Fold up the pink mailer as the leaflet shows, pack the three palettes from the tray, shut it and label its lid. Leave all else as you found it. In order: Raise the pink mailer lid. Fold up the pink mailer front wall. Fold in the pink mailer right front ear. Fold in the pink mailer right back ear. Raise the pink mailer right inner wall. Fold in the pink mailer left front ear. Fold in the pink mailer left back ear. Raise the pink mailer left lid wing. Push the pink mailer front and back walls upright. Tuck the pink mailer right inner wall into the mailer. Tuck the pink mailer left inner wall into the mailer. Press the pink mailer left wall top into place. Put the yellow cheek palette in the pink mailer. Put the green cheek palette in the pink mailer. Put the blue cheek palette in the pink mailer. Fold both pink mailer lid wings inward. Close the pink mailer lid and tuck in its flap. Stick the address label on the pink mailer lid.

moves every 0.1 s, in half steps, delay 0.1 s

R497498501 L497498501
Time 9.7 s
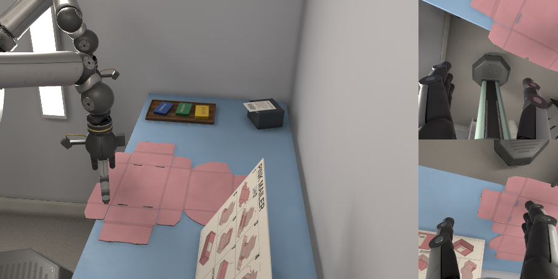C530 R440674499500600500477500597126t500425645i523574647m500574647r477574647e384582452 L410676600499600500523501403126t500576645i523426647m500426647r477426647e375586664

R497494501 L497494501
R497484501e503486503 L497486501e502488501
R497472501e504472502 L497474501e502474501
R497460501e504462502 L497462501e503462499
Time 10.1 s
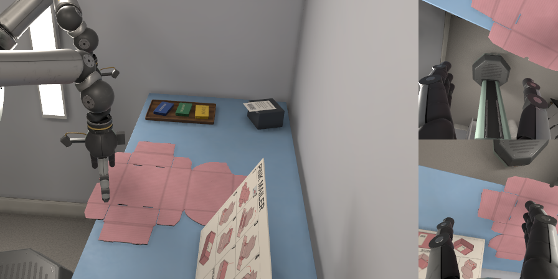C530 R440672499499600500477500597126t500425645i523574647m500574647r477574647e384581452 L410674600499600500523501403126t500576645i523426647m500426647r477426647e374585663

R497452501e503456503 L497452501e500458500
R497446501e500452504 L497446501e498456499
R497448501e500452504 L497448501e498454499
R497454503e503456503 L497456501e500458500
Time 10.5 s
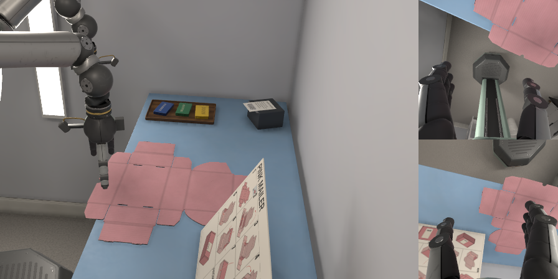C530 R440661499500600500477500597126t500425645i523574647m500574647r477574647e383572452 L410663600499600500523501403126t500576645i523426647m500426647r477426647e374575663

R497456501e505458504 L497458501e503460499
R497460501e506460502 L497460501e503462499
R497458501e504458502 L497458501e502460501
R497458501e503458503 L497458501e502460501
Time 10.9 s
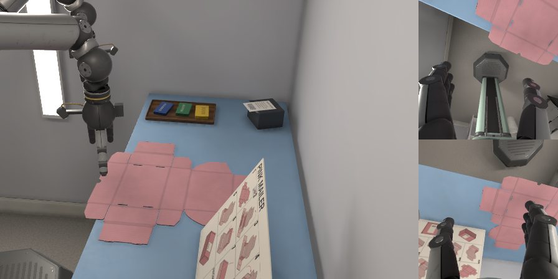C530 R440652499499600500477500597126t500425645i523574647m500574647r477574647e383563452 L410654600499600500523501403126t500576645i523426647m500426647r477426647e374566663

R497458501e503460503 L497460501e502460501
R497460503e503460503 L497460501e501462498
R497458501e503460503 L497460501e502462501
R497458501e504460502 L497460501e502462501
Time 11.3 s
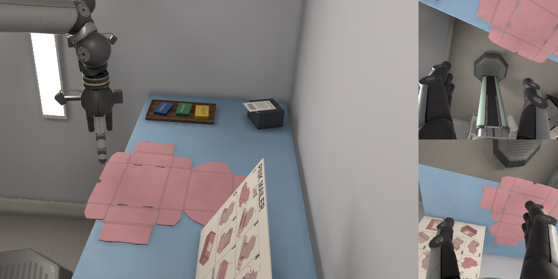C530 R440643499500600500477500597126t500425645i523574647m500574647r477574647e383554452 L410645600499600500523501403126t500576645i523426647m500426647r477426647e374557663

R497462501e506462502 L497462503e502462501
R497466501e508462501 L497466501e504464500
R497476501e508470501 L497476501e506472500
hold
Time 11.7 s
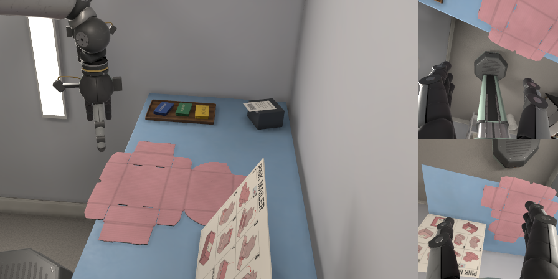C530 R440635499499600500477500597126t500425645i523574647m500574647r477574647e384545452 L410638600499600500523501403126t500576645i523426647m500426647r477426647e374548663

hold
hold
hold
hold
B500500499
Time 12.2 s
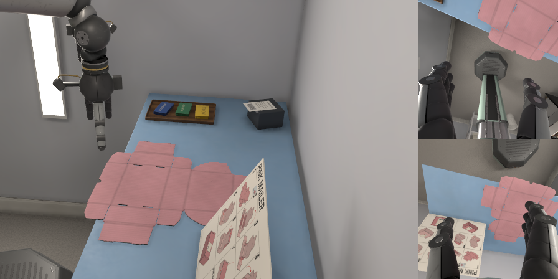C530 R440635499499600500477500597126t500425645i523574647m500574647r477574647e384543452 L410637600499600500523501403126t500576645i523426647m500426647r477426647e375547663

B501501490
B504503474
R497498501 B507506457
B509507445
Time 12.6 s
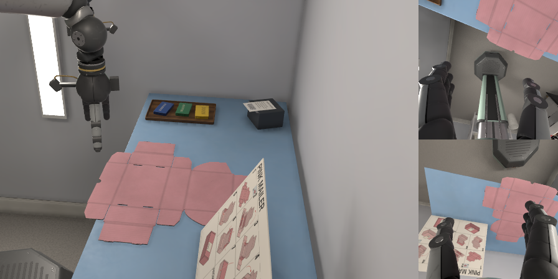C530 R438635495500600500480500598126t500425645i523574647m500574647r477574647e381543450 L412637598499600500520500402126t500576645i523426647m500426647r477426647e379547662

B509508440
B509508440
B508507446
B506504461
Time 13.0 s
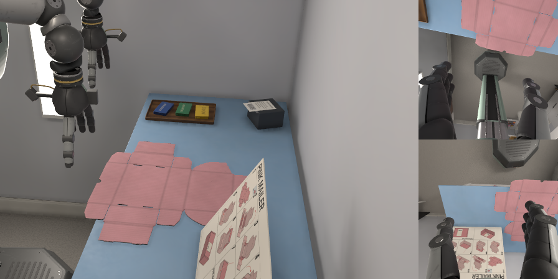C530 R428635479499600500498500600126t500425645i523574647m500574647r477574647e363543444 L420637584499600501502501400126t500576645i523426647m500426647r477426647e399547653

B503502478
hold
hold
hold
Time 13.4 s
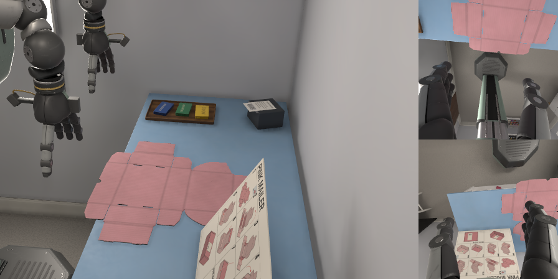C530 R423635472500600501506499600126t500425645i523574647m500574647r477574647e355543442 L423637577499600501494501400126t500576645i523426647m500426647r477426647e407547648

hold
hold
hold
hold
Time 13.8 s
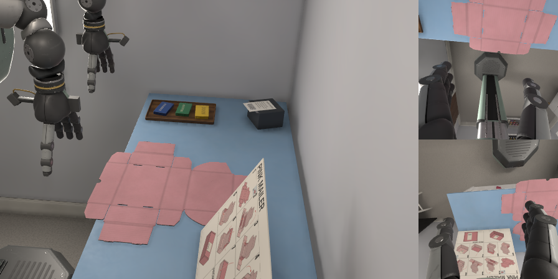C530 R423635472500600500506500600126t500425645i523574647m500574647r477574647e356543442 L423637578499600501495501400126t500576645i523426647m500426647r477426647e407547648

hold
Lt500499500
Lt500482507i500508504m500508504r500508504
Lt500449511i500527509m500527509r500527509
Lt500418502i500550510m500550510r500550510
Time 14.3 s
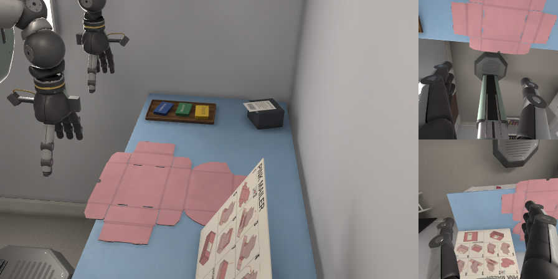C530 R423635472500600500506500600126t500425645i523574647m500574647r477574647e356543442 L423637577499600501495501400121t500568648i523429648m500429648r477429648e407547648

Lt500400479i500550506m500550506r500550506
Li500542501m500542501r500542501
Lt500454477i500524498m500524498r500524498
Li500511499r500511499
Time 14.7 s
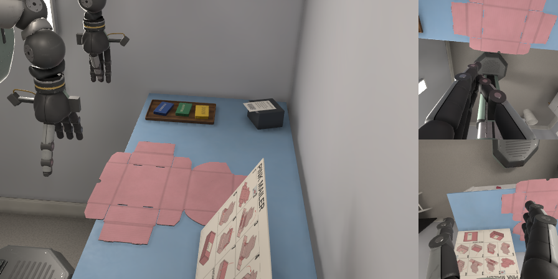C530 R423635472500600500506500600126t500425645i523574647m500574647r477574647e356543442 L423637577499600501495501400000t500482644i523482657m500471658r477482657e407547648

Lt500481486i500505499m500520498r500505499
Lt500485488
R498498499 Lm500518499
R498498495501502498500 Lt500485487m500521498
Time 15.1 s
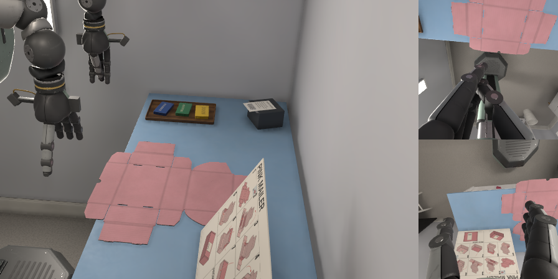C530 R423635472500600500506500600126t500425645i523574647m500574647r477574647e356543442 L423637577499600501495501400000t500480643i523491656m500468658r477491656e407547648

R499498487502506496500 Lt500483485m500520498
R500498478500508494500 Lt500482484m500519498
R499500470501512492500e479508487 Lt500483484m500517499
R498500462503514493500e474512485 Lt500483483m500513499
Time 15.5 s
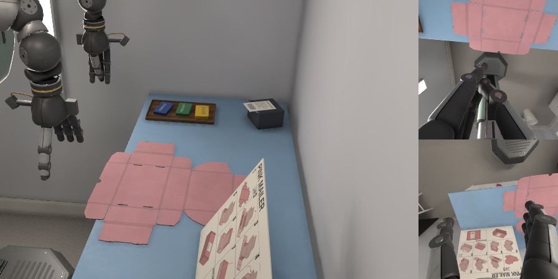C530 R423635468503600501511499599126t500425645i523574647m500574647r477574647e353545440 L423637577499600501495501400000t500480643i523491656m500470658r477491656e407547648

R498502458504514491500e470520479 Lm500517499
R498506452505518489500e465526475 Lt500487486m500517499
R497510449505520487500e462530471 Lt500487486
R495516448505520487500e463538470 Lt500487486m500516499
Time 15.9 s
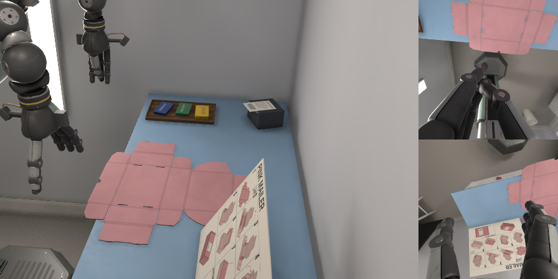C530 R424636458511599504523493597126t500425645i523574647m500574647r477574647e345549435 L423637577499600501495501400000t500482642i523491656m500470658r477491656e407547648

R495524448507520488500e463546470 Lm500508500
R494532452509520489500e465554470 Lt500485485m500513499
R496538457509520489500e467560469 Lt500486485m500507500
R499546465509520489500 Lm500513499
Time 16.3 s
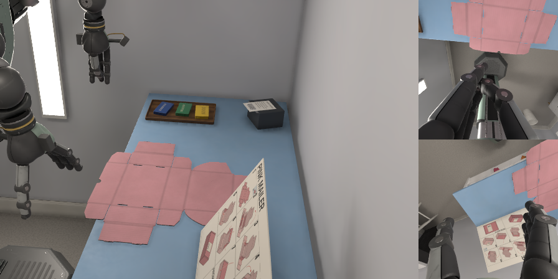C530 R423643446521597509536484592126t500425645i523574647m500574647r477574647e336560428 L423637577499600501495501400000t500483641i523491656m500471658r477491656e407547648

R501554477510518491500 Lt500486486m500507500
R507562488512516492500e489582474 Lt500483485m500512499
R513566501512514492500e496588477 Lt500483486m500507500
R518572514511512494500e506586481
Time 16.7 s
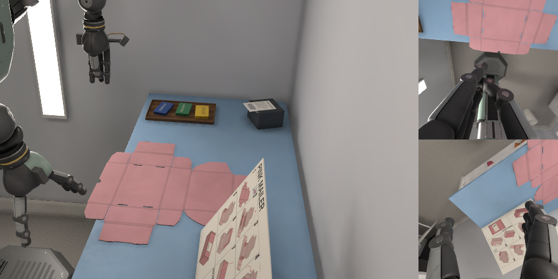C530 R425656441529595514547473584126t500425645i523574647m500574647r477574647e331576422 L423637577499600501495501400000t500485641i523491656m500472658r477491656e407547648

R525570528509508495500e519586484 Lt500483486
R532568543509504495500e534586490 Lt500482485
R537568556507500494500 Lt500486488m500507500
R543562565504496495500e551576502 Lt500483485m500507499e501500498
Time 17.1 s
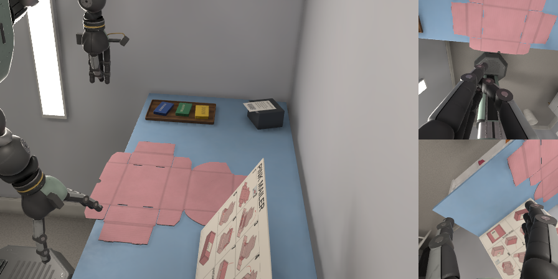C530 R432672448534592520550465579126t500425645i523574647m500574647r477574647e335594419 L423637577499600501495501400000t500483641i523491656m500471658r477491656e407547648

R545556575503494497500e564568507 Lt500485488m500512498
R553548587500490496500e577558512 Lt500487490
R551542588495488496500e579548517
R548532584493488495500e580534522 Lt500486487
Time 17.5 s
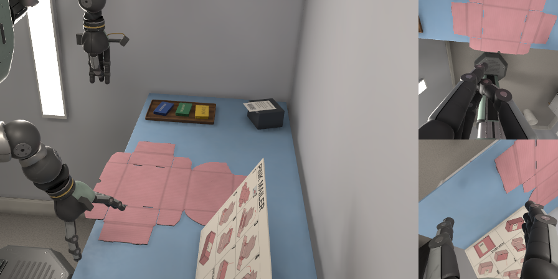C530 R443684464535591523544463582126t500425645i523574647m500574647r477574647e348609420 L423637577499600501495501400000t500480639i523491656m500471657r477491656e407547648

R546524584492486494500e582524527 Lt500490490m500513499
R544516578488484493500e581512529 Lt500488489
R540510571485484494500e579502530
R540504562483486493500e577494534 Lt500489490m500513500
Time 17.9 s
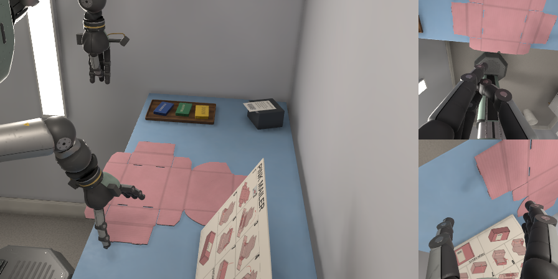C530 R454689482536591520533468589126t500425645i523574647m500574647r477574647e365614426 L423637577499600501495501400000t500479638i523491656m500470657r477491656e407547648

R537498556482486491500e569488532 Lt500486487
R534494549480486490500e564480533 Lt500490490
R532492539480486490500e558476532 Lt500488490m500516498
R531490530480488490500e552476532 Lt500490491
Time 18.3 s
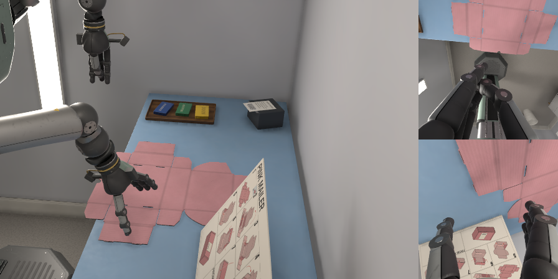C530 R462689493540591511521479595126t500425645i523574647m500574647r477574647e381611433 L423637577499600501495501400000t500481639i523491656m500468658r477491656e407547648

R527488524480490492500e548476530 Lt500489490
R522486520481490492500e542470528 Lt500488491
R522484515484492491500e535472530 Lt500488490
R518486509486494492500e527480520
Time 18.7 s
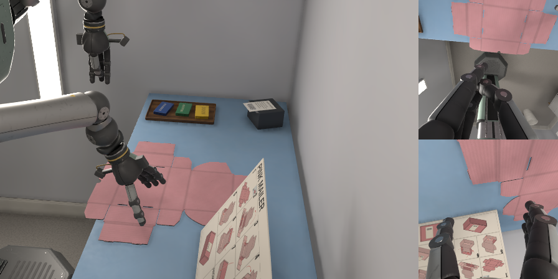C530 R469687498546589502512492599126t500425645i523574647m500574647r477574647e391605439 L423637578499600501495501400000t500479638i523491656m500470657r477491656e407547648

R513488505490494494500e519480516 Lt500491492
R511490505492496494500 Lt500490491
R507492505494498498500 Lt500489490m500514498
R503494503496498498500 Lt500489491
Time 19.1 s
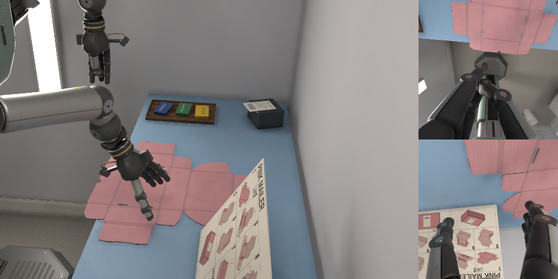C530 R472685499549587497509499600126t500425645i523574647m500574647r477574647e395601443 L423637578499600501495501400000t500479638i523491656m500470657r477491656e406547648

Lt500491492m500515498
Lt500490491m500516498
Lt500492492m500513499
Lt500490491m500517498
Lt500491491m500513500
Lt500490490m500517499
R497496503 Lm500513500
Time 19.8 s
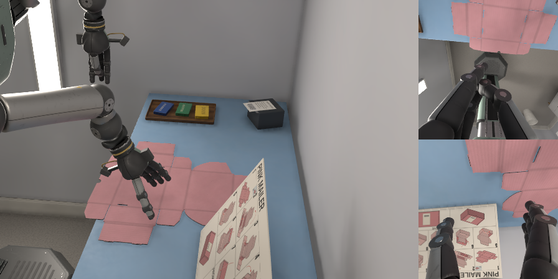C530 R472685499550587496508500600126t500425645i523574647m500574647r477574647e396601443 L423637578499600501495501400000t500478638i523491656m500470657r477491656e406547648

R495496502 Lt500491492m500514499
Lt500489491
Lt500490492m500514498
Lt500489491m500514498
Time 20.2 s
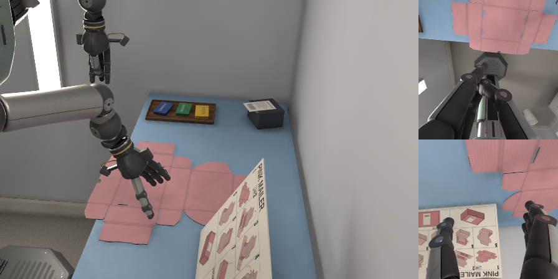C530 R472685499550587496508500600126t500425645i523574647m500574647r477574647e396600443 L423637578499600501495501400000t500479638i523491656m500469658r477491656e406547648

Lt500491493
Rt500504500i500496500m500496500r500496500 L511510509500478496500t500490492m500515497e494494500
Rt500507500i500493500m500493500r500493500 L530528517497446490500t500491492m500513498e498500506
Rt500510500i500490500m500490500r500490500 L538536522496430488500t500490491m500517497e510516513
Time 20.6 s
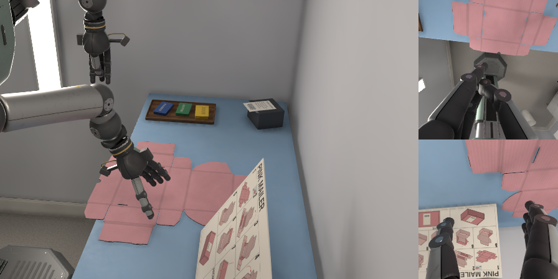C530 R472685499550587496508500600126t500426645i523573647m500573647r477573647e396601443 L424638578500600501502501400000t500478638i523491656m500470657r477491656e406547648

Rt500510500i500490500m500490500r500490500 L541538526495424487500t500491492m500516498e517528516
R499498502t500509500i500489500m500489500r500489500 L542538524492426488500t500491492m500512500e517530518
Rt500507499i500489499m500489499r500489499 L540538523490426487500t500491491
Rt500506499i500489499m500489499r500489499 L540536523488426487500t500492492m500516499
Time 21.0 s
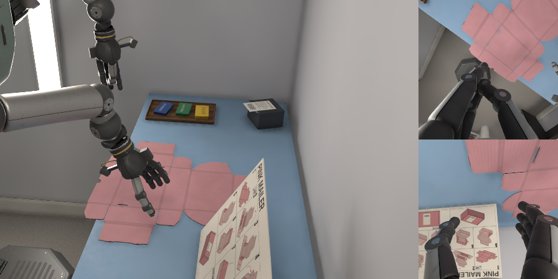C530 R472685499550587496508500600105t500437646i523560647m500560647r477560647e396600443 L434647583509600500554495416000t500477637i523491656m500469656r477491656e408551651

Rt500506500i500490500m500490500r500490500 L540536523487426488500t500491491m500515499
Rt500507499i500490500m500490500r500490500 L540536523486426488500t500491492m500514499
Rt500508499i500489500m500489500r500489500 L540538523484428487500e514534514
Rt500509500i500488500m500488500r500488500 L540538523483428489500t500488490m500514498e511532515
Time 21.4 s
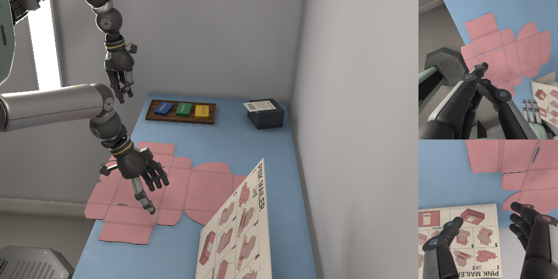C530 R472685499550587496508500600086t500444645i523547647m500547647r477547647e396600443 L443655587519598499589482458000t500478637i523491656m500469657r477491656e412559656

Rt500510500i500488500m500488500r500488500 L540536523480428490500t500491493e511534515
Rt500510500i500495500m500495500r500495500 L540536523479428489500t500490492
Rt500510500i500495500m500495500r500495500 L541536521477430488500m500513498
Rt500510500i500496500m500496500r500496500 L540538523475430488500t500493494m500513499e512556524
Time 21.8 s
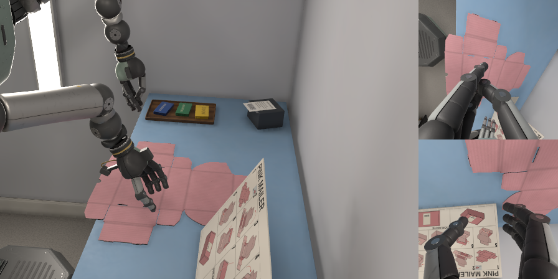C530 R472684499550587496508500600063t500454645i523534646m500534646r477534646e396600443 L453664592528596498595472514000t500477637i523491656m500469656r477491656e414566659

Rt500510500 L540536523474432489500t500492493m500517498e508552523
Rt500504500 L542538524471430490500t500493493m500513499e506546518
Rt500501500i500499500m500499500r500499500 L541538521470430490500t500492493m500513500
Rt500502500 L538536522468432489500t500492492
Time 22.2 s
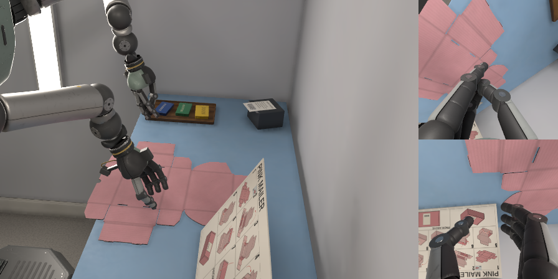C530 R472685499550587496508500600050t500464645i523531647m500531647r477531647e396600443 L463673597537593497571474565000t500477637i523491656m500469656r477491656e416577664

Rt500503500i500499500m500499500r500499500 L540536523468434489500
Rt500513498i500494499m500494499r500494499 L540536523470440490500t500492493m500515499
Rt500502500i500499500m500499500r500499500 L541538521471446490500t500491492m500514498e499538513
Rt500501500i500501500m500501500r500501500 L541536521477462493500t500491493
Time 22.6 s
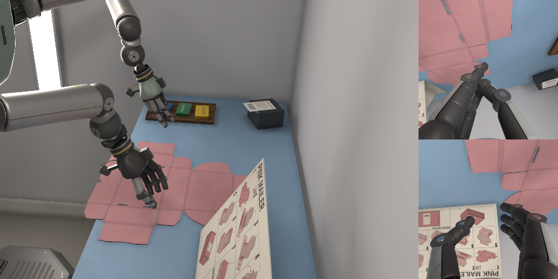C530 R472684499550587496508500600045t500467645i523530646m500530646r477530646e396600443 L473681602546589497528489595000t500477637i523491656m500468657r477491656e416587668

L543536522486480497500t500493494m500514498
R503524499 L541538521494492498500t500491493m500516497
R510556497 L536538519m500513498
R515576495 L523548514t500493494m500512499
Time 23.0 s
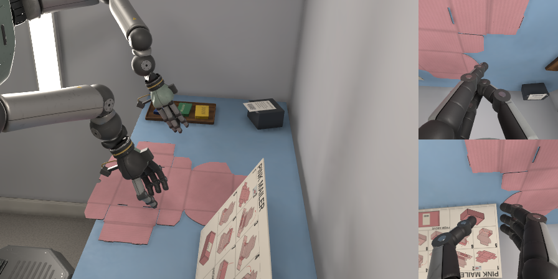C530 R472687499550587496508500600044t500469645i523530646m500530646r477530646e396601444 L483690607549587496508500600000t500477637i523491656m500469656r477491656e416594670

R517580496 L510564508t500493493
R516578498e514538519 L500570504t500492493e508534486
R515578495501502498500e514538523 L496568505t500494494
R510552497 L497546503t500493494
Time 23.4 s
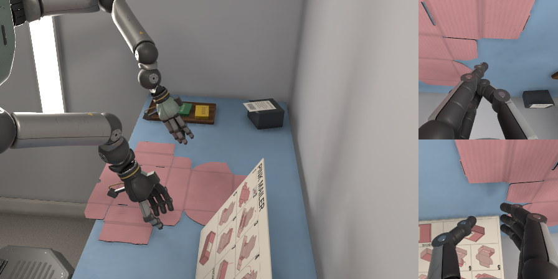C530 R477704498549587496508500600044t500469645i523530646m500530646r477530646e398610447 L486703609549587496509500600000t500476636i523491656m500468656r477491656e417601668

R501522498 L497520501
Lt500492494
Lt500493494
Lt500492493
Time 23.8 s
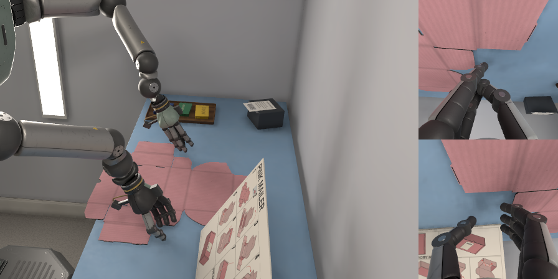C530 R478711497550587496509500600044t500469645i523530646m500530646r477530646e399614448 L486710609550587496509500600000t500476636i523491656m500468656r477491656e418604667

Lt500492494
Lt500490492m500513498
L497496501t500492494
Lt500493494
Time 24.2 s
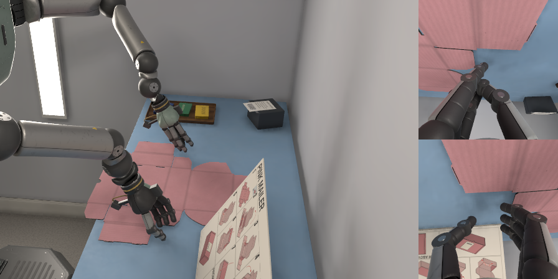C530 R478711497550586496509500600044t500469645i523530646m500530646r477530646e399614448 L486710609550587496509500600000t500475636i523491656m500467656r477491656e418604667

Lt500491491m500514499
Lt500494494
L498498499t500494494m500514500
R497500501 L496502498
R497506501 L496510500t500494495m500514499
R497514503 L494518500t500493494
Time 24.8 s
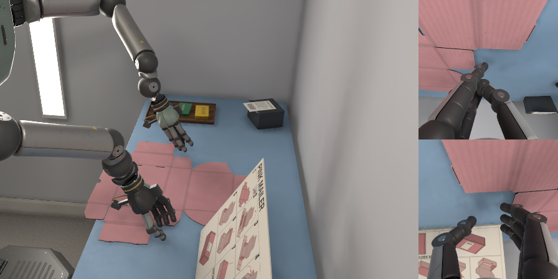C530 R478711497550586496509500600044t500469645i523530646m500530646r477530646e399614448 L486710609550587496509500600000t500475636i523491656m500467656r477491656e418604667

R498516504 L494520500m500515498
R495512507 L490518498t500494495m500514498
R481508514 L480510492t500492493m500513499
R468508521i500502501 L464506487t500493493m500513499
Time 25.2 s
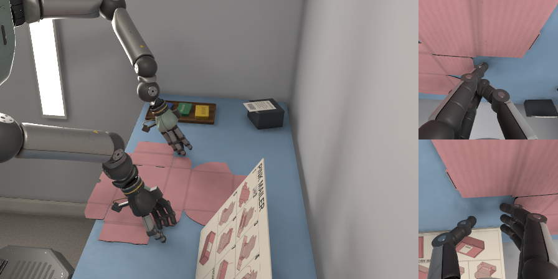C530 R478714498550586496509500600044t500469645i523529646m500530646r477530646e399615449 L485713609550586496508500600000t500476637i523492655m500468656r477491656e418607667

R455506514499498502500 L449506492499498502500t500494494
R446506506i500505502 L441506502t500493494i500496501
R440506504497498501500i500505502e486500486 L435506506502498501500i500495501e491500516
R442506504497496501500i500506502e488498487 L437506507t500494495e493498512
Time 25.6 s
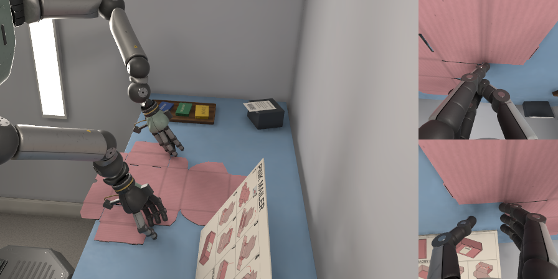C530 R470714501550586496509499600044t500469645i523528646m500530646r477530646e397616447 L476713607550586496507501600000t500475636i523494655m500468656r477491656e416608669

R451508504 L445506503i500494501
R458508502 L455506505t500492493i500493501
R467508502i500506501 L466506503501498503500t500494495
R476508501 L475506503
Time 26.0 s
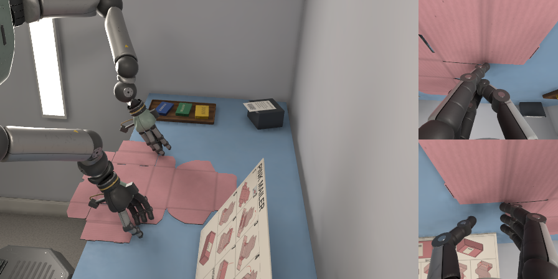C530 R461714502551586497507499600044t500469645i523529646m500530646r477530646e394616444 L465713608551586497507500600000t500475636i523493655m500468656r477491656e414607672

R485508500i500506502 L485506500t500493494i500496501
Lt500494495i500497501
Lt500494494
Lm500514500
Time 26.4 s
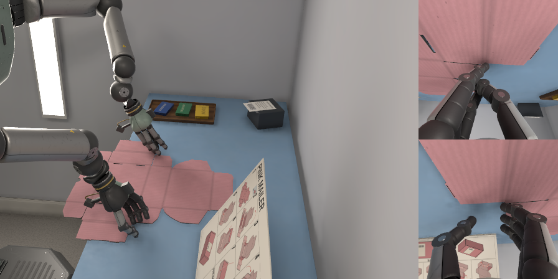C530 R459714502551586497507499600044t500469645i523530647m500530646r477530646e393616443 L463713608550586497506500600000t500475636i523493654m500468656r477491656e414607673

R499498508 L486498503i500496502
R520468530 L465470505497500501500i500495502
R541442547504498502500 L449448503492496503500t500492493i500493502m500514499
R539450536517498505500i500499499 L438462494480490507500t500490491i500498500m500515498e473484534
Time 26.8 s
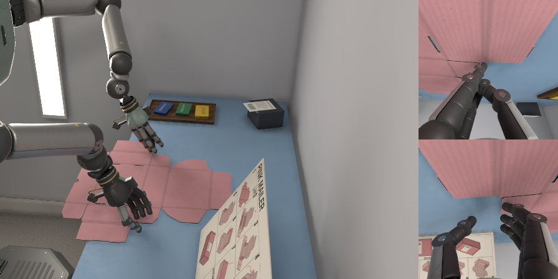C530 R462710506550587497507499600044t500468645i523534648m500530646r477530646e396615445 L458709608550587496505502600000t500477637i523488656m500467657r477491656e412606675

R530474517531498508500i500496498e484488481 L426486480470484509500t500492494i500503499e469502535
R523488501543498511500e466496467 L416498463467480512500m500513498e474516532
R519490495547498511500 L412502451464478513500t500492494e476524522
R516494492547498511500i500499500 L410504440463478515500t500493494m500517497
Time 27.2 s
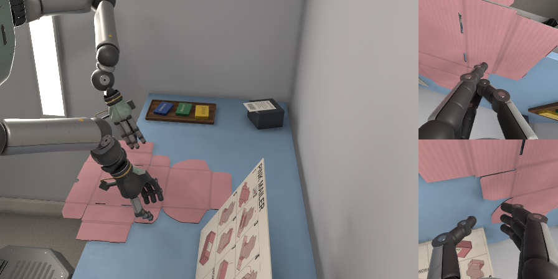C530 R469704510544588520506474596044t500468645i523531646m500530646r477530646e394612443 L441706603544588483491524597000t500476637i523490656m500468656r477491656e406606683

R516496492547498511500 L411504433464480513500t500492493m500513499
R517498490549498512500 L410504429462480513500t500493494m500513499
R515500491547498511500 L417502427462480513500t500494494e487548501
R515502491547498511500 L427502429462480513500t500493494e487548499
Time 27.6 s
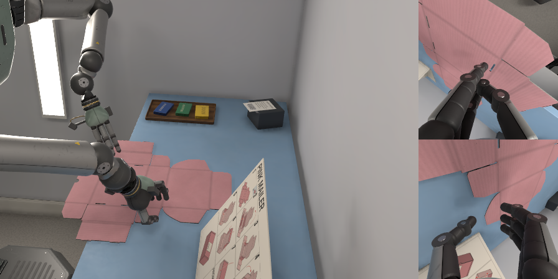C530 R473703509536578551509443581044t500468645i523531646m500530646r477530646e387616438 L422707587539585465472547584000t500475636i523491656m500467656r477491656e403614685

R516506492547498511500 L438504436465482512500
R520508493547498511500 L450506443468484511500
R523510501544498509500 L465516453473486508500t500494495
R527516513532498507500 L478540463485492505500
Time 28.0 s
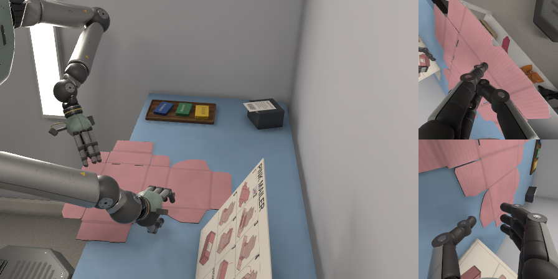C530 R477704507529558576514419557044t500468645i523530646m500530646r477530646e387623440 L410708573538578451457562566000t500475636i523491656m500467656r477491656e399626684

R527518520520498504500 L485558472t500492494
R515508515 L493546486t500494495
R502502505502500501500 L494530498t500493493e503514488
L497522501t500495494
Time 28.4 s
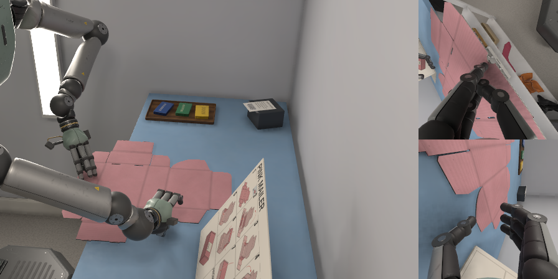C530 R482707510527549583515413546044t500468645i523530646m500530646r477530646e392630447 L407718568538577448455564562000t500475636i523491656m500467656r477490656e398637680

R497498507503500499500 L497520501t500495495
R504498528513500495500
R507498551520500493500 Lr500502499
R509500568518500494500 Lt500492493
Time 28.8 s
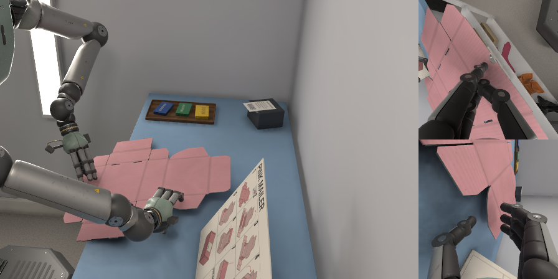C530 R482707514528543586513410540044t500468645i523530646m500530646r477530646e392632449 L407721568538577448455564562000t500476636i523491656m500468656r477489656e398638679

R509496568510502496500 L499500502t500493494
R503490557507502499500 Lt500493495
R498486536504500500500 L502488501t500494495r500503499
R498490516 L509452499t500492494m500514498r500504499
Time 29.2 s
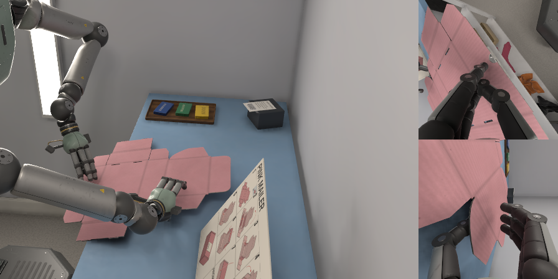C530 R484706527529535589512406533044t500468645i523530646m500530646r477530646e393638454 L407721568538577448455564562000t500475636i523491656m500468656r477490655e398638679

R496496505501500498500 L519430497497498497500t500494495r500502500
L536448491487488488500m500513499r500499501
L557476489480478481500e486526498
Rt500499500 L578492484475474477500
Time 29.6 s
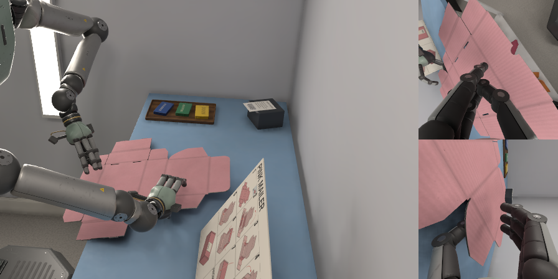C530 R484705528529534589511406532044t500468645i523530646m500530646r477530646e393639454 L414710567545571446455570555000t500475636i523491656m500467656r477491655e398635681

L589500482474474474500t500495494m500514500
R500498500 L576512488477478478500
L555524492483482482500
L532538496m500516498e501532470
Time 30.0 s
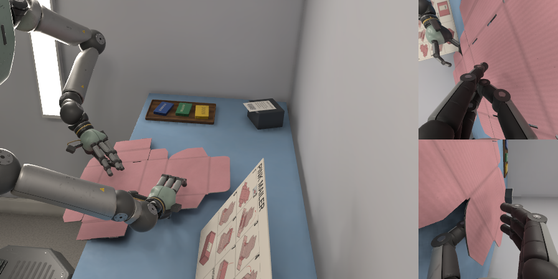C530 R484705528529534589511406533045t500467645i523530646m500530646r477530646e393639454 L432711563564553445459585534000t500476636i523491656m500468657r477491656e395645676

L513546499t500491493m500514498e505520476
L504542502m500515498
L498532499t500493495m500512499r500499500
Rt500501500 L497518501500500500500t500493494r500503499
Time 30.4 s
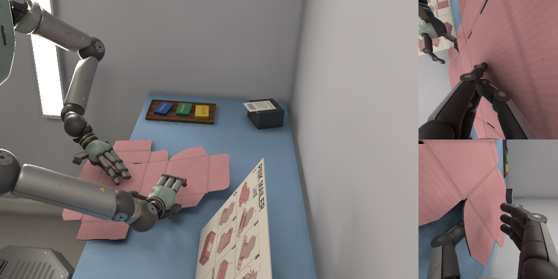C530 R484705528529534589511406533046t500466645i523530646m500530646r477530646e393639454 L435720563567550446461587531000t500476636i523489656m500468656r477487656e395650672

Lt500492494i500503499m500513498
Rt500503500 Li500504499r500506499
Lt500490493i500505499r500507498
R495492502498496495500 Lt500488489r500509498
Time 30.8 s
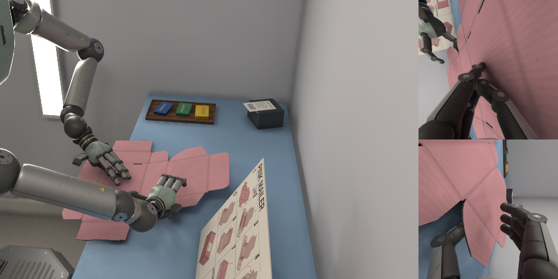C530 R484705528529534589511406533046t500466645i523530646m500530646r477530646e393639454 L435720563568549445461587531000t500475636i523487656m500467656r477485657e395651671

R481474503494488478500t500503500 Lt500491492i500507499m500514499r500510498
R470458505491480464500t500504500e495462470 Lt500495495i500508498r500509498
R464454505488476461500e493458469 Lt500496496i500508498r500510498
R460458503487474458500 Lr500512497
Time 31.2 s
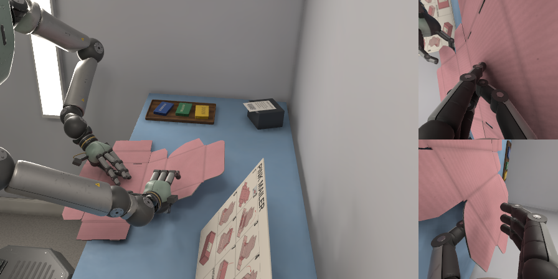C530 R479699529526534590489408538046t500466645i523530646m500530646r477530646e392634450 L435720563568549445462587531000t500474636i523488656m500466656r477485657e395651671

R457462504490474457500t500504500 Lt500493494i500509498r500513497
R454466503491474458500 Lt500495495r500514496
R450470501491476458500 Li500510498r500514496
R447476502491476458500t500505499 Li500510497r500515496
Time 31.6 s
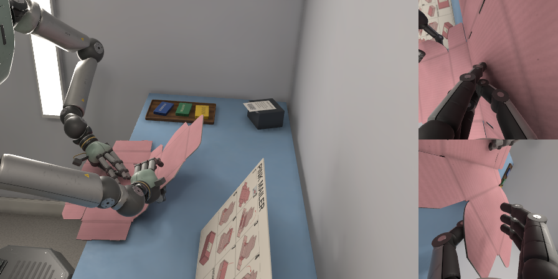C530 R470692529520534592453421539046t500467646i523530646m500530646r477530646e389627443 L435720563568549445462587531000t500475636i523489656m500467656r477487656e395651671

R445480501491474458500 Li500509498
R446484500493474458500 Lt500495496r500514496
R444490501494474456500 Lt500493495i500509497r500515496
R442496500494476456500 Lt500492494
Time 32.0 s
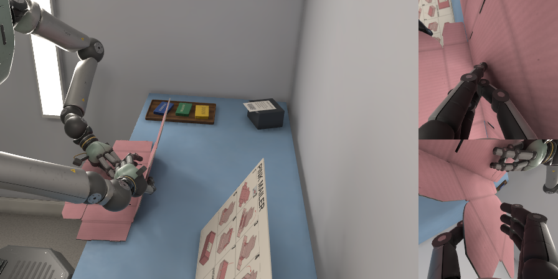C530 R458688529513534593424444531045t500468645i523530646m500530646r477530646e384622437 L435720563568549445462587530000t500475636i523490656m500467656r477489656e395651671

R440504499495478455500 Lt500489490i500508498
R442510500495480455500t500504499e483484484 Lt500492492i500509497r500514496
R442514500493480454500 Lt500494495
R442520500494482452500 Lt500495496
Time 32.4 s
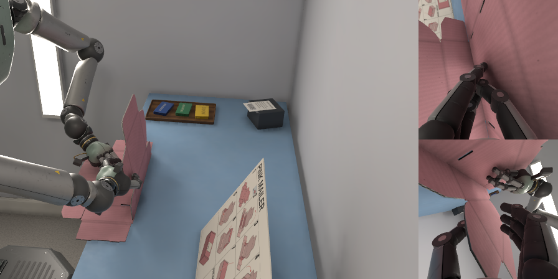C530 R445690529510534593405476519044t500469645i523530646m500530646r477530646e380618433 L436720563568549445462587530000t500474636i523490655m500466656r477490656e395651671

R444524499495482455500t500503499 Lt500495496
R444530499495482455500 Lt500493494i500510497
R451534499496482453500 Lt500495495i500509498
R455540499496482453500t500502499 Lt500495494
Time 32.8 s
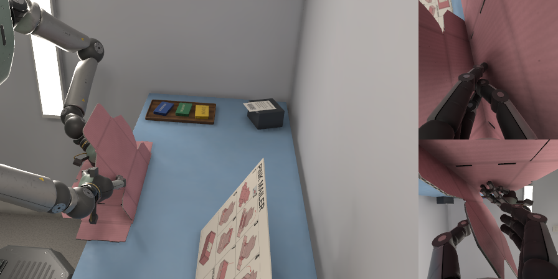C530 R434696529510534593401511506043t500469645i523530646m500530646r477530646e375617431 L436720563568549445462587531000t500474636i523491655m500467656r477491656e395651671

R460546499496482453500 Lt500495495i500510497r500514495
R466544499495484459500 Li500510498
R483524499496492477500t500501500 Lt500493495
R497502501499500502500 Lt500492493m500515498
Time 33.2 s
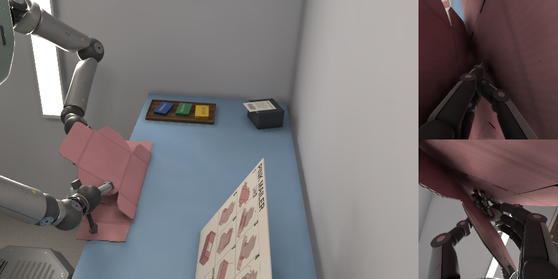C530 R427704529510534594410543494046t500466644i523530646m500530646r477530646e374620431 L436720563568549445462587531000t500475636i523491656m500468656r477491655e395651671

R518474503502510531500t500505500 Lt500488490i500508498m500518498r500513496
R539452505505518552500 Lt500490491i500507498m500520498
R552446504504522558500t500504500e512482503 Lt500494494m500516499
R557450504505522561500e520486508 Lt500495495i500508497m500515499
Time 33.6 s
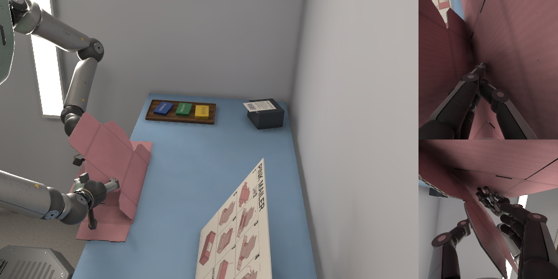C530 R432697529510534594402519504044t500469645i523530646m500530646r477530646e374619430 L435720563568549445462587530000t500474636i523491656m500467656r477491655e395651671

R561458503505522561500 Li500507498
R566466503506522559500t500501500 Lt500493494i500508497m500514498
R570478503507524557500 Li500509497
R570486498508524555500t500499500 Lt500491492
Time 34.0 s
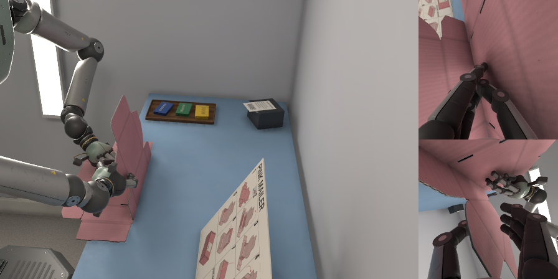C530 R446689529510534593406473520042t500470645i523530646m500530646r477530646e379617432 L435720563568549445462587531000t500475636i523491655m500467656r477491655e395651671

R559492483505522545500 Lt500487493
R545498458504520538500t500498500 Lt500494495i500509497m500514499
R532502411504518532500t500498500 Lt500494493i500510497
R521502392503516525500 Lm500516500
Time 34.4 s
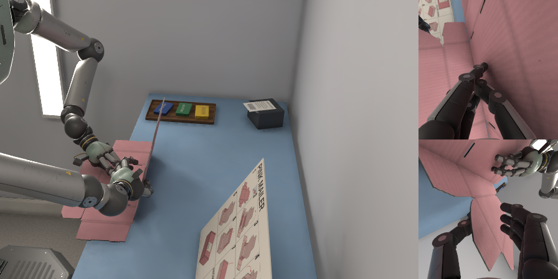C530 R458688522513534593425443532043t500469645i523530646m500530646r477530646e383620436 L436720563568549445462587531000t500472636i523491655m500465656r477491655e395651671

R510500428503510514500 Lt500495494i500509498
R501500483 Lm500515499
Lt500494495i500510497r500513497
Li500509497m500518497
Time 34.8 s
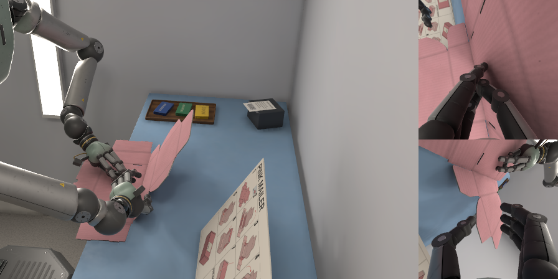C530 R461689509516534593432435535044t500468645i523530646m500530646r477530646e379620434 L435720563568549445462587531000t500475636i523491655m500467656r477491655e395651671

Lm500515498
Lt500494495m500514499r500515495
R481494484502508512500 Lt500493494i500510497r500516495
R456488460506520528500
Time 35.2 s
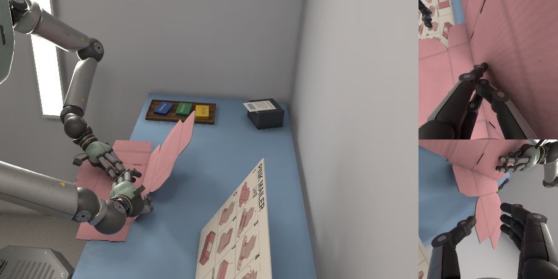C530 R460688509516534593433435535044t500468645i523530646m500530646r477530646e379620434 L436720563568549445462587531000t500475636i523491655m500467656r477492656e395651671

R440488452510526539500 Li500510497m500514499r500513495
R435490458511528541500e424484465
R435490474511528541500e430478469 L498494504r500512496
R434492486509528541500 L503468503r500511496
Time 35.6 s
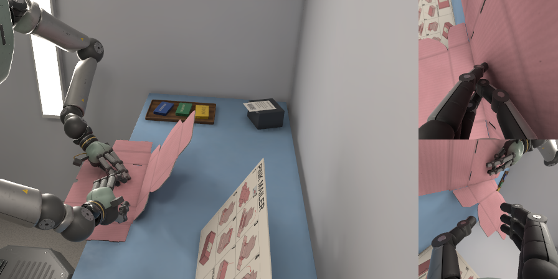C530 R448686499525533591463417541044t500468645i523530646m500530646r477530646e364617426 L436720562568549445462587531000t500475636i523492655m500467656r477492655e395651671

R427496498510526534500 L507462503508512506500i500507499r500508497
R420498511509522525500 L508474501516528509500i500497501r500497501
R406506529507518520500 L509486499521536511500t500493495i500492502m500514498r500491503e539418520
R398512545507516516500 L508494501523540514500i500492502r500490503e545416507
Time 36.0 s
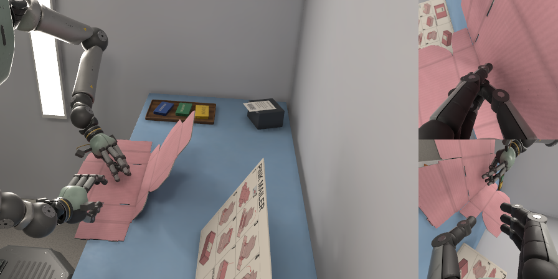C530 R431686500533534588492408539044t500468645i523530646m500530646r477530646e348612421 L437714562558557441463582543000t500475636i523498654m500467656r477500653e398643676

R392520557507516514500 L511494500524542514500m500514498r500493502
R390526569507516514500 L511494500524540514500
R401530574505514513500 L508494497524540514500m500514499
R415534575505514513500 L510494496524542514500t500494494
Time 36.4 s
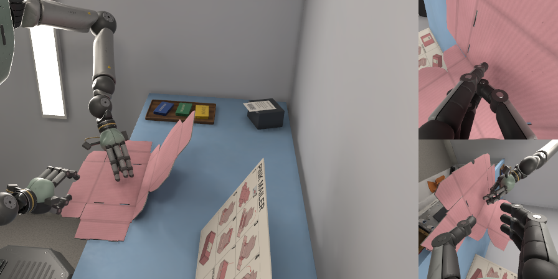C530 R408691513540534585507406534044t500468645i523530646m500530646r477530646e337609419 L439713562534572439472570566000t500474636i523491656m500467656r477492655e407627675

R434540572506514511500 L510492496524542514500m500515500
R456544566503510508500 L508494497524538514500m500515500e548448442
R469552565502506505500 L505502498517526511500
R476560564 L500516500507512505500t500494494m500515499
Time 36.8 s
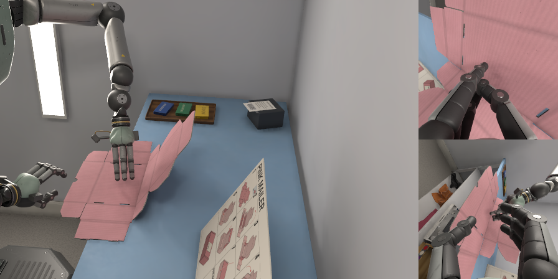C530 R396700528545534582516406530044t500468645i523530646m500530646r477530646e341618421 L441712561509584446488555583000t500475636i523491656m500466656r477491655e417616666

R480572570 L497528503
R490576567e551590545 L498536504m500518497
R516554561498498499500e552568543 L499528502m500515498
R550522553498496499500e549540533 L499516502t500493494
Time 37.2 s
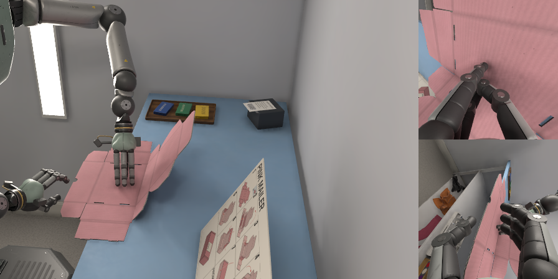C530 R394716543545534582517406530044t500468645i523530646m500530646r477530646e351636428 L441718561506584447490554584000t500475636i523490656m500468656r477491655e418617662

R559498539e543518522
R549492529499496502500 L497514501
R532482517 Lt500494495i500503499
R512468507497498501500 Lr500502500
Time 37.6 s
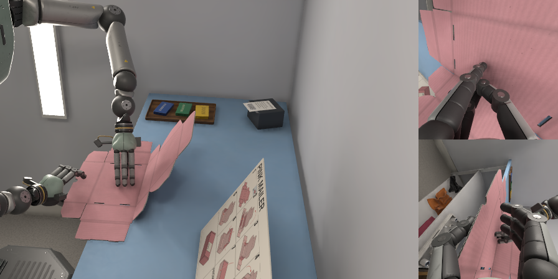C530 R405716551543534584516406530044t500468645i523530646m500530646r477530646e361642434 L441718561506584446490554583000t500475636i523488656m500468656r477489656e418618662

R504452502 L496514500504498500500i500504499r500503500
R507440503496500500500 Li500505499
R517440501495500502500t500502500 Lt500493494m500514499
R530446501497498503500t500505500 Li500506499r500501500
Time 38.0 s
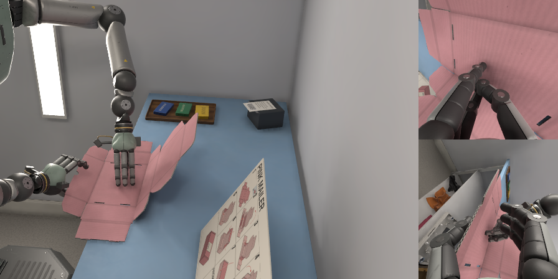C530 R407706551543537582517407533050t500463645i523530646m500530646r477530646e361638432 L441718561507584446490554583000t500475636i523488656m500468656r477489656e418618662

R541456500497500503500t500507499 Li500507498m500514500r500503499
R553466498496500500500t500509499 Li500508498r500504499
R559484498496500500500t500511498 Li500509498m500514499r500503499
R564498498496500500500t500512498e537490511 Lt500494494m500515498r500501499
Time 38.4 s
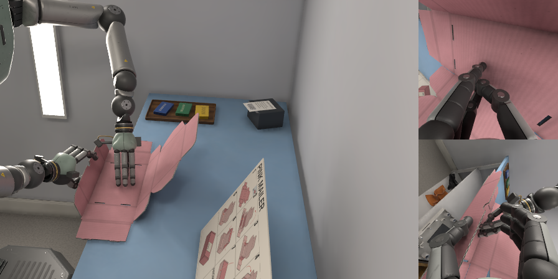C530 R416699551541541582519409536050t500462646i523530646m500530646r477530646e363632430 L441718561507584446489554583000t500475636i523488656m500466657r477489656e418618662

R562516497496500500500t500511498 Lt500493494i500509498m500517497r500502499
R557530497496500500500t500509499 Li500509498m500518497r500504499
R536526497 Li500510497m500513499r500505499
Rt500502500 Lm500513499
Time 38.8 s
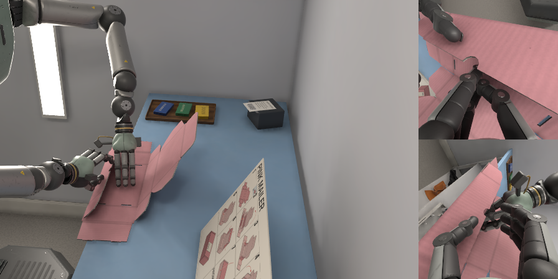C530 R427702551540543581520410538039t500473644i523530646m500530646r477530646e370632433 L441718561507584446489554583000t500475636i523488656m500468656r477489656e418618662

R479490487t500499501 Li500511497
R440472473503502497500t500496501 Lr500505499
R415474450506500496500t500494501 Li500511497
R413486428t500494501 Lr500506498
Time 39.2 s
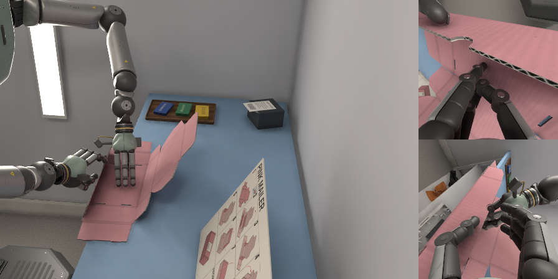C530 R419699547541542581519409537039t500474644i523530646m500530646r477530646e366630430 L441718561507584446489554583000t500475636i523489656m500467656r477490656e418618662

R417496417t500494501 Li500512497
R422500421
R443502444t500498500 Li500512497r500506498
R478500480 Lt500493495m500514498r500507498
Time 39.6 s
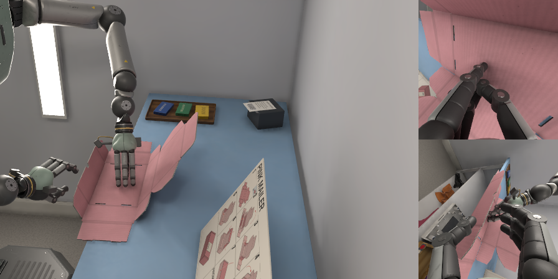C530 R402698529541541581519409536044t500468645i523530646m500530646r477530646e346619422 L441718561507584446489554583000t500475636i523490656m500467656r477491655e418618662

Lr500505499
R501500503 Lr500505499
Lm500514499r500506499
R494522482488492504500t500504500i500496500m500496500r500496500 Lt500494494r500507499
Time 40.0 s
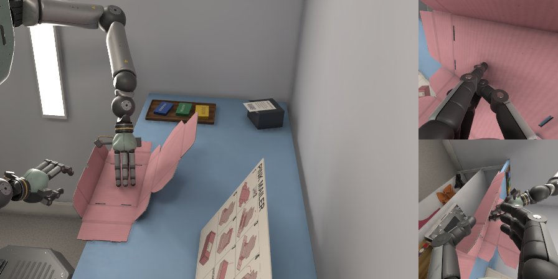C530 R401698528541540582518409536045t500468645i523530646m500530646r477530646e343617421 L441718561507584446489554583000t500474636i523490656m500467655r477491655e418618662

R491556458472478510500t500507500i500493500m500493500r500493500 Lr500506499
R493562449462472513500t500511500i500490500m500490500r500490500 Lm500515500
R498548456460470514500t500512500i500489500m500489500r500489500 Li500511496r500504499
R515526467464474513500t500504499i500498500m500498500r500498500 Lm500515499
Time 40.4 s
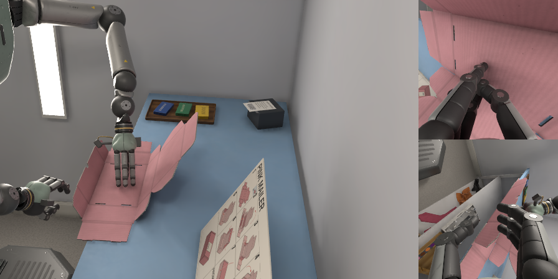C530 R399709520525559576517420557030t500475645i523523646m500523646r477523646e344615421 L441718561507584446489554583000t500474636i523490656m500466656r477491656e418618662

R534506479470480509500t500501500i500499500m500500501r500500501e551498508 Li500511496
R562492486476484505500t500502500i500498500m500498500r500498500e567500515 Li500512496
R589484493481484503500t500502500i500498500m500498500r500498500e582502521 Lt500494494i500513496r500503499
R596486503481482503500t500513496i500493498m500493498r500492498 Lt500494495i500514496
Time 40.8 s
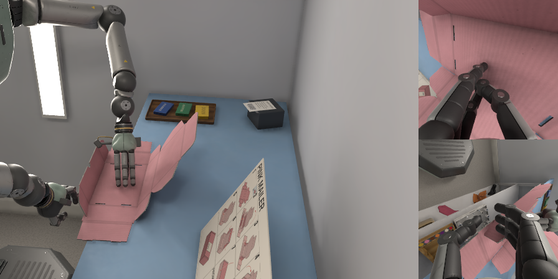C530 R409710514510575565511434574023t500479645i523519647m500520647r477520647e354615422 L441718561508584446489554583000t500475636i523490655m500467656r477491656e418618662

R591490511480478502500t500523490i500488496m500487496r500487496 Lm500514498
R579492530480480501500t500524488i500486495m500486495r500487495 Lt500493495r500504499
R565494548481484499500t500516493i500490497m500490497r500491497 Lt500491492
R543498559483486499500t500486507i500506504m500506503r500509504 Lt500493495
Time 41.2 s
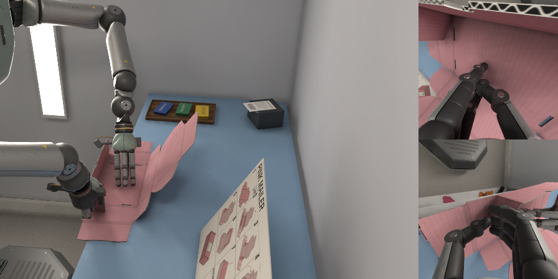C530 R427709518500584555501445584000t500498637i523507643m500510644r477506642e375616430 L441718561507584446489554583000t500475636i523490655m500467656r477491655e418618662

R524500564485490500500r500513506 Lt500494495
R512504565489494500500i500509503m500506502r500510504e563502552
R502508564494494500500r500503501
R491512555t500497501i500504501m500501500 Lt500494494i500514496m500514499
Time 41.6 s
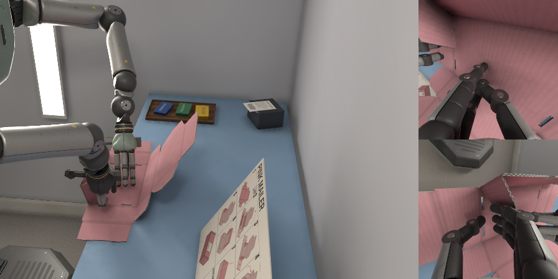C530 R432710531497589546494454588013t500485644i523513646m500515647r477516647e392617442 L441718561507584446489554583000t500474636i523490655m500467656r477491655e418618662

R481514542498500499500i500504501 Lm500514500
R469512528
R460510518 Lr500504498
R468506509 Lt500494494m500516499
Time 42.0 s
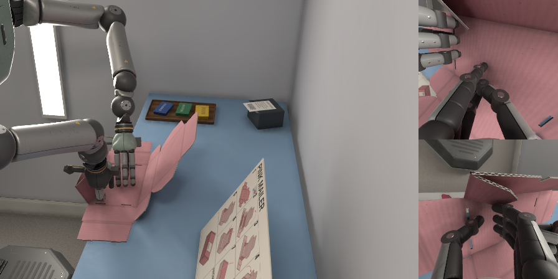C530 R428712539496589545493455589015t500483645i523516647m500516647r477516647e396619447 L441718561507584446489554583000t500475636i523490656m500466656r477491656e418618662

R484502502 Lm500518498
R505494489 Lm500515498r500506498
R519486469 Lt500493494
R528480458 Li500515496r500505499
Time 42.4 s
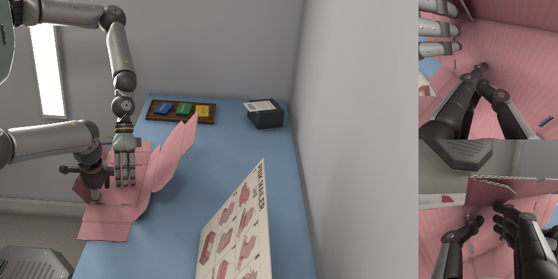C530 R426712538496589545493455589015t500483645i523517647m500516647r477516647e395620446 L441718561507584446489554583000t500475636i523490656m500468656r477491655e418618662

R529480456 Lt500494496
R526480437506504500500i500499500 Lt500494495r500506499
R519482412513510501500e441482448 Lt500493495i500513496
R518486404517514501500i500498500e433482447 Lt500491492i500512496
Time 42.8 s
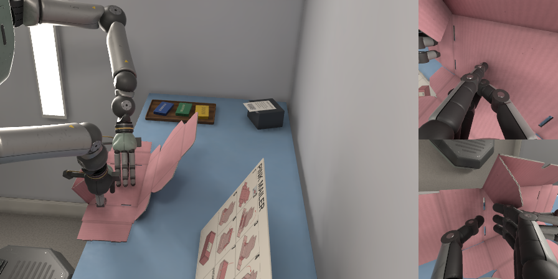C530 R432708525497588548496452587015t500483645i523517647m500516647r477516647e390616440 L441718561507584446489554583000t500475636i523491656m500468656r477491655e418618662

R524492415520512499500 Lt500493494r500505499
R544496429517504501500 Li500513496r500504499
R565500436514494502500 Lt500494495i500513496
R581504449513490501500
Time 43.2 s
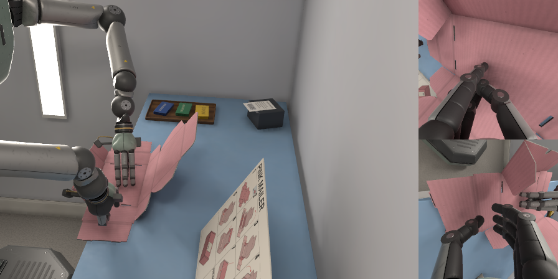C530 R440706507500580560500440580015t500483645i523515647m500516647r477516647e379614432 L441718561507584446489554583000t500474636i523491655m500467656r477492655e418618662

R592506460513488501500
R596506477511488500500
R592510492509490499500
R579518507506492500500 Lm500514498r500503500
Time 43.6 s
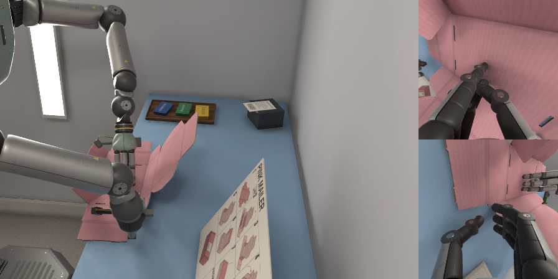C530 R460708499494574567494433574015t500483645i523515647m500516647r477516647e393616443 L441718561507584446489554583000t500475636i523491655m500467656r477491655e418618662

R571522516506494500500e579518612 Lt500494495
R562522523504494500500
R535512551 Lm500514499
R501504582 L493516506t500494495r500502499
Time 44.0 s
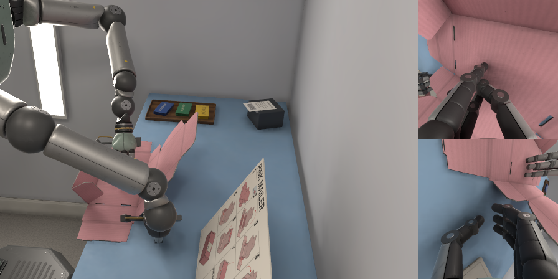C530 R475712504489571570490429570015t500483645i523515647m500516647r477516647e410620467 L441718561507584446489554583000t500474636i523491656m500467655r477491656e418618662

R462498560494504500500
R435490517489508500500 Lt500494494r500501499
R415484496486510498500 Lm500514500
R405482496486512498500 Lr500503499
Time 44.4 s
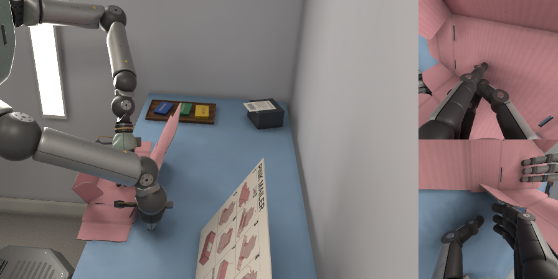C530 R466711514492574566493433574015t500483645i523515647m500516647r477516647e405620459 L441718561507584446489554583000t500474636i523491656m500467656r477491655e418618662

R406484507486518498500
R416488520484522498500i500501500 Lm500516499
R430490538483520499500 Lm500518498
R446494553482516501500 Lt500494495m500515498
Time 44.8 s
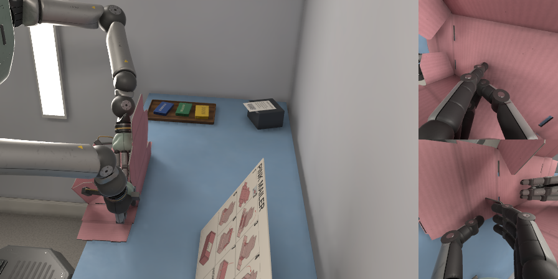C530 R447709515502582556503443582015t500483645i523515647m500516647r477516647e388619439 L441718561507584446489554583000t500475636i523491656m500467656r477491655e418618662

R462500562484512502500i500502500
R480502565487508501500 Lt500492494
R492506566491504501500i500501500 Lt500494495
R502510564496502500500i500499500r500501500 Lt500493494i500513495
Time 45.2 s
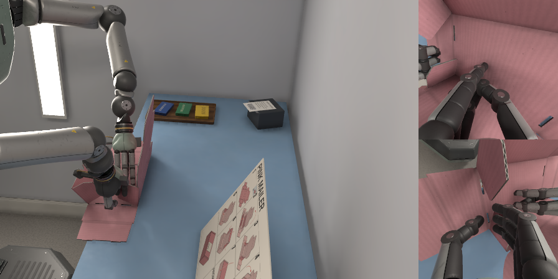C530 R440709528506588547511453588015t500483645i523516647m500516646r477515647e389620441 L441718561507584446489554583000t500475636i523491656m500467656r477491655e418618662

R513512548497502501500i500499500 Lt500495496
R522512537 Lm500514498
R533512524 Li500515495
R539510511r500502500 Li500513496
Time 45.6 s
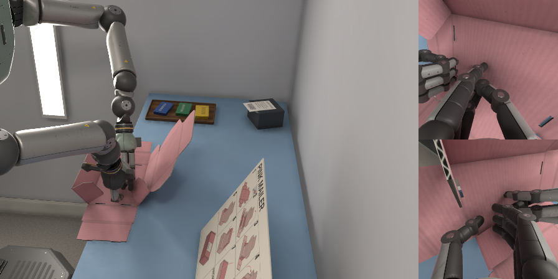C530 R444712538506589545512455588015t500483645i523515647m500516646r477514646e397623449 L441718561507584446489554583000t500475636i523490655m500468656r477491655e418618662

R528506505 Lm500514499
Lt500495495r500504500
R500498500 Li500514496
Rr500501501
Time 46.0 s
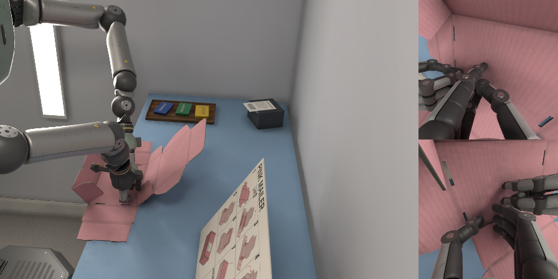C530 R448713539506589545512455588015t500483645i523515647m500516646r477516646e400624453 L441718561507584446489554583000t500475636i523490655m500467656r477490656e418618662

Rr500501501 Lm500514500r500507498
R500500500 Lt500495495i500516495r500509497
Lr500503499
Li500515496m500514499r500503499
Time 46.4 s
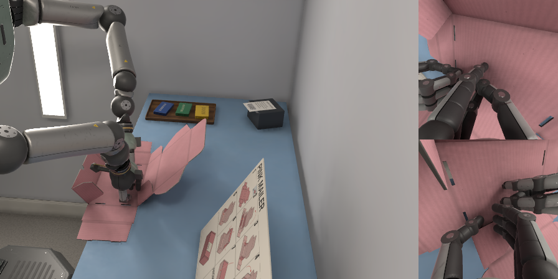C530 R449713539506589545512455588015t500483645i523515647m500516646r477516647e400624453 L441718561507584446490554583000t500476636i523492655m500467657r477492655e418618662

R500500500 Lr500501499
R500502500 Lt500492493i500514496m500516497
Lt500492494m500514498
Lt500493495i500513496
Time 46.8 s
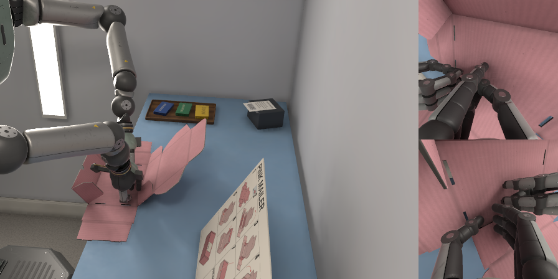C530 R449713539506589545512454588015t500483645i523515647m500516646r477516647e400624453 L441718561507584446489554583000t500476636i523491656m500469656r477491655e418618662

Rr500499500 Lt500493495i500512496r500504499
Lt500492494r500503500
R489494489t500496500i500503500m500503500r500502500 Lt500493494m500513499
R470482468t500493500i500507500m500507500r500507499e479482468 Lt500494494i500513496r500504499
R456474443503498499500t500490500i500510500m500510500r500512499 Lt500493494
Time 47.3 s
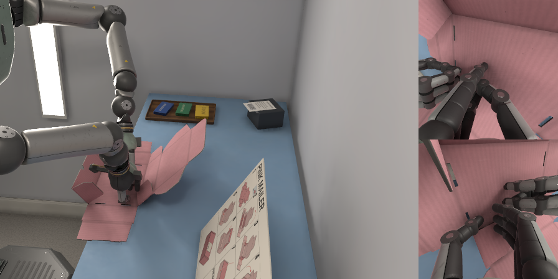C530 R447713537506589545512455588018t500482645i523517647m500517646r477517647e399624452 L441718561507584446489554583000t500475636i523491655m500467656r477490656e418618662

R457472426512494498500t500489500i500511500m500511500r500515499
R462476413520490499500t500491500i500508500m500508500r500509500 Lt500493495
R469480397526486500500i500505500r500503500 Lm500514498
R469482397529494497500
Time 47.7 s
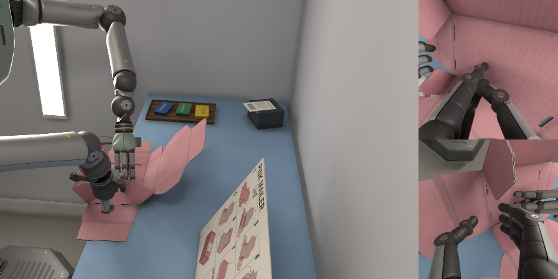C530 R438707520504584554507446584039t500471645i523528647m500528647r477530646e385619437 L441718561507584446489554583000t500475636i523491655m500467656r477491655e418618662

R463486420528518494500 Lt500495496
R460490440525536491500 Lr500503500
R459490447523542490500 Lt500495495i500512496m500514499
R461490447523542492500
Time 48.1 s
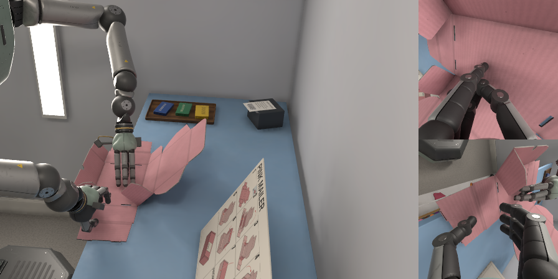C530 R431704503518571568515430569042t500469645i523529647m500529647r477530646e361616424 L441718561507584446489554583000t500474636i523491655m500467656r477491656e418618662

R460490445525544491500 Lm500514500r500501500
R459490447525544491500 Lt500495495r500502500
R457492446523544490500 Lr500501500
R463514459519536490500 Lm500515499
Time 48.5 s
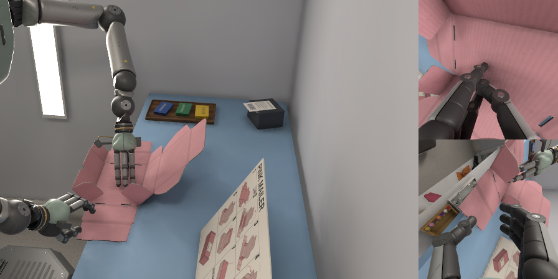C530 R422701491545556569530417548043t500469645i523529647m500529647r477530646e339609419 L441718561507584446489554583000t500475636i523491655m500467656r477491656e418618662

R476562486510518496500 Lm500518497
R489584511 Lt500494495m500514498r500502499
R497570523500498500500 Lm500514498
R506538537500494500500 Lt500493494i500512497m500513499r500501499
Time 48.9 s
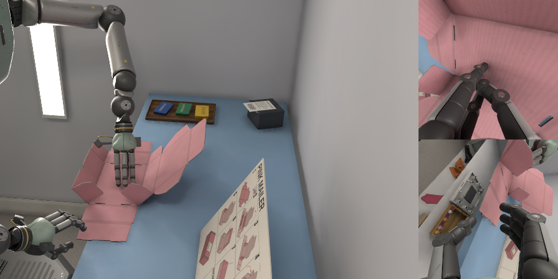C530 R418714488555550567532414538043t500469645i523529647m500529647r477530646e338612420 L441718561507584446489554583000t500475636i523491655m500468656r477492656e418618662

R518514557500486500500e542526508
R523492559498482499500 Lr500499499
R517472537498478499500 Li500510497r500499499
R514452519500472500500 Lr500498499
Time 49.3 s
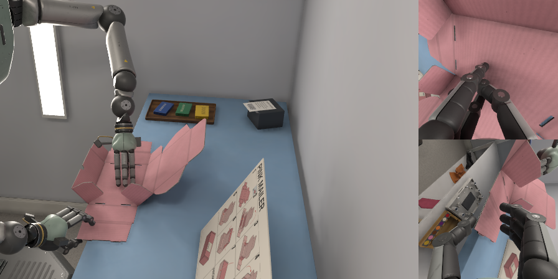C530 R421716499547550572528413542043t500469645i523529647m500529647r477530646e346619422 L441718561507584446490554583000t500475636i523492655m500467656r477493655e418618662

R530430512500462500500 Li500509497
R542414519500456500500 Lr500498498
R544412531500456500500 Lr500499498
R539414546499458502500 Lr500500498
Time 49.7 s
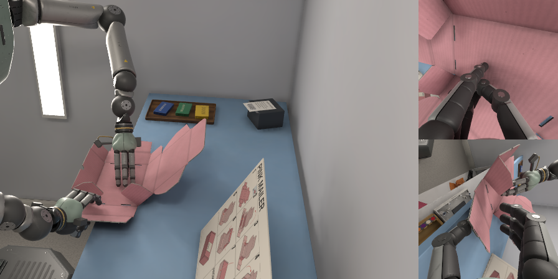C530 R427701502526550583515413548044t500468645i523529647m500529647r477530646e350615421 L441718561507584446489554583000t500475636i523491655m500467656r477490654e418618662

R531420560496464500500 Lt500493495
R524430574493474501500t500502500 Lm500514498r500503500
R518444587491482501500 Lr500501502
R514458597487488501500e573490528 Lt500493494
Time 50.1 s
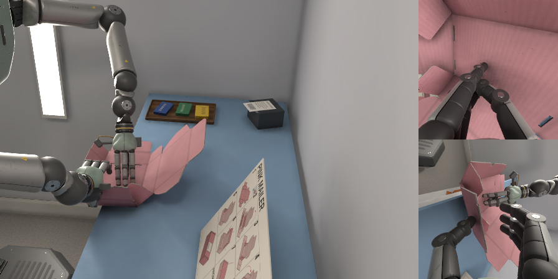C530 R433685516505553585504415553044t500468645i523529647m500529647r477530646e363614425 L441718561506584446489554583000t500475636i523490656m500467656r477491653e418618662

R510478597480496501500e571494531 Lt500494494m500514499r500502501
R508490592477500499500e569502537 Lr500502500
R502504581476500501500e570504541 Lm500514500r500502500
R500508563476500501500e569496543 Lr500501500
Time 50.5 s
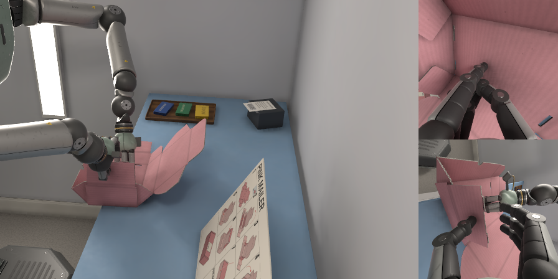C530 R435681536502565576502424565043t500469645i523529647m500529647r477530646e378613431 L441718561507584446489554583000t500474636i523490656m500467656r477491655e418617662

R500506543477500499500e558490539 Lm500515499
R500494522477500499500
R499476502476500501500 Lr500500501
R498462488471500501500t500501499 Lt500493495m500518497
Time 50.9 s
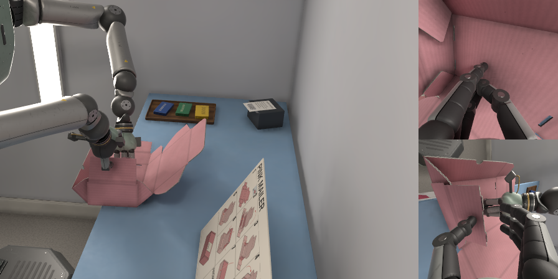C530 R436682543502578562502438578043t500469645i523529647m500529647r477530646e390610439 L441718561507584446489554583000t500475636i523490655m500467656r477491655e418618662

R498454488461500501500
R501460492462500502500 Lt500494495i500511497m500514498
R501480498480500501500 Lt500493494r500502500
R498496499 Lm500514499
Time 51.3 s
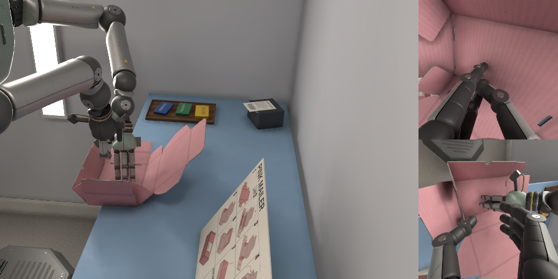C530 R436673541501591542503458591042t500470644i523529647m500529647r477530646e399600446 L441718561507584446489554583000t500475636i523490656m500467656r477491656e418618662

Rt500499501 Lt500494494i500512496r500504499
Lm500514500r500499500
Li500512496r500498500
Li500511497r500497500
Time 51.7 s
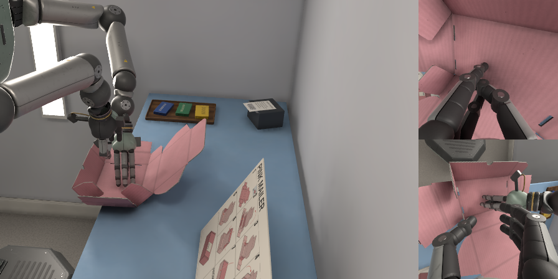C530 R435674540501591541503459591043t500469645i523529647m500529647r477530646e399599447 L441718561508584446490554583000t500475636i523491655m500466656r477493655e418618662

R499502502497500501500t500502500i500498500m500499500 L494514504i500512497m500515498r500496500
R500522511482500501500t500505500i500495500m500495500r500496501 L495498502r500496500
R503548525465500501500t500508500i500492500m500492500r500492501 L493476501t500492494i500511497m500518497r500496500
R503560534457500500500t500511500i500490500m500489500r500490500e577480618 L489450521t500494496m500514498r500495500
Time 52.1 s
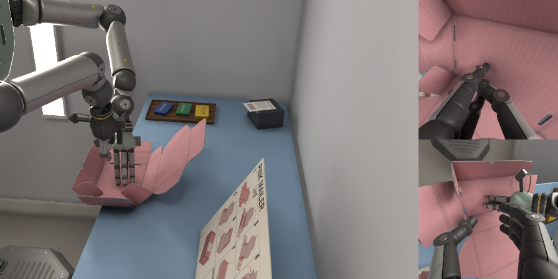C530 R436677542500594533503467594038t500471645i523526647m500527647r477528647e402598451 L441717561507585447489553584000t500475636i523497654m500468656r477494655e418617662

R500562537457500500500t500508500i500497500m500493500e570468635 L484430550t500493495i500498501r500501499e479452552
R497576540460500499500t500508498i500496499m500497499r500496499e561472648 L482442577496502500500t500495496i500491502m500514499e460460572
R497594544463500500500t500501500i500499500m500499500r500499500e550504657 L486462592494506500500t500495495i500491502m500514499r500495501e444474583
R499594539466500499500t500503500i500495500m500497500r500497500e532518654 L493480607492506499500e430482586
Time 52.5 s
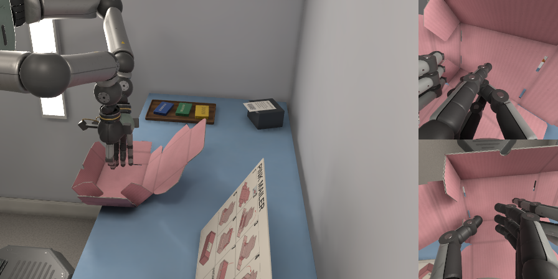C530 R436694549500600502503498600020t500481645i523520646m500519646r477520646e418593479 L438705573506584446490554583000t500474636i523496654m500467656r477500654e413609673

R501584530468500500500t500506498i500497499m500497499r500497499e518526646 L498484616492506499500i500496501m500514500e422482585
R499566519478500500500t500517493i500492497m500492497r500491497e507534600 L497490613492506499500e423488572
R495554507490500498500t500501500i500498500m500499500r500498500 L494492605492506499500m500514499e428494559
R497544497496498498500t500502500i500499500m500499500r500499500 L479496593494502500500e427498552
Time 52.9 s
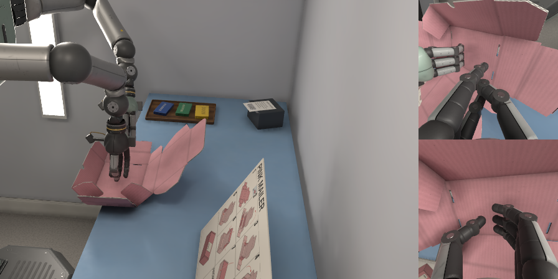C530 R437711555499598481503519598007t500489642i523514645m500514645r477514645e422599508 L438702598505580440494560580000t500475636i523491655m500467657r477496655e397605692

R500534496t500506498i500496499m500496499r500497499 L459502578494498500500m500515498e420500547
R497520497t500495502i500501501m500501501r500501501 L430508571492496499500t500494495m500514498
L403512564491494501500
Ri500505503m500505503r500505503 L397516540493494501500
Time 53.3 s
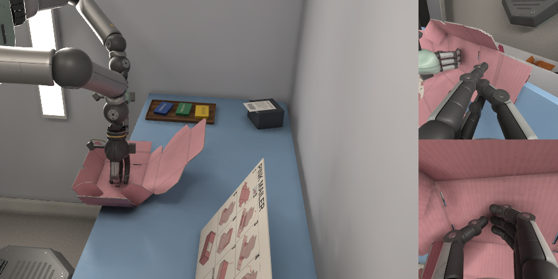C530 R437716555500598481503519598005t500489643i523511644m500511644r477512644e422603511 L426702616506576435493565576000t500475636i523491655m500468656r477496655e377605704

Ri500506504m500506504r500506504 L401520516492494499500
Ri500507504m500507504 L403530493492494499500
Ri500508504m500507504r500507504 L407538479492494499500m500513499
Rm500508503 L442528483
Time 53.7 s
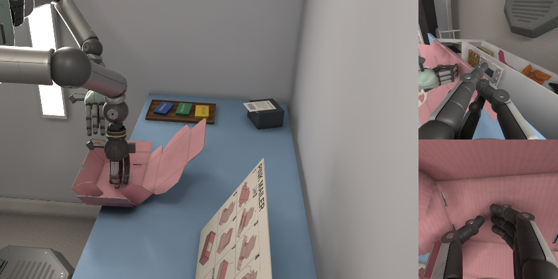C530 R437716555500598481503519598011t500484644i523512645m500512646r477513646e422603511 L404708618510572431490570571000t500475636i523491655m500468656r477496655e357606709

Ri500508503m500508503r500507503 L481510494t500494494m500513500
R497514497i500509503m500508503r500507503
Rm500509503r500508503 L501498498
Ri500510503 Lt500494495
Ri500510504m500510503r500509503 Lm500515499
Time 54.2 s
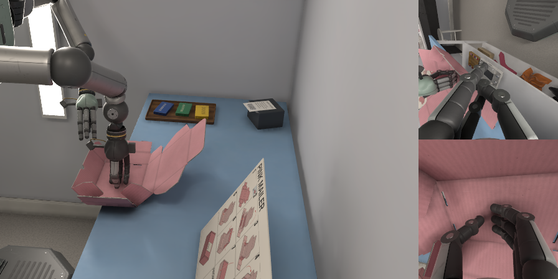C530 R437716555500598481503519598012t500483645i523513646m500513646r477513646e422603511 L399710617511571430490571570000t500476636i523491655m500467657r477495655e355607710

Ri500511504 Lt500493494
Rm500511503r500510503 L500500496m500517497
Ri500512504 Lt500492494m500514498
Rm500511503r500510503 Lt500493495
Ri500512504m500512503r500510503
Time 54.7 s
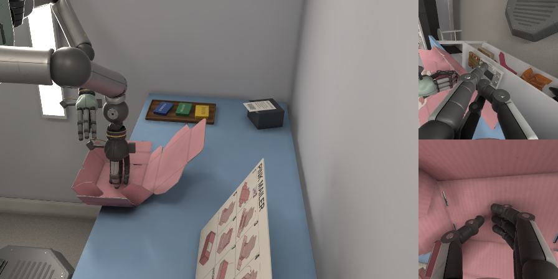C530 R437716555500598481503519598013t500483645i523514646m500514646r477514646e422603511 L399711617511571430490571570000t500475636i523491655m500468656r477495655e355607710

Ri500512504r500510503 Lt500492494
Ri500513504r500510503 L499502480t500495495
Rm500512504r500511503 L499506439
L512504427502502501500t500495496e566528482
Ri500513504 L542494456508506501500m500514498
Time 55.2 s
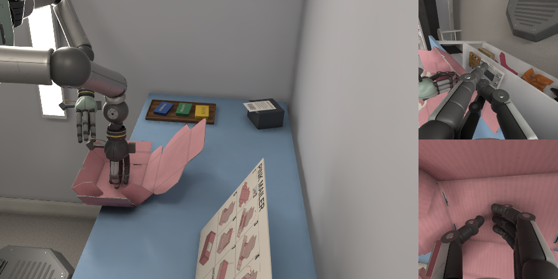C530 R437716554500598481503519598014t500483645i523514646m500515646r477515646e422603510 L399711611511571430490571570000t500475636i523491655m500467656r477495655e361609708

L571486490513510501500
Ri500513504 L588482501514512502500
Ri500514504 L595484496516514502500t500495495m500514499
Rm500512504 L589486484517520501500r500494501
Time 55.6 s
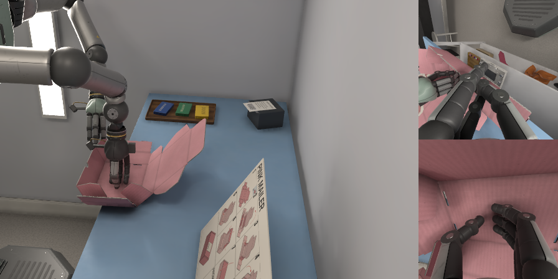C530 R437716554500598481503519598014t500483645i523515646m500515646r477515646e422603510 L412709606505576436494565576000t500475636i523491655m500468656r477495655e374611704

Rr500511503 L577488469518522499500e597486447
L562492454520518499500m500513500r500495501
L543498442518514499500t500494494
L525500434515510500500
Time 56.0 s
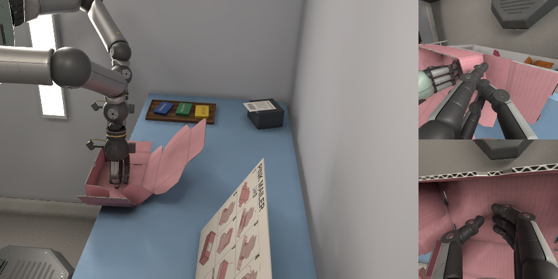C530 R437716554499598481503519598014t500483645i523515646m500515646r477515646e422603510 L429708600496584446506554584000t500476636i523491655m500468656r477495655e395609693

Ri500515504 L509504435512508498500t500494494m500514499r500501499
Rm500512504 L500508435507504499500m500517498r500501499
L489512443504502500500t500492493m500513499r500501499e539506453
L481514458m500514498r500492502
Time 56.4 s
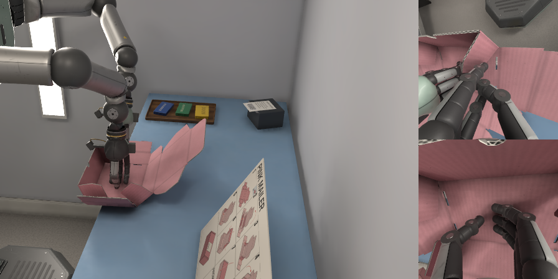C530 R437715554499598481503519598014t500483645i523515646m500515646r477516646e422603510 L433709587494589454512546588000t500476636i523491655m500468656r477499654e408610680

Rm500512504 L472514469t500493495m500513499
Ri500515504 L459512483m500517497r500490502
L463508491t500492494i500498501m500513498
L479504498t500492494
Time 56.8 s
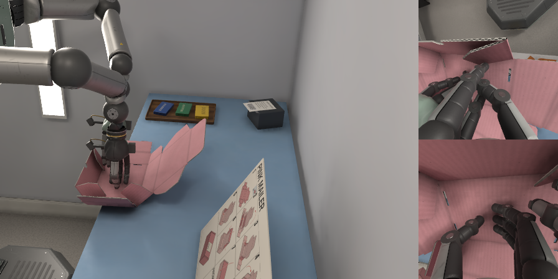C530 R437715554499598481502519598014t500483645i523515646m500516646r477516646e422603510 L427712580494589455512545588000t500476636i523492655m500468656r477496655e411612675

L500498506t500490492i500497501m500513499
Rr500510504 L519488523t500494494
Ri500516504 L532482537i500503499
Rm500512504 L535480542t500494495
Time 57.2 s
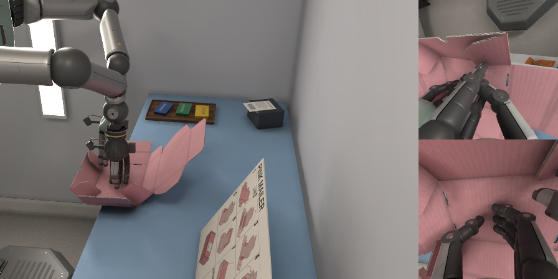C530 R437715554500598481503519598015t500483645i523515646m500516646r477516647e422603510 L426711582494589455512545588000t500474636i523490656m500467656r477497654e410612677

L533480557496498500500i500499499
L527480582488492502500i500497500e442482563
Rr500510503 L524484599482488501500t500491492i500498500e426488571
Ri500515504 L531490593480488501500t500493494m500514498e431498558
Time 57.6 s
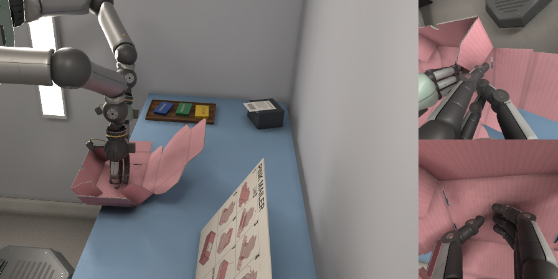C530 R437715554500598481502519598015t500483645i523516647m500516647r477516647e422603510 L433707595494587451510549587000t500475636i523492655m500467656r477497654e402608686

L546496577482494501500t500494495e464502529
L569500563484502502500e503498499
L587502551487510501500e534506475
L601504539487512501500m500514499e556510454
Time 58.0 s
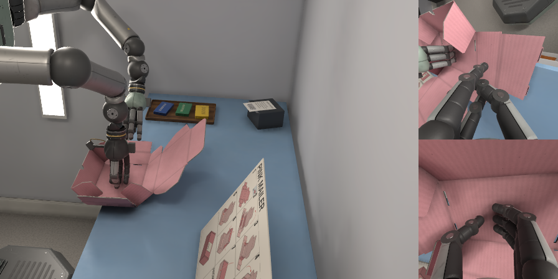C530 R437715554500598481502519598015t500483645i523516647m500516647r477516647e422603510 L443705613496579439505561579000t500474636i523491655m500467655r477497654e393607694

L599508521488512502500
Rr500509503 L595514504491510501500t500494494
L592524492493508501500m500514500
Ri500514504 L590534481496508500500
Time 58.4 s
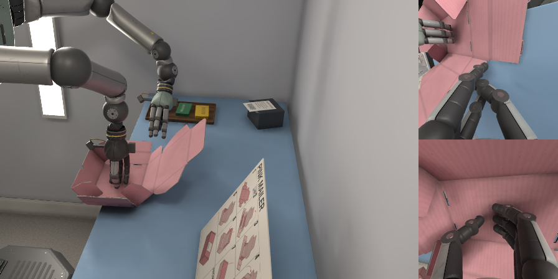C530 R437715554500598481502519598015t500483645i523516647m500516647r477516647e422603510 L465707618489573433511568572000t500474636i523491655m500467656r477497654e407610681

L573532459496508500500m500515499
Rm500512503 L532518427t500494495
L489504422503498499500
L459494457507494499500t500492494e482480544
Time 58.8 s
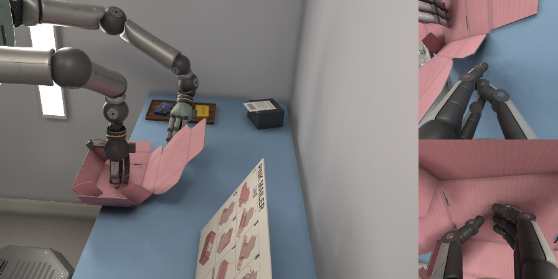C530 R437715554500598481502519598015t500483645i523516647m500516647r477516647e422603510 L479713609484570431515571569000t500475636i523491655m500467656r477497654e419618659

Rr500509502 L441486495510494497500t500494496m500514498
L419482508510492496500t500494495i500501500
L406480507512490498500t500495496i500501500
L409480502513486499500t500495495i500501500
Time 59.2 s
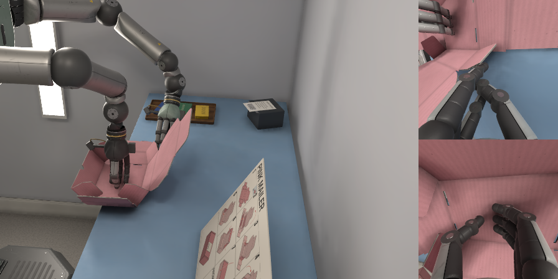C530 R437715554499598481502519598014t500483645i523516646m500516647r477516647e422603510 L467711604489575435513566574000t500475636i523492655m500467656r477497654e412613674

L420484489515482500500i500500501m500514499
L427490477515482500500i500498501e469488533
L436494465515484500500i500499500
L449498451517486501500m500513500
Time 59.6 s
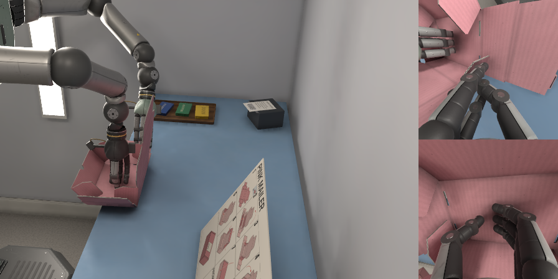C530 R437715554499598481503519598015t500483645i523516646m500516647r477516646e422603510 L449708603498582443503557582000t500475636i523491656m500468656r477497654e401610687

Rr500508503 L464500440515488500500t500495494
L479502435513490501500t500494495
L490506440510494502500m500514499
L500510442m500517498e541504452
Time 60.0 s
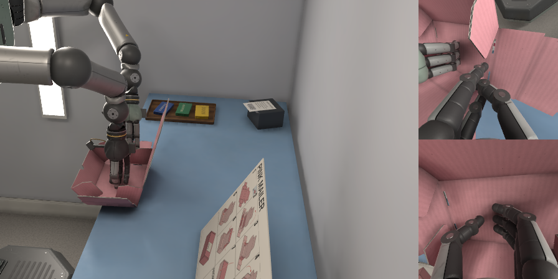C530 R437715554499598481503519598015t500483645i523516646m500516647r477516647e422603510 L441708591503588453495547588000t500476636i523491655m500468657r477497654e405610683

L508514449502498501500t500493494m500514498r500493501
L517514464t500492494r500491501
L525512476r500490501
L537510485r500490501
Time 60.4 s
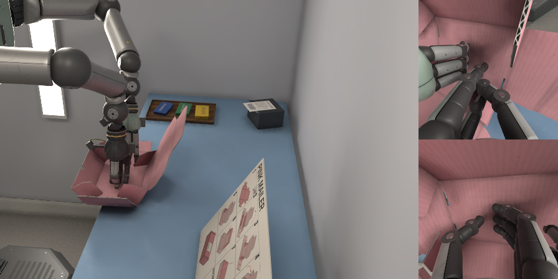C530 R437715554499598481502519598015t500483645i523516646m500516647r477516647e422603510 L442711581503589455493545589000t500476636i523491655m500468656r477498654e412612674

Rr500507503 L536506491t500494495r500490501
L521504496t500493495r500490501
L500496506m500514498r500490500
Rm500511504 L472484527r500490500
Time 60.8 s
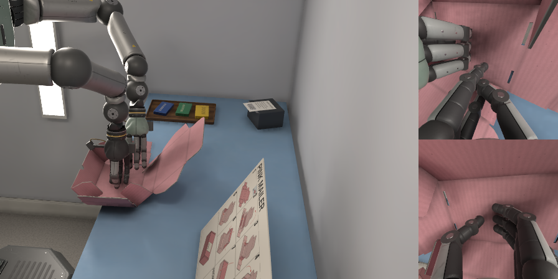C530 R437715554499598481502519598015t500483645i523516646m500516647r477516647e422603510 L449712579503589455493545589000t500475636i523491655m500467656r477494655e415613670

L459476552497498501500t500494494m500514499r500492499
L463474574493492508500r500495499
L475474587487484516500r500499501e435482575
L487476596481474525500r500499502
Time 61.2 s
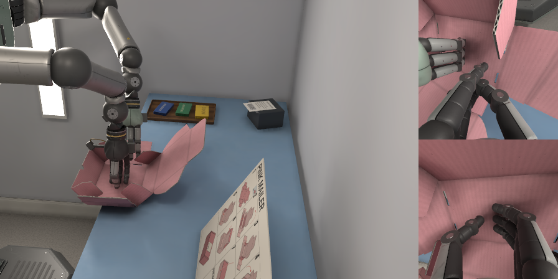C530 R437715554500598481502519598015t500483645i523516647m500516647r477516647e422603510 L442708589503588453490547588000t500474636i523491655m500466656r477486655e407611681

L495480591477468534500r500506501
Rm500512503 L504488564478466543500r500505500
L509492542480468550500r500506499
L512494529479468552500t500494495
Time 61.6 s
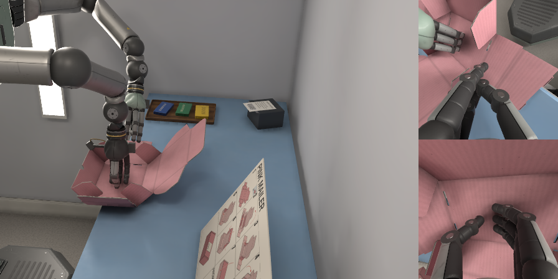C530 R437715554500598481502519598014t500483645i523516647m500515647r477516647e422603510 L440703607494579439458553574000t500474636i523491655m500467656r477488656e393609694

Rr500507502 L513496527479468552500
L514498525479468552500
L518500520481468553500m500515498
L522500515481468553500
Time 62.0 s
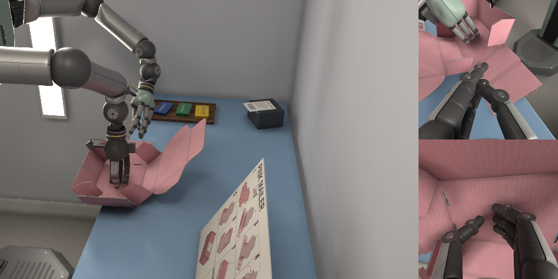C530 R437715554500598481502519598014t500483645i523516646m500515647r477516647e422603510 L443702614483563425424539551000t500475636i523491655m500467656r477491656e394614693

L519502512482472544500
L508500506491486522500
L500500500498496506500m500514499
hold
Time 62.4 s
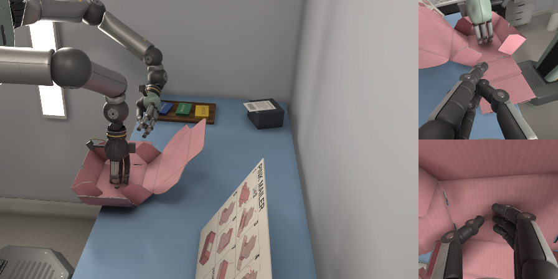C530 R437715554499598481502519598014t500483645i523515646m500515647r477516647e422603510 L447702616481548415407518531000t500475636i523491655m500467655r477491656e395620690

L499500497t500494494
L506500500497494507500m500514500
L518502503489482528500m500514499
L523504503485478537500
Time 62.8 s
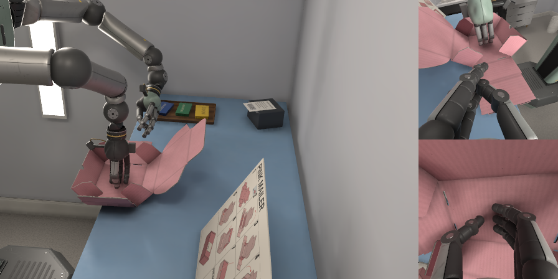C530 R437715554499598481502519598014t500483645i523516646m500515647r477516647e422603510 L447702616481547414406516529000t500475636i523491655m500467656r477491656e395620690

L514502502490486524500m500515498
Lt500493495m500514499
hold
L498500499t500492494m500514499
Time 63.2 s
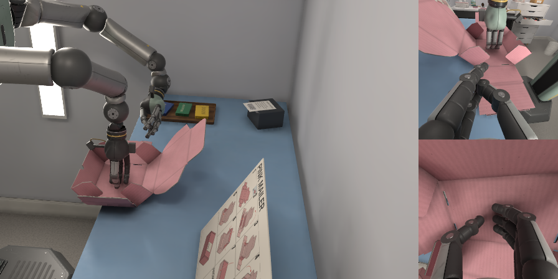C530 R437715554499598481502519598014t500483645i523516646m500515647r477516647e422603510 L451702617483537409402501519000t500475636i523491655m500468656r477491656e397625687

Lt500494495m500514498
Ri500514505 Lt500494495
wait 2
Lt500498498i500497501m500506500r500497501
Lt500518510i500478502m500495500r500477502
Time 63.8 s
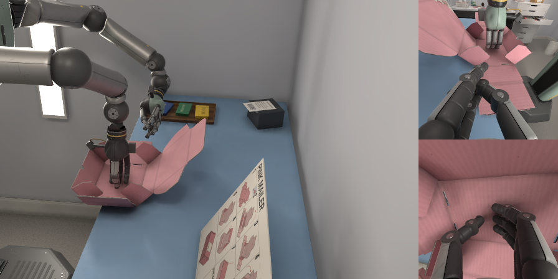C530 R437715554499598481503519598015t500483645i523515647m500516647r477516647e422603510 L451702617483538409402501519000t500474636i523491655m500467655r477490656e396625687

Lt500552520i500443495m500462494r500443495
Lt500585514i500421480m500437478r500422479
Ri500515504 Lt500601492i500430473m500438472r500431473
Lt500587474i500458478m500462477r500459478
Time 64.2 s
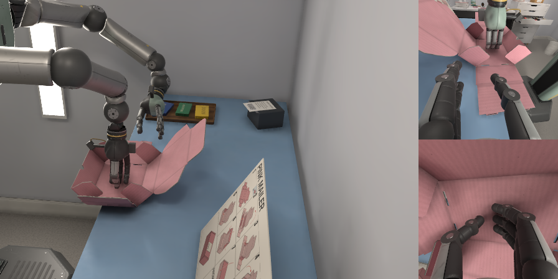C530 R437715554499598481503519598015t500483645i523515647m500516647r477516647e422603510 L451702617483538409402501519088t500529656i523429649m500423646r477429649e396625687

hold
Li500491492m500494494r500491492
Lt500517486m500497498
hold
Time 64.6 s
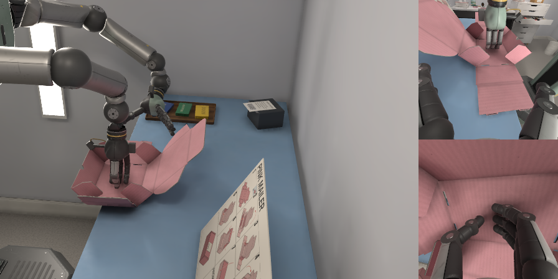C530 R437715554499598481503519598015t500483645i523515647m500516647r477516647e422603510 L451702617483538409402501519126t500597631i523400631m500397629r477400631e396625687

Lt500506495m500499499
hold
Ri500516504 Lt500500499
hold
hold
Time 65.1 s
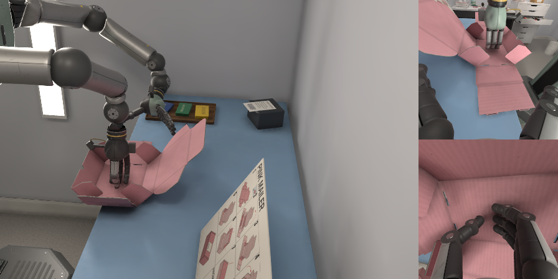C530 R437715554499598481503519598015t500483645i523515647m500516647r477516647e422603510 L451702617483538409402501519126t500604625i523398629m500396628r477399630e396625687

Lt500500499m500501500
L500504494500496500500t500499500
L501518472500484500500m500501500e476520512
L502532449500474500500
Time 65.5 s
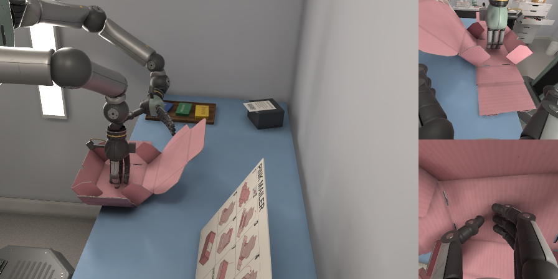C530 R437715554499598481502519598015t500483645i523515647m500516647r477516647e422603510 L451703616486538409401501516126t500603625i523398629m500398629r477399630e396626688

L504536437499472502500
L506536431499478502500
L507534429500494500500
Rr500506502 L506530431500510500500
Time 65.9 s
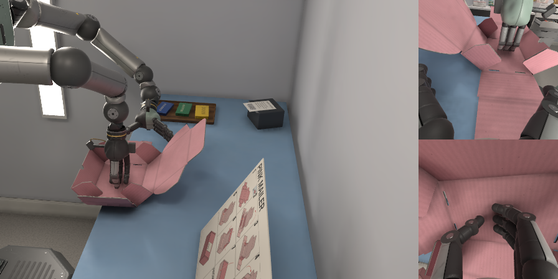C530 R437715554499598481503519598015t500483645i523515647m500516647r477516647e422603510 L452711602500537407400500500126t500602625i523398629m500398629r477399630e389634689

L499518433501522498500
L487508436502528496500
L477504460502524496500
L467504480502520494500
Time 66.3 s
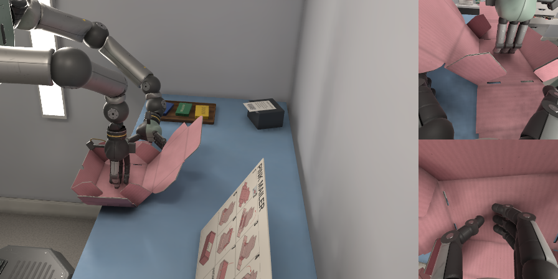C530 R437715554499598481502519598015t500483645i523515647m500516647r477516647e422603510 L450715589485537408401501516126t500602625i523398629m500398629r477399630e399638678

L452504496501512492500
L442506498500502489500
L446510495498494484500e454504544
L457512489495488481500
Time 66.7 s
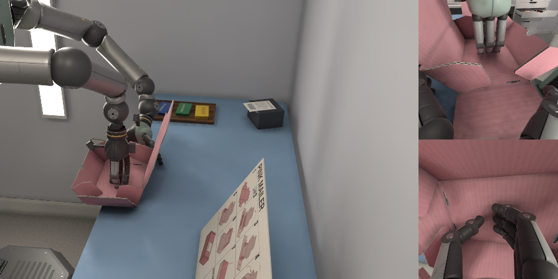C530 R437715554499598481502519598015t500483645i523515647m500516647r477516647e422603510 L440716587483539410403508522126t500602625i523398629m500398629r477399630e397637680

L474508479496478488500
Rm500511503 L490500472496472498500
Rm500511504r500506503 L495490476496476509500
L496480483499484519500
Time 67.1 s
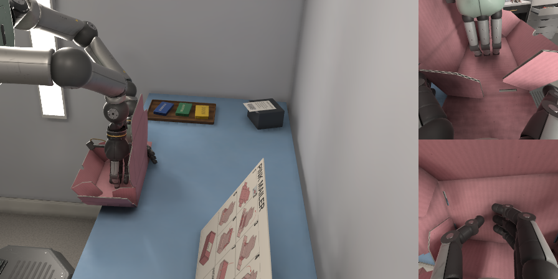C530 R437715554499598481502519598015t500483645i523515647m500516646r477516647e422603510 L436717584501537407401514505126t500602625i523397628m500398629r477399630e386640687

L501472492500492526500
L507466499501498529500
Ri500516504 L509474499501500518500
hold
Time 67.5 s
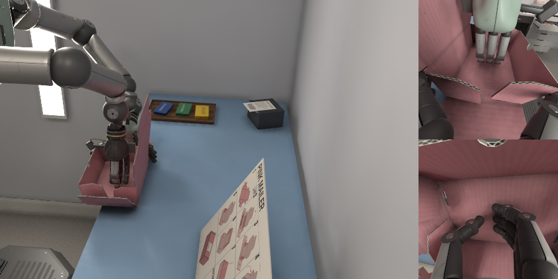C530 R437715554500598481502519598014t500483645i523515647m500516647r477515647e422603510 L437712583499537407400496499126t500603625i523398629m500398629r477399630e385640689

Rr500506502
Li500499499
Lm500502501r500502501
Rm500511503 L503498499i500499500m500506504r500506504
L506498502i500500501m500509505r500509505
L507498505i500501501m500511507r500511507
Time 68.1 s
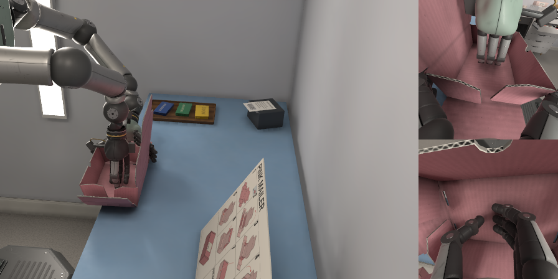C530 R437715555500598481502519598014t500483645i523515647m500516647r477515647e422603510 L437711583499537407400495499126t500603625i523397628m500401631r477402631e386639689

L507498505502498501500m500511508r500512508
L507500505t500496503i500502501m500499500r500499500
Ri500517504 L505500504t500489508i500505503m500501500r500501500
L503500503t500483512i500508506m500505502r500504501
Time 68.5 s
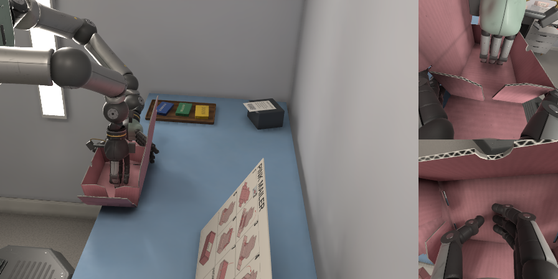C530 R437715554500598481502519598014t500483645i523515647m500516647r477515647e422603510 L438711584499538407400494498126t500603625i523399630m500410637r477413638e386639689

L504502502t500482512i500508506m500508504r500507503
L504502502t500482511i500511506m500510505r500509504
Lt500486508i500510505m500510504r500508504
L503502499t500488507i500508504m500510504r500507503
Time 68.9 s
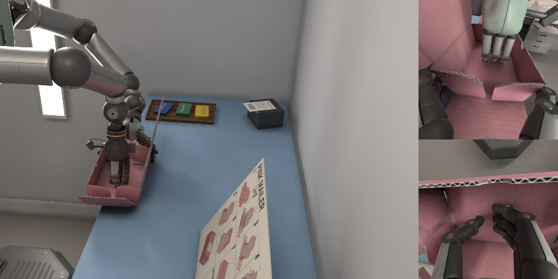C530 R437715554500598481502519598015t500483645i523516647m500516647r477515647e422603510 L439711585499538407400494499126t500589635i523407635m500415639r477417640e386639689

L503504497t500486507i500507503m500509504r500507503
Rr500506501 L503506497i500506502m500507504r500506503
Lt500483509i500508504m500509505r500510505
Ri500516504 Lt500482509i500508504m500509505r500512506
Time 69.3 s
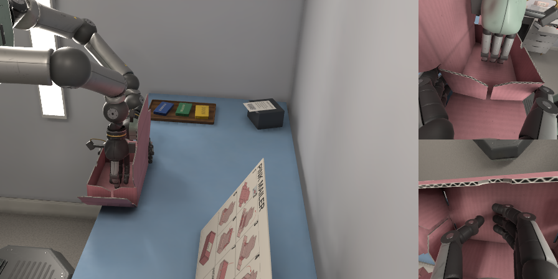C530 R437715554500598481502519598015t500483645i523516647m500516647r477516647e422603510 L439711585499538407400494499126t500587636i523417640m500422642r477422642e386639689

Lt500488507i500504502m500505503r500509505
Lt500492505i500499500m500501501r500507504
Rr500505502 L504506495t500495504i500495499m500500501r500506503
Lt500496503i500496499m500499500r500504502
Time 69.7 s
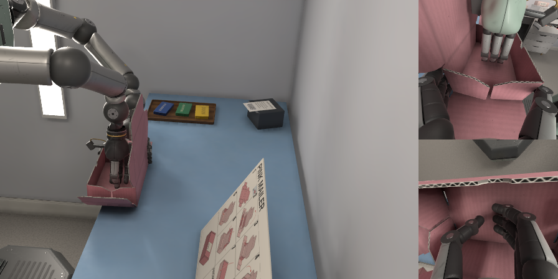C530 R437715554499598481503519598015t500483645i523516646m500516647r477516646e422603510 L439711586499538407400494498126t500588636i523423643m500423644r477423644e386639689

R496514500r500504502 Lt500497501i500501500m500501500r500501500
Lt500498501i500504501m500501500r500499499
R496512500 Lt500498501i500503501m500501500r500499499
Lt500498501i500500501m500499500r500498499
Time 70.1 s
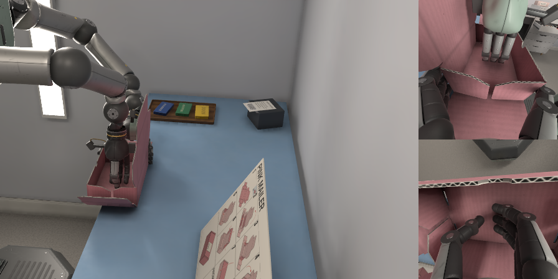C530 R437715554499598481502519598015t500483645i523516647m500516647r477516647e422603510 L439712585499538407400494498126t500591634i523421642m500422644r477423644e386639688

R496510500 Lt500498501i500499500r500498499
R496502500m500510503r500503502 Lt500500499i500497500m500497500r500496498
R495466496506502500500 Lt500504496i500497500m500496498r500492495
R495426491515502500500 L499500497t500507495i500496499m500495497r500492495
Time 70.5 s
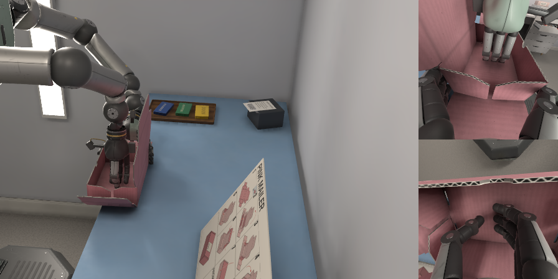C530 R437715554500598481502519598017t500483645i523518647m500518648r477518648e422603510 L440712585499538407400494498126t500593633i523419642m500420643r477421643e386639688

R498404480518502499500i500496499m500496499r500497499 Lt500508494i500496497m500494495r500493496
R494406472518502499500i500487497m500492497r500496498e487438415 Lt500507495i500494495m500493495
R491414464524504499500i500487496m500491497 Lt500502499i500504502m500501501r500499500
R488420454531506498500i500491497 Lt500494504i500510505m500506503r500503501
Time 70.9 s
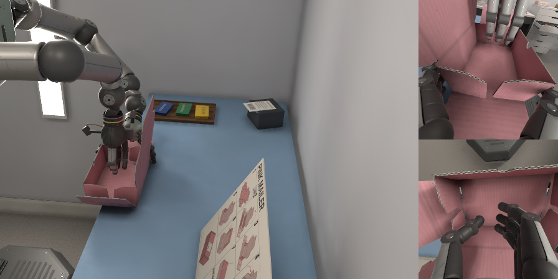C530 R436697551500600493504507600020t500483645i523524649m500521648r477517648e421591494 L440712585499538407400494498126t500600627i523413639m500414639r477412638e386639689

R480428438536510497500i500496499e440468346 Lt500491506i500512506m500508504r500504502
R470436425540512497500e414482331 Lt500491506i500508504m500506503r500504502
R461452421540512497500e393510333 Lt500493505
R460466419540512497500e373528346 Lm500502501r500502501
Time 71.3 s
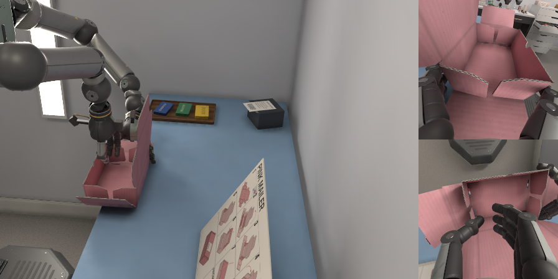C530 R432681539503598519510481598015t500483645i523516647m500516647r477516647e407584460 L440712585499538407400494498126t500596630i523420643m500420642r477415640e386639688

R459480421538512496500 Lt500495504i500503502m500502501r500502501
R453494418537514494500 Li500504502m500503502r500503502
R451506419534516490500 Lt500495504m500504502
R447514418534516490500 Lt500497502
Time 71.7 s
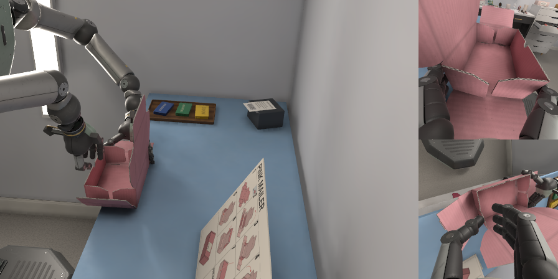C530 R423676523510588546517453586015t500483645i523516647m500516646r477516647e376592430 L440712585499538407400494498126t500593633i523421644m500421643r477418641e386639689

R445520419536516491500 Lt500499500i500502501
R444526421536516491500 Lt500501499i500501501m500502501r500499500
R453532431539518488500 Lt500502499i500500501m500501501r500498499
R465540447544518488500 Lt500502499
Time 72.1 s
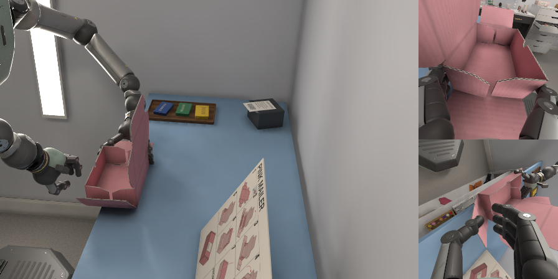C530 R412680505523572566522430568015t500483645i523516647m500516646r477516647e335604419 L440712585499538407400494498126t500592633i523423644m500423644r477419642e386639688

R481556466540516486500 Lt500502499m500499500r500498499
R492574482535512484500e535500495 Li500501500
R497584492528510485500
R497590497525508486500 Lm500499499
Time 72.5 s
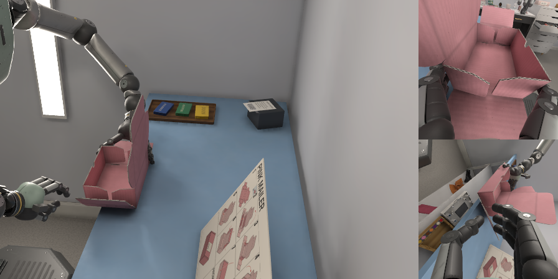C530 R408691497538546580520411541015t500483645i523516647m500516646r477516647e325605420 L439712585500538407400495498126t500595631i523422645m500422644r477417641e386639688

R498570499520506489500
R497532501
R498506504
hold
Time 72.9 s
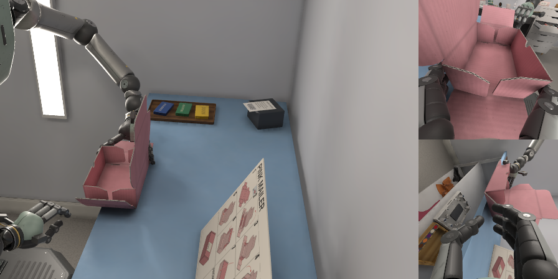C530 R407706496544531584515405528015t500483645i523516647m500516646r477516647e344612420 L440712585499538408400494498126t500596631i523421644m500421643r477416641e386639688

hold
hold
hold
R500498500 L499498502
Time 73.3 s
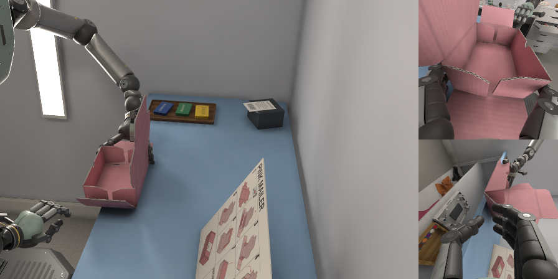C530 R407706497544532584515405528015t500483645i523516647m500516646r477516647e344612420 L440712585499538407400494498126t500596631i523421644m500421643r477416641e386639688

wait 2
R499498502 L497498501
hold
R502498501t500498500i500502500m500501500r500501500
R532496502503492499500t500494500i500505500m500505500r500505500e522512505
R565494505506484496500t500491500i500508500m500508500r500508500e544524509
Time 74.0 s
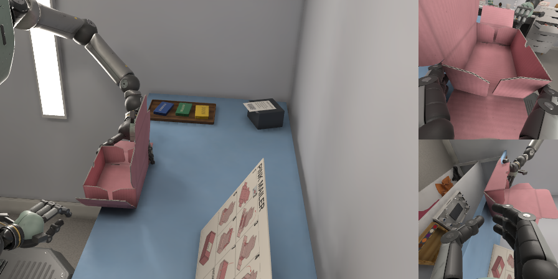C530 R408705497544532584515405528015t500483645i523516647m500516646r477516647e344612420 L440712585499538407400494498126t500596631i523421644m500421643r477416641e386639688

R577496508505480498500t500491500i500509500m500509500r500509500e555530514
R578496510504478500500e560532518
R576496514504476500500
R570496518503474499500
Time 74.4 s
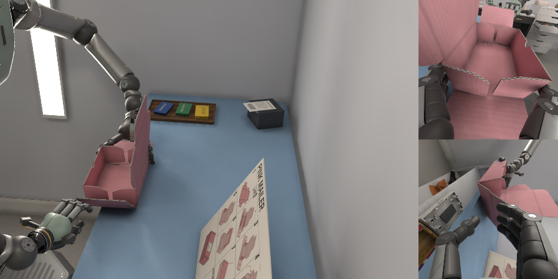C530 R424705498532527591510404526032t500474645i523525647m500524647r477525647e355618423 L440712585499538407400494498126t500596631i523421644m500421643r477416641e386639688

R551494538506472496500
R527494561512474496500
R508496570513480499500
R504494571516484498500
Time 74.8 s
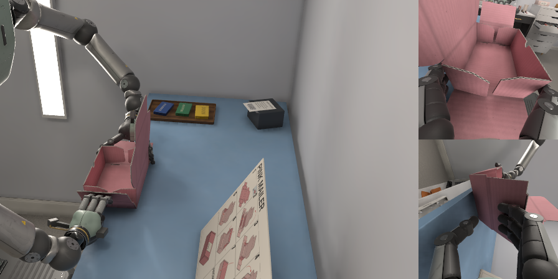C530 R435704506513521597503402521035t500473645i523526647m500526647r477526647e370624430 L440712585499538407400494498126t500596631i523421644m500421643r477416641e386639689

R502496564513490499500
R500496558511496500500
R501496546
R500496537501500498500
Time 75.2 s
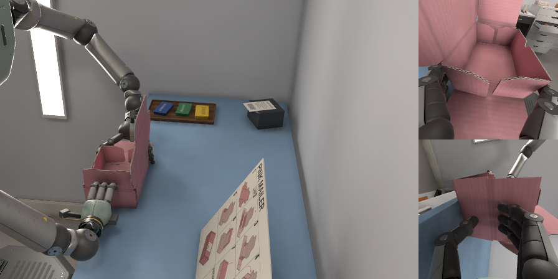C530 R436703520505511599501401511035t500473645i523526647m500526647r477526647e377631436 L440712585499538407400494498126t500596631i523421644m500421643r477416641e386639689

R500496522
R497498507500500500500
Ri500501500
hold
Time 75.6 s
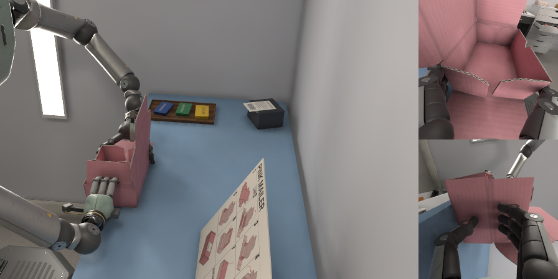C530 R436703525505511599501401511035t500473645i523525646m500526646r477526647e378632437 L440712585499538407400494498126t500596631i523420644m500421643r477416641e386639689

hold
R500498506498500499500
R500498511496500500500m500501500r500501500
R498500514488500502500
R498500514480500501500
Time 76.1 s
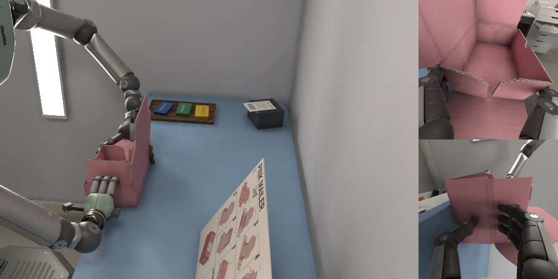C530 R436702526505512599501401512035t500473645i523526646m500525646r477526646e378632437 L440712585500538407400494498126t500596631i523420643m500420643r477416641e386639689

R499502513474500500500i500501501m500501501e521452496
R499504513470500501500
R498504510470500501500
R498504510471500501500
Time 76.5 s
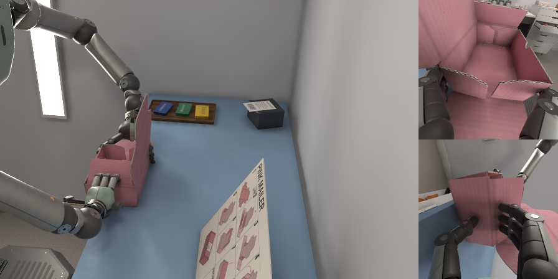C530 R436703528505529596501404529036t500473645i523527647m500527647r477527646e382623436 L440712586500538407400494498126t500596630i523419643m500420643r477416641e386639689

R497508507475500503500m500499500
R497510507476498501500i500499500r500499500
R497512507480498501500e512490507
R498512506482500501500i500498500m500498500e508498506
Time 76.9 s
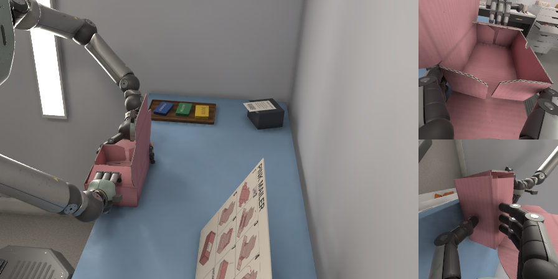C530 R436705529504545589502411545037t500473645i523528647m500527647r477527646e384616435 L440712586500538407400494498126t500596630i523419643m500420643r477416641e386639689

R497512503480500502500
R496510505476500501500r500498501
R496506509466500503500i500497499m500497499
R497504512453500504500i500496499r500496500
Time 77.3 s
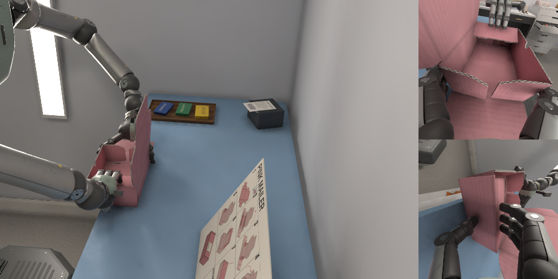C530 R436706531504557582502418557038t500473645i523528647m500528647r477528647e385613436 L440712586500538407400494498126t500596631i523419643m500420643r477416641e386639689

R497502512447500502500m500496499
R497502512445500501500m500496500r500496499 Lm500501501
R496504509445500501500i500497499r500496499e570452567
R497508507445500503500i500497500e578452588
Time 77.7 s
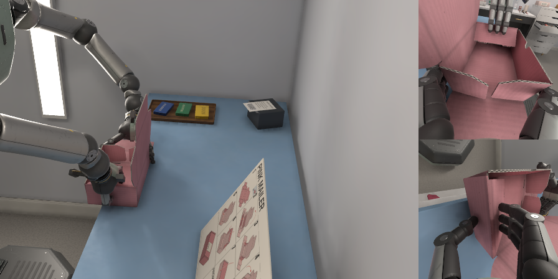C530 R436707533502582557504443582036t500472645i523526646m500526646r477526647e395604443 L440712586500538407400494498126t500596631i523419643m500420643r477416641e386639689

R499512508445500503500
R500512506445500501500
R500512506447500502500r500499500 Li500504502
R500518504450500501500
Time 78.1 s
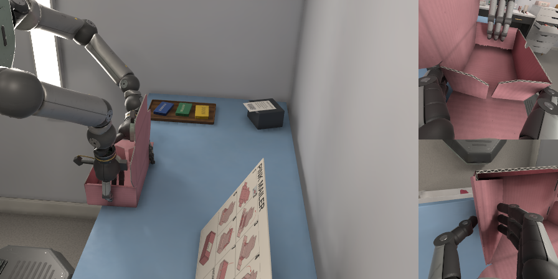C530 R436709534501598521504479598035t500472645i523524646m500524646r477524646e411595463 L440712585500538407400494498126t500596631i523420643m500420643r477416641e386639689

R499512502466500499500i500500501m500500501
Rr500500501
Rt500502500i500501500m500501500 L497498497500500500500i500502501
Rr500501501
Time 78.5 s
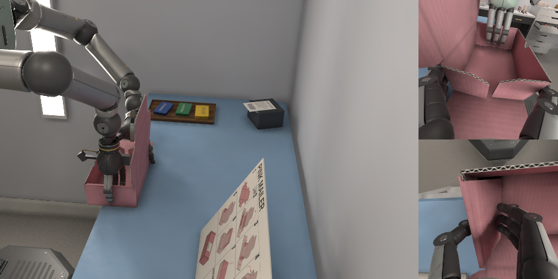C530 R436711535500600497505503600036t500471645i523525647m500525647r477524646e418594481 L440712585500538407400494498126t500596631i523421644m500421644r477416641e386639689

R499502497t500504499i500497499m500496499r500497499
R499510497496500500500t500514496i500491498m500490498r500491498
R499518497491500501500t500524491i500486496m500485496r500486496
R499518497491500501500t500527489i500486496m500486496r500486496e508522518
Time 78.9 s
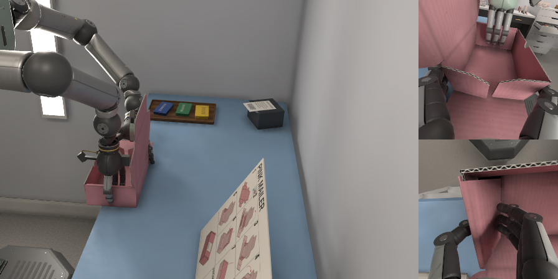C530 R436712534500600495505505600032t500473644i523523646m500522646r477522646e419595482 L439712585500537407400494498126t500596631i523421644m500421644r477416641e386639689

R498514499494500500500t500525490i500488497m500488496r500488496e504528510
R498514495502500501500
R496512494513500501500m500489497
R497512492522500498500i500490497
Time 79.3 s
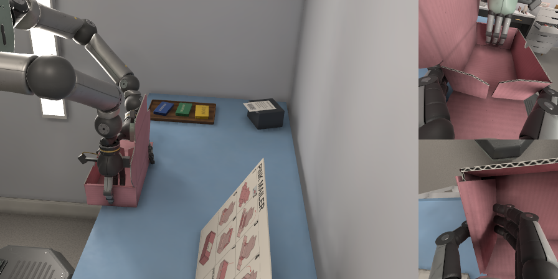C530 R436713533500600491505509600020t500479643i523516645m500516645r477516645e419598483 L439712585500537407400494498126t500596631i523420644m500421644r477416641e386639689

R497512492530500499500
R496508494535500499500
R496506494535500499500t500516493r500492497
R497504497533500498500t500516494i500490497m500489497r500490497
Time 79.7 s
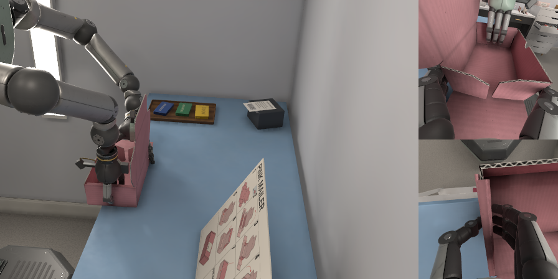C530 R436714532501599511505489599008t500487640i523513644m500513644r477513644e413600467 L440712585500537407400494498126t500596631i523420644m500421644r477416641e386639689

R496502498533500498500i500489497m500489497r500490497
R497502497533500498500t500512496m500489496r500490497
R497502497529500499500t500512496i500489496m500488495r500489496
R497502497524500499500i500488495
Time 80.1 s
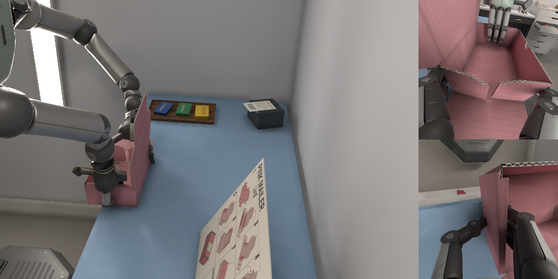C530 R436714531501594534505466594003t500491639i523511645m500511645r477511645e404604452 L440712586500537407400494498126t500596631i523420643m500421644r477416641e386639689

R496500498518500499500r500488495e480510479
R497500501498500499500
R497500503476500501500
R498502506462500502500
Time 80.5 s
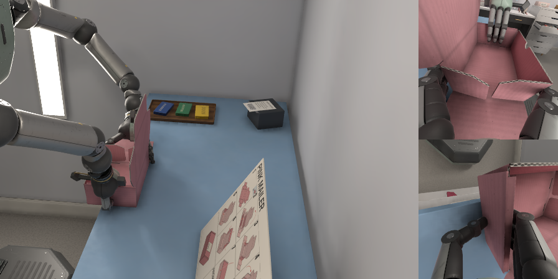C530 R436714530502590542505457590003t500491639i523512645m500512645r477512645e400606448 L440712585500537407400494498126t500596631i523420643m500421644r477416641e386639689

R499502508456500502500
R499504508454500501500e563476604
R500508506456500502500e558482612
R499508502470500501500
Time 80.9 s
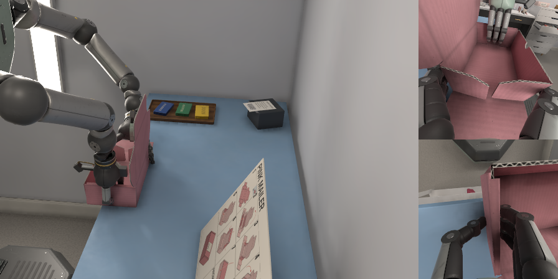C530 R436714531501599513505487599003t500490640i523511645m500510645r477510645e412600465 L439712585500537407400494498126t500596631i523420643m500421644r477416641e386639688

R498508499487500501500
R499508497
hold
Rt500512495i500492497m500492497r500493497
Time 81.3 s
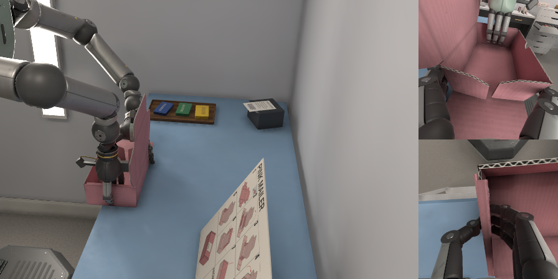C530 R436714531500600500505500600004t500488641i523510644m500510644r477510644e416598475 L439712585500537407400494498126t500596631i523420644m500421644r477416641e386639688

Rt500505498i500497499m500497499r500497499
R499510497t500499500i500501500m500501500r500501500
hold
R499510497i500501500m500501500r500501500
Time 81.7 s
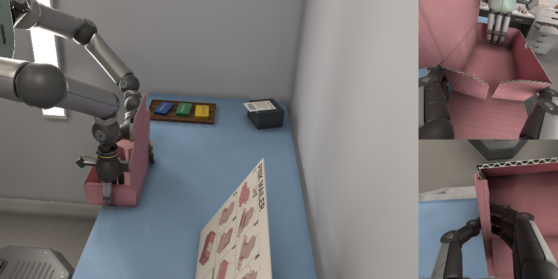C530 R436714531500600500505500600006t500487641i523510644m500510644r477510644e417599475 L439712585500537407400494498126t500596631i523420644m500421644r477416641e386639688

Rt500499500i500501500m500501500r500501500
R496502498t500498500i500503500m500503500r500503500
R496502498t500491502i500510501m500510501r500510501
Rt500488502i500511501m500512501r500510501
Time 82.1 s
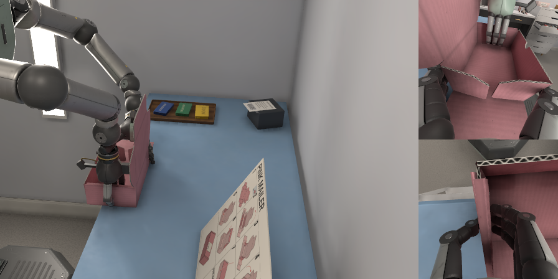C530 R436716531500600500505500600009t500485641i523513645m500512645r477512644e417599475 L440712585500537407400494498126t500596631i523420644m500421644r477416641e386639689

Rt500490503m500509502r500508502
Rt500494502i500504501r500505501
Ri500502501
hold
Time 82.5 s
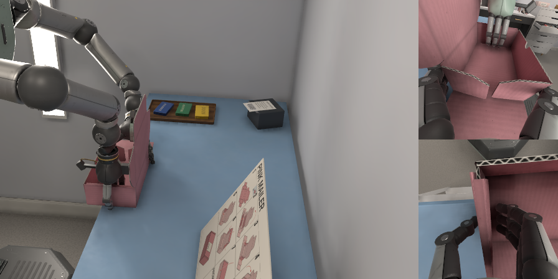C530 R436716531500600500505500600030t500475644i523523646m500523646r477523646e417600475 L440712585500537407400494498126t500596631i523421644m500421644r477416641e386639688

Rm500501500
R497498497
hold
R496500498
R496500498
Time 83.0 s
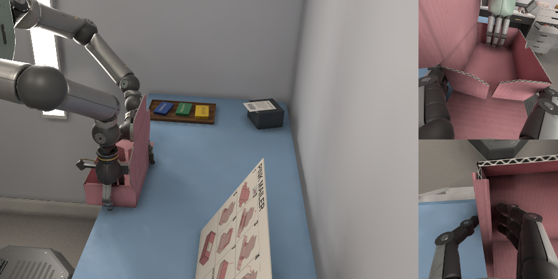C530 R436716531500600500505500600032t500474645i523524646m500524647r477524646e417600475 L440712585500537407400494498126t500596631i523421644m500421644r477416641e386639688

hold
R498484499
R496454498
R494432500
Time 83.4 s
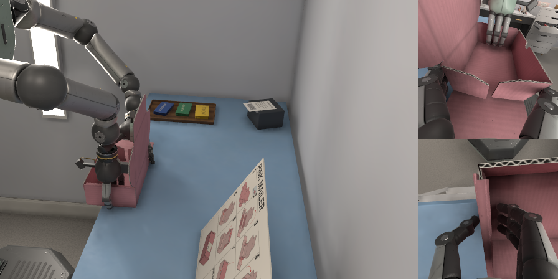C530 R436713531500600500505500600032t500474645i523524646m500524646r477524646e416599475 L440712585500537407400494498126t500596631i523421644m500421644r477416641e386639688

R494430500
R495434496e491456490
R497440490e489460489
R499456482e487470479
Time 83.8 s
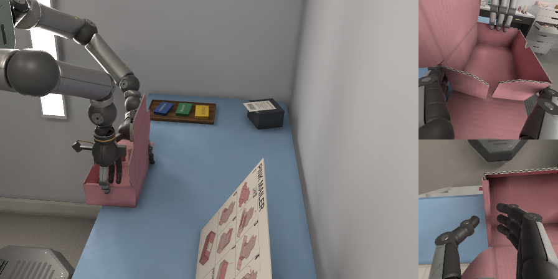C530 R435699531500600500505500600032t500474645i523524646m500524646r477524646e414590472 L440712585500537407400494498126t500596631i523421644m500421644r477416641e386639688

R496482472e488488478
R497506471
R498522484
R498526495
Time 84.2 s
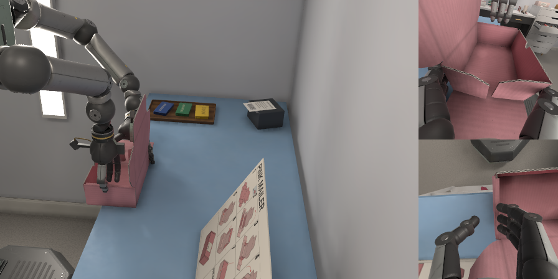C530 R435696526500600500505500600032t500474645i523524646m500524646r477524646e412586467 L440712585500538407400494498126t500596631i523421644m500421644r477416641e386639689

R498524499
R497528497
R498536495i500502502r500503502
R497538492i500504502m500504502
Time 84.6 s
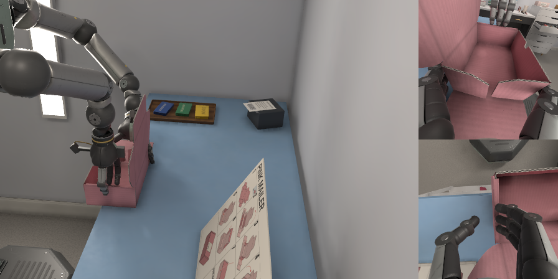C530 R435698527500600501505499600028t500474645i523520644m500520644r477520644e412589467 L439712585500537407400494498126t500596631i523421644m500421644r477416641e386639688

R497536490496502500500i500506504m500506504r500506504
Ri500508504m500507504r500508504 Lt500495504i500490493m500490493r500495496
Ri500509505m500509504r500509504 Li500489492
Ri500510505m500510505r500510504 Li500489492
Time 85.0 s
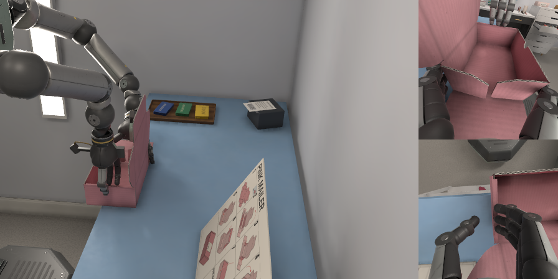C530 R435699527501600502505497600027t500474645i523519644m500519644r477519644e412589466 L439712585499537407400494498126t500594632i523417641m500417641r477414639e386639688

Ri500511505m500511505r500511504 Lt500497503i500496497
Ri500512506r500512505 Lt500497502m500499499
Ri500512506m500512506r500512505 Lt500501499i500497498m500496497r500495497
Ri500513506r500513505 Lt500505495i500493496m500493495r500492495
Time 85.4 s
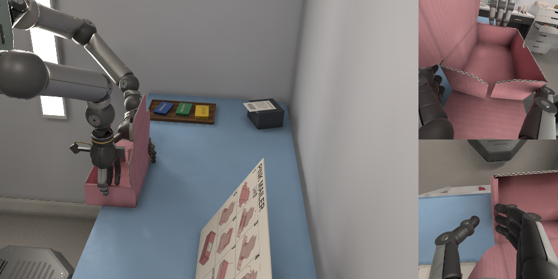C530 R435698527500600503505497600029t500474645i523521645m500521645r477521645e412589466 L439712585499537407400494498126t500592634i523410636m500411637r477412637e386639688

Ri500513505m500512505 Lt500507494i500494496m500493496
Rm500512505r500513504
Ri500513504m500513504 Lt500502498
Ri500514504r500513503
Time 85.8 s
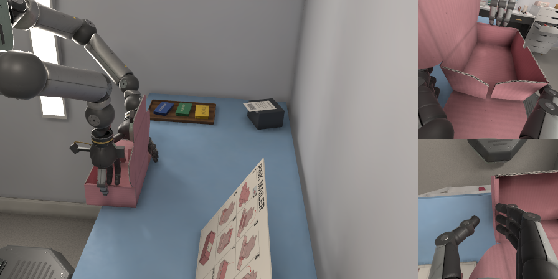C530 R435698526500600503505497600030t500474645i523522646m500522647r477522647e411589465 L439712585500537407400494498126t500598629i523405633m500403632r477405633e386639688

Rr500513503
Ri500514504m500513503r500514503
Ri500514504 L503498508
Ri500514504m500513503 L503492529
Ri500514504 L503490545
Rm500513503 L503488551
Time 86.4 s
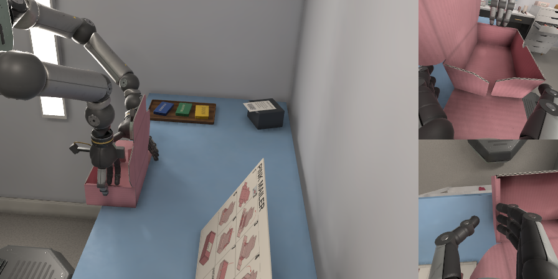C530 R435698526500600503505497600031t500474645i523523646m500523646r477523647e411589465 L439711588500538407400494498126t500597629i523405633m500403632r477405633e385638689

Ri500514504r500514503 L505490541
L504496521
hold
Ri500515504m500514503
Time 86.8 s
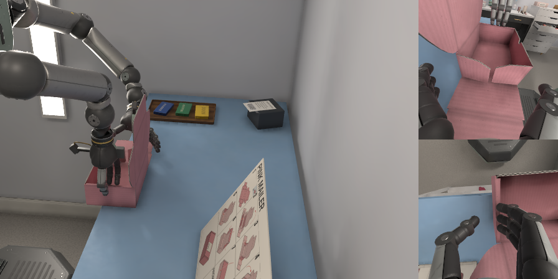C530 R435698526500600503505497600031t500474645i523523646m500524646r477524647e411589465 L440709596500538407400495498126t500597629i523405633m500403632r477405633e383635693

hold
hold
hold
L503502499
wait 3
R498510499 L500482522t500498502i500504502m500503501r500504502
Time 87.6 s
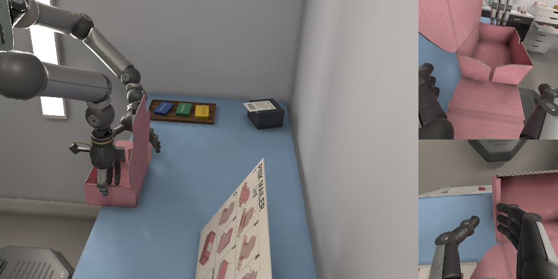C530 R435698526500600503505497600032t500474645i523524646m500524646r477524647e411589465 L440709596500538407400494498126t500597629i523405633m500403632r477405633e383635692

R497484501 L499464545t500495505i500507505m500507504r500507505
R498472516490500498500m500498499r500498499e512474533 L498460553t500492507i500510507m500509506r500510507
R496470537490500498500i500495499m500490498r500490498e523474555 L490464546t500489509i500511508m500510508r500511508e485464522
R493480579489500500500i500488497m500489498r500489498e538488598 L487470542500502496500t500488509i500512508m500511508r500512508
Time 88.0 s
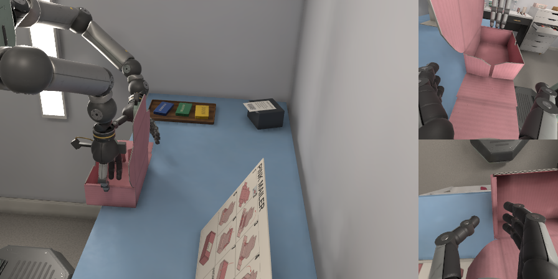C530 R435695528500600499505501600041t500474645i523537650m500533649r477533649e412586468 L440703605500538407400494498126t500593634i523412638m500410637r477412638e379630697

R498496611489500500500r500493498e545504628 L491478537501502492500t500487508i500512507m500512507r500512507
R501538587491500501500i500493498e534528607 L495488533503502493500t500487507i500512505m500513506r500512505
R501574546 L493492527504504491500t500487505i500512503m500512504r500512503
R500580515498500499500 L492494520506506481500t500490503i500510501m500511502r500510501
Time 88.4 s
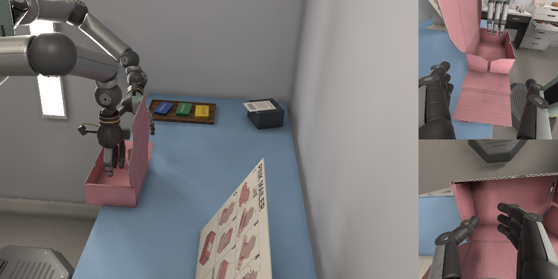C530 R435698547499600492505508600033t500474645i523525647m500525647r477524646e420587490 L439699614501539408400499499126t500579643i523427646m500424645r477426646e376624701

R498570506 L489494517508508471500t500493501i500510500m500509501r500510500
R497556501 L488498519510510465500i500510500m500509500r500510500
R497544501 L488500519510510465500t500496500i500510500m500510500r500510500
R498536499 L491500518510510465500t500493500i500511500m500511500r500511500
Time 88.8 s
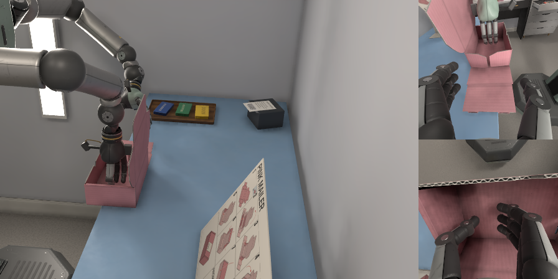C530 R435713548499600491505509599033t500474645i523524647m500525647r477524646e422598496 L437698618504544410403521506115t500570645i523440647m500437647r477440647e372620703

R497526497 L489500515510510465500t500491500i500511500m500511500r500511500
R498516495 L489498515510510465500t500489500i500511500m500511500r500511500
Rr500501501 L488500514509510467500t500489500i500511500m500511500r500511500
Ri500503501r500502501 L490500513510510465500t500490500i500512500m500511500r500512500
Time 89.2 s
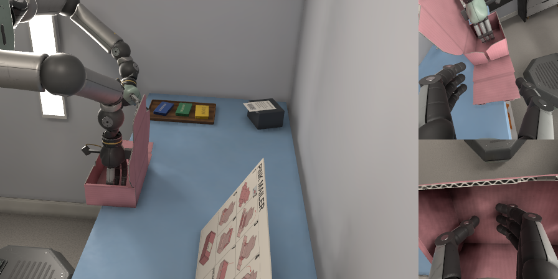C530 R435716549500600492505508600030t500474645i523522646m500522646r477523646e422601496 L435698622509548413412545516092t500560645i523453647m500451647r477453647e367616706

Rm500503501 L490500513510510465500t500490500i500512500m500512500r500512500
Ri500504501 L488500513510510465500t500490500i500512500m500512500r500512500
Ri500504502r500503502 L487500512510510465500t500489500i500505500m500512500r500505500
Ri500505502m500504502 L487500510509510467500t500489500i500505500m500505500r500505500
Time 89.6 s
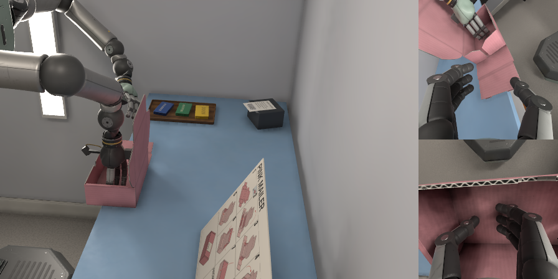C530 R435716549500600493505507600030t500474645i523522645m500522646r477522646e422601496 L433699625516551416429565526068t500550645i523467647m500464647r477466647e362613708

Rr500504502 L488500508510510465500t500489500i500503500m500505500r500503500
Ri500505502m500505502 L487500505510510465500t500490500r500503500
Ri500506502 L486502507510510465500t500489500m500502500
Rm500505502r500504502 L485502505509510467500t500497499i500503499m500503499r500503499
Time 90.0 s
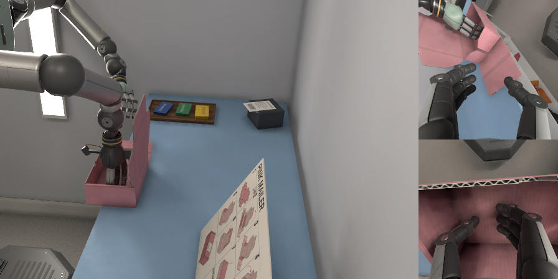C530 R435716549500600493505507600030t500474645i523522646m500523646r477523646e422601496 L430699628523552418451579536050t500538646i523470647m500470647r477470647e358610709

L486500503509508467500t500491498i500506499m500506499r500506499
Rm500505502r500504502 L487500501510508465500t500497500i500501500m500499500r500501500
Ri500507502m500506502r500505502 L486504503509508467500t500495499i500501500m500501500r500501500
Ri500507502 L484504507506494481500t500500501i500497500m500497500r500497500
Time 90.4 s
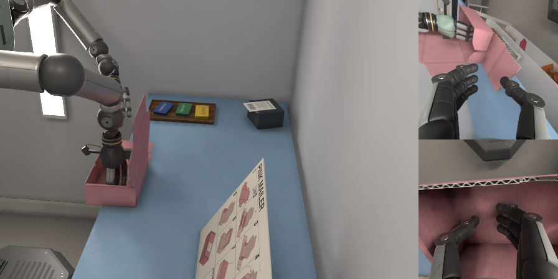C530 R435716549500600493505507600031t500474645i523523646m500523646r477523646e422601496 L427699629531551420476586545041t500531645i523473646m500472646r477473646e354608710

Ri500507503 L486504514502478494500i500498500r500498500
L484506519500472500500t500501500
Ri500507503 L486506523500472500500
Rm500506502r500505502 L492504514500482500500
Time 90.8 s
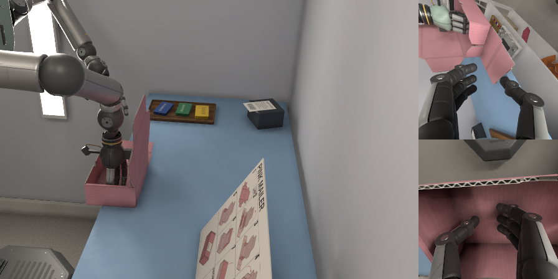C530 R435716549500600493505507600031t500474645i523523646m500523646r477524646e422601496 L424701633546550427473586543043t500531645i523471646m500471646r477471646e350604710

hold
Rm500506502
Ri500507502 L499498497
L499506497
L502548494
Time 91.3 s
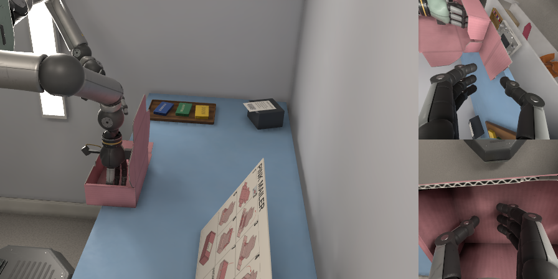C530 R435716549499600493505507600032t500474645i523523646m500524646r477524647e422601496 L424701634550550429471586541043t500531645i523471646m500470646r477471646e348603711

Ri500508502 L505588489
Ri500508503 L508584481
L511556472500502500500
L516526450500510500500e536536487
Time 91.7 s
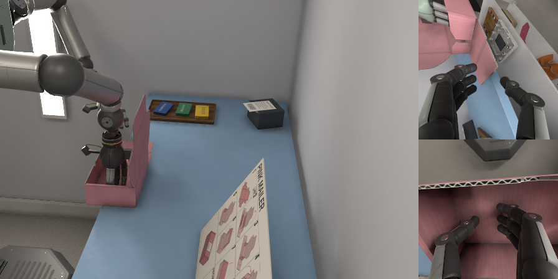C530 R435716549500600493505507600032t500474645i523524646m500524647r477524647e422601496 L425715632549550429471587541043t500531645i523471646m500470646r477471646e355614709

L520504435500518500500e540524486
Rm500506502 L516480450502522501500
L506462474502524501500
Ri500508502 L508444486500532500500
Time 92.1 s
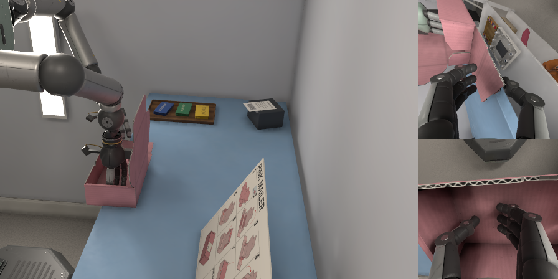C530 R435716549499600493505507600032t500474645i523524647m500524647r477524647e422601496 L428717621540550423476587544043t500531645i523471646m500470646r477471646e362620706

L516432483500538500500
L528428473498536499500
L537426463496534500500t500499500
Ri500509502 L539428453492536499500
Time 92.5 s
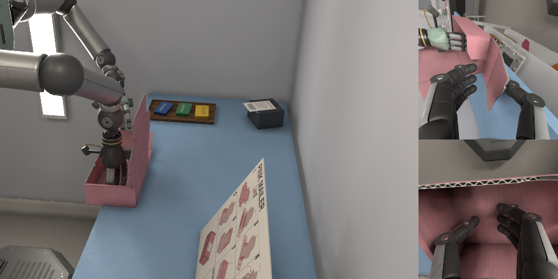C530 R435716549499600493505507600032t500474645i523524647m500524647r477524647e422601496 L431704617521549416489587548044t500532645i523471646m500470646r477471646e365616706

Rm500507502 L538430444489536500500
L526440437485530500500t500498500
L512450434481522499500
L500470435470510501500t500497500
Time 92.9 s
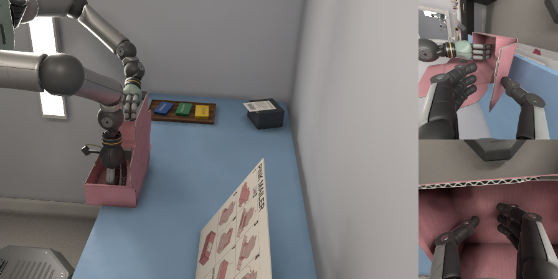C530 R435716549499600493505507600032t500474645i523524647m500524647r477524647e422601496 L438689605499542409500591542044t500532645i523471646m500470646r477471646e377618702

L496484436459502500500
L494504446458500502500
L496520462464500503500
L498536484476500501500
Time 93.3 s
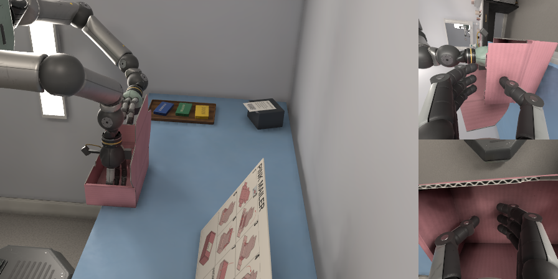C530 R435716549500600493505507600032t500474645i523524647m500524647r477524647e422601496 L438685592494517402501599517042t500530645i523471646m500470646r477471646e382627697

L500546504
Rr500504501 L500552511502498501500t500502501e512516486
L500554506506498500500t500503501
L502552501506500500500
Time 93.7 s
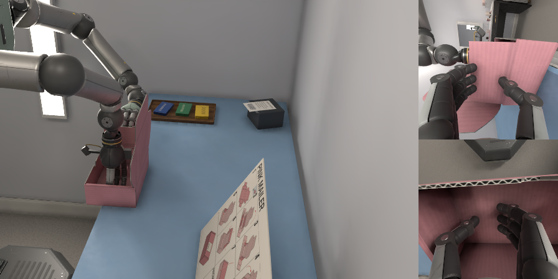C530 R435716549500600493505507600032t500474645i523524647m500524647r477524647e422601496 L438694592494507400500600507040t500529645i523471646m500470646r477471646e384635692

L501548498504500500500
L499528497
hold
L499500497502500501500
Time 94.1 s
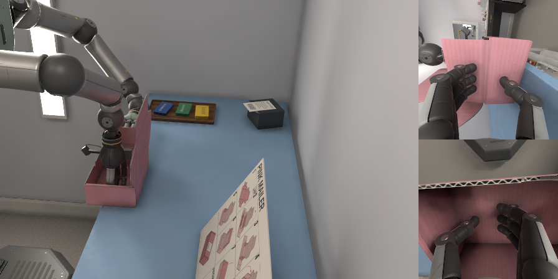C530 R435716549499600493505507600032t500474645i523524647m500524647r477524647e422601496 L438704592494510401501600510043t500531645i523470646m500470646r477471646e386638689

Li500500501
Lt500497499i500501500m500501500r500501500
L500500496503500499500t500498499i500500501m500499500r500499500
Ri500509502 L500502496507500499500t500493498i500503499m500502500r500502500
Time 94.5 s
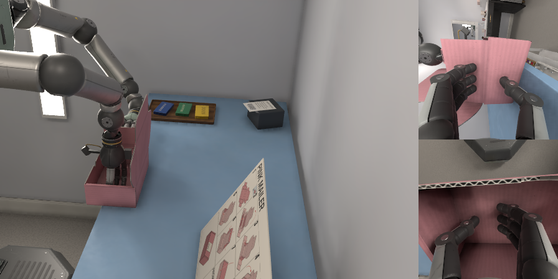C530 R435716549499600493505507600032t500474645i523524647m500524647r477524647e422601496 L438704592494510401500599510042t500530645i523470647m500470646r477471646e386638689

L499502493513500499500t500487496i500507498m500506499r500506499
Rr500503501 L498502488520500499500t500481494i500512497m500510498r500510498
L499504487526500500500t500483495i500510498m500510498r500510498
L499506487530500499500t500508503i500498502m500500501r500500501
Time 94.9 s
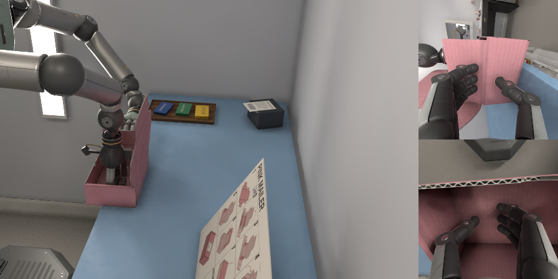C530 R435716549499600493505507600032t500474645i523524647m500524647r477524647e422601496 L438704592494519402501598519028t500519642i523476645m500474645r477474646e387635690

L499508487531500498500t500514505
L498510488529500499500i500496503m500497502r500497502
L499510487526500500500
L497510486524500499500
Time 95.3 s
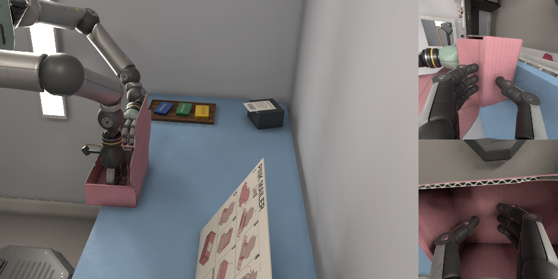C530 R435716549499600493505507600032t500474645i523524646m500524647r477524647e422601496 L438705590494538408502593538033t500524644i523473647m500474646r477474647e389629692

L496512488520500499500i500501500
Ri500510502 L497514490518500499500t500501500r500501500
L497514492520500499500i500503499m500502500
L499510493524498499500m500503500r500502500
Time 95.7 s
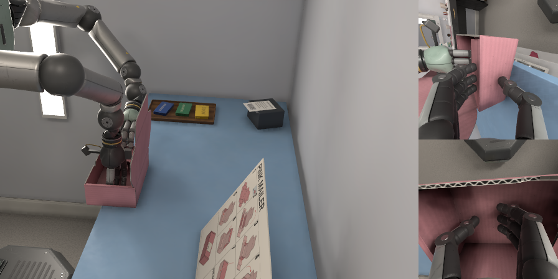C530 R435716549500600493505507600032t500474645i523524646m500524647r477524647e422601496 L438707589495551414504586551038t500527645i523471648m500471647r477472647e391626691

L498506488537498500500i500504499r500503500
L497502486548500500500i500505499m500504499r500504499e545470475
L498502484553500498500m500505499e556466464
L497504486553500498500i500505499m500505499r500505499
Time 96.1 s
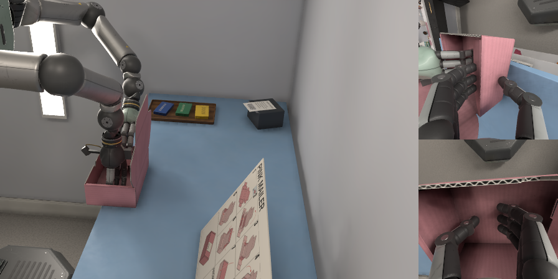C530 R435716549500600493505507600032t500474645i523524646m500524647r477524647e422601496 L437708587496570429504571570039t500528645i523472647m500472647r477472647e396622689

Rm500506502 L496508488555500497500r500504499
Ri500509503 L497510490555500497500i500504499
L498512488555500497500i500503500
L499514491555498499500
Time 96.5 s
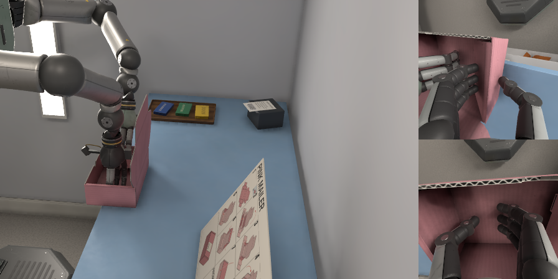C530 R435716549500600493505507600032t500474645i523524646m500524647r477524647e422601496 L437709585498592461506539592036t500528645i523475646m500475647r477475646e410616676

Rr500502502 L499518493555498499500r500501500e570480371
L499518493549500496500e558474368
Rr500502501 L500510496531500498500i500501500e533480414
L501504498r500500501
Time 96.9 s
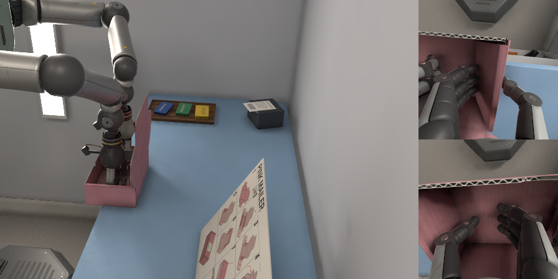C530 R435716549499600493505507600032t500474645i523524647m500524647r477524647e422601496 L437713584499600498506502600035t500528645i523476646m500476647r477476646e424612651

L499502502503500499500i500500501m500500499r500499501
Rm500505501r500501501 Li500499501
Ri500509502 Li500499500m500499500r500499500
Ri500509502 L500502500t500498500i500501500r500501500
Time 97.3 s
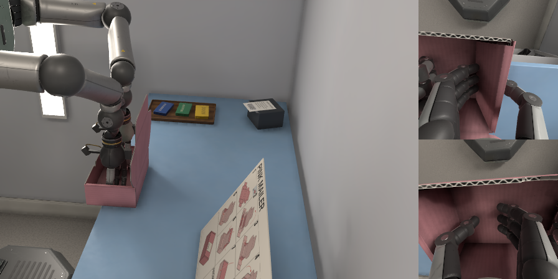C530 R435716549499600493505507600032t500474645i523524647m500524647r477524647e422601496 L437713584500600504506496600035t500528645i523475647m500475646r477475647e426611646

L499510502504500500500t500495500m500499501
L500518506509500499500t500495500i500501500e506498474
L500518506509500499500t500495500e507498473
L502512505506500500500t500495500e504498484
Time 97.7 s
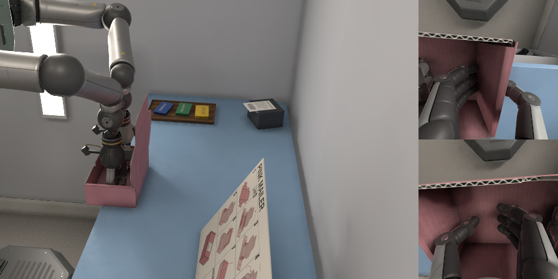C530 R435716549500600493505507600032t500474645i523524647m500524647r477524647e422601496 L437715585500600507506493600033t500525645i523475647m500474647r477475647e426611644

L500508506497500501500t500495500
R499516497496502500500r500501501 L499504508487500501500t500499500m500501500
L500504511478500502500t500490496i500507498m500507498r500507498
L499502513471500501500t500481491i500513496m500513496r500514496
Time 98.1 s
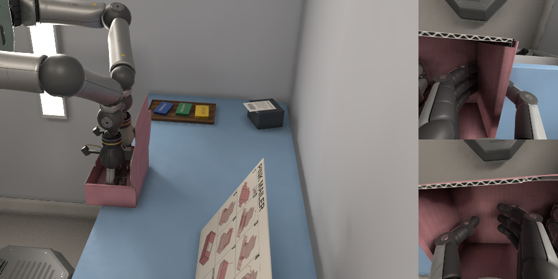C530 R435716549500600493505507600032t500474645i523524646m500525646r477525647e422601496 L437716585500600504506496600030t500521645i523474647m500474647r477474647e426611646

Rm500505502 L501498513469500502500t500474487i500518494m500517495r500518494
L501496513467500502500t500478489
Rm500505502 L501494509467500502500t500480491i500517495m500515496r500517495
Rm500505502r500501501 L500490504465500501500t500483492m500512496r500514496
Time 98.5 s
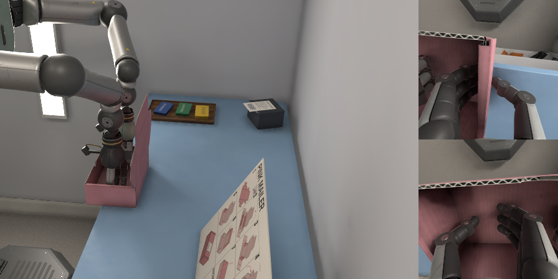C530 R435716549499600493505507600032t500474645i523524646m500524646r477524646e422601496 L437717588498598483505518598012t500511641i523481645m500481645r477482645e419614663

L501488503468500500500t500483492i500510497
L500490504472500499500t500483492m500508498r500510497
R498516495i500510503 L501490503476500501500i500510497m500509497
L499490502485500500500t500483492i500512496m500511496r500512495
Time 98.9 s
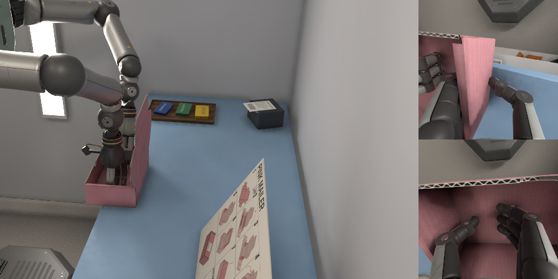C530 R435716549500600493505507600031t500474645i523523646m500523646r477524646e422601496 L437717588498592461505539592005t500508641i523486645m500486645r477486645e409617677

L501490498504500500500m500511495
L500490496524500499500t500482491e536478461
Rr500501501 L499492493536500497500m500512495r500512495
L499494491542500498500
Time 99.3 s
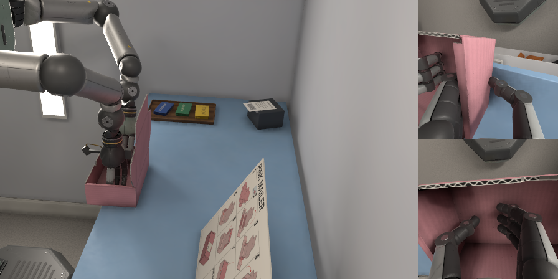C530 R435716549499600493505507600032t500474645i523524647m500524647r477524647e422601496 L437717589497593464505536593004t500508642i523487645m500486645r477487645e411616675

L499496491545500497500t500481490i500512495m500512495
Rm500505502 L499500493545500497500e554476390
L500500496527500498500
Lt500479489i500510497r500510497
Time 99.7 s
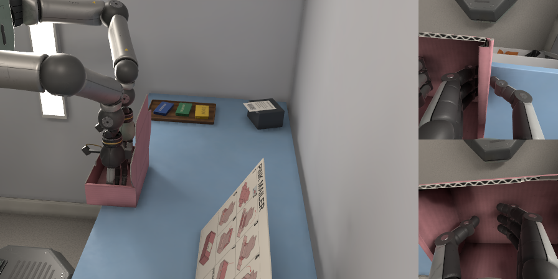C530 R435716549499600493505507600032t500474645i523524647m500524647r477524647e422601496 L437717588500600496506504600004t500510643i523488645m500488644r477488645e423611654

L499500502502500501500
hold
R498512495
R498492495
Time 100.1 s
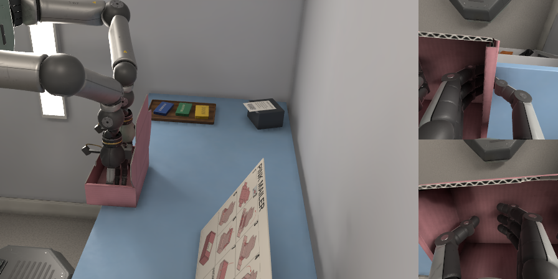C530 R435715549500600493505507600032t500474645i523524647m500524647r477525647e422601496 L438717588500600500506500600004t500510643i523488645m500488644r477488645e424610651

R500470496m500504501 L504500500
R518456499i500502500m500499499r500499499e500464504 L527500498
R539454494i500494498m500496498 L547500496
R551458493i500492498 L558500496
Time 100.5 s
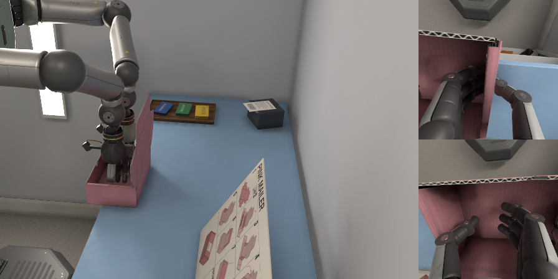C530 R437710548499600492505508600036t500474645i523532649m500528648r477525647e422597496 L440717588500600500506500600004t500510644i523489645m500488644r477488645e424610651

R555458492 L558500496
R549458490i500497499 L554500496i500508497m500512495e510494471
R541456489m500499500 L551500497501500498500
R532452485503500499500 L546500497
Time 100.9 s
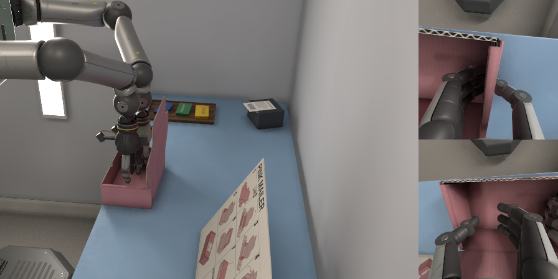C530 R449701547499600491505509599033t500474645i523525647m500525646r477524647e421591496 L453717587499600500506500600004t500510644i523489645m500488644r477488645e426609646

R528450479507500499500 L540500497
R521452470511502500500e488470454 L531500498
R518452466513502499500e486468451 L525500497
R508470480e491484470
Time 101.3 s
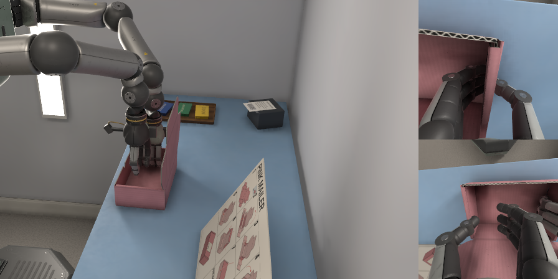C530 R456691542500600496506504600032t500474645i523524647m500524646r477524647e419585490 L462717587500600500506500600004t500510644i523489645m500488644r477488645e427609641

hold
L499500502
R499500502
hold
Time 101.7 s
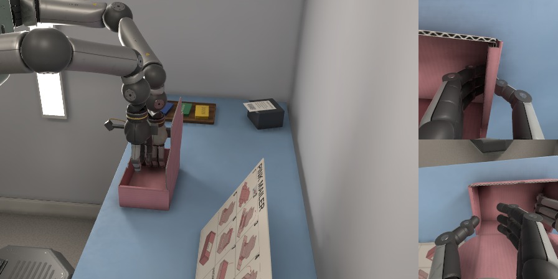C530 R457687540500600500506500600032t500474645i523524647m500524646r477524647e418583485 L464717586500600500506500600004t500510644i523489645m500488644r477488645e427609640

Lm500513494 B507502500
B518506500
B529510500
B536513500
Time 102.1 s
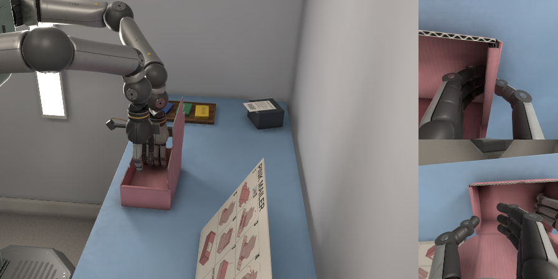C530 R459686540501600500506500600032t500474645i523524647m500524646r477524647e421583486 L467716587501600500506500600004t500510644i523489645m500488644r477488645e431609641

B538513501
B533512501
B523508500
B510503499
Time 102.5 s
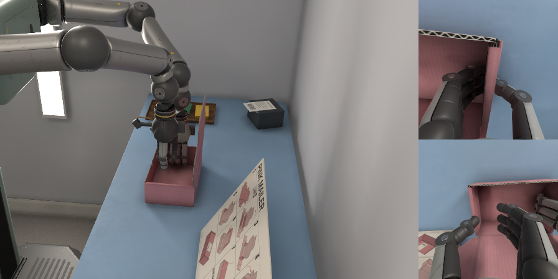C530 R477688546500600499506501600032t500474645i523524647m500524646r477524647e437583491 L485717592500600500506500600003t500510644i523489645m500488644r477488645e446608645

hold
hold
hold
Lm500514493r500509497
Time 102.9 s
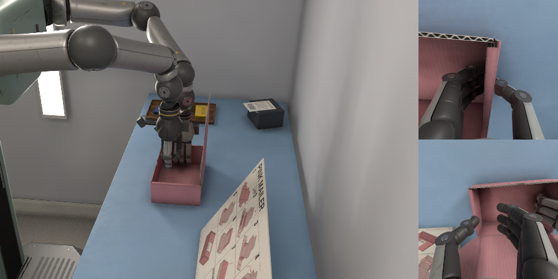C530 R478687546500600500506500600032t500474645i523524647m500524646r477524647e440582491 L486717592500600500506500600004t500510644i523488645m500488644r477488645e449609646

hold
hold
hold
hold
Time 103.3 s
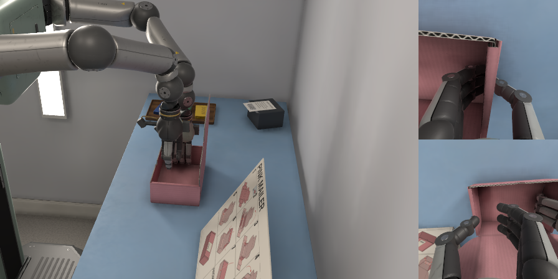C530 R479687546500600500506500600032t500474645i523524647m500524646r477524647e440583492 L486717592500600500506500600003t500510644i523488645m500489644r477488645e449609646

hold
Lt500482490i500506498m500512494r500508497
Lt500492497i500503499m500505498r500503499
L498502499t500501500i500499500m500500501r500499500
Lm500499500
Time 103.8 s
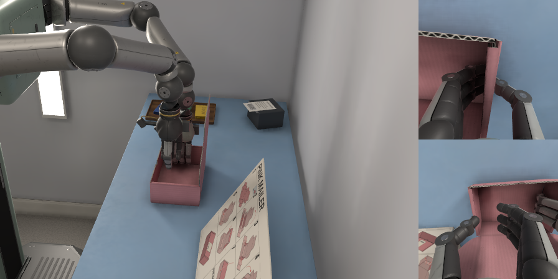C530 R479687546500600500506500600032t500474645i523524647m500524646r477524647e440583492 L486717592500600500506500600005t500510644i523488645m500488644r477488645e449609646

L497504501t500501500i500499500
Li500499500m500499500r500499500
L498502499t500502500i500498500m500498500r500498500
Lt500508500i500493501m500493501r500493501
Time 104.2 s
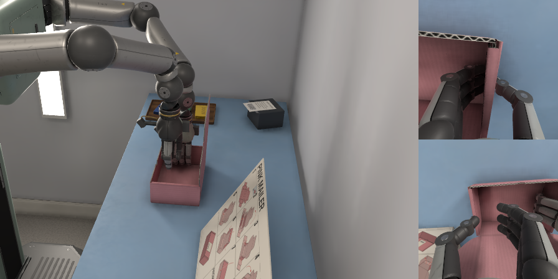C530 R479687546500600500506500600032t500474645i523524647m500524646r477524647e440583492 L486717592500600500506500600008t500512644i523487645m500486644r477486645e449609646

Lt500515500i500487501m500488501r500487501
Lt500512500i500485501m500490501r500485501
Li500485501m500493501r500486501
L498496499i500488501m500495501r500489501
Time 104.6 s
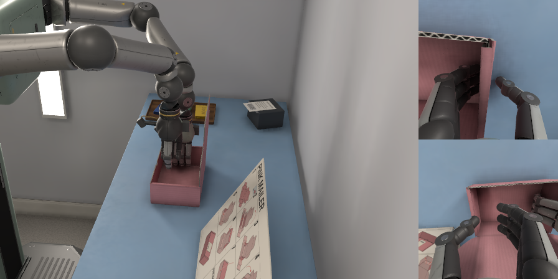C530 R479687546500600499506500600032t500474645i523524647m500524646r477524647e440583492 L486717592500600500506500600029t500524644i523477645m500477645r477476646e449609646

L501470498t500501501i500491502m500496502
L505438498i500498502m500498501r500499501
L505426498i500506500m500501500r500506500
L502430501i500508500m500503500r500507500
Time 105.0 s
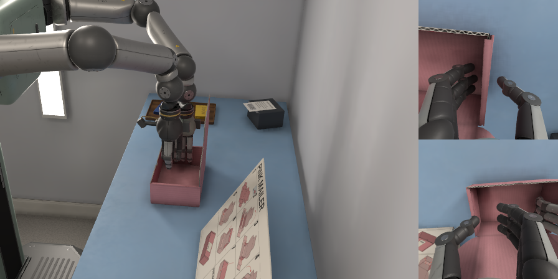C530 R479687546500600500506500600032t500474645i523524647m500524646r477524647e440583492 L487709592500600500506500600035t500526645i523468647m500473647r477469647e449606647

L500436504500502500500i500507500m500503500r500506500
L500444511500504500500i500504500e498454506
L499472523e496458509
L501498530
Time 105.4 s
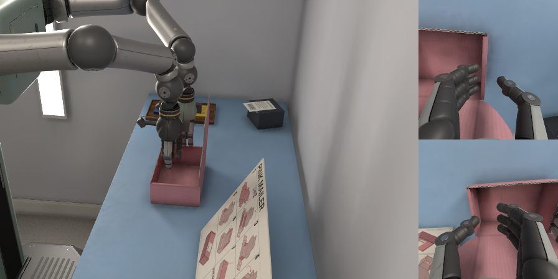C530 R479687546500600500506500600032t500474645i523524647m500524646r477524647e440583492 L488696594501600500508500600032t500525645i523475647m500476647r477476647e449596649

L498516521
L500522506
L498526499
L496526498
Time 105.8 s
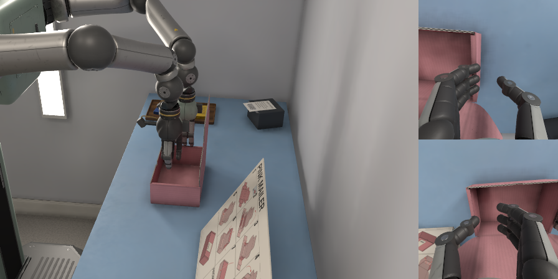C530 R479687546500600499506501600032t500474645i523524647m500524646r477524647e440583492 L488699597500600500508500600031t500525645i523477646m500477646r477477646e448596652

L497532501
L497538503i500496502r500497502
L498540506i500495503m500495503r500495502
Li500493503m500493503r500493503
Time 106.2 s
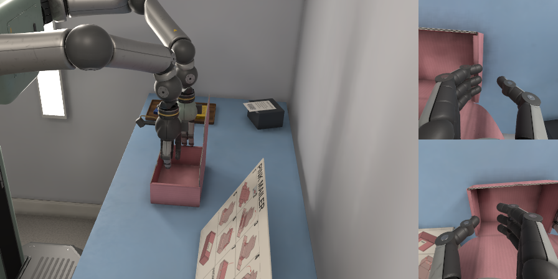C530 R478687546500600500506500600032t500474645i523524647m500524646r477524647e440583492 L488700597501600497508503600027t500525645i523481644m500481644r477481645e448597652

Li500492504r500492503
Li500491504m500491504r500491503
Li500490505m500491504
Li500489505m500490505r500490504
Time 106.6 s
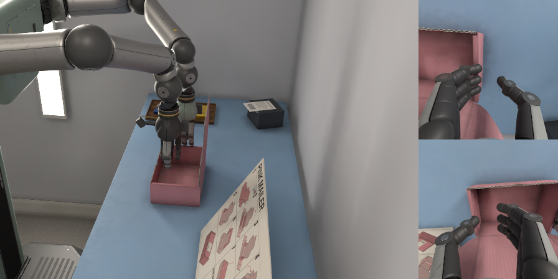C530 R478687546500600500506500600032t500474645i523524647m500524646r477524647e440583492 L488700597501600497508503600028t500526645i523480644m500480645r477480645e448597652

L496534505i500489505m500490505r500490504
L497508503i500489505m500489505r500489504
L496484500i500489504m500490504
L495488491m500492502
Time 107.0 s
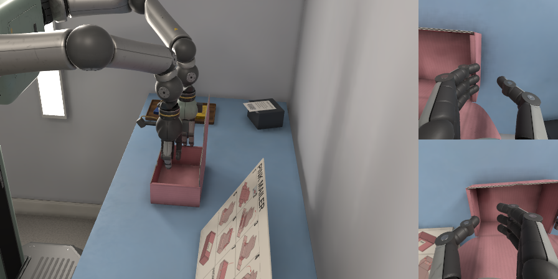C530 R479687546500600499506501600032t500474645i523524647m500524646r477524647e440583492 L488699598500600498508502600035t500526645i523473648m500473649r477473648e448596653

L495504487i500497500m500498500r500501499
L490520492i500503499m500503498r500506498
L493530497i500503499m500503498r500506498
L496538500i500501499m500502499r500505499
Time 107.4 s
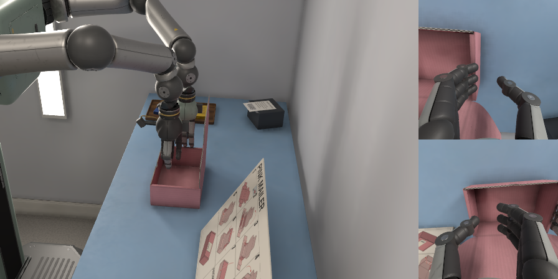C530 R478687546500600500506500600032t500474645i523524647m500524646r477524647e440583492 L488699596501600499508501600034t500526645i523475648m500474647r477473647e448596651

L496542505r500503500
L494542508r500502501
Li500495502
Li500492503m500493503r500496503
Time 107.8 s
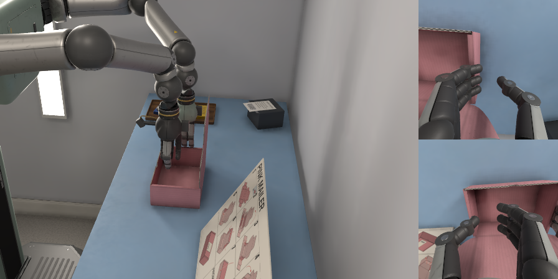C530 R478687546500600500506500600032t500474645i523524647m500524646r477524647e440583492 L488703597500600498508502600029t500526645i523479645m500479646r477480645e448598651

Lm500495501r500497501
Li500497501
Li500499500m500499500
Li500502500m500501500
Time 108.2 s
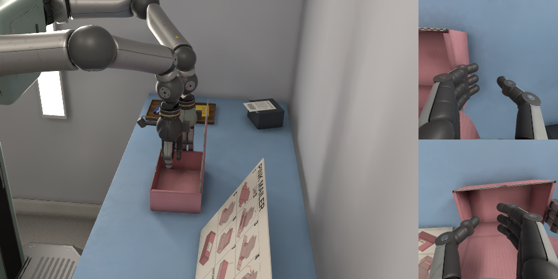C530 R479687546500600500506500600032t500474645i523524647m500524646r477524647e440583492 L488705596500600500508500600034t500526645i523473647m500474647r477476647e449600650

L500500500i500503499
L499482497m500502500
L493450491
L490444477500498500500e502468484
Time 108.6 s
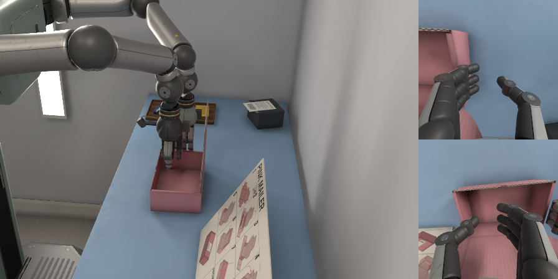C530 R479687546500600499506501600032t500474645i523524647m500524646r477524647e440583492 L488702596500600500508500600032t500526645i523476647m500475647r477476647e449599650

L490472455500496500500
L494496456500496500500
L496504477
L500500496500498500500
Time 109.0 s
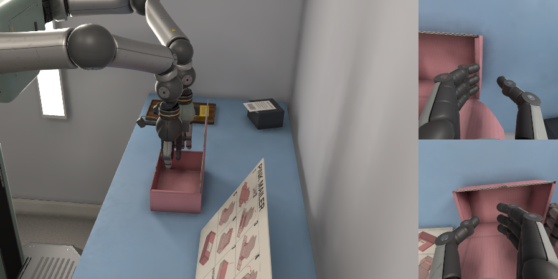C530 R479687546500600500506500600032t500474645i523524647m500524646r477524647e440582492 L487697588500600500505500600032t500525645i523476647m500476647r477476647e449595646

hold
hold
hold
hold
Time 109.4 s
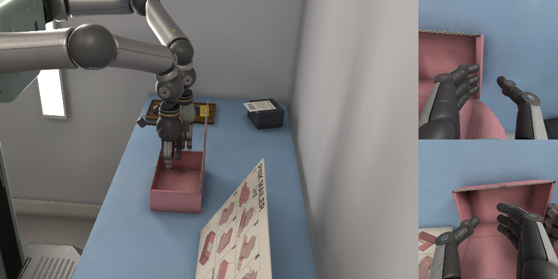C530 R479687546500600499506501600032t500474645i523524647m500524646r477524647e440582492 L487697588500600500505500600032t500525645i523476647m500476647r477476647e450595645

L496496500
hold
hold
hold
L497510501
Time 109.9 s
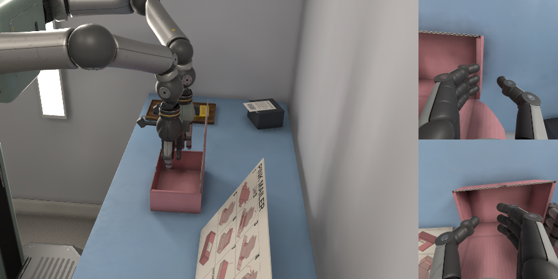C530 R479687546500600500506500600032t500474645i523524647m500524646r477524647e440582492 L486696588500600500505500600032t500525645i523476647m500476647r477476647e450595645

L497522501
L498528499
L497526501m500499500
L498534504
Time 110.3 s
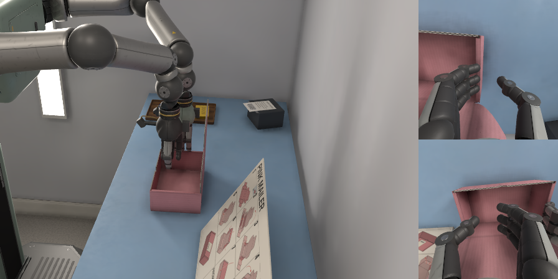C530 R479687546500600500506500600032t500474645i523524647m500524646r477524647e440582492 L486699588500600499505501600030t500525645i523477646m500478646r477478646e450597645

L498538506i500497502r500497501
L497538507m500495502r500496502
Li500495504m500494503r500494503
Li500494504m500493504r500493503
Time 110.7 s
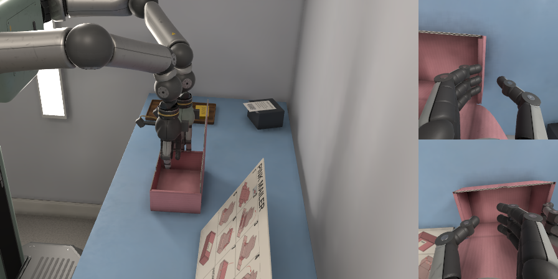C530 R478687546500600500506500600032t500474645i523524647m500524646r477524647e440582492 L486700587500600497505503600028t500525645i523480644m500480644r477480644e450598645

Li500493505m500492504r500492504
Li500492505m500491505r500491504
Li500491505m500490505r500491504
R503494499t500501500i500498500m500499500r500498500 L497532507t500502500i500489505m500488504r500489504
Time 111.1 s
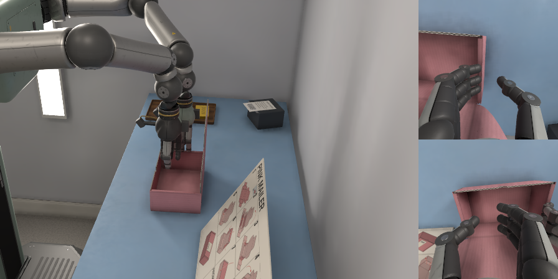C530 R478687546500600500506500600032t500474645i523524647m500524646r477524647e440582492 L486699587500600497505503600028t500525645i523479645m500480645r477479645e450598646

R510470487500496500500i500499500r500499500 L489500506t500505500i500485505m500483504r500484504
R517448470500488500500t500507498i500496499m500496499r500496499 L479468509t500508500i500480504m500479503r500480503
R507458447500468500500t500502500i500499500m500499500r500499500 L479454520t500511499i500480500m500485499r500485499e494462519
R494476426500452500500t500505499i500497499m500498499r500497499 L485452541t500512500i500492498m500494498r500493498e490452530
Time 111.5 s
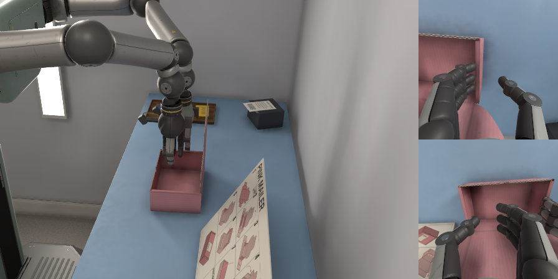C530 R481682543500600500502500600029t500476644i523523646m500523646r477523646e438579490 L485697589499600499505501600047t500529645i523466650m500465649r477465649e449596647

R488490409500444500500t500498501i500500501m500500501r500500501 L491468581t500512500i500496497m500496498r500496498e481462557
R492496404500442500500t500498501 L500482610t500513500i500496498m500495499r500494499e473476577
R495498407499442502500e471496443 L506492623t500513500i500492499m500492499r500492499e467486581
R496496420499442502500e475506451 L507498620t500513500i500490500m500490500r500490500e466494573
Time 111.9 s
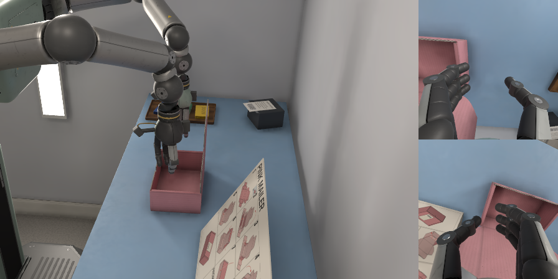C530 R480678524501600500463500593027t500478644i523522647m500522647r477522647e432573476 L483690605500600500505500600068t500542645i523457647m500457647r477457647e445588661

R499494433499442502500e480510459 L511500615t500513500i500489500m500489500r500489500
R503486445500442500500e485506472 L518498613t500513500i500489500m500488500r500488500
R509480452498442499500e489496485 L524502616502498501500t500512500i500489500m500489500r500489500e472514547
R517476459498444499500 L526504616e475516540
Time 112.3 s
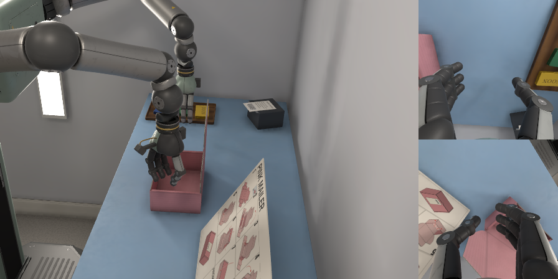C530 R480677508500600501426499568028t500477645i523522647m500522647r477522647e426574466 L487690631500600499505501600095t500557645i523444647m500444647r477444647e436586676

R524470462500444500500e498496499 L531506619e482510527
R529466466500442500500e502496505 L535506616e489508515
R533464472500442500500 L532508606501498498500e498508504
R530464480498446499500 L531510599
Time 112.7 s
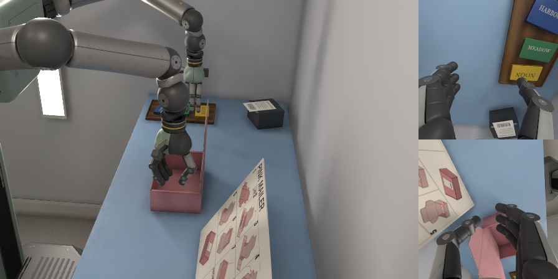C530 R486671500500600501405500530028t500477645i523522647m500522647r477522647e425572465 L494691657499600500504500600109t500564646i523437647m500437647r477437647e431589684

R517476490498466499500 L528510591
R505490498 L521512580
R498498499 L515516564
L507526551
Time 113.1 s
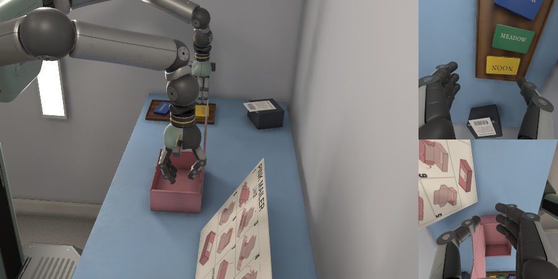C530 R490665497500600500400500504028t500477645i523522647m500522647r477522647e425568468 L500694677500600499503501600110t500565645i523437647m500437647r477437647e431591684

L503550536e512552487
L499570523
L497552514502498501500
hold
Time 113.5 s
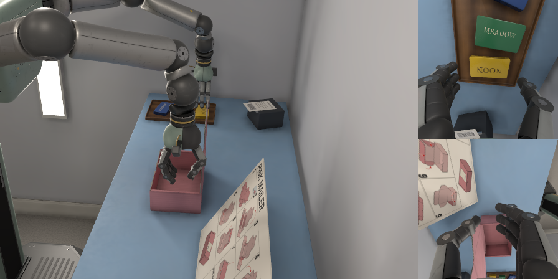C530 R490666497500600500400500505028t500477645i523522647m500522647r477522647e425568468 L501705686500600499503501600110t500565645i523437647m500437647r477437647e433601682

hold
hold
hold
hold
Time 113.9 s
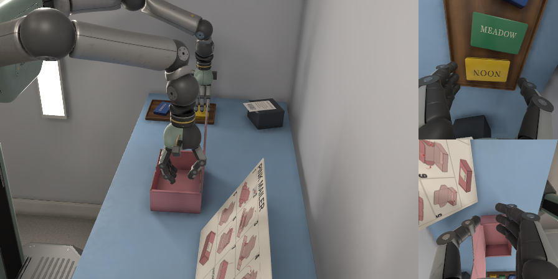C530 R490666497500600500400500505028t500477645i523522647m500522647r477522647e425568468 L502707686500600500502500600110t500565645i523437647m500437647r477437647e434602682

L497498497
hold
hold
hold
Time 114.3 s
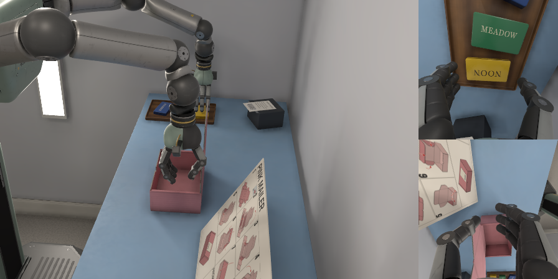C530 R490666497500600500400500505028t500477645i523522647m500522647r477522647e425568468 L502707686500600500502500600110t500565645i523437647m500437647r477437647e434602682

L493518497500498500500
L489540495
L492542494500498500500
L496532498
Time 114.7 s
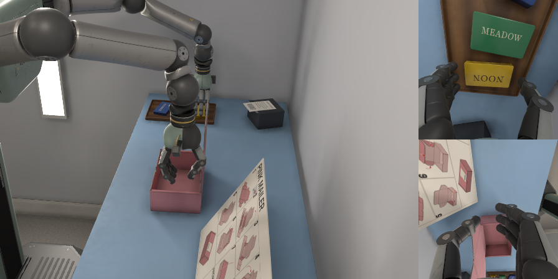C530 R490666497500600500400500505028t500477645i523522647m500522647r477522647e425568468 L500712686499600500501500600110t500565645i523437647m500437647r477437647e434604682

L498516499
hold
L496498498
hold
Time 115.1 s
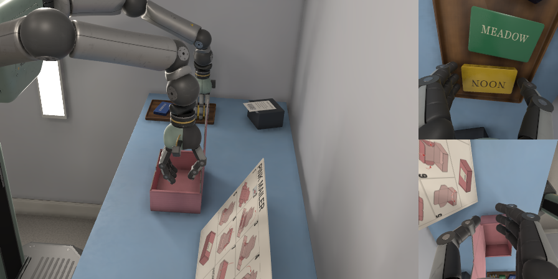C530 R490666497500600500400500505028t500477645i523522647m500522647r477522647e425568468 L501716686500600500501500600110t500565645i523437647m500437647r477437647e434607680

Lt500498500m500501500
Lt500494500i500504500m500504500r500504500
Lt500491500i500507500m500508500r500507500
Lt500489500i500510500m500510500r500510500
Li500511500m500510500r500510500
Lt500502500i500499500m500499500r500499500
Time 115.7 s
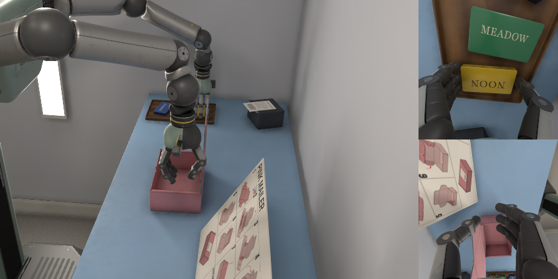C530 R490666497500600500400500505028t500477645i523522647m500522647r477522647e425568468 L501716686500600500501500600097t500558645i523443647m500443647r477443647e434607680

Lt500496501i500499500m500501500r500499500
Lt500489502i500501501m500503501r500502501
L496494498t500487502i500505501m500505501r500505501
L496476498t500486500i500508500m500509500r500509500
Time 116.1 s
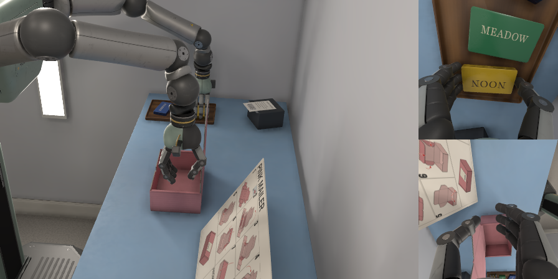C530 R490666497500600500400500505028t500477645i523522647m500522647r477522647e425568468 L501716686500600500501500600097t500558646i523444647m500444647r477443647e434607680

L497452497t500488500i500509500m500510500
L493428484i500508500
L489414469t500487501m500508501
L485424446t500486501i500505501m500507501r500506501
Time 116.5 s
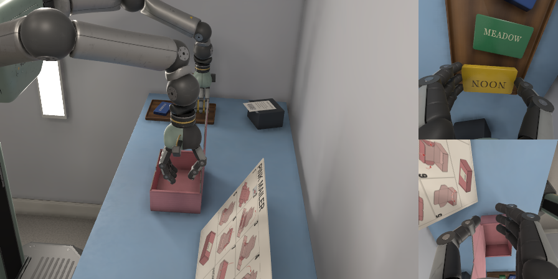C530 R490666497500600500400500505028t500477645i523522647m500522647r477522647e425568468 L500707684500600500501500600095t500558645i523446647m500445647r477445647e432601684

L482444428
L478466417500502500500e502476496
L473478407
L470484399
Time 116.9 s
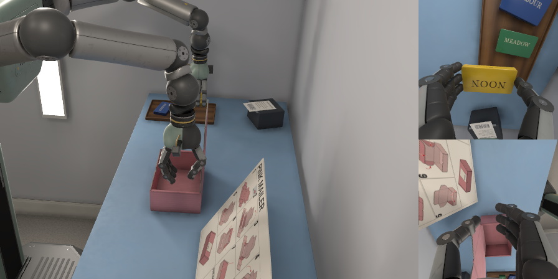C530 R490666497500600500400500505028t500477645i523522647m500522647r477522647e425568468 L497694670500600500501500600095t500558645i523445647m500445647r477445647e430594687

L467486391500502500500
L466490389
L465492384497502501500
L470492382e535496452
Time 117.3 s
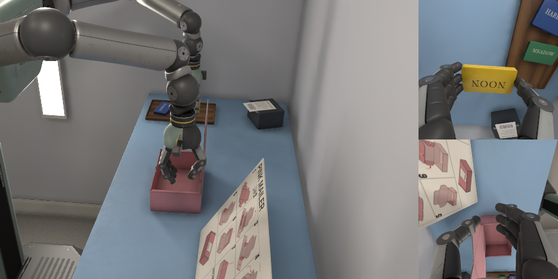C530 R490666497500600500400500505028t500477645i523522647m500522647r477522647e425568468 L490692647500600501503499600095t500558645i523445647m500445647r477445647e432593684

L473494381500502500500e541486437
L479496383500502500500e541484430
L483496387e539492425
L492494389e538496418
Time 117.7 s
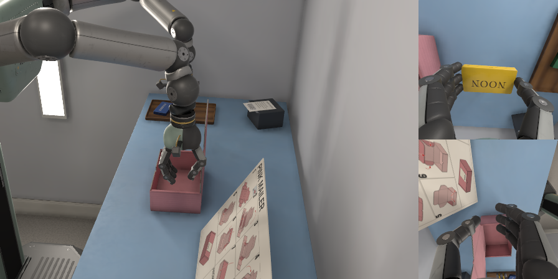C530 R490666497500600500400500505028t500477645i523522647m500522647r477522647e425568468 L485691621500600501504499600095t500558645i523445647m500445647r477445647e440591672

L491498390
L493498389498502499500
L492498389
L492498393e521492401
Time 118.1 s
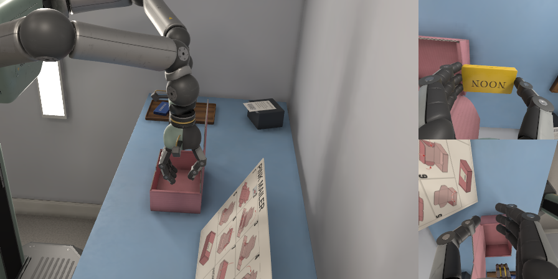C530 R490666497500600500400500505028t500477645i523522647m500522647r477522647e425568468 L483691596500600500505500600095t500558645i523445647m500445647r477445647e447591654

L493500396e515484396
L494502398
L493506402
L493512406
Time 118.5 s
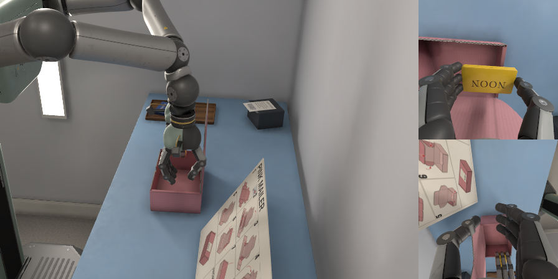C530 R490666497500600500400500505028t500477645i523522647m500522647r477522647e425568468 L482691572500600500505500600095t500558645i523445647m500445647r477445647e450590633

L494518415
L494512450
L497502486
hold
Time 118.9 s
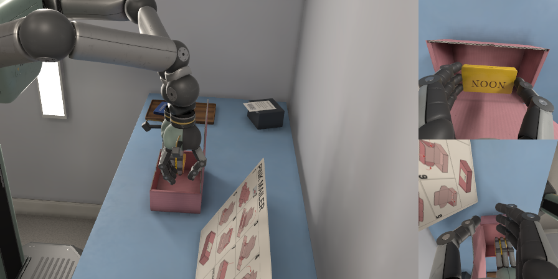C530 R490666497500600500400500505028t500477645i523522647m500522647r477522647e425568468 L481694555500600500505500600095t500558645i523445647m500445647r477445647e450594616

hold
hold
hold
L497498503
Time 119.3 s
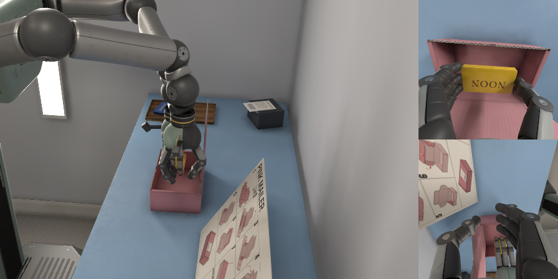C530 R490666497500600500400500505028t500477645i523522647m500522647r477522647e425568468 L482694555500600500505500600095t500558645i523445647m500445647r477445647e450594616

L498498506
hold
hold
hold
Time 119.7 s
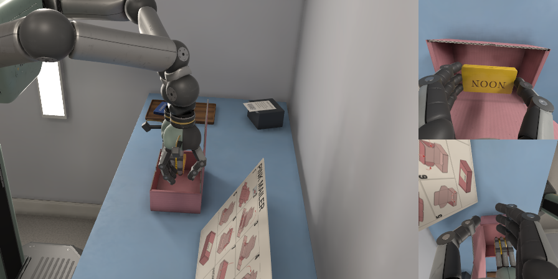C530 R490666497500600500400500505028t500477645i523522647m500522647r477522647e425568468 L482694555500600500505500600095t500558645i523445647m500445647r477445647e450594617

hold
L502540501
L506580500
L506586502
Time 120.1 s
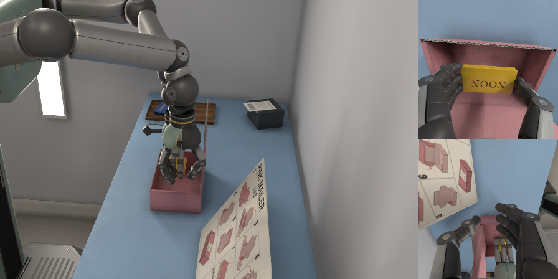C530 R490666497500600500400500505028t500477645i523522647m500522647r477522647e425568468 L482701555500600500505500600095t500558645i523445647m500445647r477445647e450596616

L506566502500502500500e494540474
L501548503
L497532501
L497516503
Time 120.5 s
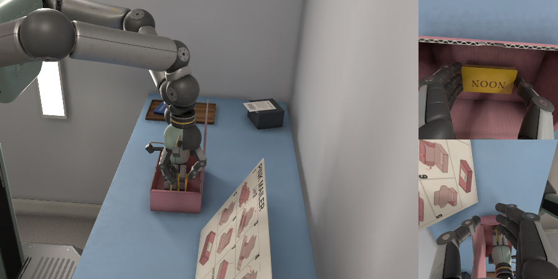C530 R490666497500600500400500505028t500477645i523522647m500522647r477522647e425568468 L483714555500600500506500600095t500558645i523445647m500445647r477445647e449606611

hold
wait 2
Lt500493501i500503500m500504500r500503500
L497496503t500501500i500500501m500500501r500500501
L497494503i500499500m500499500r500499500
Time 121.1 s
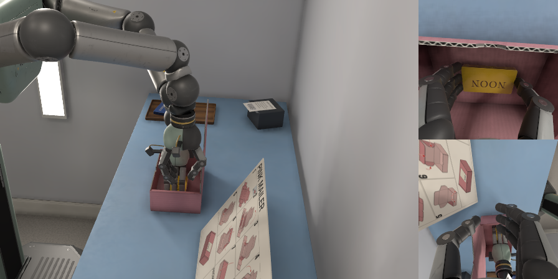C530 R490666497500600500400500505028t500477645i523522647m500522647r477522647e425568468 L483716555500600500506500600096t500558645i523445647m500445647r477445647e449607611

Li500499500
L499496502t500501500i500499500m500499500r500499500
L497486501t500501500i500499500m500499500r500499500
L497436501t500505500i500495500m500495500r500495500
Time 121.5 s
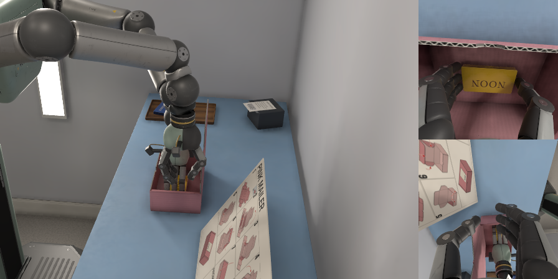C530 R490666497500600500400500505028t500477645i523522647m500522647r477522647e425568468 L483715555500600500506500600099t500560645i523443647m500443647r477443647e449607611

L498390504t500505500i500494500m500494500r500495500
L497392503
L496422505
L496462516i500499499r500499499
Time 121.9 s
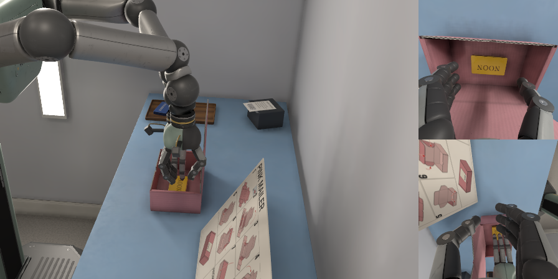C530 R490666497500600500400500505028t500477645i523522647m500522647r477522647e425568468 L483695555500600500506500600109t500565645i523438647m500437647r477438647e450596615

L499488530500502500500e502484522
L499500549
L497498570500502500500r500499500
L495498591
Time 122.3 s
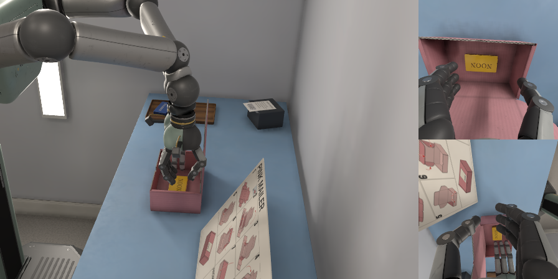C530 R490666497500600500400500505028t500477645i523522647m500522647r477522647e425568468 L483693563500600500507500600110t500565645i523437647m500437647r477438646e450592622

L494500604500502500500
L496500620
L496500630e482488607
L497500639500502500500e473486608
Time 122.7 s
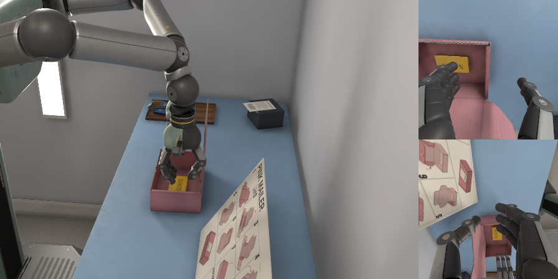C530 R490666497500600500400500505028t500477645i523522647m500522647r477522647e425568468 L483693587501600500508500600110t500565645i523437647m500437647r477437647e450590643

L497498646e465490607
L495500654501502503500e456494607
L497500650e452498597
L496502652500502500500e445498592
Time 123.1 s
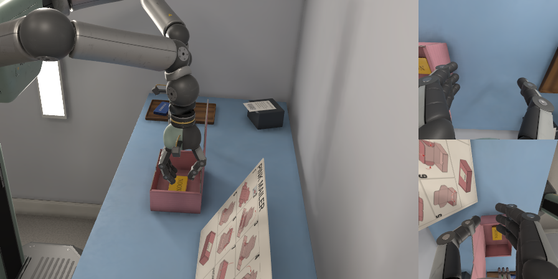C530 R490666497500600500400500505028t500477645i523522647m500522647r477522647e425568468 L482693620500600500509500600110t500565645i523437647m500437647r477437647e441587668

L498500648501502498500
L496502647
L497500639502502501500
L497502628
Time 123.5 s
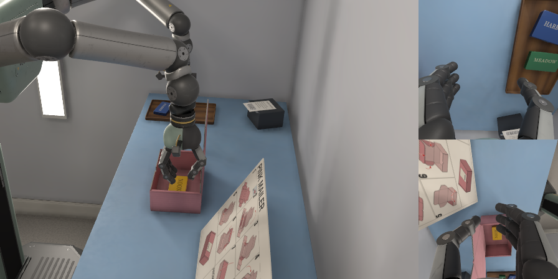C530 R490666497500600500400500505028t500477645i523522647m500522647r477522647e425568468 L482694652500600499511501599110t500565645i523437647m500437647r477437647e428588688

L498502620
L499502603503502499500
L500502591
L500504569500502500500
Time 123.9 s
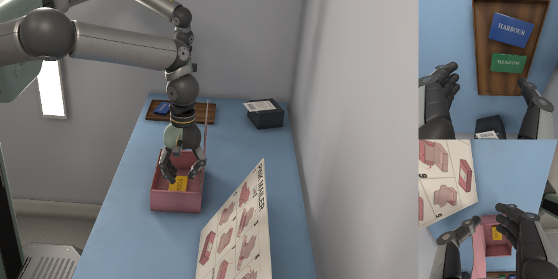C530 R490666497500600500400500505028t500477645i523522647m500522647r477522647e425568468 L482695678500600500512500599110t500565645i523437647m500437647r477437647e418590697

L499514556e495522507
L502544538e507538499
L502570527
L501552513
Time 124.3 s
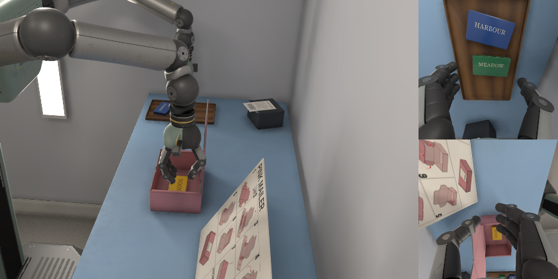C530 R490666497500600500400500505028t500477645i523522647m500522647r477522647e425568468 L482702689499600499513501599110t500565645i523437647m500437647r477437647e417594699

hold
hold
L497494497501500498500
L496498494
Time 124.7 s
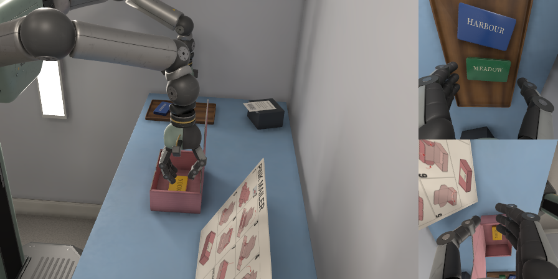C530 R490666497500600500400500505028t500477645i523522647m500522647r477522647e425568468 L483707690500600500513500599110t500565645i523437647m500437647r477437647e418598698

L487510473
L480520453
L485528463
L493528486
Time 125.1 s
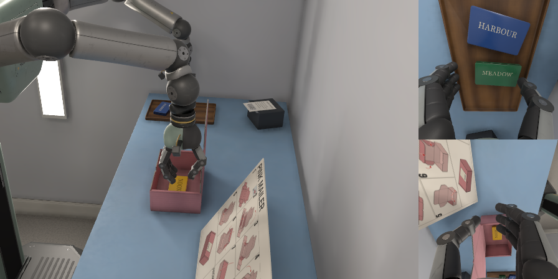C530 R490666497500600500400500505028t500477645i523522647m500522647r477522647e425568468 L480710684500600500513500599110t500565645i523437647m500437647r477437647e417599698

L499516497
L499504497
L496498488
L494494478
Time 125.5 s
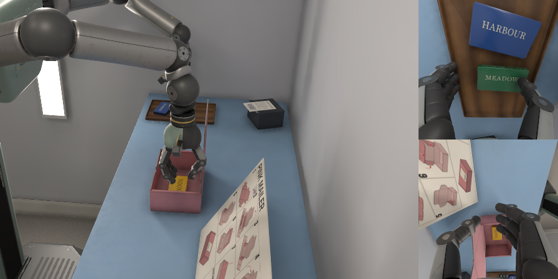C530 R490666498500600500400500505028t500477645i523522647m500522647r477522647e425568468 L480713683500600500513500599110t500565645i523437647m500437647r477437647e419601698

L495480485
L497466501
L502472531
L504486549
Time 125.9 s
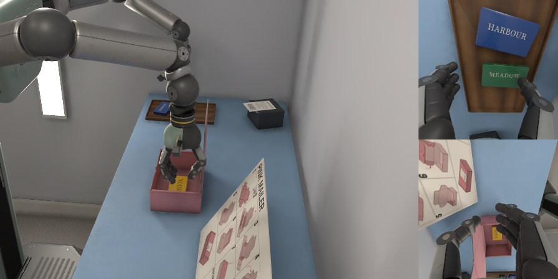C530 R490666497500600500400500505028t500477645i523522647m500522647r477522647e425568468 L480709682500600500513500599110t500565645i523437647m500437647r477437647e418599698

L503496536
L501498513
L498498499
hold
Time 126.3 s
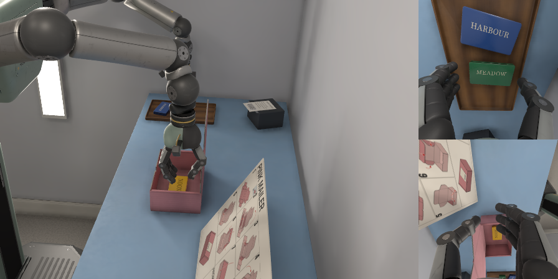C530 R490666498500600500400500505028t500477645i523522647m500522647r477522647e425568468 L481708688500600500513500599110t500565645i523437647m500437647r477437647e417599699

hold
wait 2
L497496497
hold
hold
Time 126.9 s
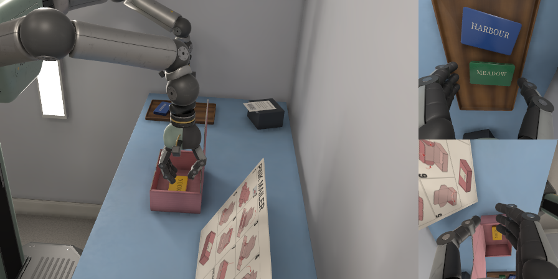C530 R490666497500600500400500505028t500477645i523522647m500522647r477522647e425568468 L481708688500600500513500599110t500565645i523437647m500437647r477437647e416599699

hold
L500516500
L504532502e522510483
L501534503
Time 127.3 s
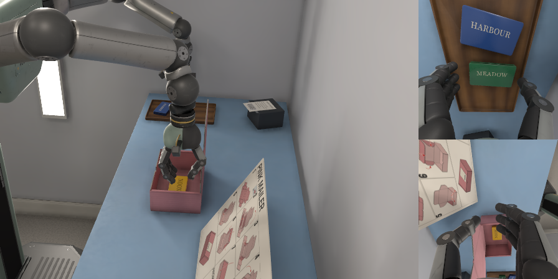C530 R490666497500600500400500505028t500477645i523522647m500522647r477522647e425568468 L481711688500600500513500599110t500565645i523437647m500437647r477437647e417600699

L500526500
L496514498
hold
hold
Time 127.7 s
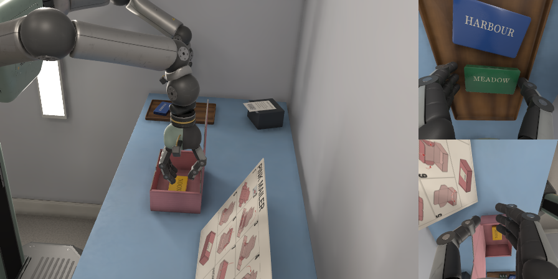C530 R490666497500600500400500505028t500477645i523522647m500522647r477522647e425568468 L481716688500600500513500599110t500565645i523437647m500437647r477437647e419602697

hold
Lt500498500i500502500m500501500r500502500
Lt500494500i500505500m500504500r500505500
L498498499t500491500i500508500m500508500r500509500
Lt500489500i500510500m500510500r500511500
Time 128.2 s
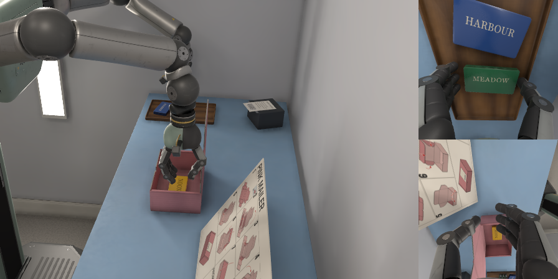C530 R490666497500600500400500505028t500477645i523522647m500522647r477522647e425568468 L481716688500600500513500599107t500563645i523439647m500438647r477439647e419602697

Lt500491500i500505500m500510500r500505500
Lt500503500i500501500m500499500r500501500
Lt500498501i500502500m500500501r500503500
Lt500491502i500505501m500503501r500505501
L498494499t500486502i500506501m500507501r500506501
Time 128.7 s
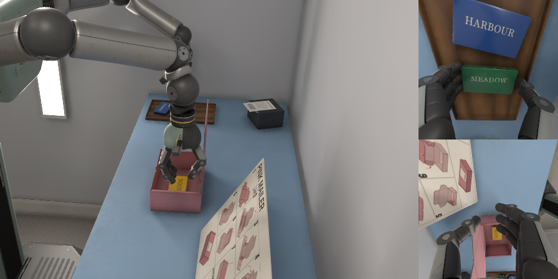C530 R490666497500600500400500505028t500477645i523522647m500522647r477522647e425568468 L481716689500600500513500599099t500561645i523445646m500444647r477445646e419602697

L498476499m500506500
L497452497t500486500i500508500m500508499r500509500
L498426484i500509500m500508500
L500412468
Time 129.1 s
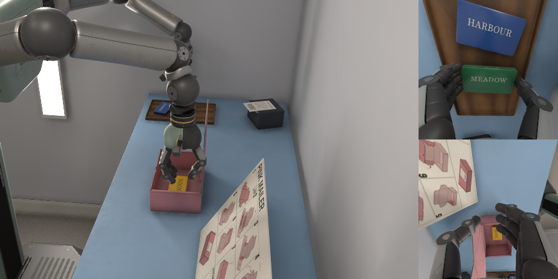C530 R490666498500600500400500505028t500477645i523522647m500522647r477522647e425568468 L481711688500600500513500599095t500558646i523446647m500445647r477445647e418600698

L501426444i500507501
L502446425
L503466415e530480473
L503480408500498500500
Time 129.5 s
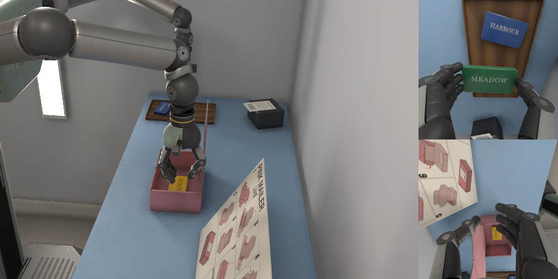C530 R490665497500600500400500505028t500477645i523522647m500522647r477522647e425568468 L482696678500600500513500599095t500559645i523447647m500446647r477446646e417594699

L503486404500496500500
L502488399
L503490391499498502500
L502490384
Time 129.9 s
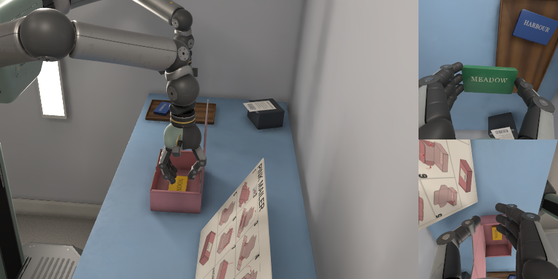C530 R490666497500600500400500505028t500477645i523522647m500522647r477522647e425568468 L483693657500600500511500599095t500559645i523447647m500446647r477446646e424592692

L501490382500498500500e551494439
L502492378498498499500e553494429
L502492380498498499500
L501494377500498500500
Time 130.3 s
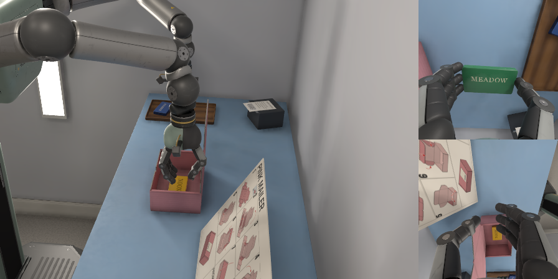C530 R490666497500600500400500505028t500477645i523522647m500522647r477522647e425568468 L484691631500600500510500600095t500559645i523447647m500446647r477446646e435591679

L499494374500498500500e548496403
L501494377498498499500e541484400
L501494382498498499500e534490401
L497496386500498500500
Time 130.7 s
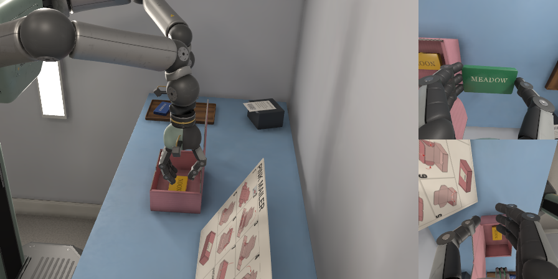C530 R490666497500600500400500505028t500477645i523522647m500522647r477522647e425568468 L485690604500600500508500600095t500559645i523447647m500446647r477446646e445589659

L495498390500498500500
L494498394498498499500
L492502397
L493508402
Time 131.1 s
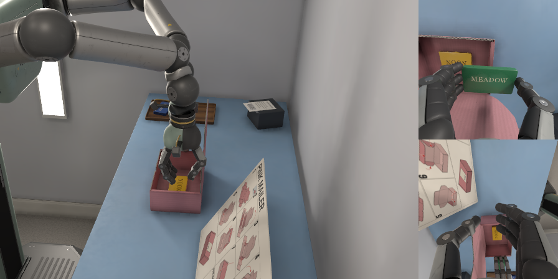C530 R490666497500600500400500505028t500477645i523522647m500522647r477522647e425568468 L484690578500600500506500600095t500559645i523447647m500446647r477446646e450591638

L493514402e498514400
L493516413
L493510448
L497502486
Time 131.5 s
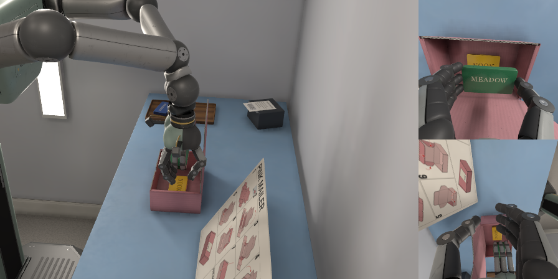C530 R490666497500600500400500505028t500477645i523522647m500522647r477522647e425569468 L483693557500600500506500600095t500559645i523447647m500446647r477446646e450594618

hold
hold
hold
hold
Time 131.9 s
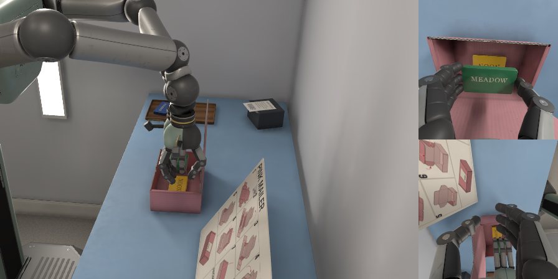C530 R490666497500600500400500505028t500477645i523522647m500522647r477522647e425568468 L483694555500600500506500600095t500559645i523447647m500446647r477446646e450595616

L497498503
hold
hold
L498498504
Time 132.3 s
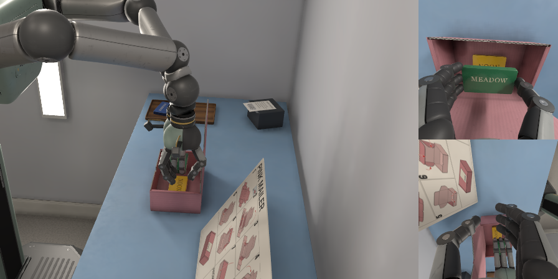C530 R490666497500600500400500505028t500477645i523522647m500522647r477522647e425569468 L483694555500600500506500600095t500559645i523447647m500446647r477446646e450595616

hold
hold
L496534500
L494570500500498500500
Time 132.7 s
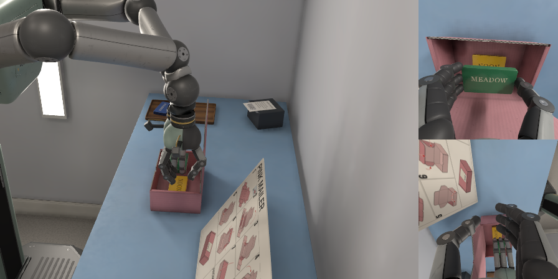C530 R490666497500600500400500505028t500477645i523522647m500522647r477522647e425569468 L483694555500600500506500600095t500559645i523447647m500446647r477446646e450595616

L495574502
L497554501
L497540503
L497528503
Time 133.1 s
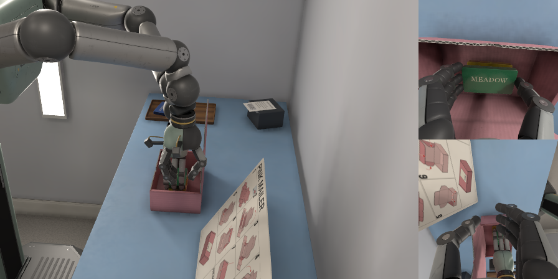C530 R490666497500600500400500505028t500477645i523522647m500522647r477522647e425568468 L483710555500600500505500600095t500559645i523447647m500446647r477446646e449604613

L497512501
hold
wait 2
Lt500493501i500503500m500504500r500504500
L497494503t500501500i500500501m500500501r500500501
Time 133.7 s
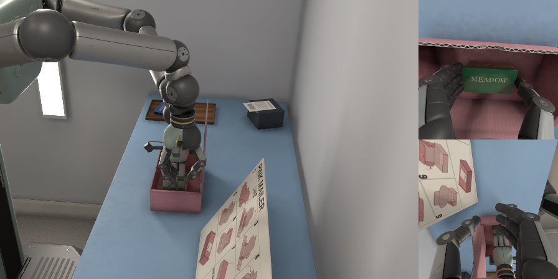C530 R490666497500600500400500505028t500477645i523522647m500522647r477522647e425568468 L483712555500600500505500600095t500559645i523447647m500446647r477446646e449607613

Li500499500m500499500r500499500
L499494502m500499500
Lt500501500i500499500m500499500r500499500
L497486501i500499500m500499500r500499500
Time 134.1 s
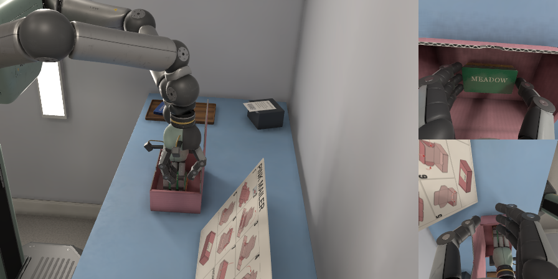C530 R490666497500600500400500505028t500477645i523522647m500522647r477522647e425568468 L483712555500600500505500600099t500561645i523445647m500444647r477445646e449606613

L497440503t500505500i500495500m500495500r500495500
L497396503t500505500i500493500m500494500r500492500e505434515
L496408505r500494500
L495444507502502501500t500501500m500497500
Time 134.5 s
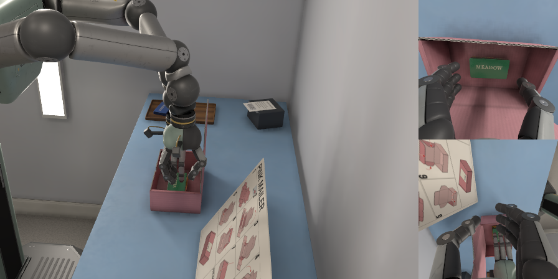C530 R490666497500600500400500505028t500477645i523522647m500522647r477522647e425568468 L483697555501600500505500600108t500565645i523440647m500439647r477439647e450598616

L494476521502504501500
L491492537500506500500
L487500559500508500500
L483500577500506500500
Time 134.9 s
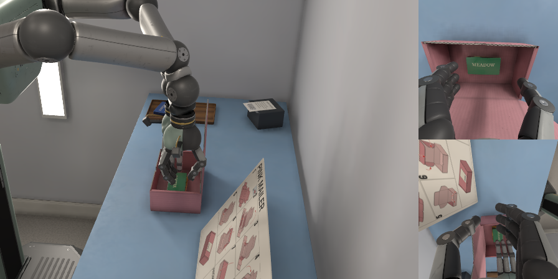C530 R490666497500600500400500505028t500477645i523522647m500522647r477522647e425568468 L481692560500600500509500600110t500565645i523438647m500437647r477437646e450593621

L480498596500506500500
L478498608499506502500e493488603
L477500620499506502500e484488608
L474500632500506500500e473488619
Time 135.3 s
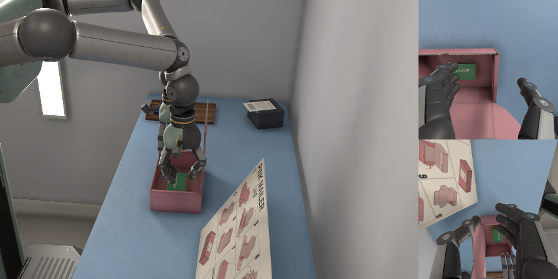C530 R490666497500600500400500505028t500477645i523522647m500522647r477522647e425568468 L477692582500600500514500599110t500565645i523438647m500437647r477437646e450591641

L471502639500506500500
L473500646500506500500
L472500648502506501500
L471500650502506501500e432498608
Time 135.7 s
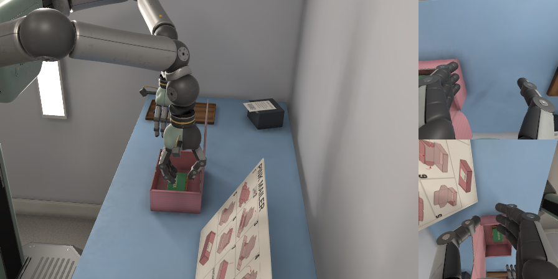C530 R490666497500600500400500505028t500477645i523522647m500522647r477522647e425568468 L472693613500600499518500598110t500565645i523438647m500437647r477437647e441589669

L471502650502506501500e421494604
L473502646500506500500e417502591
L474502643500506500500e415508582
L476500637502506501500
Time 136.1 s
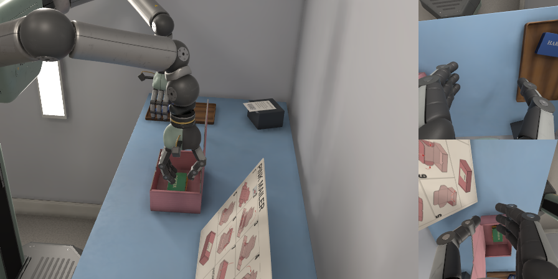C530 R490665497500600500400500505028t500477645i523522647m500522647r477522647e425568468 L466693645500600499523501597110t500565645i523438647m500437647r477437647e423589693

L478504627502506501500
L483502616503506499500
L485502600503506499500
L489504586502506501500
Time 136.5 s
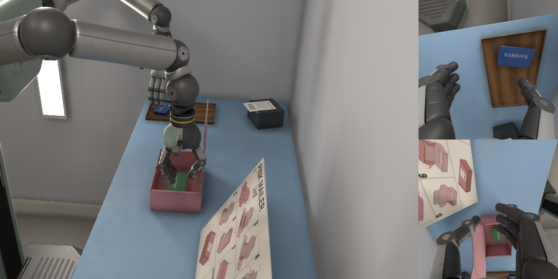C530 R490666497500600500400500505028t500477645i523522647m500522647r477522647e425568468 L462694673500600500528500596110t500565645i523438647m500437647r477437647e405592706

L492506568502506501500
L497514550500506500500
L503544536
L506570526503500499500
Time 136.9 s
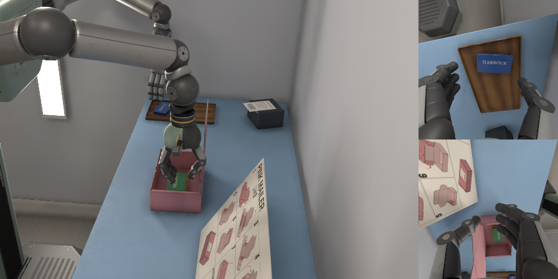C530 R490666497500600500400500505028t500477645i523522647m500522647r477522647e425568468 L461698687500600499532501595110t500565645i523438647m500437647r477437647e398595710

L505550513e519522495
hold
hold
hold
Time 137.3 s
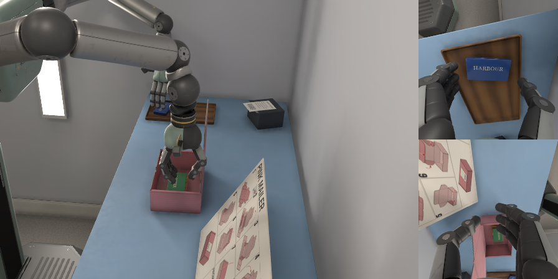C530 R490666498500600500400500505028t500477645i523522647m500522647r477522647e426568468 L462707690500600500532500595110t500565645i523438647m500437647r477437647e400598709

hold
hold
L500498496
hold
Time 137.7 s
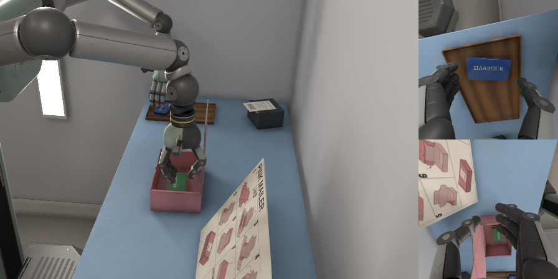C530 R490666497500600500400500505028t500477645i523522647m500522647r477522647e425568468 L462706690500600500532500595110t500565645i523438647m500437647r477437647e400598709

hold
hold
L493518497500498500500
L488540497500494500500
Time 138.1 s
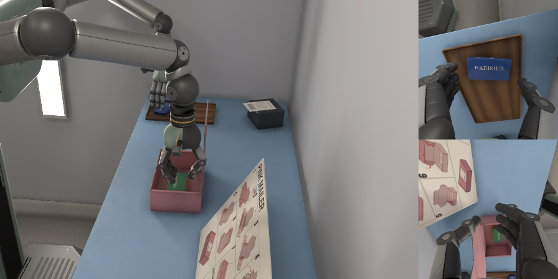C530 R490666497500600500400500505028t500477645i523522647m500522647r477522647e425568468 L462707689500600500531500595110t500565645i523438647m500437647r477437647e400598709

L489542500e509522495
L496532500
L498516499
L499502497
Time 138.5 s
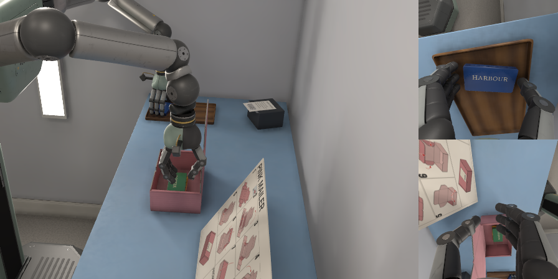C530 R490666498500600500400500505028t500477645i523522647m500522647r477522647e425568468 L460715689500600500529500596110t500565645i523438647m500437647r477437647e401602708

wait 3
Lt500496500i500500499r500502500
Lt500492500i500504499m500504499r500506500
Lt500489500i500507500m500507500r500509500
Lt500489500i500510500m500510500r500510500
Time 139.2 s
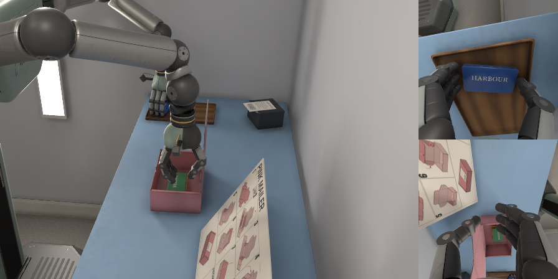C530 R490666497500600500400500505028t500477645i523522647m500522647r477522647e425568468 L460716689500600500529500596103t500561645i523440646m500440647r477441646e401602708

Li500506500m500505500r500505500
Lt500502501i500501500m500501500r500502500
Lt500496502i500502501m500501501r500503501
Lt500490502i500505501m500504501r500506501
L498496499t500487502i500506501m500506501r500507501
L496478498t500485500i500508500m500508500r500509500
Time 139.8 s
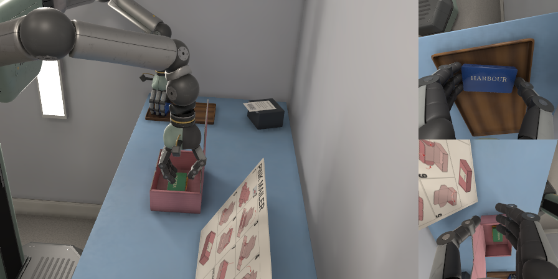C530 R490666497500600500400500505028t500477645i523522647m500522647r477522647e425568468 L460716689500600500529500596097t500559646i523444647m500444647r477445647e401602708

L497456497m500508500
L501434487t500486500
L507420473
L512426451
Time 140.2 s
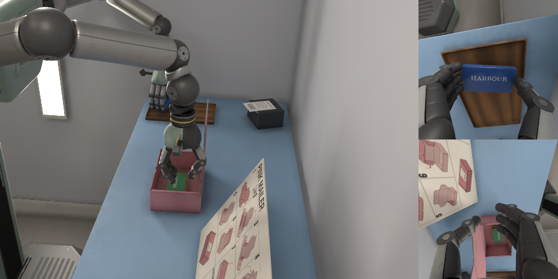C530 R490666498500600500400500505028t500477645i523522647m500522647r477522647e425568468 L461707688500600500529500596095t500558645i523446646m500446647r477446646e399600710

L516440433500498500500
L520462424500496500500
L523478418499494502500
L524486410499492502500e565486464
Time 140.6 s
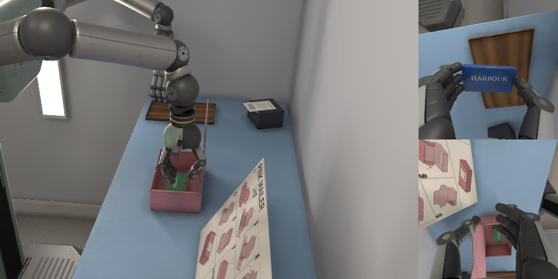C530 R490666497500600500400500505028t500477645i523522647m500522647r477522647e425568468 L464695676501600500528500596095t500558645i523446646m500446647r477446646e403597707

L523488406500492500500e568486456
L525488402500494500500e566490454
L525490398498494499500e568496446
L525490391498494499500e573486433
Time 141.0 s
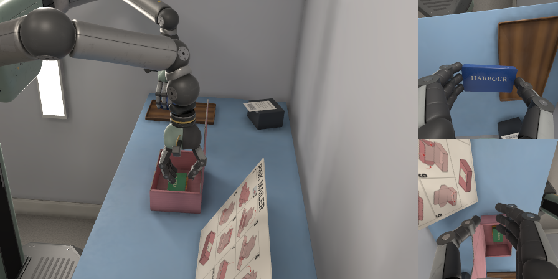C530 R490666497500600500400500505028t500477645i523522647m500522647r477522647e425568468 L470692655500600500522500597095t500558645i523446646m500446647r477446646e417594699

L526492390500494500500e574478424
L525492391500494500500e569486420
L525492385498494499500e565498414
L523492386498494499500e558500411
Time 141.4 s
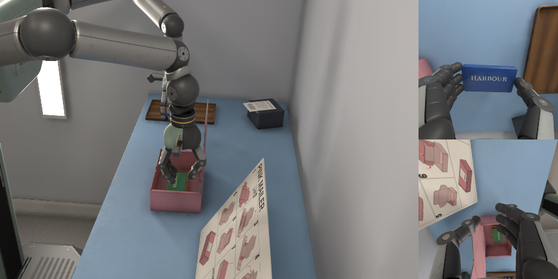C530 R490666497500600500400500505028t500477645i523522647m500522647r477522647e425568468 L476691632500600500518500598095t500558645i523446646m500446647r477446646e432591683

L518494388500494500500e553486403
L518492388500492500500e547486400
L516494386498492499500e541496400
L511498390498494499500
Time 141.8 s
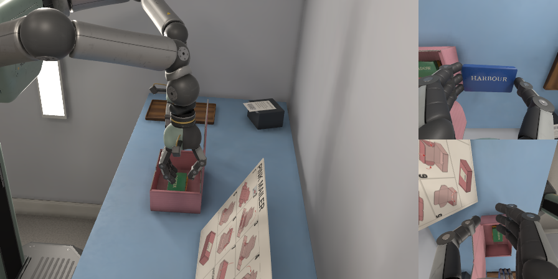C530 R490665497500600500400500505028t500477645i523522647m500522647r477522647e425568468 L481690606500600500512500599095t500558645i523446646m500446647r477446646e444589663

L507496393498494499500
L503496398500494500500
L500498400501494498500e513500399
L496504403e506490401
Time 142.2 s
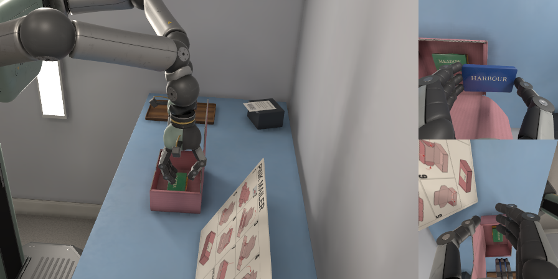C530 R490666497500600500400500505028t500477645i523522647m500522647r477522647e425568468 L484690582499600500507500600095t500558645i523446646m500446647r477446646e450590642

L493506406e501500403
L492512408e497520406
L494518420e494524415
L494512450
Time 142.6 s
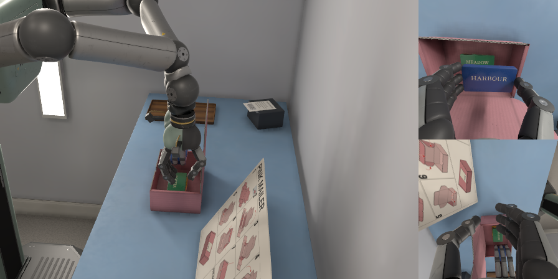C530 R490666497500600500400500505028t500477645i523522647m500522647r477522647e425568468 L483692561500600501506499600095t500558645i523446646m500446647r477446646e450591621

hold
hold
hold
hold
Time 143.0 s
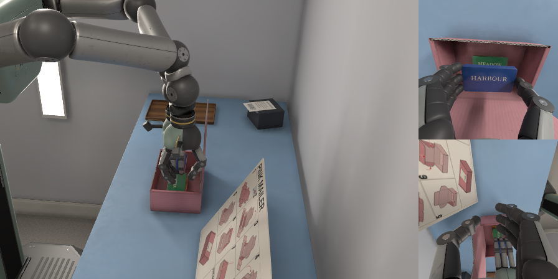C530 R490666497500600500400500505028t500477645i523522647m500522647r477522647e425568468 L483693555500600500506500600095t500558645i523446646m500446647r477446646e449592615

L498498499
L500520500
L498560504
L498576506
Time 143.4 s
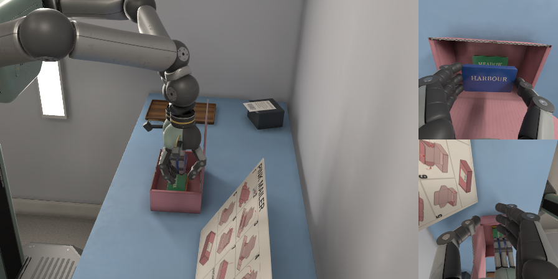C530 R490666497500600500400500505028t500477645i523522647m500522647r477522647e425568468 L483695554500600500506500600095t500558645i523446646m500446647r477446646e449593614

L500558504500498500500
L498532504
L497510503
L497500503
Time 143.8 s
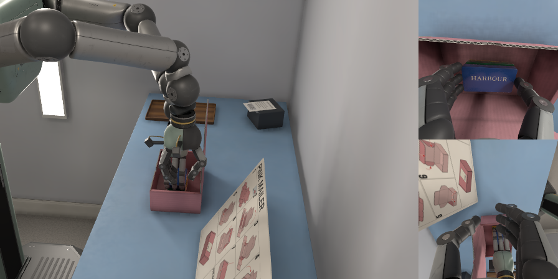C530 R490666497500600500400500505028t500477645i523522647m500522647r477522647e425568468 L483708555500600500505500600095t500558645i523446646m500446647r477446646e449602612

hold
hold
hold
hold
L496498505
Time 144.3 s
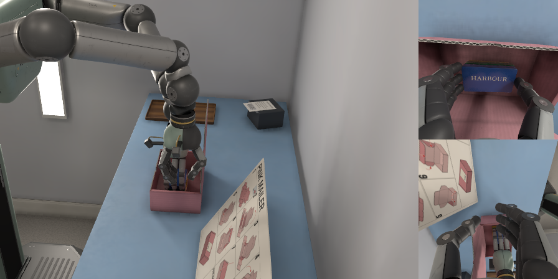C530 R490666497500600500400500505028t500477645i523522647m500522647r477522647e425568468 L483708555500600500505500600095t500558645i523446646m500446647r477446646e449602612

hold
hold
hold
L498496504t500492501i500504501m500504501r500504501
Lt500499500i500501500m500501500r500501500
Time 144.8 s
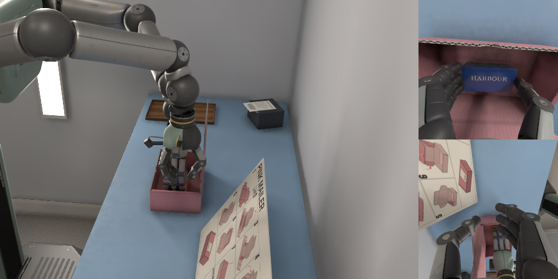C530 R490666497500600500400500505028t500477645i523522647m500522647r477522647e425568468 L483708555500600500505500600095t500558645i523446646m500446647r477446646e449602613

L499496502t500501500i500499500m500499500r500499500
L497494501
Lt500501500i500499500m500499500r500499500
L497488503i500497500m500498500r500497500
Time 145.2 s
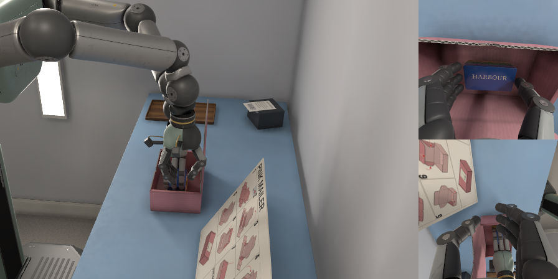C530 R490666497500600500400500505028t500477645i523522647m500522647r477522647e425568468 L483708555500600500505500600097t500560645i523445646m500445647r477445646e449602613

L497448503t500504500i500494500m500494500r500494500
L498408504500502500500t500505500i500493500m500493500r500493500
L498404510500512500500e499436513
L496428520500522500500
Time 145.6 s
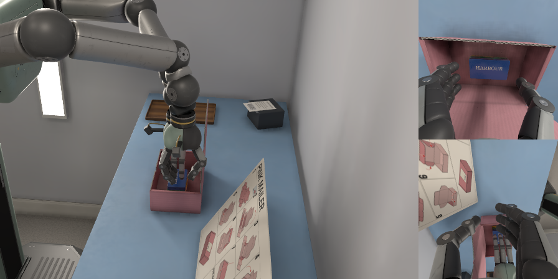C530 R490666497500600500400500505028t500477645i523522647m500522647r477522647e425568468 L483695555500600500507500600107t500563645i523439647m500439647r477439646e450595615

L500446554500534500500
L501458578500542500500
L500478558499528502500
L499492523
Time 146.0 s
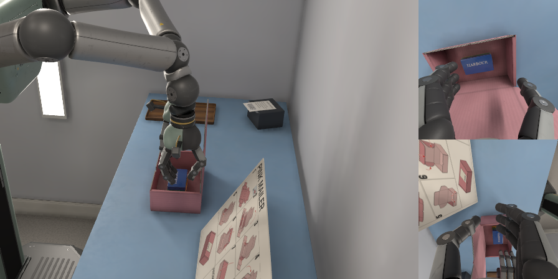C530 R490666497500600500400500505028t500477645i523522647m500522647r477522647e425568468 L483684567501600500532500595110t500565645i523437647m500437647r477438646e450584626

L497498501502502501500
hold
L497498507500502500500t500496500i500502500m500501500r500502500
L498490547500516500500t500493500i500505500m500504500r500506500
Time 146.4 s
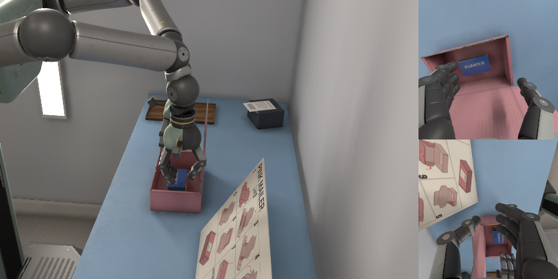C530 R490666497500600500400500505028t500477645i523522647m500522647r477522647e425568468 L483684568500600500534500594110t500565645i523437647m500437647r477438646e450583628

L501480587500530500500t500490500i500509500m500508500r500509500e492472568
L501476602498536499500t500489500i500511500m500510500r500511500e487470579
L500478595500538500500i500511500m500511500r500511500e484474571
L501478578500538500500t500494500i500511500m500511500r500511500e483474551
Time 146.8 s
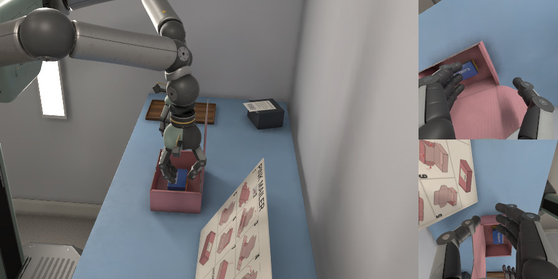C530 R490666497500600500400500505028t500477645i523522647m500522647r477522647e425568468 L484680586500600500554500584091t500555645i523447646m500446647r477448646e448578642

L504476564500538500500t500495500i500511500m500511500r500511500
L504476554502540501500t500494500i500512500m500511500r500512500
L505476545503542499500t500492500i500512500m500512500r500512500
L509476541501542498500t500491500i500512500m500512500r500512500
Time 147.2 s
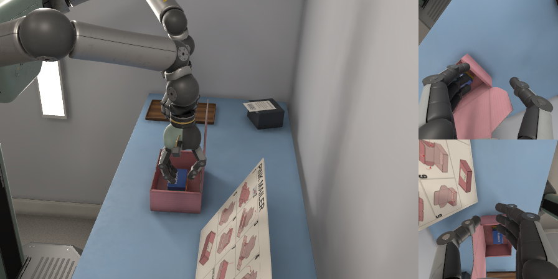C530 R490666497500600500400500505028t500477645i523522647m500522647r477522647e425568468 L485675599500600500577500564072t500549645i523461646m500459647r477461646e444572653

L515476538500542500500t500491500i500512500m500512500r500512500
L518476535500544500500t500491500i500512500m500512500r500512500
L522476531500544500500t500490500i500505500m500506500r500505500
L524478527502544501500t500489500i500505500m500506500r500505500e500500500
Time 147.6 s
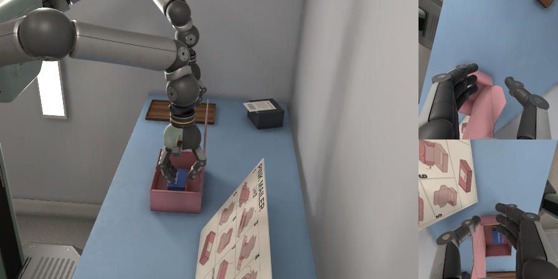C530 R490666497500600500400500505028t500477645i523522647m500522647r477522647e425568468 L489670607500600499594500535049t500540645i523474647m500473647r477475646e441568657

L525478523503544499500t500488500m500504500r500502500
L527478520501544498500i500501500m500501500r500500501
L526478515500542500500t500493498i500505499m500505499r500505499
L514486508500526500500t500499500i500501500m500501500r500501500
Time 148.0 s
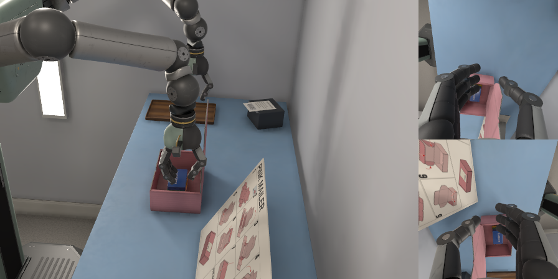C530 R490666497500600500400500505028t500477645i523522647m500522647r477522647e425568468 L495665612500600500600500502034t500528645i523477647m500477647r477477647e440566657

Lt500497500
Lt500493498i500502499m500503499r500503499
Lt500485496i500507498m500507498r500507498
Lt500499500i500499500m500499500r500499500
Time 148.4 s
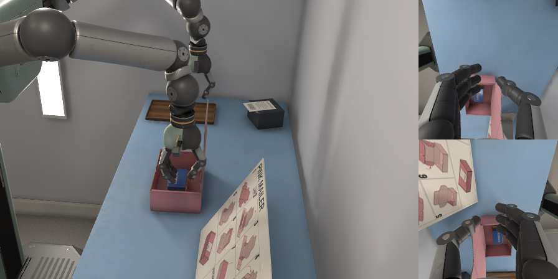C530 R490666497500600500400500505028t500477645i523522647m500522647r477522647e425568468 L496664612500600500600500494026t500523644i523480646m500480646r477480646e440565656

Li500497501
hold
L498500499
hold
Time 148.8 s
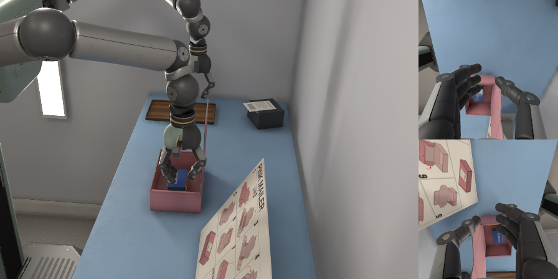C530 R490666497500600500400500505028t500477645i523522647m500522647r477522647e425568468 L496665612500600500600500495027t500523644i523479646m500478646r477479646e440565656

hold
hold
R528488553 L520488446
R556480601499500502500 L541480396
R558484601 L543486394501500503500
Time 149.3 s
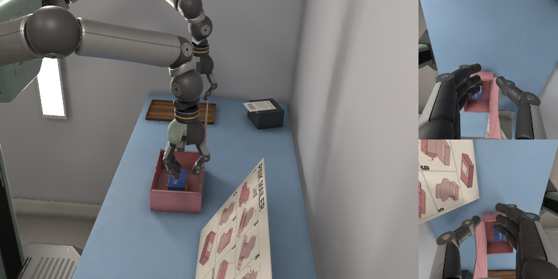C530 R494664505500600500400500505028t500477645i523522647m500522647r477522647e428568471 L499663604500600500600500495028t500523644i523478646m500478647r477478646e441565651

R544496576 L533494420
R520504545502500501500 L514506454500498500500
R501520518 L500520485
R496546505 L496548500
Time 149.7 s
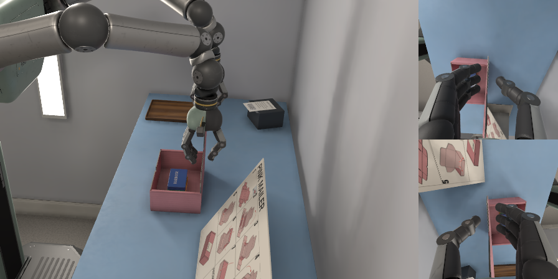C530 R503664518498600500400498505028t500477645i523522647m500522647r477522647e436571490 L506664590498600500600502496028t500524644i523478646m500478647r477478646e446569631

R496568500 L497568501
R498550499 L499550502
L499516502
hold
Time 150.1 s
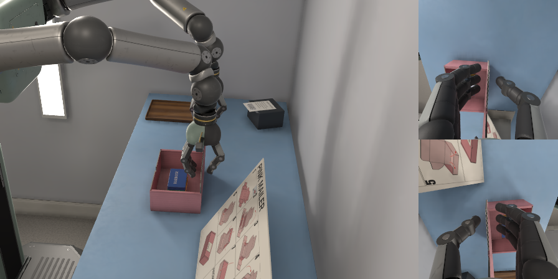C530 R503675518498600500400498505028t500477645i523522647m500522647r477522647e438577490 L506674590499600500600501496028t500524644i523478646m500478647r477478646e448576631

hold
hold
hold
R499502502
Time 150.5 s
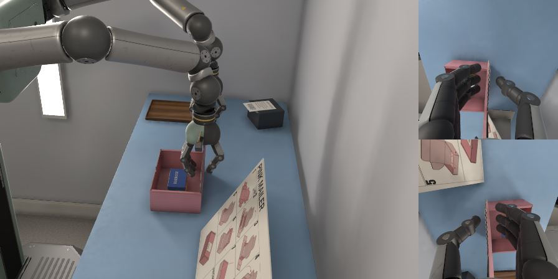C530 R502675518499600500400499505028t500477645i523522647m500522647r477522647e438577489 L506674590499600500600501496028t500524644i523478646m500478647r477478646e448575631

hold
hold
hold
Rt500501500i500497499m500497499r500497499 L496498500t500500501i500501500m500502500r500501500
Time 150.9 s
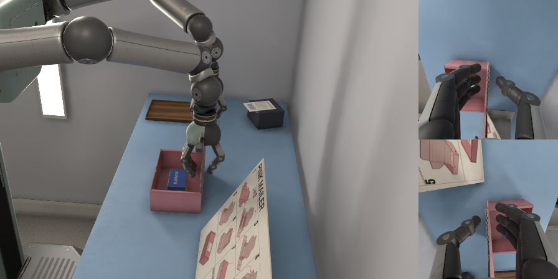C530 R503675519498600500400498505028t500477645i523522647m500522647r477522647e438577489 L506674590499600500600501496028t500524644i523478646m500478647r477478646e448575631

R497500501t500505500i500494499m500494499r500494499 L497500501t500496500i500504500m500505500r500504500
R497502501m500495500r500494500 L497502501t500496500
Rt500505500i500495500m500496500 L497502501t500495500i500504500m500505500r500504500
R497500501t500505500i500496500m500496500r500496500 Lt500496500i500504500m500505500r500504500
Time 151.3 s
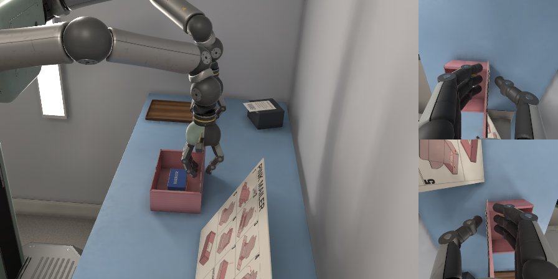C530 R503676519498600500400498505019t500480645i523517646m500517646r477517647e438578490 L506675590499600500600501496021t500521645i523481646m500482647r477482646e448576631

R497500501t500505500i500496500m500495500r500495500 L497500501t500496500i500504500m500505500r500504500e504516495
R496502500t500505500i500495500m500495500r500495500 L496502500t500496500i500504500m500505500r500504500
R496500500500504500500t500505500i500496500m500495500r500495500 L495502502500496500500t500496500i500504500m500505500r500504500
R486496503499528497500t500505500i500496500m500495500r500495500 L487496499500470500500t500496500i500504500m500505500r500504500
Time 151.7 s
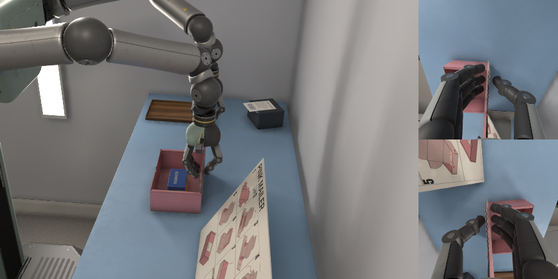C530 R502676519498600500400498505009t500485645i523512646m500512647r477512647e438578490 L506675590499600500600501496011t500517645i523486646m500488647r477486646e448577632

R477492504499556497500t500505500i500495500m500495500r500495500 L477492497500444500500t500496500i500505500m500505500r500504500
R472492506502568501500t500499500m500495500r500495500e496508483 L473492498497432501500t500496500i500505500m500505500r500504500e501504518
R475494509505568504500t500499500i500495500m500495500r500499499 L476494496496430505500t500501500i500505500m500505500r500504500
R480496511507568509500t500506498i500499499m500499499r500496498 L479496494494432510500i500505500r500500499
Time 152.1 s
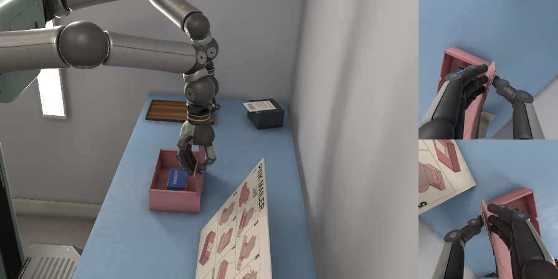C530 R498675520499600501410498544003t500486646i523507647m500506647r477510648e437579485 L502674589498600499593502537003t500514645i523491647m500493647r477489647e448578636

R484500513512568513500t500516493i500496497m500496497r500492496 L480498490489434515500t500495498i500501499m500502499r500503498
R483500515516568513500t500524489i500493496m500493496r500487495 L482500486484434513500t500485494i500504497m500504497r500507497
R480500518519568508500t500523488i500493497m500492496r500485494 L480500485481432510500t500477490i500507496m500508496r500511496
R478498521520568504500t500520490m500490496 L476500484480432507500t500477489i500508497m500509496r500512496
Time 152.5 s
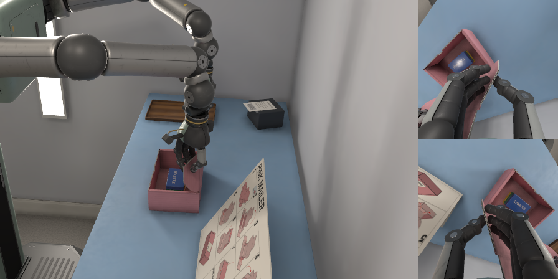C530 R495676522493599513444486582000t500490645i523503644m500505645r477508647e437584480 L498674587493599488563514576000t500514645i523495645m500496646r477489647e449582642

R476500522522568500500i500494497m500490495r500489495 L475500481478432502500i500505498m500510495r500511496
R476504522525566491500r500490495e456540417 L475502481474434494500t500482491i500504498m500512494
R476508522527560481500i500492496r500491496 L475506483472440484500r500508497e470544589
R468514519525550469500 L467512485472448473500i500506497r500507497
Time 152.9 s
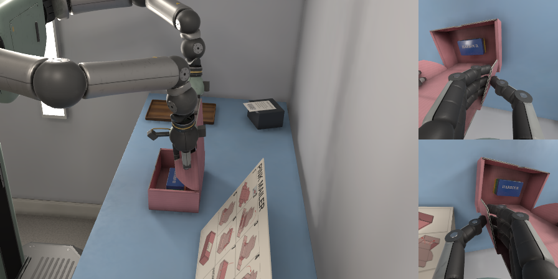C530 R491676527508595529489472595000t500490644i523505645m500505645r477506647e429591464 L493676583505595470520528594000t500511644i523497644m500496646r477493646e445591659

R458522518521542459500 L456520486475458462500
R449534514514526445500 L447532491481474447500
R444544510506510438500 L445542497488490439500i500508496r500505498
R453542504502502449500i500489495m500489495r500493496 L457538500495498448500e465560538
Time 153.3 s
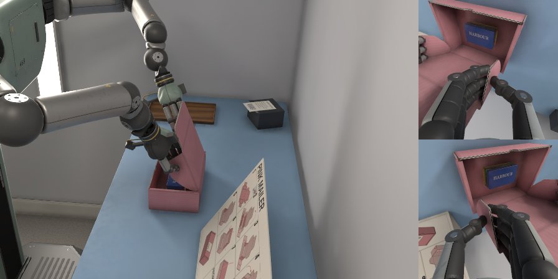C530 R483682530547581534501461592000t500490644i523506645m500506646r477506646e413603445 L485681580544581461507540591000t500511644i523496645m500496646r477494646e437602678

R469536502498496462500 L471532501501502461500
R476538501497494466500e451558482 L478532502504506465500
R478536502494494467500e451566487 L480532502503508467500e459570526
R481528499495494476500e466550495 L485524505504506476500i500510495r500504498e466560519
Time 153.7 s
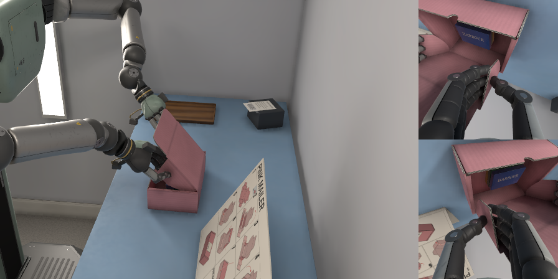C530 R477688530569564534489463592000t500490644i523506645m500506646r477506646e400614438 L479688580565565460520536591000t500511644i523496644m500496646r477494646e430614685

R491514501497496490500e487522499
hold
Rt500517491i500488494
R497506501t500516492i500489494m500489495r500492497
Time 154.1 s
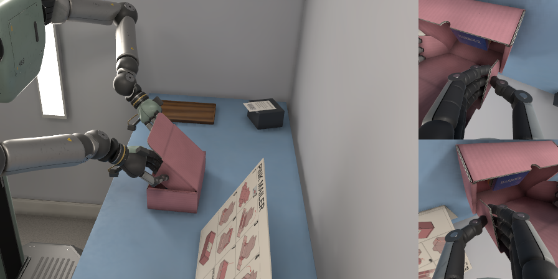C530 R476690530573560534485466593000t500491644i523506645m500506646r477507646e395621437 L478690581569560460523534591000t500511644i523497644m500496646r477493646e425621688

Rt500507497i500495498m500495498r500497499
R495508502t500499500i500500501m500500501r500500499
Ri500501500m500501500r500500499
R495508502i500501500r500501500
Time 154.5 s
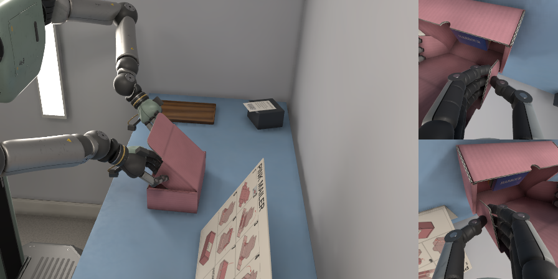C530 R476690530573559534485466593000t500489644i523507646m500507647r477508647e394621437 L478690581569560460524534591000t500511644i523497644m500496646r477493646e425621688

R495508502t500499500i500501499m500501499r500501500
R496508500t500498500i500502500m500502500r500502500
R496506500t500494500i500506500m500507500r500506500
R496502500t500489500i500511501m500511500r500510500
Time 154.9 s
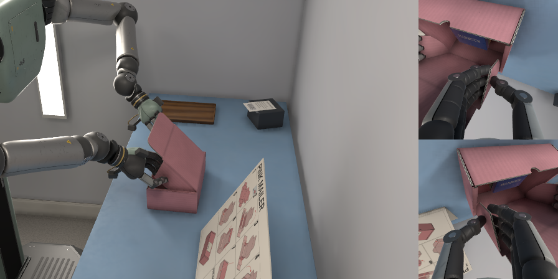C530 R475691530573560534485466593004t500487644i523508645m500509646r477510646e394621437 L478690581569560460523534591000t500511644i523497644m500496646r477493646e425621688

R475484488501502503500t500486500i500512501m500512500r500511500
R445458471506504507500t500487500i500509501 Lt500483492m500513493
R437444470513506510500t500495500r500505500
R444444479518508514500t500501500i500503500
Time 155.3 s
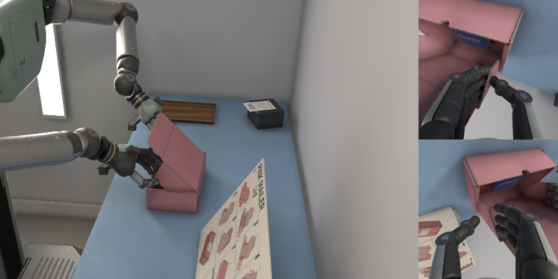C530 R467686526571561535488462592029t500474645i523520646m500521646r477521647e388618433 L478690581569560460524534591000t500511644i523498643m500495646r477491647e425621688

R454444490531516524500
R464446498545524533500i500501500
R470450501553528539500
R474454500554528542500
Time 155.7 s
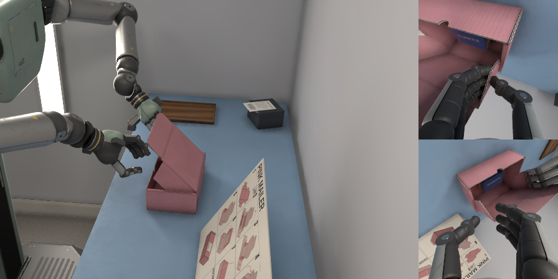C530 R458674524564564542510439578028t500476644i523522646m500522646r477522647e377609428 L478690581569560460524533591000t500511644i523498643m500495646r477491647e425621687

R482458501554528542500
R491464501557530541500
R503470510555530540500
R512472522553528539500
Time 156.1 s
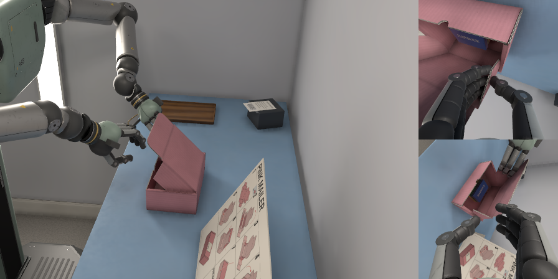C530 R455666525555562556546422542028t500476644i523522646m500522646r477522647e369605426 L478690581569560460524533591000t500511644i523498643m500495646r477491647e425621687

R520478536555528540500
R522484546552528536500
R524496564535520525500e563514515
R522508584
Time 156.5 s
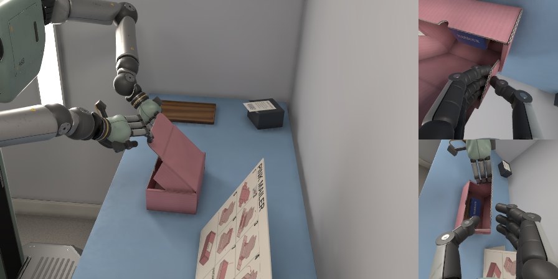C530 R459661533551553568572430500028t500476644i523522646m500522646r477522647e374606427 L478690581569560460524533591000t500511644i523498643m500495646r477491647e425621687

R525516592
R524524590500500500500
R528528574
R535534557 Lt500484493i500509495m500514493r500508497
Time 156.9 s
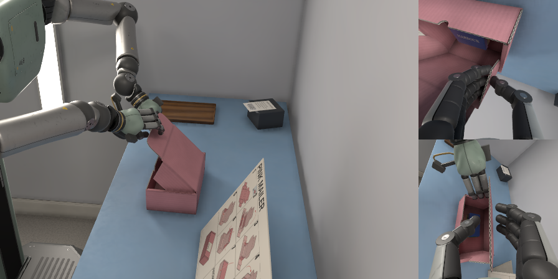C530 R465666553551552569574432497028t500476644i523522646m500522646r477522647e394612434 L478690581569560460524533591000t500511644i523498643m500495646r477491647e425621687

R526524532
R508510512
R499500502
hold
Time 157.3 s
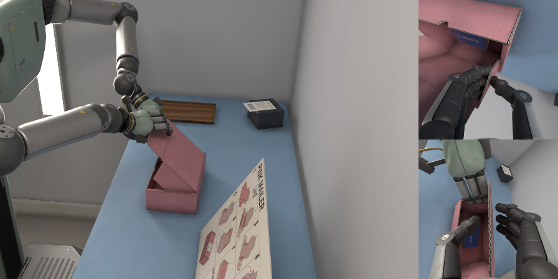C530 R470670559551552569573432497028t500476644i523522646m500522646r477522647e403617440 L478690581569560460524533591000t500511644i523498643m500495646r477491647e425621687

Rr500499500 Lt500486494i500508496m500513494r500508497
R498498499t500503500i500496500m500497500r500496500 L498500499t500493497i500503498m500506497r500503498
Rt500504500m500496500r500495500 Lt500501500i500499500m500499500r500499500
Ri500495500m500496500r500495500 L496502500
Rt500504500i500495500m500496500r500495500 Lt500501500r500499500
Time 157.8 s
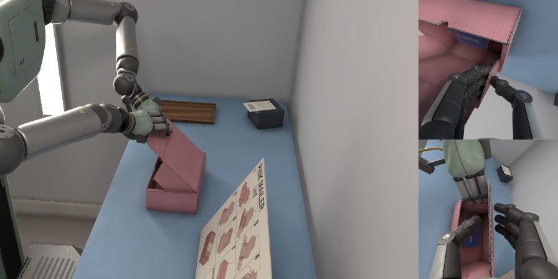C530 R470670559551552568573432497023t500478644i523519646m500519646r477518647e403617440 L478690581569560460524533591000t500512644i523497644m500494646r477490647e425621687

Rt500504500i500495500m500496500r500495500 L496502500t500501500i500499500m500500499
Ri500495500m500496500r500495500 L496502498t500502500i500498500m500498500r500498500
Rt500504500i500495500m500496500r500495500 L494502498t500506500i500492501m500493500r500495500
Rt500504500i500495500m500496500r500495500 L494500500t500511500i500487502m500487500r500491500
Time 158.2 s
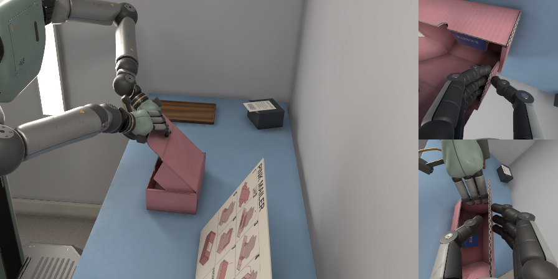C530 R470670559551552568573432497015t500482644i523514647m500515646r477513647e403617440 L478690581569560460524533591004t500514644i523496643m500493646r477488647e425622688

R497498501i500495500m500496501r500499500 L471482508t500516500i500484503m500485501r500489500
Rt500504501i500501500m500496501 L439456518499500502500i500484502m500485501r500488500
R496498500t500504501m500495500 L432450528t500512500i500485501m500487500r500488499
Rt500504500m500498499 L449460540t500511501i500486501m500488500r500488500
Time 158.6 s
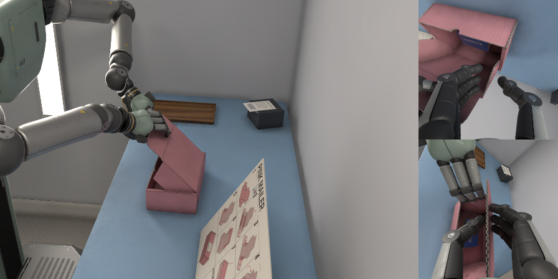C530 R470670559551552569573432497007t500486645i523511647m500511647r477512647e403617440 L469685583568561459524534591034t500528645i523478646m500476647r477476647e422620691

Rt500505500i500501500m500499499 L473474560t500511500i500487500m500488500r500488500
Rt500506500 L494488584t500512500i500487500m500488500r500488500
R499498502 L524484583t500512500i500487500m500488500r500488500
Rt500502499i500498499m500496499r500497499 L558472565499500502500t500513500i500488500m500488500r500488500
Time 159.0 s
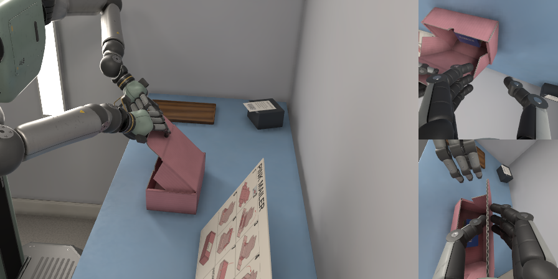C530 R470670559551552568573432497002t500491645i523513647m500511647r477512647e403617440 L465680598568561460524534591060t500540645i523463647m500462647r477462647e408615703

Rt500508495i500494498m500493497r500493498 L594474534499508513500t500513500i500488500m500488500r500488500e519448497
Rt500515491i500490496m500489495r500490496 L619486505496518531500t500510500i500490500m500490500r500491500
Rt500517490i500490496m500488495r500490496 L630490493494522541500t500506500
Rt500517490i500490496m500488495r500490496 L615494489495522543500
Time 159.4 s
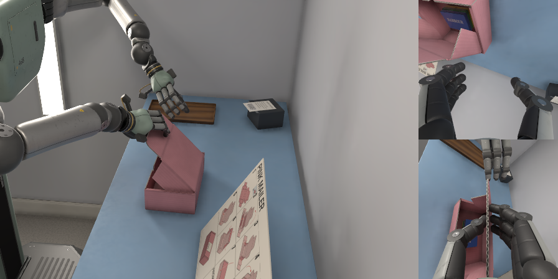C530 R470670559551552569573432497000t500494644i523510646m500509646r477509646e403617441 L487676604555569452526540588087t500553645i523449647m500449647r477449647e410605704

L601494485495524543500t500501500
L580494483494524541500e592474412
L560496481495522539500e586472406
R497498497e504494502 L545498480495522539500e581478391
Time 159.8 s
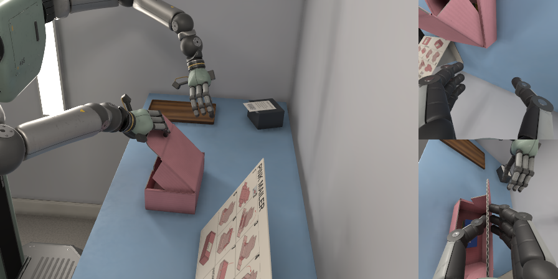C530 R470670559551552569573432497000t500494644i523509646m500509646r477509646e403617441 L507676601522579442526552581089t500554645i523447647m500447647r477448647e429600688

L524500458495520533500
L508506432496516526500
L496518403497512523500
L494526379496512520500
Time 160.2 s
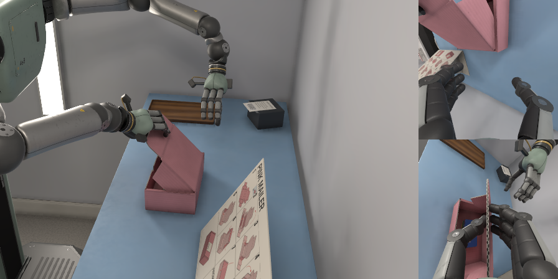C530 R470669559551552568573432497000t500494644i523509646m500509646r477509646e403616440 L512677589494578438523561576089t500555645i523447647m500447647r477448647e444597665

L493536380497510518500
L491544399498508514500r500499500
L486556419499504508500
L476566438
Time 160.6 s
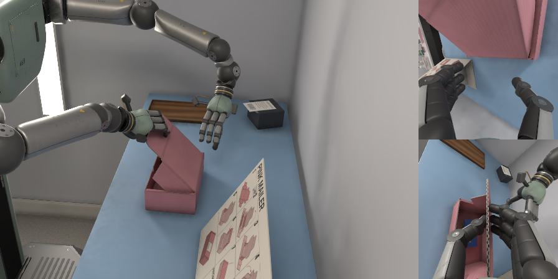C530 R470669559551552569573432497000t500494644i523509646m500509646r477509646e403616440 L510686565479575438521566573089t500554645i523447647m500447647r477447647e451604635

L468556463499500491500
R498498504 L463534480499500482500
L476510495498498484500
hold
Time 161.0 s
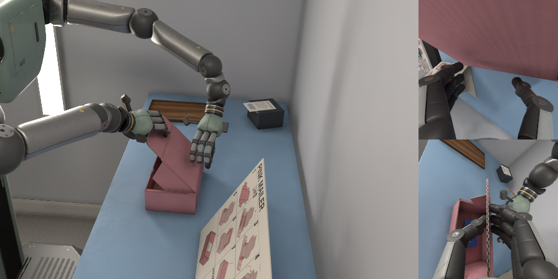C530 R470669558551552569573432497000t500494644i523509645m500509646r477509646e403616440 L504696557485576437525564572089t500555645i523447647m500447647r477447647e450612635

hold
hold
R497504503499500471500
R497508503499500445500
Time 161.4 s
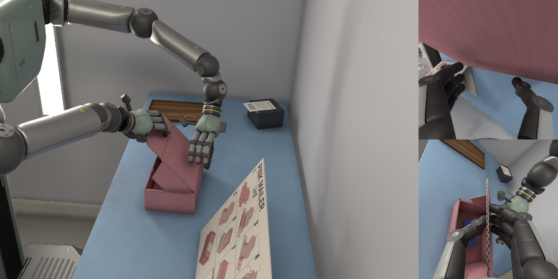C530 R470669559553550569571430497000t500494644i523510646m500509646r477509646e403616440 L503696556486576437526564572089t500555645i523447647m500447647r477447647e450612638

R496508500497500438500
R503502499496500440500t500516491i500488495
R503502499496502440500i500485494r500495497e487558516
R502504501496502442500
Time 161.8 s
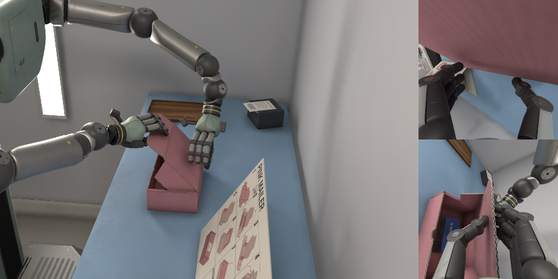C530 R470670559569524568535406498000t500494644i523513647m500509646r477505645e396629440 L503696557486576437526564572089t500555645i523447647m500447647r477447647e450612639

R498506499497502445500i500483493r500498499
R496506500497500449500
R495506502496500453500i500480491r500500501
R495508502497502455500
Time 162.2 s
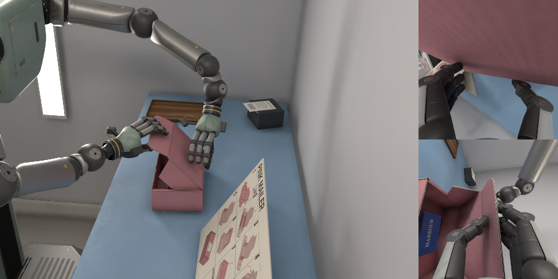C530 R470671559573497568497400499000t500493644i523516648m500509647r477504644e395640445 L504696557486576437526564572089t500555645i523446647m500447647r477447647e450612638

R495512502497502455500t500516492m500490496r500495498e508540533
R495516502495500459500 Li500502500
R495518502496500468500
R495520502498500480500
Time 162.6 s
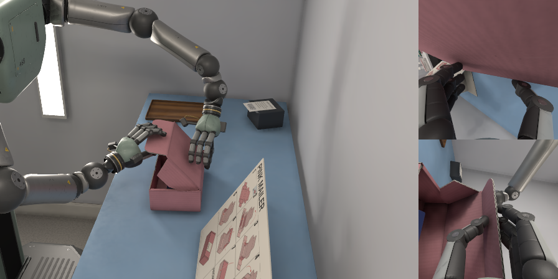C530 R469674558570476568467406501000t500493644i523515647m500509647r477503644e395649452 L504696557486576437526564572089t500554645i523447647m500447647r477447647e450612638

R497522503499500487500
R499522502498500488500
R499522502
R502520501
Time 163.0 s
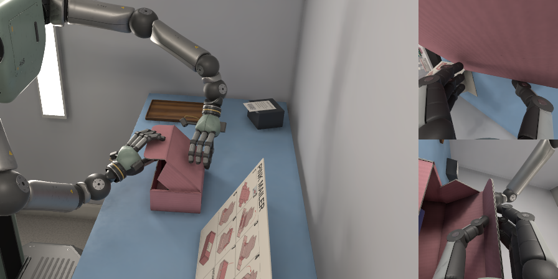C530 R469679559567470568458409501000t500494644i523514647m500509647r477504645e395654456 L503696557486576437526564572089t500555645i523447647m500447647r477447647e450612638

R506518500
R508516501t500514492m500489495r500493496
R506512500t500514493i500485494r500491496
Rr500489495
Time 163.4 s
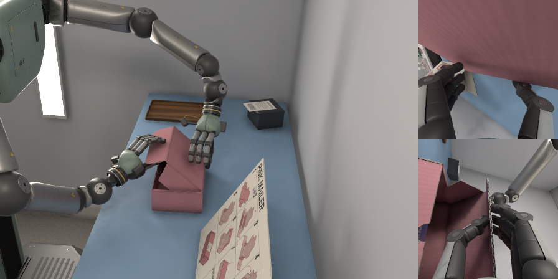C530 R469682559567469568457410501000t500494644i523510645m500509647r477508645e395656458 L504696557486576437526564572090t500556645i523447647m500447647r477447647e450612638

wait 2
R502502501t500507497i500494498m500494498r500494498 Lt500498499
Rt500501500i500499500m500499500r500499500
R499504502t500499500i500501500m500501500r500501500
hold
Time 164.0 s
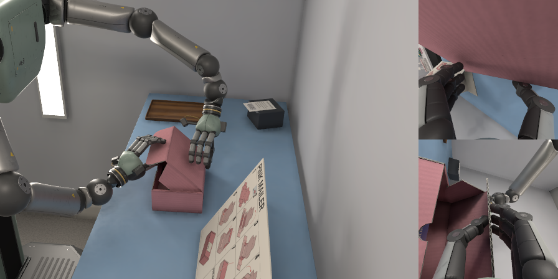C530 R470682558567469568457410501000t500493644i523511646m500510647r477509646e395656458 L504696557486577437526564572090t500555644i523447647m500447647r477447647e450612638

R497502503t500499499i500500499m500500499r500500499
R497502503t500498499i500500499m500500499r500500499
Rt500494500i500503499m500504499r500504499 Lt500498501
R493500501500502506500t500489501i500508499m500508499r500509500
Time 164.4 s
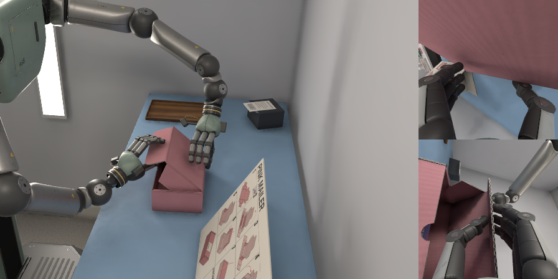C530 R469683559567470568457410502004t500492643i523515646m500513647r477511646e395657458 L504696557486576437526564572090t500555644i523447647m500447647r477447647e450612638

R466492495501502530500t500486501i500512499m500511499r500514500
R436484487503504555500t500489501i500510500m500510499r500510501e471448434
R425484487503508566500i500507500m500504500r500504501e466444434
R431488494502512568500i500502501m500500501r500499501e468456450 L496496500
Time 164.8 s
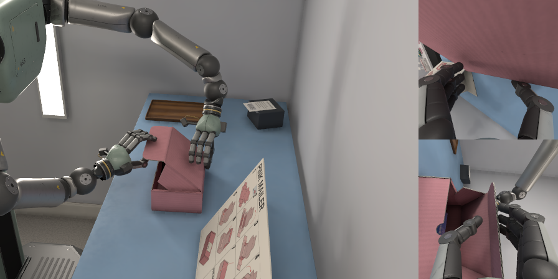C530 R461681557575489565485401501028t500479645i523527646m500524646r477523646e391651451 L504696557486576437526564572089t500554645i523447647m500447647r477447647e450612638

R438492498502514570500t500498500i500497500m500497500e478464465
R448496500501512567500i500495500m500498500e491466475 L499498502501500498500t500501500
R462500502498510562500i500494500e508464481 L497500503499500491500
R474504505496510557500m500499500e527458487 L492500503500500485500
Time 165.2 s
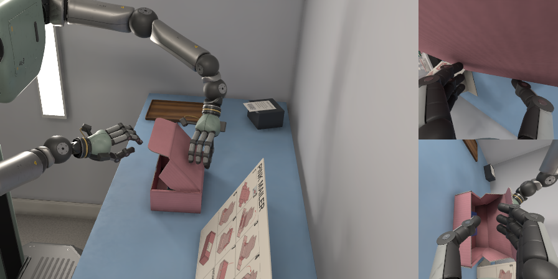C530 R448681556576528558536407499028t500477645i523525646m500523646r477522647e385643442 L504696556487577437527564572089t500554645i523447647m500447647r477447647e450612638

R483506504495508550500e534452490 L490500503501500483500i500501500
R488504504494506541500e540446493 L493500501500500485500
R488504502496504537500 L493500501499500487500
R490504504496504535500 L493500501499500487500i500503501
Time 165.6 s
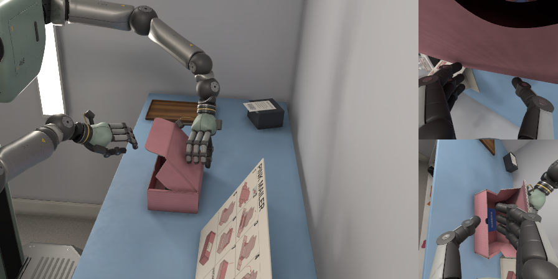C530 R445683557564555553566424499028t500477645i523522646m500522646r477522647e391633440 L503696557496577437534561572089t500554645i523445646m500447647r477447647e448613646

R490504503496506535500 L494500500499500487500
R490504503495504534500 L493500501499500487500i500503501
R492502503495504539500 L493500501500500485500
R492504503496506548500e584432549 L493502501501500483500i500503500
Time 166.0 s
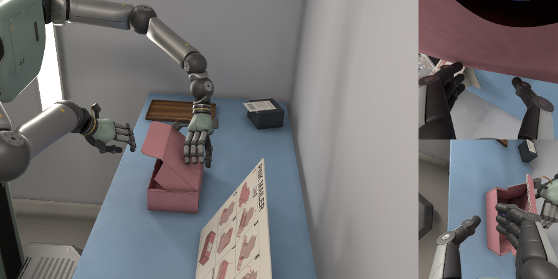C530 R443684557550571550583444498028t500477645i523522646m500522646r477522647e405621443 L502696557503577436539558572089t500554645i523446647m500447647r477447647e447613651

R492504503494508545500 L493502501501500483500i500504500
R495502502494504526500 L493502501500500489500e495500511
hold
Li500505500
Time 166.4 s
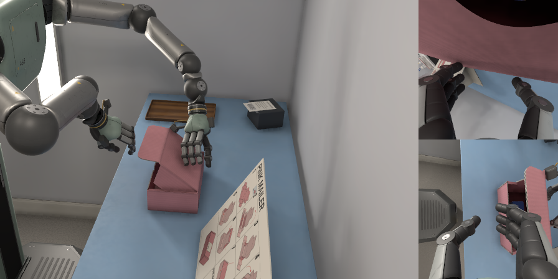C530 R442685557533583545594465496028t500477645i523522646m500522646r477522647e417611450 L502696557510576436544554572089t500554645i523446646m500447647r477447647e446614656

hold
hold
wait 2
R498498504
Li500505501
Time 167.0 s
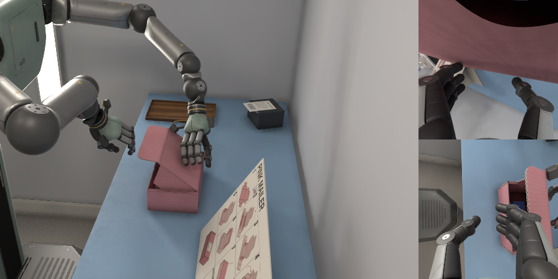C530 R442685557533583545594465496028t500477645i523522646m500522646r477522647e418611451 L501696557510576436544554572089t500554645i523446646m500447647r477447647e446614656

hold
hold
R518514499
R538528498 L499502502501500503500
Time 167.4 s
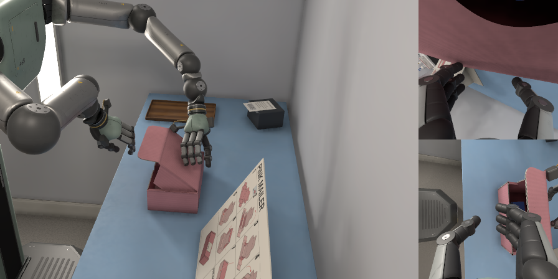C530 R442685558533583545594465496028t500477645i523522646m500522646r477522647e418611451 L501696557510576436544554572089t500554645i523446647m500447647r477447647e446614656

R538526498 L501502503501502507500
R527516498501500498500 L502500501501502509500
R522512500500500496500 L500500500501500513500
R522510498500500494500r500501500 L497502501502500516500
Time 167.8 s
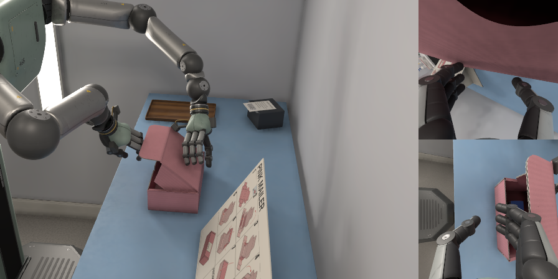C530 R449690557533583546594465496027t500477645i523522646m500521646r477521647e417614451 L502696557507577436542556572089t500554645i523448647m500447647r477447647e446613654

R526510500500500494500m500502500 L497504501502502516500
R529512499500500496500 L497504501502502516500i500502500
R529512499500500496500m500504501 L497504501501502513500
R531512498500500496500 L496504500500502511500i500501500
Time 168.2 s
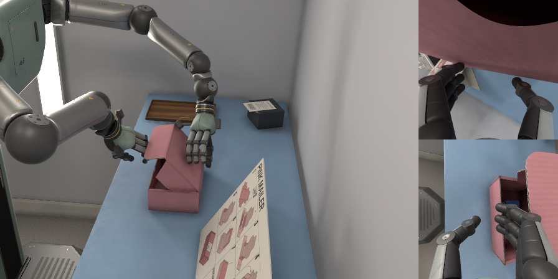C530 R453692557537581545592460496025t500477645i523522646m500519646r477522647e417617451 L503695557497577437534560572089t500555645i523449647m500447647r477447647e448612647

R533510498500502494500m500505501
R535508499500502494500m500505500 L493502501501502503500
R532508500500500496500m500507500 L489504500i500499500
R528506501500498496500
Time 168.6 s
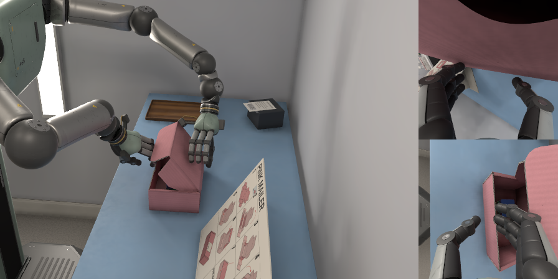C530 R459696557542579545589455495024t500477645i523522646m500519647r477522647e416619451 L504695557492577437529562573090t500555645i523450647m500447647r477447647e449612643

R522502500m500509501 L486508498498502488500i500498500
R513500501500500500500m500510501 L484510498498502480500i500497500
R512498503m500511501 L481512499498500473500
R512496503 L479514498496500468500i500496500
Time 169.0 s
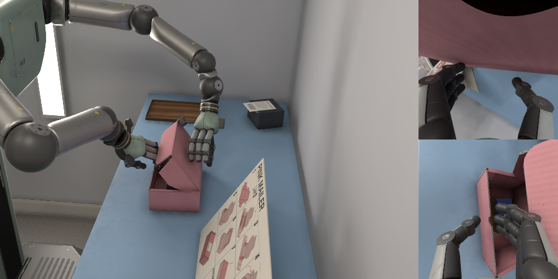C530 R462698556544578545588453496024t500477645i523522646m500518646r477522647e415621451 L504694557494578438532561573090t500555645i523450647m500447647r477447647e449611645

R512492503m500513501 L477518497495502470500i500496501
R511492505m500514501 L476522496496500472500i500495501
R510490502m500516501 L476526495496500472500
R506486502m500517501e512484507 L476528495495500470500i500494500
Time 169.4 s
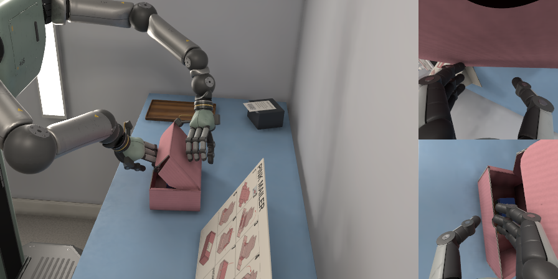C530 R461701556544578545588453495022t500477645i523522646m500516646r477522647e415623451 L504693558505578438540555573090t500555645i523449647m500447647r477447647e447611652

R500484504m500518500e511486505 L474532494493500465500
R495484502m500518500e506490502 L474536496491500459500i500493500
R486484486499498497500m500518500r500498499 L472540495491500453500i500492500
R477484467499498493500m500517499r500495498 L469546496488500450500e471550555
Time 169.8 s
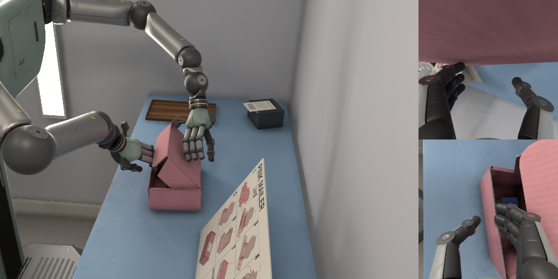C530 R458701556544578545588453495026t500477645i523522646m500520647r477526648e414623451 L503692558514578439548549573090t500555645i523450647m500447647r477447647e446611656

R472484456498500488500r500492498 L471550497488500454500i500494500e467554554
R474484453498498484500r500490498 L477546497489500463500i500499500e474554537
R483484437488494476500 L483552499494500474500i500507502
R493480417480492470500m500507499r500499500 L489552500i500512503
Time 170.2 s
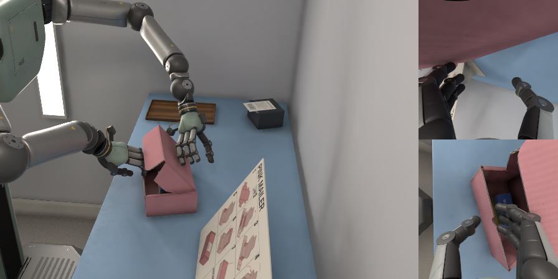C530 R451699547552573544583444496035t500477645i523522646m500529647r477522646e402623441 L501695557530571436556541572089t500554645i523434645m500447647r477447647e443615663

R493480411476492469500m500496500r500502500 L497526497i500510502
R491480410475492466500m500488500 L496506498i500508501
R490480409476492464500m500488500 Li500506500
R490482418478494465500m500491500
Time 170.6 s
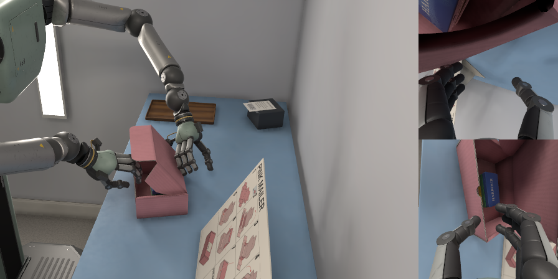C530 R451695528566566536567426512037t500477645i523522646m500531646r477521646e382620431 L500702557534568435559538571090t500555645i523447647m500447647r477447647e441620664

R495490448485498479500
R499496482
R500498500499500497500 Li500499500
R498500504
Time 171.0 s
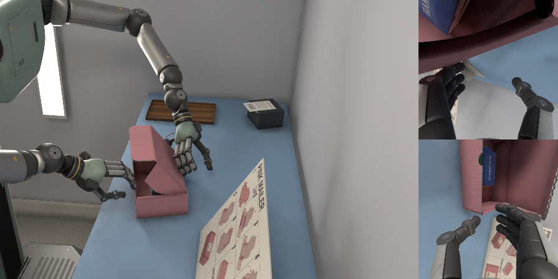C530 R450692516576558531553418522028t500477645i523522646m500522646r477522646e371617428 L500702557534568435560538571090t500555645i523450647m500447647r477447647e441620664

Li500498500
hold
Li500497500
L499498502i500497499
hold
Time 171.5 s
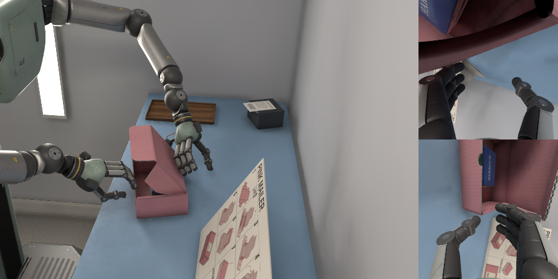C530 R450692516576557531553418522028t500477645i523522646m500522646r477522646e371617428 L500702557535568435560537571090t500555645i523448647m500447647r477447647e441620664

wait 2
L497500501
L497502501i500500501
L499506502
L497506501
L495504502i500501500
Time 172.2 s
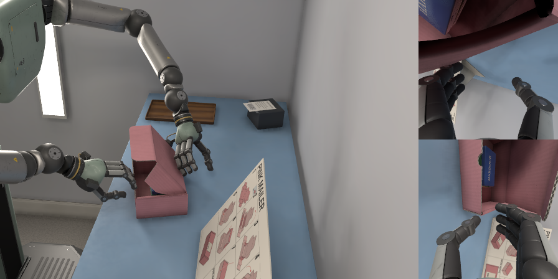C530 R450692516576557531553418522028t500477645i523522646m500522646r477522646e371617428 L501702557535568435560538571089t500555645i523446647m500447647r477447647e441621664

L495504502
hold
hold
R501498481497480501500 L500490511t500498500m500501500r500501500
R504498458496462505500 L504476523t500495500i500505500m500504500r500504500
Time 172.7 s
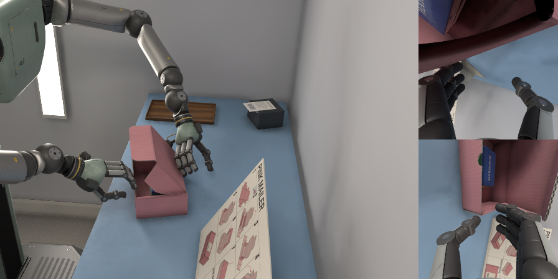C530 R450692516576557531553418522028t500477645i523522646m500522646r477522646e371617428 L501702557535568435559538571089t500554645i523447647m500447647r477447647e441621664

R503498450495456507500 L504464538500498504500t500492500i500508500m500508500r500508500
R506500455495456507500 L497464555497492512500t500489500i500510500m500510500r500510500
R507500462495456507500 L493464581495486522500i500511500m500511500r500511500
R509502467495456507500 L485470606493480532500t500493500i500512500m500511500r500511500e466466566
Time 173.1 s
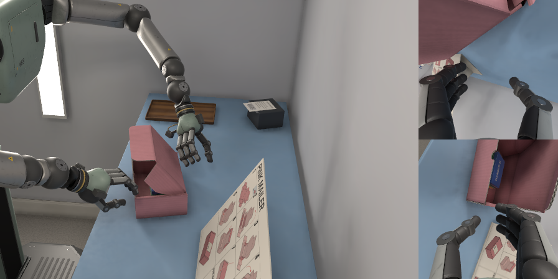C530 R451693507561561550546421540028t500477645i523522646m500522646r477522646e362607425 L501696565533569436556541572076t500548645i523454647m500454647r477454647e439617670

R511502472495456507500 L472482616493478534500t500495500i500512500m500512500r500512500
R516502476494456504500 L457496616495478534500t500495500i500512500m500512500r500512500
R525506482492456503500 L440506609495480533500t500493500i500512500m500512500r500512500
R533512483490456504500e583510514 L429508600493480532500t500490500i500511500m500507500r500511500
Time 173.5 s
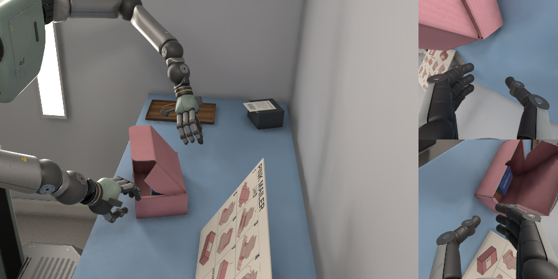C530 R454694501539565565533424556028t500477645i523522646m500522646r477522646e366606426 L495693589526573437532555577056t500541645i523467647m500467647r477467647e429612687

R542514487490456504500e597510522 L424512570493480532500t500488500i500505500m500506500r500506500
R544516492490456503500e606508531 L422514533494480530500t500488500i500504500m500504500r500504500
R544520498490458503500 L412522499495482528500t500497499m500503499r500503499
R540520503490462503500 L403528473496486524500t500492497i500506498m500507498r500506498
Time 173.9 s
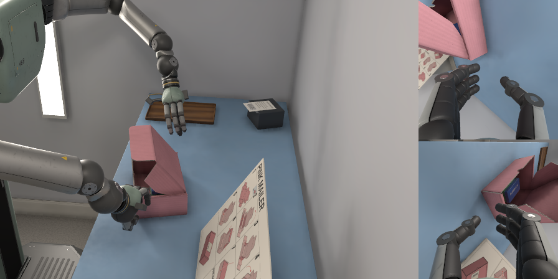C530 R462697498515570569513429569028t500477645i523522646m500522646r477522646e385609430 L479695604518576437505563578036t500530645i523476647m500476647r477477647e416611699

R535524510490464503500 L409532463496488520500t500497500i500501500m500501500r500501500
R530526517491468501500 L428532460496490516500t500498500i500501500r500501500e505518493
R525530534492472499500 L449532455498494510500t500492498i500503499m500503499r500503499
R518532546494476500500 L471526454t500499500i500499500m500499500r500498500
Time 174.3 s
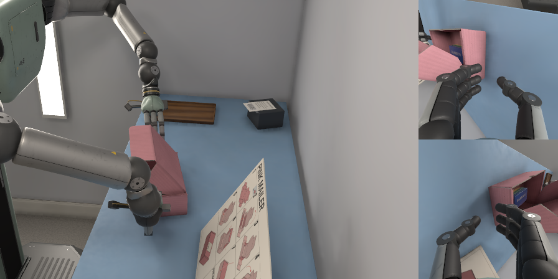C530 R470702499495575566494434575028t500477645i523522646m500522646r477522646e406609441 L460702597513577437487564576029t500525644i523479646m500479646r477480646e413615700

R508520533 L486514471t500499501
R500506511498496499500 L495502491i500497501
R496498500 L496498500
hold
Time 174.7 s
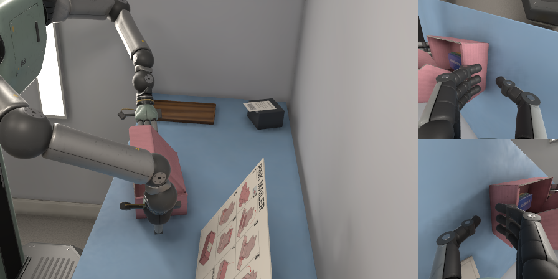C530 R472707506488577563486436575028t500477645i523522646m500522646r477522646e415611448 L457706590512577437486564575027t500523645i523479646m500479646r477479646e416618697

hold
hold
R500500500 L500500500
R499498497 L500500500
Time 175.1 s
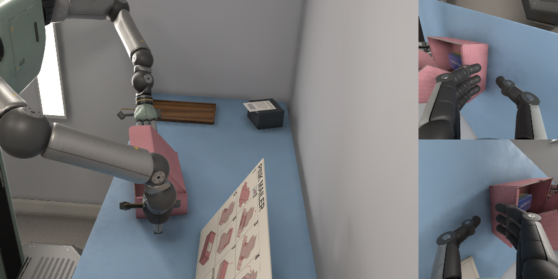C530 R472707506488577563485436575028t500477645i523522646m500522646r477522646e415611448 L456706590512577437486564575027t500524645i523478647m500478646r477478646e416618697

L500500500
R498498499
hold
hold
R495504517 L496512483
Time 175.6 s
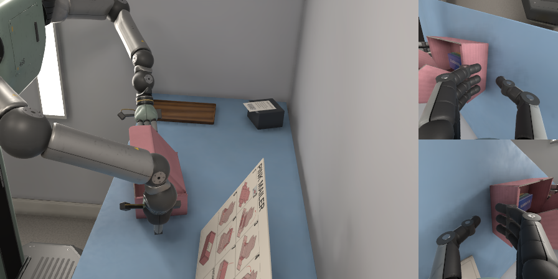C530 R472707505488577563486436575028t500477645i523522646m500522646r477522646e415611448 L457706590512577437486564575027t500523645i523478647m500478646r477478646e416618697

R493510534 L494522467
R493510534 L497518466
R494506526 L502508475
L500502485
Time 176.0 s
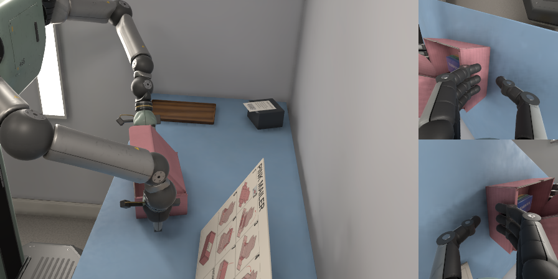C530 R471709511488577563486436575028t500477645i523522646m500522646r477522646e415613449 L456710585512577437486564575027t500523645i523478647m500478646r477478646e419621693

R495500511500502500500 L502502494
R500500522500506500500m500502501r500502501 L520502508500506500500m500498501r500499501
R508502533500510500500i500503501 L542502524502512501500i500498501r500498501
R510502539498512499500i500504501m500504501r500503501 L551502529502514501500i500497501
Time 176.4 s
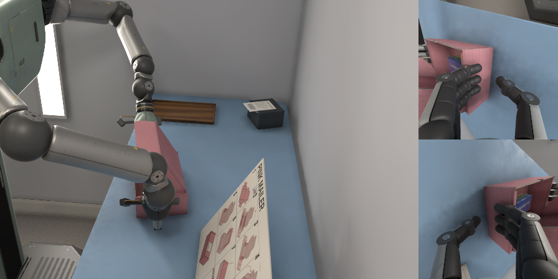C530 R472709512490576564488435575025t500477645i523519646m500519646r477520646e415614449 L458710585511576436488565575026t500523645i523480646m500479646r477479646e420621693

R510502539498512499500i500504501m500504501r500504501 L549500529502512501500m500497501
R509502541498514499500i500505501e506506507 L547500528502512501500e525484482
R508502538497512501500m500504501 L544500524503512499500
R507500535498510499500m500504501r500504501 L539500520503512499500r500498501
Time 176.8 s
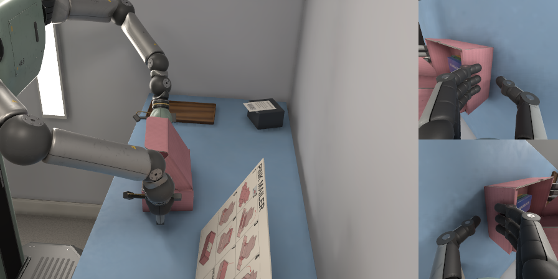C530 R475709518496576565495435576026t500477645i523520646m500520646r477521646e414615449 L468710592504576435495565576027t500524645i523479647m500479647r477479647e423618691

R505500535500510500500i500505501m500504501 L538500518502512501500i500497501
R506500533500510500500 L534500516502510501500
R506500533498508499500m500504501r500504501 L531500515503508499500m500497500
R504500528498506499500 L524500510503508499500i500497500r500498500
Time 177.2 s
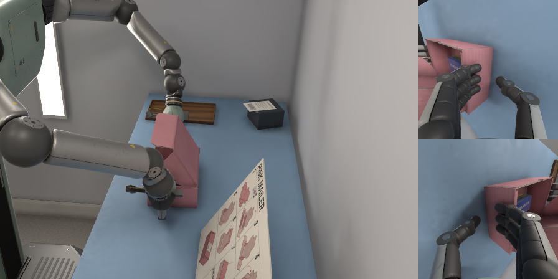C530 R477709524501576565502435576027t500477645i523521646m500521647r477521646e414617449 L477710598499576435501565576027t500524645i523479647m500479647r477478647e426617688

R503500525498504499500i500505501m500504501r500504501 L517500505i500496500
Ri500505502 L509500499502502501500
hold
R497500512497500501500 Lm500497501
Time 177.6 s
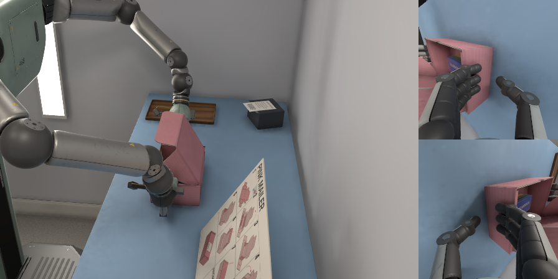C530 R478709526504576565504435576028t500477645i523522647m500522647r477522647e414618449 L481710601496576435504565576027t500524645i523479646m500479646r477478647e428616686

hold
Rm500504500 Li500495501
R497498507i500505500 L498498495t500502500i500493501m500495501r500496500
R496484494500502500500 L500484511502502501500t500505500i500489501m500491501r500492500
R493466480499506502500i500504500r500503501 L505464530t500509500i500485501m500486501r500487500
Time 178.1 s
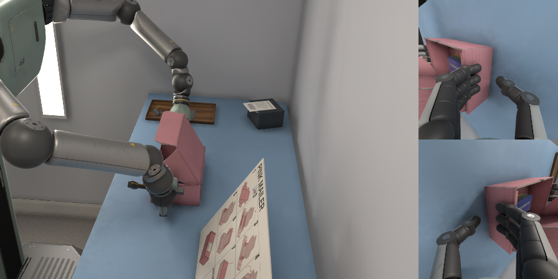C530 R478709526504576565505435576028t500477645i523522647m500522647r477522647e414618449 L481710601496576435504565576028t500524645i523478646m500478647r477478647e428616686

R478456480500522511500i500501500m500501500r500500501 L530440543502506501500t500511500i500486500m500486500r500487500
R460452492501540518500i500497499m500498500r500498499 L557430541501510503500t500512500r500490500
R439448501502548520500m500497500r500497499 L575428522500514504500t500512500i500493500m500492499r500491500
R422442507504550521500i500497499 L585432498500514506500t500513500i500493500m500492499r500491500
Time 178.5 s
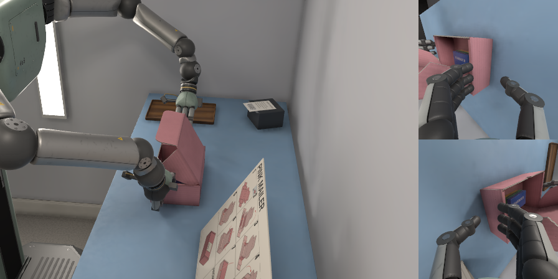C530 R474701524509576564522436573031t500477645i523525647m500525647r477524648e407615442 L488699609493576436507565576053t500534645i523463647m500463647r477464647e430610686

R410448519506548522500i500498500e432480459 L588438469500514506500t500513500i500491500m500490500r500490500
R408458534506548522500 L584448448498514504500t500513500i500489500m500489500r500489500e575468349
R415466554505550524500 L562464433499514502500t500511500i500490500m500491500r500491500e555482356
R422470570505552526500 L537480420501512503500
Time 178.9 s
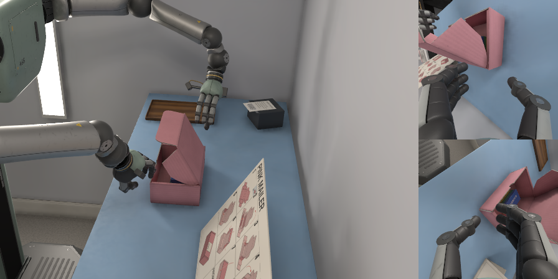C530 R456690528520577561557440556028t500477645i523522647m500522647r477522647e391611433 L507686604482575436512566574077t500548645i523453647m500453647r477453647e445602661

R440476579504552523500 L513498406501508503500
R456478586504552523500 L500506390499508502500
R475484587504548521500 L491518399499506502500
R487490590505544519500 L489526416499502502500
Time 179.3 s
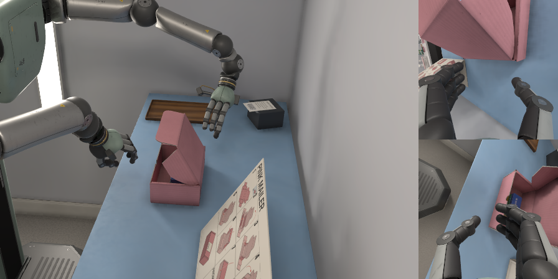C530 R443685544529580553584452526028t500477645i523522647m500522647r477522647e397614436 L512684583476574438516566573089t500554645i523447647m500448647r477448647e451604636

R494492599503540519500e626508603 L480540438499500502500
R498492599502534516500e620496618 L469552459498500504500
R501494567501522509500 L476536479499500502500
R498496525
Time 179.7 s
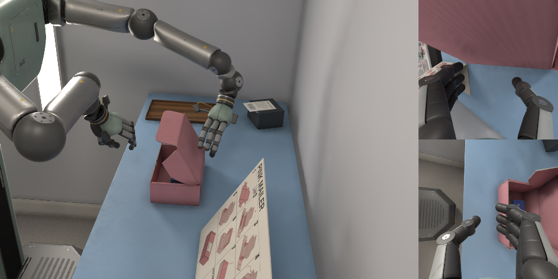C530 R441683564532583546593464498028t500477645i523522647m500522647r477522647e422616457 L508693567473574438516567573089t500555645i523447647m500448647r477448647e450611626

L494498500
R495498496502502501500
R498500499
R499500502500500500500
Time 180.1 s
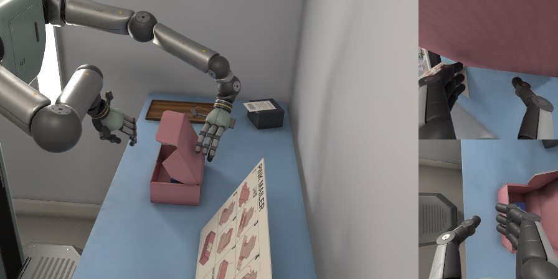C530 R441683567533583545594466494028t500477645i523522647m500522647r477522647e426616461 L507695566473574438516567573089t500555645i523447647m500448647r477448647e450611626

hold
L494496504
R497498503 L492494503
hold
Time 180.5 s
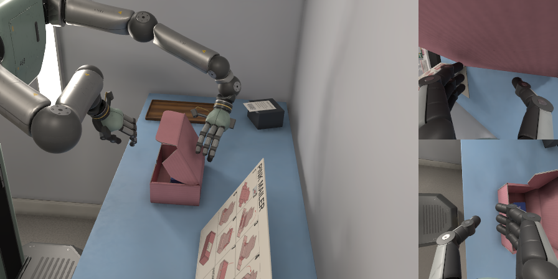C530 R442683567533583545594466494028t500477645i523522647m500522647r477522647e426616461 L507695567473574438516567573089t500555645i523447647m500448647r477448647e450611626

L493498501
hold
hold
L486506497499500497500
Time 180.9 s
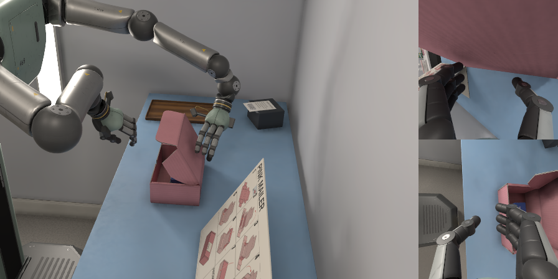C530 R441683567533583545594466494028t500477645i523522647m500522647r477522647e426616462 L507695567473574438516567573090t500555645i523447647m500448647r477448647e450611627

L477514493500500494500
L476510496499500487500
L478502502498500480500
L483498504498500478500i500502500
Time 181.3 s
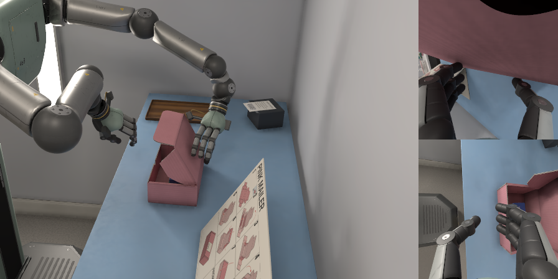C530 R442683567533583545594466494028t500477645i523522647m500522647r477522647e426616462 L504697566477575438519566572090t500555645i523445647m500448647r477448647e450611635

L488496502499500476500
L492496499499500476500i500502500
L492498499499500476500
L491500501496500477500
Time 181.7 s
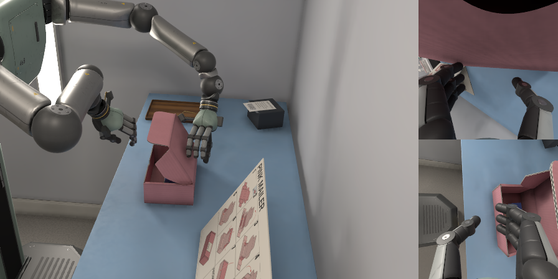C530 R441683568533583545594466494028t500477645i523522647m500522647r477522647e426616461 L502697566490577438531562572089t500555645i523447647m500448647r477448647e448611650

L491500501496500477500
L491500501498500478500
L493500501499500480500
L493500501500500485500
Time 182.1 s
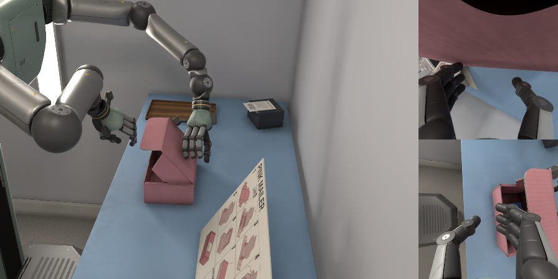C530 R441683567533583545594466494028t500477645i523522647m500522647r477522647e426616461 L501697566502577436541557571090t500555645i523446647m500448647r477448647e445612659

L494500500498500488500
hold
hold
R502468494500496500500
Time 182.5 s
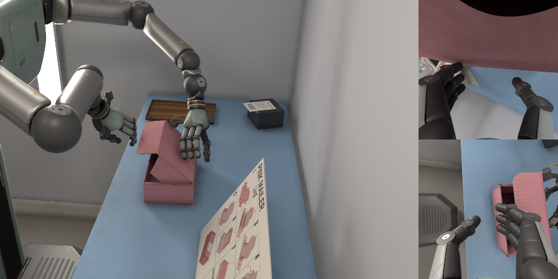C530 R441683567533583545594466494028t500477645i523522647m500522647r477522647e426616461 L500697566509576436545554571090t500555645i523446647m500448647r477448647e443613663

R511440489500494500500
R532446491
R546468497 Li500502500
R541502500 L494500500500498504500
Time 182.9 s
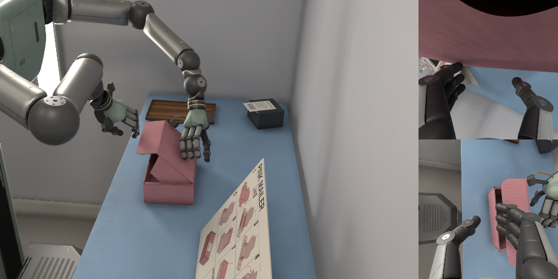C530 R445674566532583546594466497028t500477645i523522647m500522647r477522647e426610460 L500697566508576436545554571090t500555645i523447647m500448647r477448647e443613662

R524530499 L489500500500498511500
R507542499e493526497 L488500502500498515500
R496542498e493524497 L487498501502498516500
R494540500499500497500 L487498501500498515500
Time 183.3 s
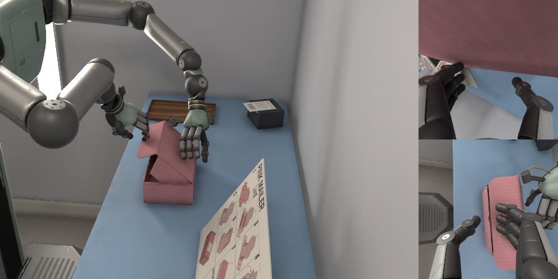C530 R452678566532583546594466497028t500477645i523522647m500522647r477521647e425612459 L499697566504577436540557571090t500555645i523448647m500448647r477448647e444613661

R496538500500500496500 L489498500500498515500i500499500
R500538500500500494500 L491498501500498515500
R504536500501500492500r500501500 L491496501500498515500
R512530498500500489500 L493498501501500509500
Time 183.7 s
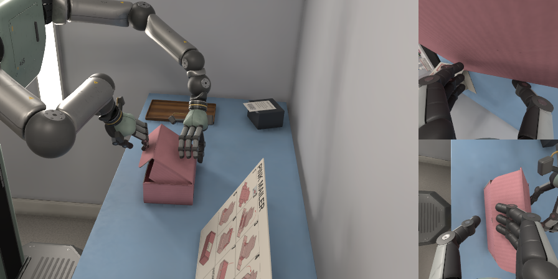C530 R451687566534582546593463497028t500477645i523522647m500522647r477521646e423618459 L496697566495577437532561572090t500555645i523448647m500448647r477448647e445613659

R518526499499500487500
R519520501500500489500r500503501
R519514501499500491500 Lt500499500
R519508501500500494500r500505502 Lt500498500
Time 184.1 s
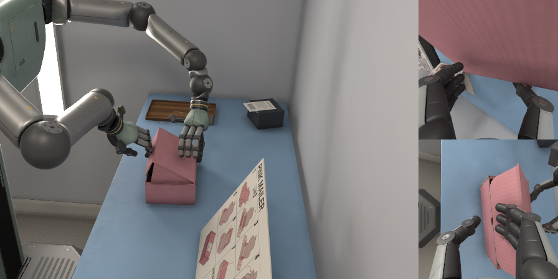C530 R454693566541579545589455497028t500477645i523522647m500522647r477519646e420624458 L496697567493577437529562573091t500557645i523447647m500448647r477448647e445612658

R517506501r500506502 Lt500497500
Rr500507502 Lt500496500
Rr500507502 Lt500495500
R504498502r500508502 Lt500494500
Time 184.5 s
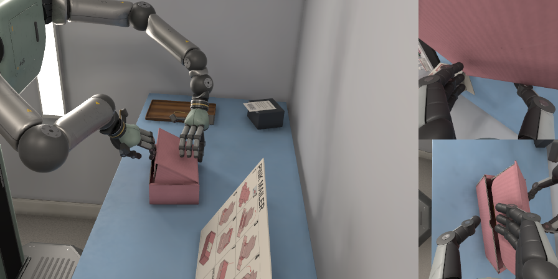C530 R457694565544578545588452497028t500477645i523522647m500522647r477519646e419626457 L496697567493577437530562573092t500558645i523447647m500448647r477448647e445612658

hold
Rr500508501 Lt500494500
Lt500493501
Rr500508501
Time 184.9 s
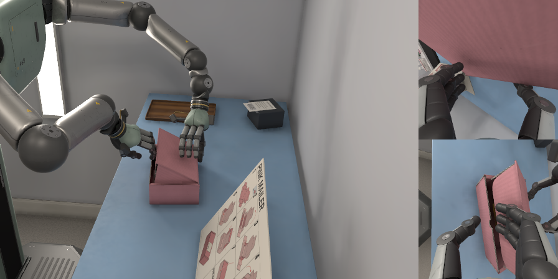C530 R457694565544578545588452497028t500477645i523522647m500522647r477521647e419626457 L496697567493577437530562573092t500557644i523447647m500448647r477448647e445612658

Lt500492501
hold
Lt500492501
Lt500492501
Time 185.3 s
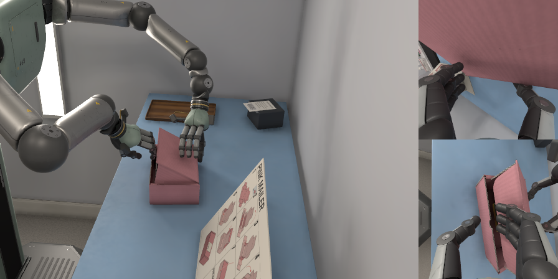C530 R457694565544578545588452497028t500477645i523522647m500522647r477522647e419626457 L496697567493577437530562573091t500556644i523447647m500448647r477448647e445612658

L489500495499500497500
L487500495500498489500t500492501
Rr500504500 L486500497500498485500
Rr500503500 L486504498500500485500
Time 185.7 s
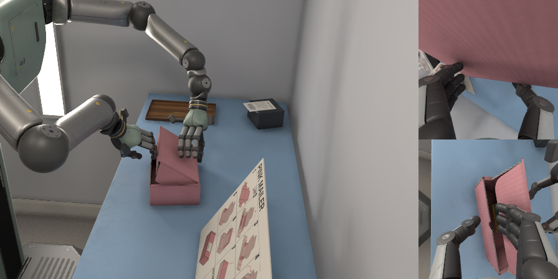C530 R457695565544578545588452497028t500477645i523522647m500522647r477524647e419626457 L496697567496578437532561573089t500554645i523447646m500448647r477448647e445612660

L486506497502502486500
R503496503 L486506498503500486500t500497500e495498511
R501496503r500505501 L486508498503500486500t500499500i500502501
R497494503 L484510498503502486500t500501500
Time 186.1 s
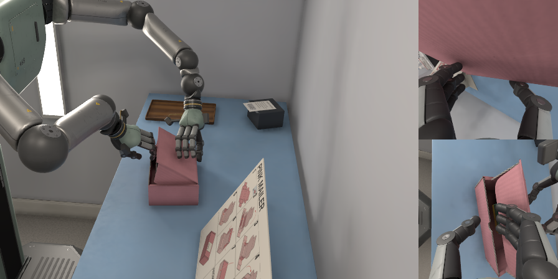C530 R457695565543578545588453497028t500477645i523522647m500522647r477521646e419626457 L495697567505577437538557573084t500550646i523446646m500448647r477448647e443613664

Rr500507501 Lt500502500
L488510497502502496500t500503500i500503501
Rr500508502 Lt500503499
L488508497503502497500t500504499
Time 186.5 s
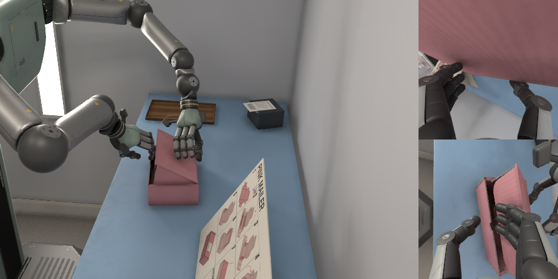C530 R456695565543578545588453497028t500477645i523522647m500522647r477520646e419626457 L495697567509577437540555573085t500551646i523446646m500448647r477448647e442613666

Rr500509502
hold
R502498501 L489510500i500502501
R500502500r500510501 L487512499504502495500
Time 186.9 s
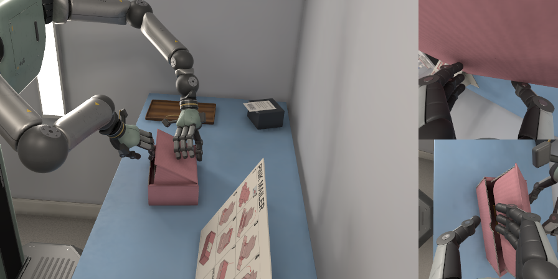C530 R456695565543578545588453497028t500477645i523522647m500522647r477520647e419626457 L495697566510577436541555573089t500554645i523447646m500448647r477448647e442613666

R497506501 L487512499506502492500
R497506501 L489510500504502491500
R500502500r500510501 Li500503501
L490508498
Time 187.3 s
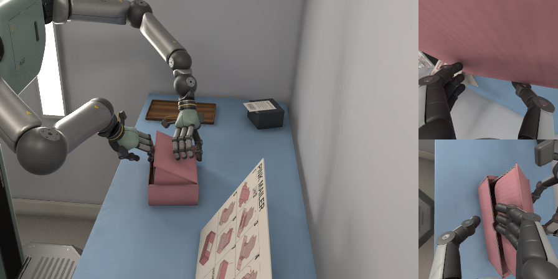C530 R455697565543578545588453497028t500477645i523522647m500522647r477522647e418627457 L494697567513576437542554573089t500554645i523446647m500448647r477448647e441613668

L490508498
hold
Rr500508501 Li500503501
R500498500 L490510498505502493500
R496500500 L487510499505502489500
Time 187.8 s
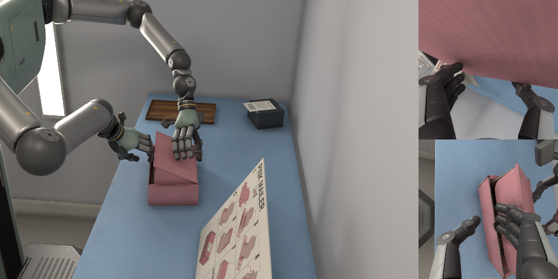C530 R455697565543578545588453497028t500477645i523522647m500522647r477522647e418628457 L494697567513576437543553573089t500554645i523446647m500448647r477448647e441613668

R487498499e503494499 L486512498503502486500i500504501
R481492499 L486514498504502484500
R471484490r500507502 L486514498505502483500
R465480475r500504501 L487512499506502481500
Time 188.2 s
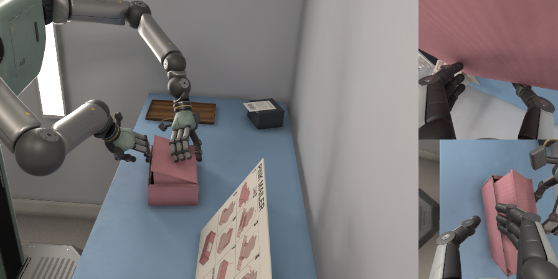C530 R452697565543578545588453497028t500477645i523522647m500522647r477528647e418627456 L493698566520575437548548573089t500554645i523447647m500448647r477448647e440614670

R472482447496496490500r500495499 L487512499503502482500
R490486425488490476500r500493499 L487512499502500484500i500504500
R499490413485488468500 L487512501502500484500t500500501
R502490410484488465500r500496499 L487512501502500484500
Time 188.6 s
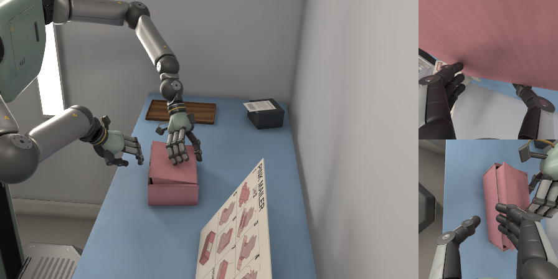C530 R448694552550575543582443504028t500477645i523522647m500522647r477525647e407625446 L492699566529573438554541574090t500555644i523447647m500448647r477448647e438616672

R503490408484488465500 L488514502502500484500e497506503
R503490408484488465500 L488514502502500486500i500503500e497506503
R505490409482488465500 L488512502501500487500e495514502
R504490411483488463500 L490514503502500490500
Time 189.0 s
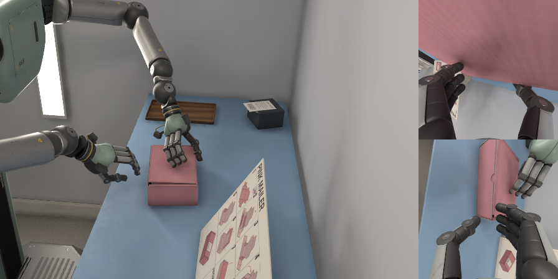C530 R449692532565565540564425519028t500477645i523522647m500522647r477522646e383621432 L492700566538570439558533574091t500556645i523447647m500448647r477448647e437617674

R503492439487492473500 L490512503502500494500t500498500
R502496475 L490512503501500498500
Lt500498500i500503500
Lt500498500
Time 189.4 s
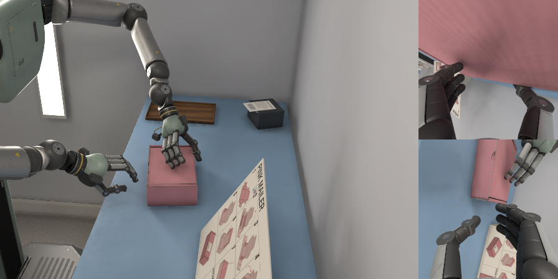C530 R450690521572558538551418527028t500477645i523522647m500522647r477522646e370617428 L491701566540568439560531574090t500555645i523447646m500448647r477448647e436618674

L497506503t500498500
R507494503493486501500 L498498506t500495500i500506501m500504500r500504500
R523486503482466506500 L503486508t500493500i500509501m500507500r500507500
R532480500477454510500 L509474510t500490500i500512500m500510500r500510500
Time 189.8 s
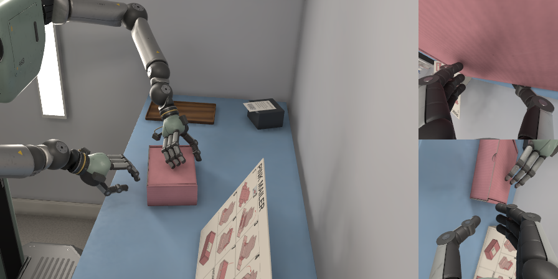C530 R452690521568560542549420534028t500477645i523522647m500522647r477522646e371616428 L491700566540569439560531574086t500553645i523448647m500449647r477449647e436618674

R535478499472448515500 L513466512t500491500i500512500m500511500r500511500
R537478500468444515500e571476512 L504466521494492504500t500493500i500511500m500512500r500511500
R537478500468444515500e590478524 L487470547481472516500t500494500i500511500m500512500r500512500
R539476501468444515500e599476532 L476474570468456526500t500494500i500512500m500512500r500512500
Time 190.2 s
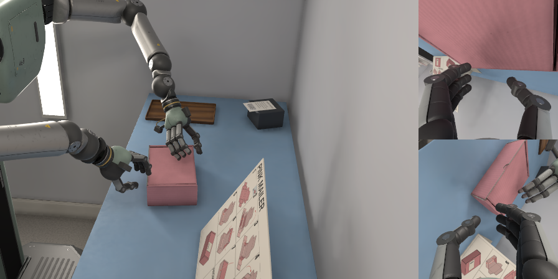C530 R459686521544575549536435567028t500477645i523522647m500522647r477522646e380610429 L493694570541568439555535576064t500544645i523462647m500462647r477462647e435615677

R535476504469444513500 L471476577462450530500t500492500i500512500m500512500r500512500
R534476505469444513500 L470478574462450530500t500490500i500512500m500512500r500512500
R537478504468444515500 L470478574462450530500t500489500i500505500m500505500r500506500
R537480504468444515500 L470478572464450531500t500488500i500505500m500505500r500505500e434490555
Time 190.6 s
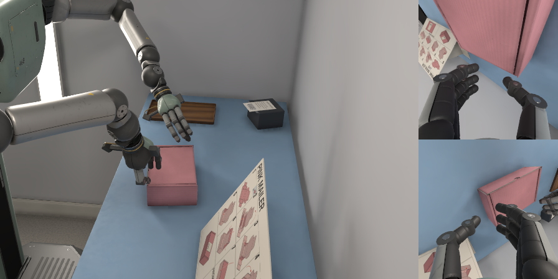C530 R467681521515589543507456589028t500477645i523522647m500522647r477522646e401605437 L487689586550561439513564575042t500535645i523476647m500476647r477476647e421617693

R537480504469444513500 L471478570464450531500i500501500m500501500r500501500
R536480508471444508500e591434594 L471476570462450530500t500492498i500507499m500507499r500507499
R534486512478442495500e565422583 L469478571462450530500t500499500i500501500m500501500r500501500
R535490514484442487500e544438568 L486480572469454524500t500497500i500501500m500501500
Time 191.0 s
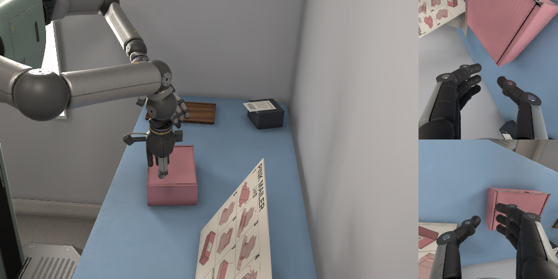C530 R475677522494597524470475592028t500477645i523522647m500522647r477522646e423594455 L481684602559558444470581551027t500525644i523480646m500480646r477480647e405614705

R536494517487442484500 L525490575480460507500t500495499i500502499m500502499r500502499
R539496520488442482500 L560500576491464496500t500486496i500507498m500507498r500507498
R542496519488440482500 L573504580495466491500t500499500i500499500m500499500r500499500
R540494519488440482500 L573502582496466490500t500502501
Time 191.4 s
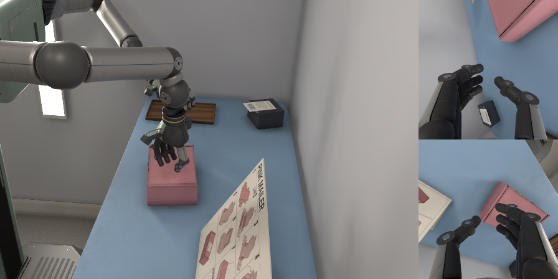C530 R483676526498599513430489571028t500477645i523522647m500522647r477522646e431584469 L489682620572554456454584528017t500518643i523484645m500484645r477484646e396613710

R537492520488440482500 L572502583494466489500
R534492518487440484500 L570502583494466489500e516508492
R536492517488440482500 L571502581496466490500
R536494517488442482500 L570502578495466491500
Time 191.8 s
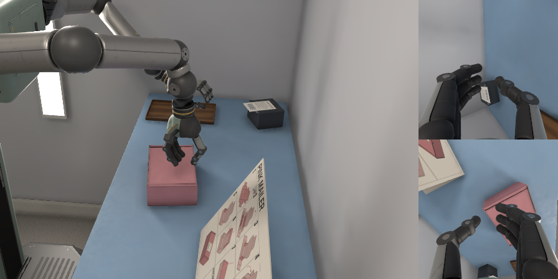C530 R492675530507600504406505533028t500477645i523522647m500522647r477522646e435579479 L505683639585546474456589512024t500522644i523480646m500480646r477480646e397614709

R536496517488440482500 L571504581495464491500
R529494514491450485500 L571502579495466491500
R515496506497474492500 L571500579496466490500
R502498501499494497500 L558500565497472492500
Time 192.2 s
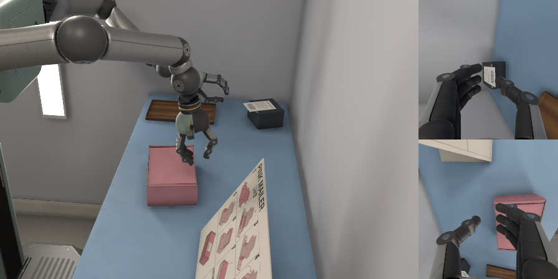C530 R500674534517599501402517493028t500477645i523522647m500522647r477522646e437576485 L522684658592540495460592497024t500522645i523480646m500480646r477480646e402618706

L528500533498484495500e521510485
R494498498500500500500 Le514498493
L496496498
hold
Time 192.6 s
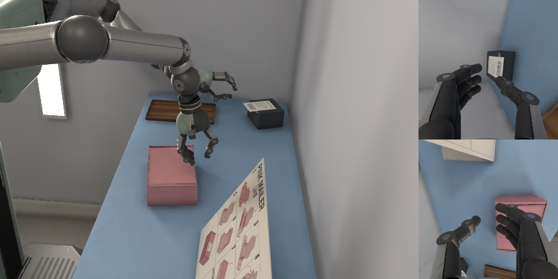C530 R500674534517598501402517492028t500477645i523522647m500522647r477522646e437576486 L528685665593536504464593492024t500522645i523480646m500480646r477480646e406620703

hold
hold
R499498497 L500498496
R498498495 L500496494
L499496493
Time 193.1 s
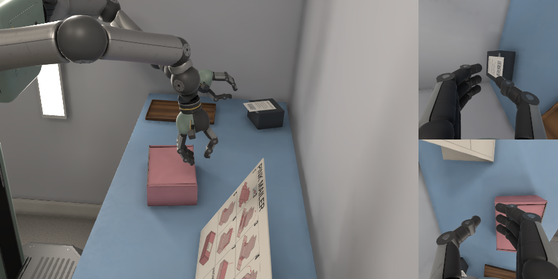C530 R500674534517598501402517492028t500477645i523522647m500522647r477522646e437576485 L528685664593537504464593492024t500522645i523480646m500480646r477480646e406620703

hold
hold
hold
L509544499501500492500
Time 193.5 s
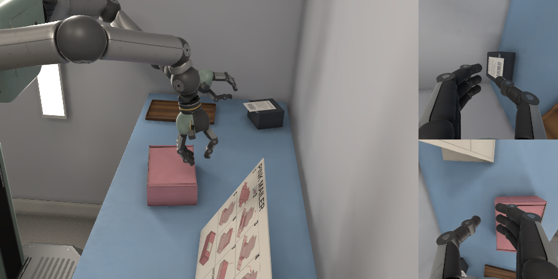C530 R500674533517598501402517492028t500477645i523522647m500522647r477522646e436576485 L528685664593537504464593492024t500522645i523480646m500480646r477480646e407620703

L519584501502498484500
L523582501502498484500
L529558503501500487500
L536532508
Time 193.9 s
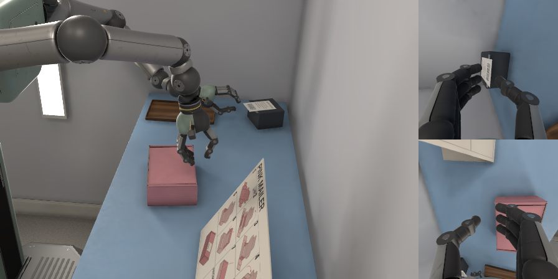C530 R500674533517599501402517492028t500477645i523522647m500522647r477522646e437576485 L533699664596527505473596492025t500522645i523480646m500480646r477479646e412631695

L539516511
L539504511501500498500
L531500508
L516498504
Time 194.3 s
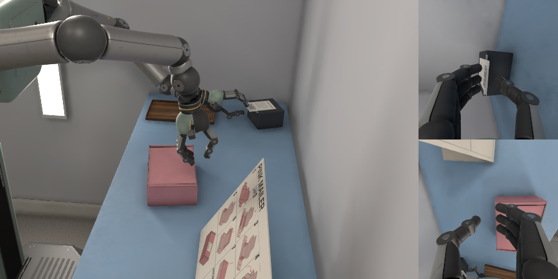C530 R500674533517598501402517492028t500477645i523522647m500522647r477522646e436576485 L542703667597525505475597493025t500522645i523480646m500480646r477479646e417636688

Le510496491
hold
hold
Lt500499500i500501500m500501500r500501500
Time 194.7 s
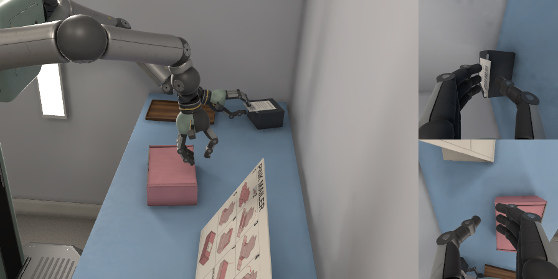C530 R500674533517598501402517492028t500477645i523522647m500522647r477522646e437576485 L544703668597525505475597493025t500522645i523480646m500480646r477479646e418636687

Lt500496500i500504500m500504500r500505500
L499496497
Lt500496500i500504500m500504500r500505500
Lt500496500i500504500m500504500r500505500
Lt500496500i500504500m500504500r500505500
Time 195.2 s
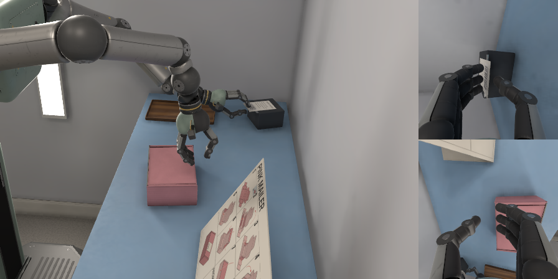C530 R500674533517598501402517492028t500477645i523522647m500522647r477522646e437576485 L544703667597525505475597493018t500519644i523483646m500483646r477484647e418636687

Lt500496500i500504500m500504500r500505500
Lt500496500i500504500m500504500r500505500
Lt500496500i500504500m500504500r500505500
Lt500496500i500504500m500504500r500505500
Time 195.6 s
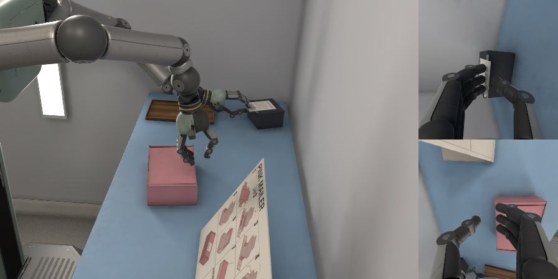C530 R500674533517598501402517492028t500477645i523522647m500522647r477522646e437576485 L544703667597525505475597493009t500514644i523488646m500488646r477490647e418636687

Lt500496500i500505500m500505500r500505500
Lt500496500i500505500m500505500
Lt500496500i500505500m500505500r500500499
Lt500495500r500500499
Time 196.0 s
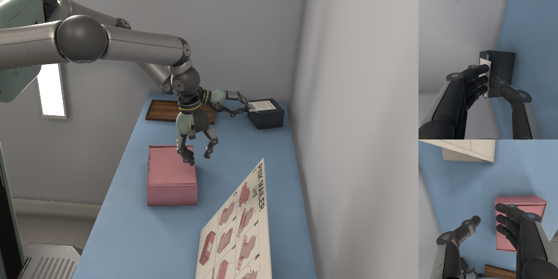C530 R500674533517598501402517492028t500477645i523522647m500522647r477522646e437576485 L544703667597525505475597493000t500511645i523493647m500493647r477493647e418636687

Lt500499500i500500499m500501500r500503499
Lt500496498i500501499m500502498r500506498
Lm500503498
Lt500494497i500502499m500504498r500506498
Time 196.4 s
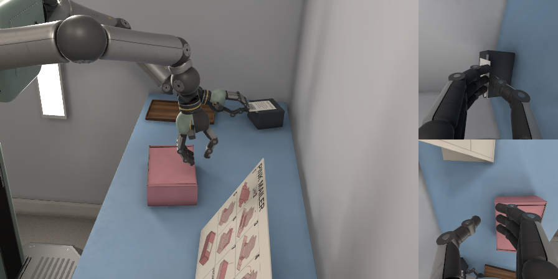C530 R500674533517598501402517492028t500477645i523522647m500522647r477522646e437576485 L544703667597525505475597493000t500510645i523495646m500494647r477493647e418636687

Li500502500
L501492498i500501500
L506482500t500495498m500503499
L512470503
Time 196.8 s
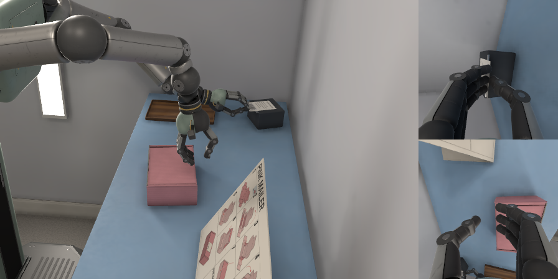C530 R500674533517598501402517492028t500477645i523522647m500522647r477522646e437576485 L544702667597525505475597493000t500509645i523497646m500494646r477494647e418636687

L519458506498498504500r500505499
L525450508498498506500i500501500m500504499r500503499
L526446506498500506500
L522440505498500506500
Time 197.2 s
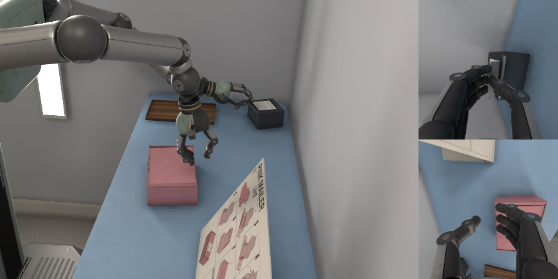C530 R500674533517599501402517492028t500477645i523522647m500522647r477522646e437576485 L548694669596528505473596492000t500508644i523497646m500494647r477497646e419632689

L517434505498500506500t500497499r500502500e508462512
L504432500500500506500i500499500
L483432493500500506500
L475446492t500497499
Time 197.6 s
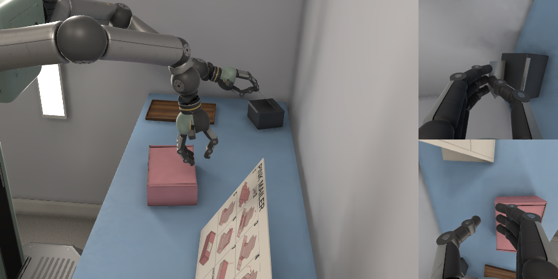C530 R500674533517599501402517492028t500477645i523522647m500522647r477522646e436576485 L551680669595532505468594490000t500508645i523498646m500494647r477498646e419623693

L484474496
hold
R499500497
hold
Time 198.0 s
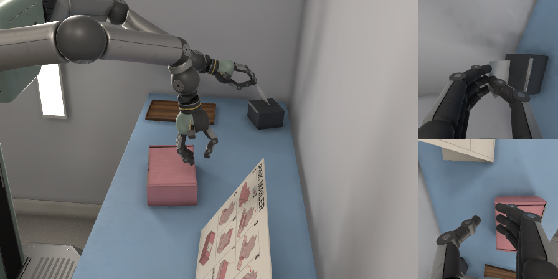C530 R500674533517598501402517492028t500477645i523522647m500522647r477522646e436576485 L548675669594533505468594490000t500508645i523497646m500494647r477498646e416620697

R499496482 L480498481t500496498i500501500m500505498r500501499
R499490454 L451498452
R499490450 L429498430e485498511
R499494471 L424498421e488498508
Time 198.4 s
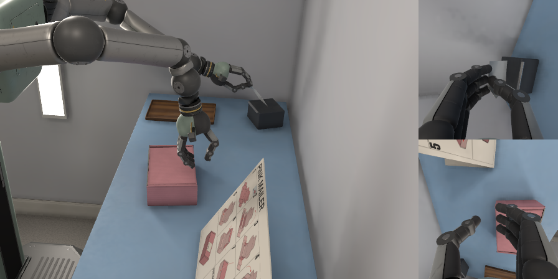C530 R501673528517598501402517492028t500477645i523522647m500522647r477522646e435576482 L542676662594533505467594490000t500508644i523497646m500494647r477499646e414620698

L426498422
L427502425
L427502425
L425500424
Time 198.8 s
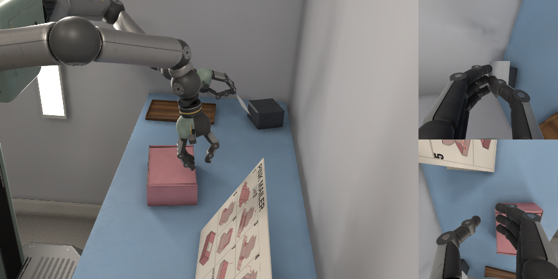C530 R501673526517598501402517492028t500477645i523522647m500522647r477522646e435575480 L526676646594533505467594490000t500508644i523498646m500494647r477499646e411621700

L422500421e512512487
L426498422
R497498497 L428498423
L428502423500500500500m500506497
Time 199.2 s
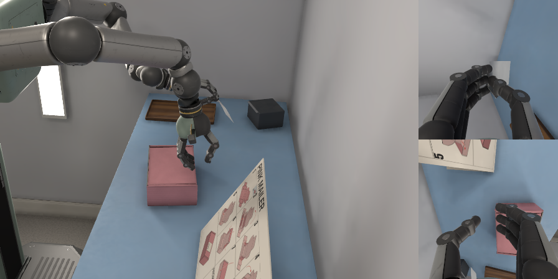C530 R501673526517598501402517492028t500477645i523522647m500522647r477522646e435575480 L510676629594533505467594490000t500508644i523498646m500494647r477499646e413624697

L436500435e536544448
L456500458e524542456
L472500473e511540468
L476498475e508538469
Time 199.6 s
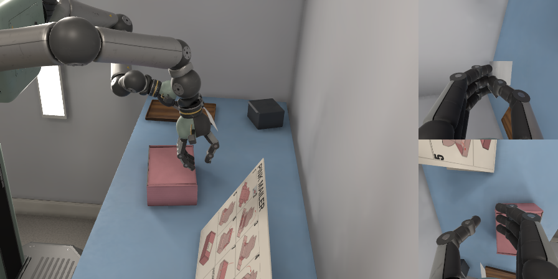C530 R501673526517598501402517492028t500477645i523522647m500522647r477522646e434575480 L498676617594534504467594490000t500508644i523498646m500494647r477499646e420632688

L475498472e505542467
L473498470500500500500e476570469
L473498470e441604469
L468500472e418620458
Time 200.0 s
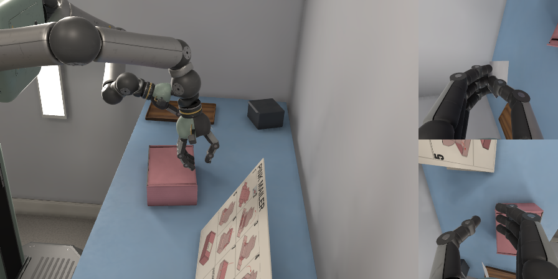C530 R501673526517598501402517492028t500477645i523522647m500522647r477522646e435575480 L493676611594534504467594490000t500508644i523498646m500494647r477499646e418643681

L465498470e412612445
L463498468e417594438
L461500463e425578430
L448502448e409584405
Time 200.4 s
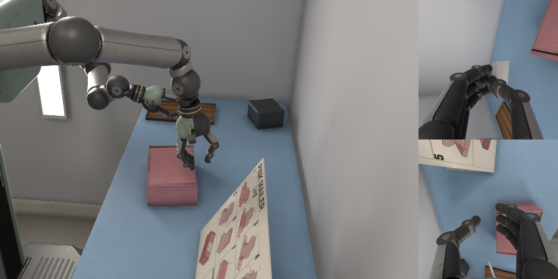C530 R501673526517598501402517492028t500477645i523522647m500522647r477522646e434575480 L486676604594534504467594490000t500508644i523498646m500494647r477499646e400667670

L434500434e396578384
L423500425e390562377
L428500423e395538388
L459506421502506494500e413520417
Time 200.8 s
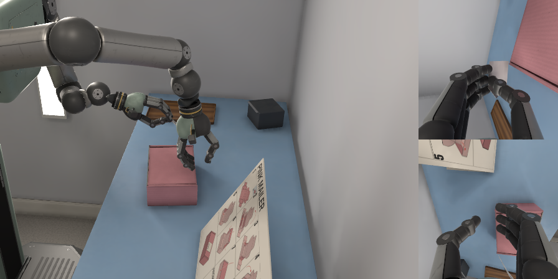C530 R501673525517598501402517492028t500477645i523522647m500522647r477522646e435575480 L471676589594534504467594490000t500508644i523498646m500494647r477499646e378683647

L490510418502514490500e433508442
L501514414503520488500e447504455
R499500508 L501512412503520488500e478502469
R497500540 L501510412500520489500
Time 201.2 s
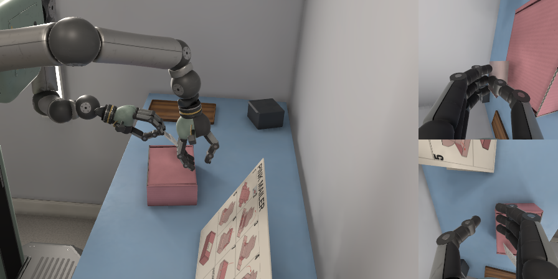C530 R501673526517599501402517492028t500477645i523522647m500522647r477522646e435576480 L469679571596528495472596495000t500508644i523498646m500494647r477499646e361686631

R493502575 L501510418500518489500
R492506594 L501506451500512494500
R492506598 L500502485
R491506596
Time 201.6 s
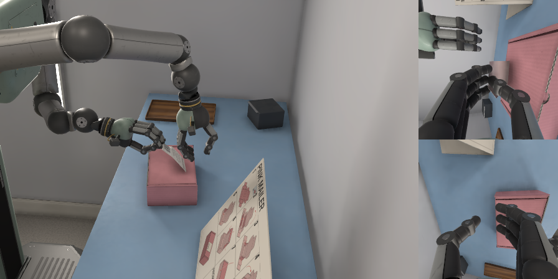C530 R500674541517599501402517492028t500477645i523522647m500522647r477522646e438577489 L469680556596522486477597498000t500508644i523498646m500494647r477499646e363686627

R491504585 L497498503
R493502553
hold
R498498499 Lt500497499m500507497r500501500
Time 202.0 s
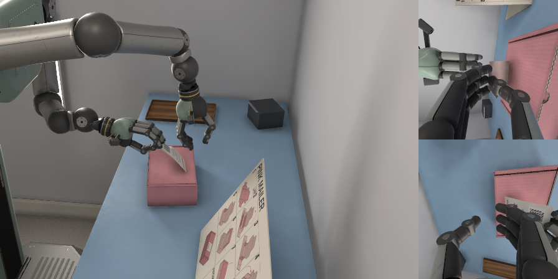C530 R499675556517599501402517492028t500477645i523522647m500522647r477522646e441579502 L469680557596522485477597498000t500508644i523498646m500494647r477499646e363686628

hold
hold
hold
L498498504
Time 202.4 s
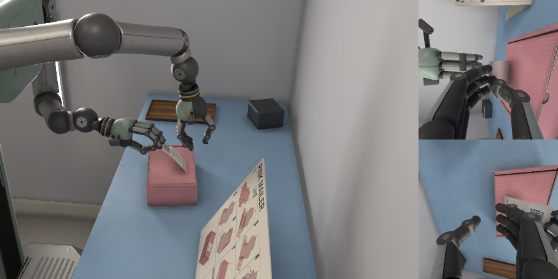C530 R499675556517599501402517492028t500477645i523522647m500522647r477522646e441579502 L469681556596522485477597498000t500508645i523498646m500494647r477499646e363686628

R499496502 L498498504
hold
R497498501
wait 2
L494524498499500502500
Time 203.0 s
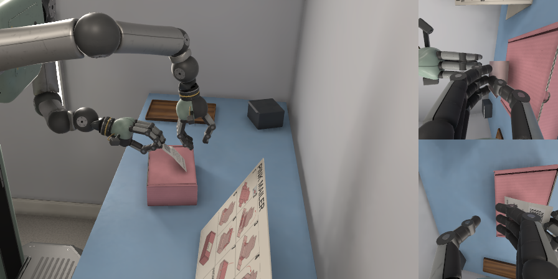C530 R499675556517599501402517492028t500477645i523522647m500522647r477522646e441579502 L469680557596522485477597498000t500508645i523498646m500494647r477499646e363686628

R497502501 L492546494500502506500
R494524504 L490546494498502514500
R491548507 L490538498497500523500
R491562507 L490532498499500530500
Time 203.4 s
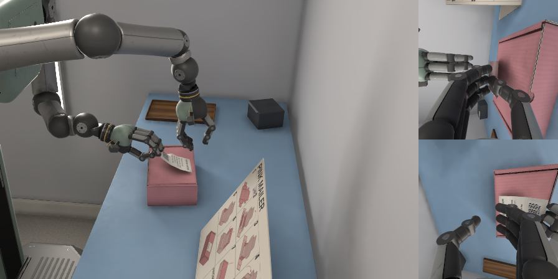C530 R499677556517599501402517492028t500477645i523522647m500522647r477522646e441580502 L468688556595527484472596497000t500508645i523498646m500494647r477499646e362686629

R491562507e507534514 L490524498498500532500
R491558505 L492512499498500521500
R490554503
R494544500
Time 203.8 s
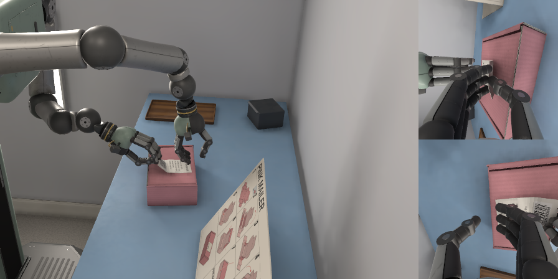C530 R497691558517599501402517492028t500477645i523522647m500522647r477522646e443588505 L466694556588545484454589496000t500508645i523498646m500495647r477498646e360686624

R498532499
R500514500
hold
Rr500501501 Lm500505498r500503499
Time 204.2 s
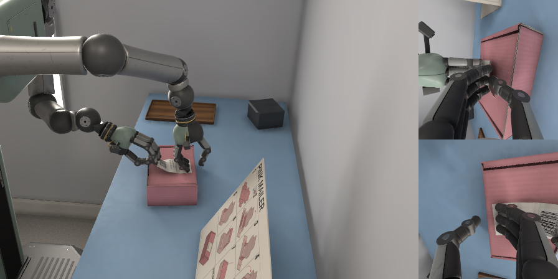C530 R496697558517599501402517492027t500477645i523521646m500521646r477521646e443592505 L466694556587546484453588496000t500509645i523498646m500495647r477498646e360686623

hold
Ri500502501m500502501r500502501
R498510499501502498500
L502500501
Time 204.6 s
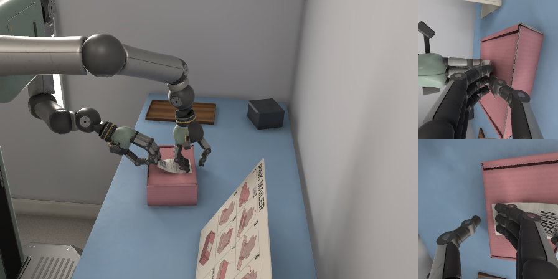C530 R496697558517599501402517492026t500477645i523521646m500521646r477521646e444592505 L466694556587546484453588496000t500509645i523498646m500495647r477498646e360686623

Rm500503501r500503501
Rm500503502r500503502
Ri500503502
Rm500504502
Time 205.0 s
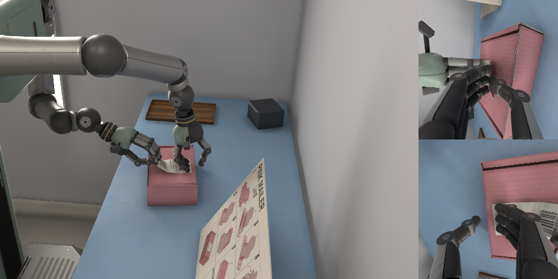C530 R496697557517599502402517493027t500477645i523521646m500521646r477521646e443592505 L466694556587546484453588496000t500509645i523498646m500495647r477498646e360686623

Ri500504502r500503502
Rr500504502 L502498501498502506500t500498499m500503499r500502499
L502498501496504516500t500501500m500501500r500501500e514500497
R497510501i500504501 L502496501494506521500i500499500m500499500r500499500
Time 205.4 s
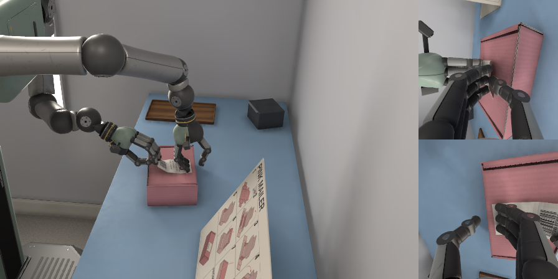C530 R497697557517599502402517493027t500477645i523521647m500521647r477521647e443592505 L466694556587547483452588496000t500509645i523498646m500495647r477498646e361686623

Rm500504501 L502496501493506523500t500501500
L502496501492506525500t500501500i500498500m500498500r500498500
L502496501492506525500t500502500i500498500m500498500r500498500
Ri500504501 L502496501492506525500t500505500i500494500m500494500r500494500
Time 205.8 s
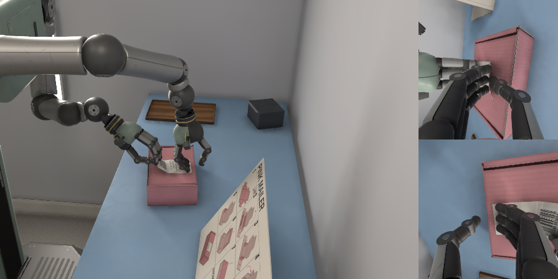C530 R497697558517599502402517493027t500477645i523522647m500522647r477522647e443592505 L466694556577560477437578494000t500510645i523497646m500494647r477497647e364686621

Rm500504501 L502496501492506525500t500510500i500489501m500492500r500488500
L503496503492506525500t500515500i500487501m500489500r500486500
L503496503493506523500t500518499i500486501m500488500r500486500
L476498505495506517500t500509500r500490500
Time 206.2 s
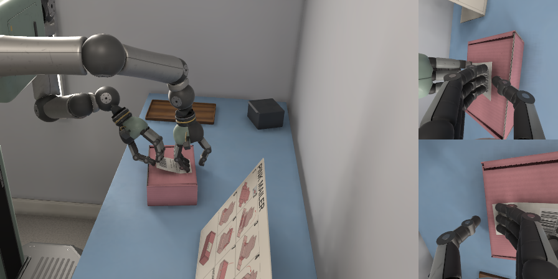C530 R497697558517599502402517493028t500477645i523522647m500522647r477522647e443592505 L467694556563572469424564493014t500518645i523487646m500486647r477487647e368685617

Rr500504501 L432502509t500502500i500494500
R496510500498500499500 L412510514i500497500e555500613
L419520512e553492602
L441532508e489496558
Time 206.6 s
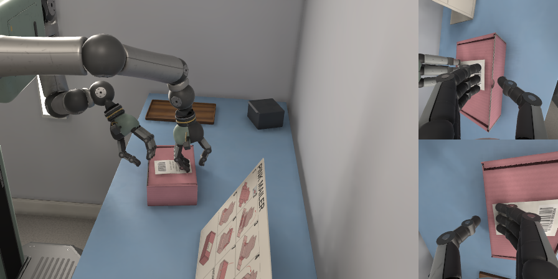C530 R497697558517598502402517493028t500477645i523522647m500522647r477522647e443592505 L455695557556575466419558494031t500526645i523478647m500478647r477478647e376686630

L462542502501500503500t500499500e413506518
R496510500 L477550499e388506504
L490554498e404500502
Rr500503502 L504552500
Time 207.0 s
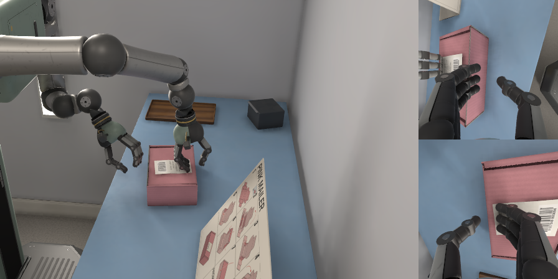C530 R497697558517598501402517493028t500477645i523522647m500522646r477522646e444592505 L446704558555576467418557494030t500525645i523477647m500477647r477477647e364686638

L516534502
L523514503
L514504502
hold
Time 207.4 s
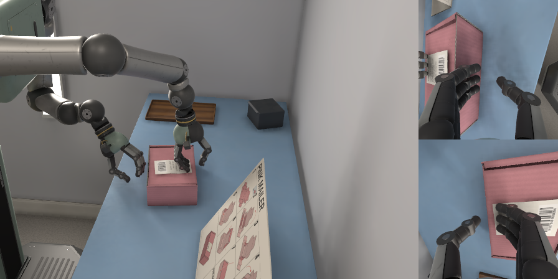C530 R497697558517599501402517493028t500477645i523522647m500522646r477522647e443592505 L448712559555576467418557494030t500525645i523477647m500477647r477477647e355685636

Rm500504502 L500498500
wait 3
R494508500
R478508500500500500500m500504501
R462508497499500502500
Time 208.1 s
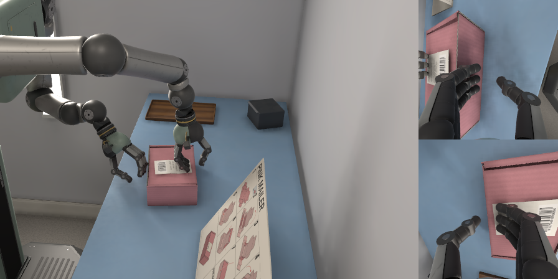C530 R497697558517599502402517493027t500477645i523522647m500522647r477522647e443592505 L449712559556576467418557494030t500525645i523477647m500477647r477477647e354685636

R454508496498500504500i500503501r500505501
R454508496
R454508496498500504500m500505501r500506501
R455508494
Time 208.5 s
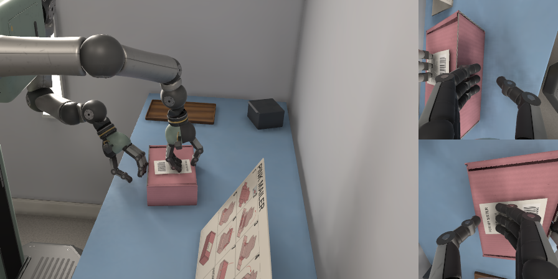C530 R489697557516599501402516493027t500477645i523522646m500521647r477521647e443591501 L449712559556576467418557494030t500525645i523477647m500477647r477477647e354685636

R454510496500500504500
R454510496500500504500i500505501m500506502r500507502
R455508494m500506502e499498493
R455508494498500504500
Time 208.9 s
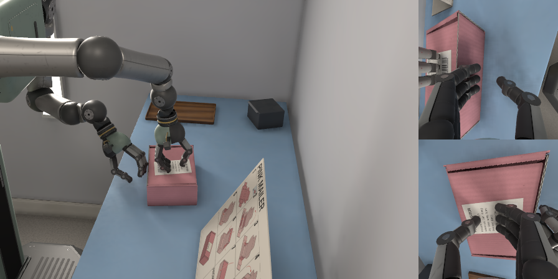C530 R481698557513599501401513493027t500477645i523521646m500521646r477521646e443591498 L449712559556576467418557494030t500525645i523477647m500477647r477477647e354685636

R454508496
R460508497500498504500i500504501
R473508498r500507501
R486506498499500502500m500506501
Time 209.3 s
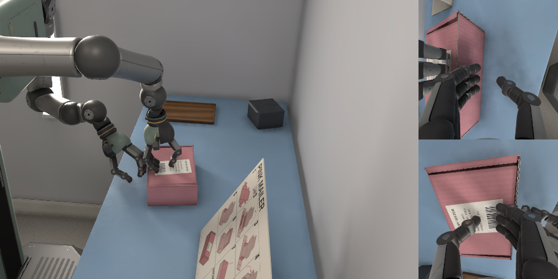C530 R472698556511599501401511493027t500477645i523523646m500522647r477522647e442590495 L449712559556576467418557494030t500525645i523477647m500477647r477477647e354686636

Rr500506501
hold
Ri500503501
Rr500504502
Rm500505502 L496498498
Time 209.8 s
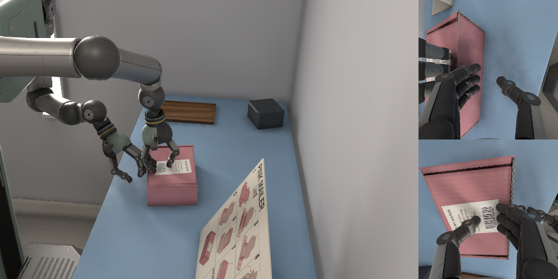C530 R471698556510599501401510493029t500477645i523523646m500523646r477523646e442590495 L449712559556576467418557494030t500525645i523477647m500477647r477477647e354686636

Ri500502502
R496506498i500501501m500504502r500504502
Ri500500501
Rm500504501
Ri500499500r500503501
Rm500503501 Le521500522
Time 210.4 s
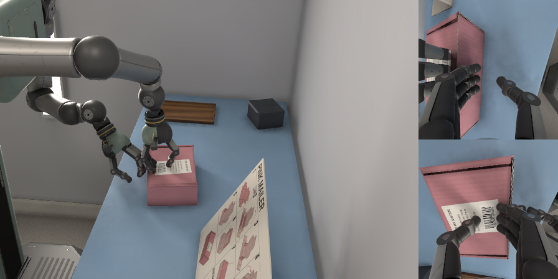C530 R471698556510599501401510493029t500477645i523524647m500523647r477523647e442590495 L449712558556576467418557494030t500525645i523477647m500477647r477477647e354686636

L499498497e550498551
L500498500e569494565
Ri500499499 Le571488564
Le566484555
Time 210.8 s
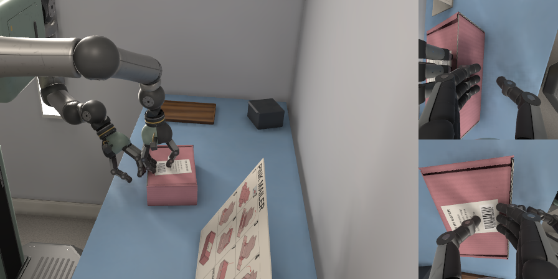C530 R471698556510600501401510493029t500477645i523523647m500523647r477522647e442590495 L449712559556576467418557494030t500525645i523477647m500477647r477477647e364685646

L499496497498500499500e565480548
Le561478542
Rm500502500 Le558476537
Rr500503500 Le554474531
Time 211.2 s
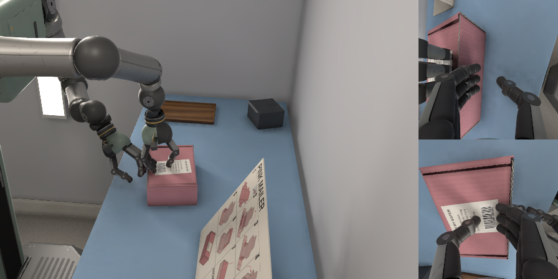C530 R471698556510600501401510493029t500477645i523522646m500523647r477522647e442590495 L449712558556576467419558494030t500525645i523477647m500477647r477477647e380680657

Le551474528
Rm500502501 Le549472522
R499496497 L491494507e541472526
R503466493 L473482528e518472542
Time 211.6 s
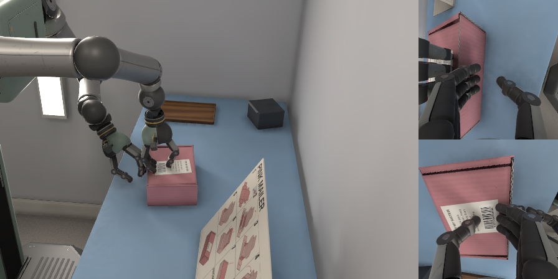C530 R471698556510600501401510493029t500477645i523522646m500523646r477523646e442590495 L449711559556576467419558494030t500525645i523477647m500477647r477477647e394673664

R506436485500504500500m500501501r500500501 L462472551500504500500e491470559
R502426473499516502500m500498499r500498500 L468464563503514497500e449478568
R501434461500526504500 L481464563507524492500e417490561
R503446451502530505500r500498499 L490470561510528491500e419494545
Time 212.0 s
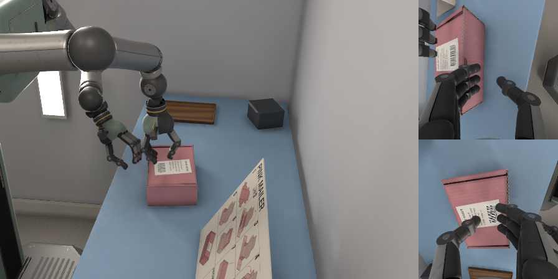C530 R472686552509600500400509501029t500477645i523522646m500524647r477524647e440583491 L444705570555575464419559501030t500525645i523477647m500477647r477477647e393667677

R504454443502530505500m500499500 L494474556510530491500e450486538
R503458441501532507500r500499500 L497474555510532491500e489462547
R502458427501538509500 L496464568513538490500e517426570
R501458414501544509500e468466450 L496454583513546488500e520392588
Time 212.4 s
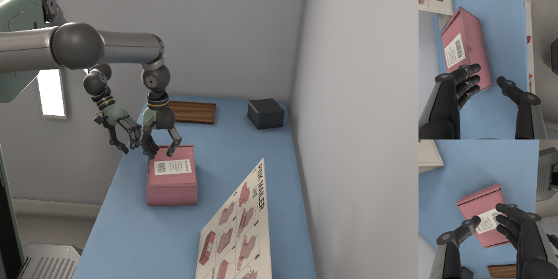C530 R473676539504600500403504525028t500477645i523522646m500522647r477522647e436578481 L443698583551574456427564523030t500525645i523477647m500477647r477477647e382662688

R497466412503548510500e464472446 L499450592515548489500e507370594
R492476415507548509500e464492440 L501446598515548489500
R488484417508546507500 L503444598513548488500
R485486416508548507500 L506442595513546488500
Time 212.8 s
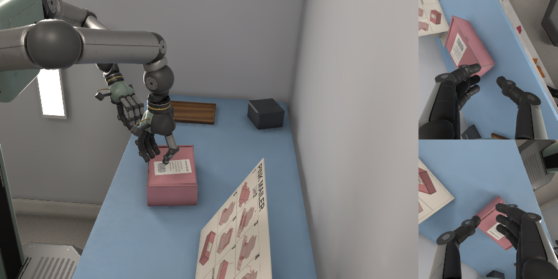C530 R472669520497600504418496558028t500477645i523522646m500522647r477522647e428574468 L443687604540576448446565553030t500525645i523477647m500477647r477477647e382634707

R481488419509548510500 L503462555507528492500
R477492419509548510500 L501486518
R473496418508548507500e444500442 L500498500500502500500
R472498426508544507500e446494452
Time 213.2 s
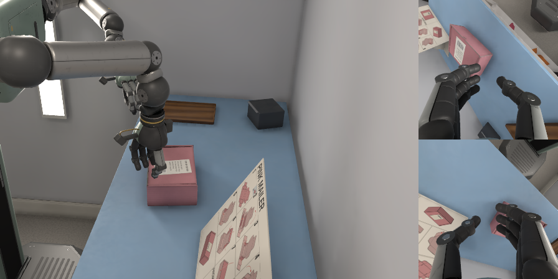C530 R468667503493599512445487583028t500477645i523522646m500522647r477522647e417577453 L444681614534576445459565565030t500525645i523477647m500477647r477477647e378610715

R481496458505526504500
R492498488
hold
hold
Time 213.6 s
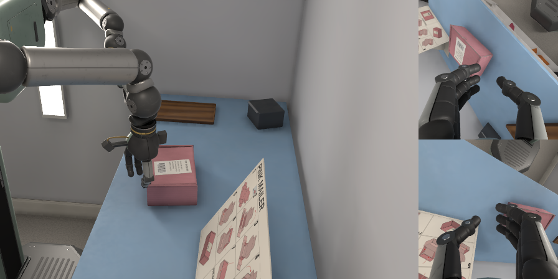C530 R465667495493598516460483590028t500477645i523522646m500522647r477522647e409576446 L444681614534576445460564565030t500525645i523477647m500477647r477477647e378611715

L497500501
hold
R497500497
R497500497
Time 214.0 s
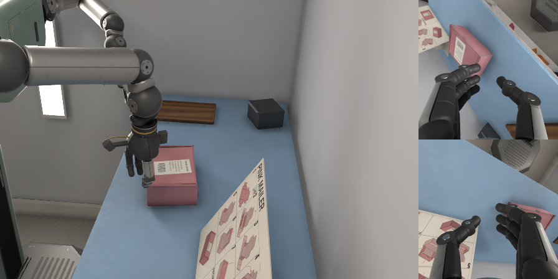C530 R465667495493599516460483590028t500477645i523522646m500522647r477522647e409576446 L444681614534576445459564565030t500525645i523477647m500477647r477477647e378611715

hold
R498498499
hold
hold
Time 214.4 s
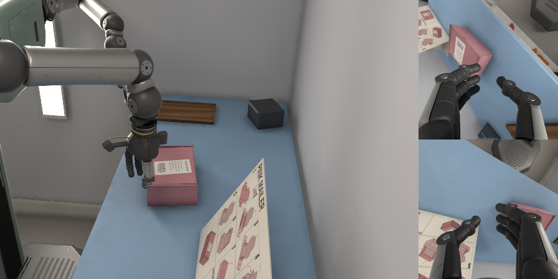C530 R465667495493599516460483590028t500477645i523522646m500522647r477522647e409576446 L444681614534576445459564565030t500525645i523477647m500477647r477477647e378611715

hold
hold
hold
hold
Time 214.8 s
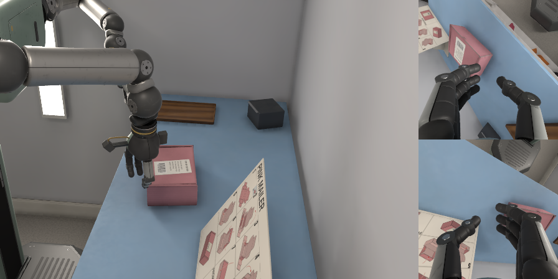C530 R465667495493599516460483590028t500477645i523522646m500522647r477522647e409576446 L444681614534576445459564565030t500525645i523477647m500477647r477477647e378611715

done
